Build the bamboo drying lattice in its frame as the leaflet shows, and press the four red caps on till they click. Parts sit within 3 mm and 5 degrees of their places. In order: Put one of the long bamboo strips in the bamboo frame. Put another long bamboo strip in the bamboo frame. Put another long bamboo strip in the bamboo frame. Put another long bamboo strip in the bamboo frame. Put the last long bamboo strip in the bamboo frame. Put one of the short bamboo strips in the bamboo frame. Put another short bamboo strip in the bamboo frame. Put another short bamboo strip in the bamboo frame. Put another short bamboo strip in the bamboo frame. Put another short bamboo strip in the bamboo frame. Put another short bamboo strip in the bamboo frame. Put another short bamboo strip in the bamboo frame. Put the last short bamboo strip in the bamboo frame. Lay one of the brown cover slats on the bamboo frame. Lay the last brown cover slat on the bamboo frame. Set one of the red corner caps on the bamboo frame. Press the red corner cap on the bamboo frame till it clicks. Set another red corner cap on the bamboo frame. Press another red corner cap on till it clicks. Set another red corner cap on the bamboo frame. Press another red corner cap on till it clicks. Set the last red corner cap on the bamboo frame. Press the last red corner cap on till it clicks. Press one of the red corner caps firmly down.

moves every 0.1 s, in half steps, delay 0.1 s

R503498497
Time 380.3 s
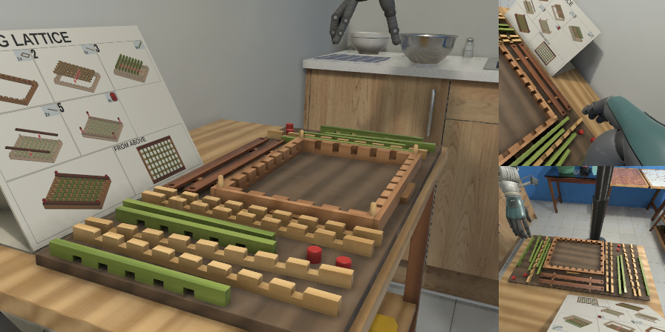C517 R561512517501600500400501509096t515488623i521606624m504606625r487607622l472604602e611394482

B503501495
B511502483
B517503473
R497500497 B517503474
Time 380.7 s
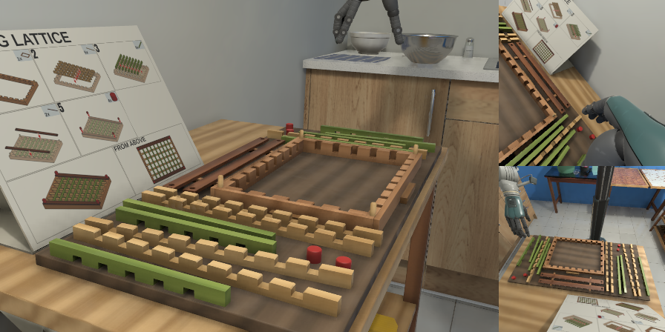C517 R563511519501600500401501512096t515488623i521606624m504606625r487607622l472604602e611394482

B509502487
hold
hold
hold
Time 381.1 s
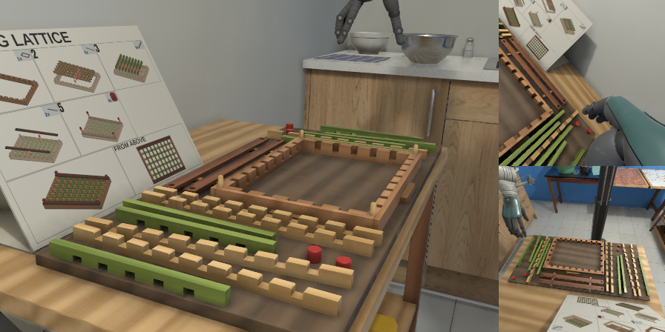C517 R564512521501600500401501516096t515488623i521606624m504606625r487607622l472604602e612394483

hold
hold
hold
hold
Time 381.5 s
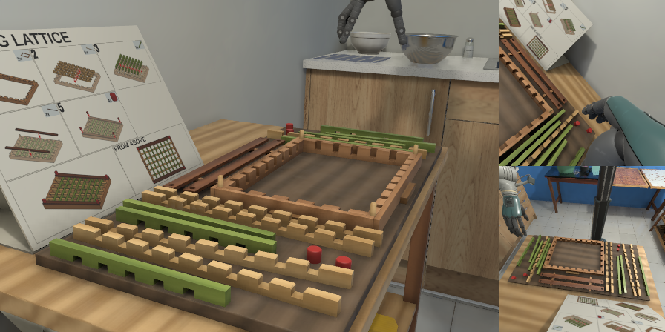C517 R565512521501600500401501516096t515488623i521606624m504606625r487607622l472604602e612394483

hold
hold
Rm500498500
Ri498500500m500481499r500489501l500498501
Ri496500500m500456485r500458494l502476507
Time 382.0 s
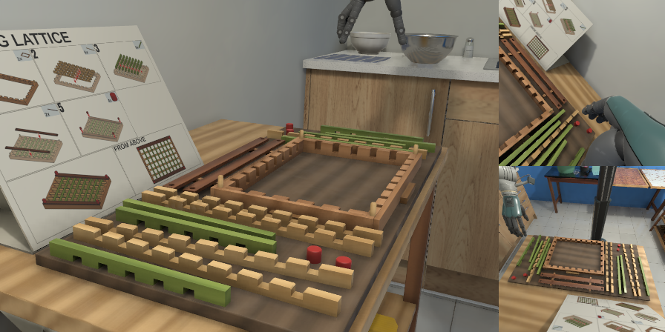C517 R565512521501600500401501516096t515488623i521606624m504605625r487606622l472604602e612394483

Ri495500500m502444462r502436467l506446496
Rm502458456r503448447l507438468
Ri498500500m502482468r502476456l504462454
Rm501496486l502488462
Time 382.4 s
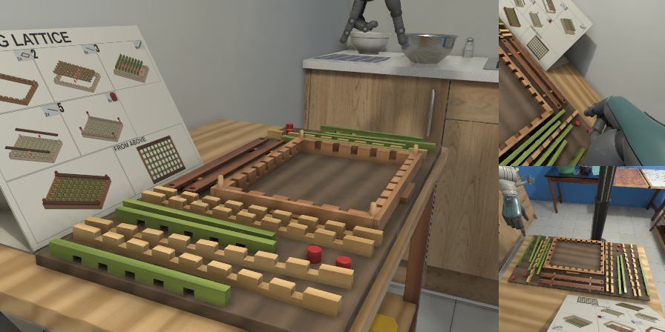C517 R565512521501600500401501516072t515488623i516604624m506545586r490540581l478542587e612394483

Rm500499494l500500484
Ri500499500m500500496r500501495l501500494
R502506496t500506501i500494501m500500497
R502516496t500511501i499489501
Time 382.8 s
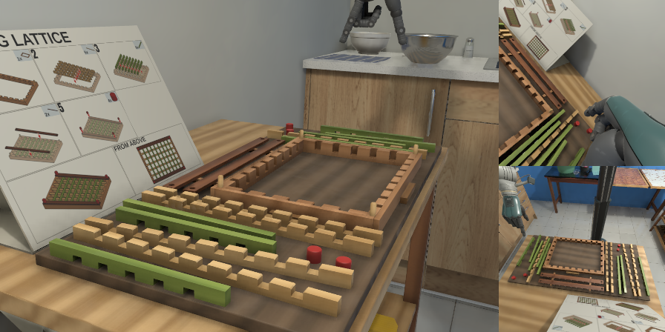C517 R565512521501600500401501516071t515488623i516604624m506544576r490540568l479539560e612394483

R503518497t500512501i499485501r500500499
Rt500513500i500486500
Rt500513500i500487500
Rt500513500i500488500
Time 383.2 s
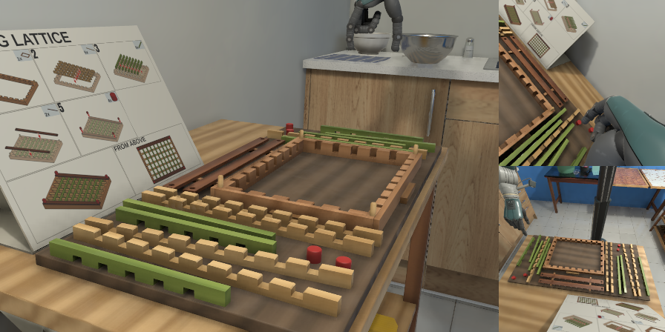C517 R565515521501600500401501516047t515503624i515587625m506544575r490540566l479539559e613396484

R502498496t500513500i500487500
Rt500512500i500488500
Rt500510500i500488500
R503498495t500509500i500490500
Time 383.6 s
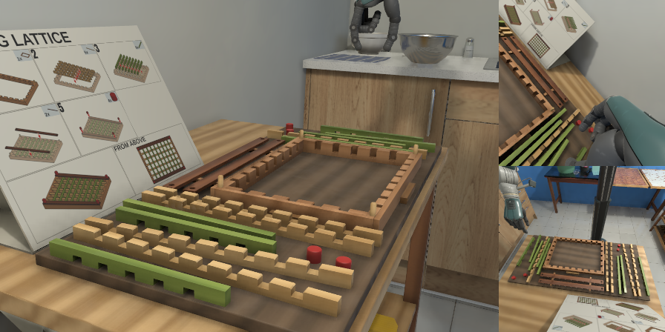C517 R565515521501600500401501516024t515518624i515572625m506544575r490540566l479539559e613396484

Rt500509500i500495500
Rt500501500
Rt500504499i501494499m500500498r500500499l500500499
Rt500502500i500498500m500500499l500500501
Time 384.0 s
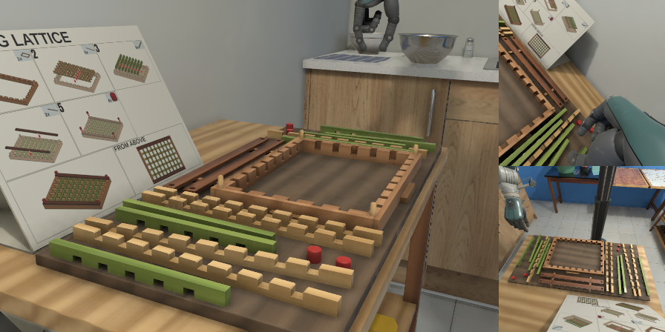C517 R565515521501600500401501516014t515526624i515565625m506544575r490540566l479539559e613396484

Rt500504500l500500501
Rt500501500m500500501l500500501
Rt500503499i500496499l500500499
R502498496498502501500t500501500i500498500l501500500
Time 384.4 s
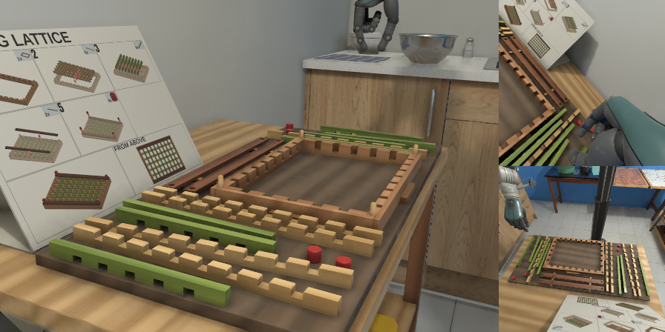C517 R565515521501600500401501516010t515529624i515563625m506544574r490540566l479539560e613396484

R501500494497506503500t500505499i501495499m500500499r500500499l500500499
R499502496494510505500t500509498i501493498m500500497r500500497l501500497
R496504495488516507500t500500501i500503500m500500501r500500501l500500501
R493504495485522510500m500500501l500500501
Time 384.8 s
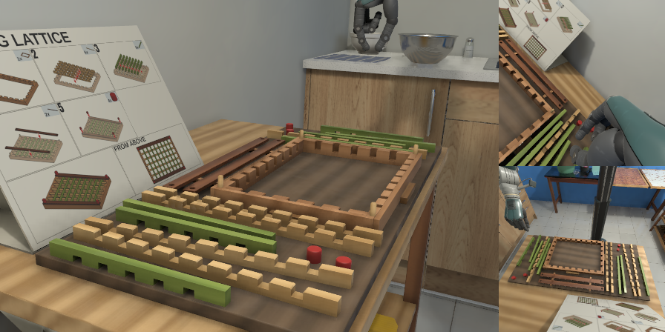C517 R564515520498600496402499521000t515535623i516556624m506544572r490540564l479539558e614397484

R492506493482528512500m500500502r500500502e508520509
R492508493477534516500e509524511
R492508496474538518500e510528512
R489508499469544519500e516530513
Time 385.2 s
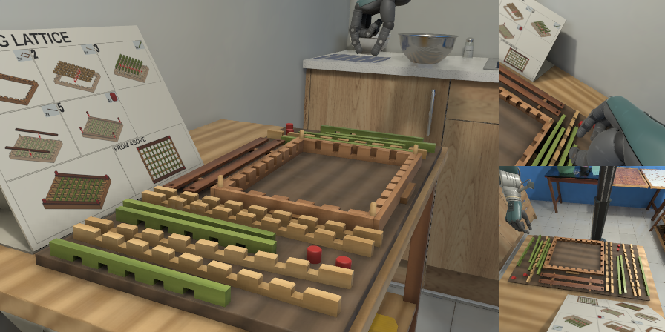C517 R562517519486597482410495543007t515531625i516563625m506544574r490540566l478539559e616400486

R488510502466548522500e517536515
R490512503462552526500e520540515
R489512506457556527500e520544515
R492514512454562529500e524546514
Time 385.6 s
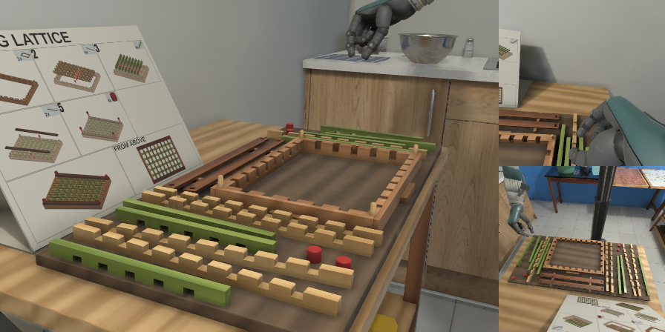C517 R558519520461586467432497573008t515531625i516563625m506544574r490540566l478539559e619406489

R494516518451566532500e523548512
R499520521449568533500
R504524525446572535500
R510528528445576537500
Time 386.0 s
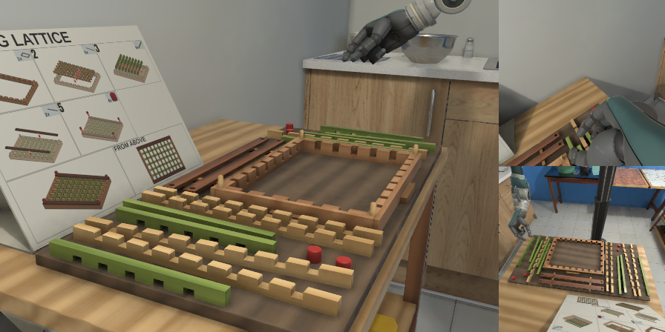C517 R555522524426560468473518595008t515531625i516563625m506544574r490540566l478539559e624416491

R513534528442576536500
R514544524440576538500
R510554515438578537500
R500564503432576537500
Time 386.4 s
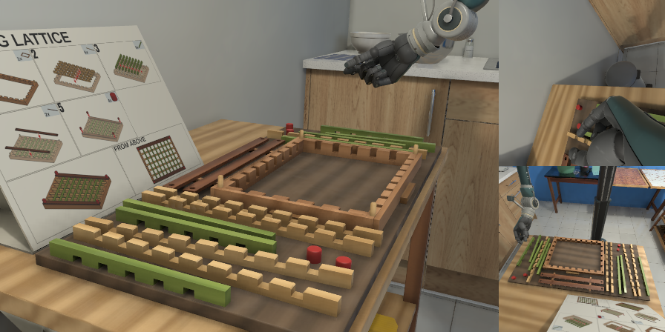C517 R557529532404527499515557581008t515531625i516563625m506544574r490540566l478539559e629428493

R487570484428572538500
R474576464424570536500e502578493
R455576447421564535500e490578490
R427568425419556534500e476576489
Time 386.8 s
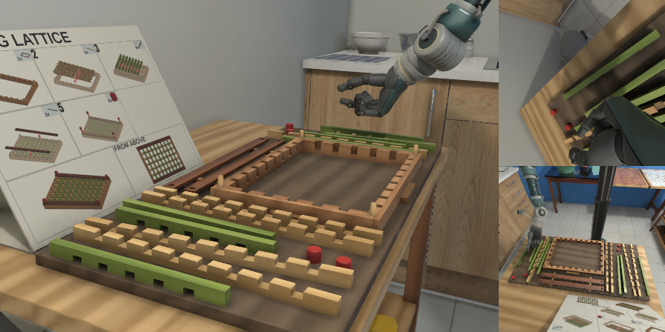C517 R553544529409512540524594526008t515531625i516563625m506544574r490540566l478539559e632444492

R405552410426540529500e464568488
R382522407436520526500e453556489
R368494409446506525500e448540490
R361472406453496528500e441530491
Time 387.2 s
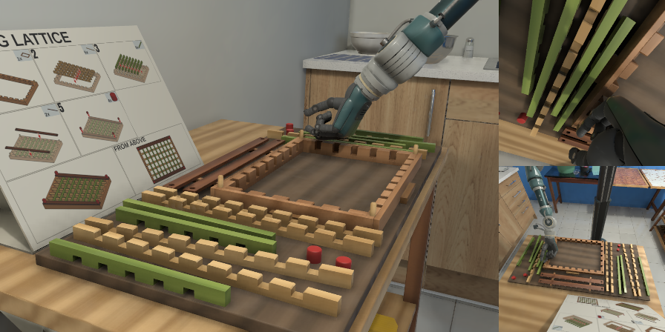C517 R531553511418519554504596471008t515531625i516563625m506544574r490540566l478539559e625458489

R357452405456492528500e438522490
R359442401456494528500
R371450393449502523500
R400476388443512509500
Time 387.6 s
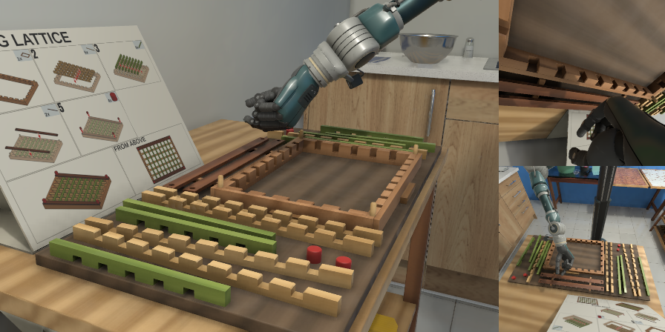C517 R500544491413519545487580441008t515531625i516563625m506544574r490540566l478539559e612464487

R431504389442520495500e426512478
R456524391446522484500e432512475
R471528387448522477500e433506474
R478526387450520473500e432500473
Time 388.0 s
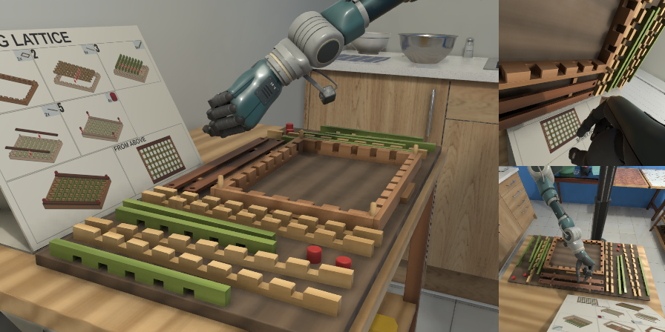C517 R486546467421542545479551416008t515531625i516563625m506544574r490540566l478539559e596467482

R485520386453518471500e432494473
R490512388458516470500e433488471
R494504390462516469500e436484472
R499500393465514469500e441482471
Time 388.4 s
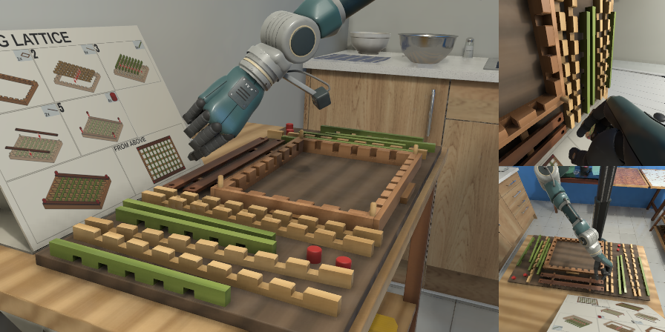C517 R482551444439571536475526407008t515531625i516563625m506544574r490540566l478539559e582467477

R504496399468512469500e445482470
R506490405472510468500e447480469
R510484410476508470500e451478470
R511482417477508472500e457478473
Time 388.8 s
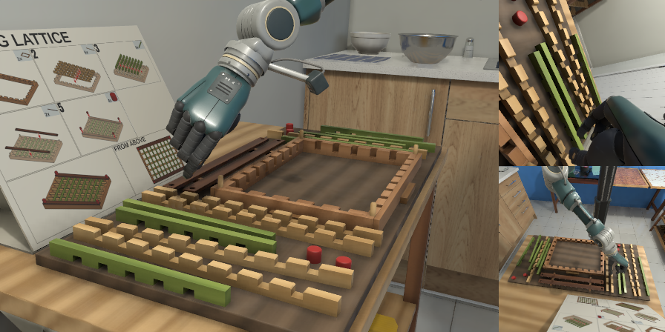C517 R483551423460589523471511405008t515531625i516563625m506544574r490540566l478539559e570462470

R511480424479508473500e460480473
R512480432483506475500e466480473
R511478440484506477500e470480475
R511478447488506479500e474482477
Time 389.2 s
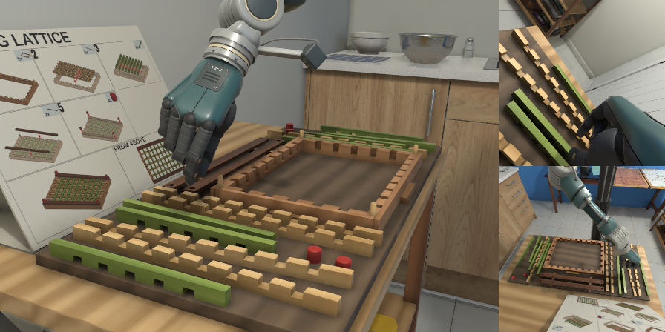C517 R486547407479597511468504405008t515531625i516563625m506544574r490540566l478539559e561457465

R511480453489506480500e475484479
R512480457491504482500e479484481
R511482466493504485500e481486482
R510484471494504489500e483488485
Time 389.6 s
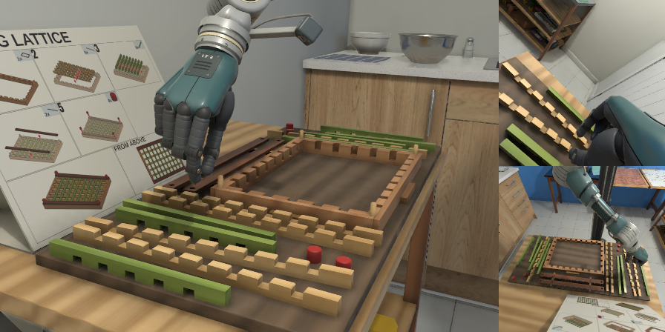C517 R489543398493600504464501407008t515531625i516563625m506544574r490540566l478539559e556453460

R507488477495502491500e491494489
R505488481497502493500e492496491
R504492486498502494500e494498492
R504496492e496500495
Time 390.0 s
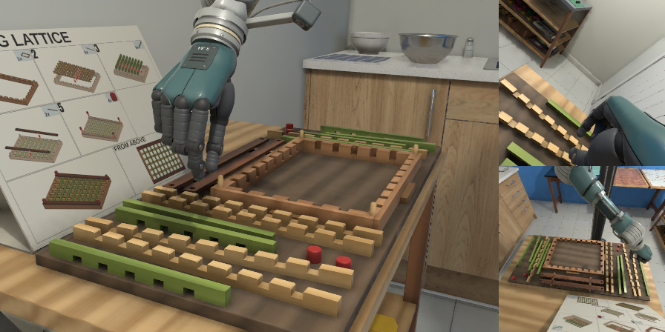C517 R490541394499600501462501407008t515531625i516563625m506544574r490540566l478539559e553450458

R502498496499500498500e502502499
hold
hold
hold
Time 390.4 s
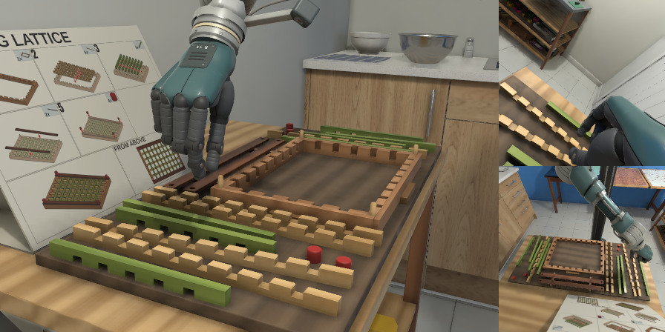C517 R490541393501600500462500407008t515531625i516563625m506544574r490540566l478539559e553449457

R503526497
R503556497
R503584497
R502592499501500502500e504572466
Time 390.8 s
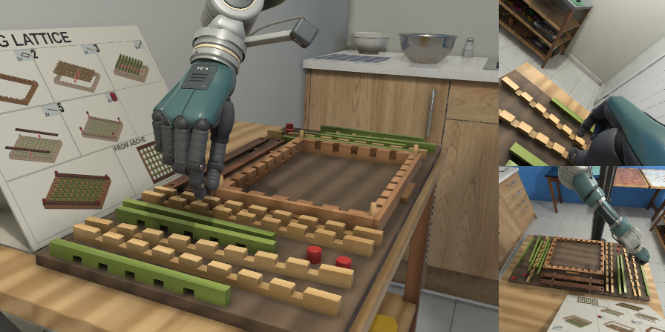C517 R490549393501600500462500407008t515531625i516563625m506544574r490540566l478539559e553454456

R504564499
R502522499
hold
hold
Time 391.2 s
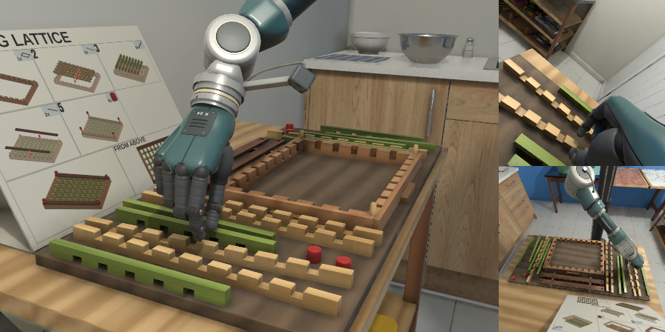C517 R490560393500600500462501407008t515531625i516563625m506544574r490540566l478539559e554464451

R505502493
R504510489
R502524490
R502530496
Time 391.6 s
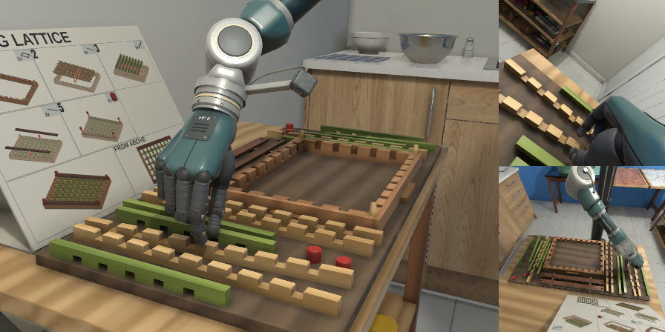C517 R490561392500600500462501407008t515531625i516563625m506544574r490540566l478539559e554465451

R503520500
R502506499
hold
hold
Rt500505500i500499501
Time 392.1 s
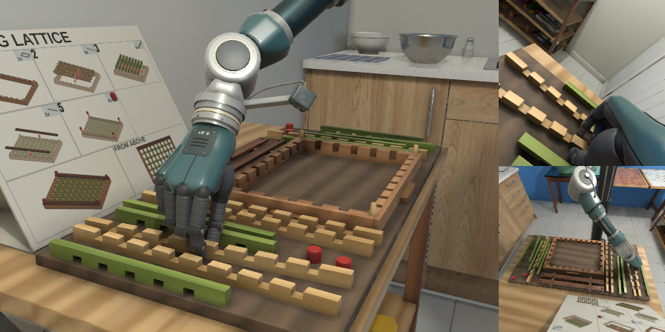C517 R490565392500600500462501407008t515531625i516563625m506544574r490540566l478539559e554469448

Rt500507500i500497501
Ri500496500
Rt499506500i500493500
Rt500502499i500497499
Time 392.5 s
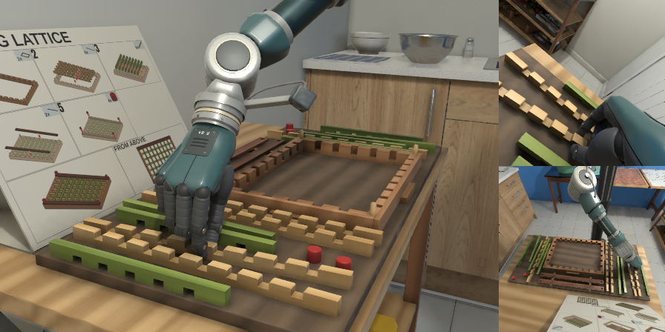C517 R490565392500600500462501407001t515536625i516561626m506544574r490540566l478539559e554469448

Rt500507498i501493498m500500499r500500499
Rt501511496i502489496m500500497r500500497l501500497
Rt501513495i502488496
Rt501514496i502487496m500500497r500500497l501501497
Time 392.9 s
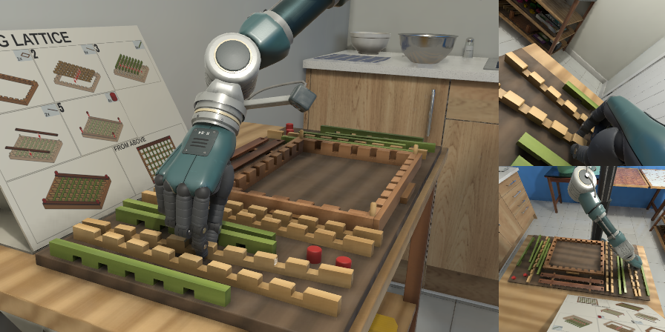C517 R490565392500600500462501407000t515537625i516559626m506544573r490540564l479539558e554469448

Rt501513496m500500497r500500497l501501497e508514501
Rm500500497e517526502
Rm500500497r500500497l500500498e522534502
Rm500500497r500501497l500500498e523538500
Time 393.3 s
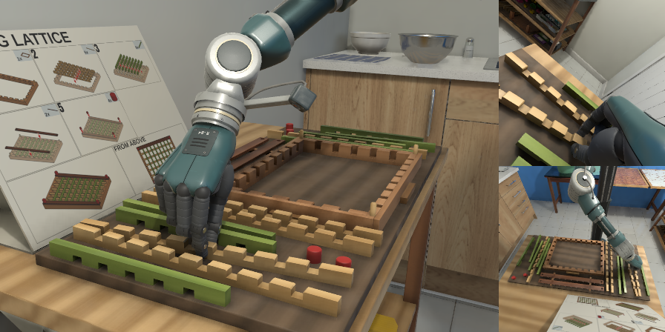C517 R490565392500600500462501407000t515537625i516559626m507544569r490540561l479540555e556471449

Re524538498
Rm500500497r500501497l500501498e523538494
Re524538491
Rm500500497r500501498e524538488
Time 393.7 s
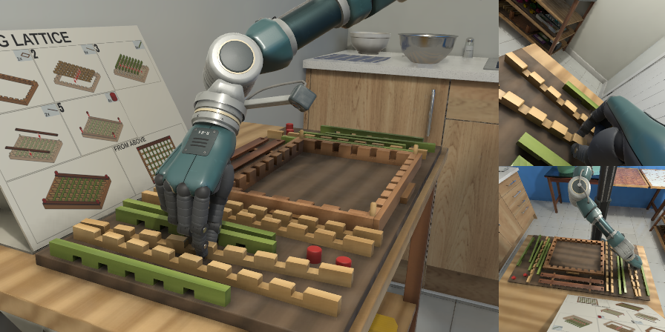C517 R490565392500600500462501407000t515537625i516559626m507544566r490541558l479540552e561479449

Re523538484
Rm500501498r499501499l500501499e523538481
Re522538480
R502498496501498502500e521536475
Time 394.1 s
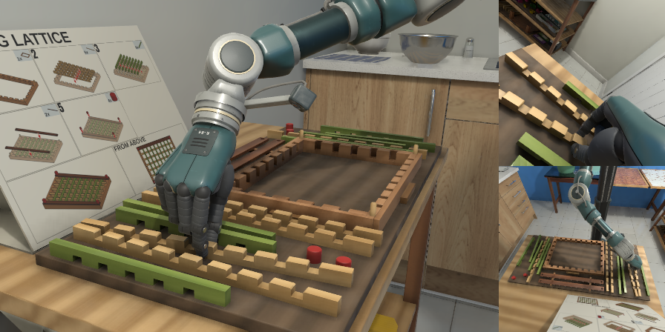C517 R490565392500600500462500407000t515537625i516559626m507545563r490542556l478541551e566487446

Re520536471
Re519534467
R503490497500500500500e517526476
R503456497e511508501
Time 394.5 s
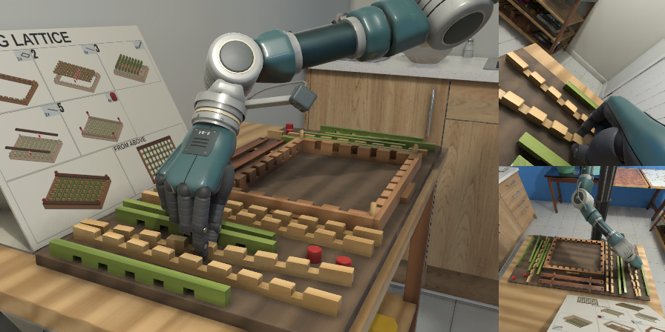C517 R490565392500600501463500407000t515537625i516559626m507545563r490542556l478542551e571495441

R504426505500504500500
R513422523500516500500
R524438540500526500500
R531464552500532500500
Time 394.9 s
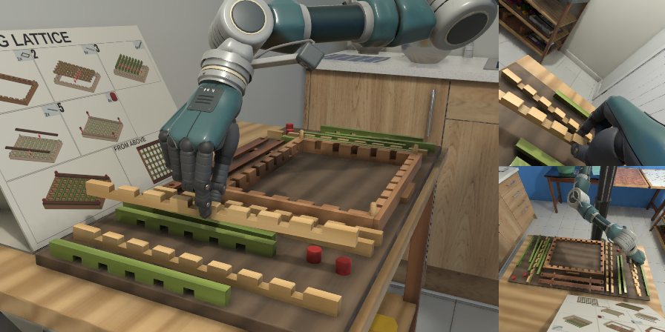C517 R492551396500600500456500410000t515537625i516559626m507545563r490542556l478542551e575495446

R532484556500536500500
R532498556500538500500
R531500557501538502500
R531500557501538502500
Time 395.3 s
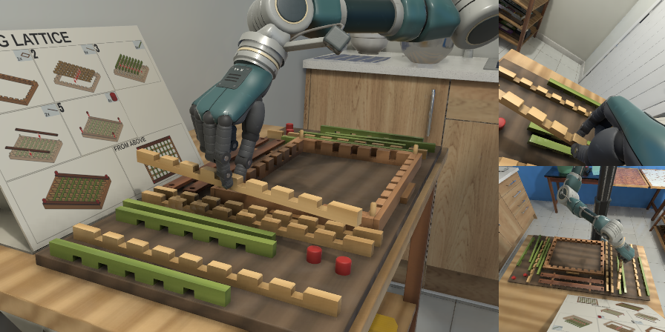C517 R498548408500600500434500425000t515537625i516559626m507545563r490542556l478542551e587495457

R532500556500538500500
R532500556500538500500
R532500559502538499500t503512496r500501500
R532500559502538499500
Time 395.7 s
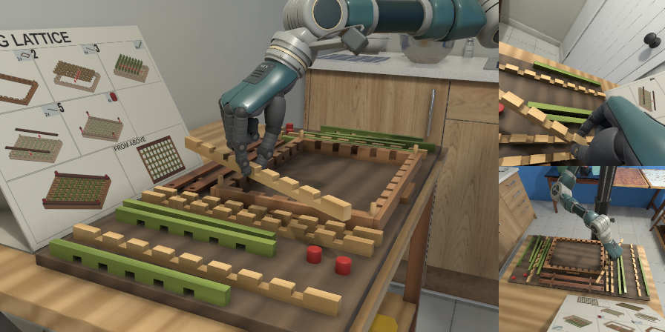C517 R505548421499600500415500447000t515537625i516559626m507545563r490542556l478542551e600495463

R532498556500538500500
R532498556501538502500
R531500557503538500500
R531500557502538499500
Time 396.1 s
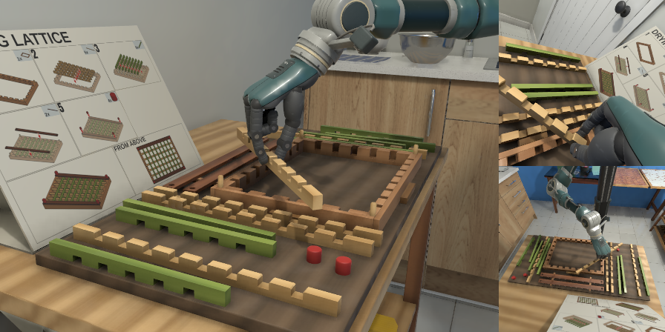C517 R512548434499600501404500473000t516537625i516559626m507545563r490543556l478542551e611494467

R531500557500538500500
R532500556501538502500
R534500558503538500500
R532498559502538499500t500512496
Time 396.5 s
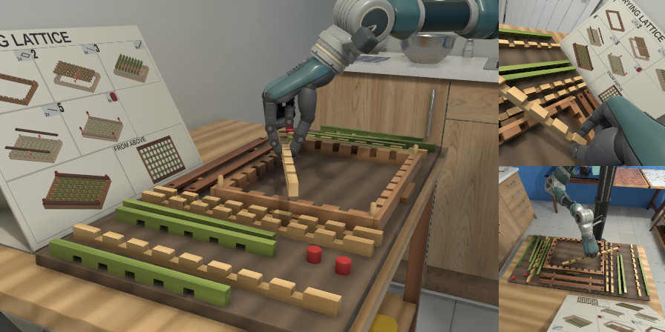C517 R518549447499600501400499501000t516537625i516559626m507545563r490543556l478542551e621494468

R531498557502538499500
R531500557502538499500
R532502556500536500500
R532508556500536500500
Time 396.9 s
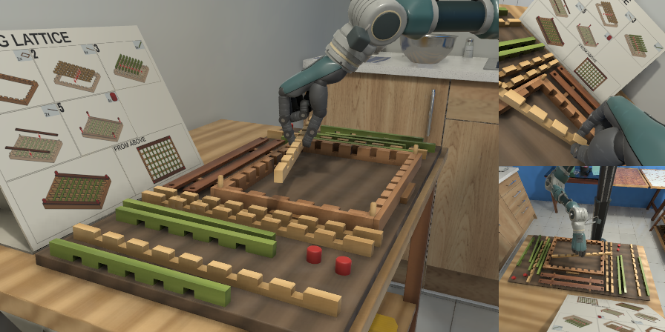C517 R525549460501600501404500529000t515537625i516559626m507545563r490543556l478542551e629494468

R526516548503532500500
R516526526503520500500
R507528505
R502516499
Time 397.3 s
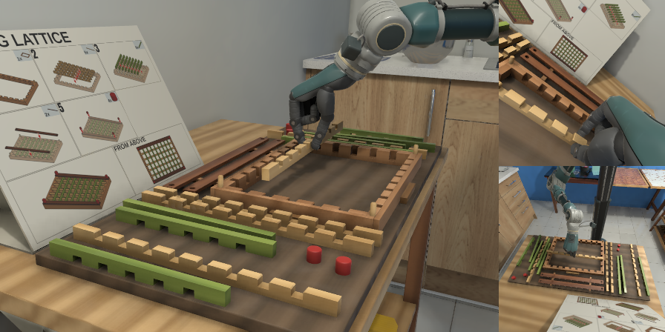C517 R529553468501600502411500546000t515537625i516559626m507545563r490543556l478542551e633496465

hold
hold
R503504495503496503500
R505508493504494505500
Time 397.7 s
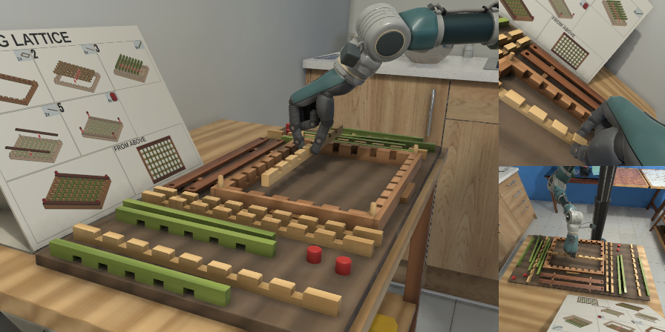C517 R529554468500600502411499546000t515537625i516559626m507545563r490543556l478542551e633497464

R503510495
R502510496
R500512497
R500512497
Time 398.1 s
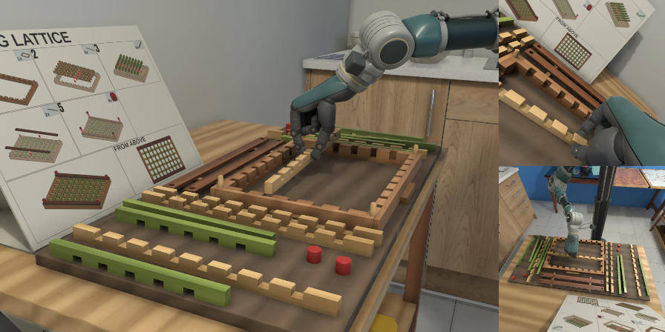C517 R529557468499600503410497544000t515537625i516559626m507545563r490543556l478542551e634497463

R500508497
R503502497503500500500
hold
R502498496500500500500
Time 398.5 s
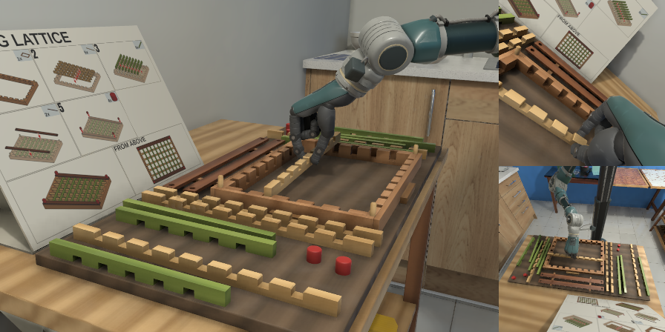C517 R529559468499600504410497544000t515537625i516559626m507545563r490543556l478542551e634498462

hold
hold
R500500497
R499502496498500501500
R501504494
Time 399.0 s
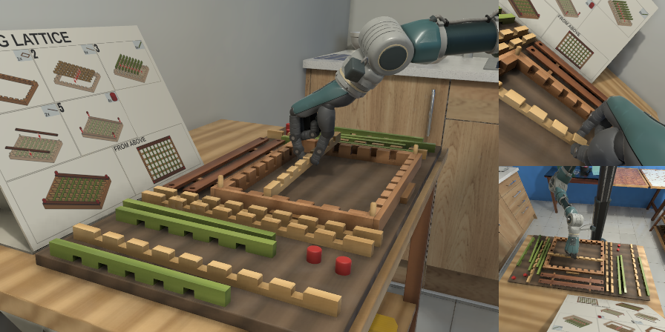C517 R529559467499600504410497544000t515537625i516559626m507545563r490543556l478542551e634498462

R502506496497500503500
R502506499
R499506498
R500512500498500501500
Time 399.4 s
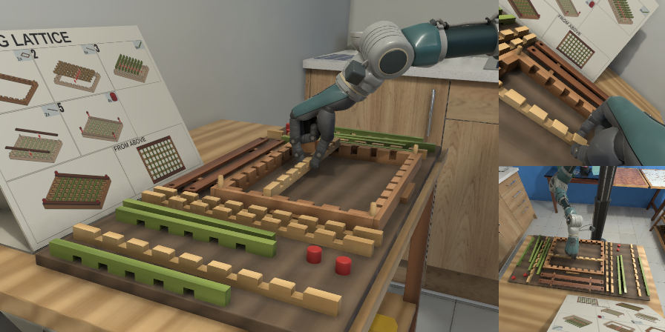C517 R529560467497600502410497544000t515537625i516559626m507545563r490543556l478542551e634498462

R503518500
R504514499
hold
hold
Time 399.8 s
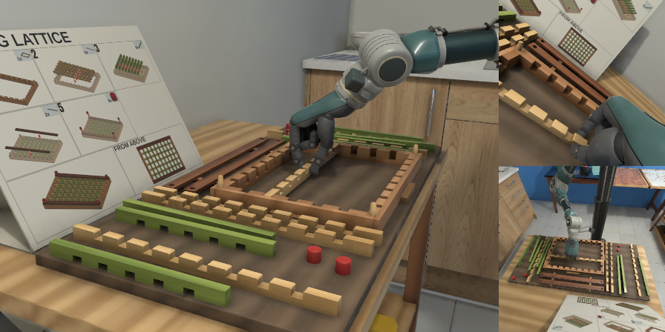C517 R529563467497600501410497544000t515537625i516559626m507545563r490543556l478542551e634499461

hold
R502500499t501506498i501493498
Rt500501500i500500501
Rt500499500i500501500
Rt500498500i500502500
Rt500498500i500502499
Rt500497500i500503500
Rt500495499i499504499m500498503r500498503l500499503
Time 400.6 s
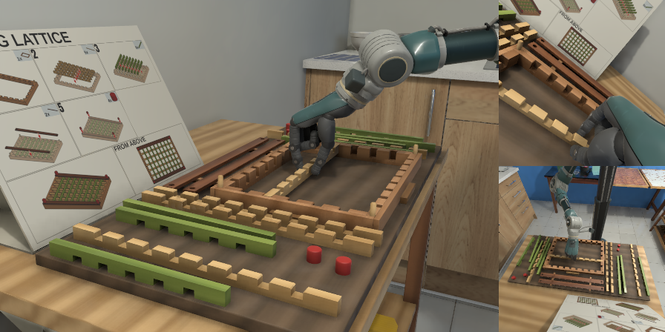C517 R529563467497600501410497544004t515535625i516561626m507545563r490543556l478542551e634499461

Ri499501499m500499504r500497504
Rt500498500m500499508r500498506l501498506
Ri500499500
R502486499l500500503
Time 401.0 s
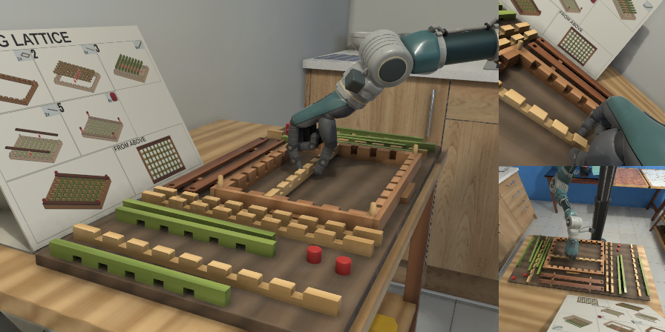C517 R529563467497600501410497544009t515530624i515564625m507544567r490540560l478540554e634499461

R502464499m499500502r500500502l500500502
R495448484500492500500m499500502r500500502
R482446458500480500500m500500502r500500502l501499502
R471458439500470500500m500500502r500500502l501500501
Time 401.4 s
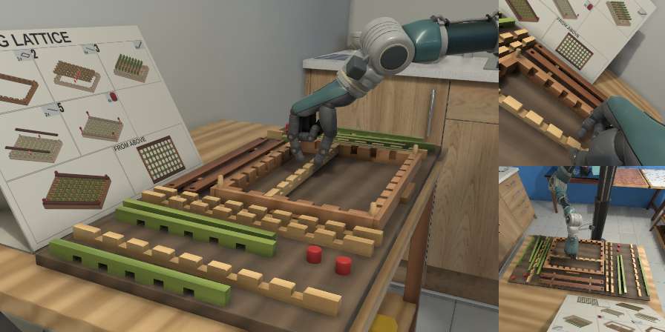C517 R529557466497600501409497542008t515531625i515563625m506543572r490540564l478539558e635497463

R465478428499464498500l501500501
R464492426499462498500m500500501
R464498426499462498500r500500501
R466498425500462500500
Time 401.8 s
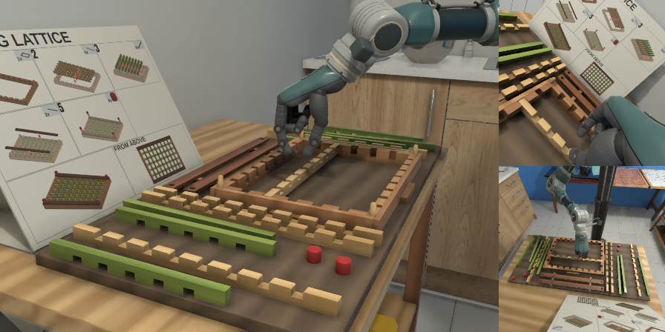C517 R521552453497600500402497518008t515531625i515563625m506543574r490540566l479539559e627496466

R464498424500460500500
R466500425500460500500
R464500426500462500500
R466498425499462498500
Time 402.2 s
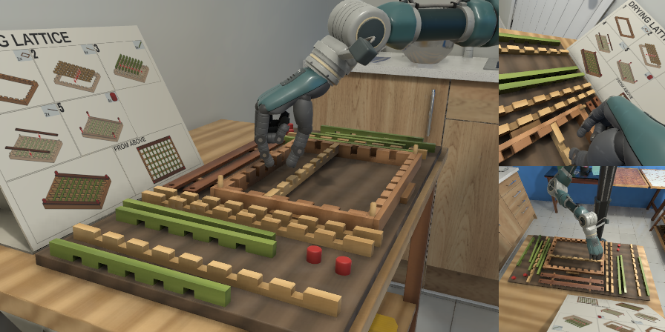C517 R514552437498600500401498489008t515531625i515563625m506543574r490540566l479539560e617496466

R464498424499462498500
R466498425500462500500
R466498425500462500500
R466498425500462500500
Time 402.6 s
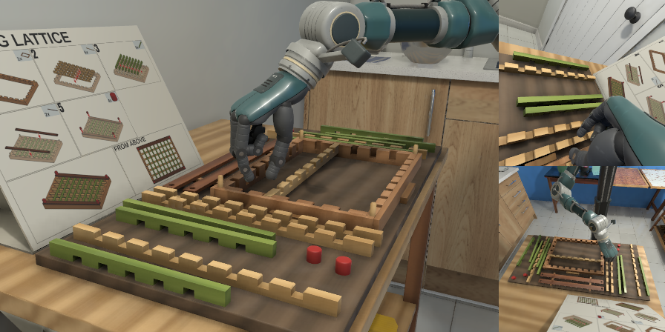C517 R506552421499600500408499462008t515531625i515563625m506543574r490540566l479539560e604497462

R464498426500462500500
R464500426500462500500
R464498424500462500500
R464498424500462500500
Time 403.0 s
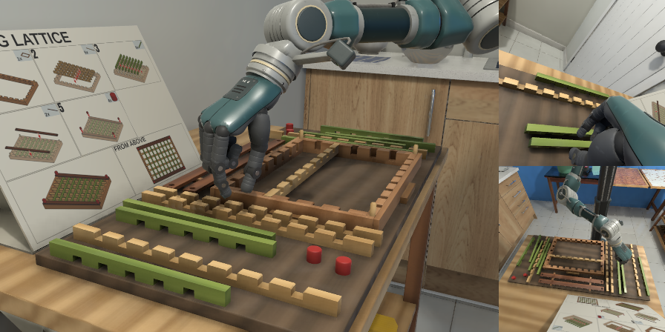C517 R498552406500600500422500437008t515531625i515563625m506543574r490540566l479539560e590497456

R466500425500462500500
R467508427500462500500
R468518428500464500500
R475528443500472500500
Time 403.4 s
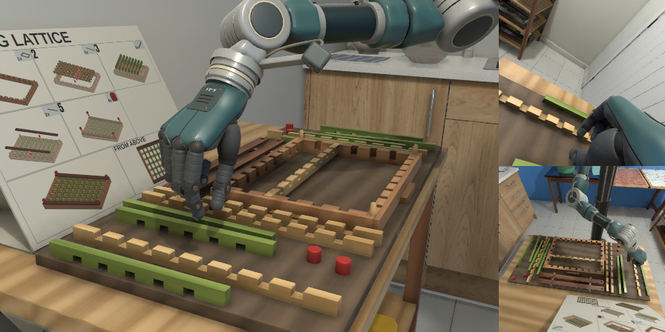C517 R490553390500600500443500418008t515531625i515563625m506543574r490540566l479539560e575495445

R489534473
R501528494
R504512502501500502500
R502502499
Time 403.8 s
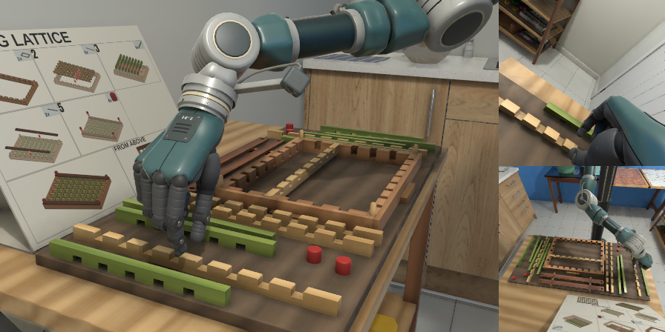C517 R486559383501600500453500412008t515531625i515563625m506543574r490540566l479539560e569495436

hold
hold
R502508496
R502518496
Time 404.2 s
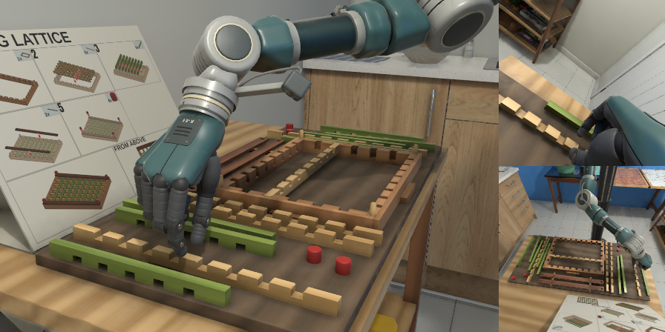C517 R486559383500600500454500411008t515531625i515563625m506543574r490540566l479539560e569495436

R502526496
R502526499
R502516499
hold
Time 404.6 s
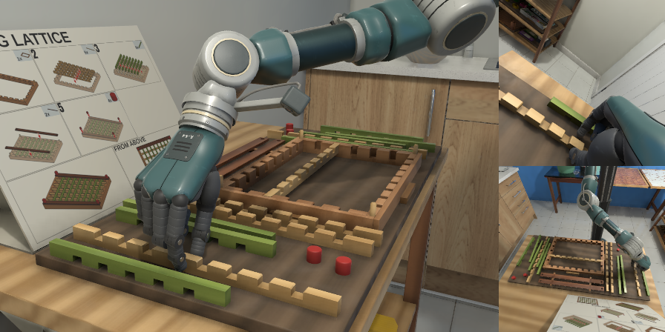C517 R486564383500600500454500411008t515531625i515563625m506543574r490540566l479539560e569496434

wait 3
Rt500506500i500495500
hold
Rt500506500i501495500
Rt500504500i501494500
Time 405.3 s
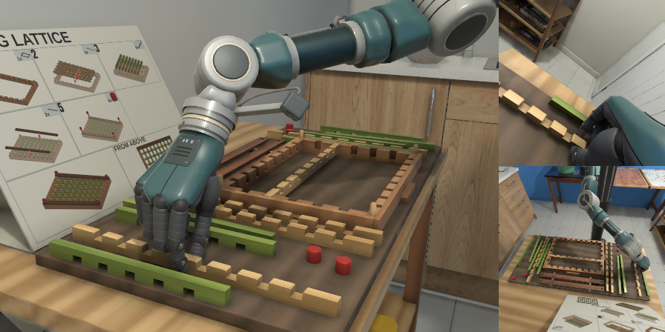C517 R486565383500600500454500411003t515534625i515560626m506543574r490540566l479539560e568496433

Rt501505498i501495498
Rt501509497i501491497m500500498r500500498l500500498
R503500497t501513495i502489495m500500497r500500497
Rm500500497l501500497
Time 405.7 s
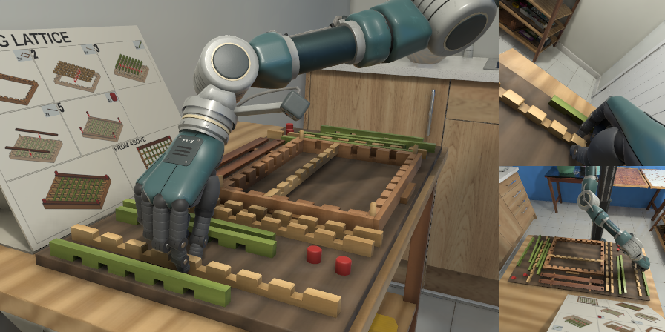C517 R486565383500600500454500411000t515535625i516558626m506543574r490540566l479539559e568496433

R503478497i502488496m500500497r500500497
R502444499m500500497r500500497l501501497
R506422511500508500500m500500497
R516424536500520500500m500500497r500500497l500500498
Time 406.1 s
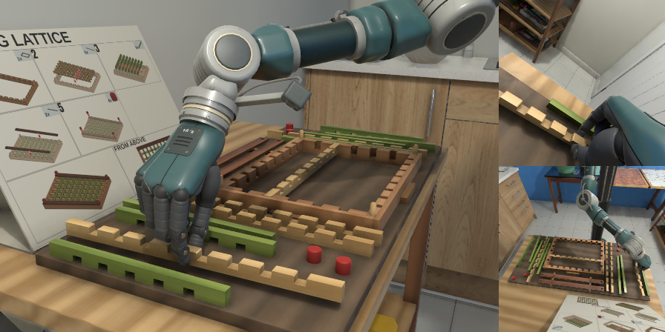C517 R486560383500600500454500411000t515537624i516559626m507544570r490540562l479539556e569496436

R525444557500530500500m500500497l500500498
R531470570500534500500m500500497r500501497l500500498
R532490575500538500500
R532498575500540500500t502512496m500500497r500501498l500501498
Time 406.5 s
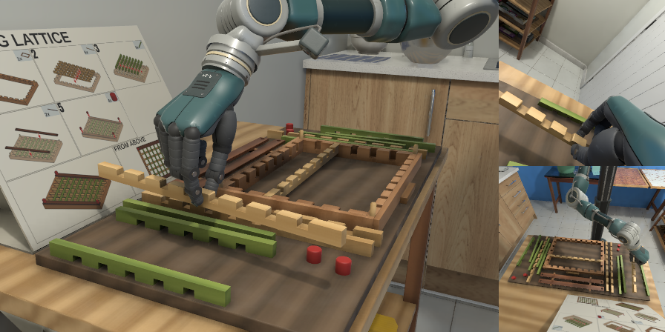C517 R490548394500600500437500422000t515536624i516558626m507544566r490540559l479540553e578495449

R530500573500538500500
R532500575502538499500
R530500576502540499500m500501499r500501499l500501499
R530500576501540502500
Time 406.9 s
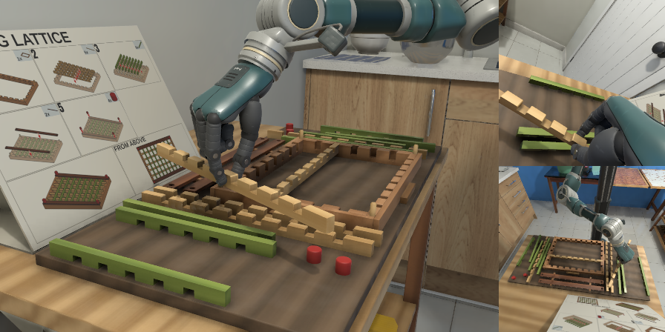C517 R497548410500600500418500443000t515537624i516558626m507544563r490541557l478541551e591496458

R532500575501538502500e553490534
R532500575502538499500r499502499
R530498576502540499500
R532498575502540499500
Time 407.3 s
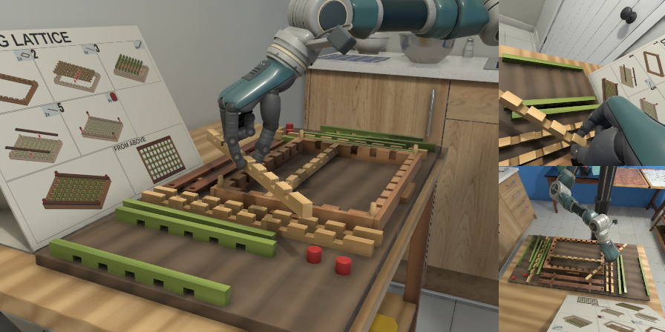C517 R503548427500600501405500469000t515537624i516558626m507545563r490542556l478542551e602494465

R532498575501538502500
R532500575501538502500
R532500575502538499500
R530500576502540499500
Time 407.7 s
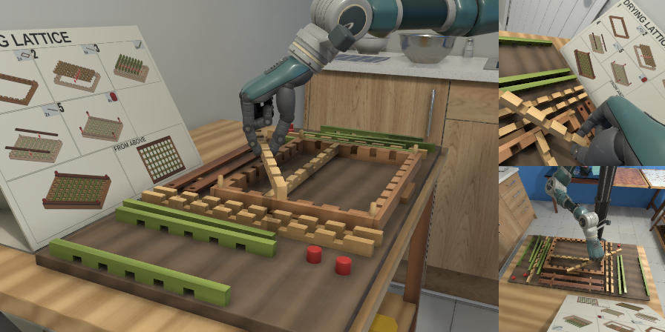C517 R510548444500600501400500498000t515537624i516558626m507545563r490543556l478542551e613493469

R530498576502540499500
R532498575502538499500
R532502575503538500500
R530510573503538500500
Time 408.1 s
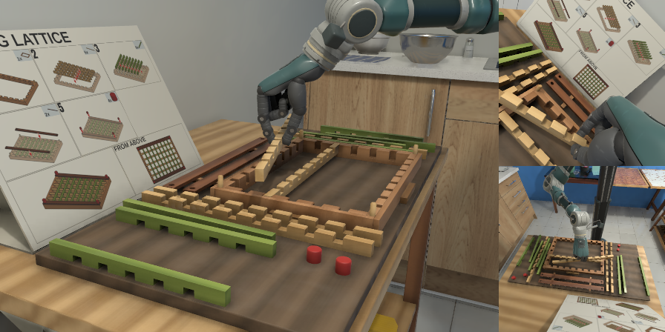C517 R516548460501600501404501527000t515537624i516558626m507545563r490543556l478542551e620491471

R524520555502530499500
R513530526
R504528505500504500500
hold
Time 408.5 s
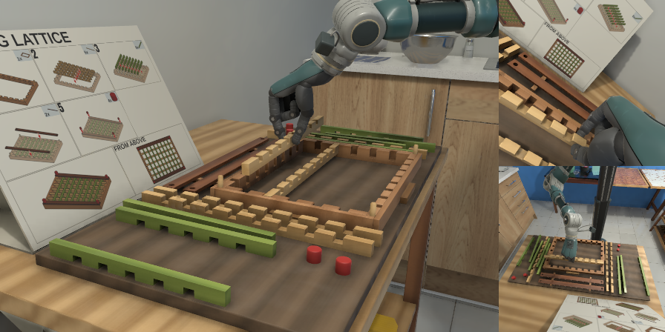C517 R521552472502600501411501546000t515537624i516558626m507545563r490543556l478542551e624492470

hold
R502498496
hold
R502502496503500503500
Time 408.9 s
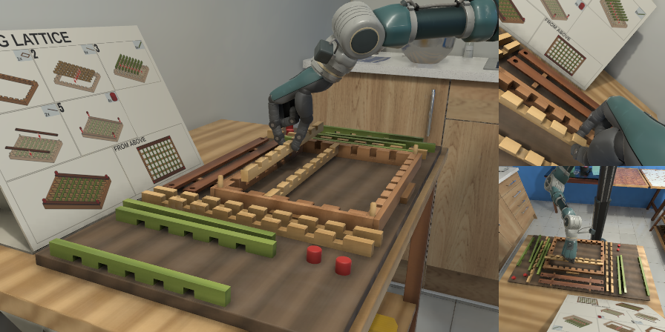C517 R521554472502600501411501546000t515537624i516558626m507545563r490543556l478542551e624493469

R502508496505500506500
R502516496506500508500
R503522497
R502518496
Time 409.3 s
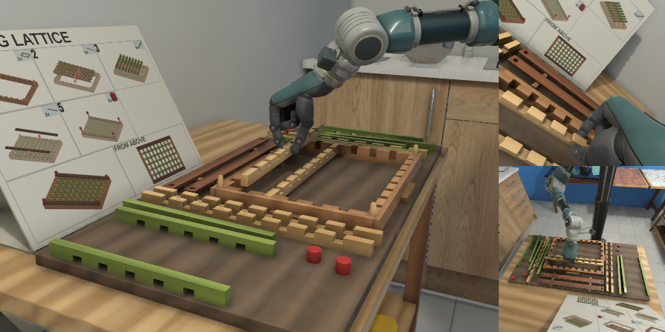C517 R521556472498600504411497546000t515537624i516558626m507545563r490543556l478542551e625495467

R502508496
hold
R502498499
Rt503511497
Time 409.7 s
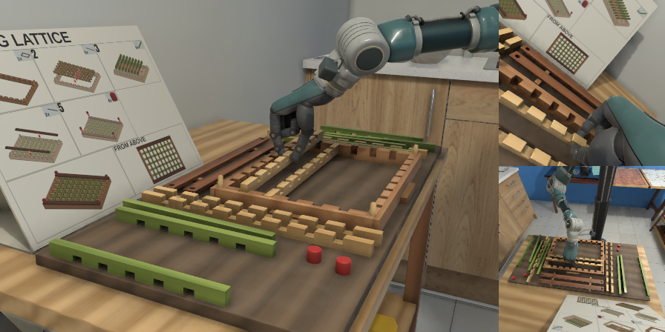C517 R521559472498600504411496546000t515537624i516558626m507545563r490543556l478542551e625496466

hold
hold
R500500497
R501500494
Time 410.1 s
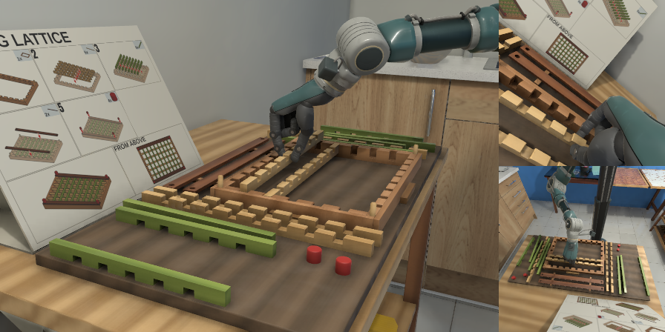C517 R521559472498600504411496546000t516536625i516558625m507545563r490543556l478542551e625496466

R501502494498502501500
R502504496
R502506499498500501500
R500508500498498501500
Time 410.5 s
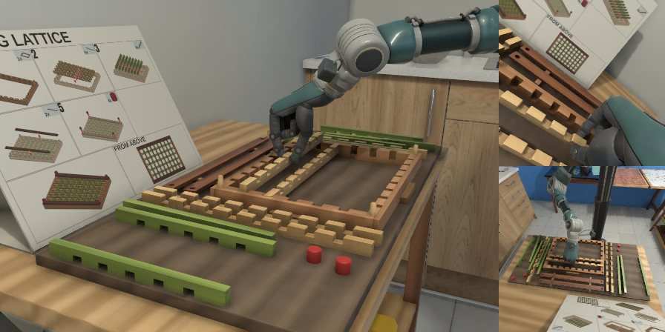C517 R520560472497600504412496547000t515536625i516558625m507545563r490543556l478542551e625496465

R502514499
R503518500498500501500
R504514499
hold
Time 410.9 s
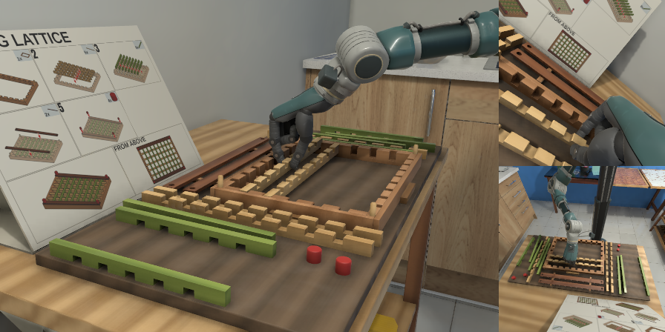C517 R520563472497600502411496546000t516536625i516558625m507545563r490543556l478542551e625497465

hold
Rt501506498i501494498
Rt500499500i500499500
Ri500501500
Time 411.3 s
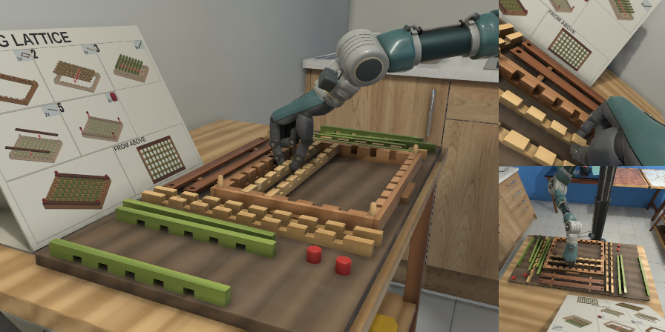C517 R521563472496600502412496546001t515536625i516558626m507545563r490543556l478542551e625497465

Rt500498500i500501500
R502500499t501498500i500502500
Rt500497500i499503500
Rt500497500i499504500
Rt500497500i500502500m500499503r500498502l500499502
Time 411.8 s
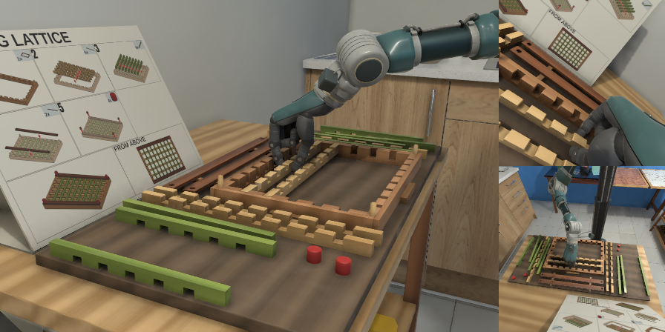C517 R521564472496600502412496547005t516533625i516561626m507545563r490543556l478542551e625497465

Rm500500504r500499504l500499503
Rm500498505r500498507l501498506
R500486497m500499506l501499504
R500464497m499500504r500500504
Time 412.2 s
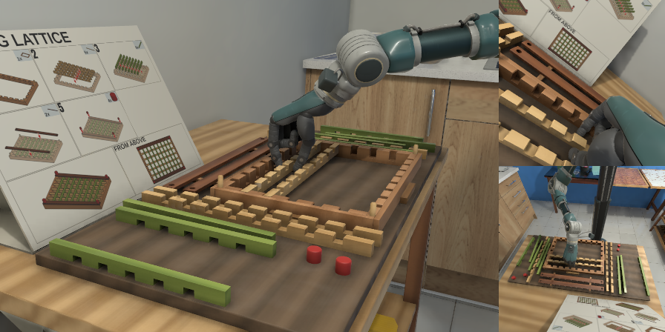C517 R521564472496600502412496547009t515530625i516563626m507544567r490542560l478540554e625497465

R498448488500492500500t499500500m499501504r500500502l500500502
R495444471500480500500m500501503r500500502
R489456458500468500500l500500502
R487478452499462498500m500500502r500500502
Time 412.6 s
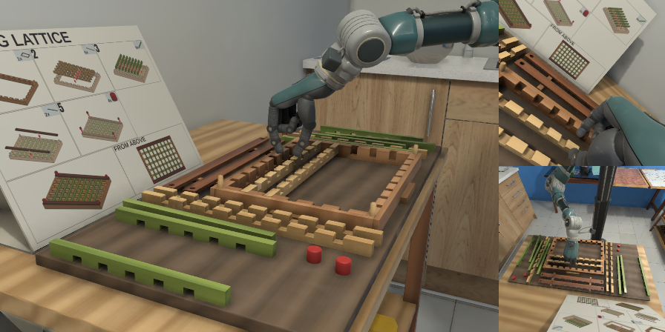C517 R520555469496600502409496541009t515530625i516563626m506544572r490541564l478540558e626493468

R486492450499462498500r500499501
R484498448499462498500r500499501
R484498448499460498500l501499501
R486498450500460500500
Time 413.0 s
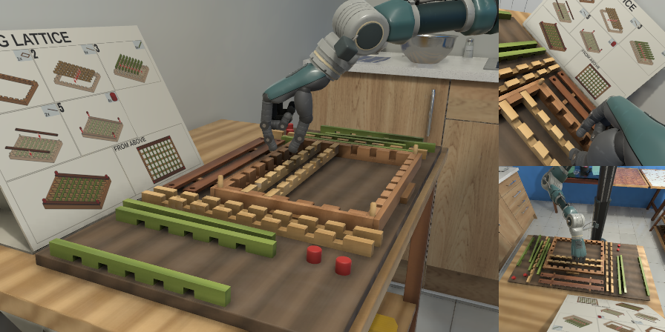C517 R516552459497600501401497514009t515530625i516563626m506544574r490540566l478540559e622489472

R486498450500462500500
R486500450499462498500
R484498448499460498500
R484498448502460499500
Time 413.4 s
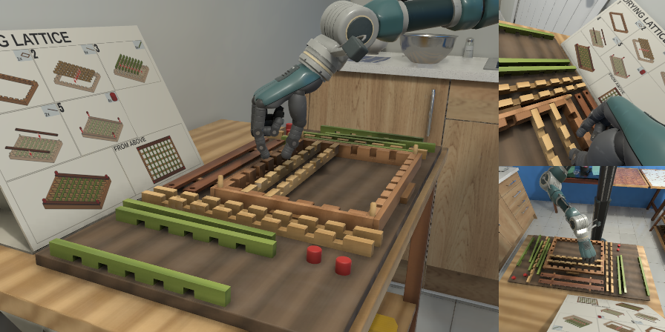C517 R513552449498600500401498485009t515530625i516563626m506544574r490540566l479539560e616487474

R486500447502462499500
R487500449500462500500
R487498449500460500500
R486498447500460500500
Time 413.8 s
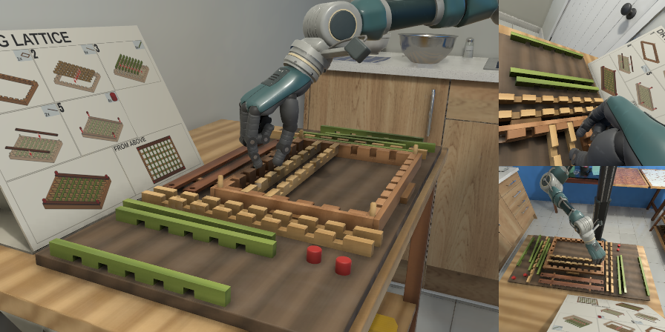C517 R509552438499600500410499457009t515530625i516563626m506544574r490540566l479539560e608486474

R484498448499460498500
R484498448500460497500
R484498448502462499500
R486500447502462499500
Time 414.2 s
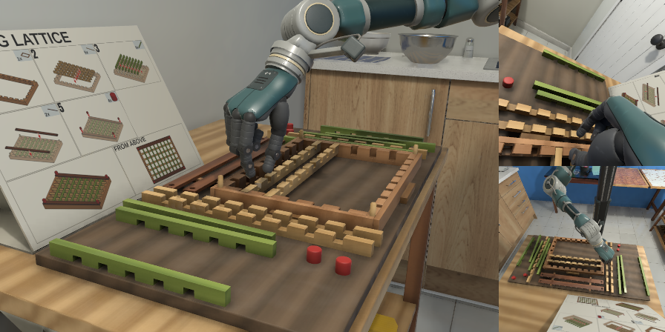C517 R506552428500600500426500432009t515530625i516563626m506544574r490540566l479539560e598487470

R487508449500462500500
R486520450500462500500
R490528462501470502500
R497534480
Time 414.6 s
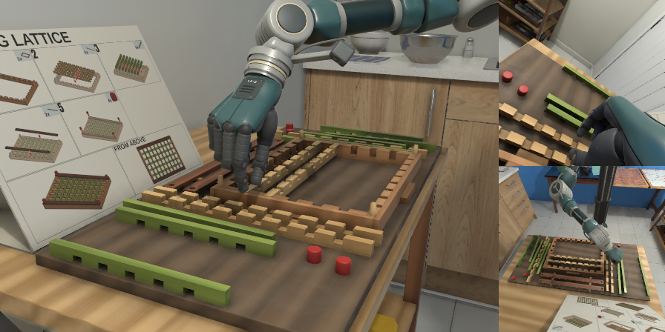C517 R502554417500600500448500415009t515530625i516563626m506544574r490540566l479539560e588490464

R502528496
R503514500500500500500
hold
hold
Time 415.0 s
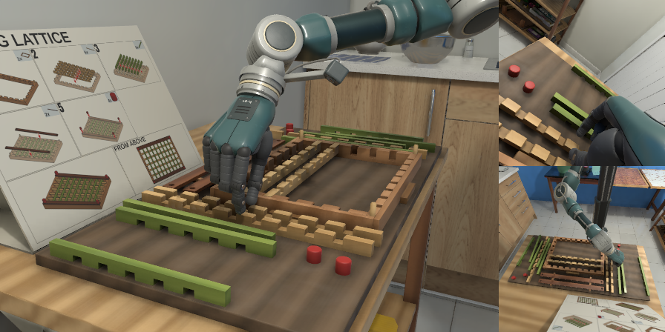C517 R502560415500600501454500411009t515530625i516563626m506544574r490540566l479539560e586492460

hold
R500506497
R500514497
R502524499
R502526499
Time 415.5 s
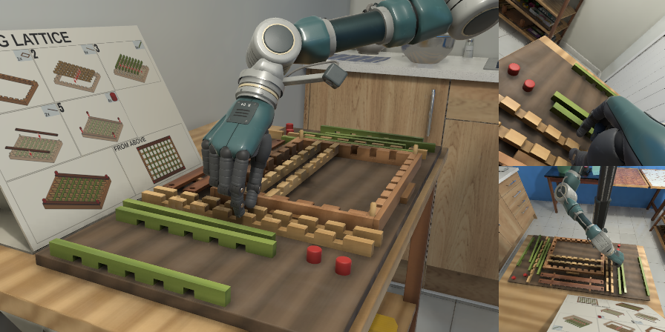C517 R501561415500600501454500411009t515530625i516563626m506544574r490540566l479539560e586492459

R503516497
hold
R502500499
hold
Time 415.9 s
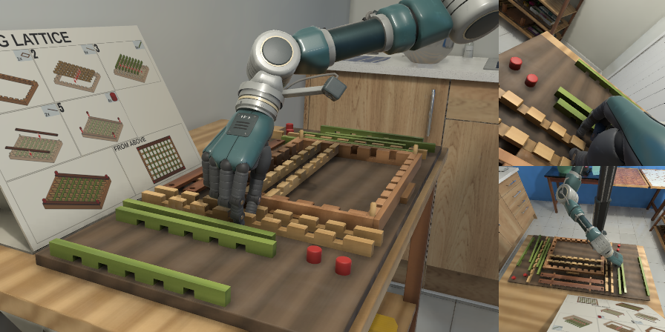C517 R501565415500600501454500411008t515530625i516563626m506544574r490540566l479539560e586493458

hold
Rt500504500i500496500
Rt500506500i500494500
Ri500493500
Rt500506500i500493500
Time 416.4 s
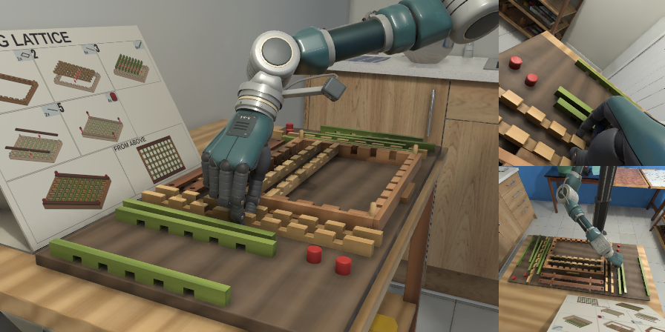C517 R501565415500600501454500411004t515533625i516560626m506544574r490540566l479539560e585493458

Rt501503499i501496499
Rt501508497i501492496m500500499r500500498l500500499
Rt501512496i502488495m500500497r500500497l501500497
Rt501513495
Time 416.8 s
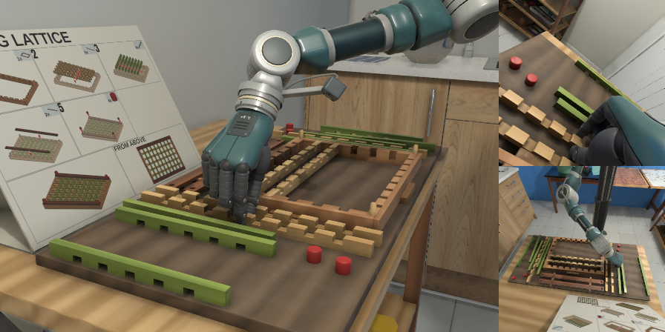C517 R501565415500600501454500411001t515534625i516558626m506544574r490540566l479539559e585493458

R502492496t501513496i502488496m500500497r500500497l501501497
R502460496m500500497r500500497l501500497
R503428500500502500500t501511497m500500497
R511420514500514500500m500500497r500500497l500500498e518468545
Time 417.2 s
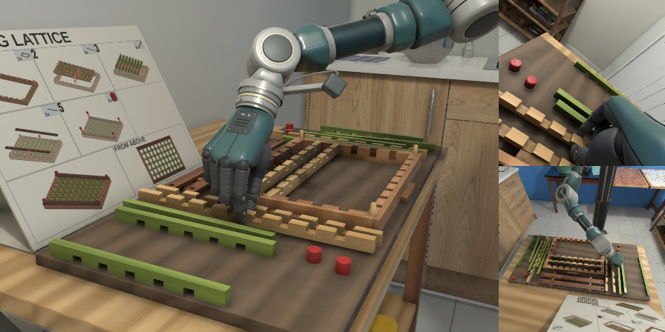C517 R501562415500600501454501411000t515536624i516558626m506544570r490540562l479540556e586492459

R521432527500526500500
R530458535500534500500t502512496m500500497r500501497l500501498
R533482538500538500500
R533496541500538500500
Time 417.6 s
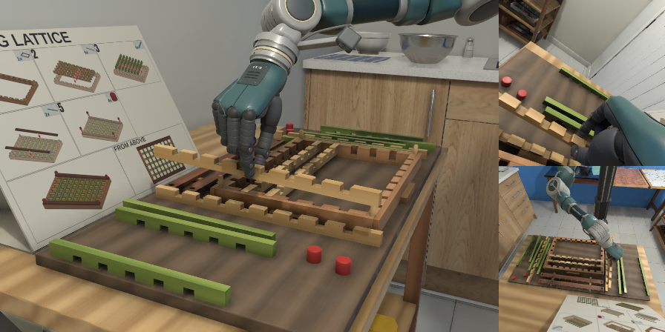C517 R505548420500600501440500420000t514535624i516557626m506544567r490540559l479540553e593486469

R530498540500538500500m500500497r500501498l500501499
R531500539502540499500
R533500538502540499500
R534500539500540500500m500501499r500502499l500501499
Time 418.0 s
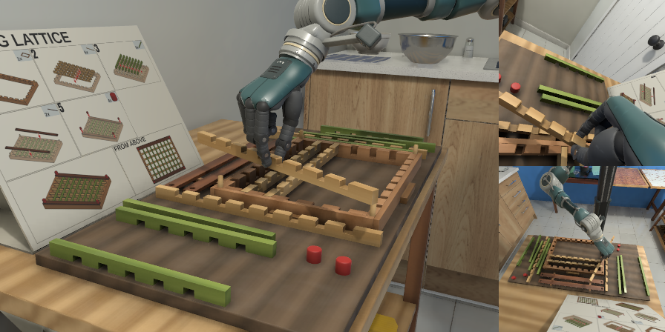C517 R512548429500600501420501441000t515536624i516557626m506544564r490541557l478541552e604484475

R533498541500538500500
R533498541500538500500
R531500539500540500500
R531500539503540500500
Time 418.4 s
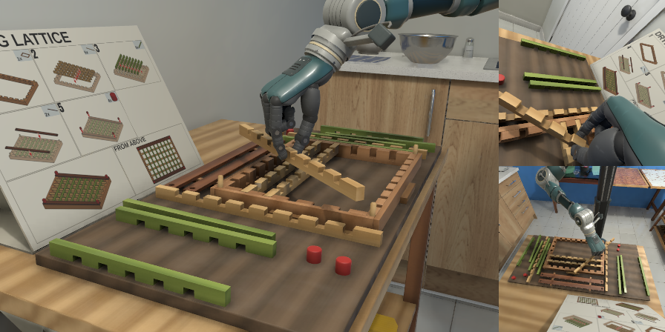C517 R518548438500600501406501466001t515536624i516557626m506545563r490543556l478542551e615482478

R534498539503538500500
R533498541500538500500
R533500541500540500500
R531500539502540499500
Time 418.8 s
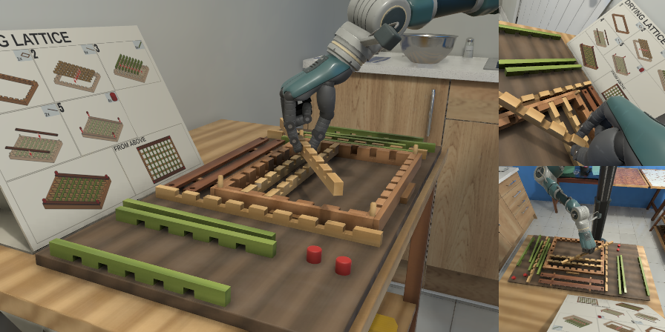C517 R525548447500600501400500494001t515536624i516557626m506545563r490543556l478542551e624481479

R531500539502540499500
R531498539503538500500
R534500539503538500500
R534506539500538500500
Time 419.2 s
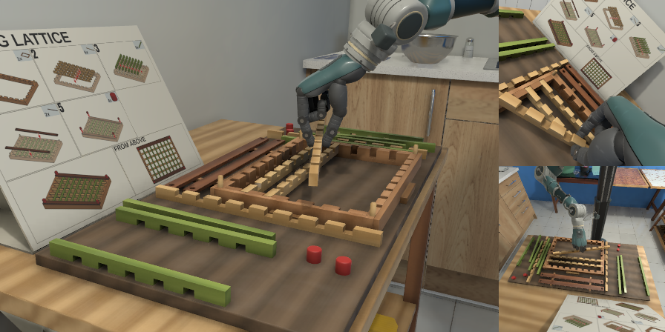C517 R532548456501600501403501523001t515536624i516557626m506545563r490543556l478542551e632481478

R529516536500536500500
R518526522502524499500
R508530507
R502520499
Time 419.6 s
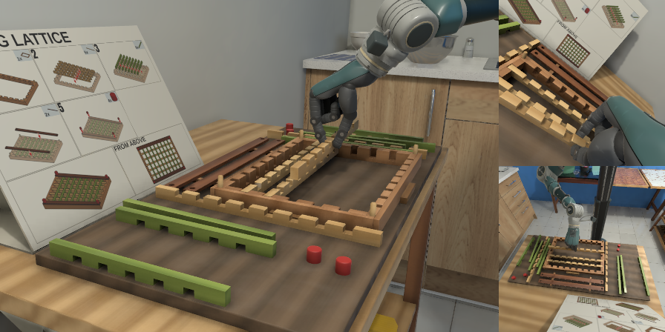C517 R537551464501600501411501546001t515536624i516557626m506545563r490543556l478542551e637484475

hold
hold
hold
R502504496503500503500
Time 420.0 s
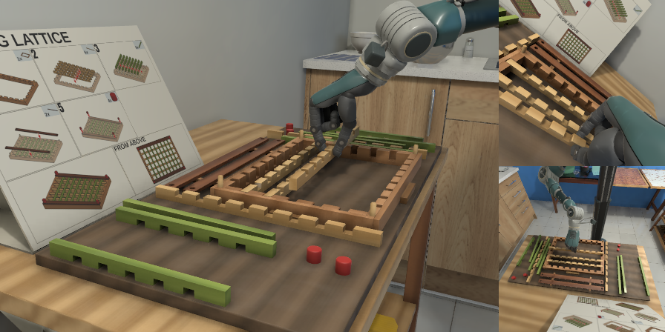C517 R537554464502600501411501547001t515536624i516557626m506545563r490543556l478542551e637485474

R503512497504502505500
R505520496
R502520496
R502514496
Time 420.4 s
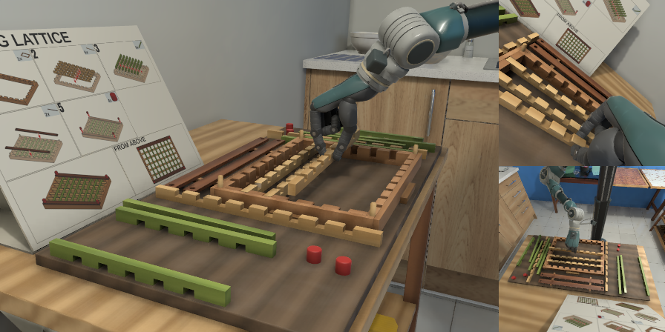C517 R538556464500600503412499547001t515536624i516557626m506545563r490543556l478542551e638487472

R500504497
hold
hold
R500500497
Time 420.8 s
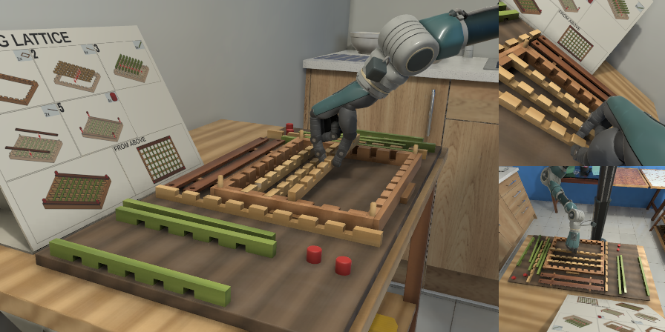C517 R538558464500600503412499547001t515536624i516557626m506545563r490543556l478542551e637488471

R499502496
R499504496
R502506496498500501500
R502506499497500503500
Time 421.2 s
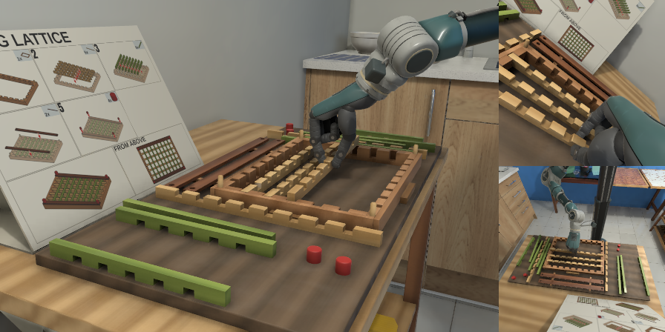C517 R537559463500600503412499547001t515536624i516557626m506545563r490543556l478542551e637489471

R500506500
R500512500498498501500
R503520500498500501500
hold
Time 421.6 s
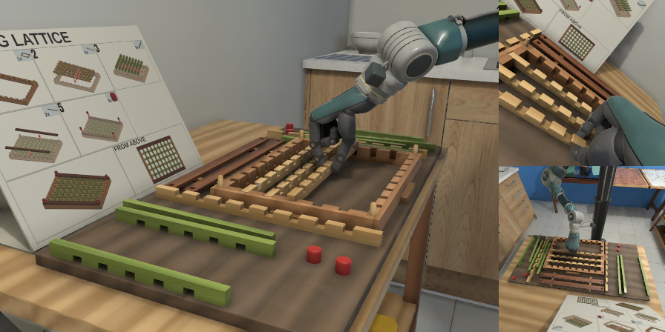C517 R537561464499600501412498547001t515535624i516557626m506545563r490543556l478542551e637489470

R503504497500500500500
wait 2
Rt502509498i502491497
Rt501503499i501497499
Rt500499500i500501500
Ri499501500
Rt500498500i499502500
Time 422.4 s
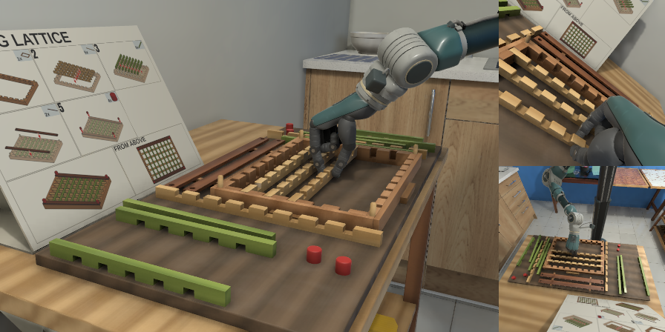C517 R537563464499600500412499547003t515534625i516558626m506545563r490543556l478542551e638490470

Rt500498500
Rt500496500i500504500
Rt500497500m500500502r500499501l500499501
Rt500499500m500501504r500499502
Rm500499505r500498506l501498505
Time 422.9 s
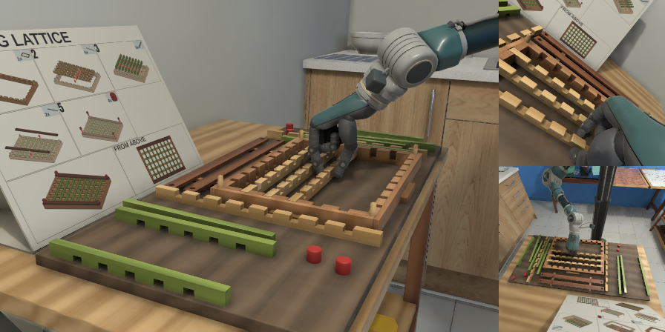C517 R538563464499600500412499547009t515530625i516562626m506545563r490543556l478542551e638490470

R502496499m500498507r500499504l500499504
R502476499m500498506l501499506
R499454496500498500500m500501503r500498503
R496446485499488498500m500500502r500498503l501499503
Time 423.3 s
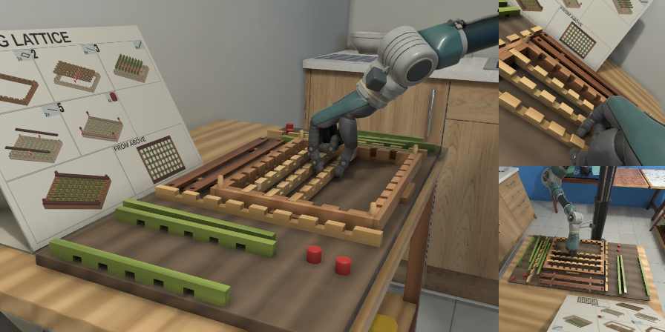C517 R538561464499600500412499547008t515531625i516563626m507543571r491541561l478540556e638489470

R494450474499476496500m500500502r500499503l500500502
R491468466498468494500l500500501
R490484465497464493500m500500502r500501501
R491496463497464493500r500501501
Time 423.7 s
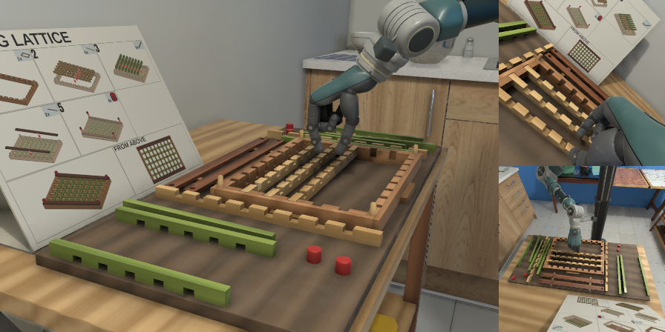C517 R536552460501600500406501533008t515531625i516563626m507544573r491539564l479539559e636482476

R491498463498464494500r499501501
R490500462499464493500r499500501
R490498462499464493500
R490498462499464493500r500500501
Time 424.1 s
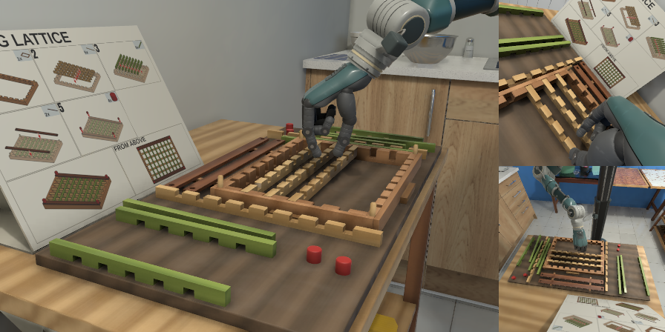C517 R534551452507600500400507507008t515531625i516563626m507544574r490540565l479539559e630479480

R491498463499464493500
R490498462501464494500
R492498461502464493500
R492500461502464493500
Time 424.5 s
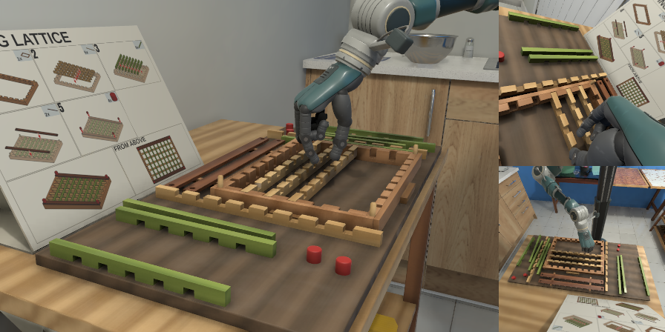C517 R532551445512599502403512480008t515531625i516563626m507544574r490540566l479539559e623478480

R490500462502464493500
R491500463502464493500
R492498461502464493500
R492498461503464495500
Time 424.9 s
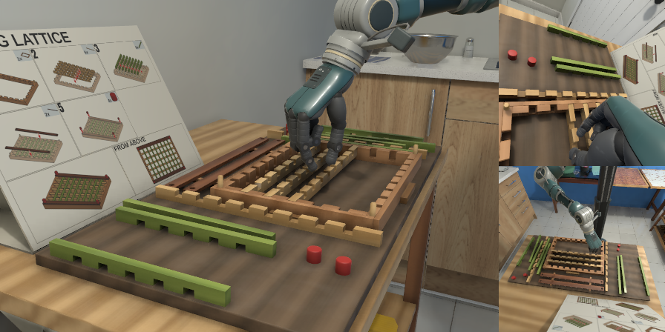C517 R530551437516598508412518455008t515531625i516563626m507544574r490540566l479539559e615480479

R492498461503464495500
R493500462505466493500
R493500462506466495500
R492498461506464495500
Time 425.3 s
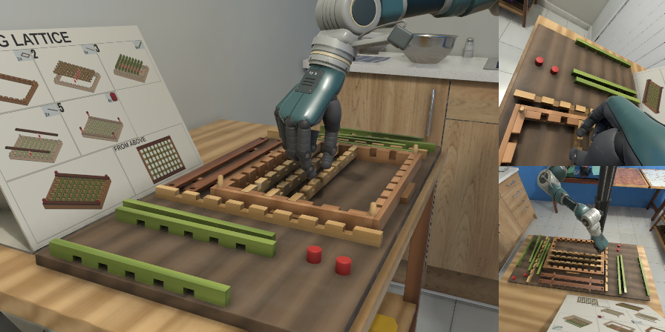C517 R528551429517597515428523435008t515531625i516563626m507544574r490540566l479539559e607483476

R493500462506464495500
R493502459505464496500
R494508464505468496500
R497518477503480497500
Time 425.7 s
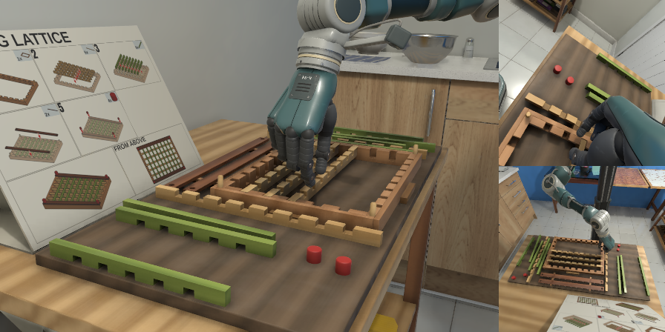C517 R525552422515596524448528419008t515531625i516563626m507544574r490540566l479539559e598486472

R501528492
R502520499
R502508499501500502500
hold
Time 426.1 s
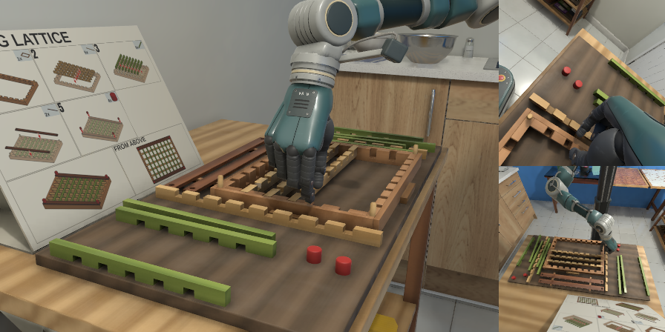C517 R525556419514595526456530415008t515531625i516563626m507544574r490540566l479539559e595488469

hold
R508504494
R515510490
R514520492
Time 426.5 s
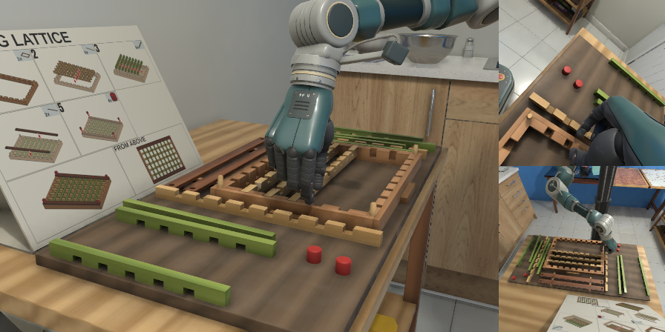C517 R525557419513595527456530415008t515531625i516563626m507544574r490540566l479539559e596488468

R506524495
R498518491
R493506485
R492500481i499502500
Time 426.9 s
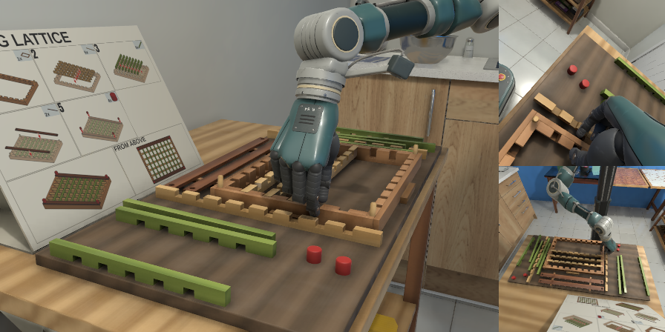C517 R526561418514595527456530415007t515531625i516562626m507544574r490540566l479539559e596490467

R493500482i499503500
R493500482i499503500
R493500482i499504500
R495500484
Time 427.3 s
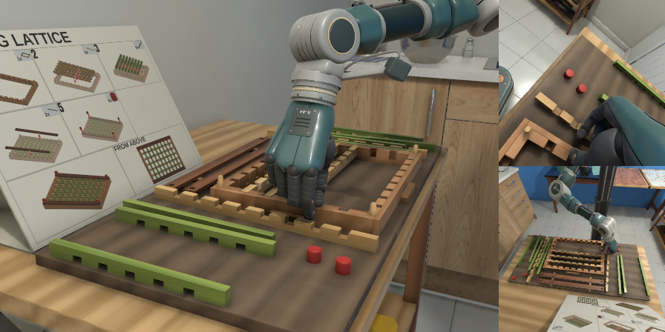C517 R525561414514595527456530415007t515530625i516561625m507544574r490540566l479539559e594491465

R495500484
R497500490i499503501
R500496497t501501499
R503488503
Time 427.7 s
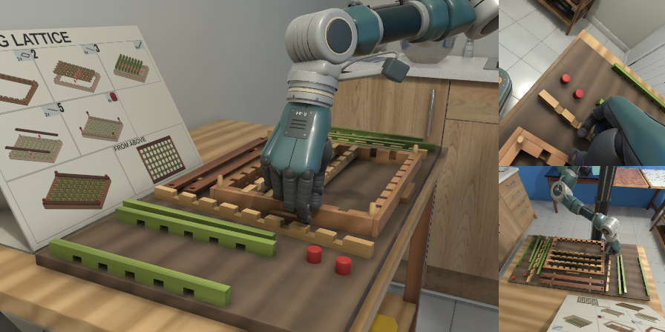C517 R523561412514595527456530415009t515530625i515563625m507544574r490540566l479539559e592492463

R501482504497500500500
R483486508491504505500i500499500
R463494512485508510500i500498500
R453500515483510511500
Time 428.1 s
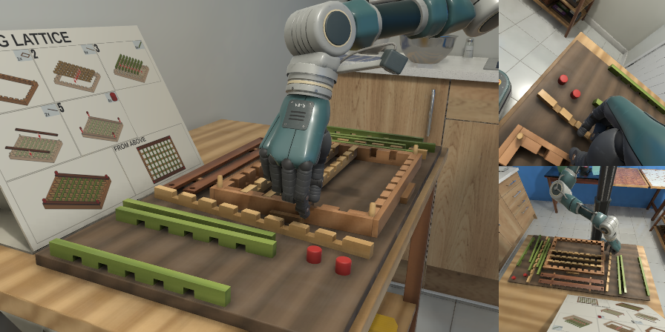C517 R522558413513596524455527415009t515531624i515565626m507544574r490540566l479539559e593491465

R451500516480510511500
R451500516482510512500t500500501
R453500515482510512500
R460500511483508511500
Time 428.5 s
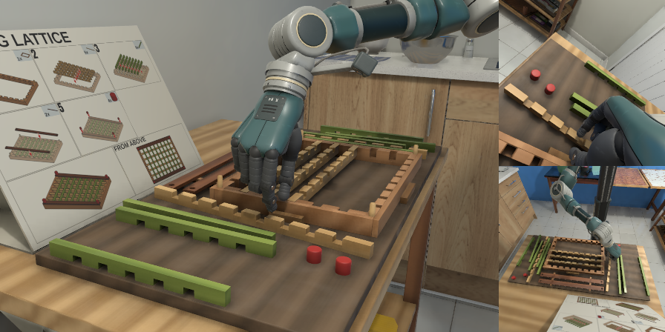C517 R511559416506599510447512416008t515531624i515563626m507544574r490540566l479539559e592491464

R468500511488506510500
R481500505493504508500
hold
hold
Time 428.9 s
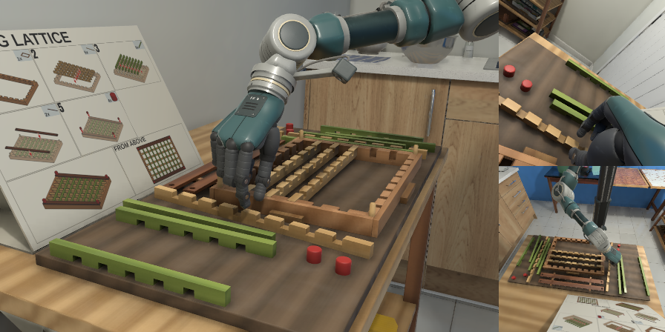C517 R504559418500600500443500418008t515531625i515563626m507544574r490540566l479539559e591493462

hold
R501506494500498500500
R499514493500494500500
R499524493
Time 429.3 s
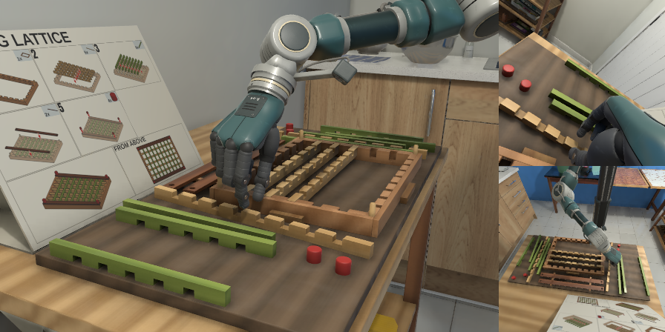C517 R503560418499600500443499418008t515531625i515563626m507544574r490540566l479539559e591493462

R500530497
R503522497
R503508497
hold
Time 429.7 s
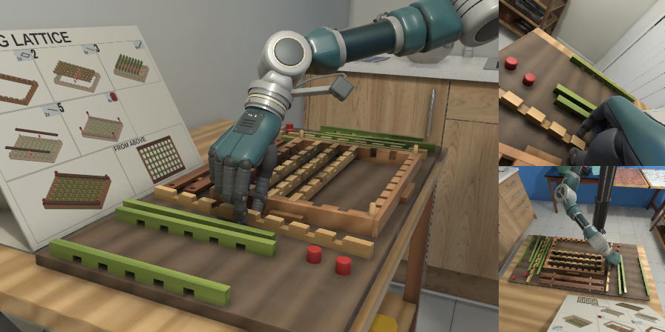C517 R503565417500600500445500416008t515531625i515563626m507544574r490540566l479539559e590495459

hold
Rt500506500i501493500
hold
Rt500506500i501493500
Rt500502499i501497499
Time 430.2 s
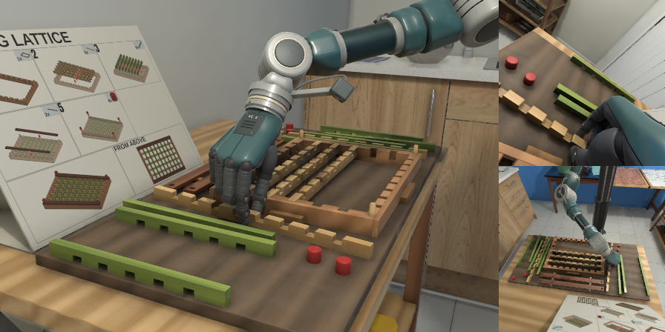C517 R503565417500600500445500416003t515534625i516559626m507544574r490540566l479539559e590495459

Rt500507497i501493497m500500499r500500499
Rt501511496i502489496m500500497r500500497l500500497
Rt501513496i502488496l501500497
Ri502488496m500500497r500500497
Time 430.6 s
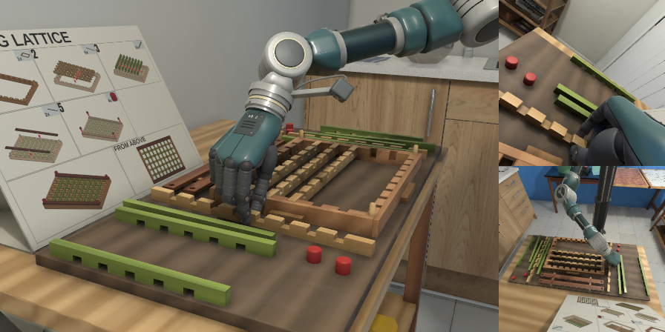C517 R503565417500600500445500416001t515535624i516558626m507544573r490540565l479539559e590495459

R500478497m500500497r500500497l501501498
R500444497m500500497l501500498e497478525
R507422505500506500500m500500497r500500497l500500498
R521424517500518500500m500500497r500500497l500500498
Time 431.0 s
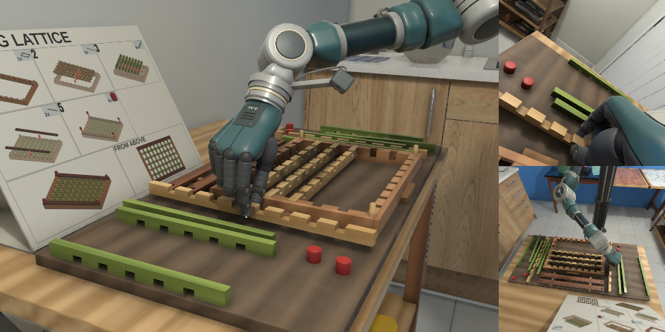C517 R503560417499600500445500416000t515535624i516557626m507544569r490540561l479540555e590493461

R531444526502528499500
R535470531502534499500m500500497r500501497l500501498
R536490532500536500500
R538498534500538500500m500500497l500501498
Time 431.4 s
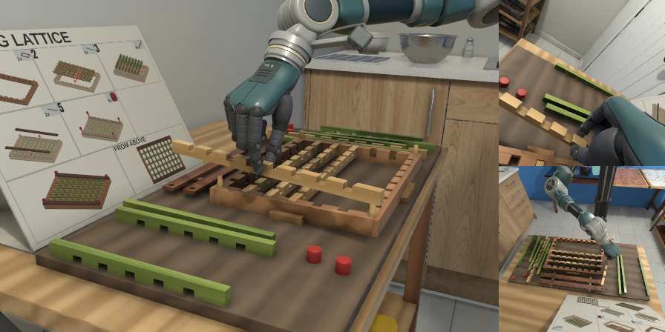C517 R508548423500600501431500428000t515535624i516557626m507544566r490540558l479540553e599487470

R538498534500538500500
R539500533500536500500m500501498r500502499l500501499
R538500534503536500500
R538500534503536500500
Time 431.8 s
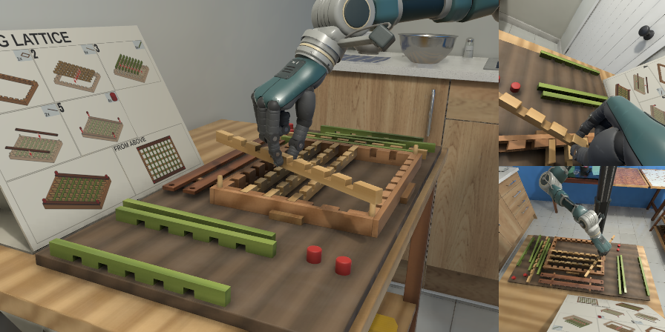C517 R516548430500600500414500449000t515535624i516557626m507544563r490541557l478541551e611485475

R538498534500536500500
R538498534500538500500
R538498534502538499500
R539500533502536499500t503512497
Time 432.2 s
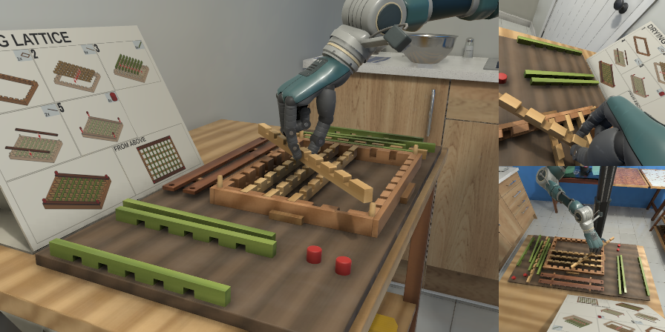C517 R524548438500600501403500474001t515535624i516557626m507545563r490542556l478542551e621483477

R538500534503536500500
R538498534501538502500
R538498534500538500500
R538500534502536499500
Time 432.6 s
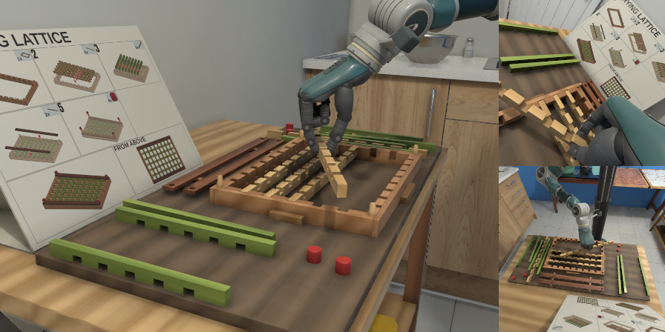C517 R532548446500600501400500502001t516536625i516557626m507545563r490542556l478542551e631483477

R538500534502536499500
R539500533502536499500
R539504533502536499500
R539510533503536500500
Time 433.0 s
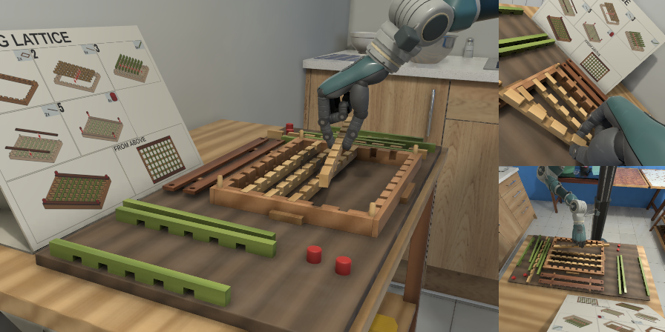C517 R540548454501600501404501529001t516536625i516557626m507545563r490542556l478542551e640483475

R528520526503528500500
R513530510500514500500
R503526500
R499512498t500512496
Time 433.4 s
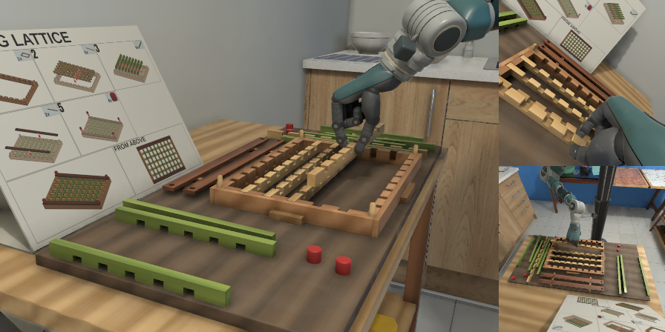C517 R546552459501600501412500547001t517536625i516557626m507545563r490542556l478542551e645486470

R500502497
hold
hold
R502506496503496500500
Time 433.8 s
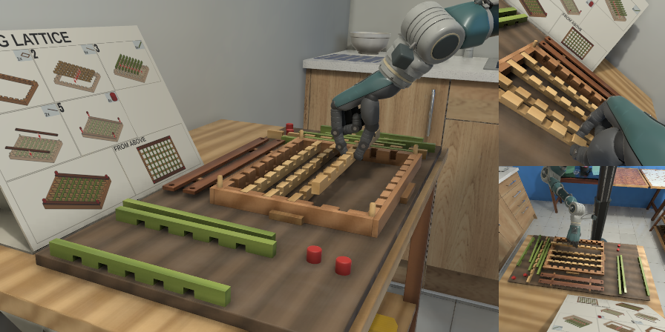C517 R546554460501600502412500547001t516536625i516558626m507545563r490542556l478542551e645487470

R502512496506492501500
R503512497
R502510499503498500500
R500512497
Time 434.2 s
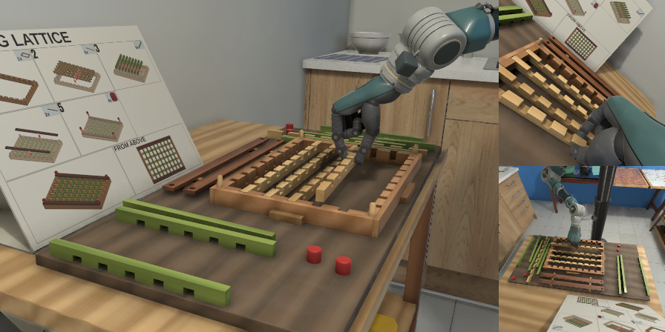C517 R546556459501600504410499544001t516536625i516558626m507545563r490542556l478542551e645487469

R500514497
hold
R500502497
hold
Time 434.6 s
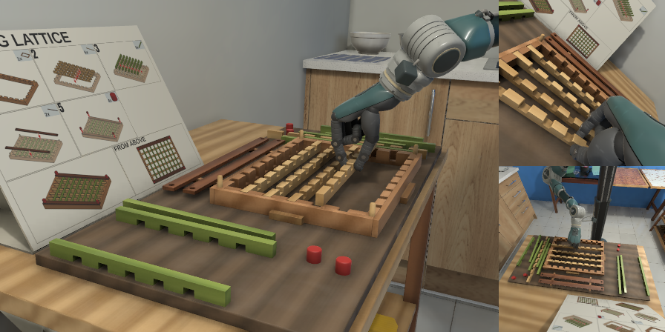C517 R546558459501600504410499543001t516536625i516558626m507545563r490542556l478542551e645489468

hold
R502496499502502499500
R502494499504504499500
R500498497504504499500
R500502497504502499500
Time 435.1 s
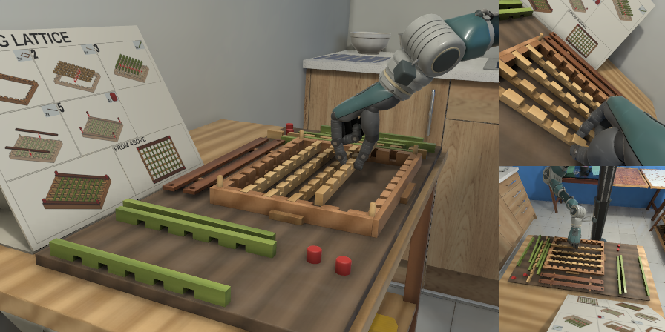C517 R546558459502600506411499545001t516536625i516558626m507545563r490542556l478542551e645489468

R500502497
hold
hold
R502500499t502512496
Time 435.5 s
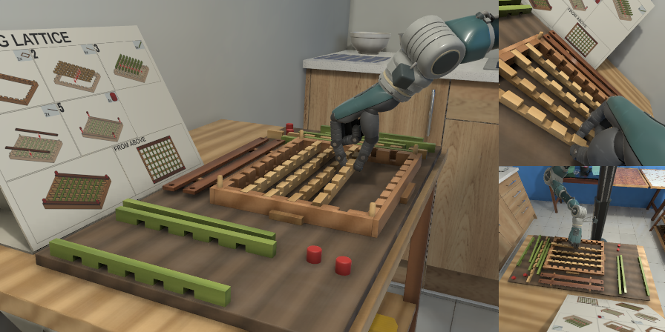C517 R546558459502600508411499546001t516536625i516558626m507545563r490542556l478542551e645491467

hold
R500500497498500501500
R501502494494500502500
R501504494494500502500
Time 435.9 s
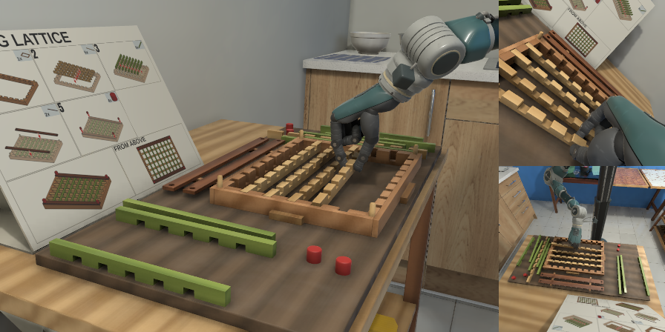C517 R546559459502600507411498545001t516536625i516558626m507545563r490542556l478542551e645491467

R503506497497500503500
R502506499
R500508500498500501500
R498514501
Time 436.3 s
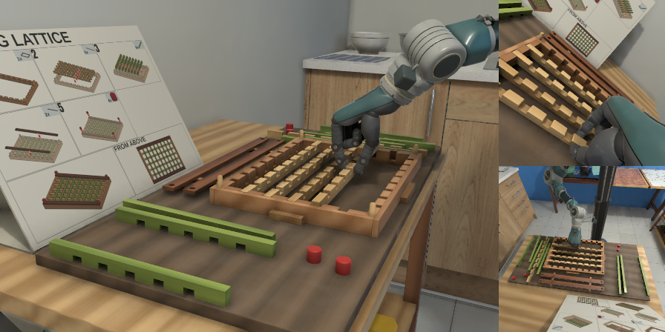C517 R546560459500600504411499546001t516536625i516558626m507545563r490542556l478542551e646490466

R503518500498500501500
R503514500
hold
R500500497
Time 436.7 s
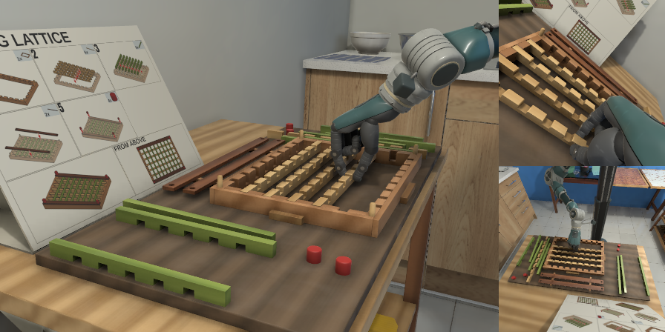C517 R546563459500600503411498545001t516536625i516557626m507545563r490542556l478542551e646491465

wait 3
Rt501506498i501494498
Rt500499500i500499500
Ri500501500
Rt500499500i500502500
Rt500498500i500502500
Rt500497500i499503500
Rt500496500i499504500m500498503r500500503l501498502
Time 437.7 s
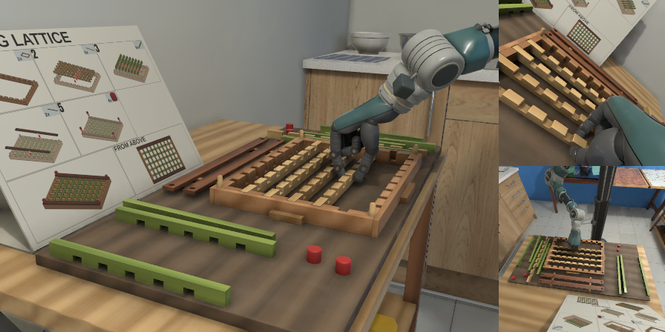C517 R546563459500600503411498546004t516533625i516560626m507545563r490542556l478542551e646491465

Rt500498500m500499504r500499504l501497503
Rm500499508r500497504l500498505
Rm500501505r500499505l500499504
R500486497m500500503
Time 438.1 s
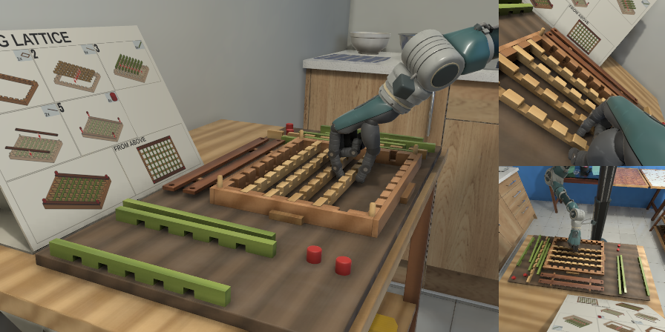C517 R546563459500600503411498546009t516530625i515564626m507544567r490541560l479539554e646492465

R500464497m499500502r500500504l501500502
R502448509499508498500m499500502
R501446527499520498500l500500502
R500458541499530498500m500500502r499500502l500500502e496488511
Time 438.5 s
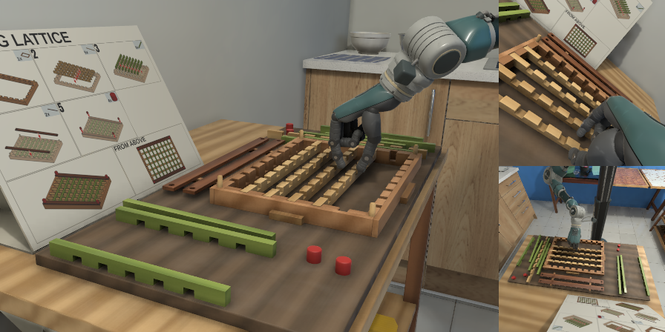C517 R546557460500600503412499547009t516530625i515564626m506544571r491540565l479539557e646489467

R500478548497536497500i500499500m500500502
R501492553497538497500r500500501
R503498552496540498500m500500501
R502498550496540498500i500500499m500500501
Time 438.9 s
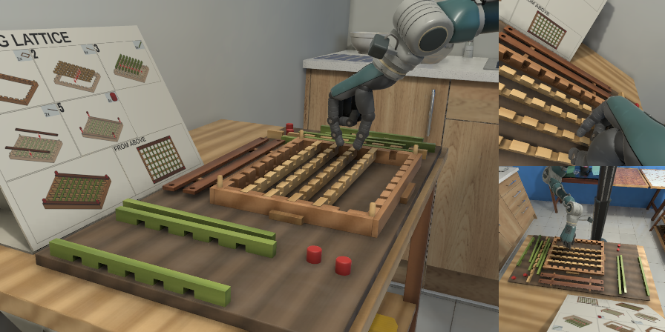C517 R546552470502600500426501568008t516530625i515563626m506544573r490540566l479539559e645489468

R502498550499538498500
R502498550499538498500
R501498553499538498500
R503500552496538498500
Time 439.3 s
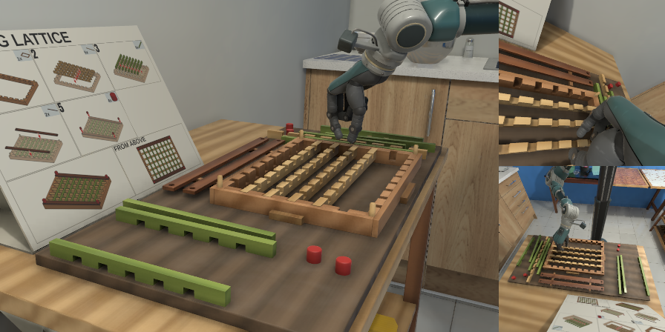C517 R546551481503600497449504586008t516530625i516563625m506544574r490540566l479539559e641493465

R503498552496538498500t499500500e472510500
R503498552497538500500e470510501
R503498552497538500500e468510498
R503500549497538500500e466510496
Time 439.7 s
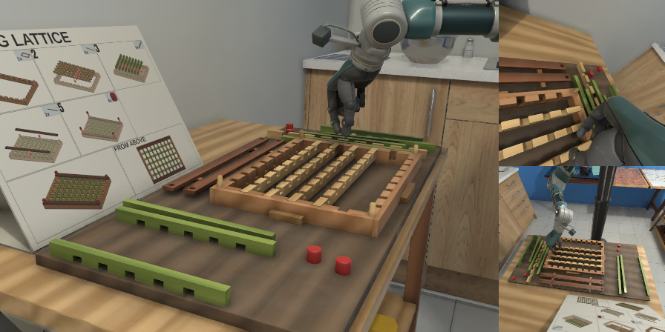C517 R547551493502600493475507596008t515530625i516563625m506544574r490540566l479539559e635496464

R503498552497538500500e463506499
R503498552497538500500
R503498552498538501500
R504498550498540501500
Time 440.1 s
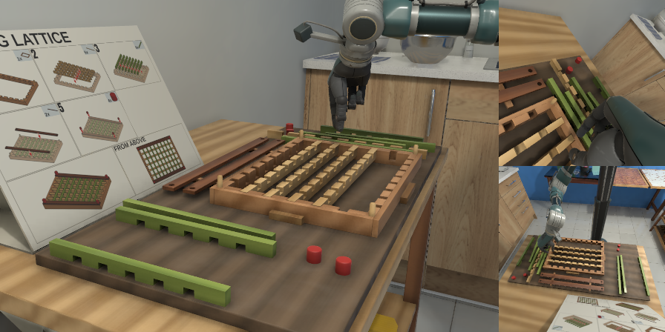C517 R547552504500599490503510599008t515530625i516563625m506544574r490540566l479539559e628498464

R504498550498540501500
R504500550497538503500
R504506550497538503500
R504516537498528501500
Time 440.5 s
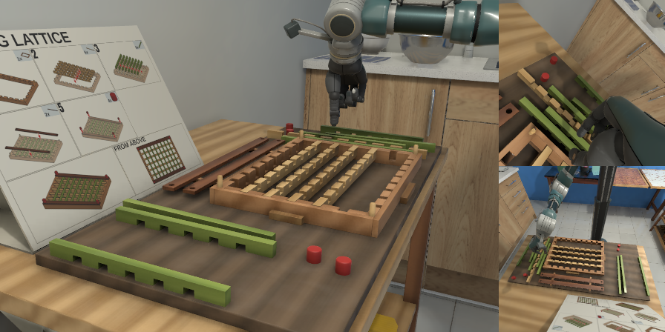C517 R547552515496599488531513594008t515530625i516563625m506544574r490540566l479539559e619498463

R503526516500514500500
R501526502
hold
hold
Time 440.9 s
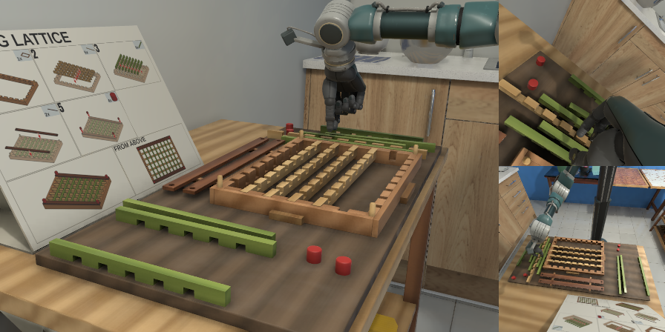C517 R547557521494599487543514589008t515530625i516563625m506544574r490540566l479539559e613498463

hold
hold
R535500482
R560500470e567506497
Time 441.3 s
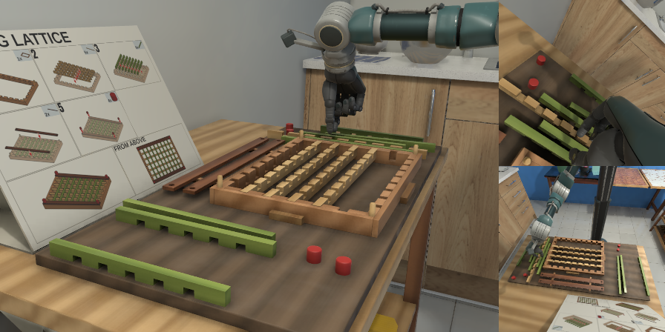C517 R548557520494599488543514589008t515530625i516563625m506544574r490540566l479539559e613498463

R551498474
hold
R500500497499500498500
hold
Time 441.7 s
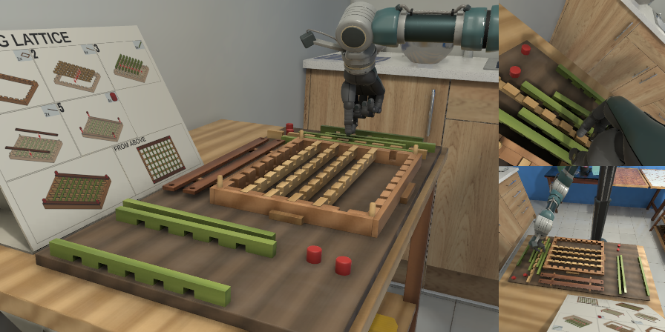C517 R556557517493599488543514589008t515530625i516563625m506544574r490540566l479539559e623499462

R499502498
R499516498
R497530497497500500500
R497524493
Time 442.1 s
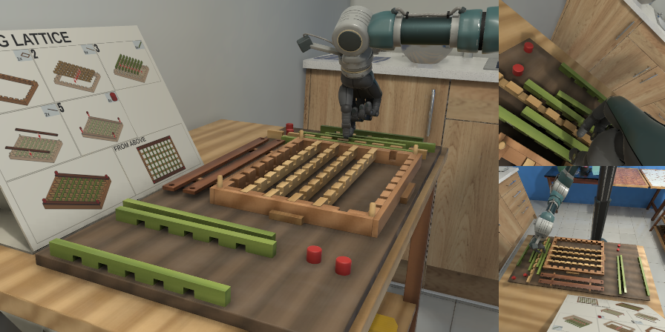C517 R555560517494599487543514589008t515530625i516563625m506544574r490540566l479539559e622500462

R496508488500500500500
R496500485
R497498487
hold
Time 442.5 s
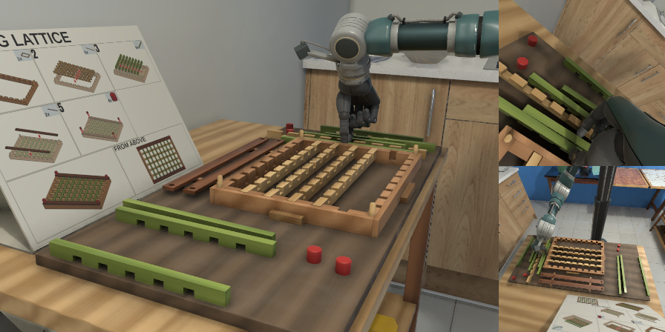C517 R554562515495599486543515589008t515530625i516563625m506544574r490540566l479539559e620501460

R502496499
R504488502i499500501
R505480503502500499500
R508482514509500495500
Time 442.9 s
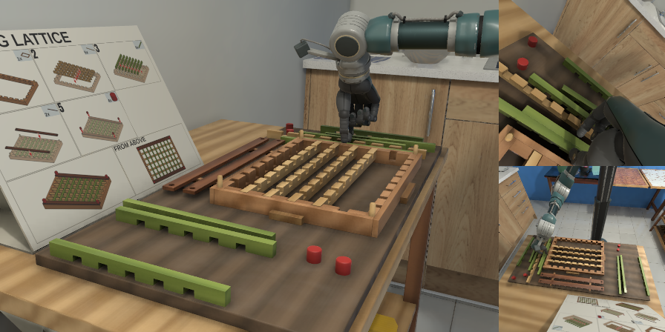C517 R554561515495599487543514589009t515530625i515564626m506544574r490540566l479539559e621501461

R513488526517500492500
R517492537524498488500
R521492542530498486500i500500499
R519492536527500489500
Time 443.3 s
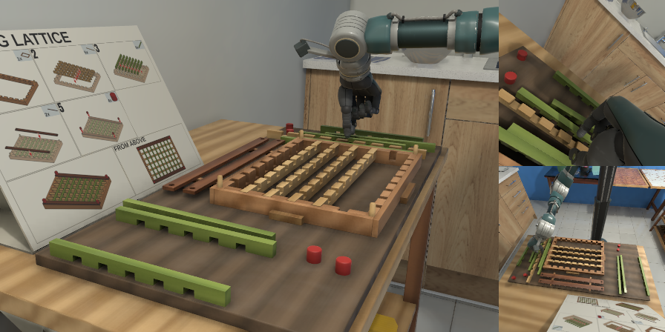C517 R557559522502600500543499590009t515530625i515563626m506544574r490540566l479539559e621499462

R514494524519500492500
R507496512
hold
hold
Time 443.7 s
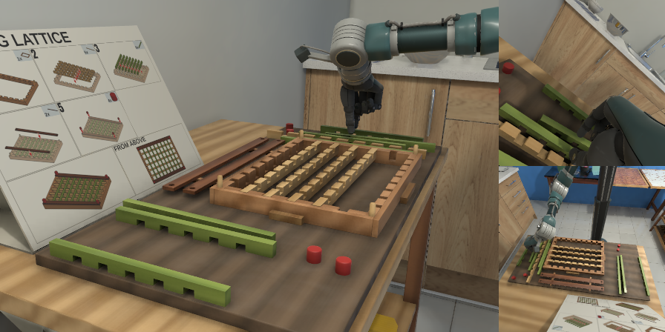C517 R560558527506599511543487590008t515530625i515563625m506544574r490540566l479539559e621498463

R503498497
R503500497
R503516497
R502528499
R504522505
R508506514
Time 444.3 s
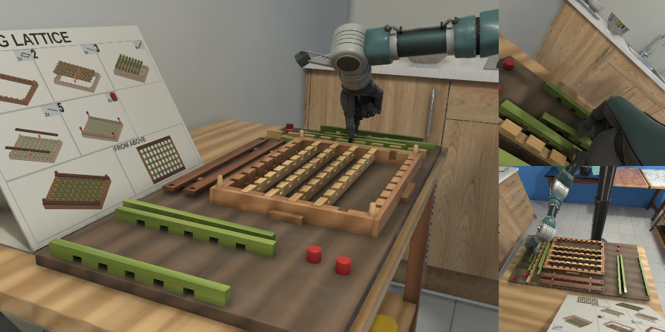C517 R560561527507599511543487590008t515530625i515563625m506544574r490540566l479539559e620499463

R511500517
R511500517
R507498505
R502494499t501501499
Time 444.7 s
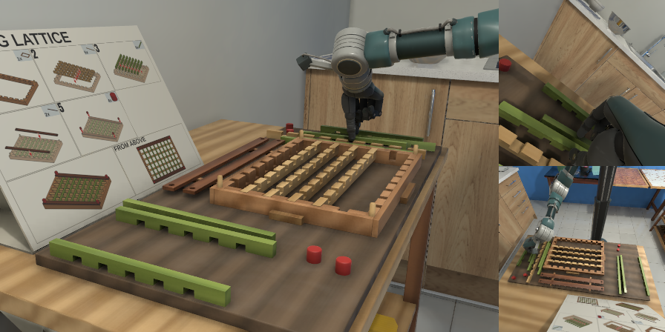C517 R561562531507599511543487590008t515530625i515563625m506544574r490540566l479539559e619498463

R501486494
R495480491498500501500
R472484471488500507500e487498503
R451492455476502512500e470502498
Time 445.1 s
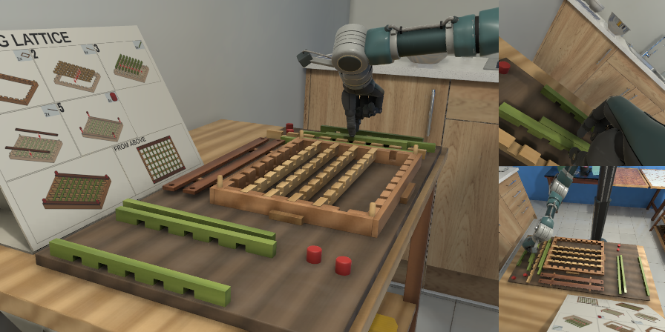C517 R561560530506599511543488590007t515531624i515563625m506544574r490540566l479539559e620498464

R460498463481502508500t500499501e473502496
R485500484493500503500
R500498497
hold
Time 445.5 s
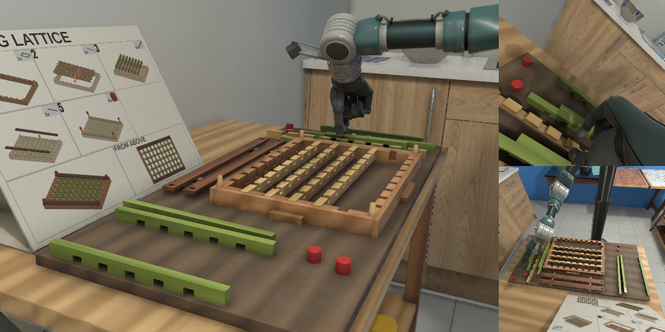C517 R553560524501600499544501590008t515530624i515563625m506544574r490540566l479539559e616498463

hold
hold
R500508497
R502520499
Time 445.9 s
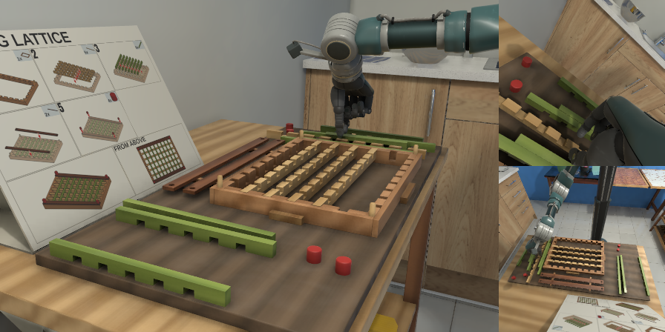C517 R553560524501600499543501590008t515530625i515563625m506544574r490540566l479539559e616498463

R503528497
R503526497
R502516496
hold
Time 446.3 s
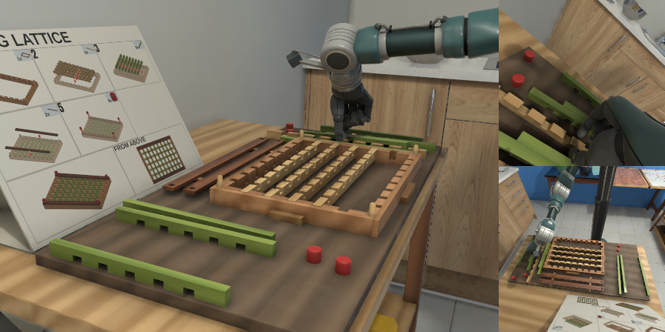C517 R553565524501600499543501590007t515531625i515563625m506544574r490540566l479539559e615499462

Rt499498500
hold
Rt499502500i500499500
Rt499503500i500497500
hold
Rt500504500i500496500
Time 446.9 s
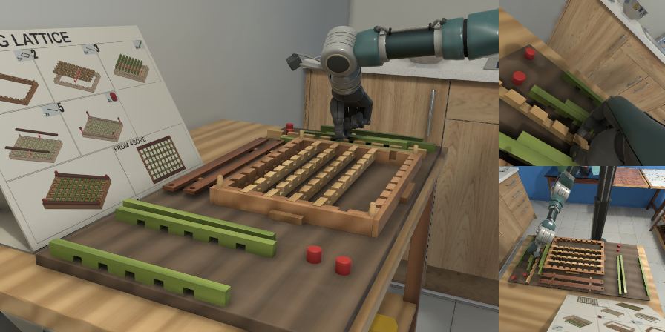C517 R553566524501600499543501590003t515534624i515562625m506544574r490540566l479539559e615500462

Ri500498500
Rt500502499i500498499
Rt501506498i501494498m500500498r500500498l500500498
Rt501510496i502490496m500500497r500500497l501500497
R502492499
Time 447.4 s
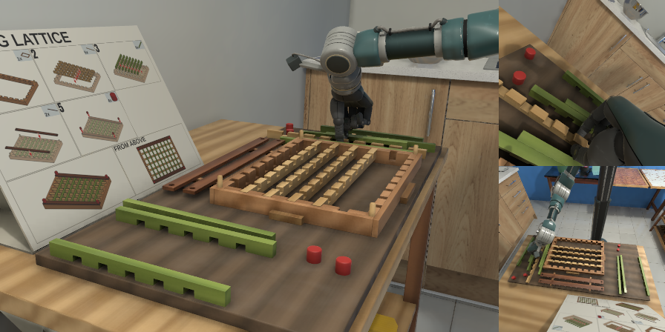C517 R553566524501600499543501590001t515536624i516560625m506544574r490540566l479539559e615500462

R502460499m500500497r500500497l501501497
R501428494500498500500i501491497m500500497r500500497
R502420478500488500500m500500497l500500498
R503430459500476500500m500500497r500500497l500500498
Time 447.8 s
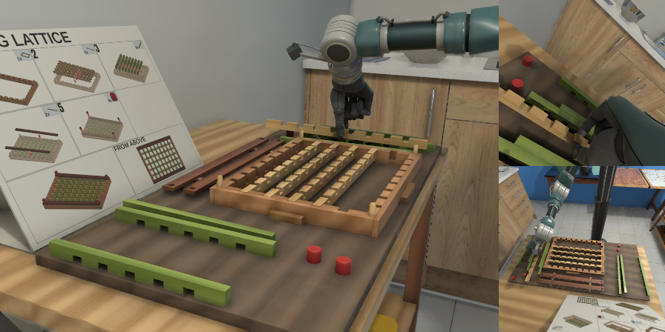C517 R553558523500600499543501590000t515537624i516559625m506544570r490540562l479540555e617498463

R503458446500468500500e553490509
R502480442500462500500m500500497r500500497l500501498
R501496438500460500500
R500498439500462500500m500500497r499501498l500501498
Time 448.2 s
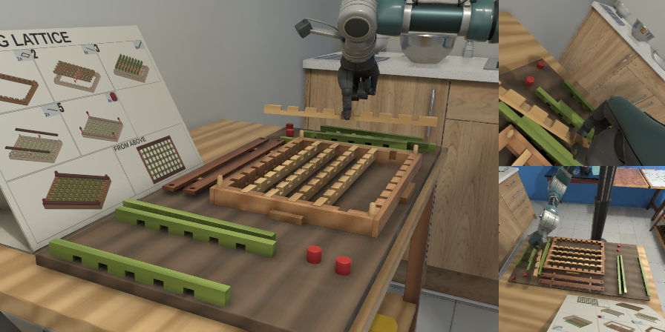C517 R554548514501600500522500598000t515537623i516559625m506544567r491540559l479540553e628497465

R501500438499462498500
R501500438500462500500m500500497l500501499
R502500439500462500500m500501498r500501499e541484506
R502498439500462500500e539480510
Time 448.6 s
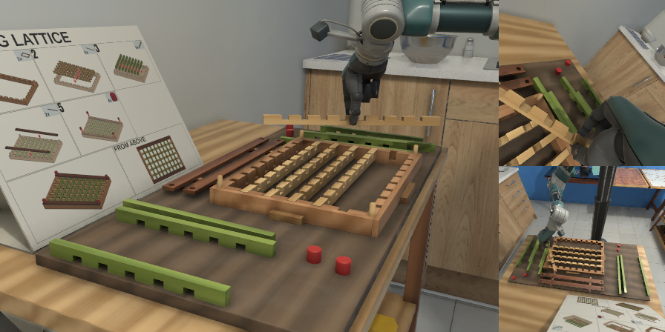C517 R553549501501600500494500600000t515537623i516559625m506544564r490541557l478541551e638496464

R502498439500462500500
R501498438500460500500r500502499
R501500438500460500500
R501500438500462500500
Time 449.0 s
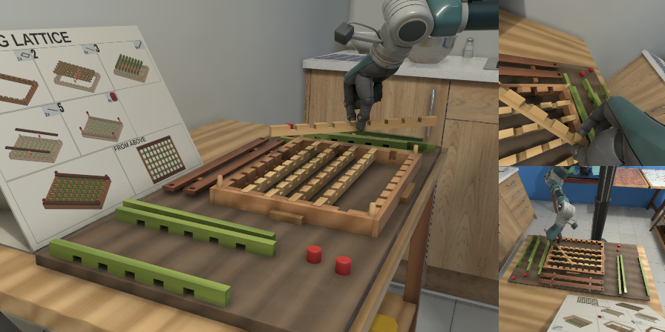C517 R554548488502600501466500594000t515537623i516559625m506545563r490542556l478542551e645492465

R501498440500462500500
R501498440500462500500e518474516
R501500438500462500500e515474516
R501500438500462500500
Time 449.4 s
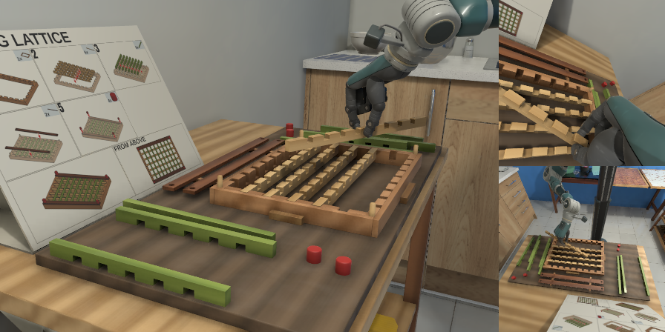C517 R554548475501600501441500580000t515537623i516559625m506545563r490543556l478542551e650488467

R501500438500462500500
R501500438500462500500
R502506439500462500500
R502516445499464498500
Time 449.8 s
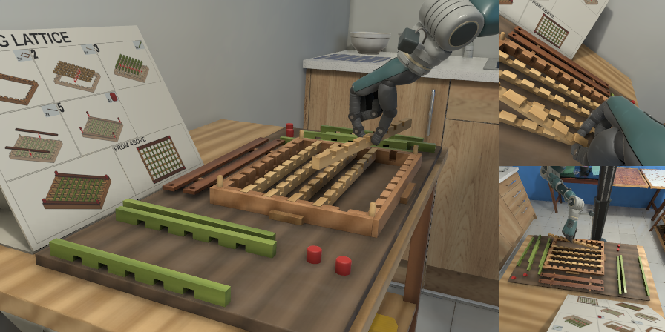C517 R554548462501600502420499560000t515537623i516559625m506545563r490543556l478542551e652484469

R501526463499478498500
R499530486500492500500
R500520497
hold
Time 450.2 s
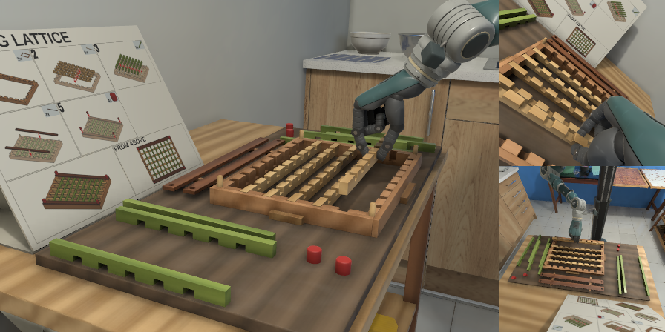C517 R554553455502600502411500546000t515537623i516559625m506545563r490543556l478542551e651484469

R502500499
hold
hold
hold
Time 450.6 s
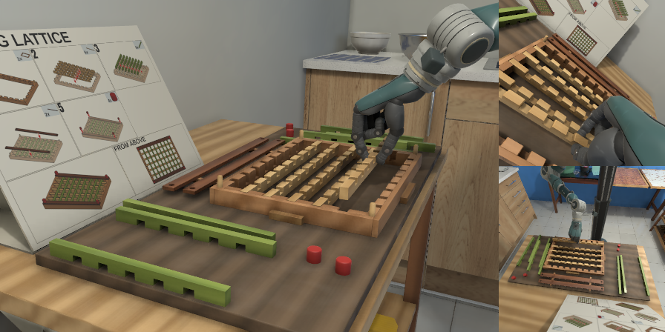C517 R554554455501600502411500546000t515537623i516559625m506545563r490543556l478542551e652485469

R499498498
hold
R499500498
hold
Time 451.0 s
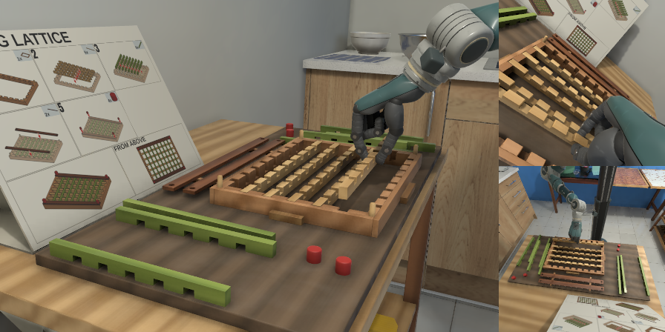C517 R554554455501600502411500546000t515537623i516559625m506545563r490543556l478542551e652485469

hold
hold
R506504498501502502500
R507510497505502503500
R507518497
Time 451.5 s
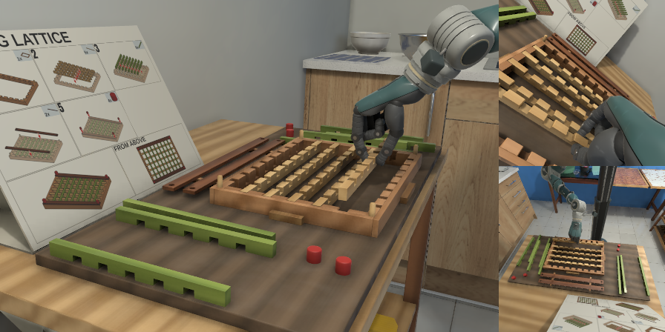C517 R554555455501600503412499547000t515537623i516559625m506545563r490543556l478542551e652485468

R502522496503500500500
R500516497e494502499
hold
hold
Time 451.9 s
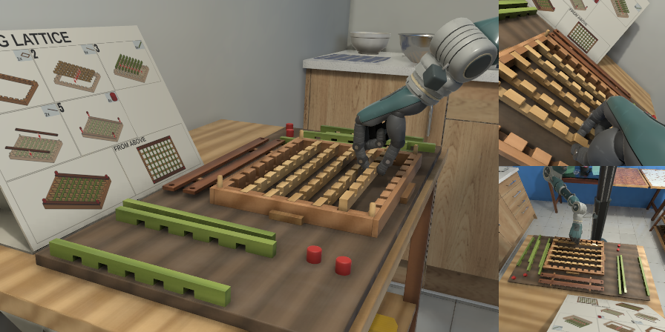C517 R555559455500600505412498547000t515537623i516559625m506545563r490543556l478542551e653487466

hold
R499500496
R498502494
R499504496498500501500
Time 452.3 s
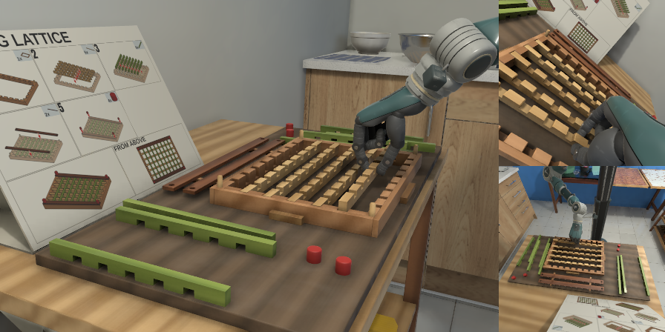C517 R555559454500600505412498547000t515537623i516559625m506545563r490543556l478542551e652487466

R500506497
R502508499497500503500t502509497
R499508498
R500514500
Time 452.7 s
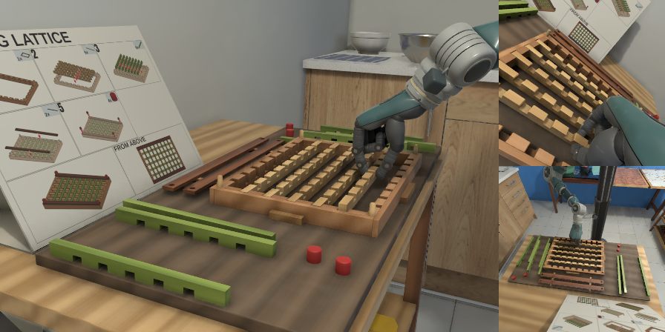C517 R554561454499600503412497547000t515537623i516559625m506545563r490543556l478542551e653488465

R501518502498500501500
R503514500
hold
R500500497
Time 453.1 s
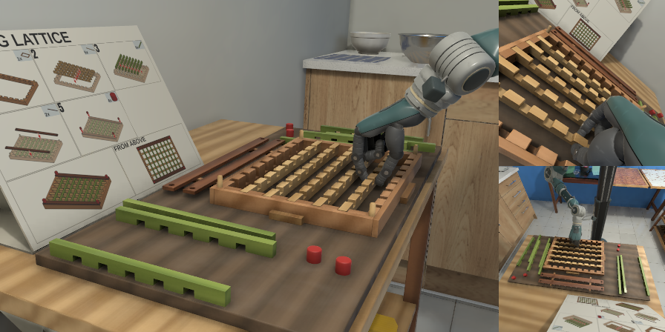C517 R555564455498600502412497547000t515537623i516559625m506545563r490543556l478542551e653488464

hold
Rt501507498i501493498
Rt500502499i500498499
Rt500499500i500501500
Rt500499500i500501500
R500496497t500499500i500501500
R500476497
R500454500
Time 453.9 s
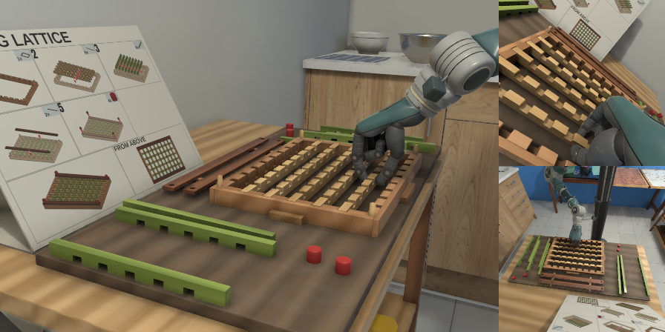C517 R555563454498600502412497547003t515535624i516561625m506545563r490543556l478542551e653489464

R500442500
R500446497t500497500m500498503r500498504l500500502
R502466496i499501501m500499503r500499503l500499503
R500486497t500497501m500499508r500498507l501498506
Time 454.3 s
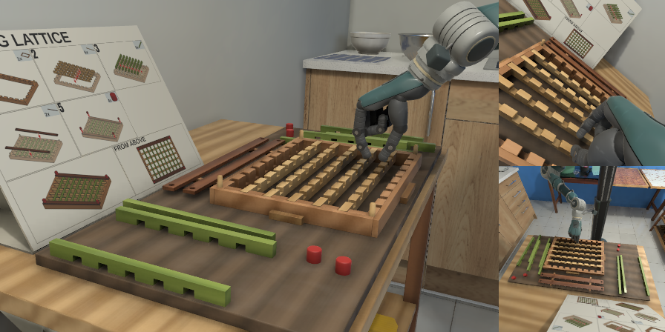C517 R554552455498600502412497547004t515534624i516561625m506544564r490542558l478541552e654484468

Rm500501505
Rt500498501m500500503r500500504l500500503
Ri500500499m500500502r500500502l500500502 B500501500
Rm500500502r500500502l500500502 B502508500
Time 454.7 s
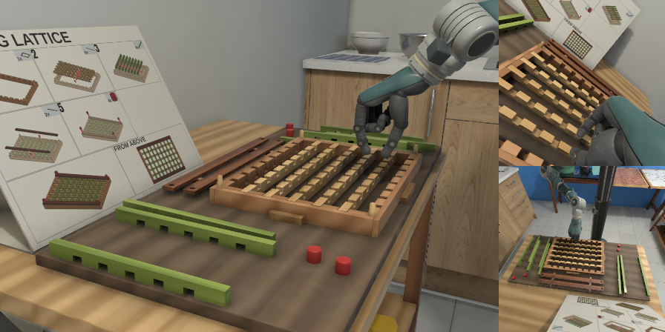C517 R554551455498600502412497547007t515531625i515562626m507544570r490541563l478540557e654483469

Ri500501500 B505519499
Rm500500502 B508526499
Rr500499501 B507522499
Rm500500502
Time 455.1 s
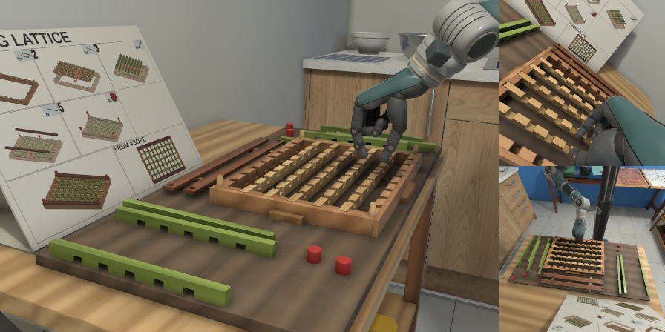C517 R551551447498600502412497547008t515531625i515563626m507544572r490541565l478540559e651483463

R502502506499500498500
hold
hold
R501498494
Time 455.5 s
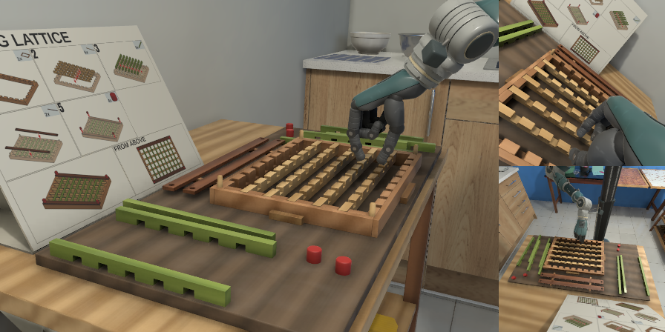C517 R551552447499600502412498547008t515530625i515563626m507544574r490540566l479540559e650482461

hold
Rl500499501
hold
hold
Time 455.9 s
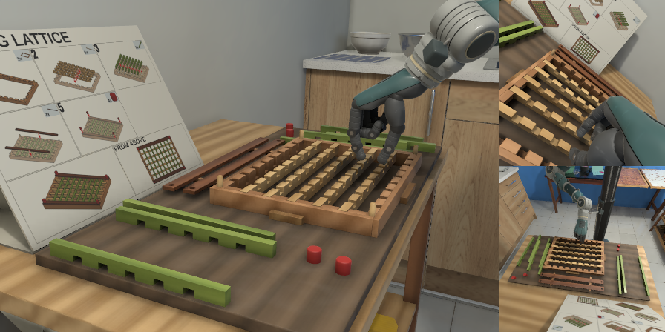C517 R551551446499600502412498547008t515530625i515563626m507544574r490540566l478539560e650483461

hold
R483500485500490500500
R464498468500480500500
R445498457500472500500
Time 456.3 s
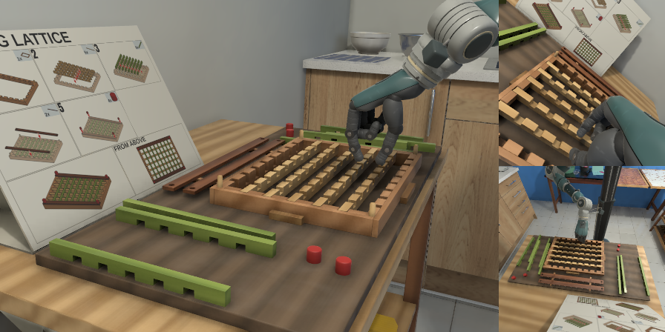C517 R549551445499600502410498543008t515530625i515563626m507544574r490540566l478539560e649483461

R436500449500466500500
R432500444500462500500
R432500444500462500500
R433498446500462500500
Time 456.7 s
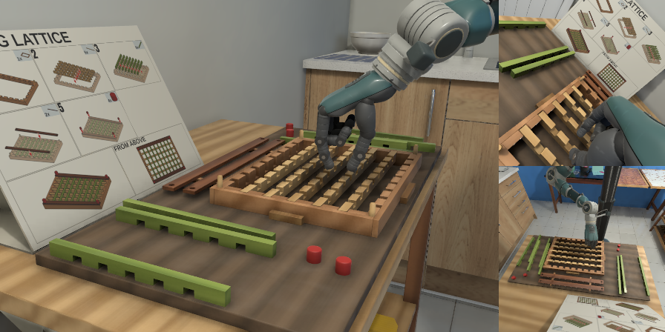C517 R535551434499600502402498519008t515530625i515563626m507544574r490540566l478539560e636487463

R433498446499462498500
R435498444497464500500
R435498444498464501500
R435498444500462500500
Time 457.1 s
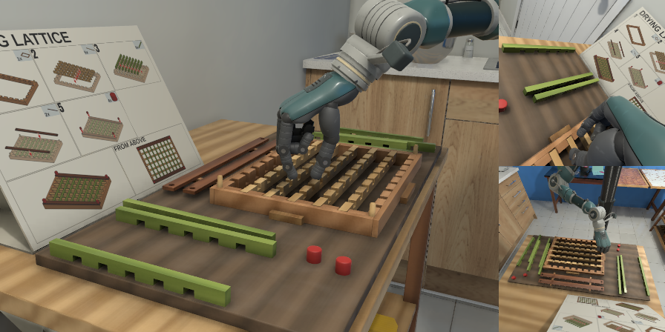C517 R520551423499600501400499491008t515530625i515563626m507544574r490540566l478539560e620491462

R433498446500462500500
R433498446498462501500
R435500444500464500500
R435498444500464500500
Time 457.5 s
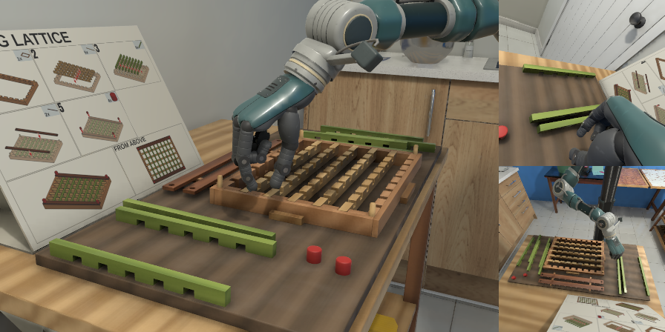C517 R506552411499600501407499464008t515530625i515563626m507544574r490540566l478539560e603493459

R435498444500462500500
R435498444500462500500
R435500444500462500500
R435498444500462500500
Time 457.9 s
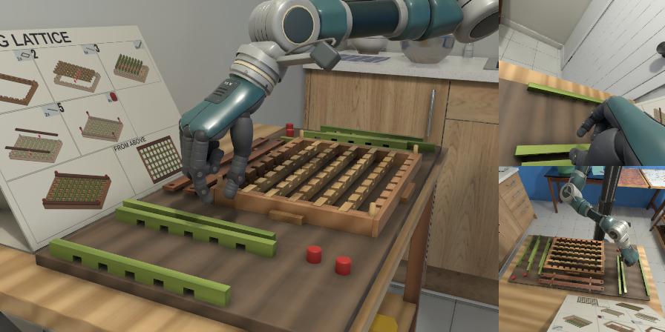C517 R491552400500600501420500440008t515530625i515563626m507544574r490540566l478539560e585493452

R435498447500464500500
R435498447500464500500
R436502446500464500500
R440510448500466500500
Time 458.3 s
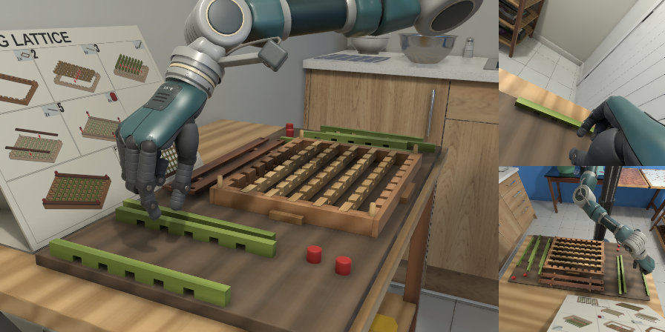C517 R477552389500600500440501420008t515530625i515563626m507544574r490540566l478539560e567490440

R445520454500468500500
R465528469501478502500
R489532486501490502500
R503526500
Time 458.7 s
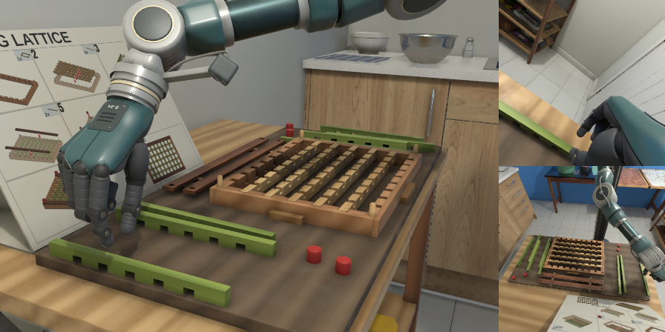C517 R467557380501600500456501410008t515530625i515563626m507544574r490540566l478539560e551484420

R504512502
hold
hold
hold
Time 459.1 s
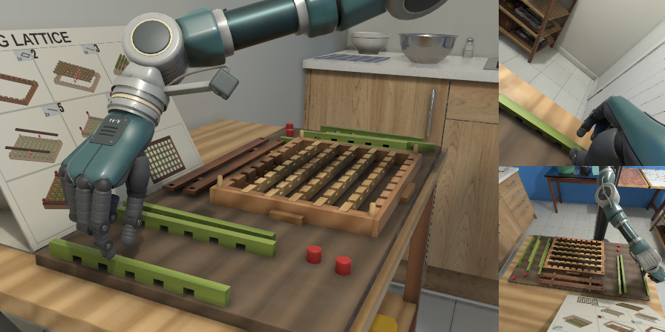C517 R467559381500600500456501410008t515530625i515563626m507544574r490540566l478539560e550484417

hold
hold
R504496499
hold
hold
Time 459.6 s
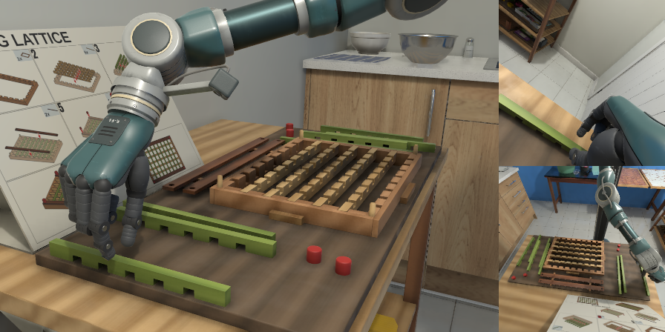C517 R467559381500600501456501410008t515530625i515563626m507544574r490540566l478539560e550484417

hold
R505508496
R505518496498500501500
R505526496
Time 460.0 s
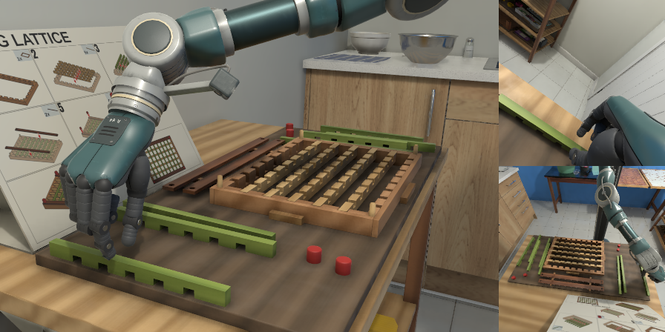C517 R467560381500600501456501410008t515530625i515563626m507544574r490540566l478539560e550484417

R502526499
R502516499
hold
hold
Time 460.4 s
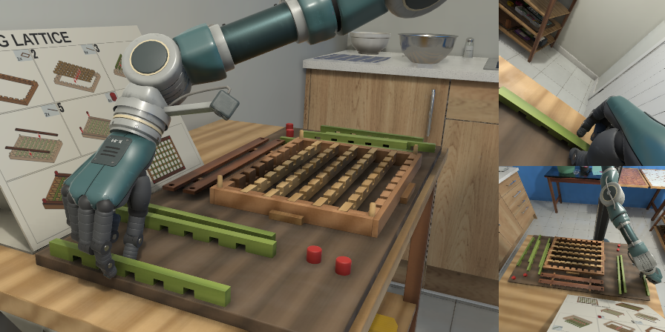C517 R467565381500600500456500410008t515530625i515563626m507544574r490540566l478539560e549483412

hold
hold
hold
R506496498
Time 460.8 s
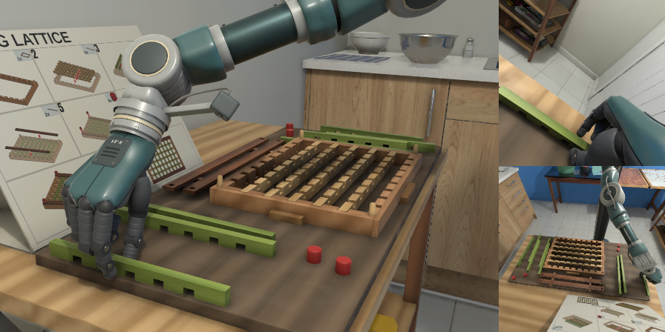C517 R467565381500600500456500410008t515530625i515563626m507544574r490540566l478539560e549483412

hold
R506498498
hold
hold
Rt500506500i500495500
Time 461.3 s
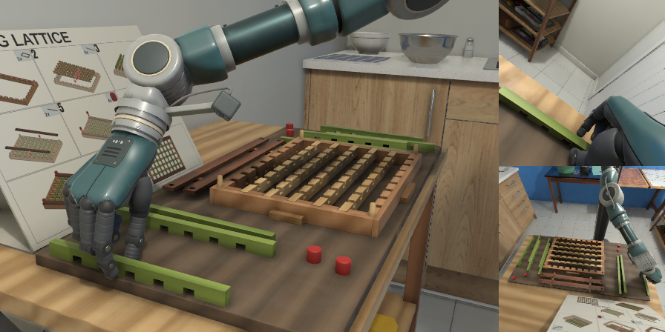C517 R467565381500600500456500410008t515530625i515563626m507544574r490540566l478539560e549484412

hold
Rt501506500i501494500
Rt501506500i501494500
Rt501504499i501495499l501500499
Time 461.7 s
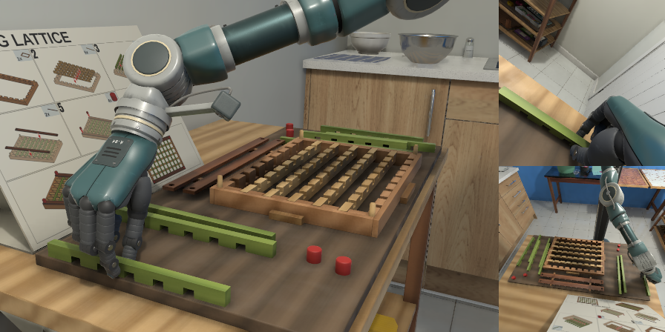C517 R467565381500600500456500410002t515535625i516559626m507544574r490540566l478539560e549484412

Rt500508497i501492497m500500498r500501498l501501498
Rt501513495i502488495m500500497r500500497l501500497
Rr500500497l501500497
R503476497t501513496i502488496m500500497r500500497l501500497
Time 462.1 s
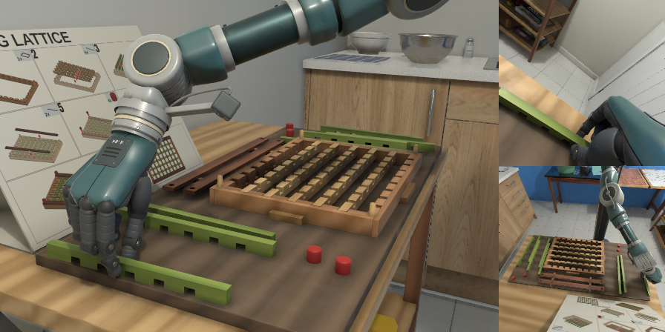C517 R467565381500600500456500410000t515536625i516558626m507544571r490540564l479539558e549484412

R503438497m500500497r500500497
R511414507m500500497r500500497l500500498
R530416525i502487496m500500497r500500497l500500498e531498590
R549432545
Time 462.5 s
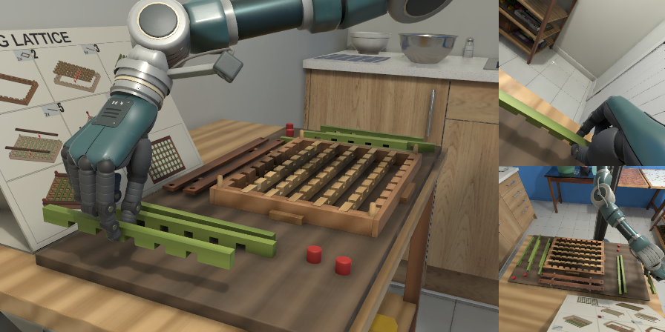C517 R468552382500600500456500410000t514536624i516558626m507544568r491540560l479539555e553485422

R564458561t502512496m500500497r500501497l500501498
R572480570500502500500
R576494575m500500497l500501498
R574498576r499501499
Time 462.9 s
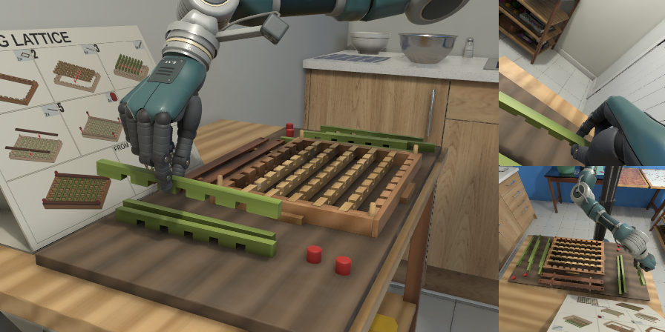C517 R482545396499600500455500411000t515536625i516558626m507544565r491541557l479540552e565486443

R574500576500500497500
R573500575500502497500
R573500575m500501499r500501499l500501499
R576500575
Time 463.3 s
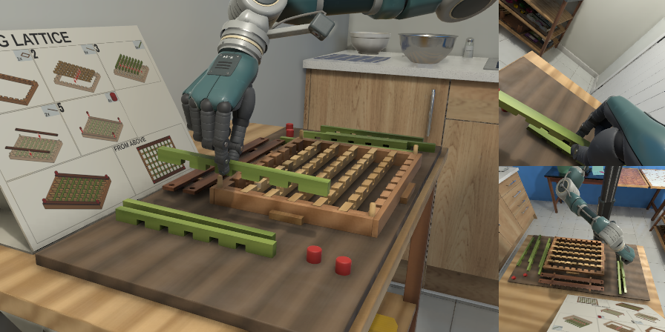C517 R498545412500600500454500411000t515536625i516558626m507544563r490541557l479541551e581485457

R576500575
R573506575499502498500
R568522571e560472536
R555534556
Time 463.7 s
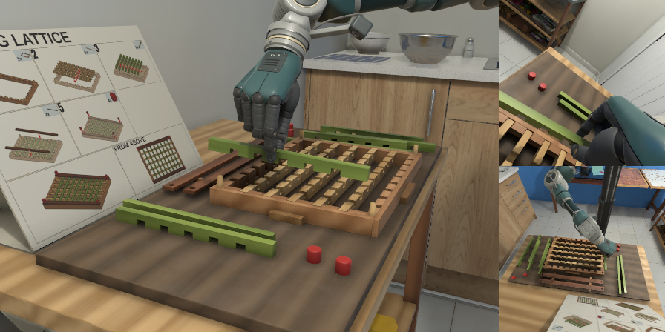C517 R513546429500600500453500411000t515536625i516558626m507545563r490542556l478541551e597481468

R528538529
R508532507
R501516494502500499500
R502504496
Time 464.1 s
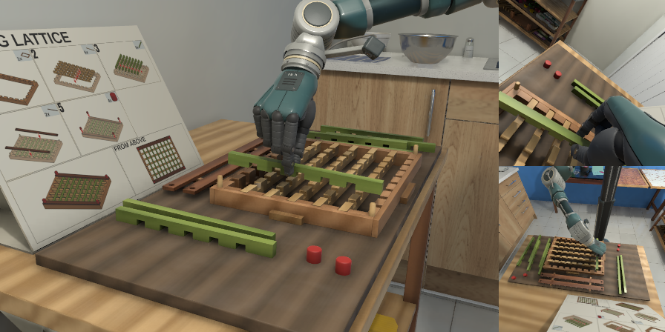C517 R518553435501600500453500412000t515536625i516558626m507545563r490542556l478541551e603480470

hold
hold
R502498499
hold
R499498498
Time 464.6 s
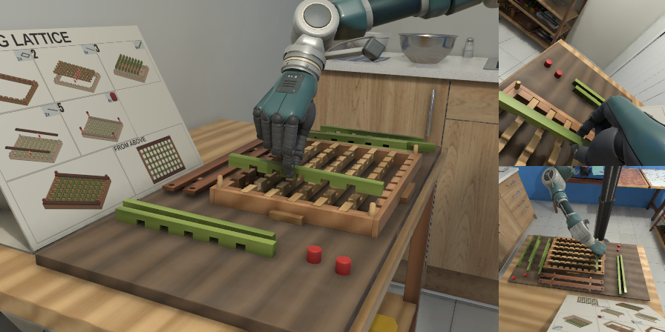C517 R519554435501600500453501412000t515536625i516558626m507545563r490542556l478541551e603480470

R499498498
hold
hold
R502508499497502503500
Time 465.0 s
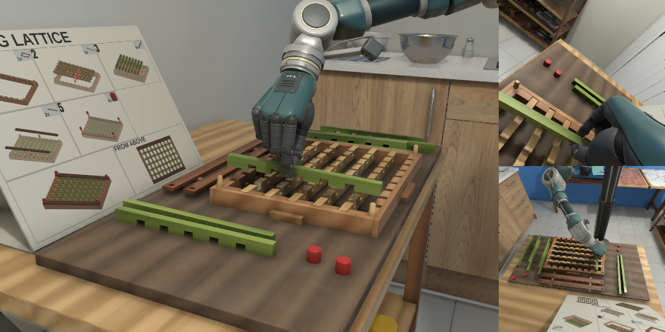C517 R518554435501600500453501412000t515536625i516558626m507545563r490542556l478541551e603480470

R504516502493504503500
R506522501495504504500
R504524499
hold
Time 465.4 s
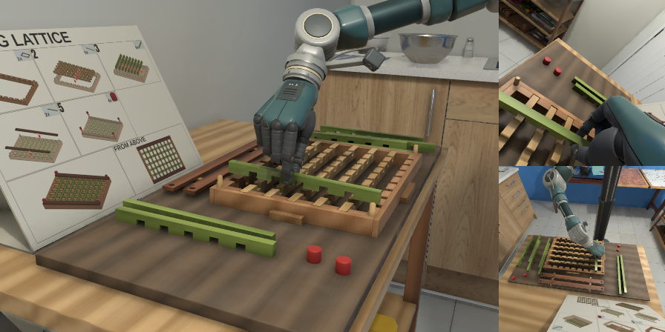C517 R519557435499600497451497413000t515536625i516558626m507545563r490542556l478541551e604481469

hold
hold
R505500496500500503500
R506504495
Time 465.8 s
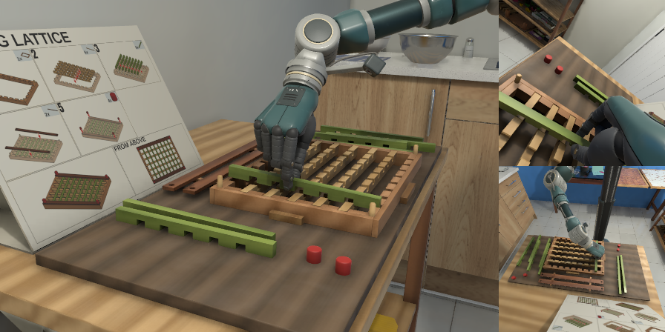C517 R519559435499600497451497413000t515536625i516558626m507545563r490542556l478541551e604482468

R505508496497500497500
R500508497498500494500
R499512498498500494500
R499514498
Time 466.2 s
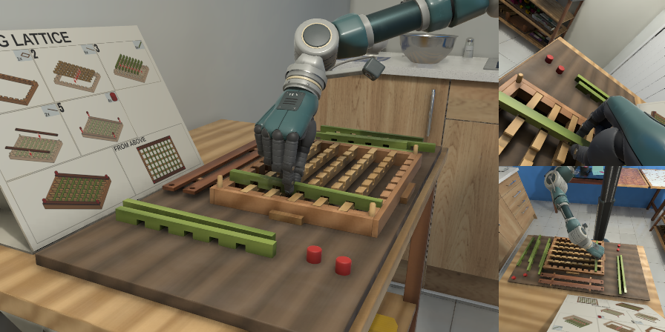C517 R519561435501600496451496413000t515536625i516558626m507545563r490542556l478541551e603483468

R502514499
R502512499500500500500
hold
hold
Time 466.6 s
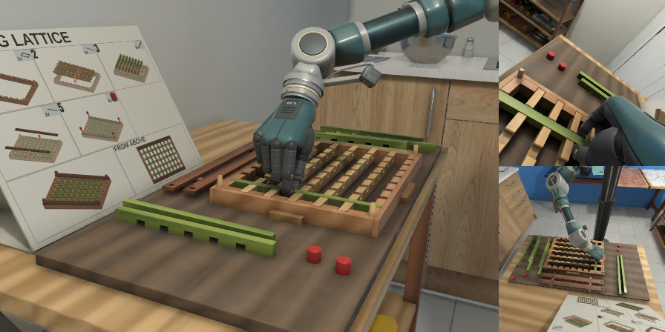C517 R519564435502600495451496413001t515536625i516558626m507545563r490542556l478541551e602485466

Rt503513496r500501500
hold
Rt502509498i501491497
Rt500503499i500497499
Rt499500500i500501500r500499500
Rt500499500i500501500
Rt500498500i500502500
R500500497t500498500i500502500
Rt500495499i499505499m500500502r500500501l500499501
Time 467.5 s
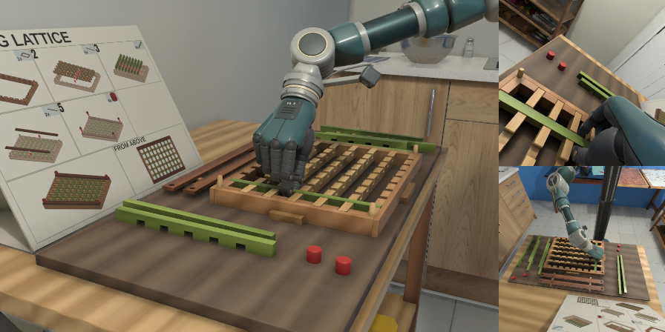C517 R519564435502600495451496413004t515533625i516560626m507545563r490542556l478541551e602485466

Rt500497500i499504500m500501504r500499502l500499503
Ri499502500m500499505r500499506l500498506
Rm499498507r500499504l501499505
R502496499m499499504
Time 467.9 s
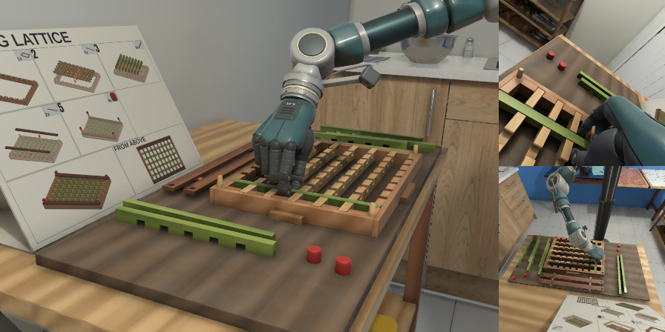C517 R519564435502600495451496413010t514530625i515564626m507545567r490541560l478540555e602485466

R503476497m499501503r500500502l500500502
R498454494m500500502l500500502
R474444480504500499500m500500502r500500502
R447448463507500497500m500500502r500500502l500500502
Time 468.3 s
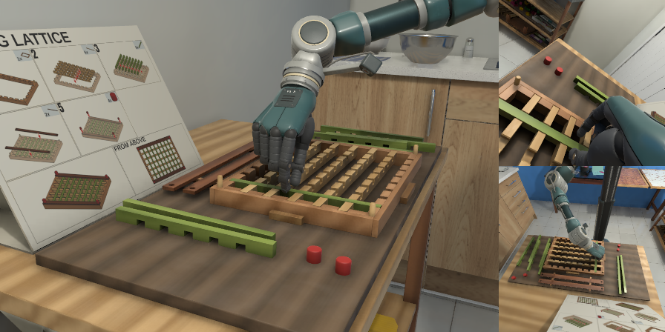C517 R518558435502600495451497413009t515530625i515564626m506544571r490541563l478539558e603483467

R427466448510498497500m500500502
R418484443513498497500r500500502
R416496440513498497500l501500501
R417498441512498496500m500500501r500500502
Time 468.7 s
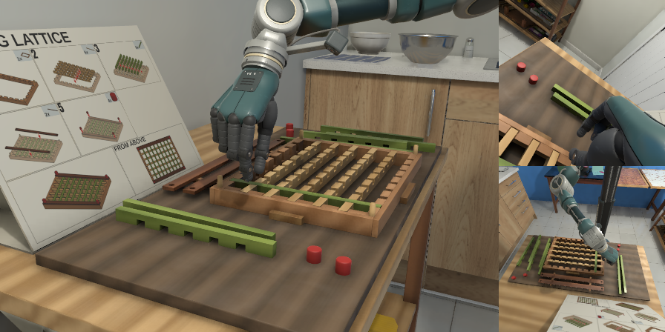C517 R502552424504600503452505412009t514530625i515563626m506544573r490540565l478539559e589484463

R418504443513498497500
R423510446512498498500
R454522465507498499500
R484528487
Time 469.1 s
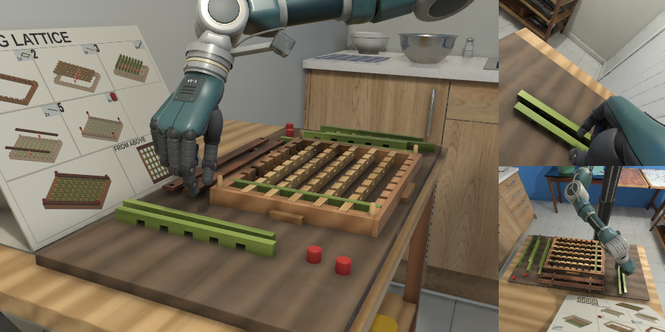C517 R485554413507599511454513412009t514530625i515563626m506544574r491540566l479539560e570485449

R503520500
hold
hold
hold
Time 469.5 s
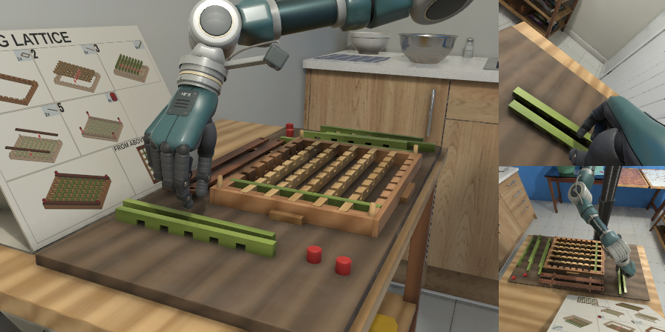C517 R484557413507599512454514412009t515530625i515563626m506544574r491540566l479539560e567486445

hold
hold
R502518499
R503532500503500500500
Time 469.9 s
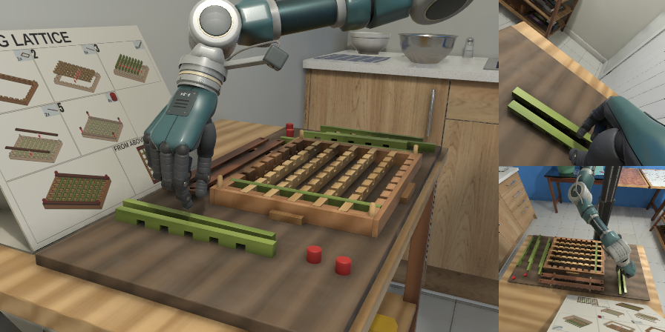C517 R484557413506599512454514412009t515530625i515563626m506544574r491540566l479539560e567486445

R505526503
R507506505
R508498507
R506498508
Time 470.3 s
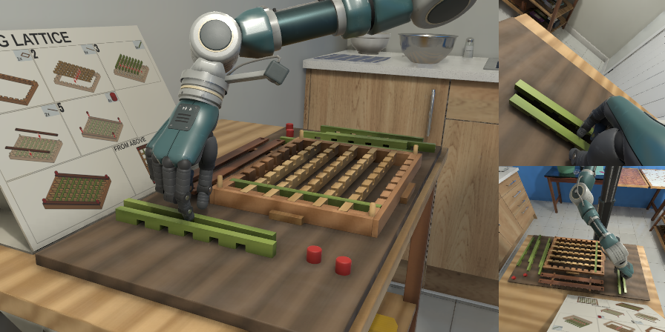C517 R485562414506599513454515412009t515530625i515563626m506544574r491540566l479539560e567487443

hold
R502496499
R501488494e497490505
R499480496498500501500
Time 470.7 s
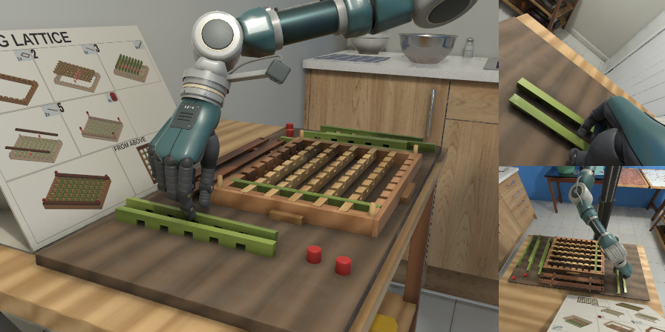C517 R485561415506599513454515412009t515530625i515563626m506544574r491540566l479539560e568487444

R488484504487500506500
R479494512476500512500
R485500510480500511500
hold
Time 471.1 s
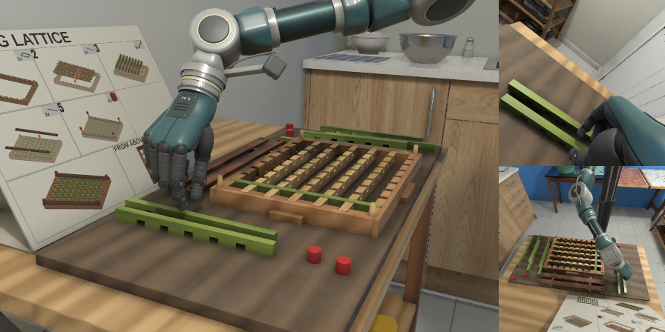C517 R482559417501600502454502411009t515530625i515563626m506544574r491540566l479539560e567486445

hold
hold
hold
hold
R502510496
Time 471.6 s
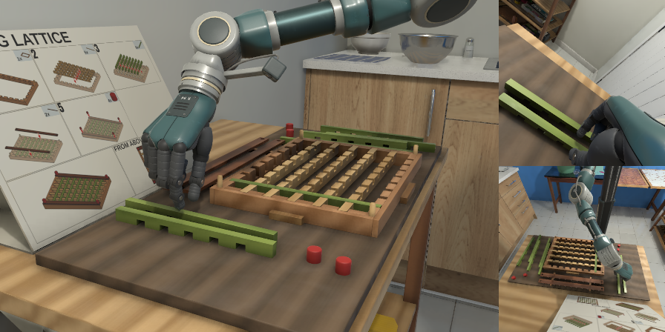C517 R482559416500600501454501411009t515530625i515563626m506544574r491540566l479539560e568487444

R501520494
R501526494
R501524494
R502516496
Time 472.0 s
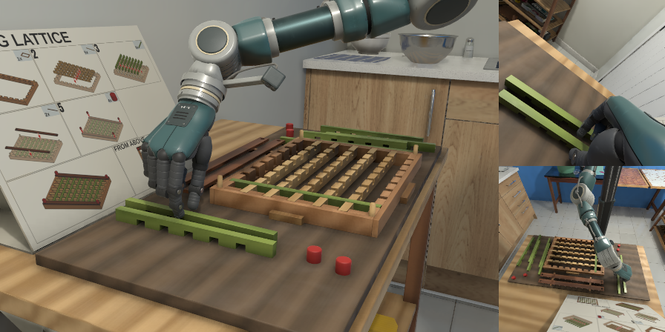C517 R481563416500600501454501411009t515530625i515563626m506544574r491540566l479539560e566488442

hold
hold
Rt501505500i501496500
Rt501507500i501494500
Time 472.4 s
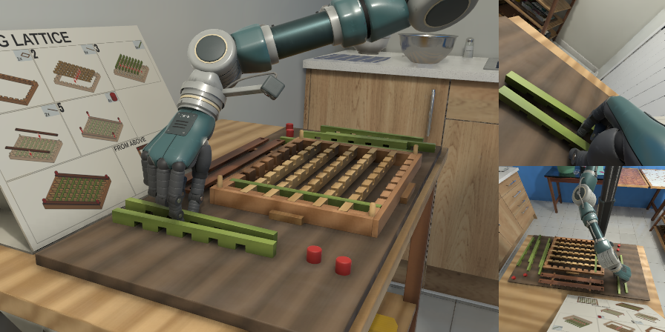C517 R481565416500600501454501411008t515530625i515563626m506544574r491540566l479539560e566488440

Ri501493500
Rt500507499i501493499
Rt500505498i500495498r500500499l500500499
Rt500509497i501491497m500500498r500500498l500500498
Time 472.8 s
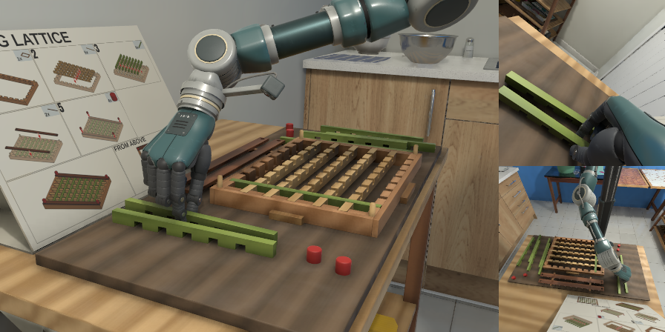C517 R481565416500600501454501411001t515535625i516558626m506544574r491540566l479539560e566488440

Rt501513495i502488495m500500497r500500497l500500497
Rr500500497
R503492497i502487496m500500497r499500497l501500497
R502456499m500500497r499500497
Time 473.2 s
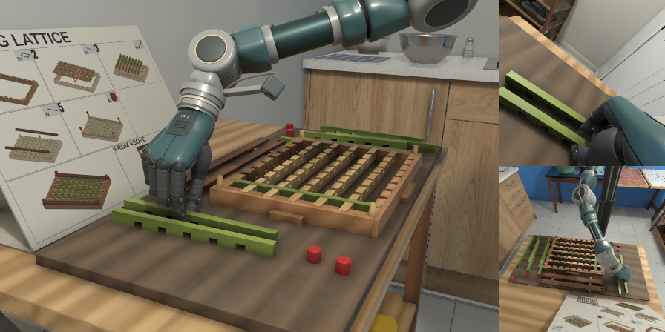C517 R481565416500600501454501411000t515536624i516558626m506544572r491540563l479539557e566488440

R506418501m500500497r500500497l501501498
R524408514m500500497r500500497l500500498
R547424526500502500500
R569452542i502487495m500500497r500501497l500500498e564482570
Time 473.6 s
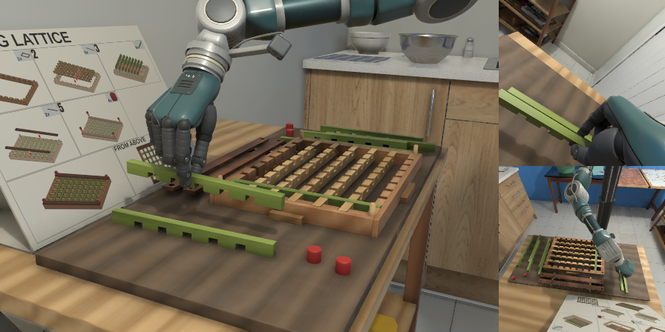C517 R484550418500600501454501411000t515536624i516558626m506544568r490540560l479540554e571486449

R581474550
R587490554499500498500m500500497l500501498
R587498554
R587502554499500498500i502488496m500500497r499501499l500501499
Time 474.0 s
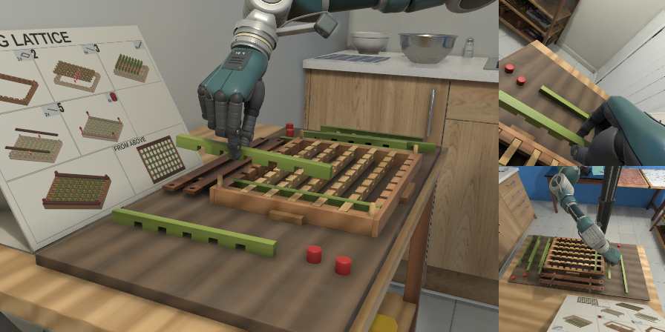C517 R501545429500600501453501412000t515536624i516557626m506544565r490541557l479540552e587482463

R587504554
R581516553499502498500
R572532545t502513496m500501500r500501499l500501499
R543538525
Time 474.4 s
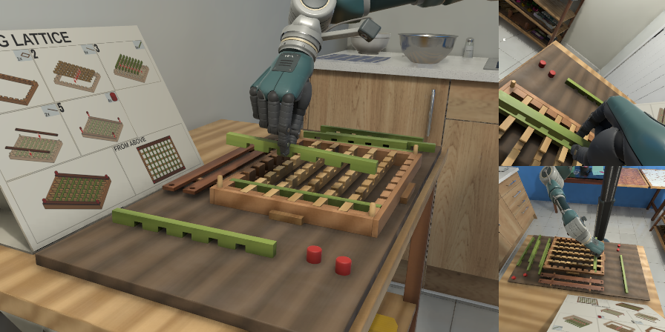C517 R519548441500600500452500412000t515536624i516558626m507545563r490542557l478541551e603477472

R516536507
R502520499
R499506496
hold
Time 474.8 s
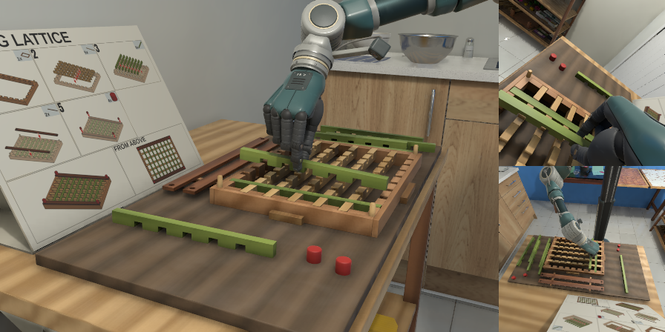C517 R522554443501600500452500412001t515536624i516558626m507545563r490543556l478542551e607478472

hold
R504506505497498503500
R505512506494498505500
R504512505
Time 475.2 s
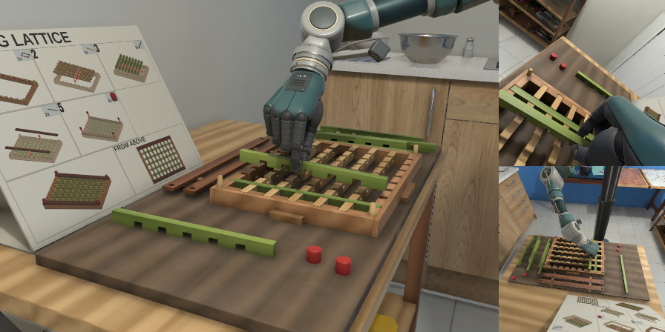C517 R523555444500600498453498412001t515536624i516558626m507545563r490543556l478542551e607478471

R503510500
R502512496500498500500
R503514495
R502508496
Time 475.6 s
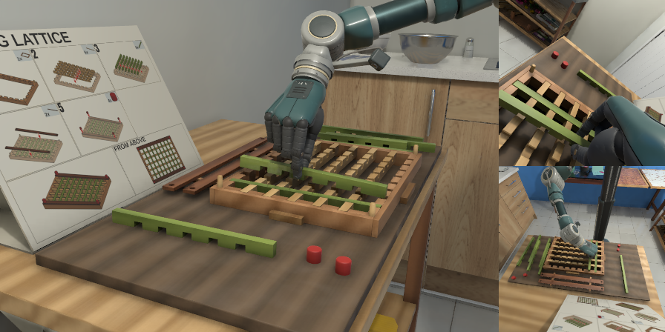C517 R523558444499600497454496411001t515536624i516558626m507545563r490543556l478542551e607480470

hold
hold
R502496499501500502500
R502496499500500503500
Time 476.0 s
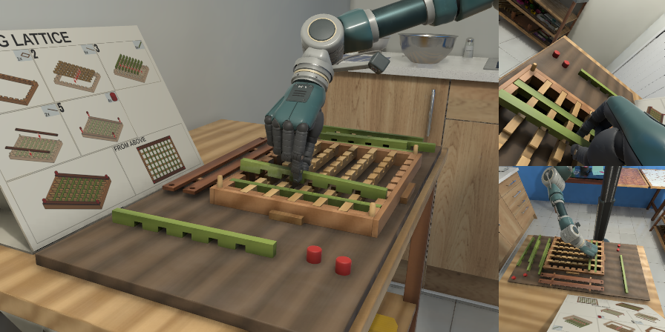C517 R523559444499600497454496411001t515536624i516558626m507545563r490543556l478542551e607481470

R503498497500500503500
R503500497501500504500
hold
hold
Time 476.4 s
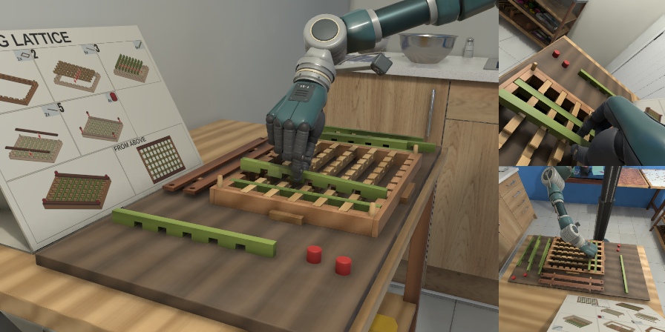C517 R523559444496600497454495411001t515536624i516558626m507545563r490543556l478542551e608481470

R502502496499500498500
R503504495
R503506495499498496500
R503508497498498494500
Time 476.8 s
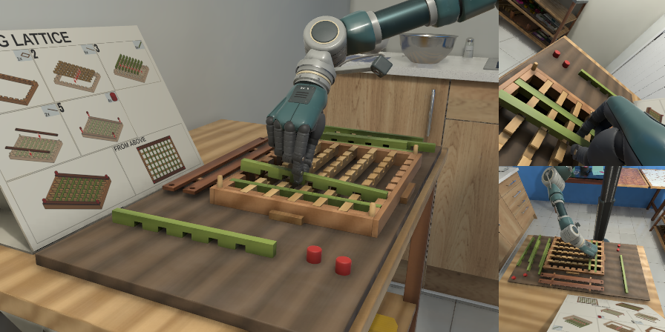C517 R523559444497600496454495411001t515536624i516558626m507545563r490543556l478542551e608481470

R499512498498500494500
R499514498
R500514497499500498500e489504496
R502512499
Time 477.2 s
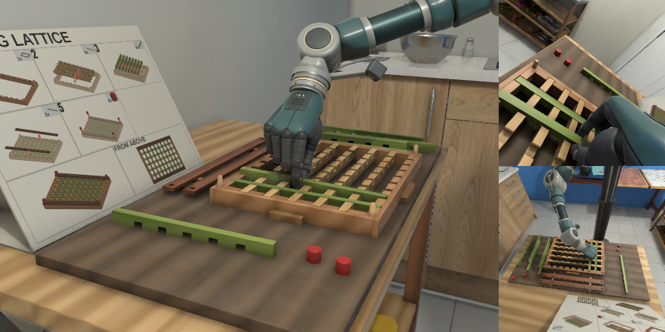C517 R523562444501600495454496411001t515536624i516558626m507545563r490543556l478542551e606483468

R502506499
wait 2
R502500499
Rt502509498i502490497
Rt501503499i501497499
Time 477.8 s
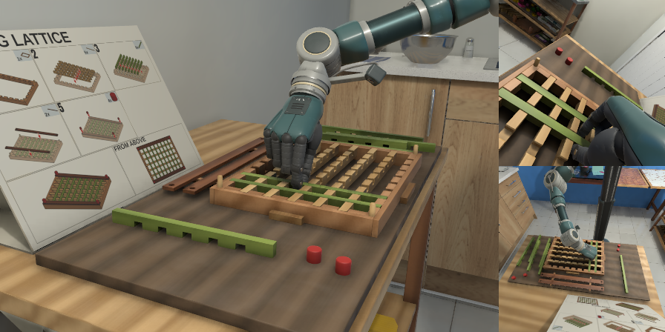C517 R523564444501600494454495411001t515536624i516558626m507545563r490543556l478542551e605483468

Rt500499500i500501500
Rt500499500
Rt500498500i499502500
Rt500498500i499502500
Rt500495500i499505500m500499502r500499502l500499501
Rt500497500i500504500m500500502r500497503
Ri500502500m500499504r500498506l501498505
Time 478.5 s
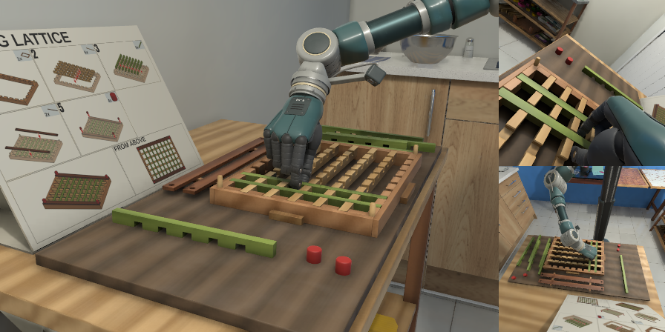C517 R523564444501600494454495411006t515532625i515561626m507545563r490542556l478542551e605483468

Rm500499507r500499504l501499503
R500494497i500499499r500500503l501499506
R500476497m500501504r500500502
R498454494m500500502r500500502l500499504
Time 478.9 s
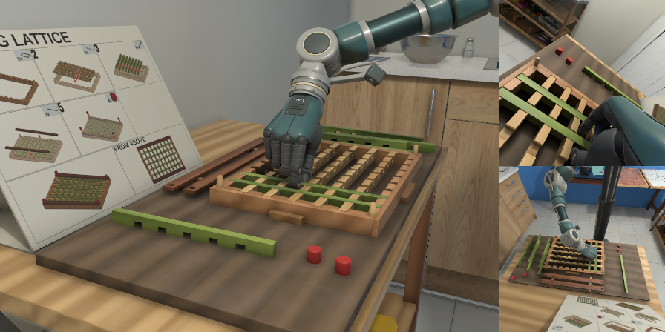C517 R523564444501600494454495411008t515530625i515563626m507544570r490540562l478540555e605483468

R481446479m499500502r500500502l500500502
R457450460502498499500r500500502
R441466445503498500500m500500502r500500502
R432482437503498500500r500500502
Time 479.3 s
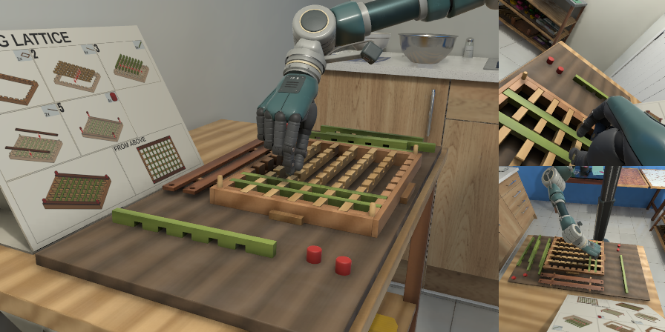C517 R518554440501600495455496411008t515530625i516563625m506544573r490540564l478539559e603480470

R430494435503498500500
R430498435503498500500
R432498437504496502500
R432498437
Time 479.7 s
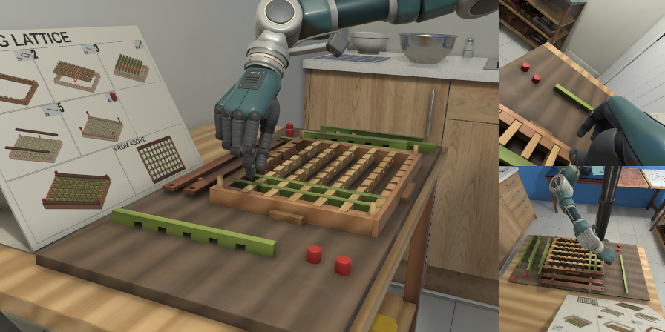C517 R503552427501600497456498410008t515530625i516563625m507544574r490540566l478539559e589485462

R432500437503498500500
R432502437503498500500
R433512439504498502500
R442524444504498502500
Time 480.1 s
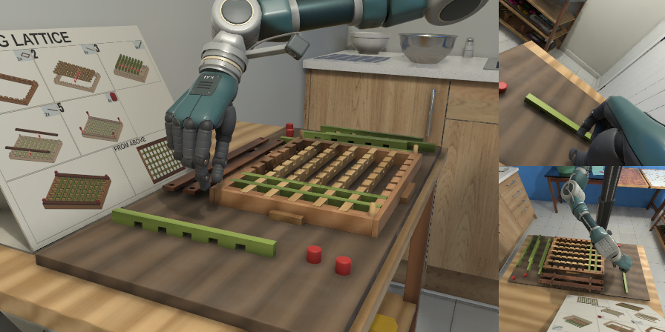C517 R488552414501600499458499409008t515530625i516563625m507544574r490540566l478539559e573487450

R467530465
R490532488
R503522500
hold
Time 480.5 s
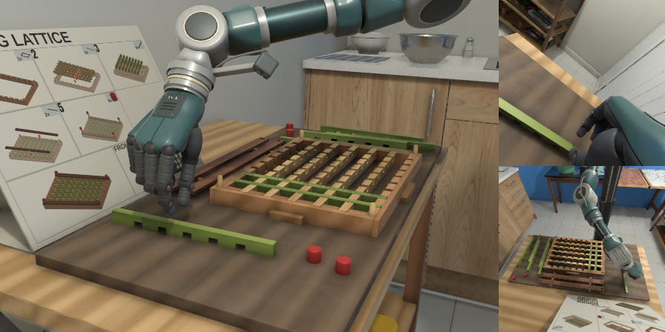C517 R479558406501600500459501409008t515530625i516563625m507544574r490540566l478539559e564487439

hold
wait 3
R502498496
hold
hold
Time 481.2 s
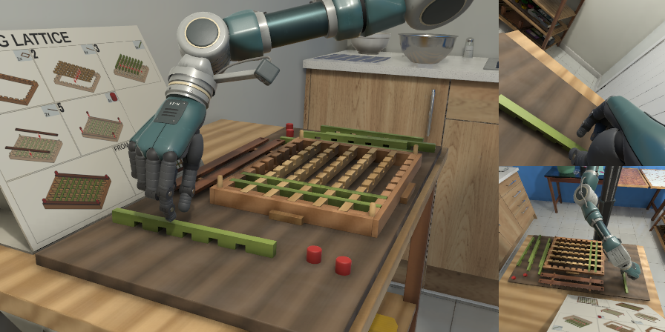C517 R480559407501600500459501409008t515530625i516563625m507544574r490540566l478539559e564488439

R503498497
hold
R503500497
R503508497498498501500
R503518497
R502524499
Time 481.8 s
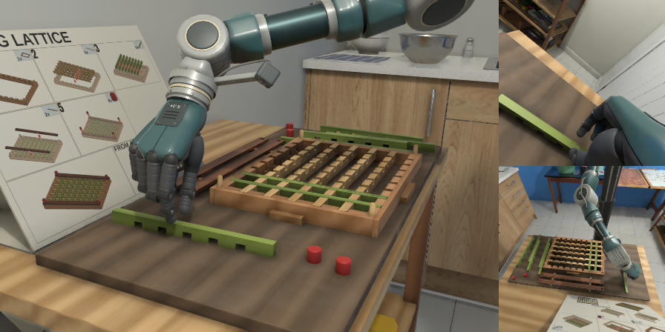C517 R480561406500600500460500408008t515530625i516563625m507544574r490540566l478539559e564488439

R502524499501500502500
R502516499
hold
hold
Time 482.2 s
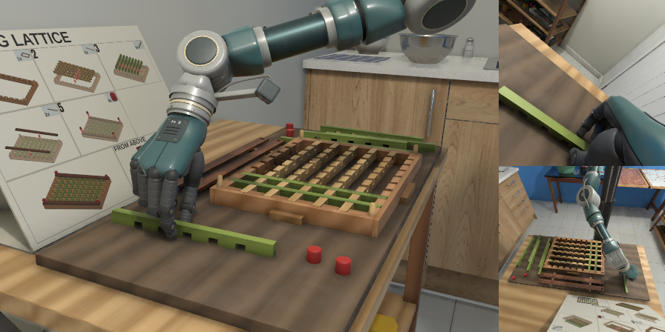C517 R480565407500600500460500408008t515530625i516563625m507544574r490540566l478539559e563489436

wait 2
Rt500503500i500498500
Rt500506500i500496500
hold
Rt500505500i500496500
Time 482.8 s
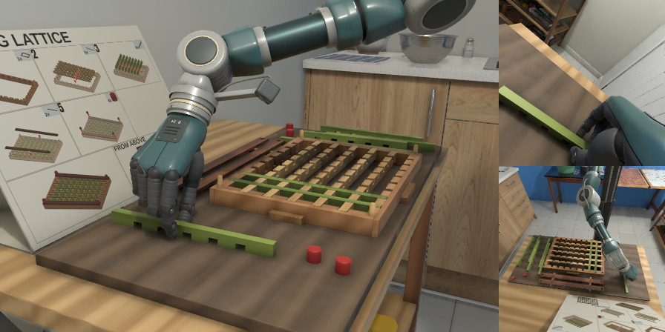C517 R480565407500600500460500408004t515534625i516561625m507544574r490540566l478539559e563489436

Rt500501499
Rt501504499i501496499
Rt501509497i501492497m500500497r500500497l501500498
Rt501512496i502490496
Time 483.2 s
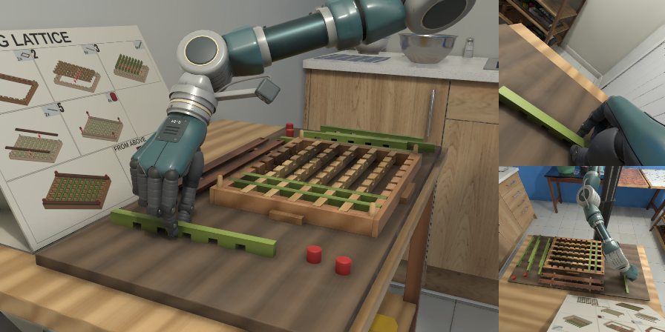C517 R480565407500600500460500408002t515535625i516559625m507544574r490540566l478539559e563489436

R503490497m500500497r500500497l501500497
R503456497i502490497m500500497r500500497e503484526
R506418501m500500497r500500497l500500498
R522408518m500500497r500500497l500500498
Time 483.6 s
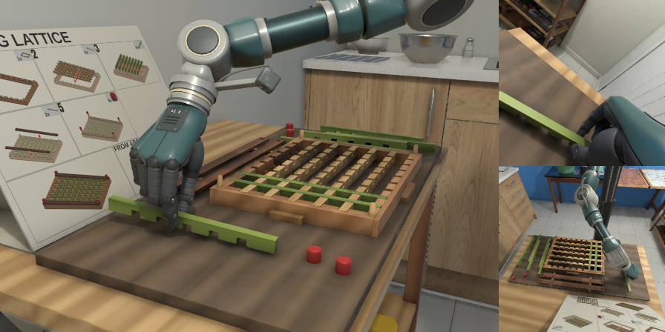C517 R480559407499600500460500408000t515537624i516559625m507544570r490540562l479540556e564488438

R546422538499502498500
R565450558499504498500i501489496m500500497r500501497l500501498
R575476571499504498500
R581494576500504497500m500500497r500501498l500501498
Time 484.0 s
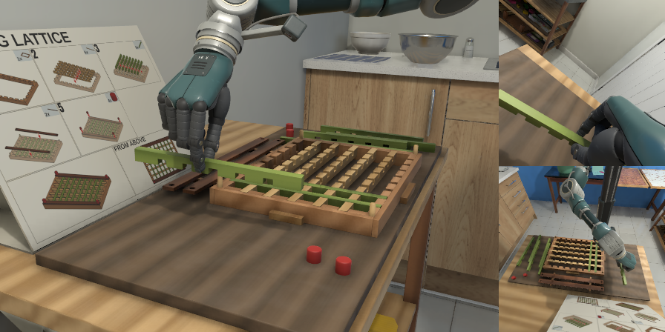C517 R490545416500600500458500409000t515537624i516559625m507544567r490540559l479540554e574484453

R581498576
R580498574500504500500m500500497r500501498l500501498e575474555
R580500574499504498500
R581500576500504497500
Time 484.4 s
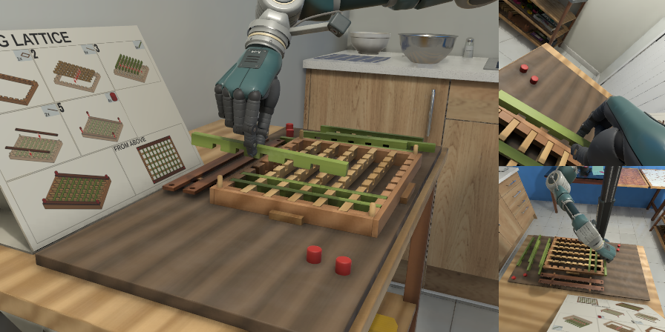C517 R507545433500600500455500411000t515536624i516559625m507544564r490541557l478541552e591480466

R580504574m500501499r499502499
R576516570500504500500
R567532561
R542538536
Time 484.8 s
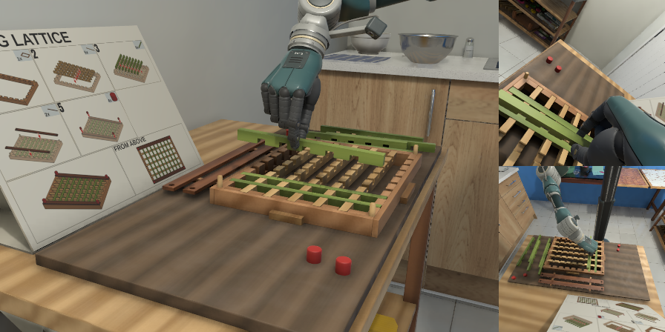C517 R523547449501600500453500412000t515536624i516558625m507545562r490543556l478542551e607473474

R514534512
R502522496500500497500
hold
hold
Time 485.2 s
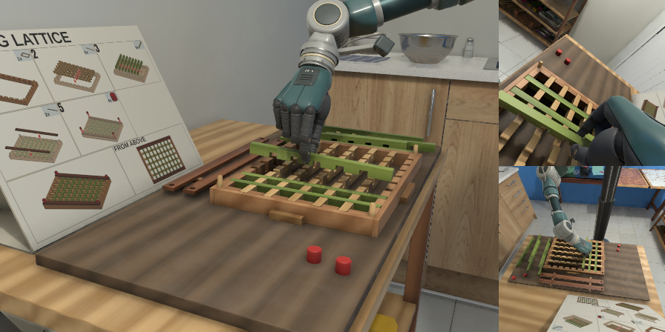C517 R527554452502600499453500412000t515536624i516558625m507545562r490543556l478542551e610475474

hold
hold
hold
R501508502497500503500
R501516504494500505500
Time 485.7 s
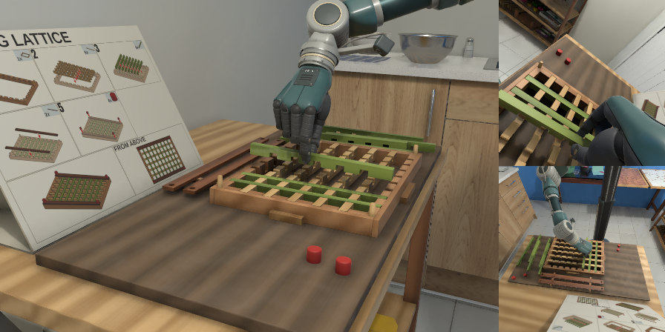C517 R527554452502600500453501412000t515536624i516558625m507545562r490543556l478542551e610474474

R503522503
R502522499500500503500
R502514496
R503504497
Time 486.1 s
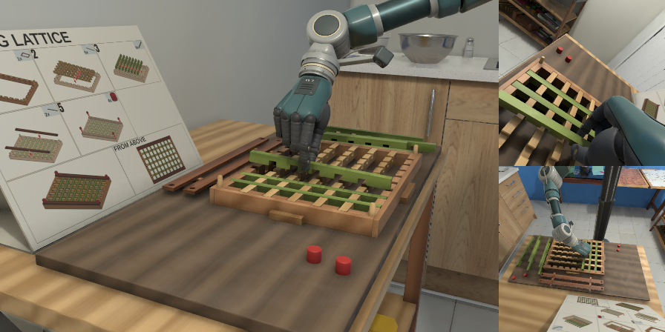C517 R527558453499600497453497412000t515536624i516558625m507545562r490543556l478542551e610477472

hold
hold
R505500496500498500500
R506502495499498498500
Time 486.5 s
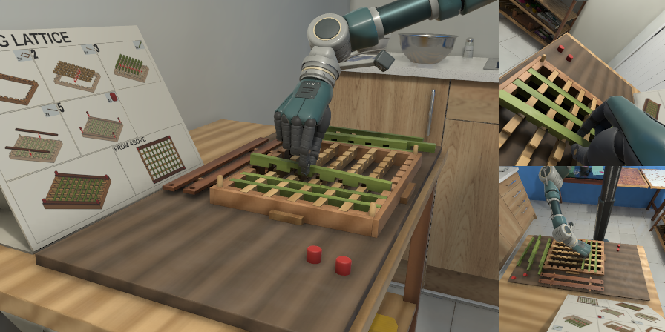C517 R527559453499600497453497412000t515536624i516558625m507545562r490543556l478542551e610478472

R503506495496498495500
R500510497496500495500
R499512498499500496500
R499512498500500497500
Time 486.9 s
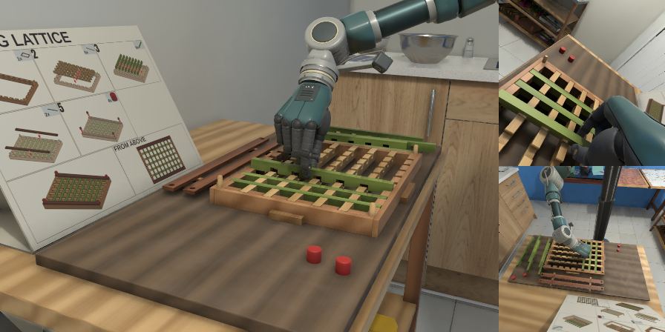C517 R527560452502600495454496412000t515536624i516558625m507545562r490543556l478542551e608479471

R499512498
R502512499499500498500
R502508499
hold
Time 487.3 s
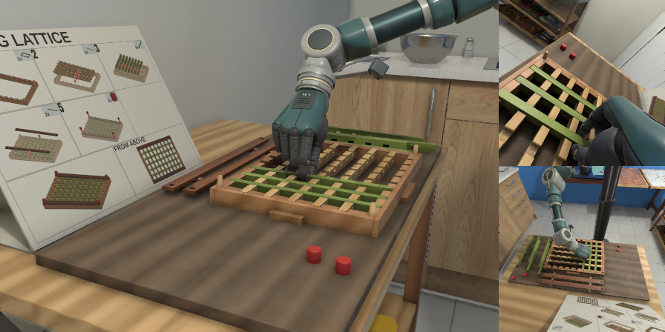C517 R527563452503600495454497412000t515536624i516558625m507545562r490543556l478542551e606481470

hold
Rt501508498i501492498
Rt500503499i500497499
Rt500499500i500501500
Rt500499500i500501500
Rt500498500i500502500
Rt500498500i500502500
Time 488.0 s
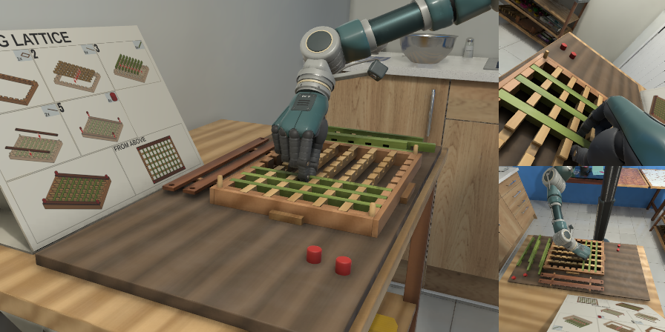C517 R527564452504600494454497412003t515534624i516560625m507545562r490543556l478542551e606481469

hold
Rt500498500m500500502r500499502l500499501
R503494497t500498500m500500504r500498504l501498503
R503474497i499501500m500499508r501497505l501497504
R503454500500502500500m499499504r500499506l501499505
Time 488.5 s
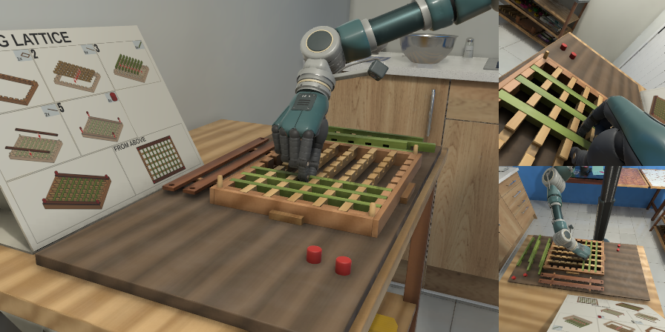C517 R527563452504600494454497412007t515532624i516562625m507545565r490541558l478540553e606481470

R508444514500514500500m499497505e525458528
R517448525501526502500m500499504r500500504l500500503
R522466534501534502500m500500505
R523486535500538500500r500500502l500500502
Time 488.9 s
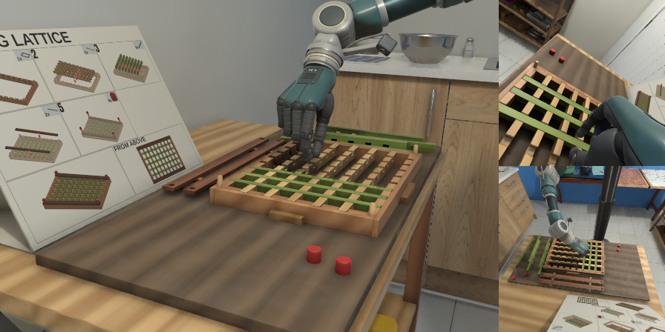C517 R529553456502600495443497418007t515531624i515563625m506543572r490540564l478539558e612473475

R522496537500540500500
R520498535500540500500r500500501
R522498534501538502500
R523498535503538500500
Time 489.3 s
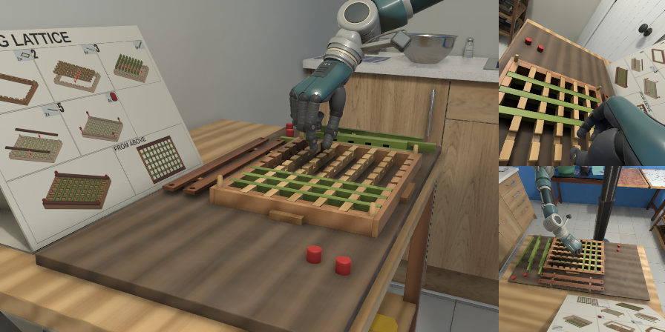C517 R534552464501600494421497438007t515531624i515563625m506544574r490540566l478539559e621466479

R524498537502538499500
R523498535500538500500
R523498535501538502500
R523498535503538500500
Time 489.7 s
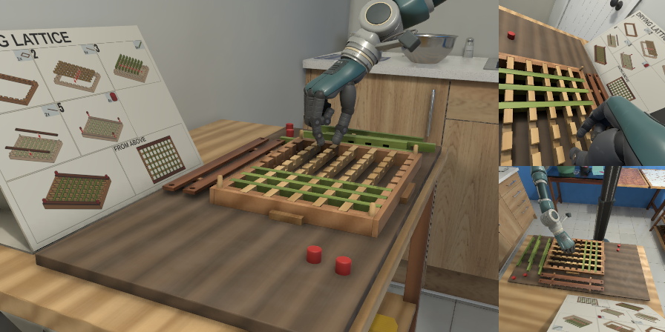C517 R538552473499600495407497463007t515531624i515563625m506544574r490540566l478539559e626457481

R523498535502538499500
R520500535500538500500
R517498527500532500500
R515498522502526499500
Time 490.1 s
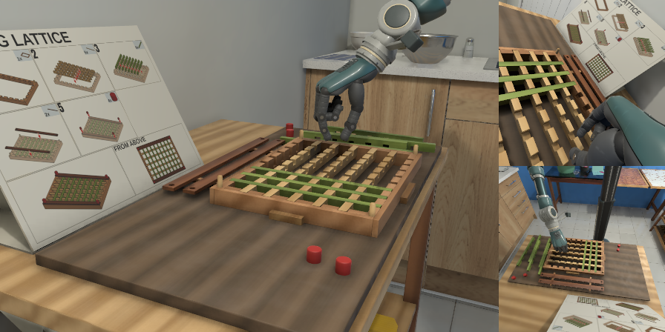C517 R543552481498600495401497490007t515531624i515563625m506544574r490540566l478539559e628449483

R512498518503522500500
R513500516502520499500
R510500510500518500500
R508498507500516500500
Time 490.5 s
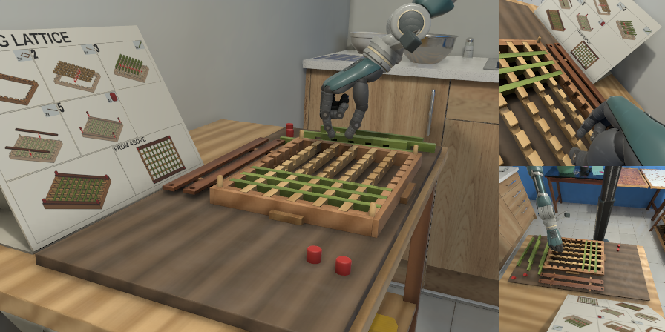C517 R545552486498600496400498505007t515531624i515563625m506544574r490540566l478539559e627444484

R509498505502516499500
R509498505503516500500
R511498507503516500500e512502498
R517498517502524499500e512498498
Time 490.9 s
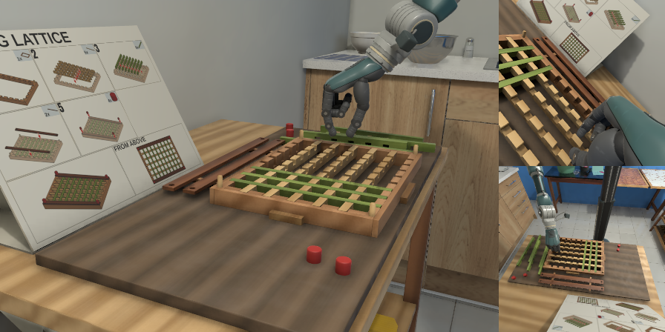C517 R547552488497600496401498516007t515531624i515563625m506544574r490540566l478539559e629445483

R517496527501532502500e516500497
R525498531500538500500e526508494
R525498534500540500500e528512493
R524498537502540499500e525514493
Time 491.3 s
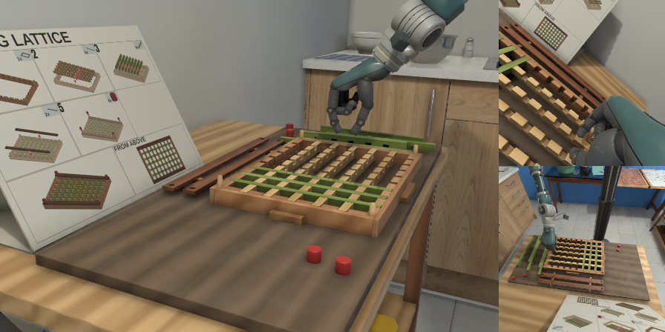C517 R551552495497600497408499539007t515531624i515563625m506544574r490540566l478539559e632445483

R524498537503538500500e522516492
R523496535500538500500e524518491
R523498535500538500500e521520491
R523498535502540499500e512520493
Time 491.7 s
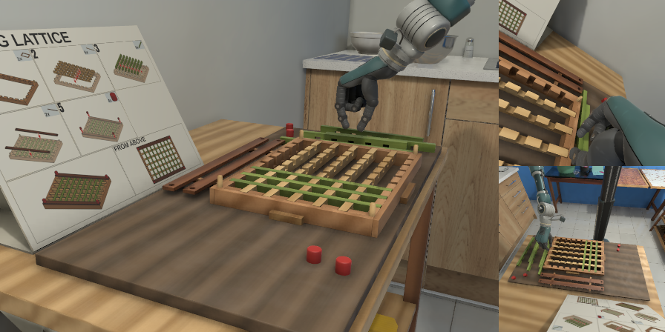C517 R555552503497600498423499563007t515531624i515563625m506544574r490540566l478539559e637448481

R523498535502540499500
R522498534502538499500
R522498534502538499500
R523498535500538500500
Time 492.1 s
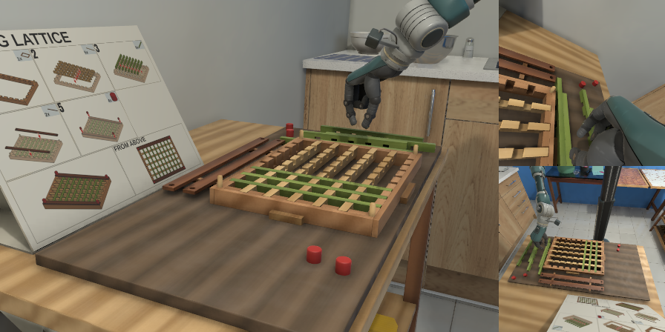C517 R560552511497600500444499583007t515531624i515563625m506544574r490540566l478539559e640453479

R523498535500538500500
R523498535502538499500
R522498537500538497500e490518498
R522498534499538498500e489516499
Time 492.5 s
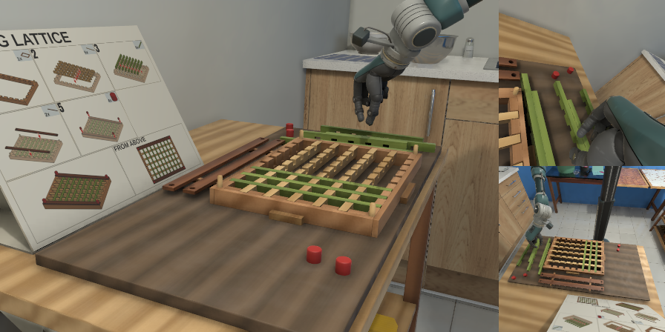C517 R565552520498600500469499595007t515531624i515563625m506544574r490540566l478539559e641457478

R522498537500538500500e488522497
R523498535502540499500
R523496535502540499500
R522498534499538498500
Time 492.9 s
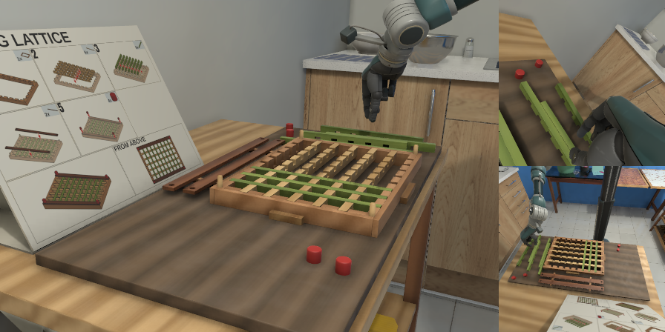C517 R569552528499600501498499600007t515531624i515563625m506544574r490540566l478539559e639461477

R523498535499538498500
R523498535500538500500
R523502535500538500500
R523510535500538500500
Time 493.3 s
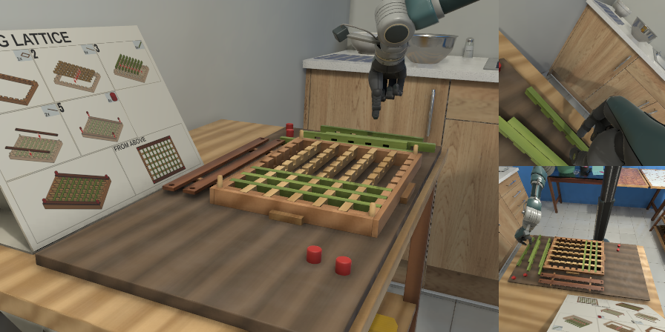C517 R574552536499600500526500597007t515531624i515563625m506544574r490540566l478539559e636467476

R521522532500536500500
R512532518500522497500
R504532505502508499500
R503520497
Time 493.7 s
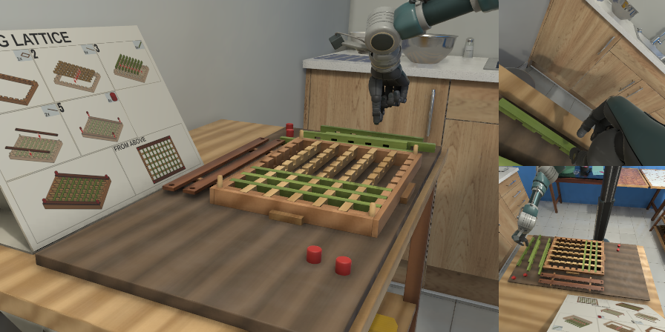C517 R577558542500600499545501589007t515531624i515563625m506544574r490540566l478539559e629474473

hold
R503498497
hold
R500500497
R503508497
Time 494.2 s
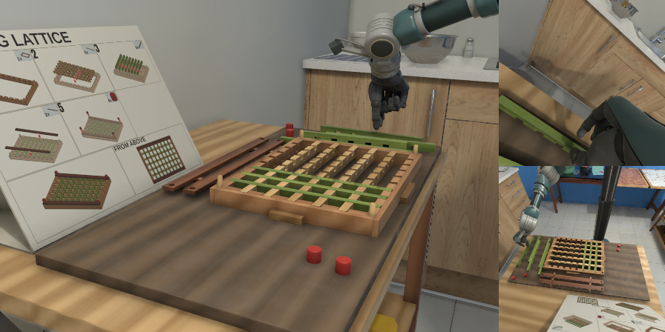C517 R577559542500600500546500589007t515531624i515563625m506544574r490540566l478539559e627476473

R503518497499500498500
R503526497
R500526497
R502516496
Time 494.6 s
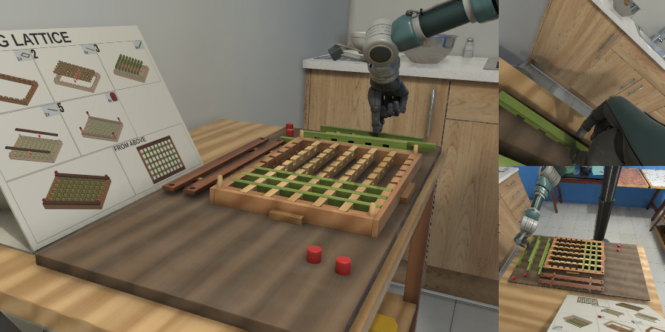C517 R577563542500600499546500589007t515531624i515563625m506544574r490540566l478539559e625479471

hold
hold
R502498499
R502498499
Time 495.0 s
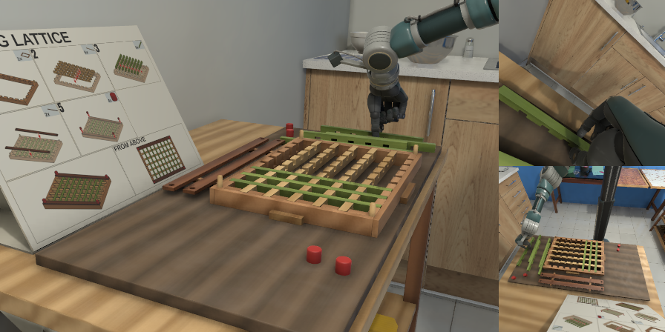C517 R577566542500600499545500589007t515531624i515563625m506544574r490540566l478539559e624480471

Rt500502500i500498500
Rt500504500i500495500
Rt500504500
Rt500504500i500495500
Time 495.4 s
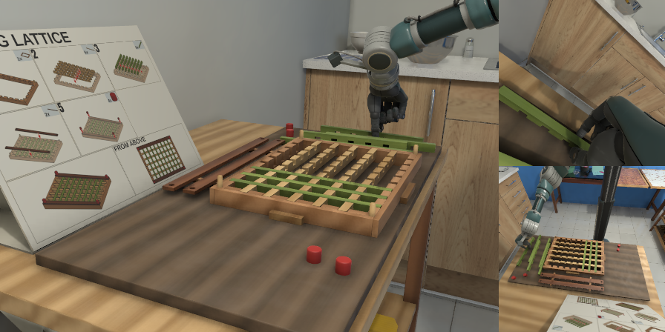C517 R577566542500600499545500589005t515533624i515561626m506544574r490540566l478539559e624480470

Rt500501500i500498500
Rt501504498i501495498
Rt501508497i501491497m500500497r500500497l501500498
Rt501511496i502489496
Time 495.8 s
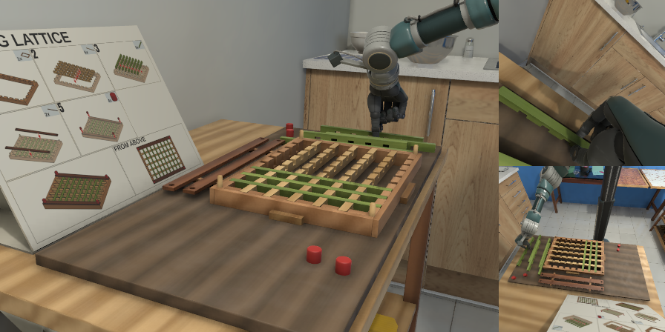C517 R577566542500600500545500589002t515534624i516558626m506544574r490540566l478539559e624480471

R502492496m500500497r500500497l501501497
R502458496t501511497m500500497r500500497
R501420494m500500497r500500497l500500498e531450526
R494410479m500500497r500500497l500500498e535440528
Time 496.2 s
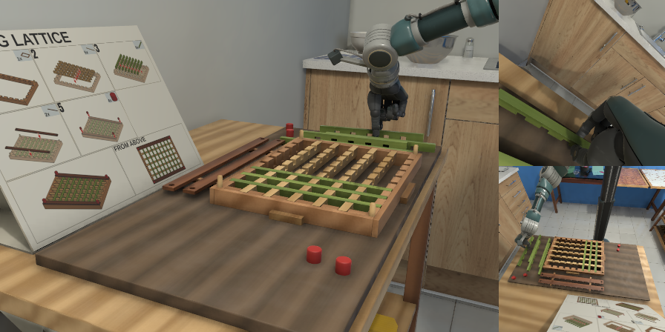C517 R577563542500600500546500589000t515535624i516557625m506544570r490540562l479540556e626479471

R486422457
R476448435m500500497r500501497l500501498
R468470418500502500500
R464488411
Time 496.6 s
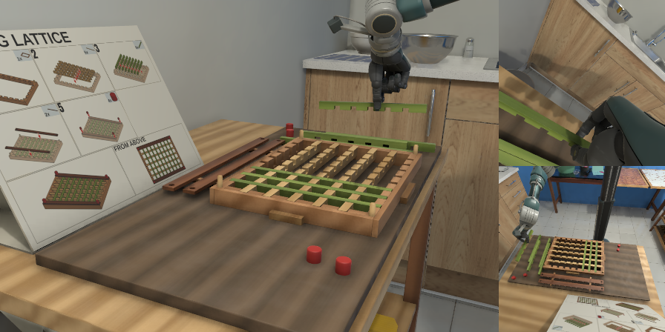C517 R574547534500600500545500589000t515535624i516557625m506544567r490540559l479540554e633468476

R464496411m500500497r499501498l500501498
R466498409500500503500
R466500409e488524489
R466500409m500501499r500501499l500500499e482528487
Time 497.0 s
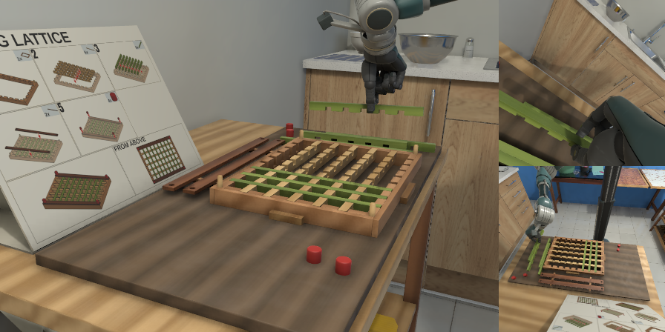C517 R566545515499600500546500589000t515535624i516557625m507544564r490542557l478542552e633472474

R464504411500502500500e478536482
R466516417
R471530426
R482538453
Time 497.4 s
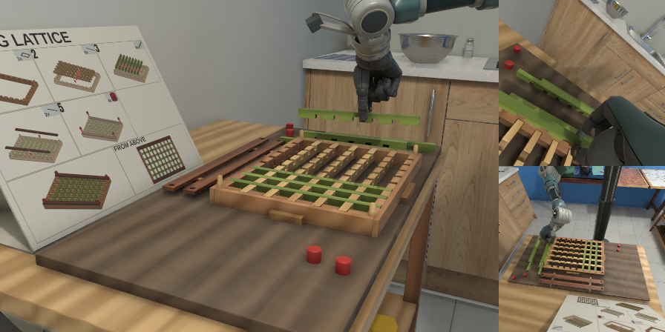C517 R558547497499600501547500588001t515535624i516557625m507545563r490542556l478542551e628479470

R495536481
R503522497
R503508497500500503500
hold
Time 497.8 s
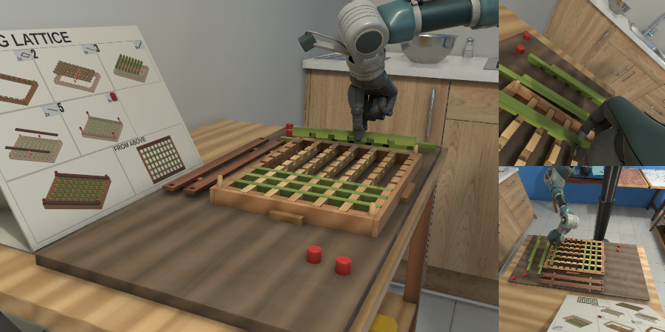C517 R556554491499600500547500588001t515535624i516557625m507545563r490542556l478542551e625485467

hold
R502504499502502496500
R502512499503502495500
R499518498502502496500
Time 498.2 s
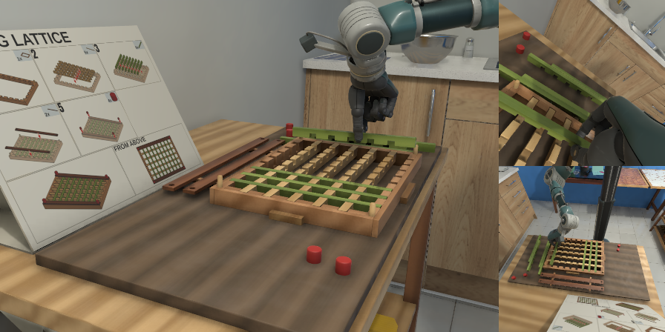C517 R556555491499600501548500588001t515535624i516557625m507545563r490542556l478542551e625486466

R500520497500500497500
R502514499
R502504499
hold
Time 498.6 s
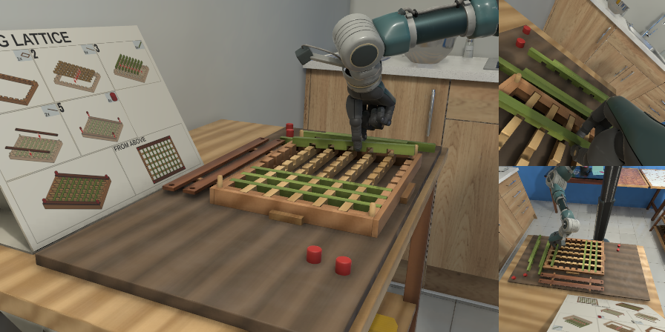C517 R556559491502600502548498588001t515535624i516557625m507545563r490542556l478542551e623488465

hold
R499500498501500502500
R499504498504500505500
R500506497505500506500
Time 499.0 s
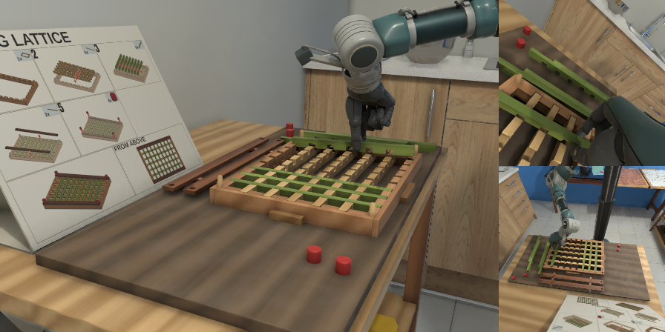C517 R555559491501600502548498588001t515535624i516557625m507545563r490542556l478542551e623488464

R502510496505500506500
R503512497504500505500
R505514496
R503514497
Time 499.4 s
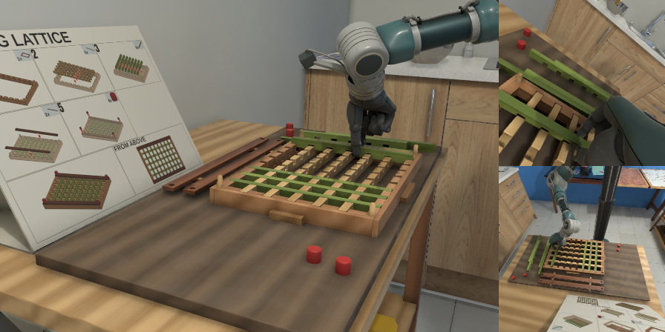C517 R556561491497600505548497588001t515535624i516557625m507545563r490542556l478542551e624489464

R503512497501500502500t502510497r500501500
R502506499
hold
hold
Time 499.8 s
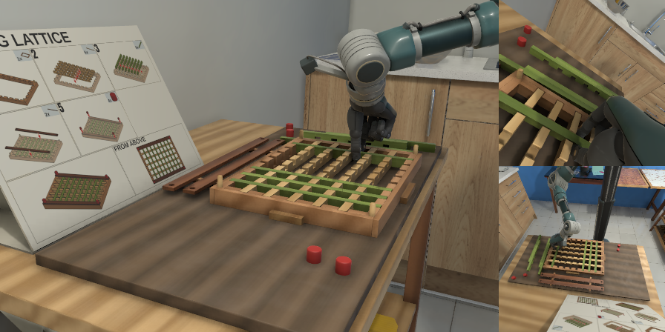C517 R556564491497600506548497588001t515535624i516557625m507545563r490543556l478542551e624490463

Rt501505499i501495499
Rt499500500i500499500
Rt500499500i500501500
Rt500498500i500501500
Rt500498500i499502500
Rt500498500i499503500
hold
Ri500503500m500500503r500500503l500499501
Rm500499507r500498506l501498505
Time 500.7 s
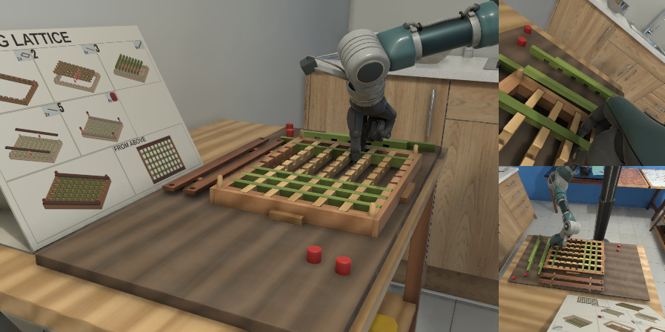C517 R556564491497600506548497588007t515532624i515561626m507545563r490543556l478542551e624490463

Rm500499504r500499504l501499504
R502486496m500499506r500498505l501498504
R502464496t500499500m500500505r500499504l500499504e505482516
R513448510m500500505r500498503l500499504e517466527
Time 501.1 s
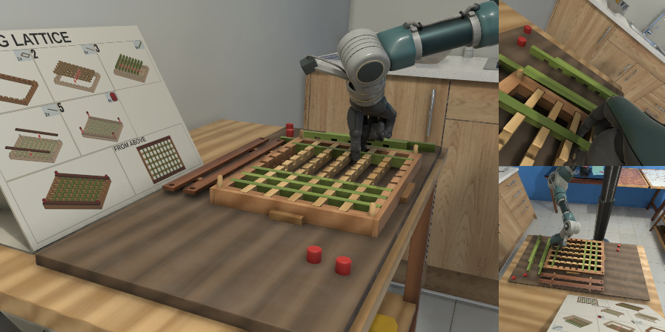C517 R556563491497600505548497588007t515531624i516563626m507544569r490542561l479540555e624490463

R533444528500498497500r500500502
R552456543503496495500m499500502r500500502
R565474553503494495500
R569490557503492495500m500500501
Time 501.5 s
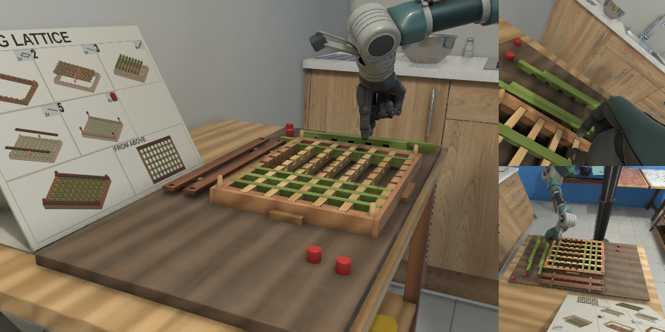C517 R562553496498600507547495588008t515531624i516563626m506544574r490540565l478539559e630481469

R570496559505492493500
R570498559505494493500e533440522
R570498559506494495500e529438520
R570502559506494495500
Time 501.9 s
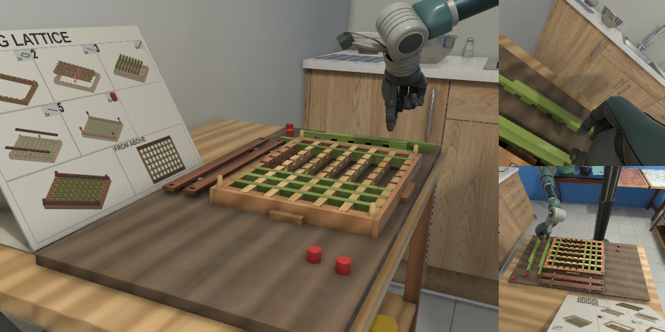C517 R577552509502600509542491590008t515531624i516563626m506544574r490540566l478539559e639468474

R569508557503494495500
R552516543503496495500
R526526520503498497500
R507526502
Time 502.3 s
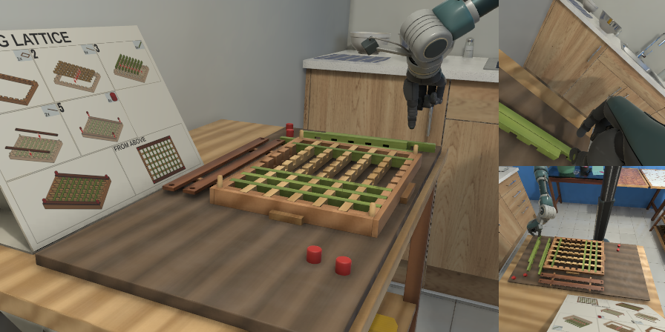C517 R591554522505599512537487592008t515531624i516563626m507544574r490540566l478539559e644460476

hold
R500502497
hold
hold
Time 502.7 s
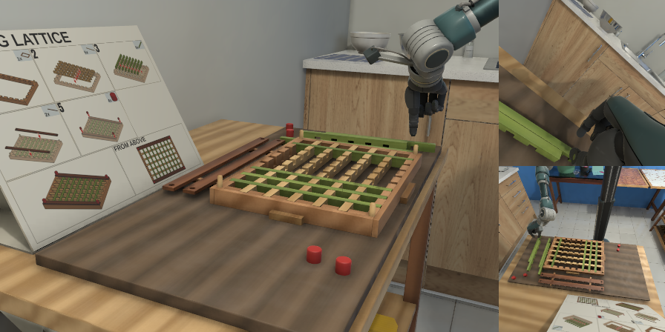C517 R591557522505599513537486592008t515531624i516563626m507544574r490540566l478539559e644463475

R502516499
R501532502
R502526506
R506508511
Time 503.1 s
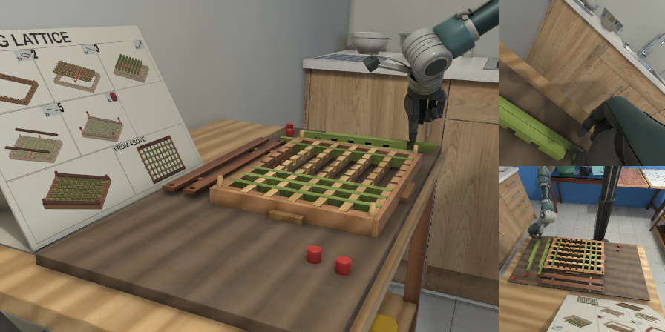C517 R592562523506599513537486592008t515531624i516563626m507544574r490540566l478539559e644466474

R508498514
R508498514t501500500
R506498513
R507498515
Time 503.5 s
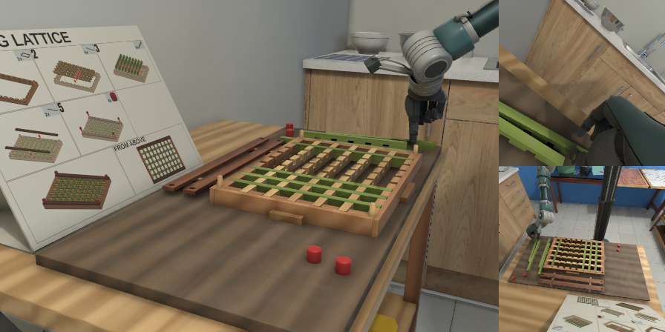C517 R593562526506599513537486592008t515530624i516563626m507544574r490540566l478539559e644467473

R507498515e495494504
R506498511
hold
R502496499
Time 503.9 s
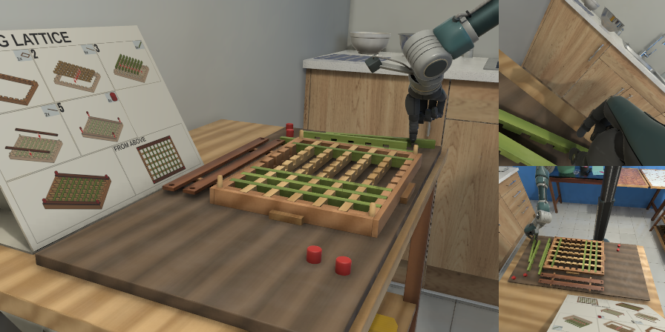C517 R594562529505599513537486592008t515530624i516563626m507544574r490540566l478539559e643466474

R499486496
R496480495498498501500
R474486503493490503500
R451494509487484506500
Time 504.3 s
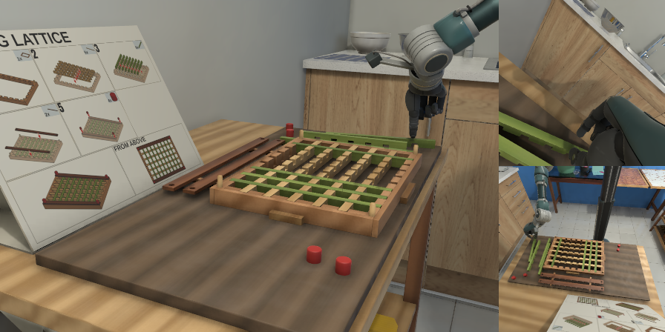C517 R593560529505599512536487592008t515530624i516563626m507544574r490540566l478539559e643464475

R437496514484480505500
R440498515484480505500
R462498507490488503500
R489498499496496501500
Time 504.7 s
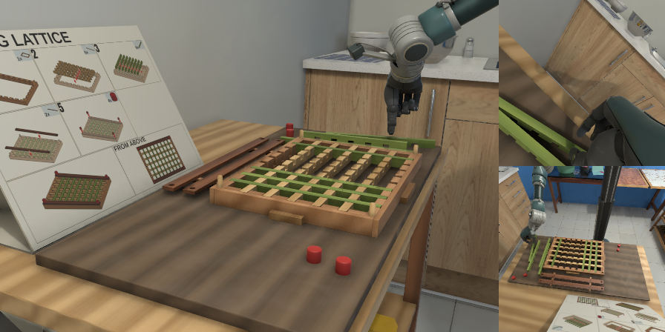C517 R581559532500600501523499597008t515530624i516563626m507544574r490540566l478539559e639465476

hold
hold
R502508499
R500520497500498500500
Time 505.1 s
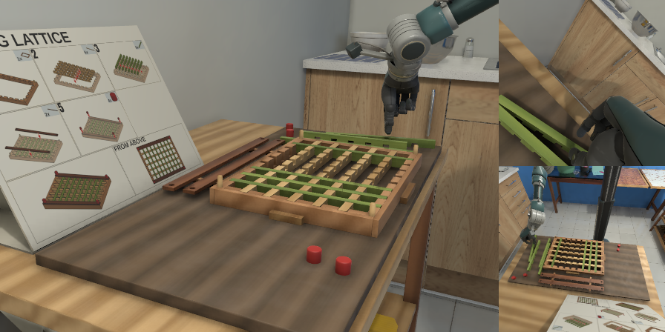C517 R580559532500600500523500597008t515530624i516563626m507544574r490540566l478539559e638465476

R502528496
R502526496
R502516496
R500504497
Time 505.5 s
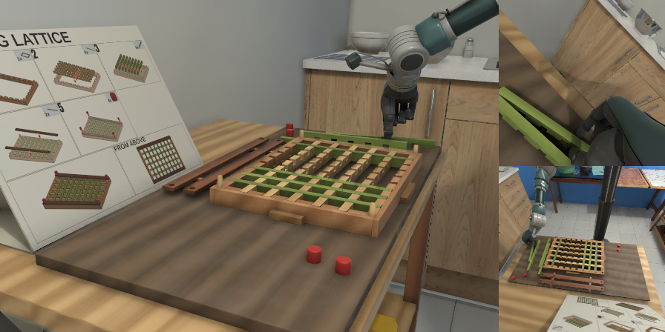C517 R580565531500600500522500598008t515530624i516563626m507544574r490540566l478539559e637470474

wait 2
Rt500502500i500496500
Rt499504500i500494500
Ri500494500
Rt500504500i501493500
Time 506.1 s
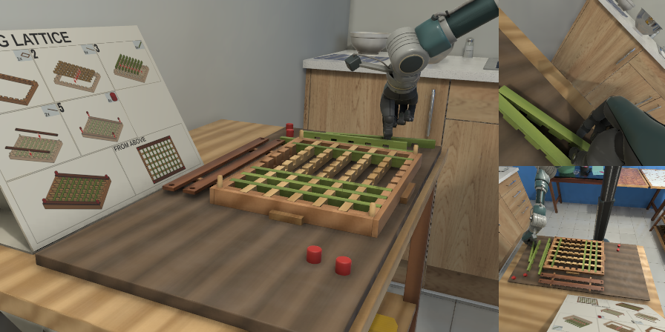C517 R580565531500600500522500598005t515532624i516560626m507544574r490540566l478539559e637471474

Rt501500500i500497499
Rt501504499i501494498m500500499r500500499
Rt501509497i502490496m500500497r500500497l501501498
Rt501513496i502489496
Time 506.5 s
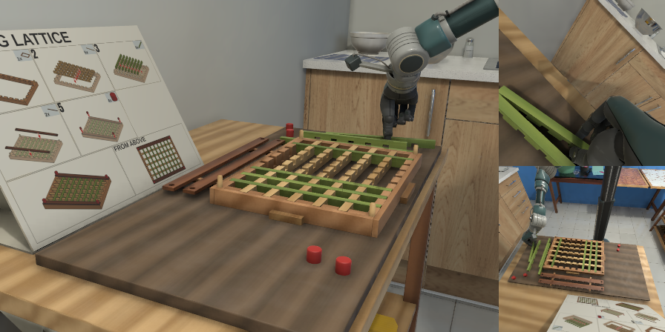C517 R580565531500600500522500598003t515532625i516557626m507544574r490540566l478539559e637471474

R502492499m500500497r500500497l501501497
R502456499i502489496m500500497r500500497e508456517
R501418494m500500497l500500498
R488408476500504500500m500500497r500500497l500500498
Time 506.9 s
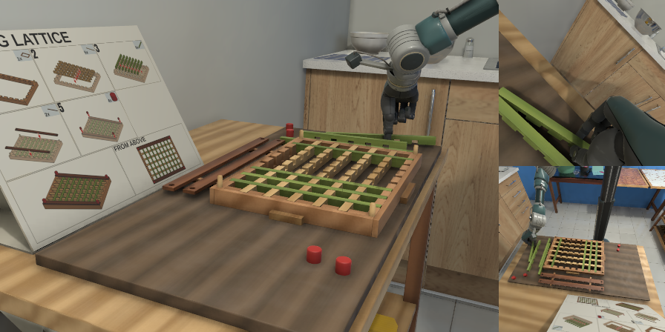C517 R580562532500600500522500598001t515534624i516556626m507544571r490541562l479540556e637467475

R475424453500508500500
R465450434500510500500m500500497r500500497l500501498
R457472421500512500500
R452488415498514501500m500500497r500501497l500501498
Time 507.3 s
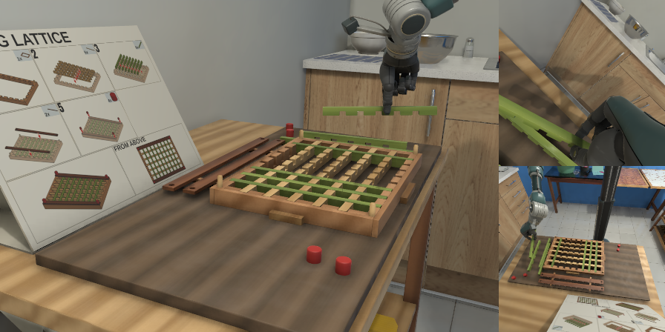C517 R576547523500600500527500596001t515534624i517556626m507544567r490540559l479540554e638454480

R451496414498514501500
R453500412500512500500m500501497l500501498
R453500412500512500500r499501499e468564479
R452502415501514502500e460564476
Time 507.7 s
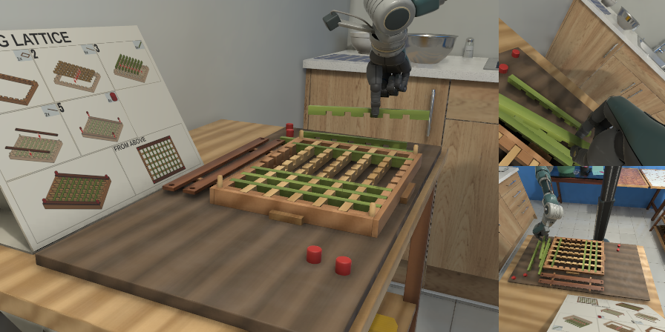C517 R565545506499600500536500593001t515534624i517556626m507544564r490541557l478541552e634466477

R452506415500514503500
R456520420498512501500
R462532430500510500500
R478536456500508500500
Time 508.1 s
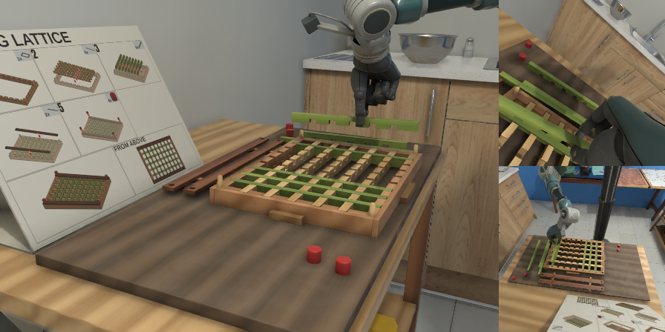C517 R555547488498600500545500589002t515534624i517556626m507545563r490542556l478542551e625480470

R493534482
R503522497
hold
hold
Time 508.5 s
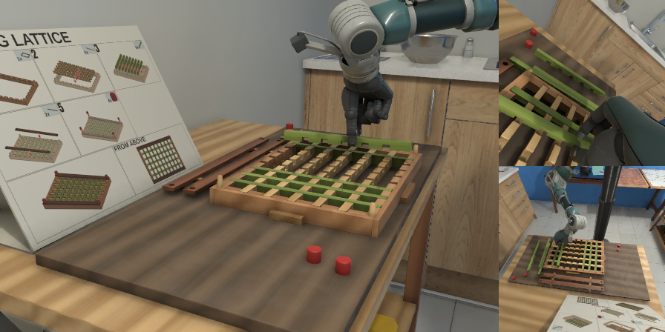C517 R552554483499600500548500588002t515534624i517556626m507545563r490542556l478542551e621487466

hold
R502504499500502497500t503512497i501489496r500501500
R503510500502506496500
R502512499
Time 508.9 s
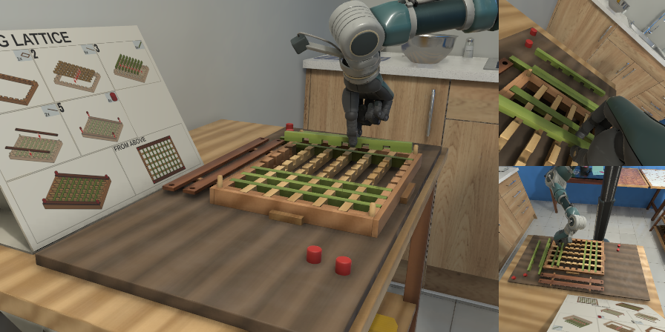C517 R552554483499600500548500588002t515534624i517556626m507545563r490542556l478542551e620487465

R502508499500502500500
R502510499499500498500
R500512497
R500510497
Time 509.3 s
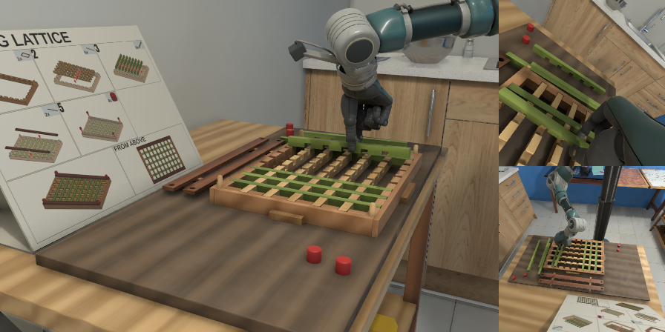C517 R552557483501600500550499586002t516534624i516556626m507545563r490543556l478542551e619489464

hold
hold
hold
R502490499498500501500
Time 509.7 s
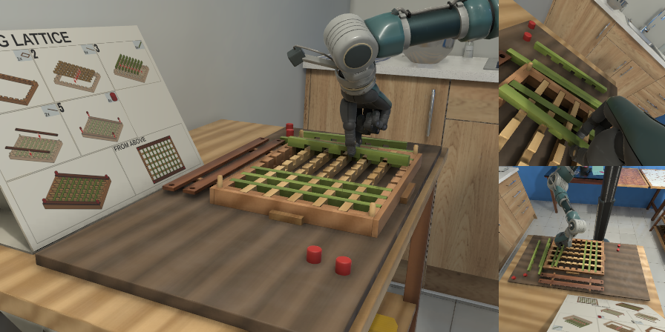C517 R552559483501600500550499586002t516534624i516556626m507545563r490543556l478542551e619490464

R502482499497498503500t501511496
R502482499496488498500
R503488497495480494500
R500496497496484495500
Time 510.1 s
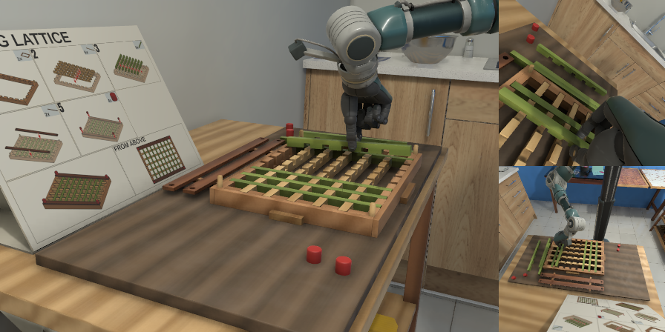C517 R552556483502600498545501589002t516534624i516556626m507545563r490543556l478542551e620488465

R500504497
R500512497499500498500
R500514497
R499508498
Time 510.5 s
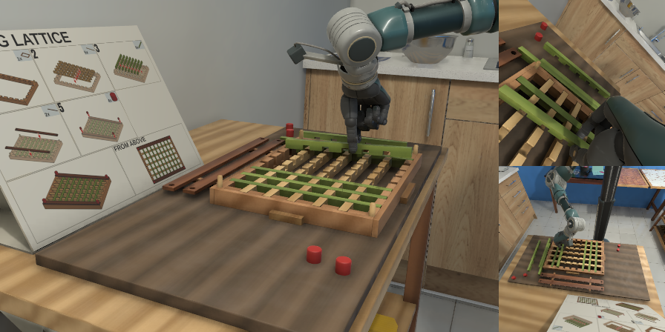C517 R552558483504600496541502591002t516534624i516556626m507545563r490543556l478542551e620487466

R502502499
hold
hold
R499500498504500505500
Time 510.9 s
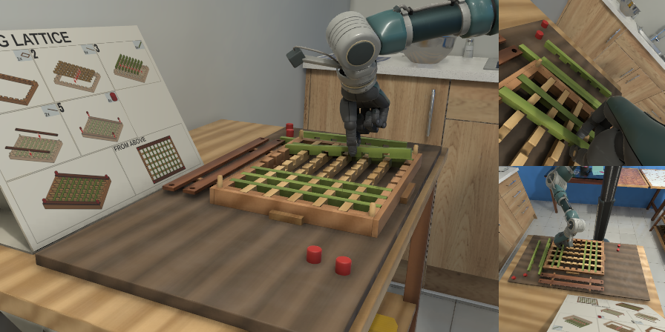C517 R552558483504600496541502591002t516534624i516556626m507545563r490543556l478542551e620488465

R497502500509500508500e505496503
R500506497508500509500
R503508497506500508500t500512496
R503512497503500507500
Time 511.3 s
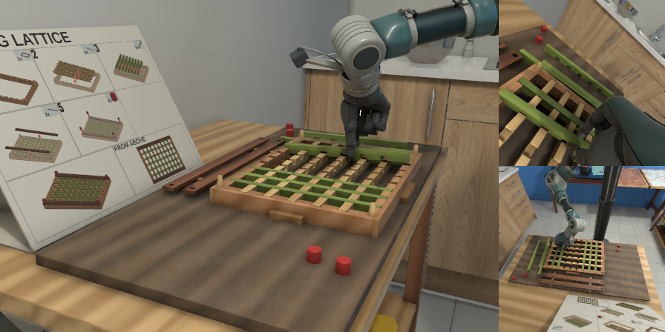C517 R551560483499600501541500591002t516534624i516556626m507545563r490543556l478542551e621488465

R503514497
R503514497
R503512497
R503508497
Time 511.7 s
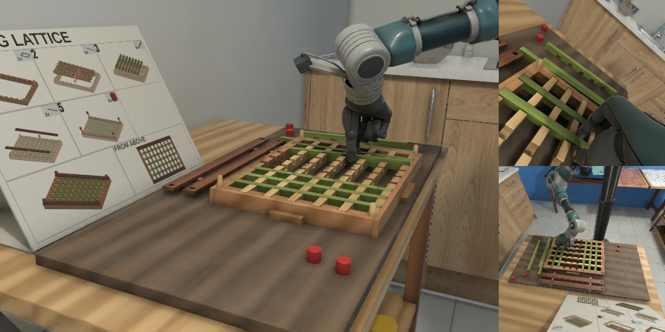C517 R552563483497600502541500591001t515534624i516556626m507545563r490543556l478542551e622489464

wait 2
Rt500508498i501491497
Rt500503499i500497499
Rt500499500i500501500
Rt500499500i500501500
Rt500498500i500502500
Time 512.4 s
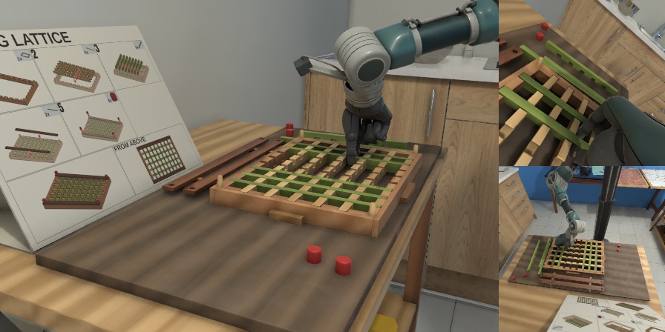C517 R552563483497600502541500591004t515533624i516558626m507545563r490543556l478542551e622489464

Rt500498500i500502500
Rt500497500i499503500
Rt500498500i499504500m500500502r500499501l500499501
Rt500499500i499504500r500499504l500500503
Rt500501500m500499507l501498505
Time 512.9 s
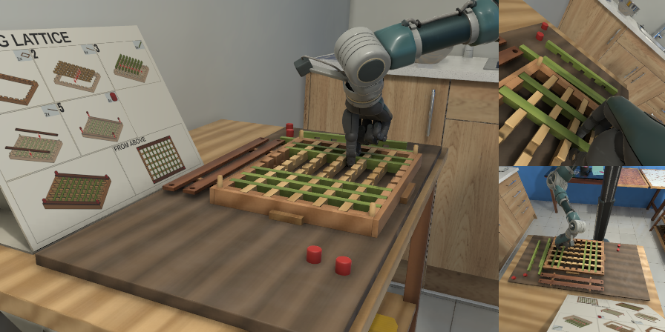C517 R552564483497600502541500591009t515530624i515561626m507545564r490542557l478541551e622489464

R500494497m500497506r500499507l500499503
R500476497m500499507l501498505
R503454503m499500505r500499505
R510446528r500500502l501499503
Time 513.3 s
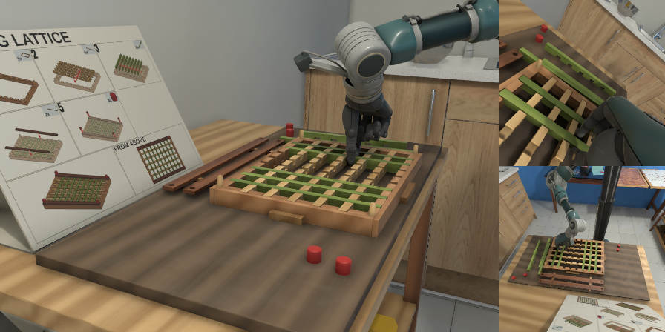C517 R552560483497600502541500591008t515531624i515564626m507543571r490541564l478539557e622488465

R517450556500498500500r500500501l500500502
R523468576499496498500m500500501r500500501
R526484587e514452530
R524492591500498497500
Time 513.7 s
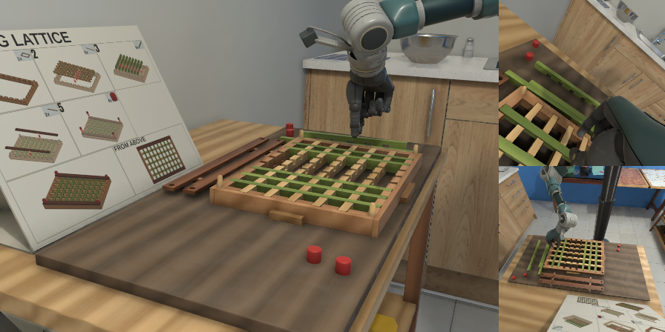C517 R555552496497600501540500592008t515531624i515564626m506543574r490540566l478539560e626480470

R524494591500496497500
R526498590499496498500
R526502590500496500500
R525512585
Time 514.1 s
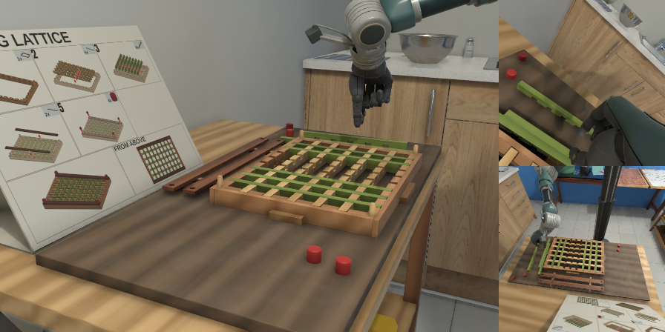C517 R560552516499600500538500593008t515531624i515564626m506543574r490540566l478539560e627473475

R523522576500498497500
R515530544
R504532512
R501522494
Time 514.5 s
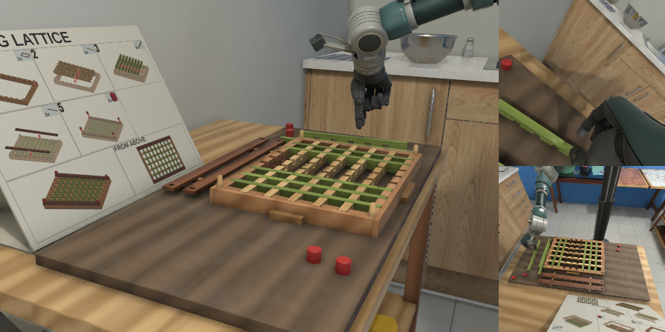C517 R564557529500600499536500593008t515531624i515564626m506543574r490540566l478539560e625474474

R502506496
hold
hold
R500510497
R499520496500500503500
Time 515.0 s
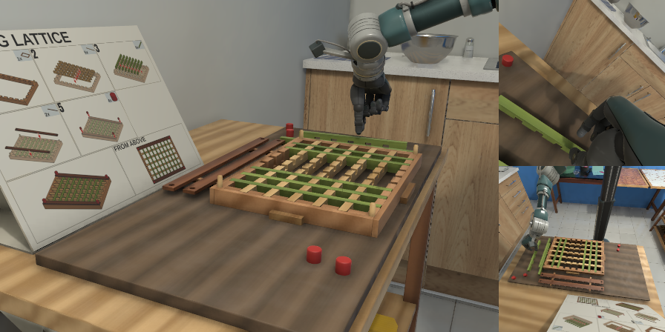C517 R564559529500600500536500593008t515531624i515564626m506543574r490540566l478539560e624476473

R501526494
R503524497
R503516497
hold
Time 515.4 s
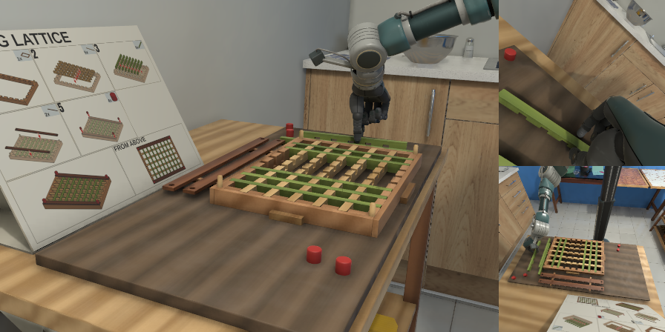C517 R564564529499600500536501593008t515531624i515564626m506543574r490540566l478539560e623479471

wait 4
R502498499
hold
hold
Rt500502500i501496500
Rt500504500i501493500
Rt500504500
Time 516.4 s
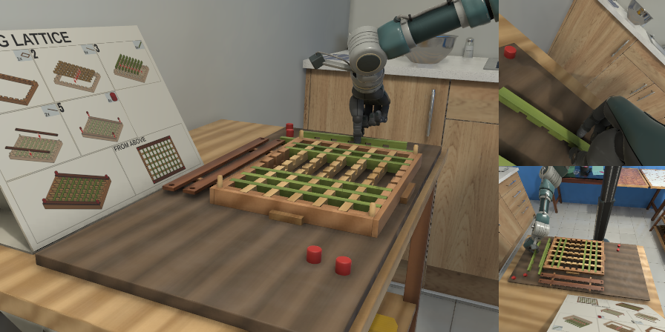C517 R564565529499600500536501593006t515532624i516562626m506543574r490540566l478539560e623479471

Rt500504500i501493499
Rt500501500i500497499
Rt500505498i501493497m500500499r500500499l501500499
Rt501510496i502490496m500500497r500500497l501500497
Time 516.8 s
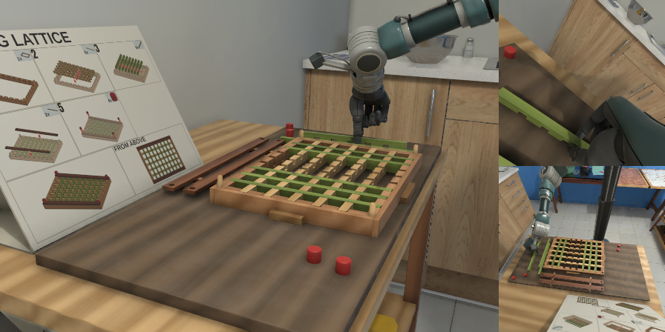C517 R564565529499600500536501593002t515533625i516557626m506543574r490540566l478539560e623479471

Rt501512496i502489496
R503490497m500500497r500500497
R503454497m500500497r500500497l501501497e512468518
R501418494m500500497e524444530
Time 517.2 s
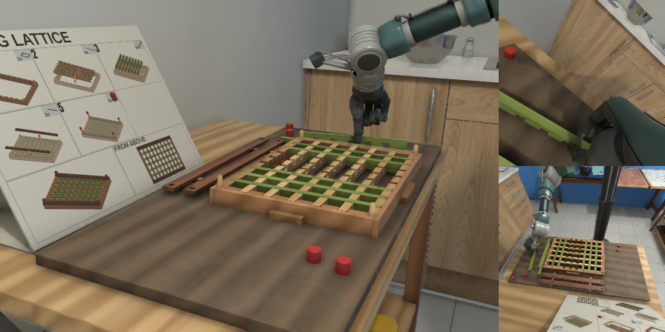C517 R564564529499600500536501593001t515534624i516556625m506543571r490540563l479539557e623479471

R494410474m500500497r500500497e523444528
R487424449499502498500m500500497r500500497l500500498e515460519
R480450427499506498500e505484506
R476474412500506500500m500500497r500501497l500500498
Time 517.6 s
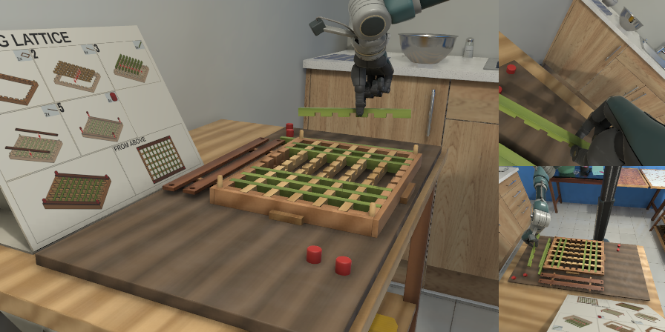C517 R562547522500600500537500593001t515534624i516556625m506544567r490540559l479540554e628468477

R474490403500506500500
R474498403500508500500
R474500403500508500500m500501498r500501499l500501499
R474500403500506500500
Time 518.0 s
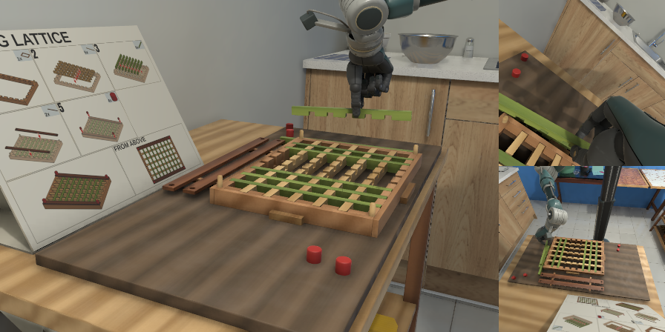C517 R556545502499600501542500591001t515534624i516556625m506544565r490541557l479540552e626472475

R474500403498506501500
R475504405498506501500t502511497r499501499l500501499e469542474
R476518409500506500500e466544471
R479532422500506500500
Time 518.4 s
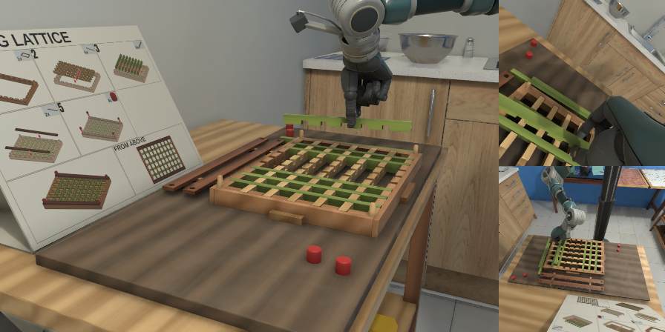C517 R550546482499600500546500589001t515534624i516556625m506545563r490542556l478542551e621482469

R487538452
R498534481
R503520497
hold
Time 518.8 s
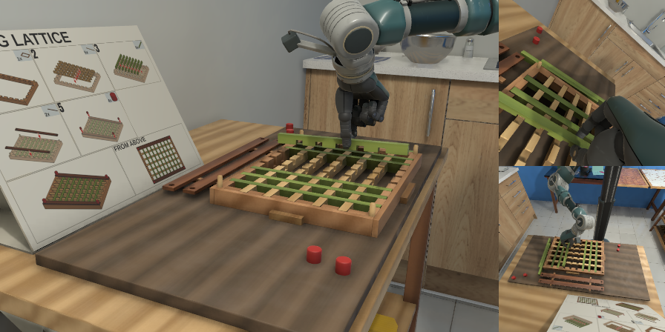C517 R547553474499600500548500588001t515534624i516557625m506545563r490542556l478542551e616490464

R502500499
hold
hold
hold
R502504499502498499500
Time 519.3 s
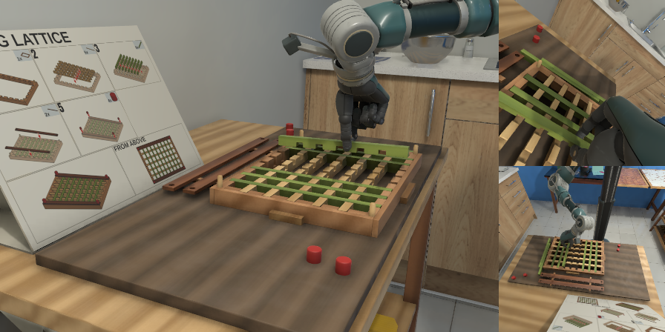C517 R548554474499600500548500588001t515534624i516557625m506545563r490542556l478542551e616490463

R502512499503496500500
R500520497503498500500
R500522497502500499500
hold
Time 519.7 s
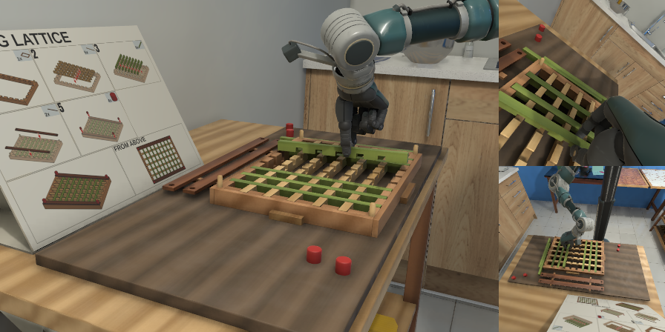C517 R548557474499600502547499588001t515534624i516557625m506545563r490542556l478542551e616491463

R502502499
hold
hold
R499500498
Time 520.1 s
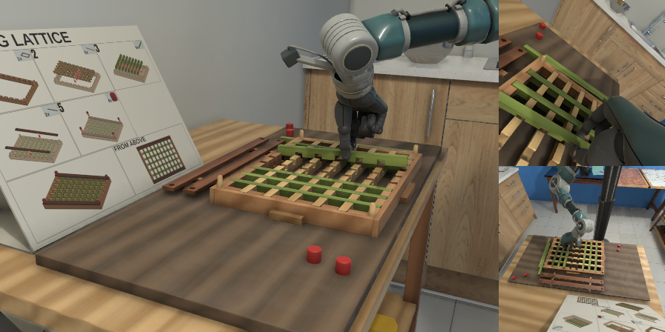C517 R547558474500600502547499588001t515534624i516557625m506545563r490542556l478542551e616492462

R496504501498500501500
R497508500500500503500
R503510497502500506500
R505510496
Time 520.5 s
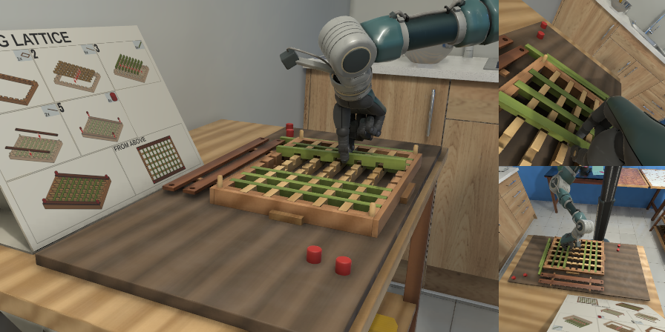C517 R547560475498600501547499588001t515534624i516557625m506545563r490542556l478542551e615492462

R505512496503500503500
R503514497
R503514497
hold
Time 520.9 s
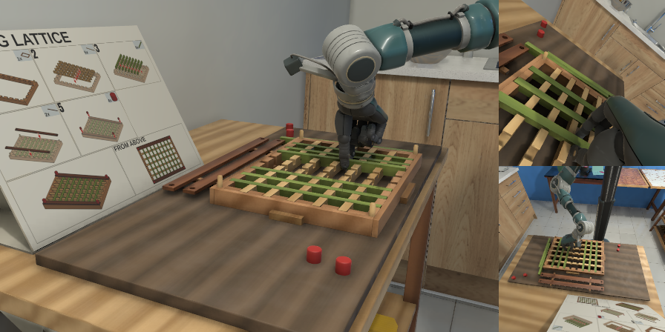C517 R547563474496600503547499588001t515534624i516557625m506545563r490542556l478542551e617493461

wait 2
R502500499t501505499i501495499
Rt500501500i500499500
Rt500499500i500501500
Rt500499500i500502500
Rt500498500i499502500
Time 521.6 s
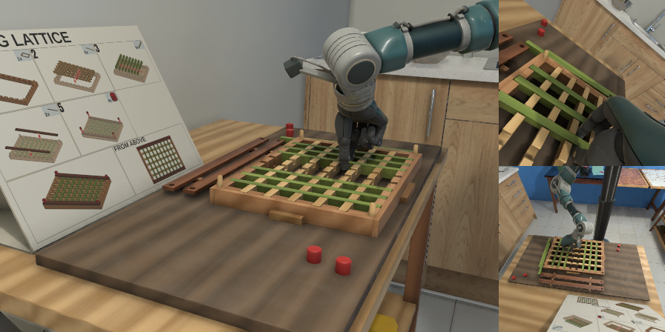C517 R547563474496600503547499588004t515533624i516558626m506545563r490542556l478542551e616493460

Rt500498500i499503500
Rt500498500
Ri500503500m500500502r500499502l500499501
Rt501500500m500499505r501497503l501497503
Rt500501500i500502500m500499504r500498506l500499504
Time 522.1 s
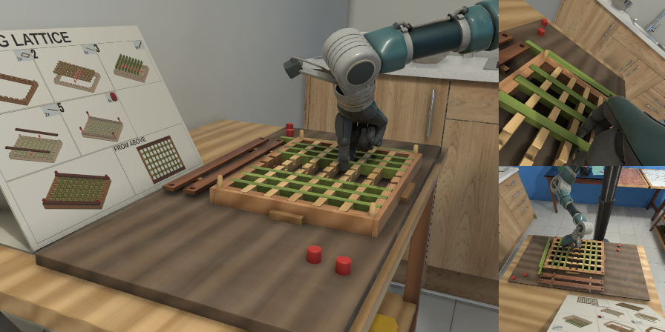C517 R547563474496600503547499588008t515530624i516561626m506545563r490542556l478542551e616493460

R500486497t500501500m500499507r500499504l500499503
R500464497t499500500r500500503l501500506
R514448512502498499500m500500505r500500502
R540446534503496497500t500499500r500500502e535450541
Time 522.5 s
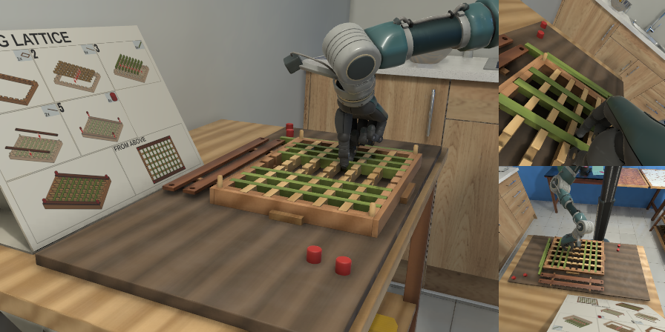C517 R547560474496600503547499588007t515531624i516563626m506543571r490540562l478540556e617492461

R562456558505496496500m500500502r500500502e549436548
R573476569507496492500r500500502e553434544
R576492572507494492500r500500502e550434537
R576496572507494492500e545430533
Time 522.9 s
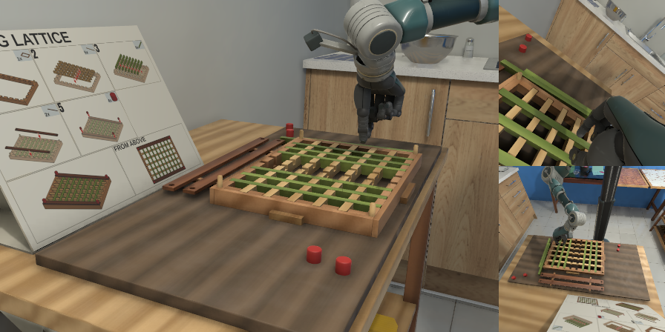C517 R559552486500600506544495589008t515530624i516563626m507543574r490540564l479540559e626481470

R577500574508494494500e539430530
R576508572509494492500e530436525
R559518555
R530526525503498497500
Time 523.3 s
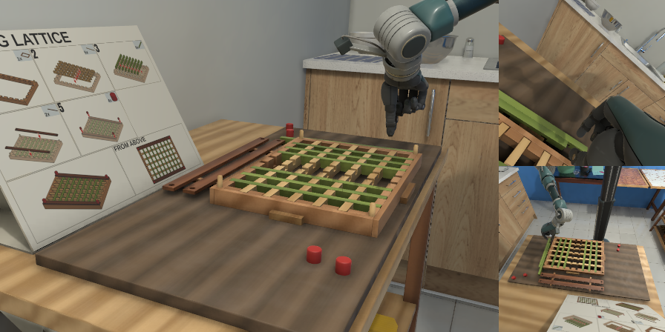C517 R575553502505599511539488591008t515530624i516563626m507543574r490540566l479540559e635466476

R508524504
R500512497
hold
R500500497
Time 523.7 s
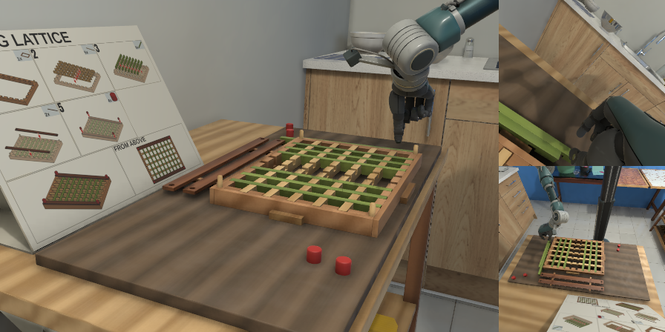C517 R579557505505599512538486591008t515530624i516563626m507543574r490540566l479540559e636467476

hold
R502510499
R502526499
R503530500500502500500
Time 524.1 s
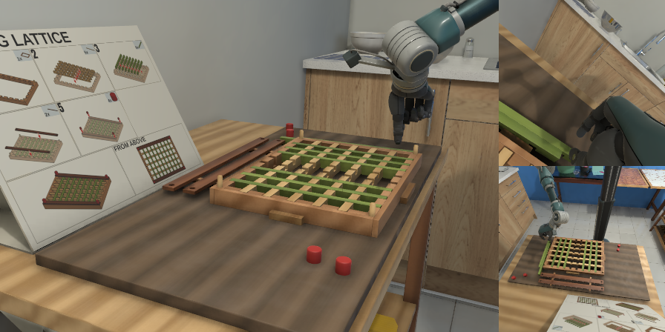C517 R579558505506599513539486591008t515530624i516563626m507543574r490540566l479540559e636468475

R506516508
R508502514
R510498515
R508498514t500501500
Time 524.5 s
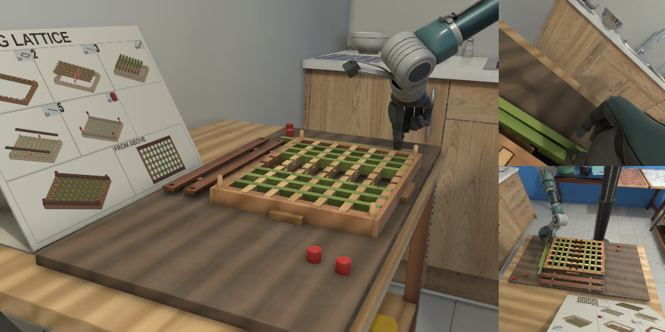C517 R580562507506599512539486591008t515530624i516563626m507543574r490540566l479540559e636471474

R507498512
R507498512
R507498515
R506498511
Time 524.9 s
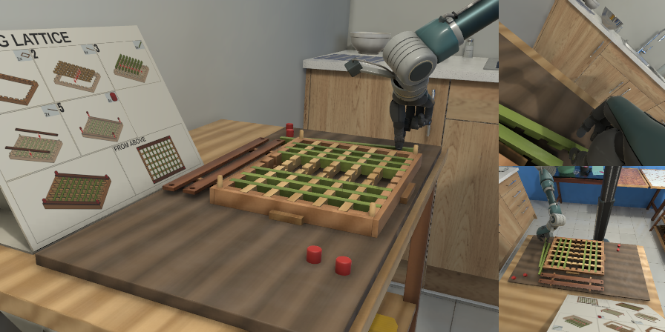C517 R581562510506599512539486591008t515531624i516563626m507543574r490540566l479540559e636469475

R503498500
R501492494
R498482494
R482482499496496501500
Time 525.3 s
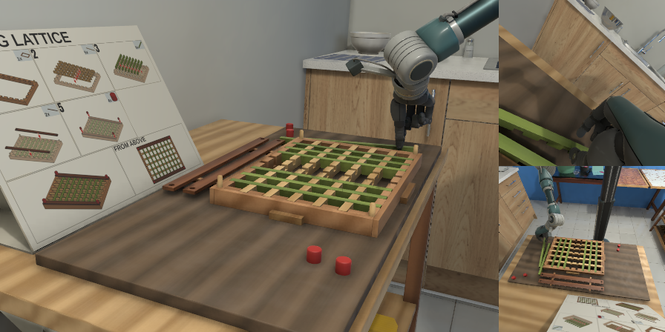C517 R582562512506599512539486591007t515531624i516563626m507543574r490540566l479540559e636468475

R455490511490488503500
R431496519484482505500
R424498520482482507500
R440498515487486506500
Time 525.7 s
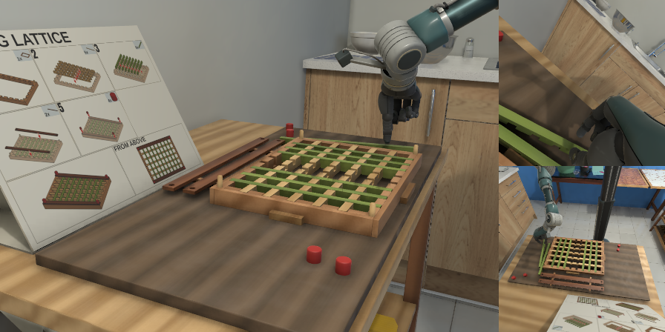C517 R573559514503600506533494594007t515531624i516563626m507543574r490540566l479540559e633468476

R472498507
R496498501
hold
hold
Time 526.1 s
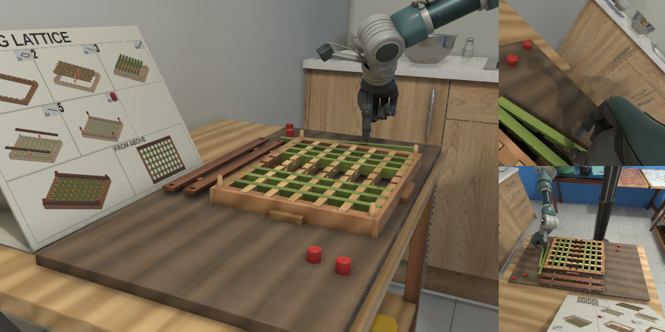C517 R565559516501600500527500596007t515531624i516563626m507543574r490540566l479540559e630471475

hold
R500498497500498500500
R500500497
R502500496500500500500
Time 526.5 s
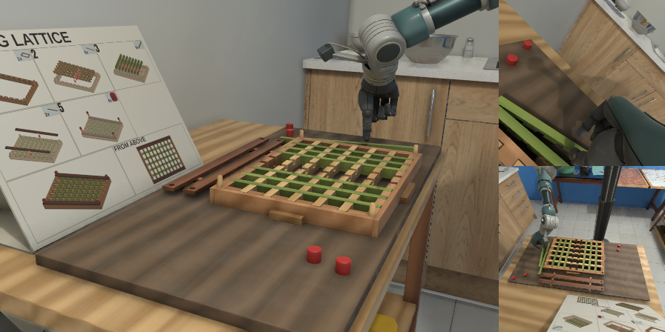C517 R565559516501600500526500597007t515531624i516563626m507543574r490540566l479540559e630471475

hold
hold
hold
R503510497500498500500
R503520497
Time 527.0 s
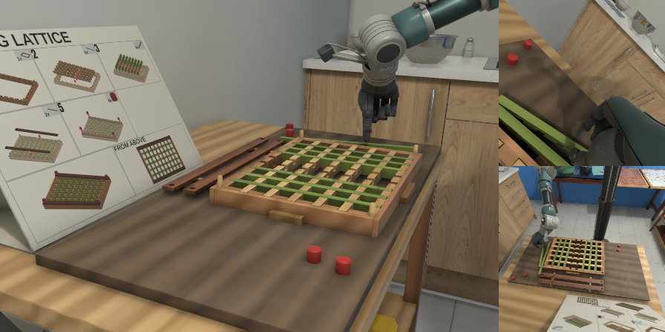C517 R565560516501600500526500597007t515531624i516563626m507543574r490540566l479540559e630471475

R503526497500498500500
R502526499e492514493
R502516499
Rt500499500
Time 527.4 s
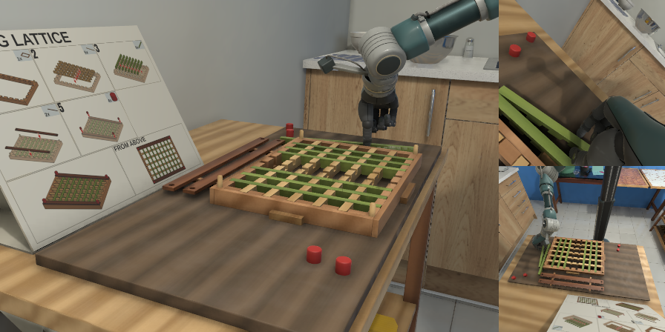C517 R565565516501600499525500597007t515531624i516563626m507543574r490540566l479540559e629474474

hold
hold
hold
Rt500505500i500494500
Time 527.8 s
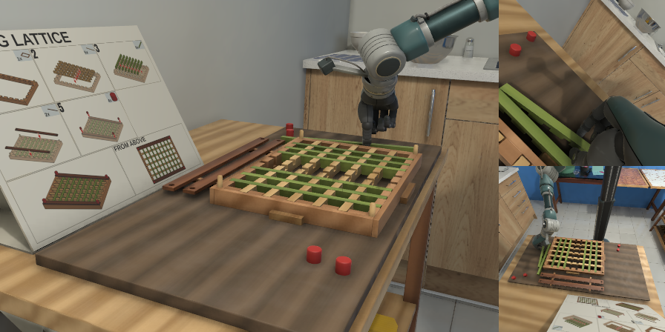C517 R565566516501600499525500597008t515531624i516563626m507543574r490540566l479540559e629474474

hold
Ri500494500
Rt500501500
Rt500504499i501494498
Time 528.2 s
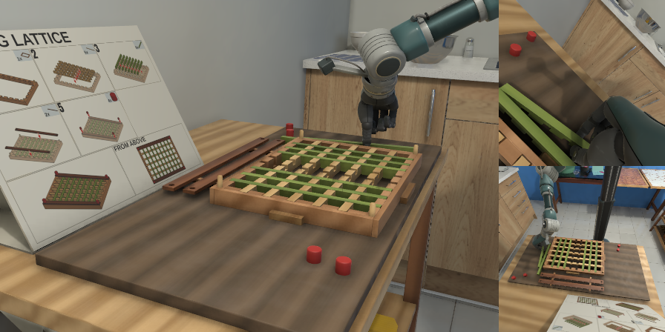C517 R565566516501600499525500597002t515534625i516559626m507543574r490540566l479540559e629474474

Rt501509497i502490496m500500497r500501498l500500498
Rt501512496i502488496r500500497
Ri502489496m500500497l500500497
R500476497t501512496m500500497r500500497
R500434497i502488496m500500497r500500497l501501498
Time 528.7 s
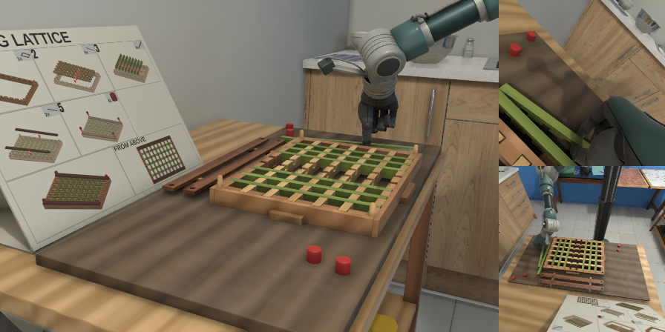C517 R565566516501600499525500597000t515535624i516557626m507543571r490540563l479540557e629474474

R497410487m500500497l501501498
R489414468501504502500t501511497m500500497r500500497l500501498
R481436444500508500500
R470462424498510501500m500500497r500501497l500500498
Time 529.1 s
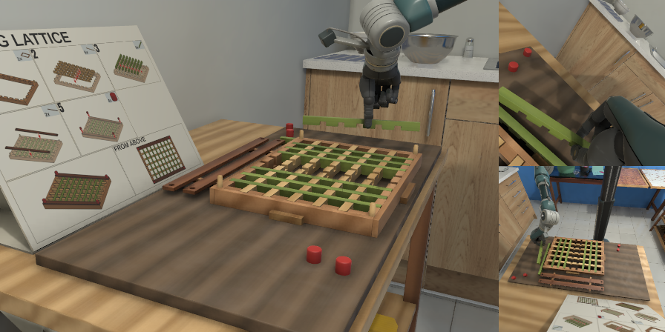C517 R564551513500600500526500597000t515535624i516557626m507543568r490540560l479541555e631463478

R464482414498512501500
R464494411500512500500m500500497l500501498
R463498412501512502500e467558475
R463500409501512502500m500501498r499501499l500501498e462558472
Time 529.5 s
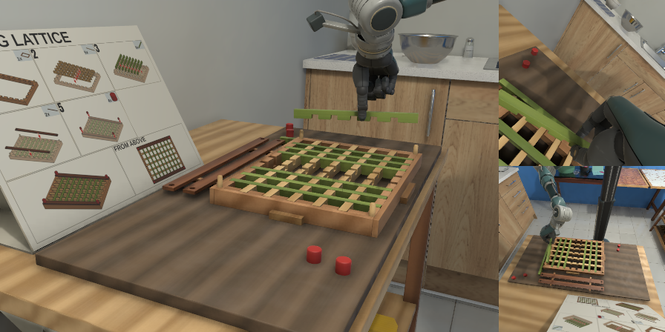C517 R557545496500600500534500594000t515535624i516557626m507544564r490541557l479541553e628471476

R463500409500514500500e458558467
R464502411498514501500
R465512415500512503500t502512496m500501500r500502499
R469528420501510502500
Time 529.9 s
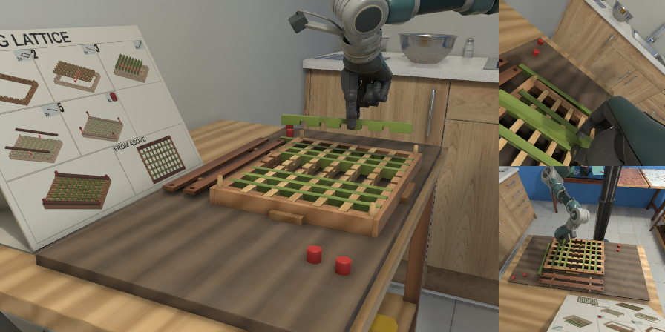C517 R548545477499600500543500590001t515535624i516557626m507545563r490542556l478542551e619483469

R478538441500508500500
R490538472
R499528493
R503514500
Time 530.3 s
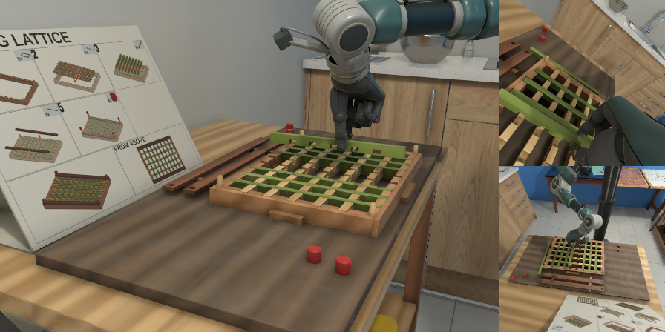C517 R543552465498600500548500588001t515535624i516557626m507545563r490543556l478542551e612493460

hold
hold
hold
R500504497503496497500
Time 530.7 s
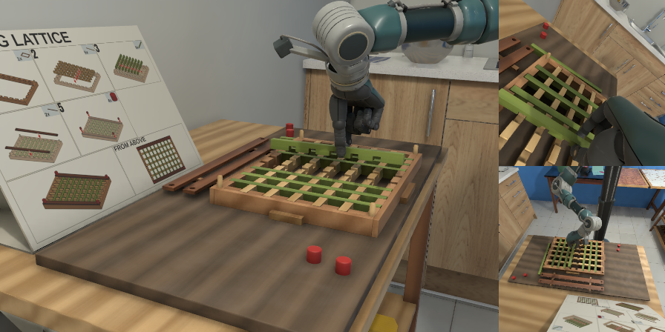C517 R543554466498600500548501588001t515535624i516557626m507545563r490543556l478542551e612493460

R500510497503494495500
R499510496
R500508497
R502510499
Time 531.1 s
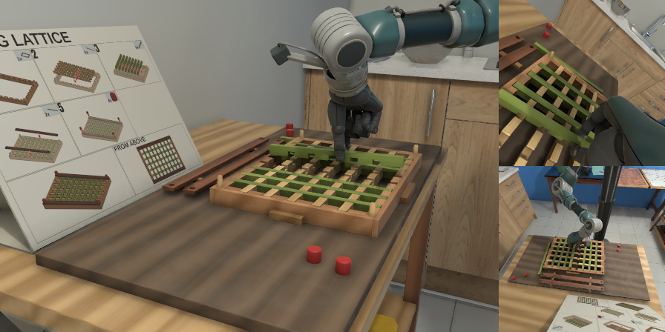C517 R543556465501600501546498589001t515535624i516557626m507545563r490543556l478542551e611494459

R502512499500500497500
R502508499
R502502499500500500500
R502500499
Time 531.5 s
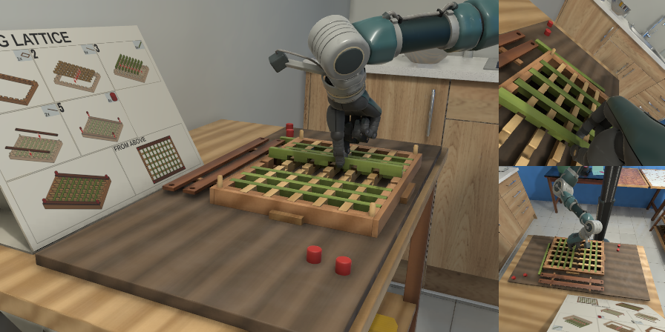C517 R543559465502600501545498589001t515535624i516557626m507545563r490543556l478542551e610495458

hold
R500496497
R502488496504500499500
R502482496506500498500
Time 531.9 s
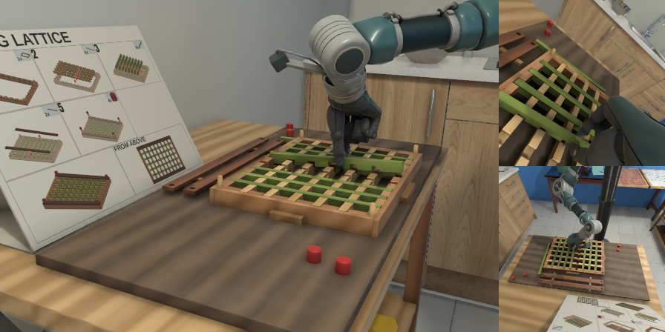C517 R543558465502600502546498589001t515535624i516557626m507545563r490543556l478542551e610495458

R500482497503500495500
R502488499499500493500
R502498499498502494500
R502506499
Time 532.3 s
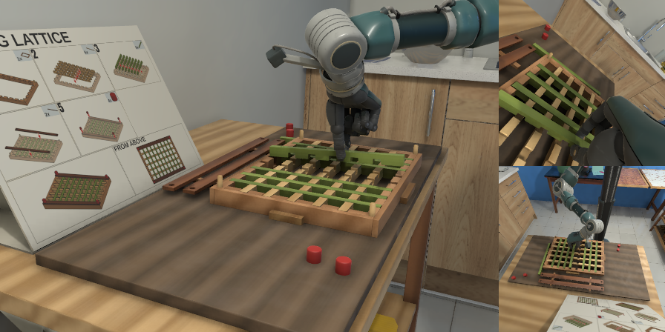C517 R543556465506600503545494589001t515535624i516557626m507545563r490543556l478542551e609494458

R500510500499500498500
R502514499e494498502
hold
R502502499
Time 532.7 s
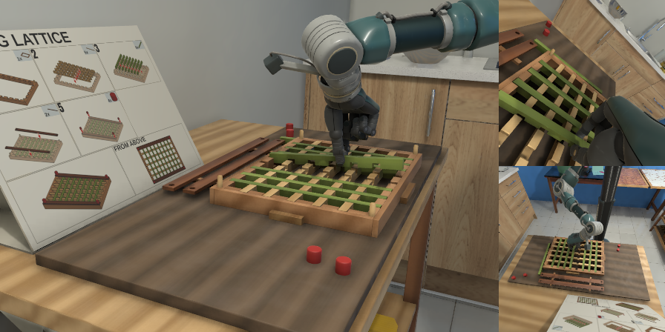C517 R543558466507600502546495589001t515535624i516557626m507545563r490543556l478542551e608495458

hold
hold
R500500497504500505500t502511497
R497502497506500511500
R500506497506502511500
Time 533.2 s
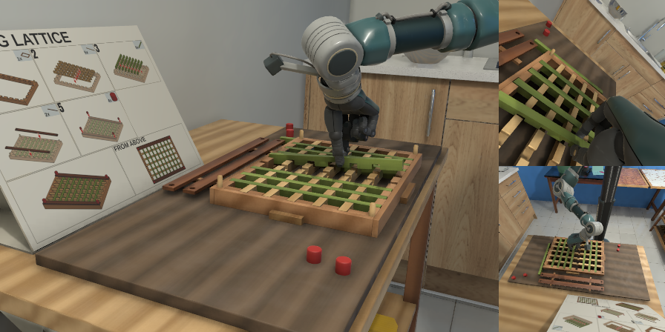C517 R543558466506600503546495589001t515535624i516557626m507545563r490543556l478542551e608495458

R503508497505502509500
R503512497
R503514495503498503500
R503514497
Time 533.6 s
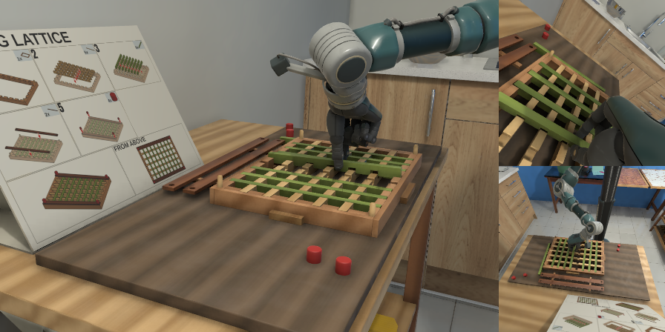C517 R543560466500600506547495588001t515535624i516557626m507545563r490543556l478542551e610495458

R503512497501500502500
R502508499
hold
hold
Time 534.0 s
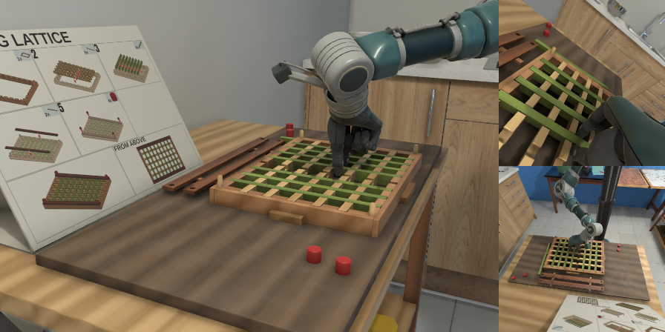C517 R543563466498600507546494588001t516535624i516557626m507545563r490543556l478542551e610496457

Rt501506498i501494498
Rt499500500i500499500
Rt500499500i500501500
Rt500498500i500502500
Rt501498500i500502500
Rt501497500i500503500
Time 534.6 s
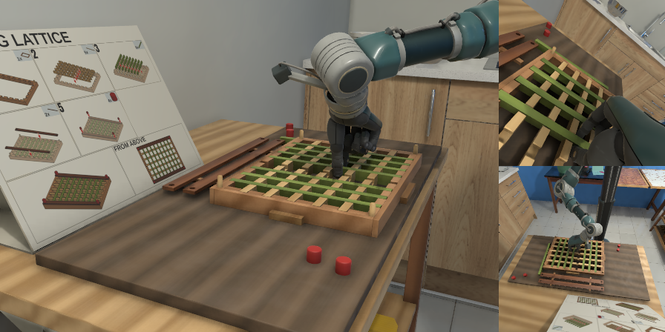C517 R543563466498600507546494588005t515533625i516559626m507545563r490543556l478542551e610496457

Rt500496500i499504500
Rt499499500m500498503r500498504l500498504
Rm500499504r500499503l500499503
Rm500500506r500498507l501498506
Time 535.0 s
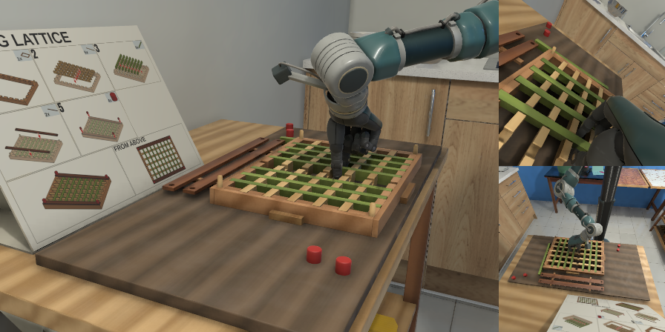C517 R543563466499600507546494588009t515530625i515563626m507544564r490542558l478541552e610496457

R502486496m500500504r500499504
R502464496m500498505r500500504l500500503
R505448516496500501500m499498504r500500502l500500502
R514446550488498504500m499500505r500500502l500500502
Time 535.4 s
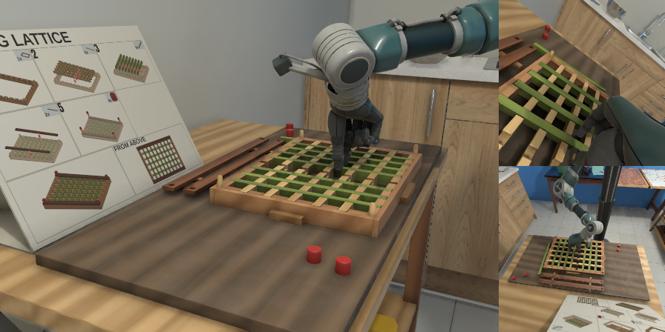C517 R543559465498600507546495588008t515531625i515563626m507543570r490541563l478540557e611496458

R521460578482494507500m500500502e546440558
R524478594478494508500m500501502r500500502e549434555
R525492601476494509500r500499501l501500501e545436546
R525496601476494509500r500499501
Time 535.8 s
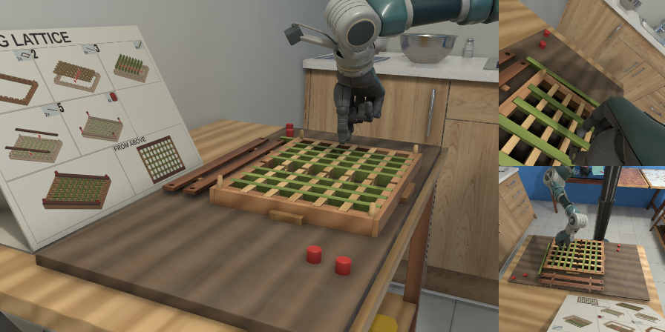C517 R547552483494600493543509590008t515531625i515563626m506543574r490541565l478539559e619485468

R525498598476492509500
R523502599476492509500
R519512577482496507500
R512524537493498503500
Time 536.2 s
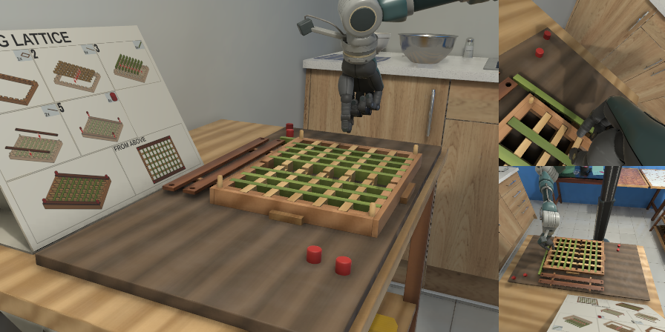C517 R552553504489596475538528588008t515531625i515563626m506543574r490540566l479539560e625474474

R504524505
R501512494
R502502496
hold
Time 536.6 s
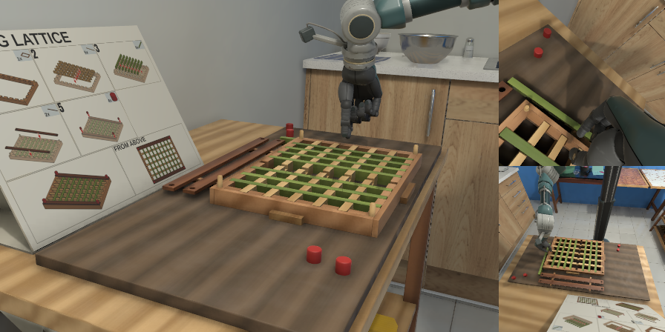C517 R552556506488596473537530588008t515531625i515563626m506543574r490540566l479539560e625475474

hold
hold
R502518499499500498500
R500532500
R502526506
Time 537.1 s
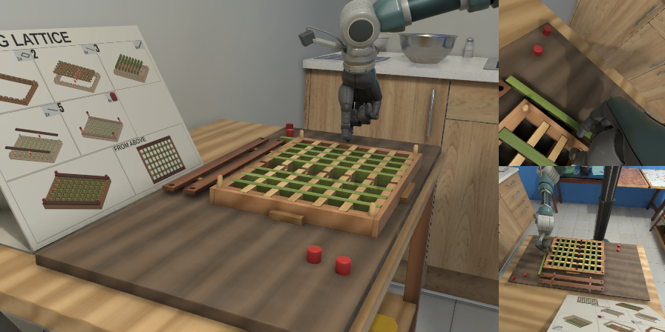C517 R552559506489595472537530588008t515531625i515563626m506543574r490540566l479539560e624476473

R507506515
R511500517i500502500
R510500515
R506500508
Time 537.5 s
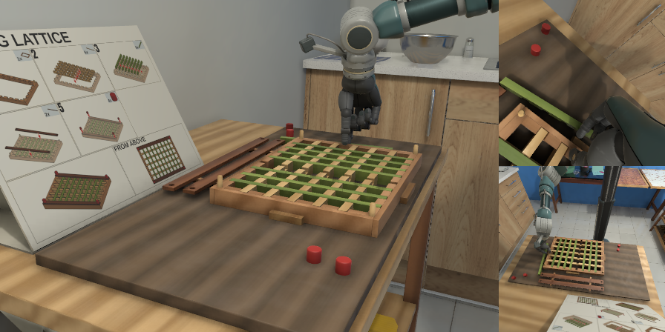C517 R553561509489595472537530588009t515529625i516562626m506543574r490540566l479539560e623478472

R503496500i499502500
R501488494t501502499
R499482496
R500484503509498498500
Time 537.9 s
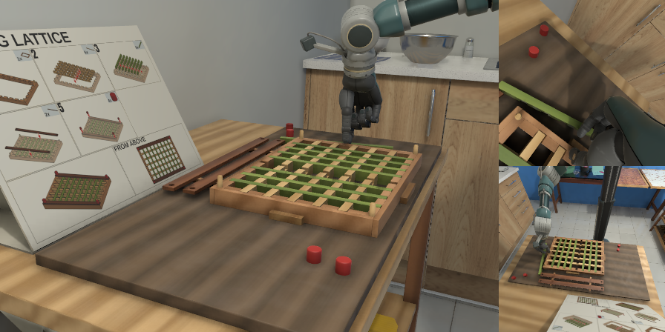C517 R554560510489595472537530588008t515531624i515563625m506544574r490540566l479539560e624477473

R500492510516496495500i500499500
R499498511519494492500i500499500
R499500511521494491500i500499500
R500500513521494491500i500501500
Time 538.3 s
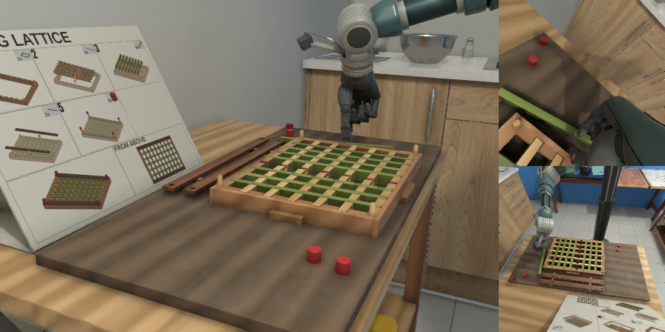C517 R553559512494598483535518592007t515531624i515562625m506544574r490540566l479539560e623477473

R500500513521496494500i500501500
R502500512519496495500
R501500507515496496500
R501500504507496497500
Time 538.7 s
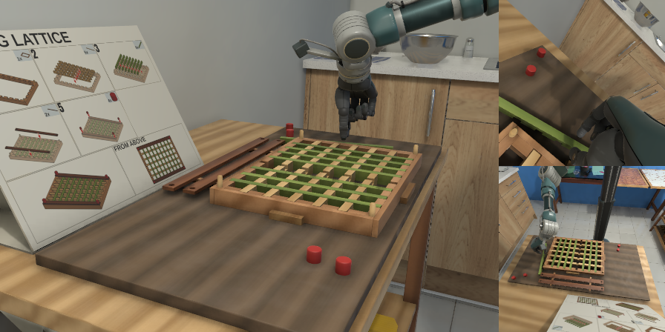C517 R553559516499600497532503595007t515531624i515563625m506544574r490540566l479539560e621478472

hold
hold
hold
R500508497501496502500
R499518498501492502500
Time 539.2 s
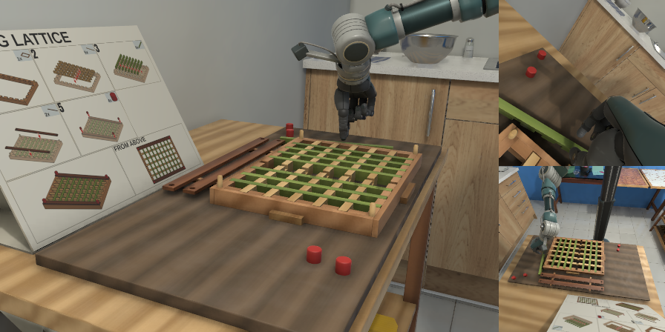C517 R553560517500600499531501595007t515531624i515563625m506544574r490540566l479539560e620479472

R502526499
R502526499500498500500
R502518496
hold
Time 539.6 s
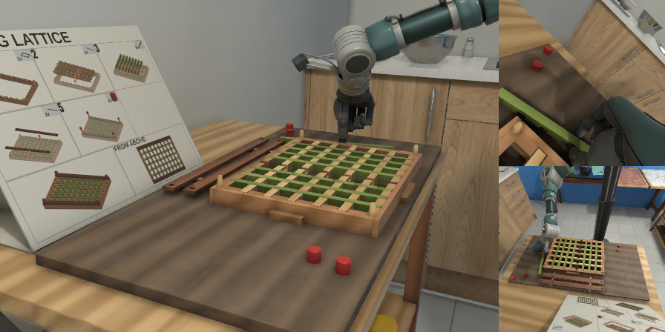C517 R553565517500600499527501596007t515531624i515563625m506544574r490540566l479539560e619481470

hold
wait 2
Rt499503500i500495500
hold
Ri501495500
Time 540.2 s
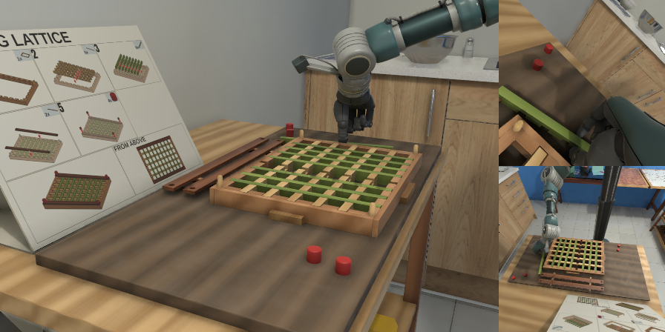C517 R553566517500600499527501596007t515532624i515562625m506543574r490540566l479539560e619482470

Rt500503500i501495500
Rt501500500i500498499
Rt501504499i501495498m500500499r500500499l500500499
Rt501509497i501491496m500500497r500500497l500500497
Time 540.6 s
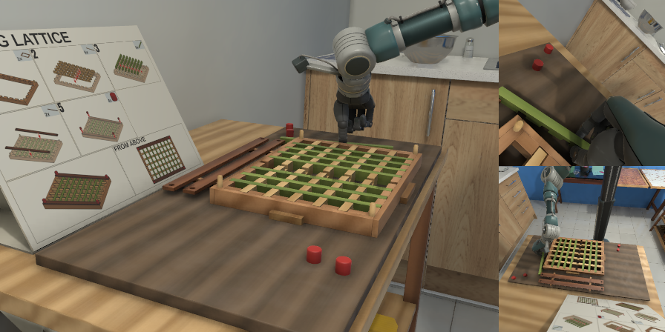C517 R553566517500600499527501596003t515533624i516558626m506543574r490540566l479539560e619482470

Rt501511497i502490497
R500474497m500500497r500500497e502482512
R500434497m500500497r500500497l501501498
R499410486m500500497l501501498
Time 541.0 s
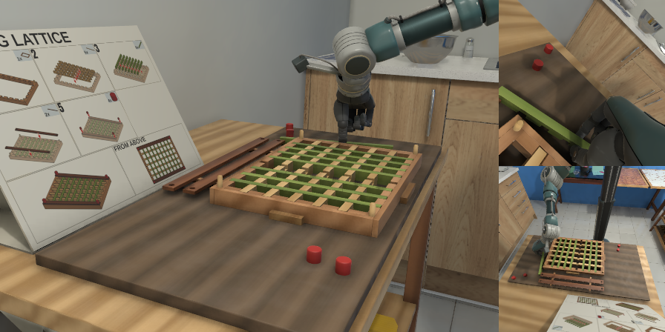C517 R553564517500600499527501596001t515534624i517557625m506544571r490540563l479539557e620480471

R495412458500504500500i501490496m500500497r500500497l501501498
R486434432500506500500m500500497r500500497l500500498
R481464410500510500500
R477486398500510500500m500500497r500501497l500500498
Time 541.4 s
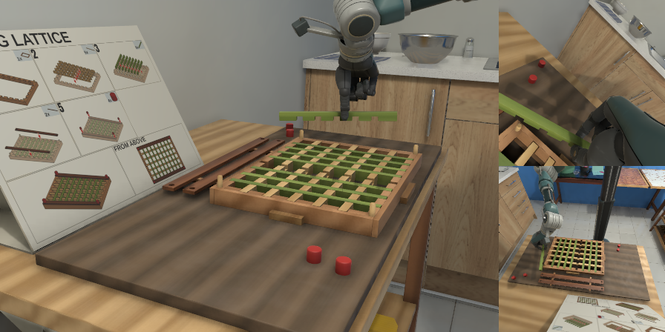C517 R551547509500600500530500596001t515534624i516557625m506544568r490540560l479541554e623472475

R476496394500510500500e475540479
R477498395500512500500t501510497m500500497l500501498e470542475
R479500394500512500500e468546469
R479502394500510500500m500501498r499501499
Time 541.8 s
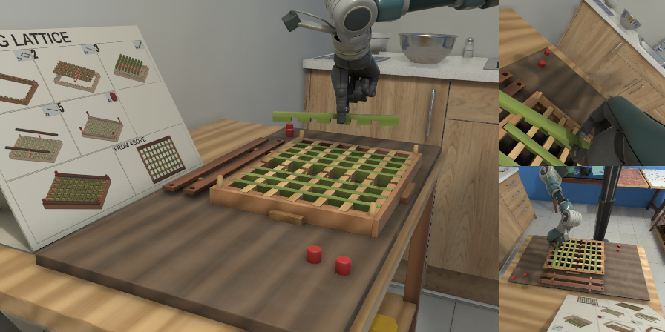C517 R546545488499600500537500593001t515534624i516557625m506544565r490541557l479541552e619480471

R477502395501510502500
R478510399501510502500
R481526405500510500500r500502499e461546454
R488538430500508500500e470530465
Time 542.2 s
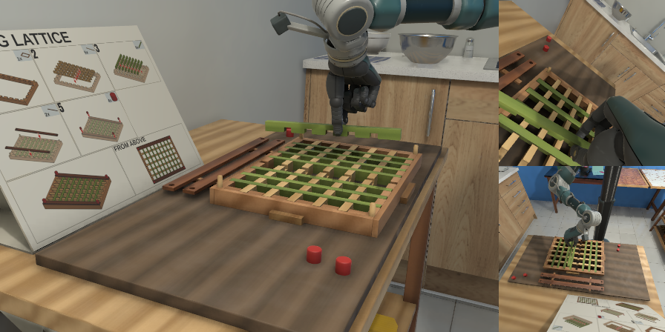C517 R541546466498600501544500590002t515534624i516557625m506545563r490542556l478541551e611491462

R494540467
R501530492
hold
hold
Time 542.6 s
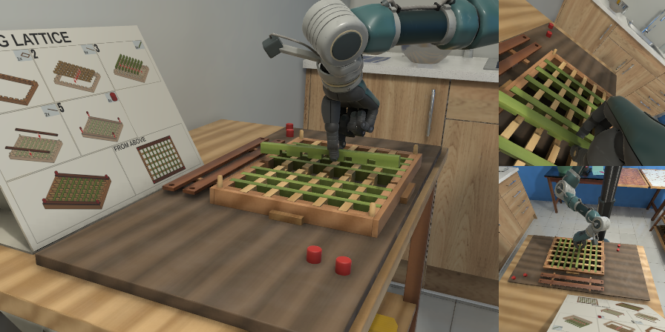C517 R539554457499600501547500588002t515534624i516557625m506545563r490543556l478541551e607496456

hold
hold
R502506499498500501500
R502512499497500503500
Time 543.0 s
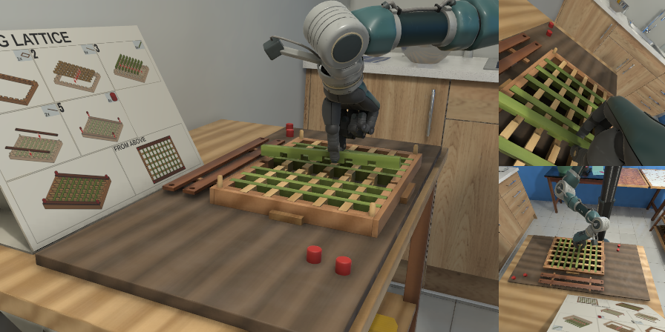C517 R539554457499600501547500588002t515534624i516557625m506545563r490543556l478541551e607496456

R502520499497500500500
R502522499
hold
R502502499
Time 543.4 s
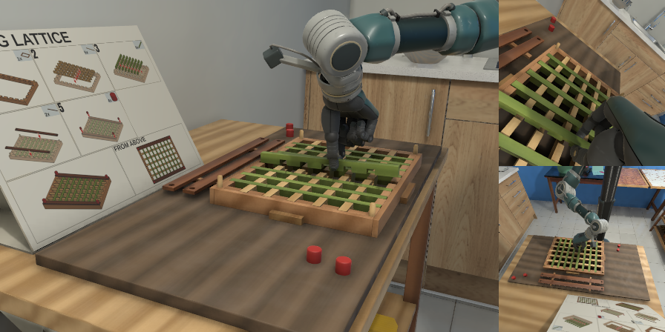C517 R539558457498600499547502588002t515534624i516557625m506545563r490543556l478541551e607497455

hold
hold
R500500500
R497504500500500503500
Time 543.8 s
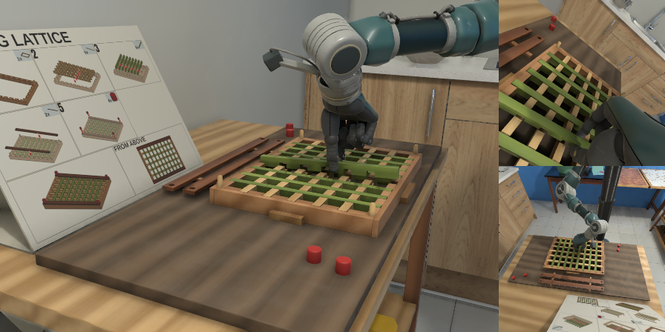C517 R539559457498600499547501588002t515534624i516557625m506545563r490543556l478541551e607497455

R497508500501500504500
R502510499502500506500
R503510497504500505500
R505512496503500503500
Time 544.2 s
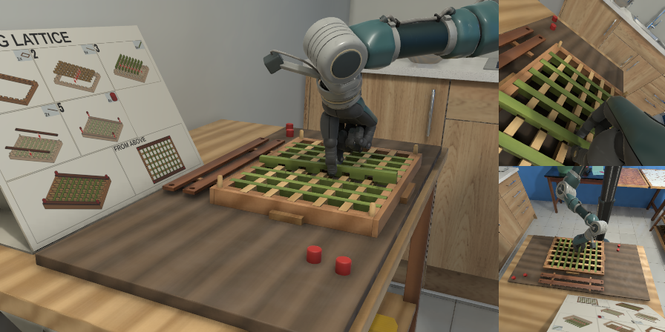C517 R539560457496600500547502588001t515535624i516557625m506545563r490543556l478541551e608498455

R503514497
R503514497501500502500
hold
hold
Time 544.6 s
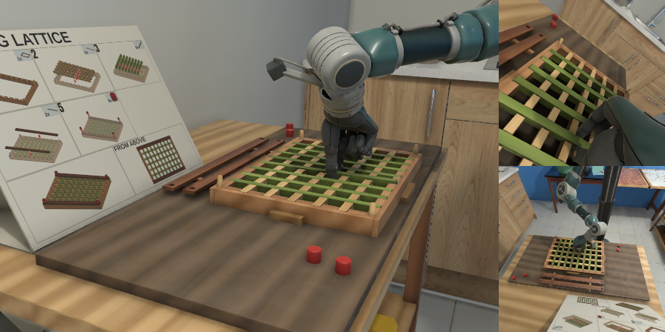C517 R539563457494600501547502588002t515534624i516557625m506545563r490543556l478541551e608499454

hold
Rt501508498i501493498
Rt500503499i500498499
Rt500499500i500501500
Rt500499500i500501500
Rt500498500i500502500
Rt500498500i500502500
Rt500494500i499507500m500500502r500499501l500499501
Rt500494500i499508500m500501504r500499502l501498503
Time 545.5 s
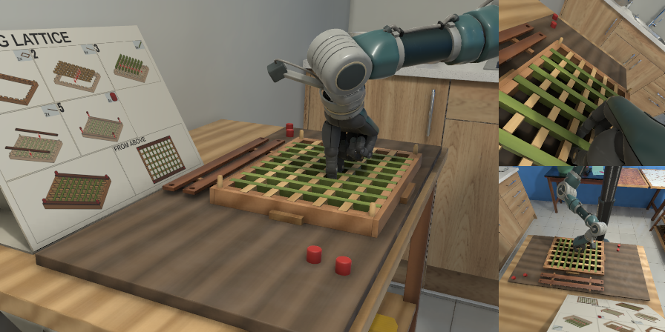C517 R539564457494600501547502588005t515532624i516559625m506545563r490543556l478541551e608499454

Ri499507500m500499506r500498506l501498505
Ri499506500m500497506r500499504l500499503
R502500499i499506501m500499506r500499506l500500502
Rm500500505r500499505l500500502
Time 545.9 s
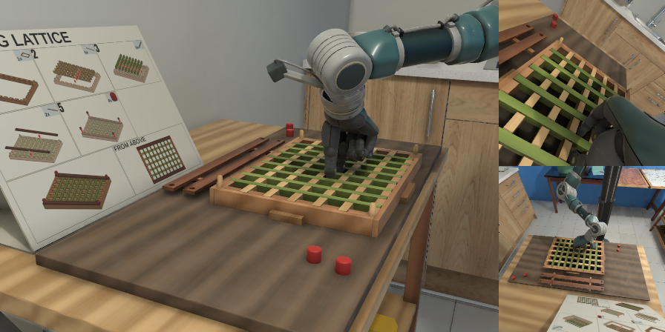C517 R539564457494600501547502588013t514526624i515564625m506544569r490541560l479539555e608499454

R503496500i499506501m500500502
R503478500m500500502
R501456502500498500500i500505501r500500501l500500502
R488444507500488500500i500502500e497476528
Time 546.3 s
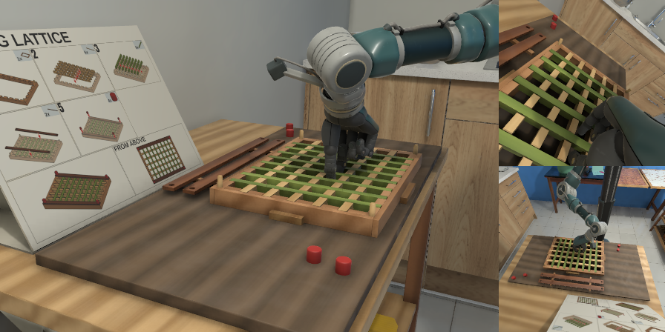C517 R539562457494600501547502588015t514526624i515569625m507543573r490540565l478539557e608498454

R474448513500476500500i500498500e491468533
R465466518499466498500l501500501
R462484520499464498500
R463494522500464500500
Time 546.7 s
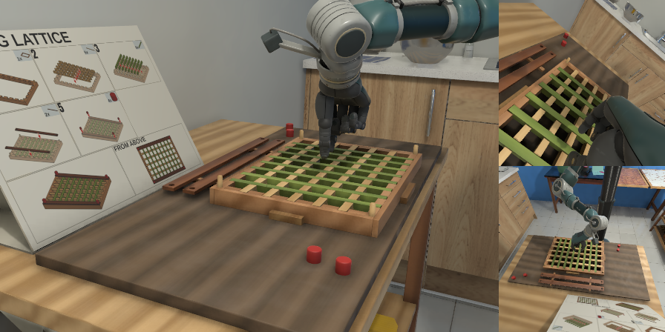C517 R534552460495600500533502594016t514526624i515569626m507543574r490540566l478539559e607493460

R463498522500462500500
R463498522502462499500
R463498522502464499500
R463498522500464500500
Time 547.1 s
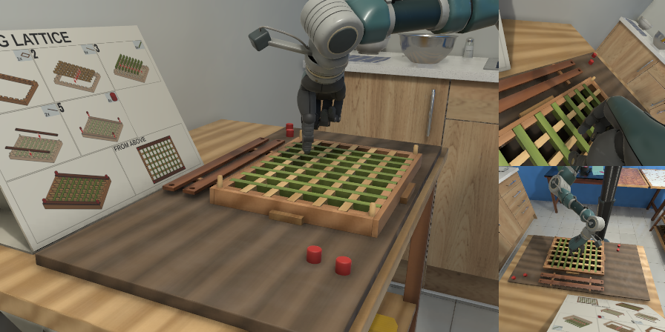C517 R526552465496600499506502600015t514526624i515569626m507543574r490540566l479539559e606489463

R462498520500464500500
R462498520500464500500
R462498520501462502500
R465498520501462502500
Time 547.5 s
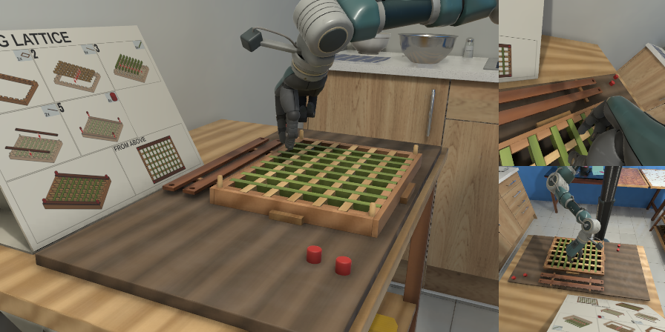C517 R518552470497600498479502598015t514526624i515569626m507543574r490540566l479539559e604485466

R465498520500464500500e491480515
R463496522502464499500e487480513
R462498520503464500500
R462498520501464502500
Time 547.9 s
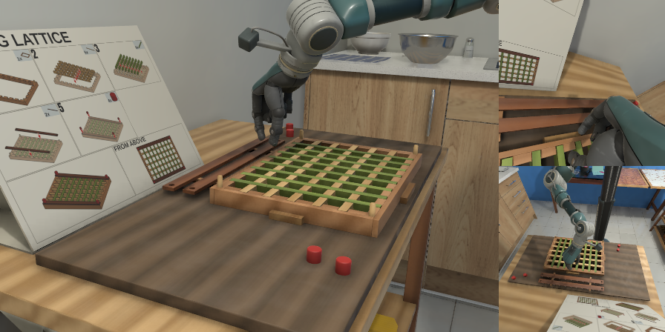C517 R510552475499600498453501588015t514526624i515569626m507543574r490540566l479539559e602482469

R465498520500464500500
R465498520500464500500
R462498520500464500500
R462498520502462499500
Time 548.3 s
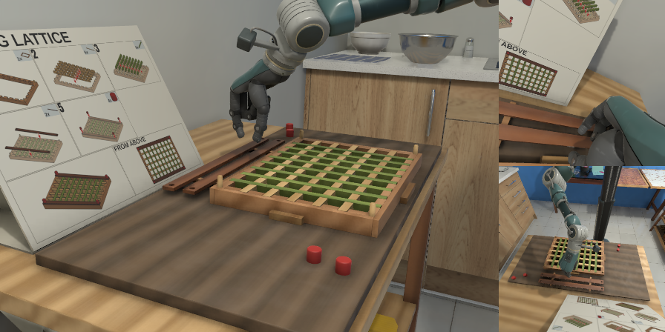C517 R501552480500600498431501573015t514526624i515569626m507543574r490540566l479539559e599479469

R464502519503462500500
R467512519501464502500
R470526517501468502500
R480530511501480502500
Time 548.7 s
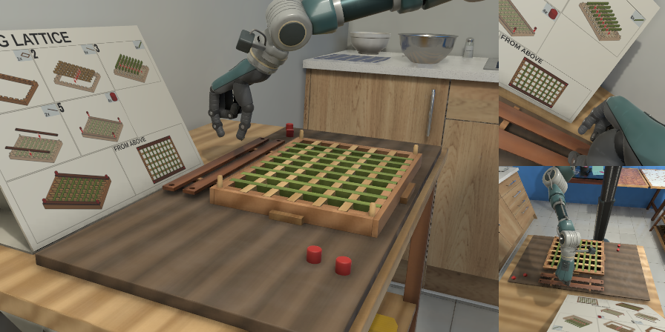C517 R493553485501600499414501551015t514526624i515569626m507543574r490540566l479539559e593478469

R494532502
R503520497
hold
hold
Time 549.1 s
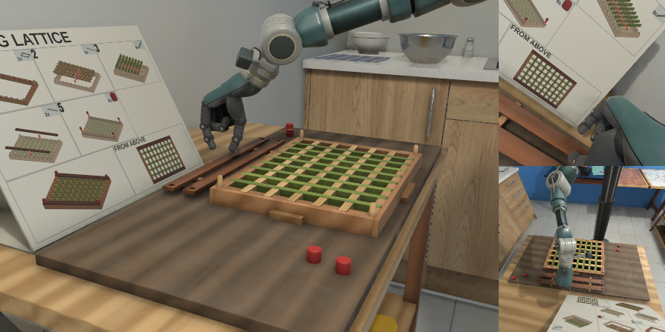C517 R490560486500600499410501543015t514526624i515569626m507543574r490540566l479539559e589480466

hold
R502508496
R501518494502500499500
R501526494
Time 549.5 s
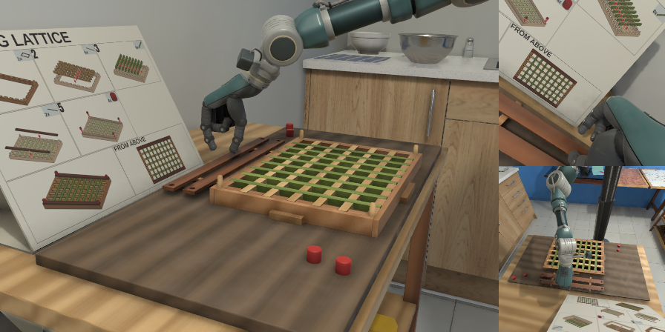C517 R491560486500600499410501544015t514526624i515569626m507543574r490540566l479539559e589480466

R502524496
R503516497
hold
hold
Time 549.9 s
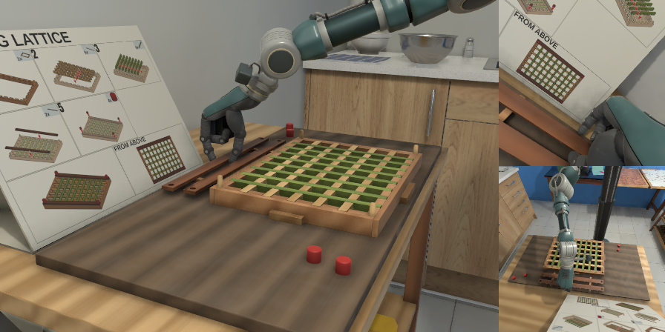C517 R490566486501600500410501544015t514526624i515569626m507543574r490540566l479539559e587482463

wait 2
Rt500502500i500496499
Rt500504500i500493499
Ri500494500
Rt500504500
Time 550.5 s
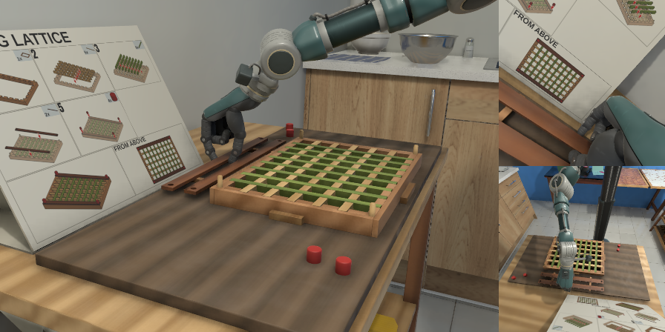C517 R490566486501600500410501544011t515528624i515564625m507543574r490540566l479539559e587482463

Rt501500500i500499500
Rt501504499i501495498m500500499r500500499
Rt501508498i501491497m500500497r500500497l500500498
Rt501511497i502490497
R502492496t501512497m500500497r500500497l501500497
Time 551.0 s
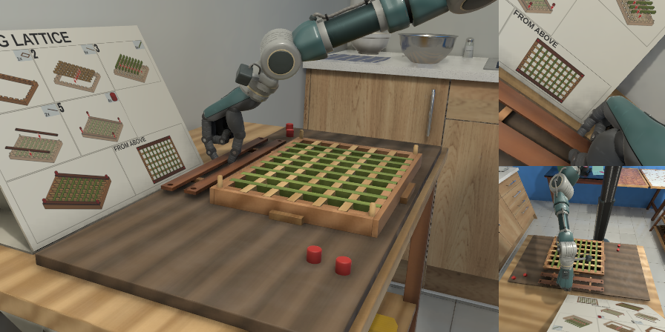C517 R490566486501600500410501544009t515529624i515562625m507544573r490540565l479539559e587482463

R502466496m500500497r500500497
R506440495t501511497m500500497l501501498e518472529
R521430488i501490497m500500497r500500497l500500498
R541440480
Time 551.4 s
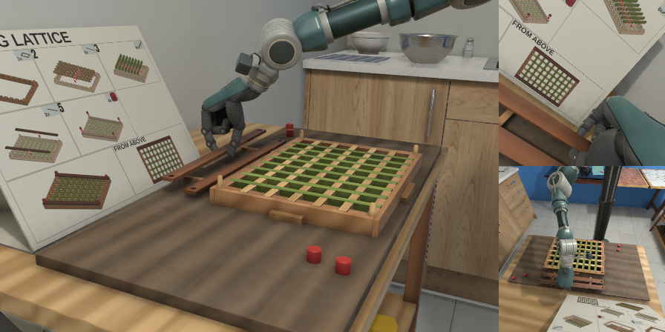C517 R491559486501600500410501544008t515530624i516562625m507544569r490540561l479539556e590479466

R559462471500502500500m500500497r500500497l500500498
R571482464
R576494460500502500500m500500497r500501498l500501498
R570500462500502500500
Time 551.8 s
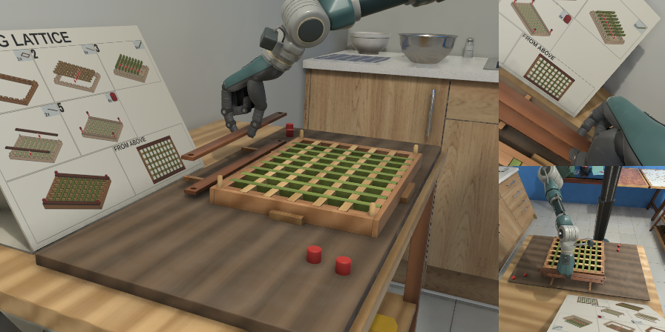C517 R502551481500600500410500545008t515530624i516562625m507544566r490540558l479540553e602474474

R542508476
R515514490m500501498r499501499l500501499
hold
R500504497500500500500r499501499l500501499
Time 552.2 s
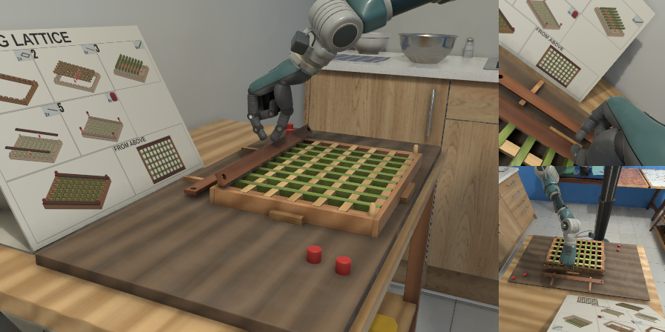C517 R511552476500600500411500545000t516538622i517555623m507544564r490541557l479541552e610472475

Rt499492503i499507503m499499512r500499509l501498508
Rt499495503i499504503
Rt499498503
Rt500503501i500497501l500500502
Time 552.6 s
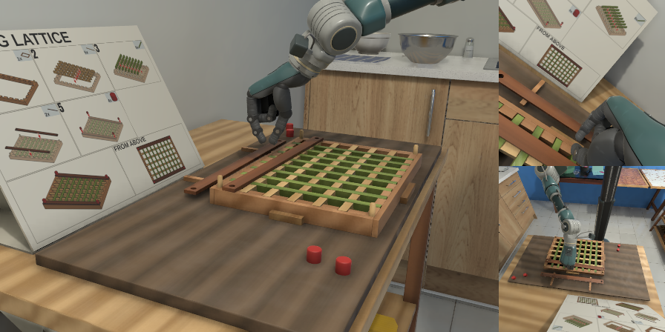C517 R511553476500600500411500545001t515535624i516558625m506543572r490540563l479539557e610472475

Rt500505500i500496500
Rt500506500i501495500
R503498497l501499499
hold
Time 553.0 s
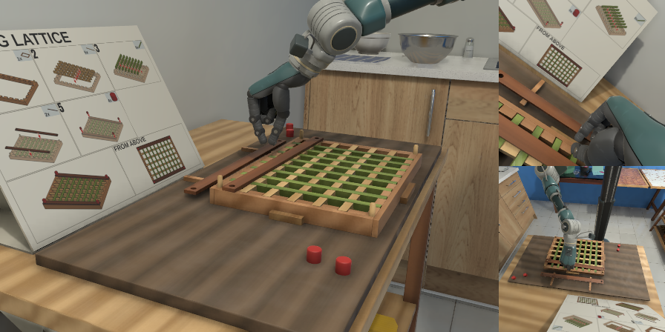C517 R511553476500600500411500545000t515539625i516555626m506543575r490540566l479539559e610472475

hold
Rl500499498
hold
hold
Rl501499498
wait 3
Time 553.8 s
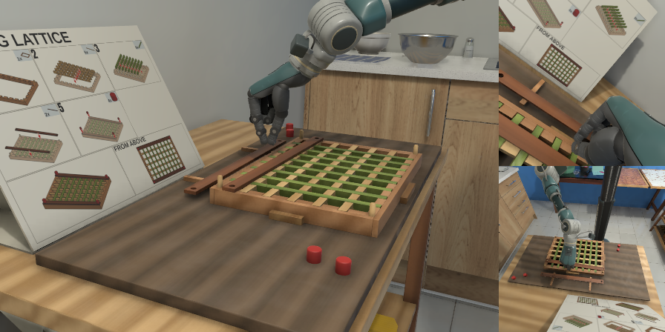C517 R511553476500600500411500545000t515541625i517554626m506543575r490540566l480537556e610472475

R526494484500502500500t500495499i499504499l500502502
R548492474499504498500t500490499i498510499
R539504479t500485500i498514500
R514518492l500500501
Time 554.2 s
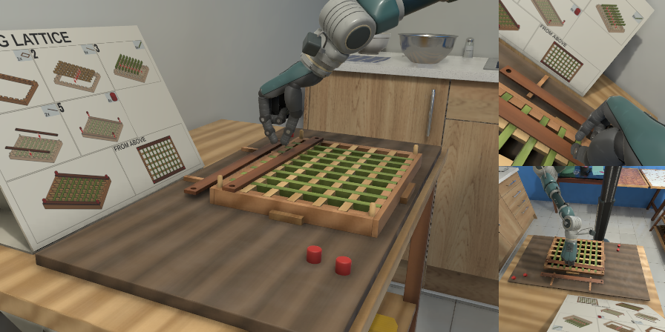C517 R517552473501600500412501547002t515535624i516559625m506544575r490540566l479538557e613470477

R500518497l500500501
Rt500498500
hold
R503496497l500501501
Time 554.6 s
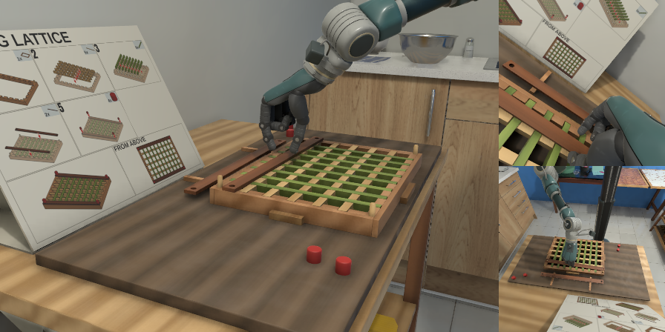C517 R518555473501600499412501547015t515526625i515567626m506544575r490540566l479538558e614472476

hold
hold
R500516497
R500530497
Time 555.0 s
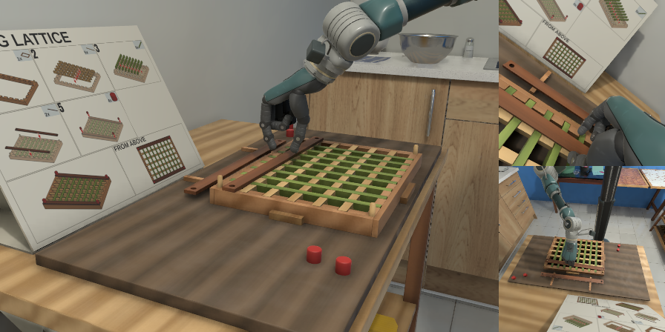C517 R518555473501600499412501547015t515526625i515567626m506544575r490540566l479539559e614471476

R507524492
R512508490
R515498490
R515498493
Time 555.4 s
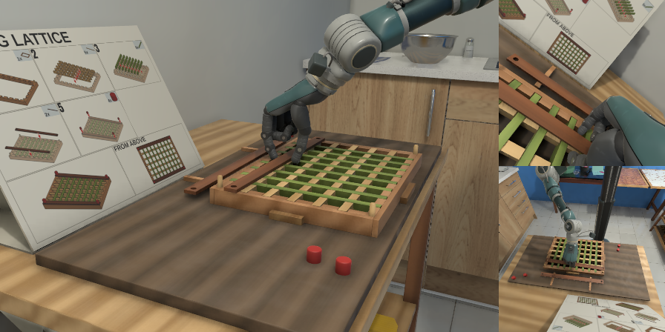C517 R519559471501600499412501547015t515526625i515568626m506544575r490540566l479539559e614474475

R509498495
R502496496
R499488498
R499478498
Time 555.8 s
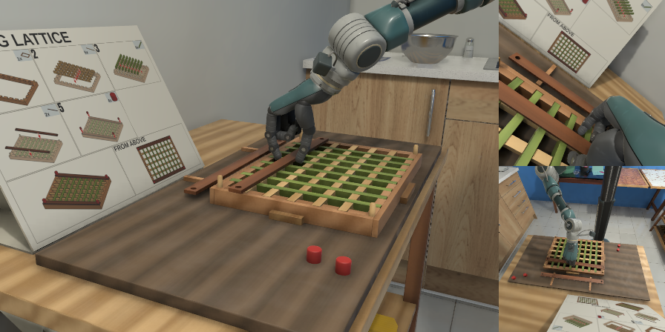C517 R520559471501600499412501547015t515526625i515568626m506544575r490540566l479539559e615473475

R499470498
R502470499e502476512
R502480499
hold
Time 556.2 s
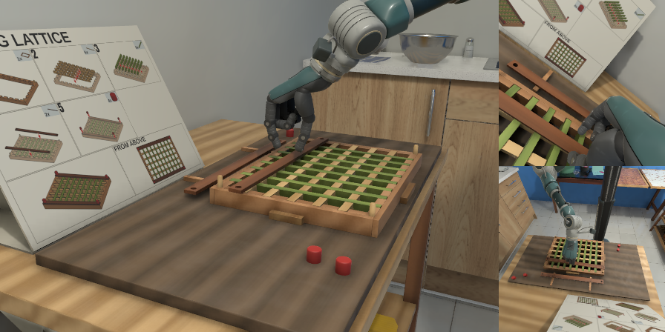C517 R520553471501600499412501547015t515526625i515568626m506544575r490540566l479539559e615470477

R502498496
hold
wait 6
R500514500
R498532501498500501500
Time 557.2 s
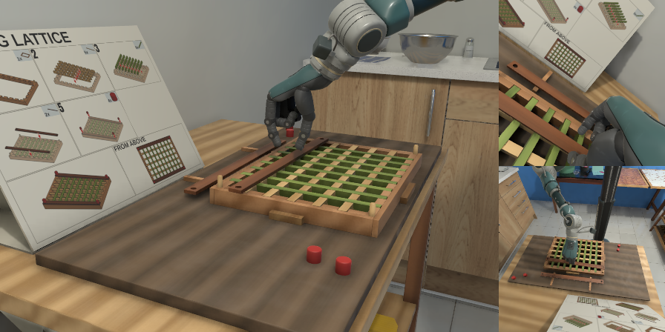C517 R520553471501600499412501547015t515526625i515568626m506544575r490540566l479539559e615469477

R497538500
R499532498
R502516499
R503504497
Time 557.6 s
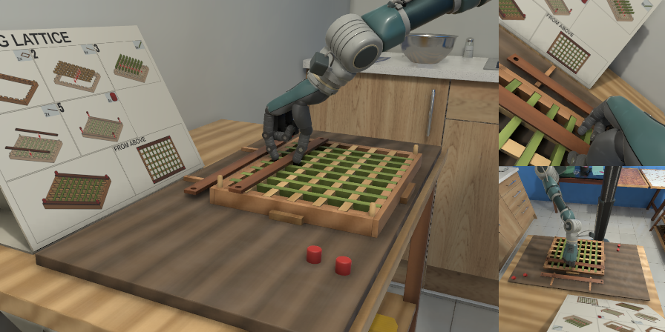C517 R519560472500600498412501547015t515526625i515568626m506544575r490540566l479539559e614474475

R503498497501500502500
hold
hold
R500498497t500504500i500495500
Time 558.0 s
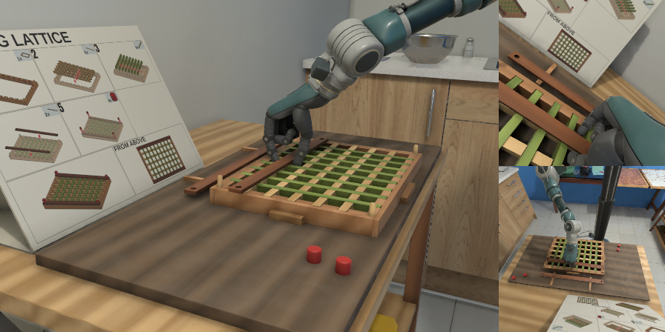C517 R519561472500600499412501547015t515526625i515568626m506544575r490540566l479539559e614474475

Rt500506500i501493500
Rt500506500i501493500
Rt500503500i501495500
Rt500504498i500494498m500500499
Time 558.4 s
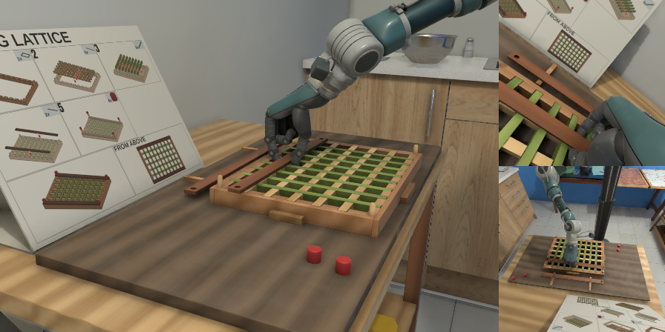C517 R519561471500600499412500547009t515529625i516563627m506544575r490540566l479539559e614474475

Rt501509497i501490496m500500497r500500498l500500498
R502494499t501513496i502488495r500500497l501500497
R502468499i502489497m500500497
R496442501m500500497r500500497l501501497
R468446515500496500500m500500497r500500497
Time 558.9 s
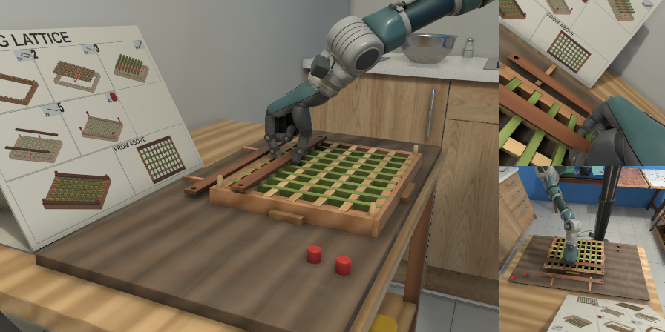C517 R519559472500600499412501547009t515529624i516561625m506544572r490540563l479539557e615473475

R443468528500492500500m500500497l500500498
R455492521i501488496m500500497r500500497l500500498
R485508507500498500500
R503508497m500500497r500501497l500501498
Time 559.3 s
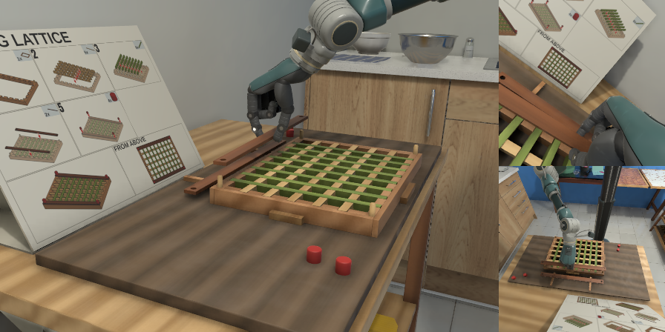C517 R511551476500600499410501544008t515530624i516562626m506544568r490540560l479540554e610471476

hold
Ri502489496m500500497r500501498l500501498
hold
R500500497m500501498r500501499l501499501
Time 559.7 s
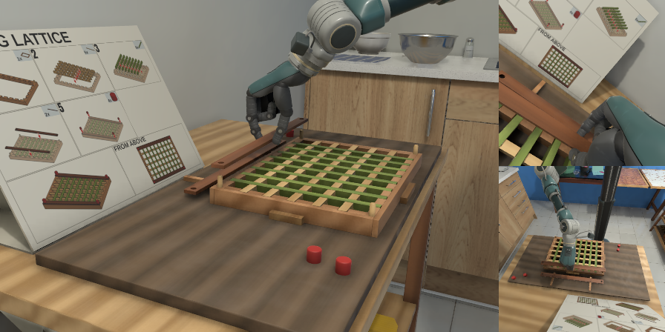C517 R511553476500600499410501544008t515530624i515561626m506544565r490541557l478541552e610472476

Rt502512497l501499502
Rm500500499
hold
Rt501512497l501499501
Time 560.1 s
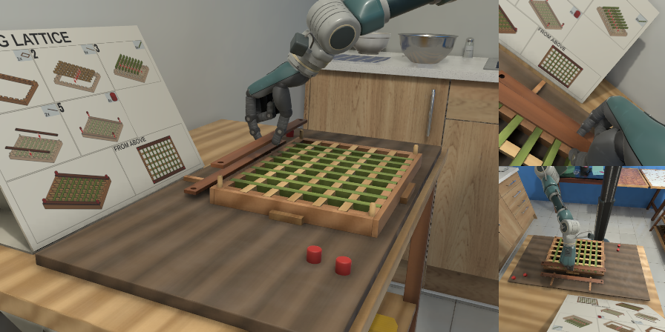C517 R511553476500600499410501544009t515530624i516562625m506545563r490542557l479540553e609472475

hold
hold
hold
hold
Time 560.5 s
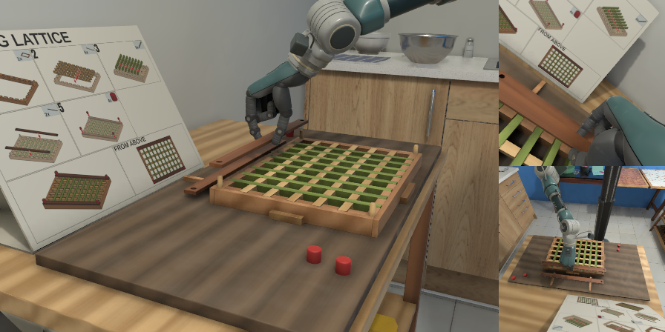C517 R511553476500600499410501544009t516530624i516561625m506544563r490542557l479539553e609472476

hold
R502508496499500498500
R501518494497498497500
R498520494
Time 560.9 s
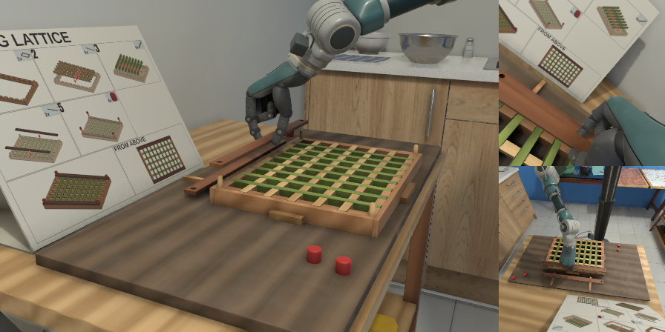C517 R511553476500600498410501544009t516530624i516562625m506544563r490542557l479539553e609472475

R500512497
R502506496
hold
hold
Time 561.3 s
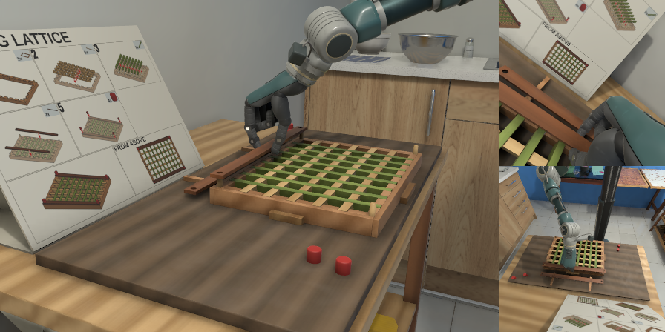C517 R510557476501600498410502543009t516530624i516561625m506544563r490542557l479539553e608474474

R503500500499502498500
R504500502
R504502502500502497500
hold
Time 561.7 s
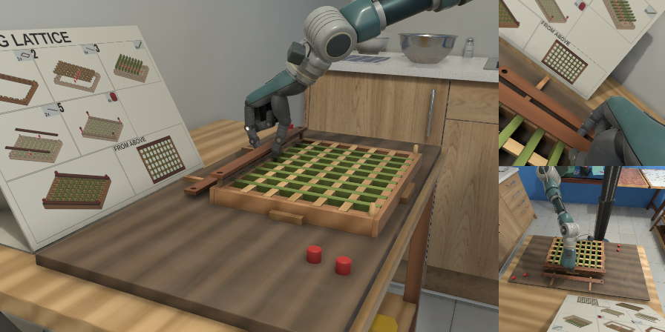C517 R510557476502600497410503543009t516530624i516562625m506544563r490542557l479539553e608474474

R502504499
R502506499
R502510496
R502512496
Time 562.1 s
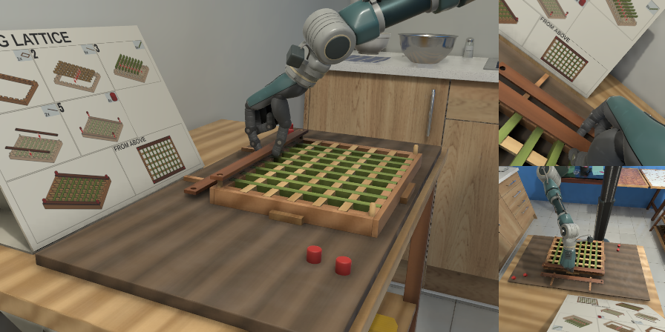C517 R511558476503600497410504544009t515530624i516562625m506544563r490542557l479539553e608475474

R500514497
R502512499
hold
R503504497
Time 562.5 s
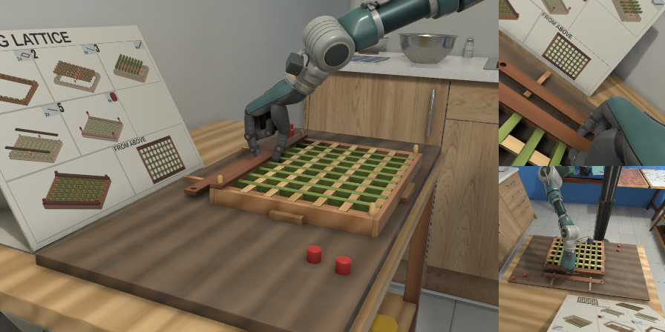C517 R511561476503600497410504544009t515529624i516561625m506544563r490542557l479539553e607476473

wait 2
R503504497500500500500t501509498i501492498l500499501
Rt500503499i500497499l500500501
Rt500499500i500501500l500501500
Rt500499500i500501500l500501500
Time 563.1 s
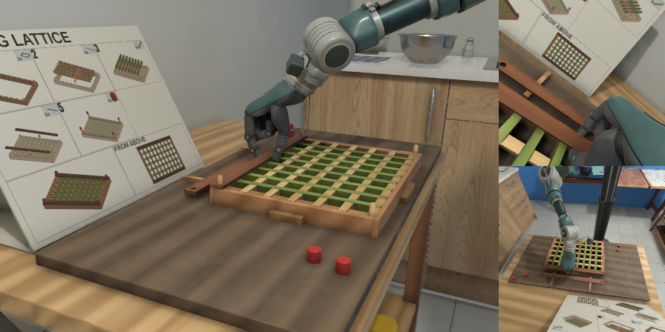C517 R511561476502600497410503544009t515529625i515561625m506544563r490542557l479539554e607476473

Rt500498500i500502500
R503498497t500498500i500502500
Rt500497500i500503500
Rt500498500
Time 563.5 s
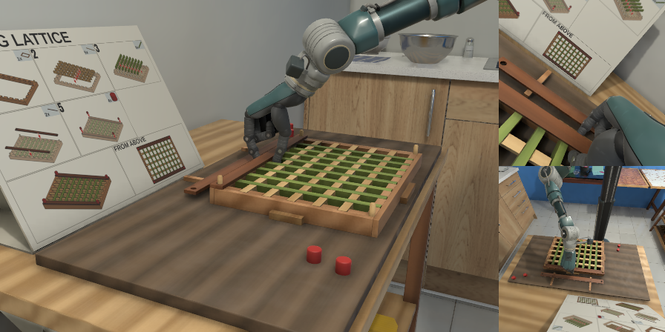C517 R511562476503600497410504544013t515527625i515564625m506544563r490542557l478539554e607477473

Rt500499500i500502500m500500502r500499502l501500501
Rm500500506l501499502
R502494499i500501500r500499506l501499503
R502474499t500501500m500497505l500500502
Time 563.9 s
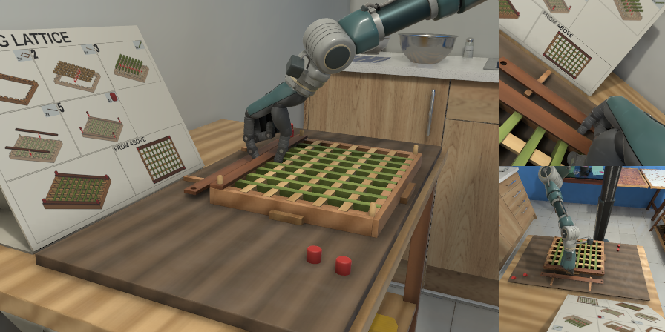C517 R511562476503600497410504544016t515525625i515567625m506544565r490541558l479539555e607477473

R499454498m500498504l500500502
R479452506501500502500m500499504r500500502l500500502e488476510
R461464518r500500502e470490501
R449492526504498502500e459510487
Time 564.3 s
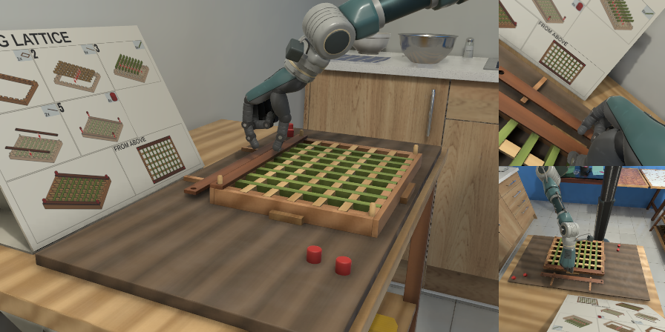C517 R509555477502600497410503544014t515526625i515568625m506542571r490541563l479539558e607473475

R452520523m500501502r500500502l500500501
R472532513
R493532503
R503520497l500501501
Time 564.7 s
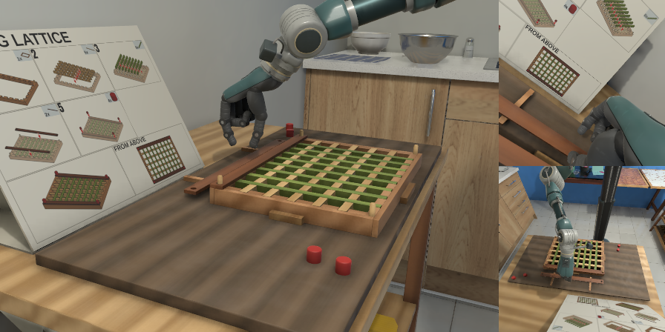C517 R499557482502600499410502543015t515526625i515568625m506543574r490541565l479538559e598476471

hold
hold
R500516497501500502500
R500530497
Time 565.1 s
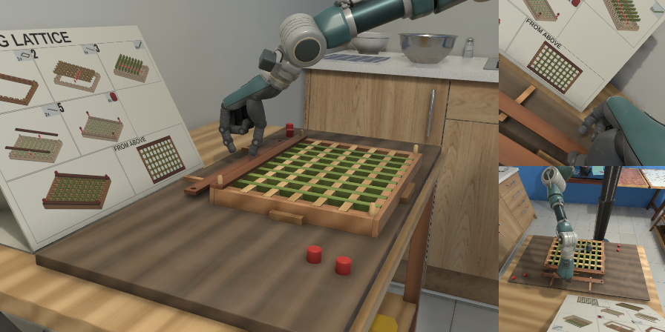C517 R500560482501600499410502543015t515526625i515568625m506543574r490541566l478539560e598478470

R497524500
R493506503
R490498503
R493496503
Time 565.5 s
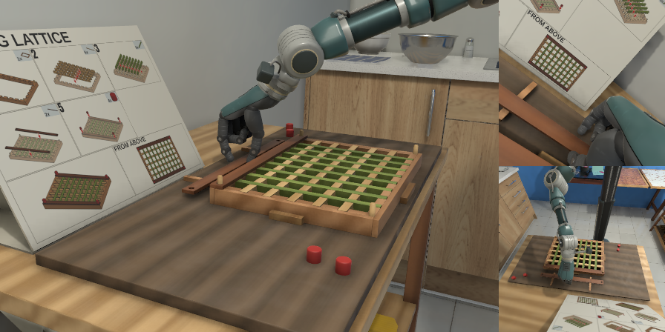C517 R498564483501600499410501543015t515526625i515568625m506543574r490541566l478539560e596480468

R499492498
R506490495
hold
hold
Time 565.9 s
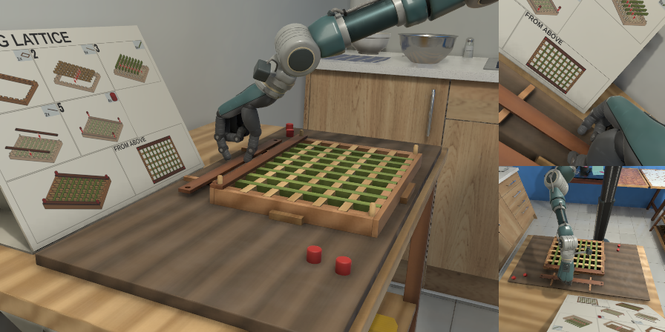C517 R498563483501600499410501543015t515526625i515568625m506543574r490541566l478539560e595480468

hold
R500508497
R500516497
R500514497
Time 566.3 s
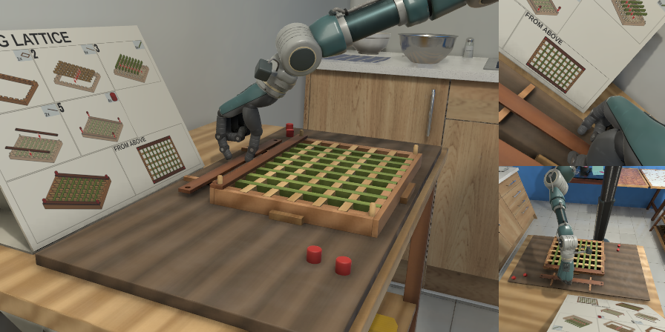C517 R498564483501600500410501543015t515526625i515568625m506543574r490541566l478539560e595480468

hold
hold
hold
Rt500506500i500496500
hold
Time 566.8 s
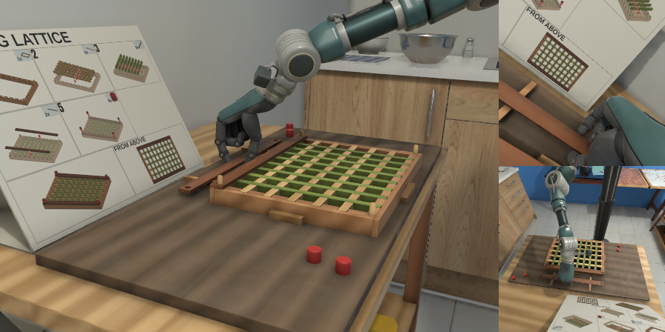C517 R498566483501600500410501543015t515526625i515567625m506543574r490541566l478539560e594481467

Ri500496500
Rt500500499i500495500
Rt500504499i500496499l501500499
Rt501508498i501492498m500500498r500500498l501500498
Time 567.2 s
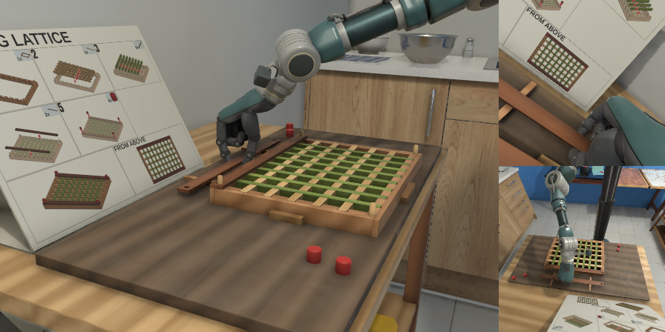C517 R498566483501600500410501543009t515529624i515564626m506543574r490541566l478539560e594481467

Rt501513497i501490497m500500497r500500497l501500497
Rm500500497
R503482497t501512497i502489497m500500497r499500497l500500497
R503452497m500500497r499500497
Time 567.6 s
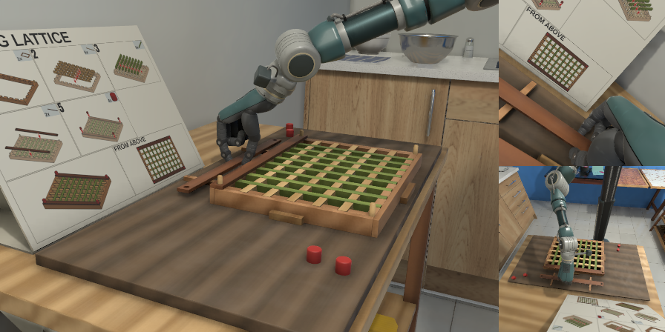C517 R498566483501600500410501543007t515531624i515563625m507543571r491541563l479539557e594481467

R515432490m500500497l500500498
R542432476500502500500m500500497r500501497l501501498
R569450465
R584472458m500500497r500501497l500501498
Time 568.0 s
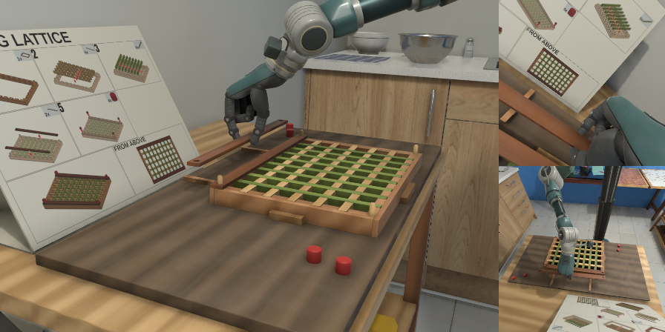C517 R503553480501600500410501544007t515531624i516563626m507543567r490541560l479540554e601475472

R591490453500500500500
R592498452m500500497r500501498l500500498e559458522
R591500450500502500500e552454520
R592500452e548456515
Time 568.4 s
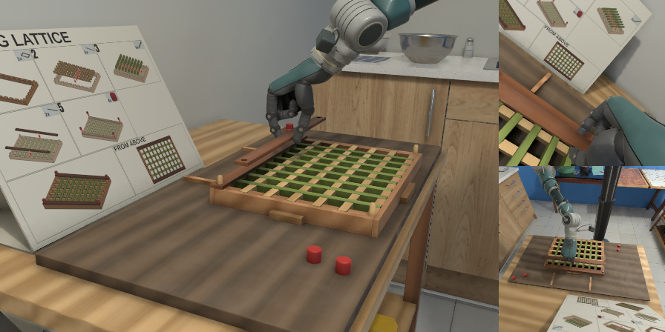C517 R522551471500600500410500544007t515531624i516563626m507543564r490542557l479541552e616467478

R592500452m500501499r500501499l500501499e544456513
R592500452
R592500452
R592500452500502500500
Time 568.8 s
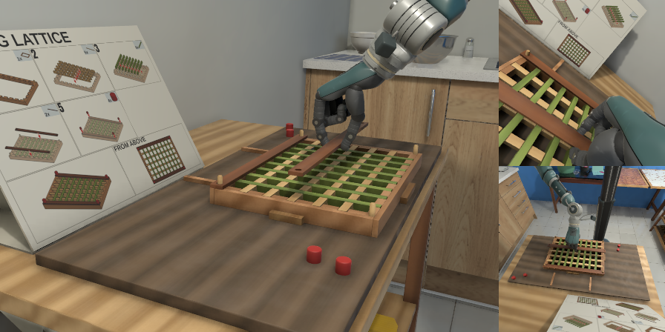C517 R542551461500600500411500545008t515531624i516563626m507544563r490543556l478542551e625458481

R591500453
R591500453
R572504462
R536510481
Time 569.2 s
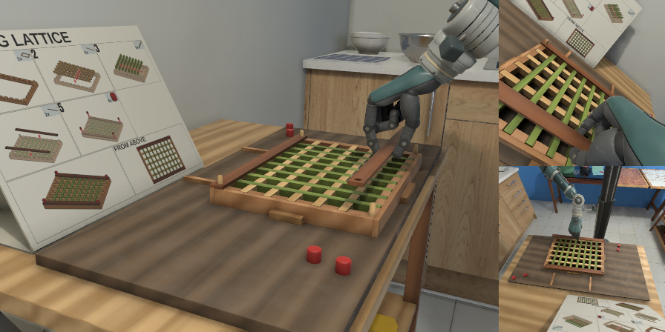C517 R561551451500600500411500546008t515531624i516563626m507544563r490543556l478542551e630449482

R508512494
hold
R499502498
hold
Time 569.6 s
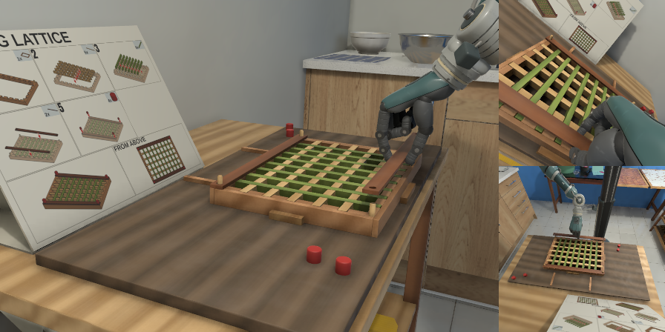C517 R563553450500600500411500546008t515531624i516563626m507544563r490543556l478542551e631450482

hold
Rm500501500l501499502
hold
hold
Rl501499501
hold
Rl501499501
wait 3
R502510496498498501500
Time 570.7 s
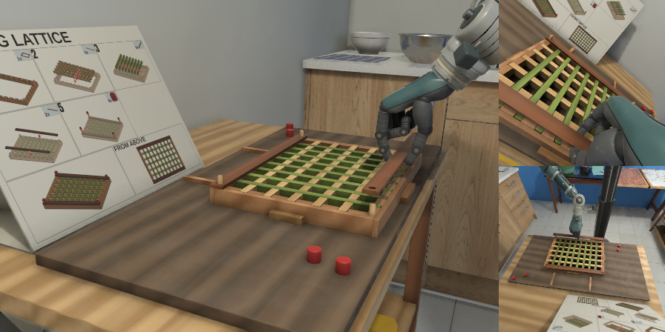C517 R563553450500600500411500546008t515531624i516563626m507545563r490543556l479539553e631450482

R502518493
R503520495
R502514496
R500508497
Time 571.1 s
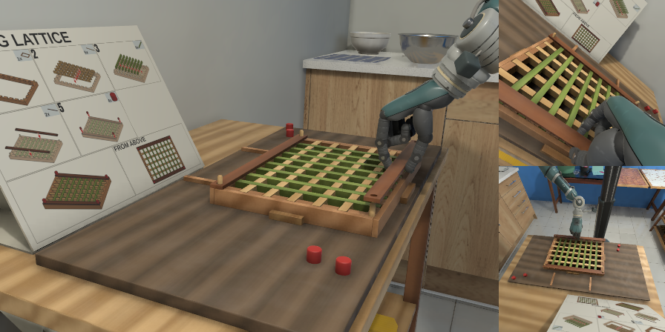C517 R563556450500600499411500545008t515531624i516563626m507545563r490543556l479539553e631452481

R499502498
hold
hold
R501500502499500498500
hold
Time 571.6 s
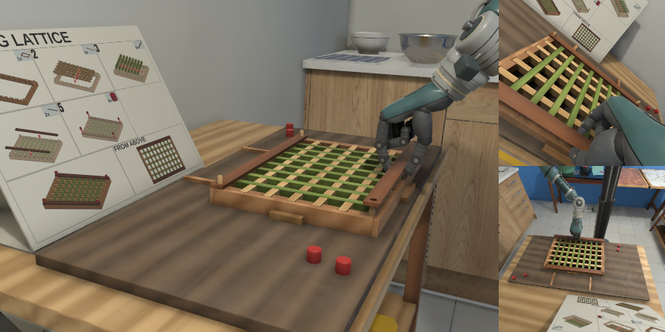C517 R563557450500600499411500545008t515531624i516563626m507545563r490543556l479539553e631453481

R501500502
R502500499
R502504499
R500508497
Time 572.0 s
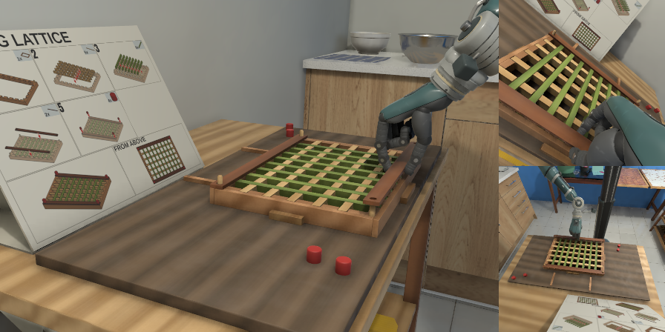C517 R563557450500600499411501545008t515531624i516563626m507545563r490543556l479539553e631453481

R500512497
R500514497
R502514499
R502512499
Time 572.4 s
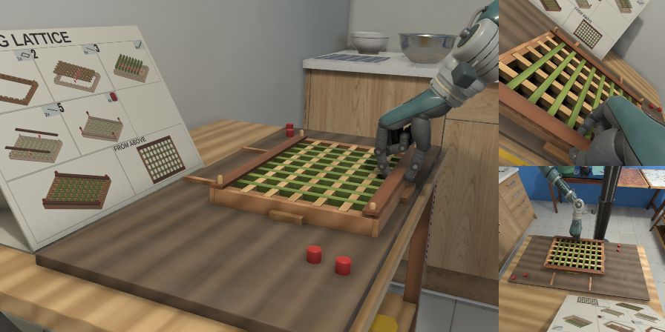C517 R563560450500600498411501545008t515531624i516563626m507545563r490543556l479539553e632455481

R500508497
hold
hold
Rt501509498i501492498l500499501
Rt500503499i500497499l500500501
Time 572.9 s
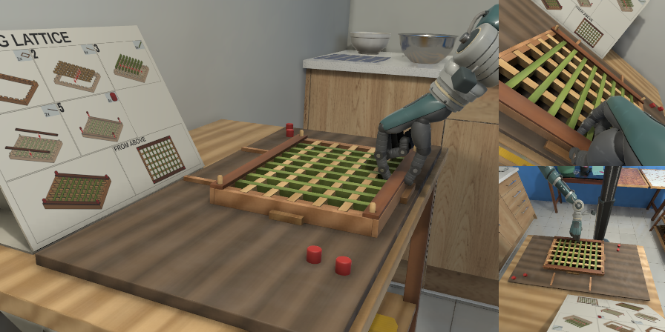C517 R564561450500600498411501545008t515531624i516563626m507545563r490543556l479539553e632457480

Rt500499500i500501500l500501500
Rt500499500i500501500l500501500
Rt500498500i500502500
Rt500498500i500503500
Rt500498500
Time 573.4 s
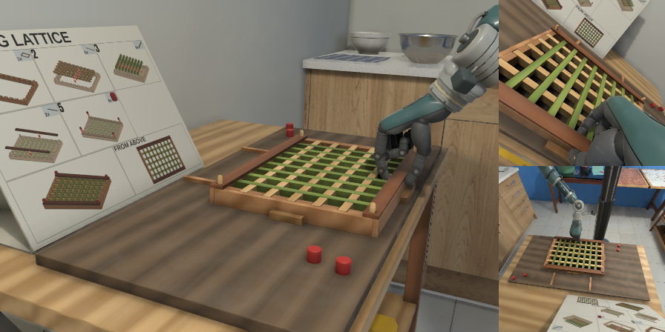C517 R563561450500600498411501545011t515529625i516565626m507545563r490543556l478540554e632457480

hold
R500494497t500499500m500499503r500499502l501500501
R500476497m500498507r500497504l501499503
R498456494i499500500m500498507r500498507l501498503
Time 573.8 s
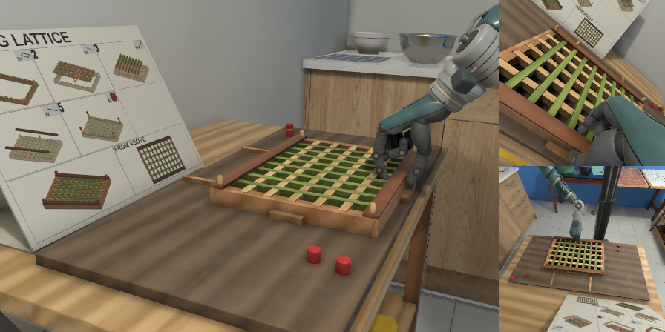C517 R563561450500600498411501545014t515527625i516568626m507545563r490543557l478540554e632457480

R479454468500494500500m500499507
R461462439500488500500m500500502r500500504l500500502
R447476422500486500500m500500502
R444490417500484500500m499500502r500500502
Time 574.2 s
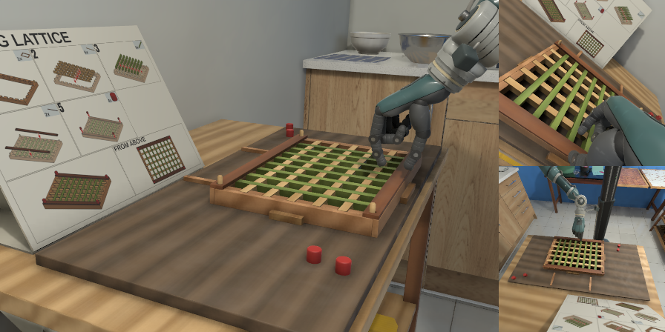C517 R559553444500600499409501541014t515527625i515568626m507543572r490541563l479538557e631455481

R444498417500484500500r500500502l500500501e473580473
R445500416500484500500l500500501e465578469
R444500414500484500500m500501501e461576464
R444500414501484502500l500501501
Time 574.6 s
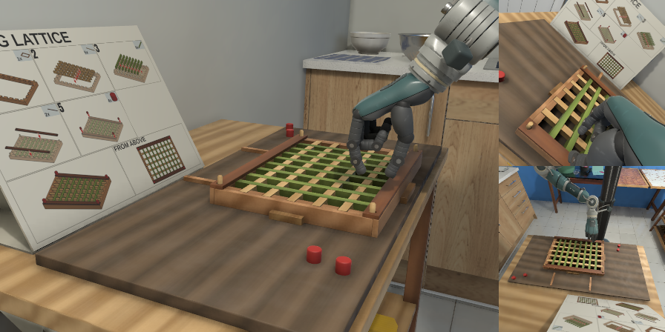C517 R547551427501600499405501530014t515527625i515568626m506543573r490540566l479538559e625473475

R444498417501482502500
R444498417500482500500
R445500416500484500500
R445504416501484502500e440548451
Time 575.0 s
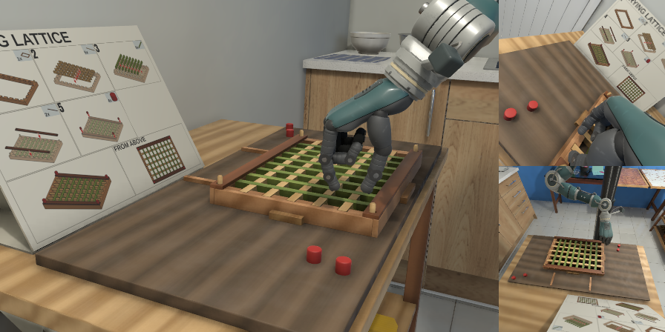C517 R535551409501600499402501518014t515527625i515568626m506543574r490540566l478539560e615488465

R449514420501484502500
R454524429498486501500
R472532456
R492532483
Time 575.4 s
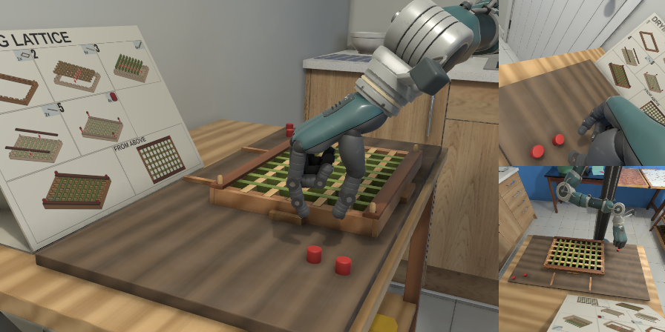C517 R523554393500600500400500507014t515527625i515568626m506543574r490540566l478539560e603498454

R503520497
R504508499
hold
hold
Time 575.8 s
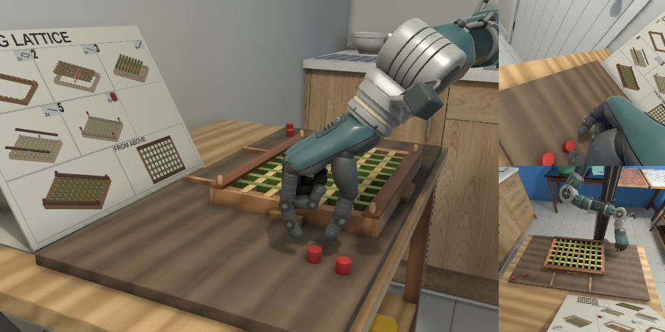C517 R522559391500600499400500506014t515527625i515568626m506543574r490540566l478539560e602500451

R502510499503500500500
R503522497
R503528497
R502526499
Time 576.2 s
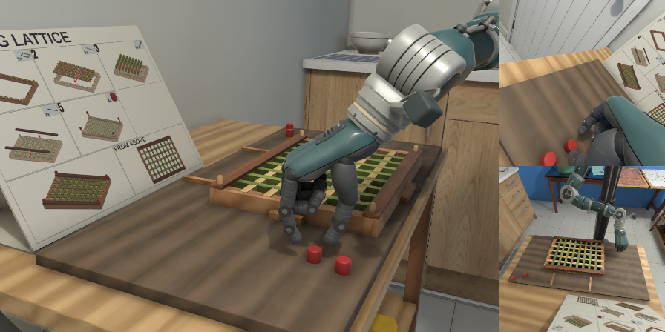C517 R522561391500600500400500506014t515527625i515568626m506543574r490540566l478539560e603500450

R502516499
R502506499
hold
hold
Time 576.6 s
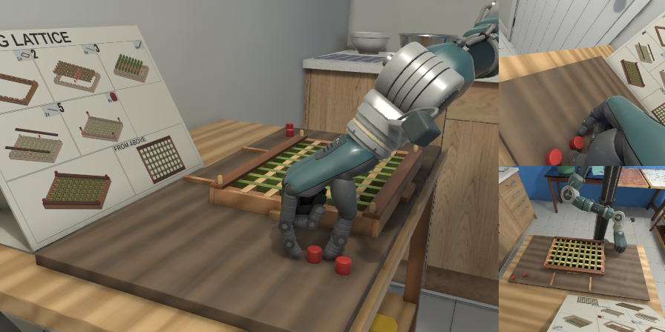C517 R522565391500600500400500506014t515527625i515568626m506543574r490540566l478539560e603501449

Rt500503500i500496500
Rt500506500i500494500
Ri500494500
Rt500505500i500493500
Rt500505500i501493500
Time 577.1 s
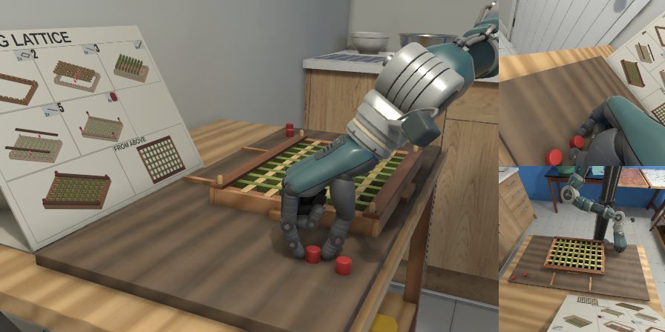C517 R522565391500600500400500506007t515531625i515563626m506544574r490540566l478539560e603501449

Rt501503499i501496499
Rt501508497i501493497m500500498r500500498l501500498
Rt501512496i502489496m500500497r500500497
R502494499i502489496m500500497l501500497
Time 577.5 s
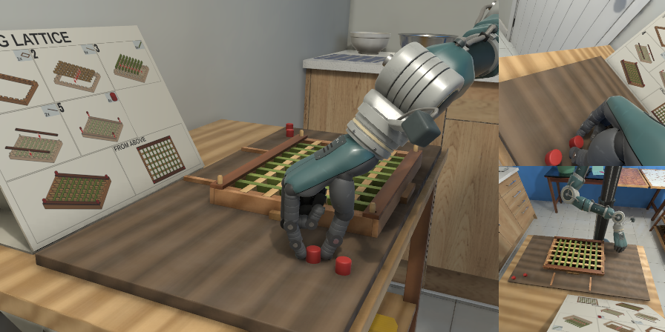C517 R522565391500600500400500506005t515532625i516561626m506544574r490540566l479539559e603501449

R502468499t501512497i502488496m500500497r500500497
R506440501500502500500m500500497r500500497l500500498e492482522
R523430520500512500500m500500497l500500498
R544436539500522500500m500500497r500500497l500500498
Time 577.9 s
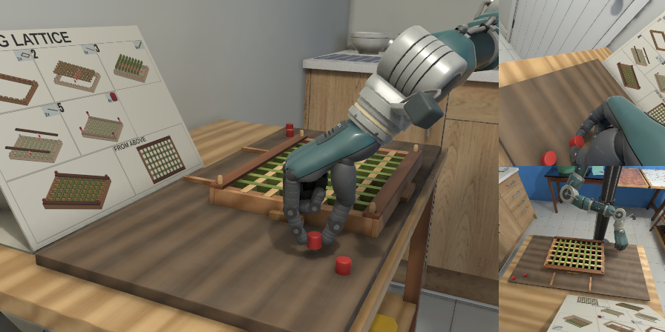C517 R522559391500600500400500507004t515533624i516560625m506544570r491540562l479539556e603500451

R558458551500528500500
R561482554500530500500m500500497r499500497l500501498
R561498554500532500500
R557504552500530500500
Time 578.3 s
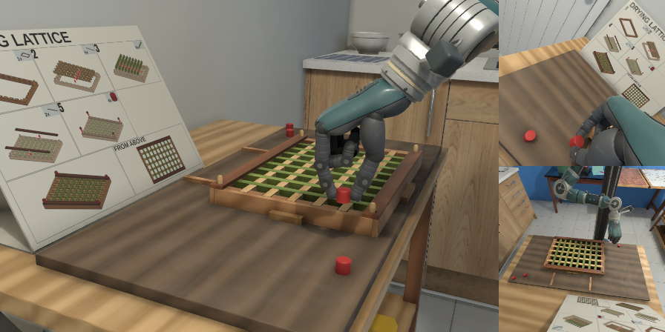C517 R533549401500600500403500525004t515533624i516560625m506544567r490540559l479540554e612495459

R547510542500524500500m500500497r500501498l500501498
R534514529502518499500e525482516
R517510515
Rm500501499r500502499l500501499
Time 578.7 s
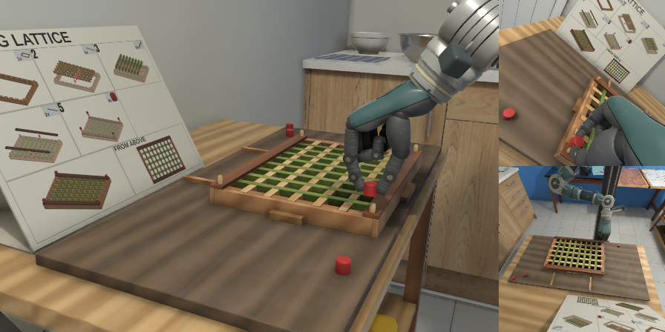C517 R543551411500600499409500542004t515533624i516560625m506544563r490541557l478541552e621491462

hold
hold
R505506496
R505512496
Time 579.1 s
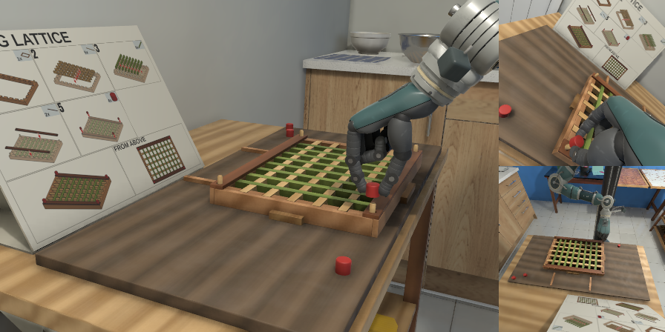C517 R543552412500600500410500543004t515533624i516560625m506545562r490543556l478542551e621491463

R503514495
R502512496
R503514497
R502516499
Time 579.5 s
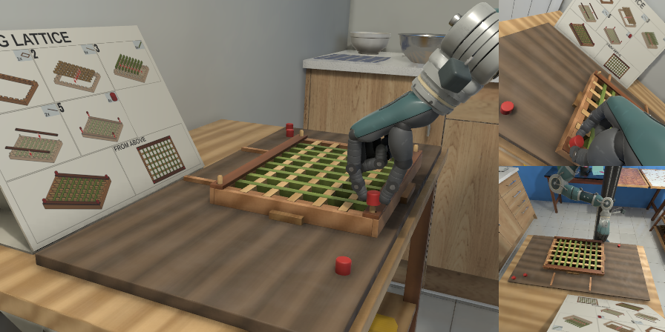C517 R544555411500600500410500543004t515533624i516560625m506545562r490543556l478542551e622492462

R502512499
hold
R502500496
hold
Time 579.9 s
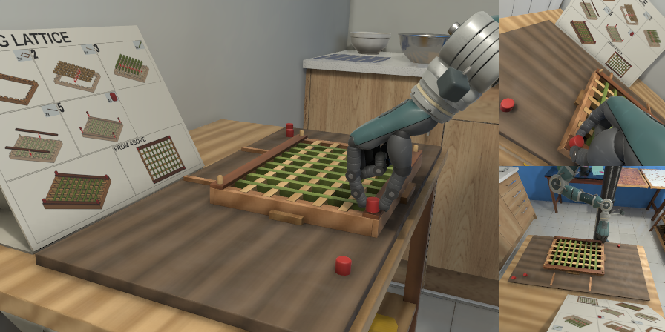C517 R544557411500600500410500543004t515533624i516560626m506545562r490543556l478542551e622492461

Rt501509497i501491497
Rt500503499i500497499
Rt500499500i500501500
Rt500498500i500501500
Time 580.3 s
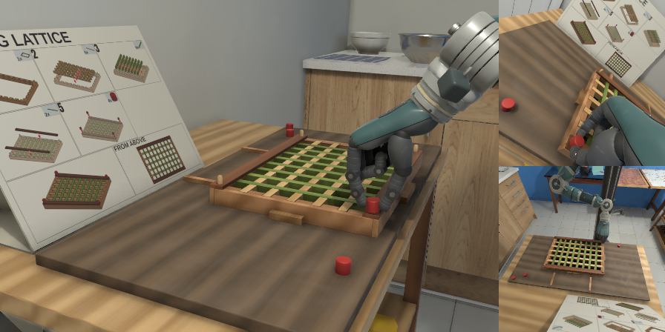C517 R544557411500600500410500543005t515533624i515561626m506545562r490543556l478542551e622492461

Rt500498500i500501500
Rt500497500i500502500
Rt500495500i500505500m500500502r500499502l500499501
Rr500497503
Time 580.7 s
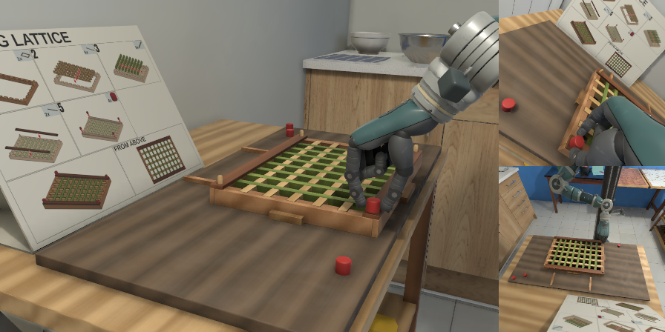C517 R544557411500600500410500543009t515530624i515564626m506545562r490543556l478542551e622492461

Rm500499507r500498506l501498505
Rm500497506r500499504l501499503
R502496499m500499507r500500503l501499506
R502482499m500500505r500500502
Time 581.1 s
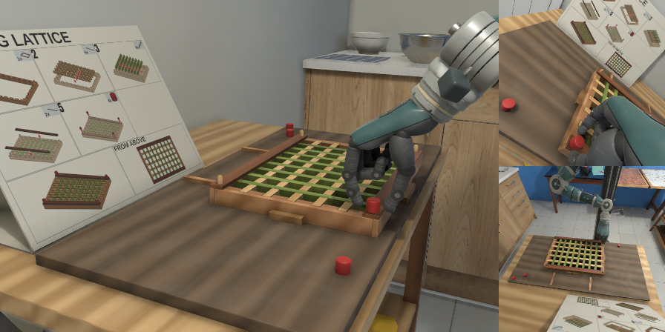C517 R544557411500600500410500543014t515527624i515568626m507543569r490540561l478540555e622492461

R497470500r500500502l500499504
R479472506m500500502r500500502l500500502
R467484513r500500502
R473492511m500500501r500500502l501500501
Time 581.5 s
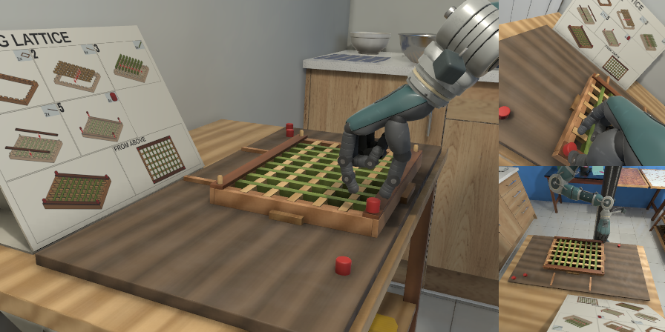C517 R541552412500600500410500543014t515527624i515568626m507543573r490540564l478539559e621491462

Rr500500502
hold
hold
hold
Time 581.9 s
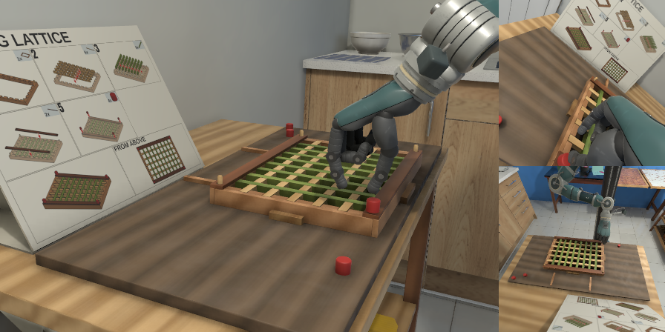C517 R539551413500600500410500543014t515527624i515568626m507543574r490540566l479539560e619491462

R500508497498500501500
R502516499
R503522497
R503524497
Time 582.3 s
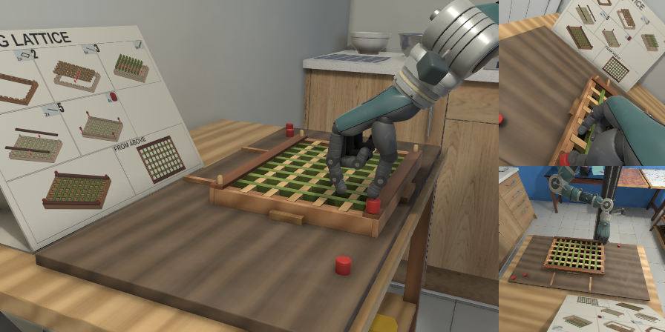C517 R539553413499600499410500543014t515527624i515568626m507543574r490540566l479539560e619491462

R503530497
R503536500
R501538502t502498501
R503538503t503498502
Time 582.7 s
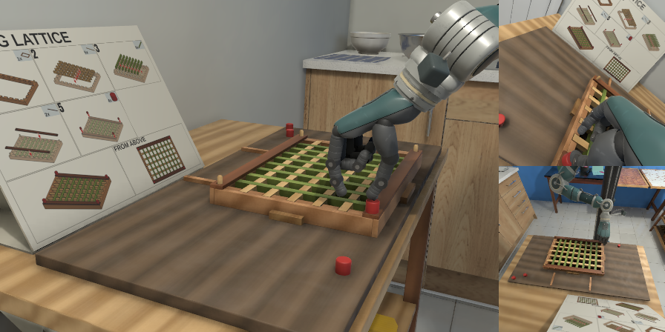C517 R539554413499600498410500543013t513528623i515568626m507543574r490540566l479539560e619492462

R503528503t504497502
R504514502e501500502
R503498500504502502500t504497502
R502484499t503496502
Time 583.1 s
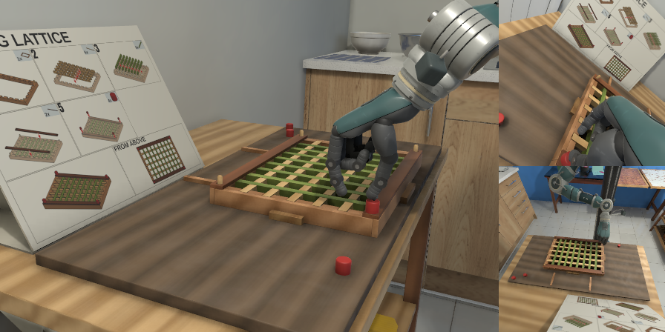C517 R539554413501600498410502543013t515528624i515568626m507543574r490540566l479539560e619491462

R502484496
Rt499500500
R503496497t498502499
hold
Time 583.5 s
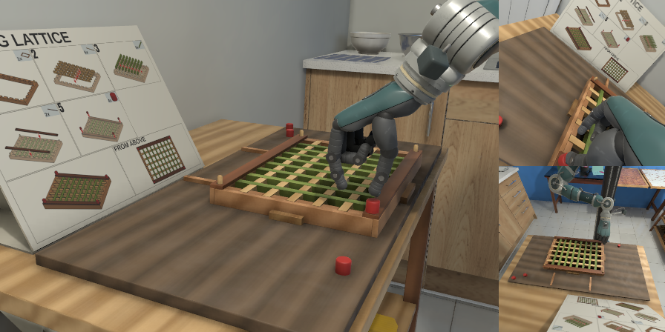C517 R539552413500600499410500544016t517524625i515568626m507543574r490540566l479539560e619491463

R501498494
R493498472
R486498447
R481498431
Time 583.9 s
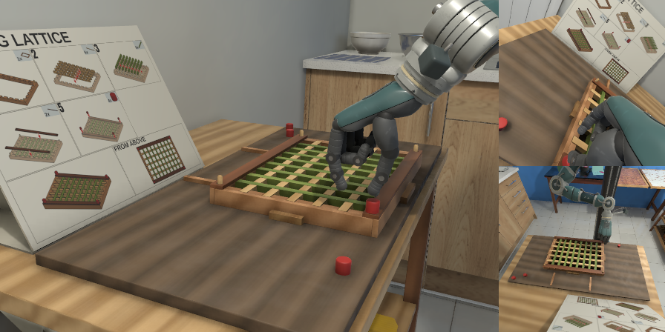C517 R538551410500600499410500544015t515526624i515568626m507543574r490540566l479539560e618493461

R480498424e463544448
R480500424
R480504427
R481516431502500499500
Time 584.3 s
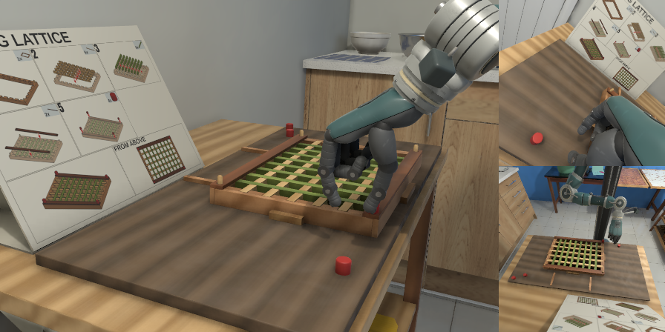C517 R533551395500600499410500544015t515526624i515568626m507543574r490540566l479539560e611502450

R484526438
R490532462
R499534486
R503522497
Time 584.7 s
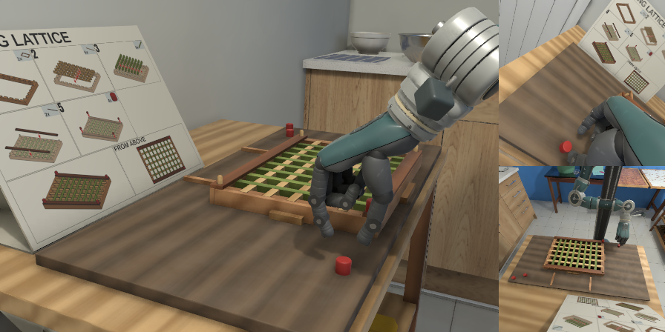C517 R530557384500600500410500544015t515526624i515568626m507543574r490540566l479539560e606509438

R503508500e498496507
hold
hold
R500510497
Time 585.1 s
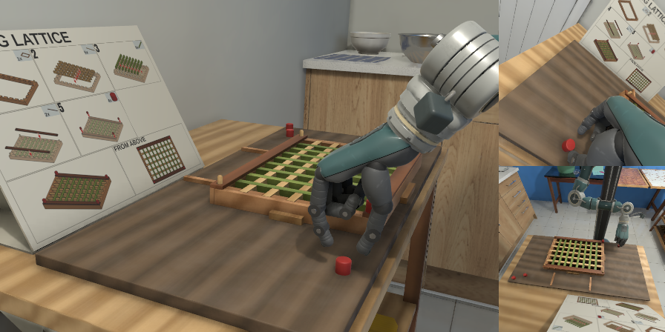C517 R530559385500600500410500544015t515526624i515568626m507543574r490540566l479539560e606509439

R499520496500500503500
R500528497
R502526499
R502516499
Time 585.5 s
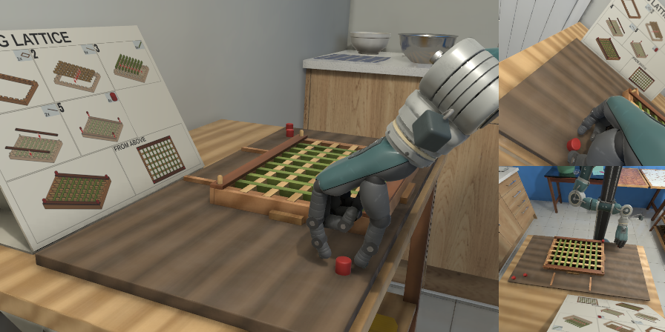C517 R530563384499600500410499544015t515526624i515568626m507543574r490540566l479539560e606509438

R500506497
hold
hold
Rt500503500i500496500
Rt500505500i500494500
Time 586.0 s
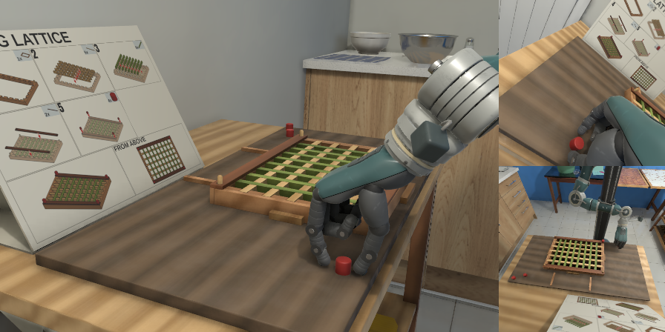C517 R530565384499600500410499544015t515526624i515568626m507543574r490540566l479539560e607509437

Ri500493500
Rt499505500i500493500
Rt500504500i501493500
Rt500501500i501497499
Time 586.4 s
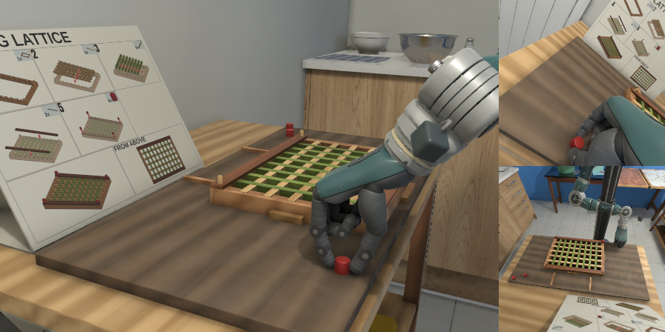C517 R530565384499600500410499544007t515531625i515561626m507543574r490540566l479539560e607509437

Rt501505498i501493497m500500499r500500499l500500499
Rt501510497i501490496m500500497r500500497l500500497
R502494499t501513496i501489496
R502468499m500500497r500500497
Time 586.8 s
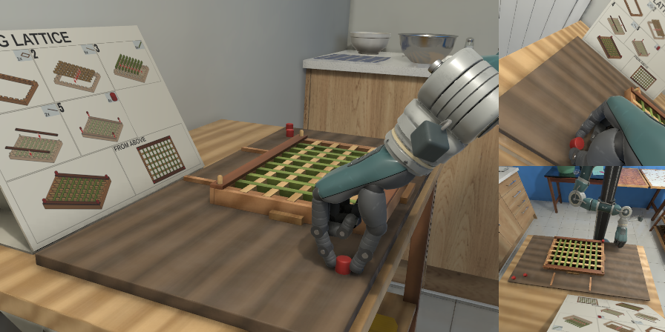C517 R530565384499600500410499544005t515531624i516559625m507543573r490540565l479539559e607509437

R498440501500498500500m500500497r500500497l501501497
R482430522500494500500t502511497m500500497e479480532
R464438547502490499500m500500497r500500497e473468550
R450460566500486497500m500500497r500500497l500500498
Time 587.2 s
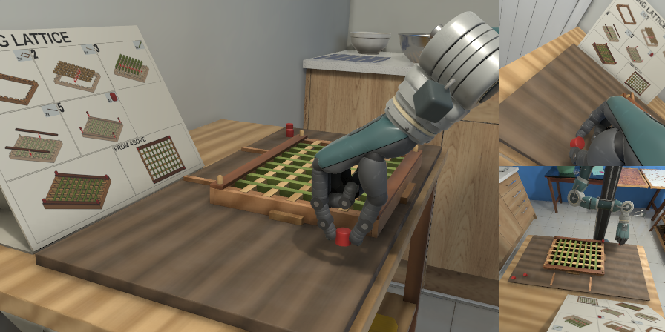C517 R528555386499600500409499542004t515532624i516559625m507544569r490540561l479540555e605507441

R446480574499484498500
R445494575500482500500m500500497r500501498l500500498
R443498576500482500500
R443498576500484500500
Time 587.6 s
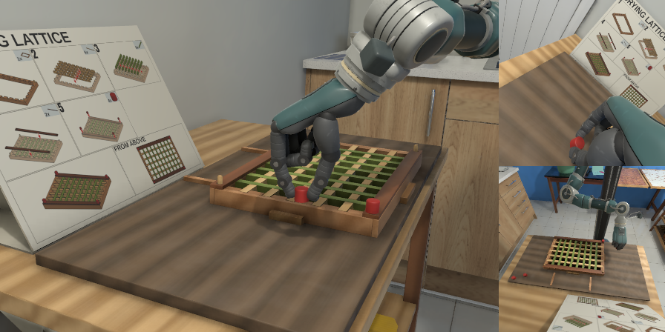C517 R517550402500600500405500531005t516532624i516559625m507544566r491540558l479540553e601499452

R445498578500484500500m500501498r499501499l500501499e484456541
R445498578500484500500e482456538
R443498576500484500500e481460531
R445502575500482500500r500501499l500501499
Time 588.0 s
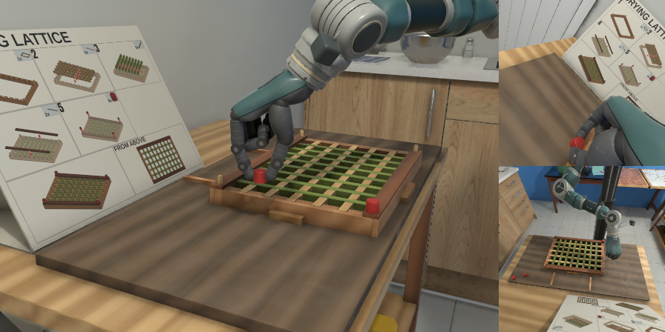C517 R504550419501600500402501519005t516532624i516559625m507545564r490541557l479541552e597490460

R446504574500484500500
R458506559501488502500
R472508538500492503500
R488508517
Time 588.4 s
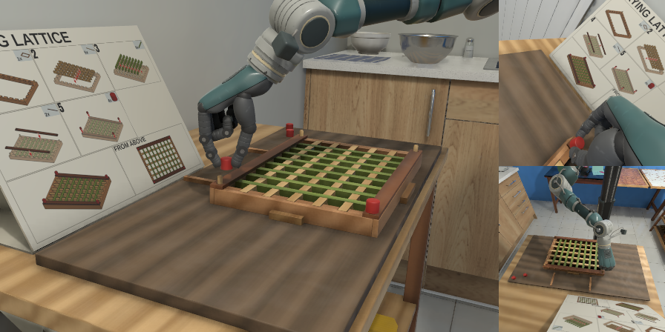C517 R493551434501600500400501508005t516532624i516559625m507545563r490542556l478542551e592484464

R498502504500498500500
hold
hold
hold
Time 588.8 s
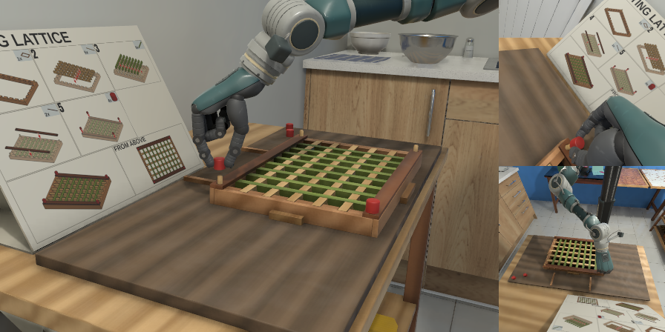C517 R491552437501600500400501506005t516532624i516559625m507545563r490542556l478542551e591484464

hold
R503506495501500502500
R503512495
R503512495
R500510497
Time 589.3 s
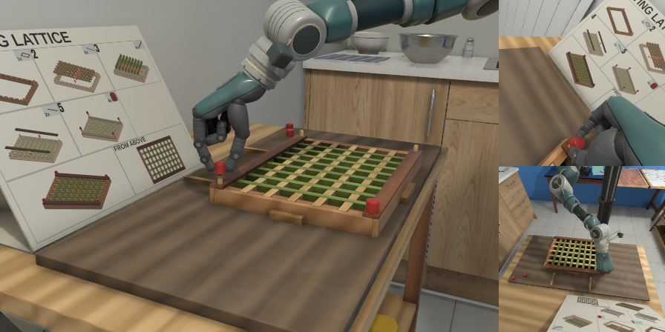C517 R491554436500600500400500505005t516532624i516559625m507545563r490542556l478542551e592484463

R502514499
R502518499
R503512497
hold
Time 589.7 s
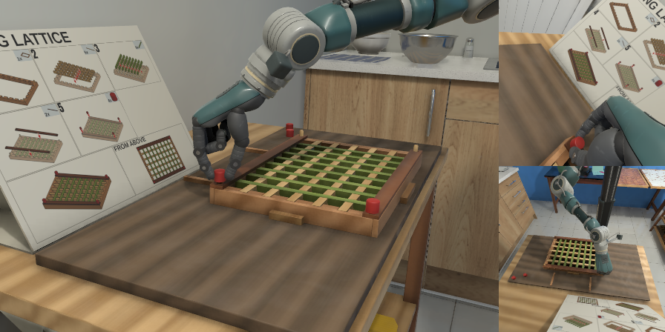C517 R491557436501600500400501506005t515532624i516559625m507545563r490542556l478542551e591486462

hold
Rt501509498i501492498r500501500
Rt500503499i500497499
Rt500499500i500501500r500499500
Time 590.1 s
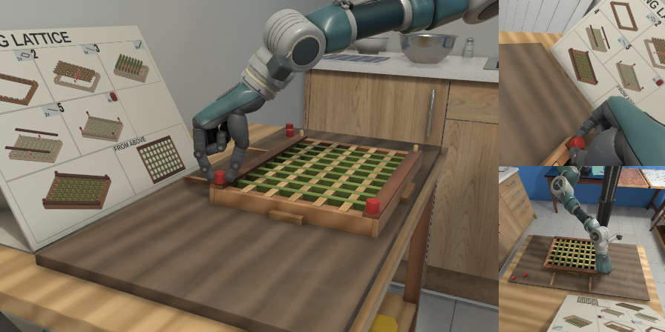C517 R491557436500600500400500506005t515532624i516559626m507545563r490543556l478542551e591486462

Rt500498500r500499500
Rt500498500i500502500
Rt501498500i500502500
Rt500496500i499506500m500500502r500500501l500499501
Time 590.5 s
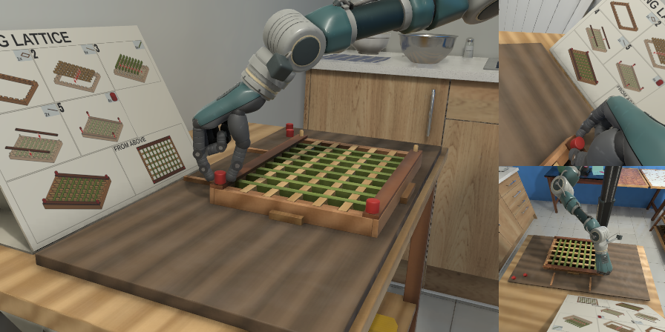C517 R491557436500600500400500506009t515529624i516561626m507545563r490542556l478542551e591486462

Rm500499505r500498503
Rt500498500m500499504r500499506l501498505
Ri500502500m499499507r500499504l500499503
R500496497r500500503l501498504
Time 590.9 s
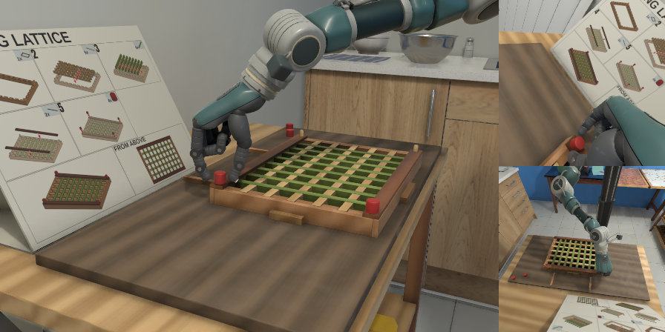C517 R491557436500600500400500506014t515526624i515567626m507544567r490540560l478540554e591486462

R500482497m500500505r500500502l500499504
R499470498m500500502
R483472501m500500502r500500502
R467482501r500500502l501500502
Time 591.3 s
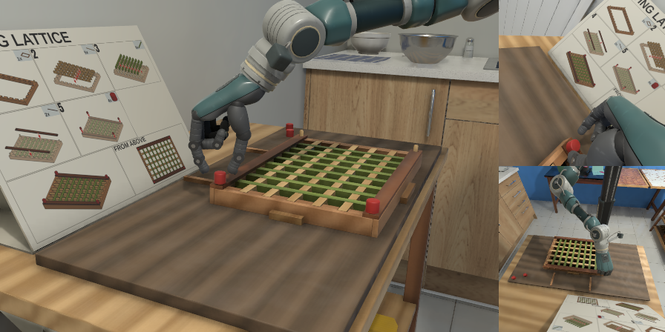C517 R491553436500600500400500506015t515526624i515568626m506543573r490540563l478539558e591485463

R472490500r500500502
Rr500500502
hold
hold
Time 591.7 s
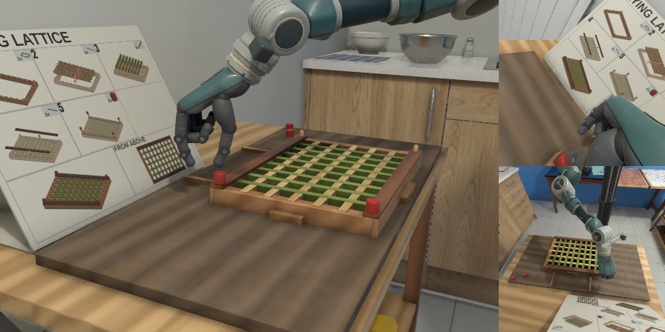C517 R486552437501600500400501505014t515526624i515568626m506543574r490540565l479539560e587485461

hold
R502508499
R500516500
R503522500
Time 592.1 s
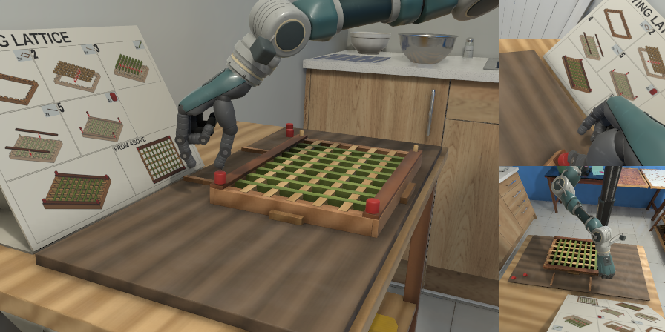C517 R486553437501600500400501506014t515526624i515568626m506543574r490540566l479539560e587485461

R502524499
R503532497499500498500t499501500
R504540499
R504542499
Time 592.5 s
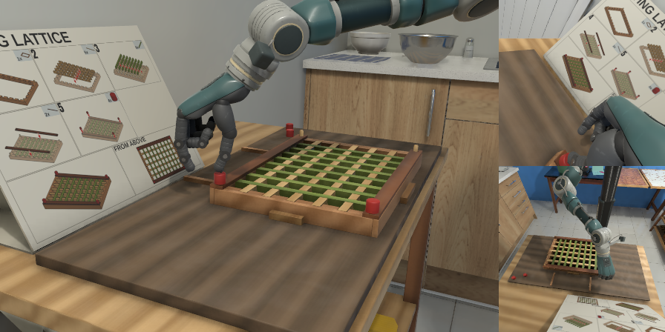C517 R486554437500600499400501506016t515525624i515568626m506543574r490540566l479539560e586485460

Rt500503501
R507530499
R508516501t501504501
R506500501
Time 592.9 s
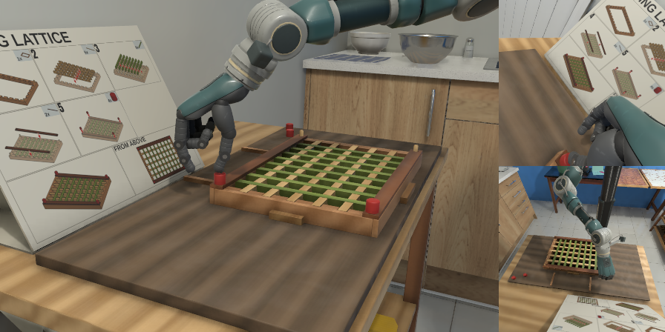C517 R486554437502600499400502505015t514526624i515568626m506543574r490540566l479539560e586485460

R504486499e508490514
R503484497501500504500
Rt500499500
hold
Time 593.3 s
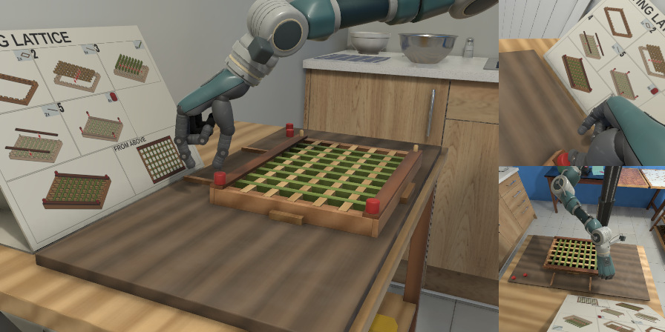C517 R486552437501600499400501505012t515528625i515568626m506543574r490540566l479539560e587484462

hold
R520500497
R537502496
R532510495
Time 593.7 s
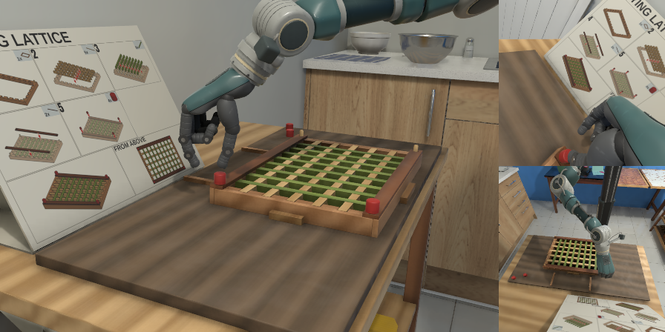C517 R489552437501600499400501505014t515527625i515568626m506543574r490540566l479539560e589484463

R513518497
R502522496
R500520497
R500512497
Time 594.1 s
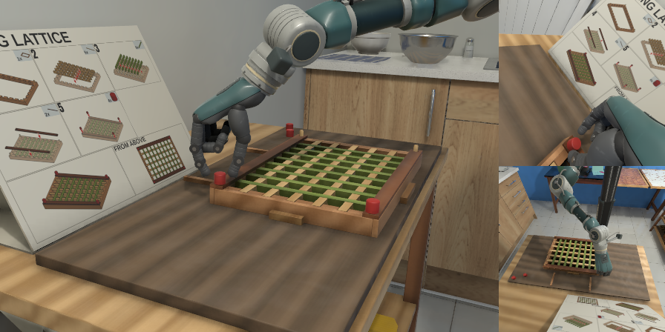C517 R491556437500600499400501506014t515527625i515568626m506543574r490540566l479539560e591485463

hold
R502498499
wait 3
Rt500507500i500494500
hold
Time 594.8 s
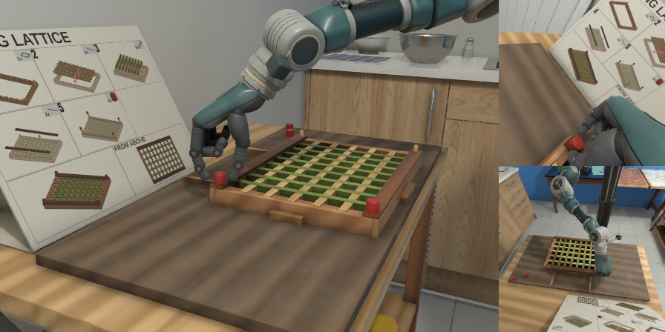C517 R491557437501600499400501506014t515527625i515568626m506543574r490540566l479539560e591486462

Rt500507500i501494500
Rt500501499i501494500
Ri501494500
Rt500505499i500498500
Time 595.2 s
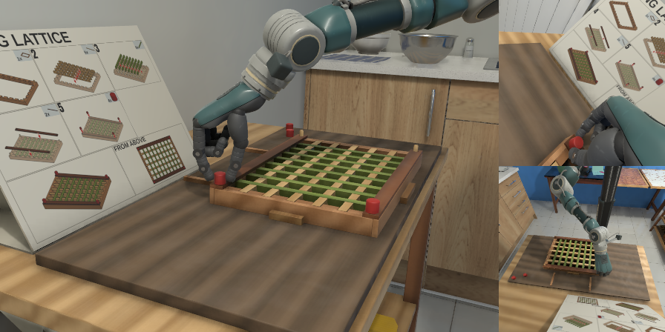C517 R492557437501600499400501506007t515531625i516561626m506543574r490540566l479539560e591486462

Rt500510498i500495498m500500499r500500499l500500499
Rt501512498m500500497r500500497l500500497
Rt501510498i501495498
R500494497m500500497r500500497l501500497
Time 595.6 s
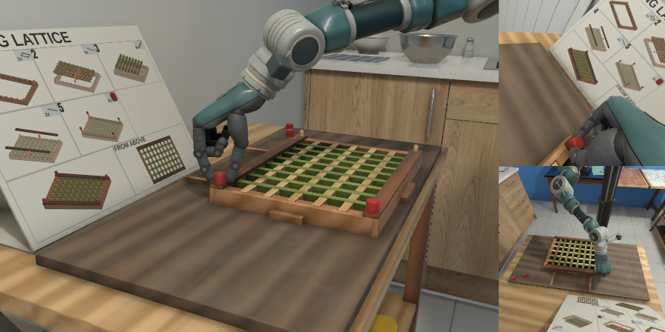C517 R491557437501600499400501506005t515532625i516560626m506543573r490540565l479539559e591486462

R500492497i501494498m500500497r500500497l501500497
R500490497m500500497
R500490497
Rm500500497r499501498l500501499
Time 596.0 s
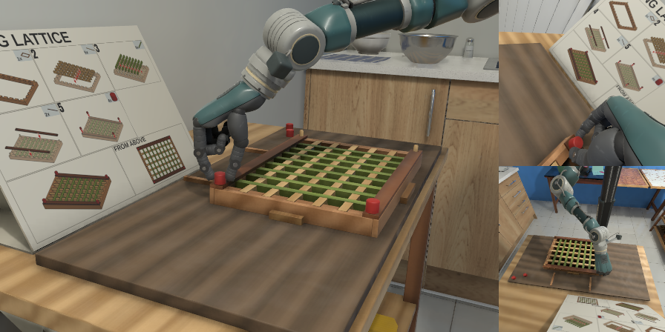C517 R492557437501600499400501506005t515532625i516560626m506544569r491540561l479539555e591485463

hold
hold
Rt501507498i501495499
Rt500502500i500498500m500500501
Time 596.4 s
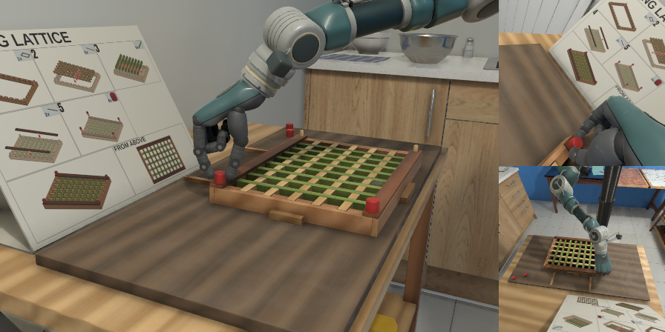C517 R491556437501600499400501506006t515531625i516560626m506544566r490541559l479540554e592485463

Rt500499500i500501500r500500501
Rt500499500i500501500
Rt500499500i500502500
Rt500498500i499503500
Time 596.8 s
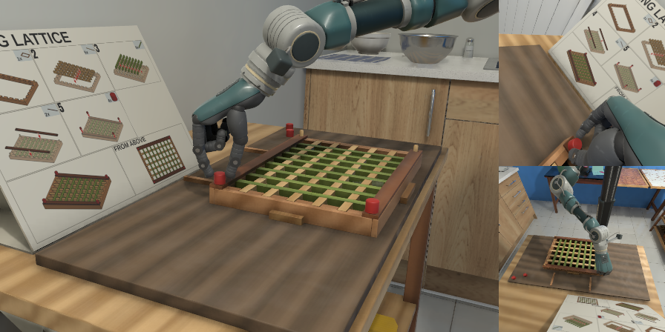C517 R491556437500600499400500506008t515530626i516561626m507544567r490541560l479540554e591485463

Rt500495499i499506499m500500501r500500501l500499501
Rm500499503r500500502l500499502
Rt500498499i500504500m500499504l500499503
Rr500500502
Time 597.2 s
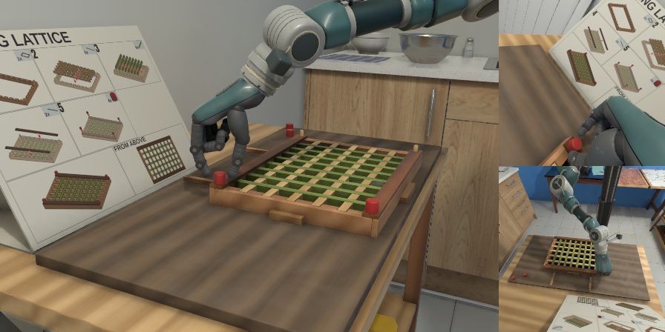C517 R491556437500600499400500505014t515526625i515566625m507543568r490541561l479539555e591485463

R502496499m500500502r500500502
R502482499m500500502r500500502l501500502
R503468497m500500502r500500502
R502474496r500500502
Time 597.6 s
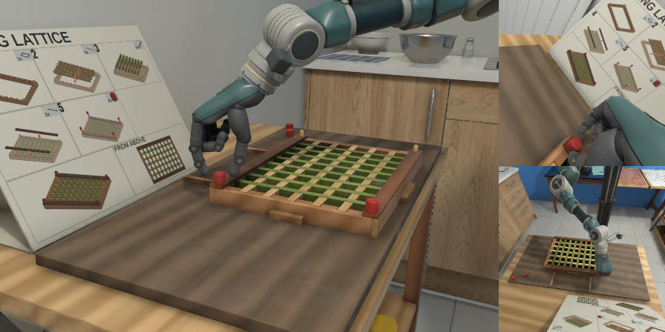C517 R491555437501600499400501506015t515526624i515568626m507543572r490540563l479539558e591485463

Rm500501502r500500502l500500501
Rt500501500
hold
hold
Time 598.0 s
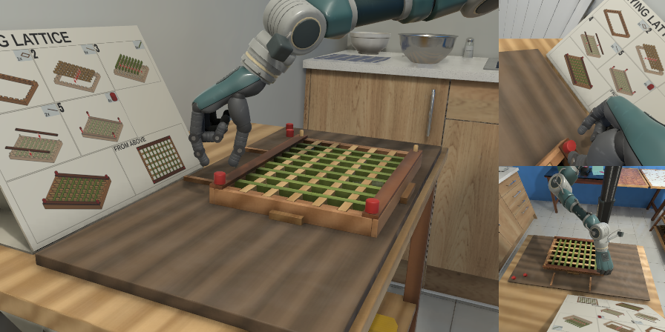C517 R491551437500600499400501506015t515526624i515568626m507543574r490540566l479539559e592484464

R503498497 B500499500
B498495500
B495486500
B492476501
B489466501
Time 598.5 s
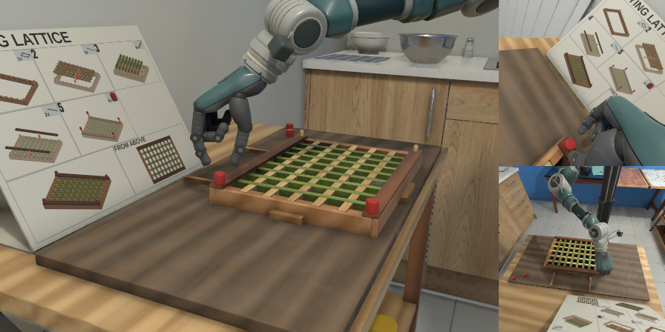C517 R492551438501600500400501505014t515527624i515568626m507543574r490540566l479539560e593484466

B487459501
B485455501
B485455502
B485456502
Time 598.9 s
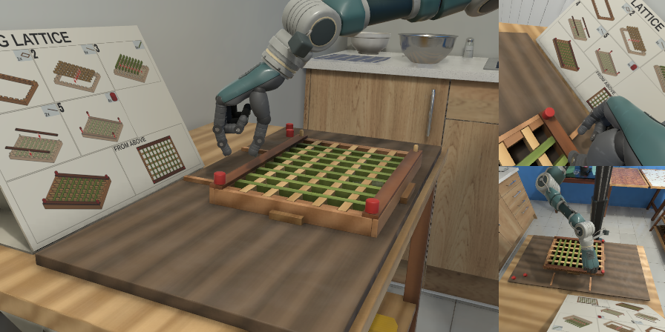C517 R500551454500600499400501505014t515527624i515568626m507543574r490540566l479539560e601483482

B486459502
B488465501
B491473501
B494482500
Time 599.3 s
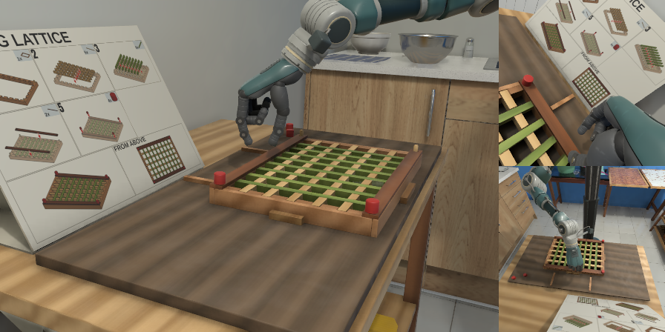C517 R509551470500600499400500505014t515527624i515568626m507543574r490540566l479539560e609484498

B497492500
hold
hold
R507498525500508500500 B500499500
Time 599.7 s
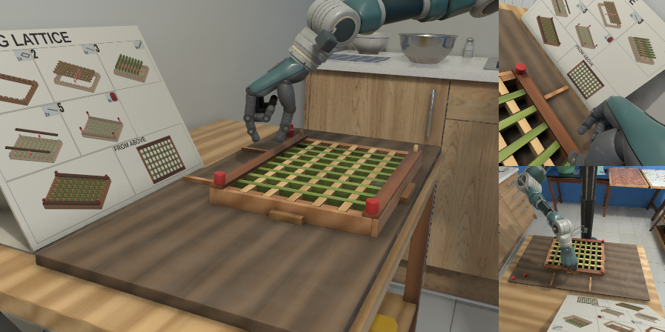C517 R511551474500600499400501505014t515527624i515568626m507543574r490540566l479539560e611484502

R516500559500518500500
R523500586500526500500
R525498595501530502500
R525498598501534502500
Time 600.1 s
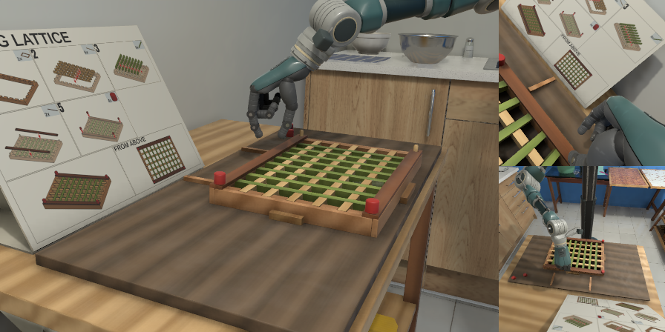C517 R513552485501600499401501516014t515527624i515568626m507543574r490540566l479539560e615482505

R525498598500534500500
R523498599502532499500
R525498601502532499500
R526500600501534502500e510484512
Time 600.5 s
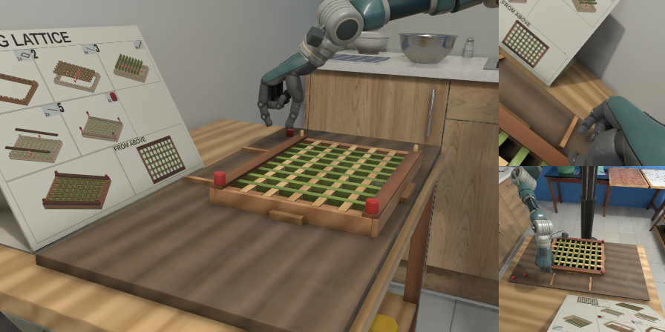C517 R518551507500600499408501539014t515527624i515568626m507543574r490540566l479539560e620479509

R526498600501534502500
R525498598502532499500
R525502598502532499500
R522512595501532502500
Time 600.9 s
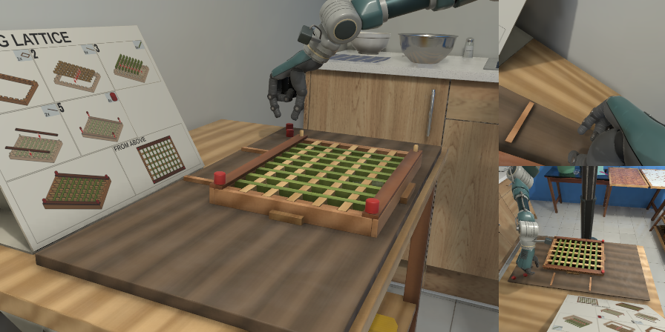C517 R523552529500600499420501560014t515527624i515568626m507543574r490540566l479539560e622476511

R522524585501528502500
R514532550502518499500
R506532513
R502520496
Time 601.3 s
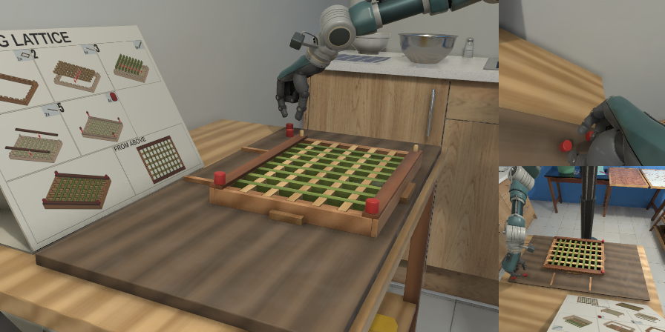C517 R527557546500600499434501575014t515527624i515568626m507543574r490540566l479539560e620478509

hold
hold
hold
R499508498
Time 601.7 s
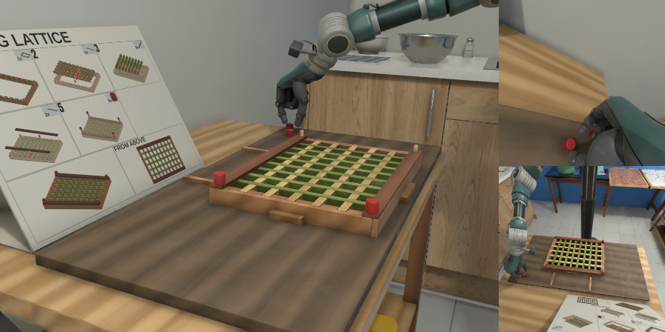C517 R527560546501600500434501575014t515527624i515568626m507543574r490540566l479539560e619479508

R497520500501498502500
R499526498
R500526497
R503516497
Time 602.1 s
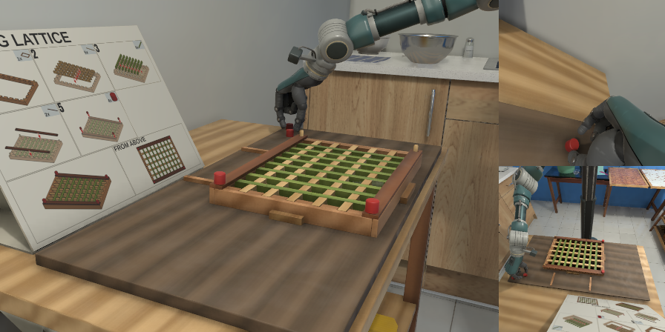C517 R527563546500600500433500574014t515527624i515568626m507543574r490540566l479539560e617481506

R502504496
hold
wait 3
R502496496
hold
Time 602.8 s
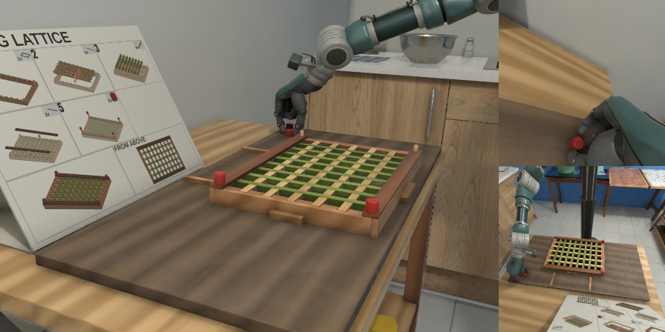C517 R527566546500600500433500574014t515527624i515568626m507543574r490540566l479539560e616482505

hold
hold
Rt500505500i500494500
hold
Rt500505500i500494500
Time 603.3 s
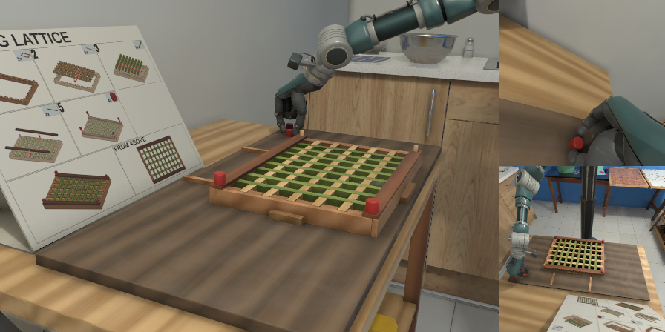C517 R527565546500600500433500574011t515529625i515565626m507543574r490540566l479539560e617482505

Rt500505500i501493500
Rt500505500i501494500
Rt500502499i500496499
Rt501507498i501493497m500500498r500500499l500501499
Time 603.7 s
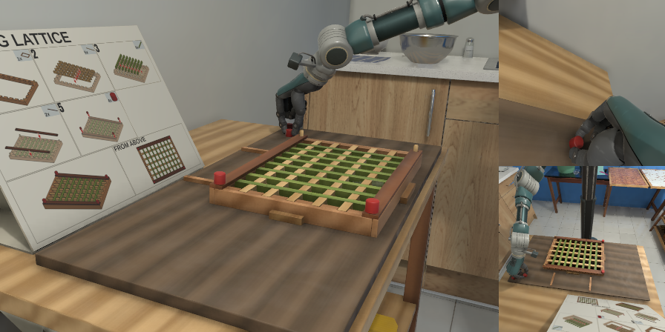C517 R527565546500600500433500574006t515532625i516561627m507543574r490540566l479539560e617482505

Rt501511496i501489495m500500497r500500497l501500497
R502482496t501512496i502489496
R502452496t501513496i502489497m500500497r500500497l501501497
R505430481m500500497r500500497l501501497
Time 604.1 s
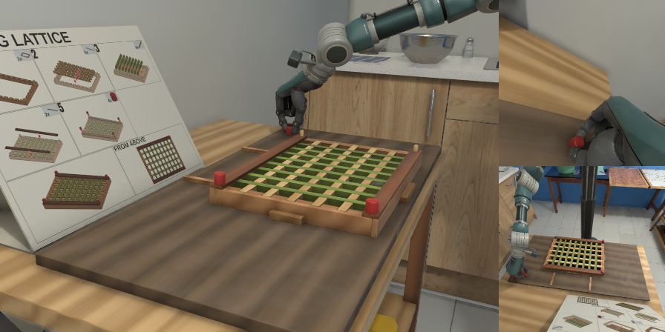C517 R527563546500600500433500574004t515533624i516559625m507544572r490540563l479539557e617482506

R510428451m500500497e534466529
R511444427t502511497m500500497r500500497l500500498
R512470416
R510492413497502500500m500500497r500501497l500500498
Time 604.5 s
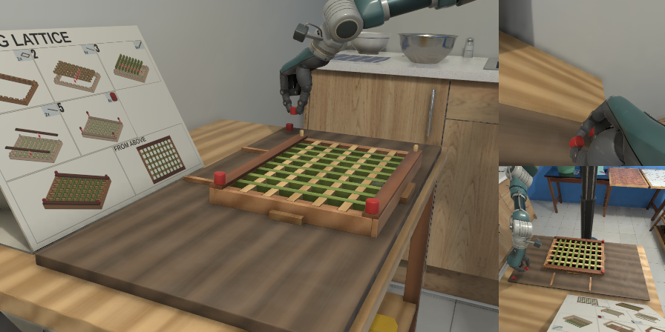C517 R528550535500600501433499574004t515533624i516560626m507544568r490540560l479540554e624476511

R510500413
R510504423m500500497r500501498l500501498
R508510440
R506510462m500501498r499501498
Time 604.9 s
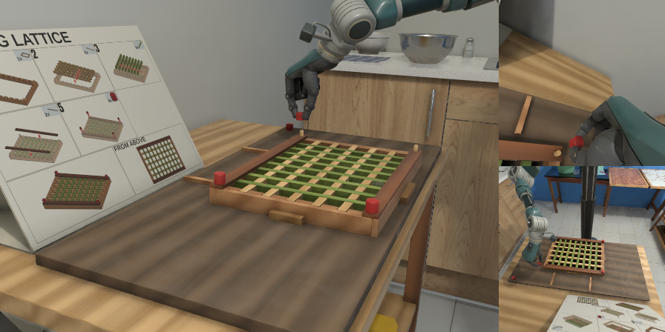C517 R530551519500600500434500575004t515533624i516560626m507544565r490541557l479540552e627478510

R503506482
Rm500501498r499501499l500501499
hold
hold
R500504497
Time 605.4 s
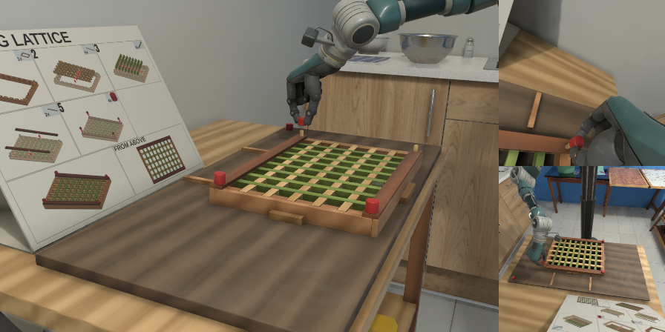C517 R530552515500600499434500575005t515533624i516560626m507545563r490542556l478541551e627480509

R500510497
R500514497502500499500
R502512499
R502514499
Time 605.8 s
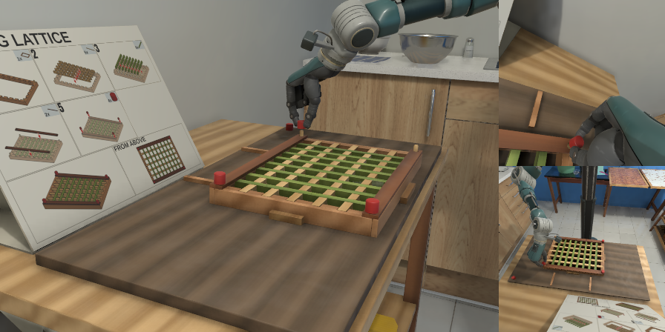C517 R530554515500600500434500575005t515533624i516560626m507545562r490542556l478542551e626481508

R503516497
hold
R502502499
hold
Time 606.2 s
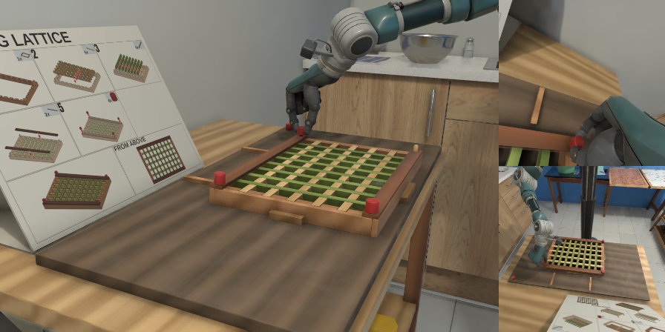C517 R530557515500600500434500575005t515533624i516560626m507545562r490542556l478542551e626482507

hold
Rt502509498i501491497
Rt500503499i500497499
Rt500499500i500501500
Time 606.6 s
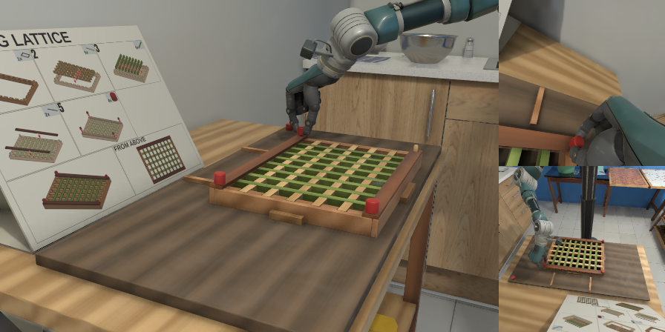C517 R530557515500600500434500575005t515532624i516559626m507545562r490542556l478542551e626482507

Rt500499500
Rt500499500i500502500
Rt500498500i500502500
Rt500495500i499507500m500500502r500499501l500499501
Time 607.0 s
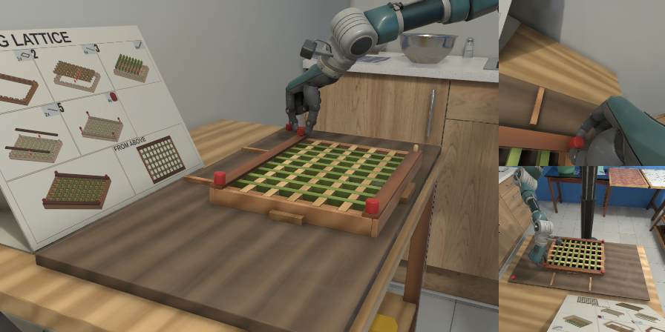C517 R530557515500600500434500575008t515530624i516562626m507545562r490542556l478542551e626482507

Rt500495500r501497503
Rt500497500i499504500m500499507r500498506l500499504
Rm500497506r500499505l501499503
R502496496m499499507l501499506
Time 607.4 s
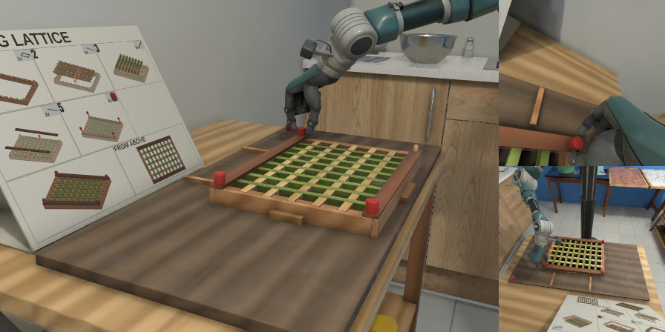C517 R530557515500600500434500575015t515526624i515568626m507544567r490540560l478540553e626482507

R502484496m499501504r500500502
R500470500m499501504r500500502l500499504
R487472513m500500502r500500502l500500502e490484510
R476482524m500500502r500500502
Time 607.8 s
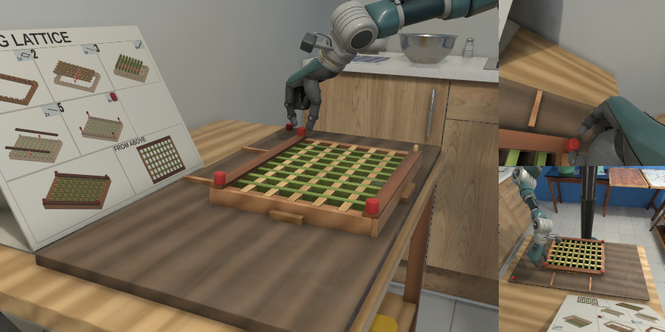C517 R530553516500600500434500575015t515526624i515568626m506544573r490540563l478539558e626481508

R482492519r500500502
R494496505
hold
hold
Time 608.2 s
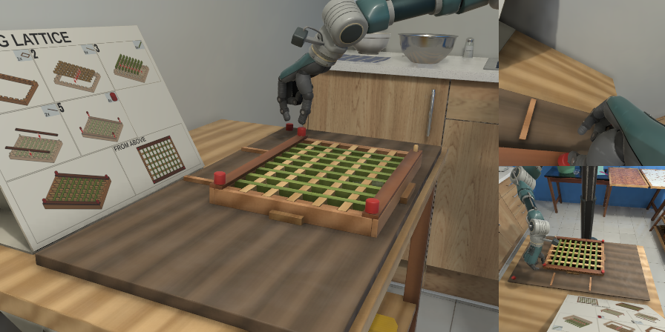C517 R526552519501600500434501575015t515526624i515568626m506544574r490540565l478539559e623480509

R503508500
R501516502498500501500
R502522499
R502522496t500501500
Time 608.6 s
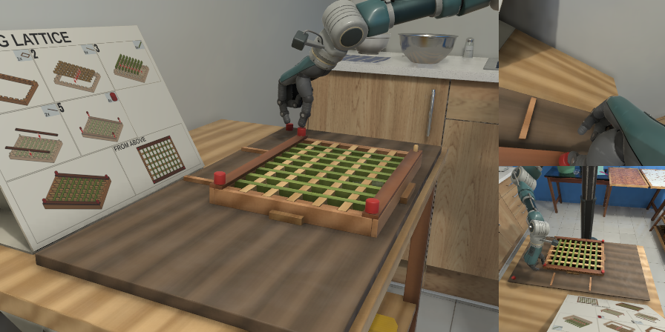C517 R526554520500600499434501575016t515525624i515568626m506544574r490540565l478539559e623481508

R505532496
R503538497
R504540499t502502500
hold
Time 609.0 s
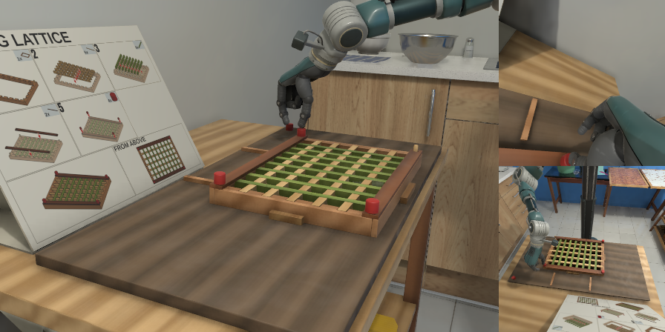C517 R526554519499600498434501575016t513525624i515568626m506544574r490540565l478539559e622481508

R506530498
R506516498t503503501
R506500498
R505486496
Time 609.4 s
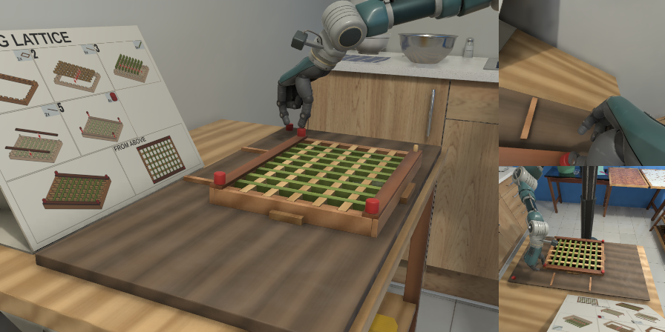C517 R526554520500600498434502575015t515525624i515568626m506544574r490540566l478539559e623481508

R501484494
hold
Rt499499500
hold
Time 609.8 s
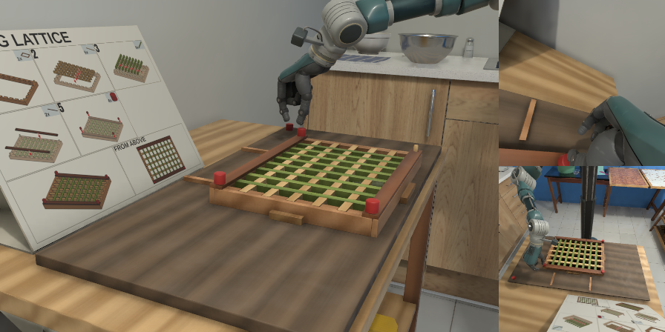C517 R526552519500600499434501575013t516528625i515568626m506544574r490540566l478539559e623480509

R504498499
hold
R503496513
R503496539
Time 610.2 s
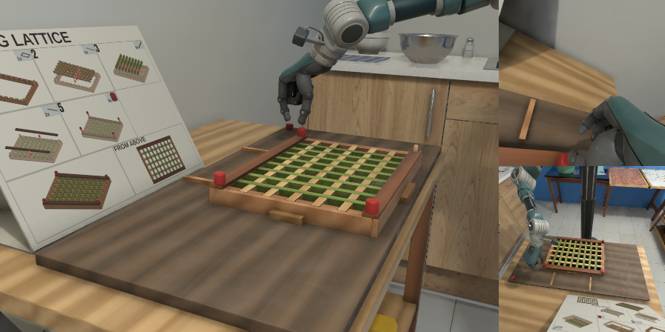C517 R527552519500600499434501575014t515527625i515568626m506544574r490540565l478539559e624480509

R503496562
R504496576
R505496583
R505498586
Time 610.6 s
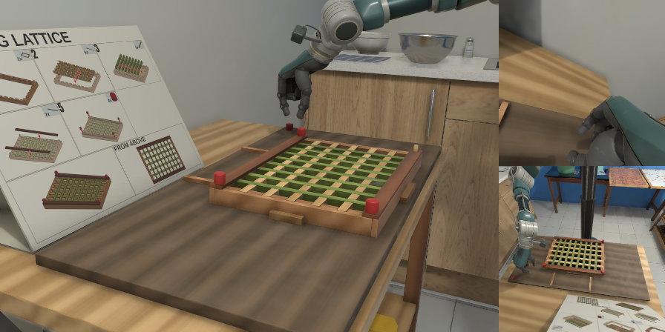C517 R527552534500600499434501575014t515527625i515568626m506544574r490540566l478539559e624478510

R505498583e481486505
R505498583
R504506582503498500500
R504520576
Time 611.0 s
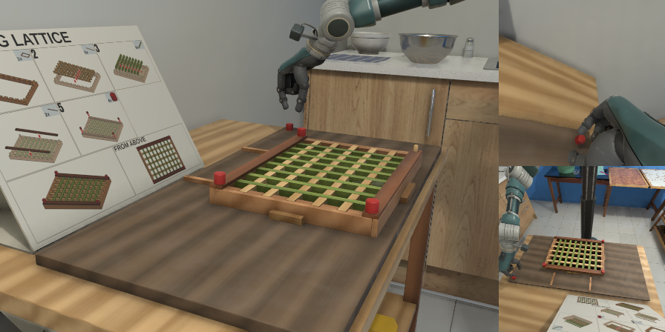C517 R528552552500600499434501575014t515527625i515568626m506544574r490540566l478539559e621475511

R505528555
R504532525
R501526502
R502512496
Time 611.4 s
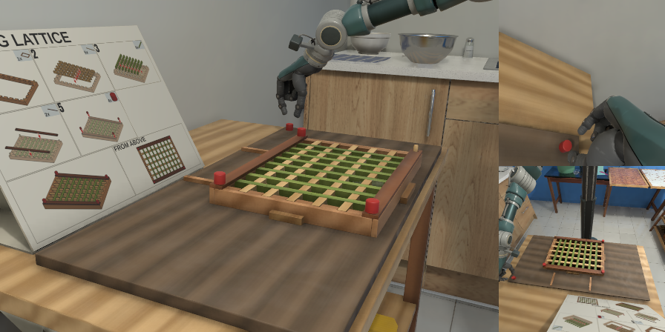C517 R528559563500600499433501574014t515527625i515568626m506544574r490540566l478539559e613477508

hold
hold
R503498495
hold
hold
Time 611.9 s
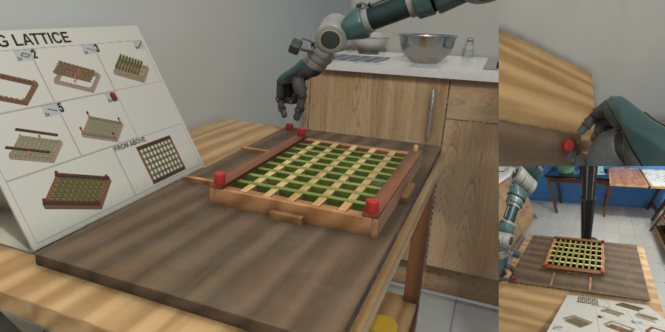C517 R528560562500600500433500574014t515527625i515568626m506544574r490540566l478539559e612478507

R501508494500502500500
R499518493
R498526491
R502524496
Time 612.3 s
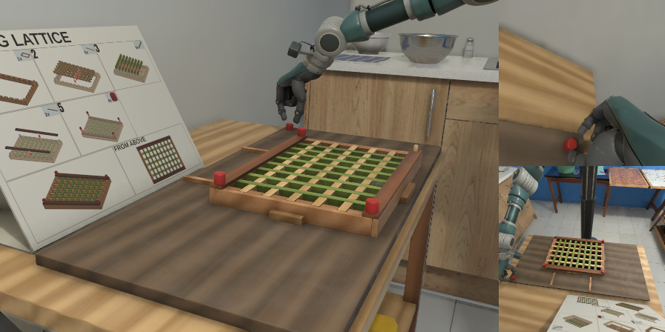C517 R528562562500600500434501575014t515527625i515568626m506544574r490540566l478539559e610479506

R503514495
hold
hold
hold
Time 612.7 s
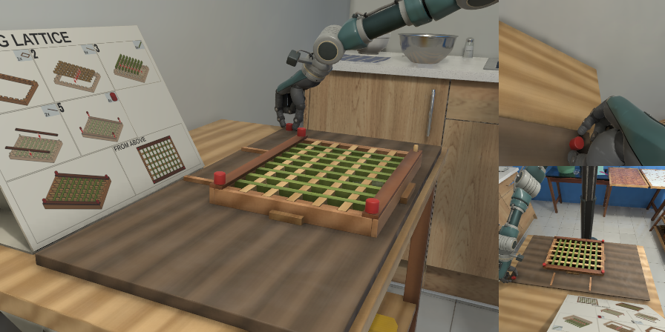C517 R528566562500600500434500575014t515527625i515568626m506544574r490540566l478539559e608481504

hold
hold
hold
R503496495
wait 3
Rt500506500i501493500
hold
Ri501492500
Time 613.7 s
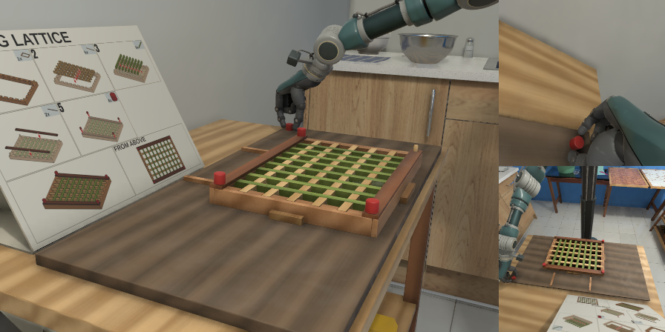C517 R528566562500600500434500575013t515528625i515567626m506544574r490540566l478539559e608481504

Rt499505500i500493500
Rt500503499i500495499
Rt500508498i501492497m500500499r500501499l501500499
Rt501512496i502489495m500500497r500500497l501500497
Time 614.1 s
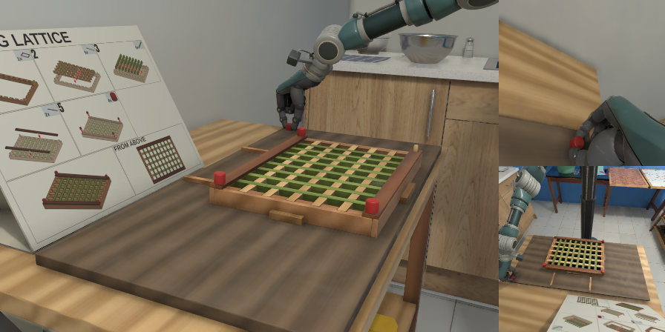C517 R528566562500600500434500575006t515531625i515560627m506544574r490540566l478539559e608481504

Rt501513496i502489496
R503480495t501514496i502488496m500500497r500500497
R503450495t501513496m500500497r500500497l501500498
R513430484498502501500t501512496i502487496m500500497l501501498
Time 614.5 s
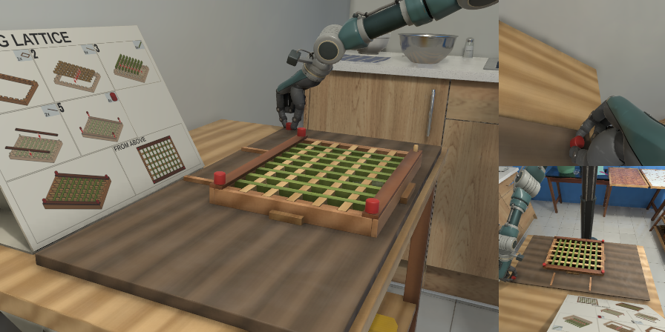C517 R528565561500600500434501575004t515533624i516560626m506544571r490540562l479539556e609480504

R533430461498506501500m500500497r500500497l500501498
R548444438500510500500e584462540
R558468422500512500500m500500497r500501497l500500498
R562488414499512498500
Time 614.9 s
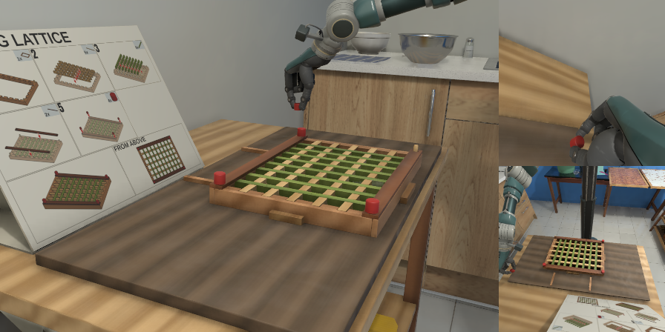C517 R533551555500600500437500578004t515533624i516560626m506544568r490540559l479540554e625473513

R564498413499512498500t501512497m500500497l500501498
R563500416500512500500
R565500415500514500500m500501497r500501499l500501499
R565500415499514498500
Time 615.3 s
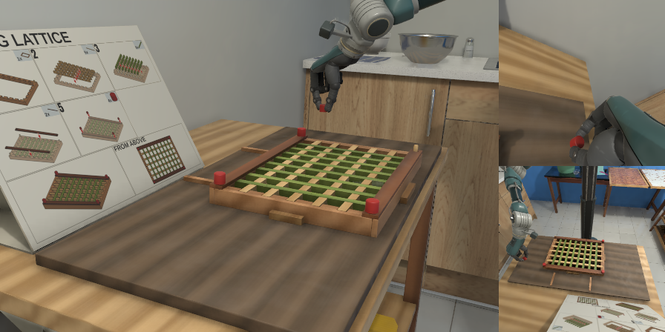C517 R546550537500600500444500583004t515533624i516560626m506544565r490541557l478541552e638467517

R565502415499512498500
R565502415500512500500r499501499l500500499
R565500415500514500500
R563500416499514498500
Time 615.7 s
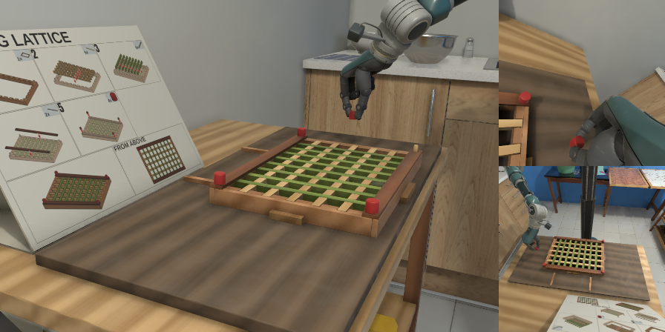C517 R560550520499600500452500588005t515533624i516560626m506545563r490542556l478542551e644464518

R563500416499512498500e513502497
R565502415500512500500e512506496
R563502416500512500500
R557506424499512498500
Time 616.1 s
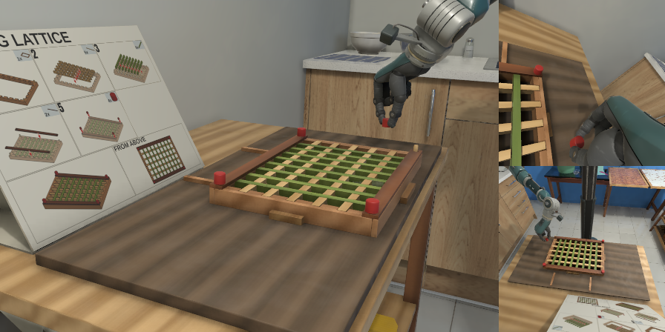C517 R573549502499600500461500592005t515533624i516560626m506545563r490542556l478541551e648465517

R542512443499508498500
R527512466500506500500
R510508484
hold
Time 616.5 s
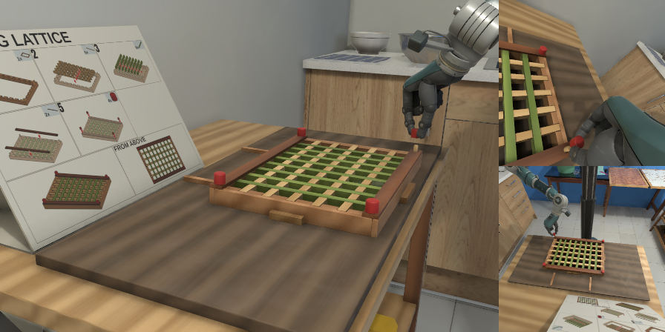C517 R582551490499600500467500595005t515533624i516560626m506545563r490542556l478541551e650470514

hold
R502498499
R502502499
R500510497
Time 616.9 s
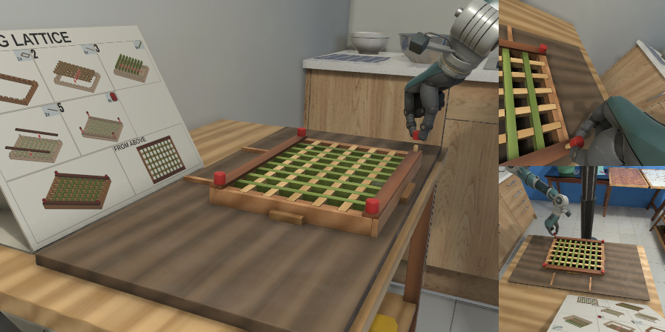C517 R583552489499600500468500595005t515533624i516560626m506545563r490542556l478541551e650471514

R497514497499500498500
R497512497
R500514497
R502518499
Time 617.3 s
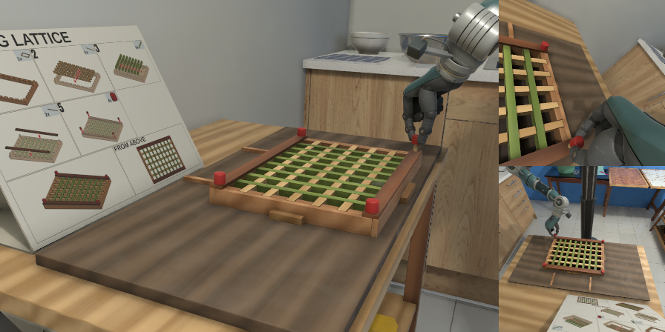C517 R582554489500600499468501595005t515533624i516560626m506545563r490542556l478541551e650473513

R502516499
hold
hold
hold
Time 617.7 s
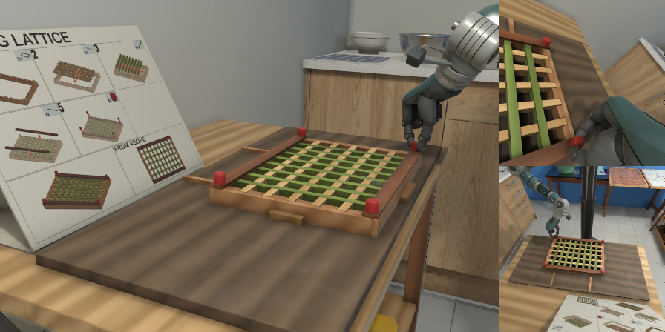C517 R582557489500600499468501595005t515533625i516560626m506545563r490542556l478541551e650474512

hold
hold
R500500500
hold
hold
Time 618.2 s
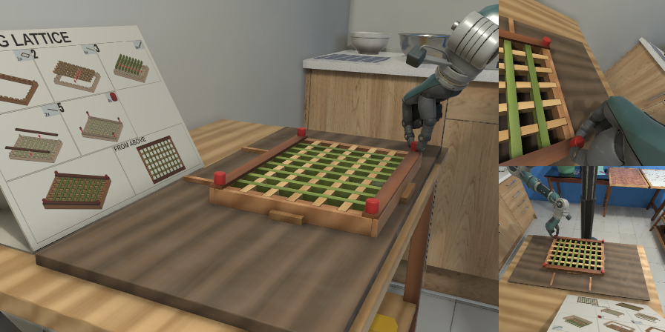C517 R582557489500600499468501595005t515533625i516560626m506545563r490542556l478541551e650474512

Rt501510497i502490497r500501500
Rt500504499i500496499
Rt500499500i500501500r500499500
Rt500499500r500499500
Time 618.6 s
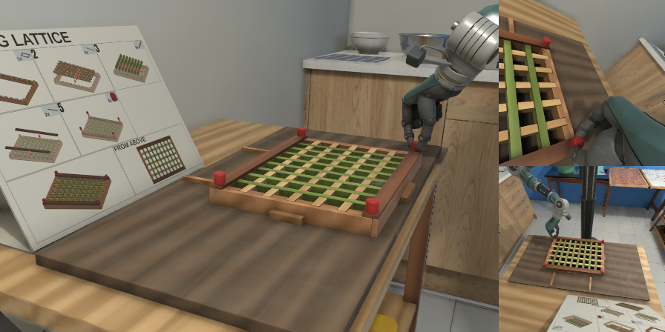C517 R582557490500600499468501595006t515532625i516559626m506545563r490543556l478541551e650474512

Rt500499500i500502500
Rt500498500i499502500
R500500497t500496500i499506500m500500501r500500501l500500501
Rt500494500i499506500m500499505r500500503l500499503
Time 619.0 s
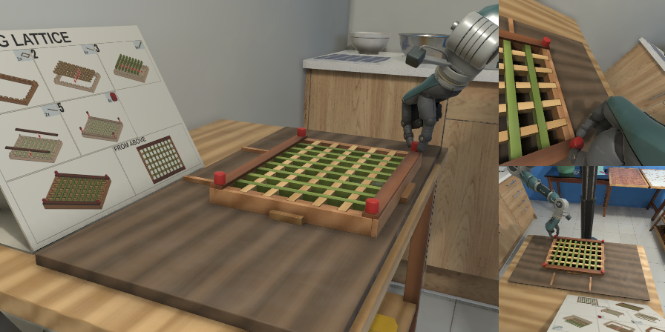C517 R582557490500600499468501595010t515529625i515562626m506545563r490542556l478541551e650474512

R500500497t500497500m500497506r500499503l501497504
Rm500499504r500499507l501498505
Rt500501500m500498504r500499505l501500503
Rm500499504l501500502
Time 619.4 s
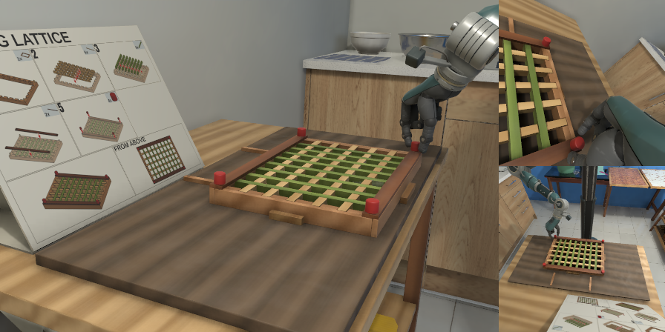C517 R582557490500600499468501595015t515525625i515568626m506543568r490541562l478539556e650475512

R500498497r500500502l500500502
R500484497m500500502r500500502
R500470500m500501502r500500502l500500502
R495472517r500500502
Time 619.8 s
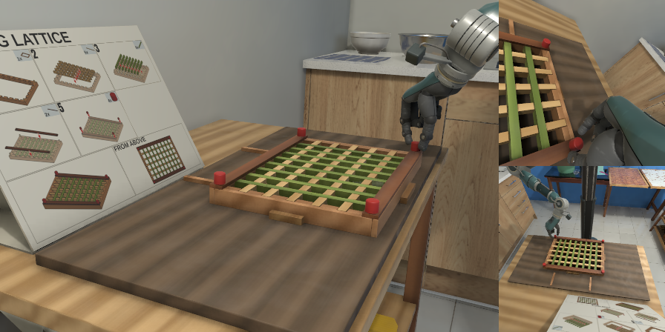C517 R582555490500600499468501595014t515526625i515568626m507542572r490540565l478539558e650474512

R489482532l501500501
R491492527m500501501
Rm500501501
R502498499501500502500
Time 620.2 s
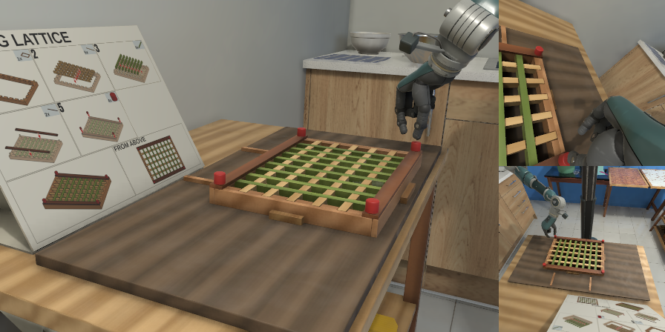C517 R580552495500600499468501595015t515526625i515568626m507543573r490540566l479539559e650469515

hold
hold
R503506497
R503514497
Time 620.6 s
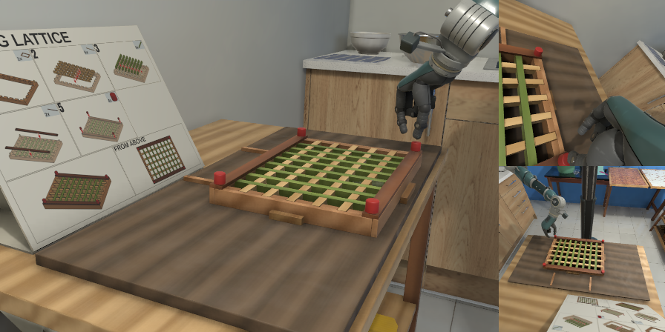C517 R581552495499600499468500595015t515526625i515568626m507543574r490540566l479539559e650469515

R503520497
R502524499
R503532500500500500500
R503538500t501501500
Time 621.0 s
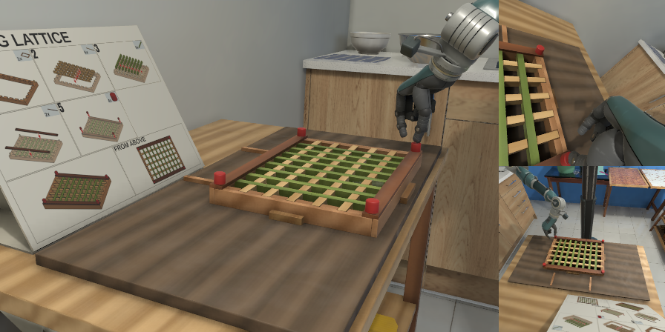C517 R580554494499600499468501595015t514526624i515568626m507543574r490540566l479539559e650470514

R504540502t502500500
hold
R505528503t503499501
R505514503t504499502
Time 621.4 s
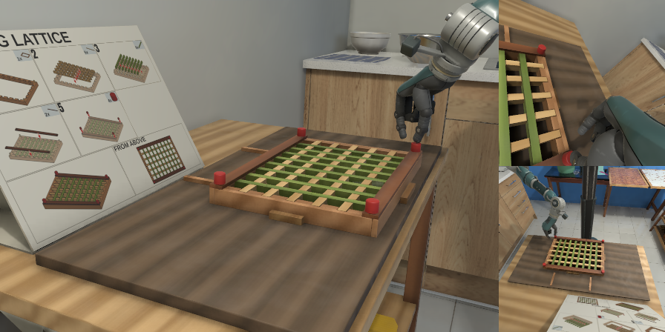C517 R580554494498600497467503594014t513527623i515568626m507543574r490540566l479539559e650469514

R504498502
R503484500t503500502
R500482497t502501501
R501488494t499501500
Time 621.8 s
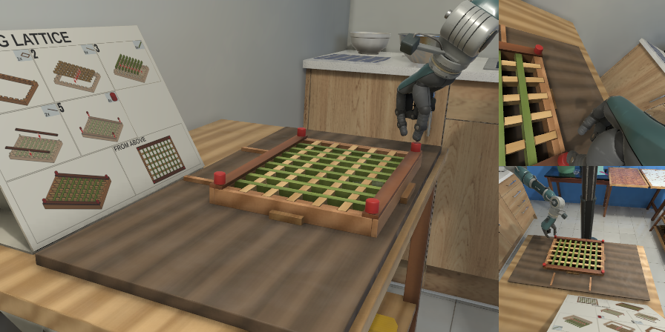C517 R581553495499600498468502595015t517526625i515568626m507543574r490540566l479539559e651468515

hold
hold
R502490499
R498482491500498500500
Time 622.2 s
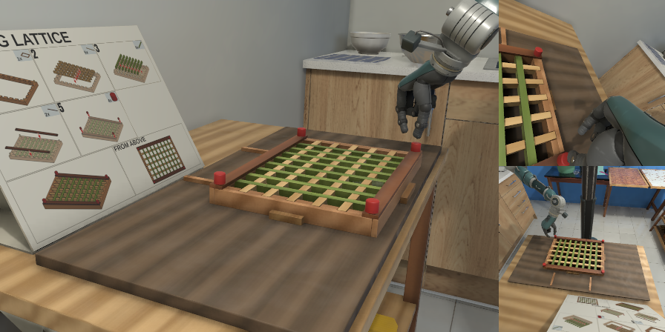C517 R581552495499600499468501595014t516527625i515568626m507543574r490540566l479539559e650468515

R480486459500492500500e487520493
R463494425500486500500
R452498405500484500500
R452500402502482499500
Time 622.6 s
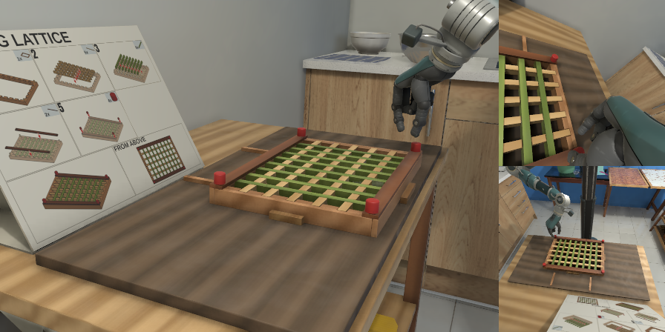C517 R576549484499600499461501592014t515527625i515568626m507543574r490540566l479539559e648474513

R454500404500482500500
R453500407500482500500e451564452
R453500407500482500500e447558450
R454500404500482500500e446552446
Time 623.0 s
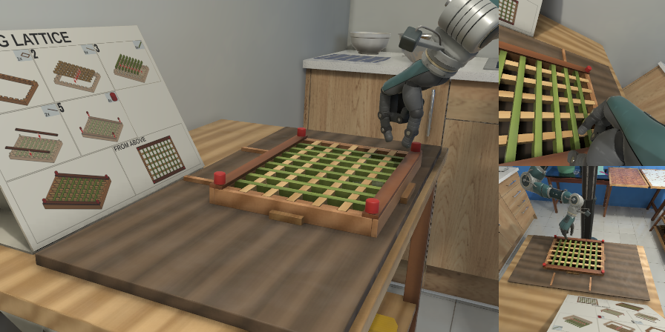C517 R565549464500600499449501586014t515527625i515568626m507543574r490540566l479539559e639491502

R454500404500482500500e447548443
R454500404501482502500e444542443
R455500405501482502500e442536441
R455498405500482500500e443530438
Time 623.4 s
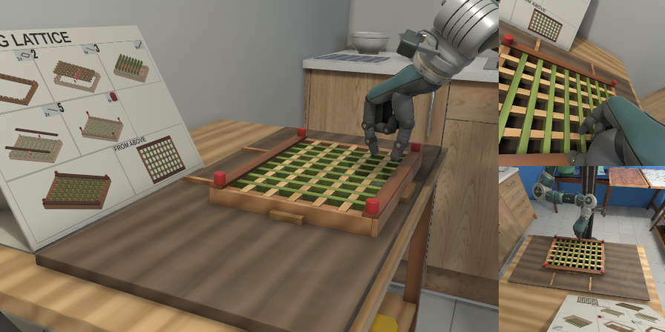C517 R555549444500600500438500579014t515527625i515568626m507543574r490540566l479539559e626502489

R454498404500482500500e443524438
R454500404500482500500e443518435
R455504405498482501500e446514436
R458508413498484501500e452510441
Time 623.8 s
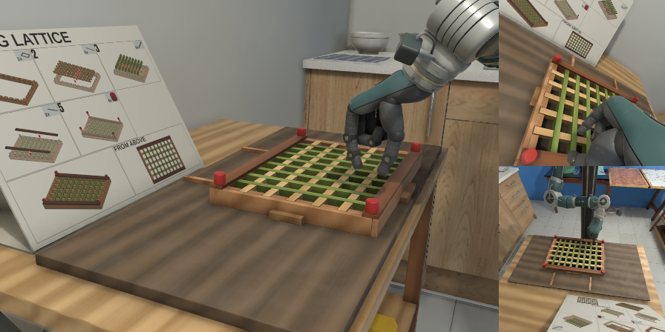C517 R544549424500600500428500570014t515527625i515568626m507543574r490540566l479539559e614507475

R476512445
R494512479500496500500
R502508499
hold
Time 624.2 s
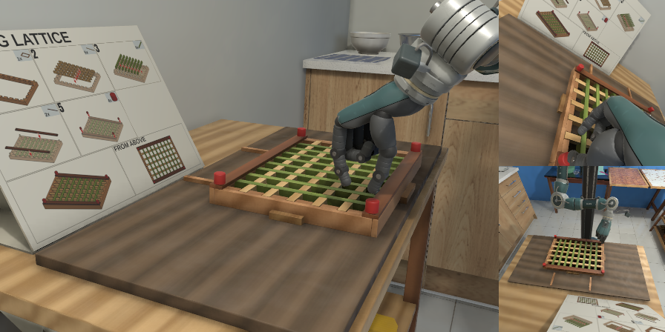C517 R540551414500600500424500565014t515527625i515568626m507543574r490540566l479539559e607509466

hold
hold
R517500483
R532502472
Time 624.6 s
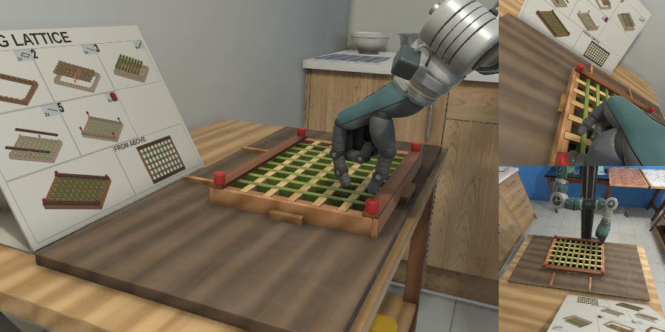C517 R540552415500600500424500565014t515527625i515568626m507543574r490540566l479539559e607509466

R527510479
R511520491
R502522499
R500520497498500501500
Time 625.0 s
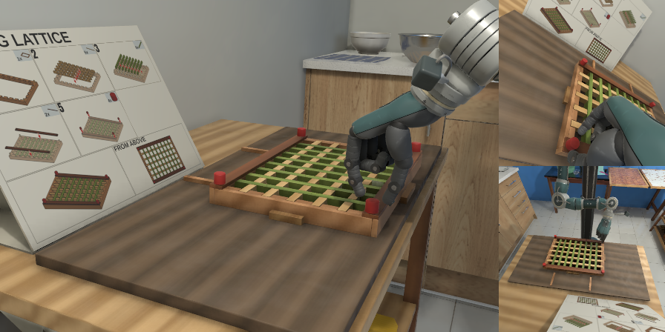C517 R544554411500600500424500565014t515527625i515568626m507543574r490540566l479539559e610510464

R500512497
hold
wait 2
Rt500506500i501493500
hold
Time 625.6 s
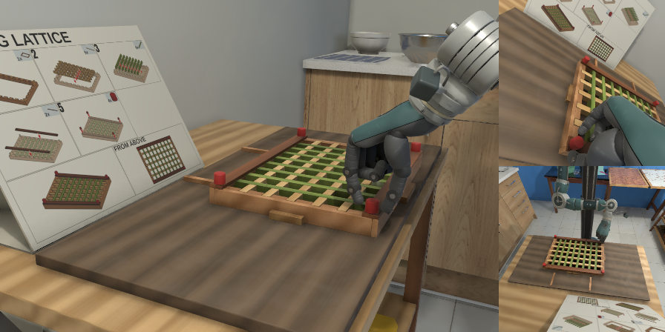C517 R544557411499600499424500565014t515527625i515568626m507543574r490540566l479539559e610511464

Rt500506500i501492500
Rt500506500i501493500
Rt500503499i501495499
Rt500507497i501492497m500500498r500500497l500500498
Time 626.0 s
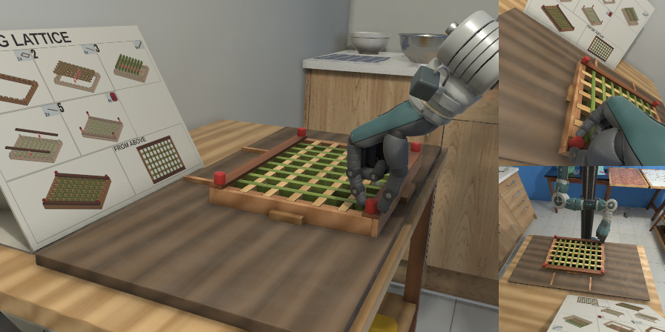C517 R544557411499600499424500565006t516532625i516562627m507543574r490540566l479539559e610511464

R503498497m500500497
R503496497m500500497r500500497l501500497
R503494497i501493498m500500497r500500497
R500492497t500506499m500500497r500500497l501501498
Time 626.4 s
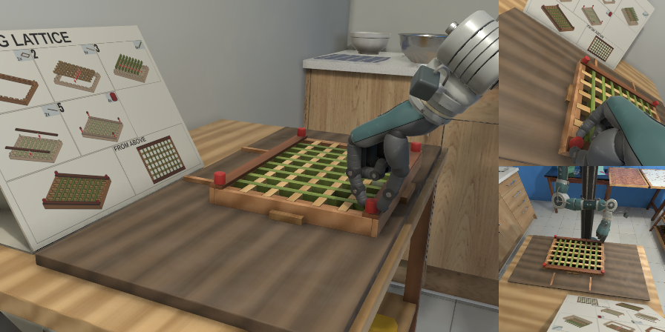C517 R544556411500600499424500565005t516532624i516561626m507544571r490540564l479539557e611511464

R500490497
R500492497m500500497r500501498l500501498
hold
hold
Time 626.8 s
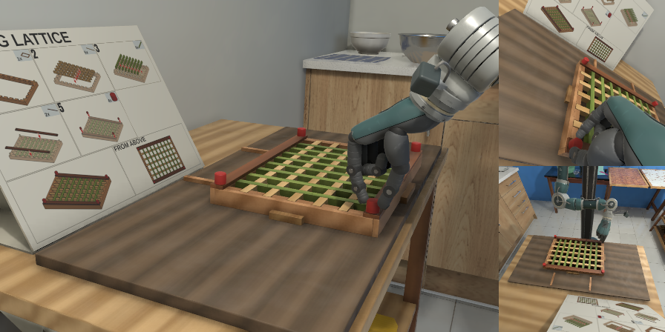C517 R544555411499600499424500565005t515532625i516560626m507544568r490541561l479540555e610511464

Rt500503499i500497499
Rt500499500i500501500m500500501r500500501l500500501
hold
Rt500498500i500502500
Rt500498500i500502500
Rt500497500i499503500
Rt500496500i499506500m500500502r500499502l500500501
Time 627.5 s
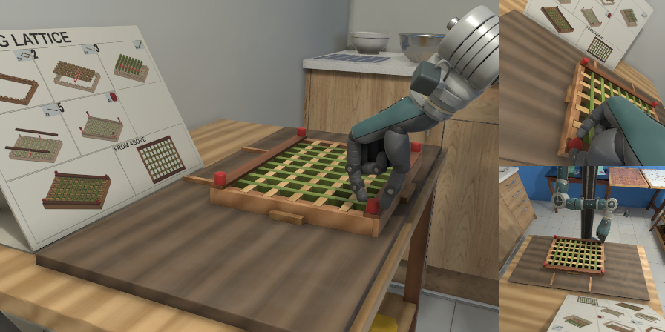C517 R544555411499600499424500565009t515529625i516563626m507544568r490541561l479540555e610510464

Ri499504500m500499503r500500502l500500502
Rm499500505r500500502
Rm499499503r500500502l500500502
Rm500500502r500500502
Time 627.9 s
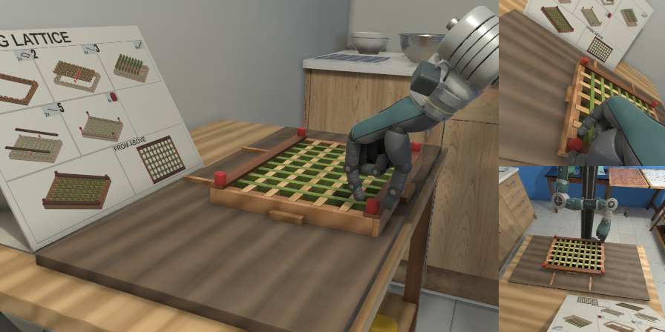C517 R544555411499600499424500565014t515526625i515567626m506543572r490541563l478540557e610510464

Rm500500502r500500502l500500502
R502486499r500500502
R502464499
R500438497l501499501e480492503
R502416496e471488503
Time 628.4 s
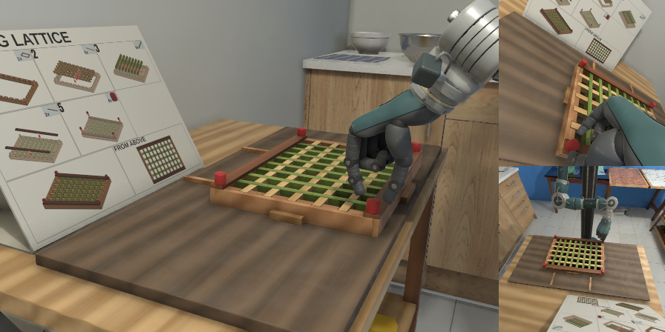C517 R544552411499600499424500565014t515526625i515567626m506543574r490541566l478540559e610510465

R502426496
R503462497
R502490499
hold
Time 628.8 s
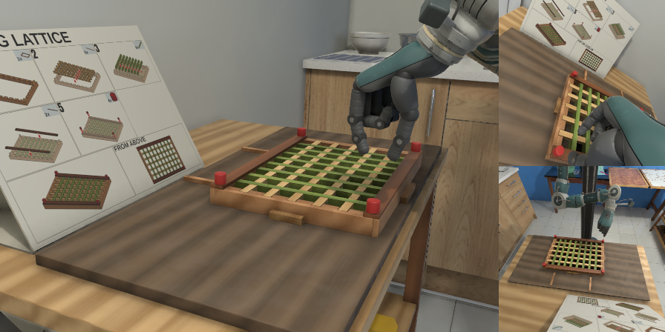C517 R544539411499600499424500565014t515526625i515567626m506543574r490540566l479539559e606509465

hold
R494484477t500496500i500504500
R486464457t500491500i500510500
R478452441t500486500i500515500e482512420
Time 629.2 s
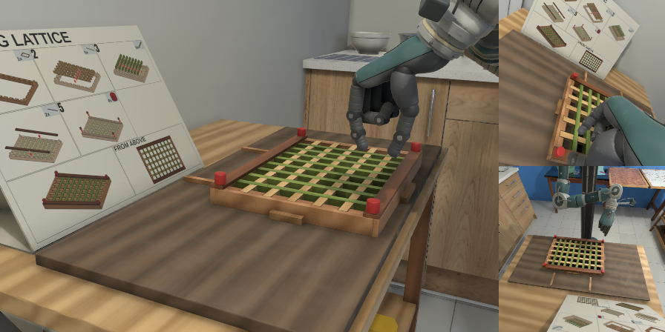C517 R543536408499600499424500565017t515524625i515569626m506543574r490540566l479539559e604509463

R478450441503500500500t500483500i500517500e515528385
R486458450t500486500i500513500e528526385
R491468463i500507499e521514414
R495482481e508504455
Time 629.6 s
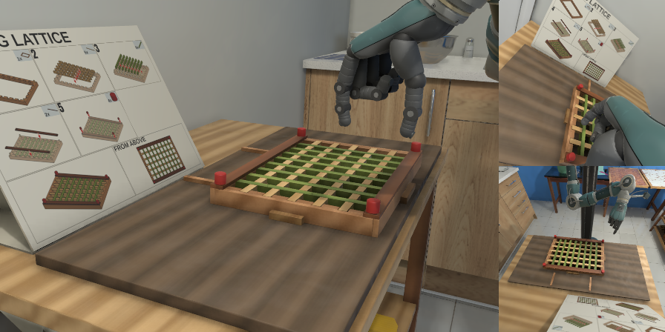C517 R538526397500600500424500565044t515506625i515588626m506543574r490540566l479539559e605513443

R498494494500500500500e500500484
hold
hold
hold
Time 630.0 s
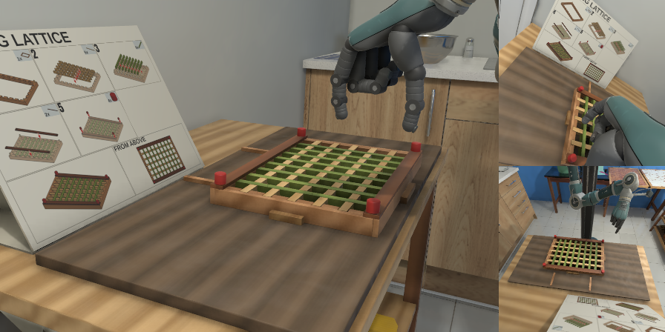C517 R538525396500600500424500565047t515504625i515589625m506543574r490540566l479539559e606513437

hold
hold
hold
hold
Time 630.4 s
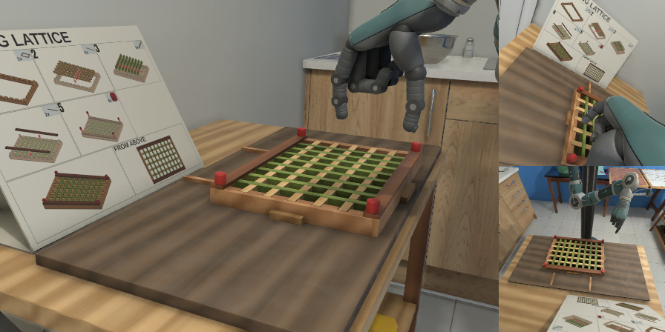C517 R538525396500600500424500565047t515504625i515589625m506543574r490540566l479539559e606513437

hold
hold
hold
hold
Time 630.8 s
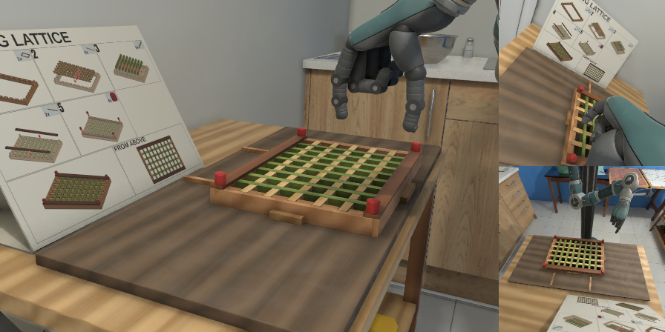C517 R538525396500600500424500565047t515504625i515589625m506543574r490540566l479539559e606513437

done
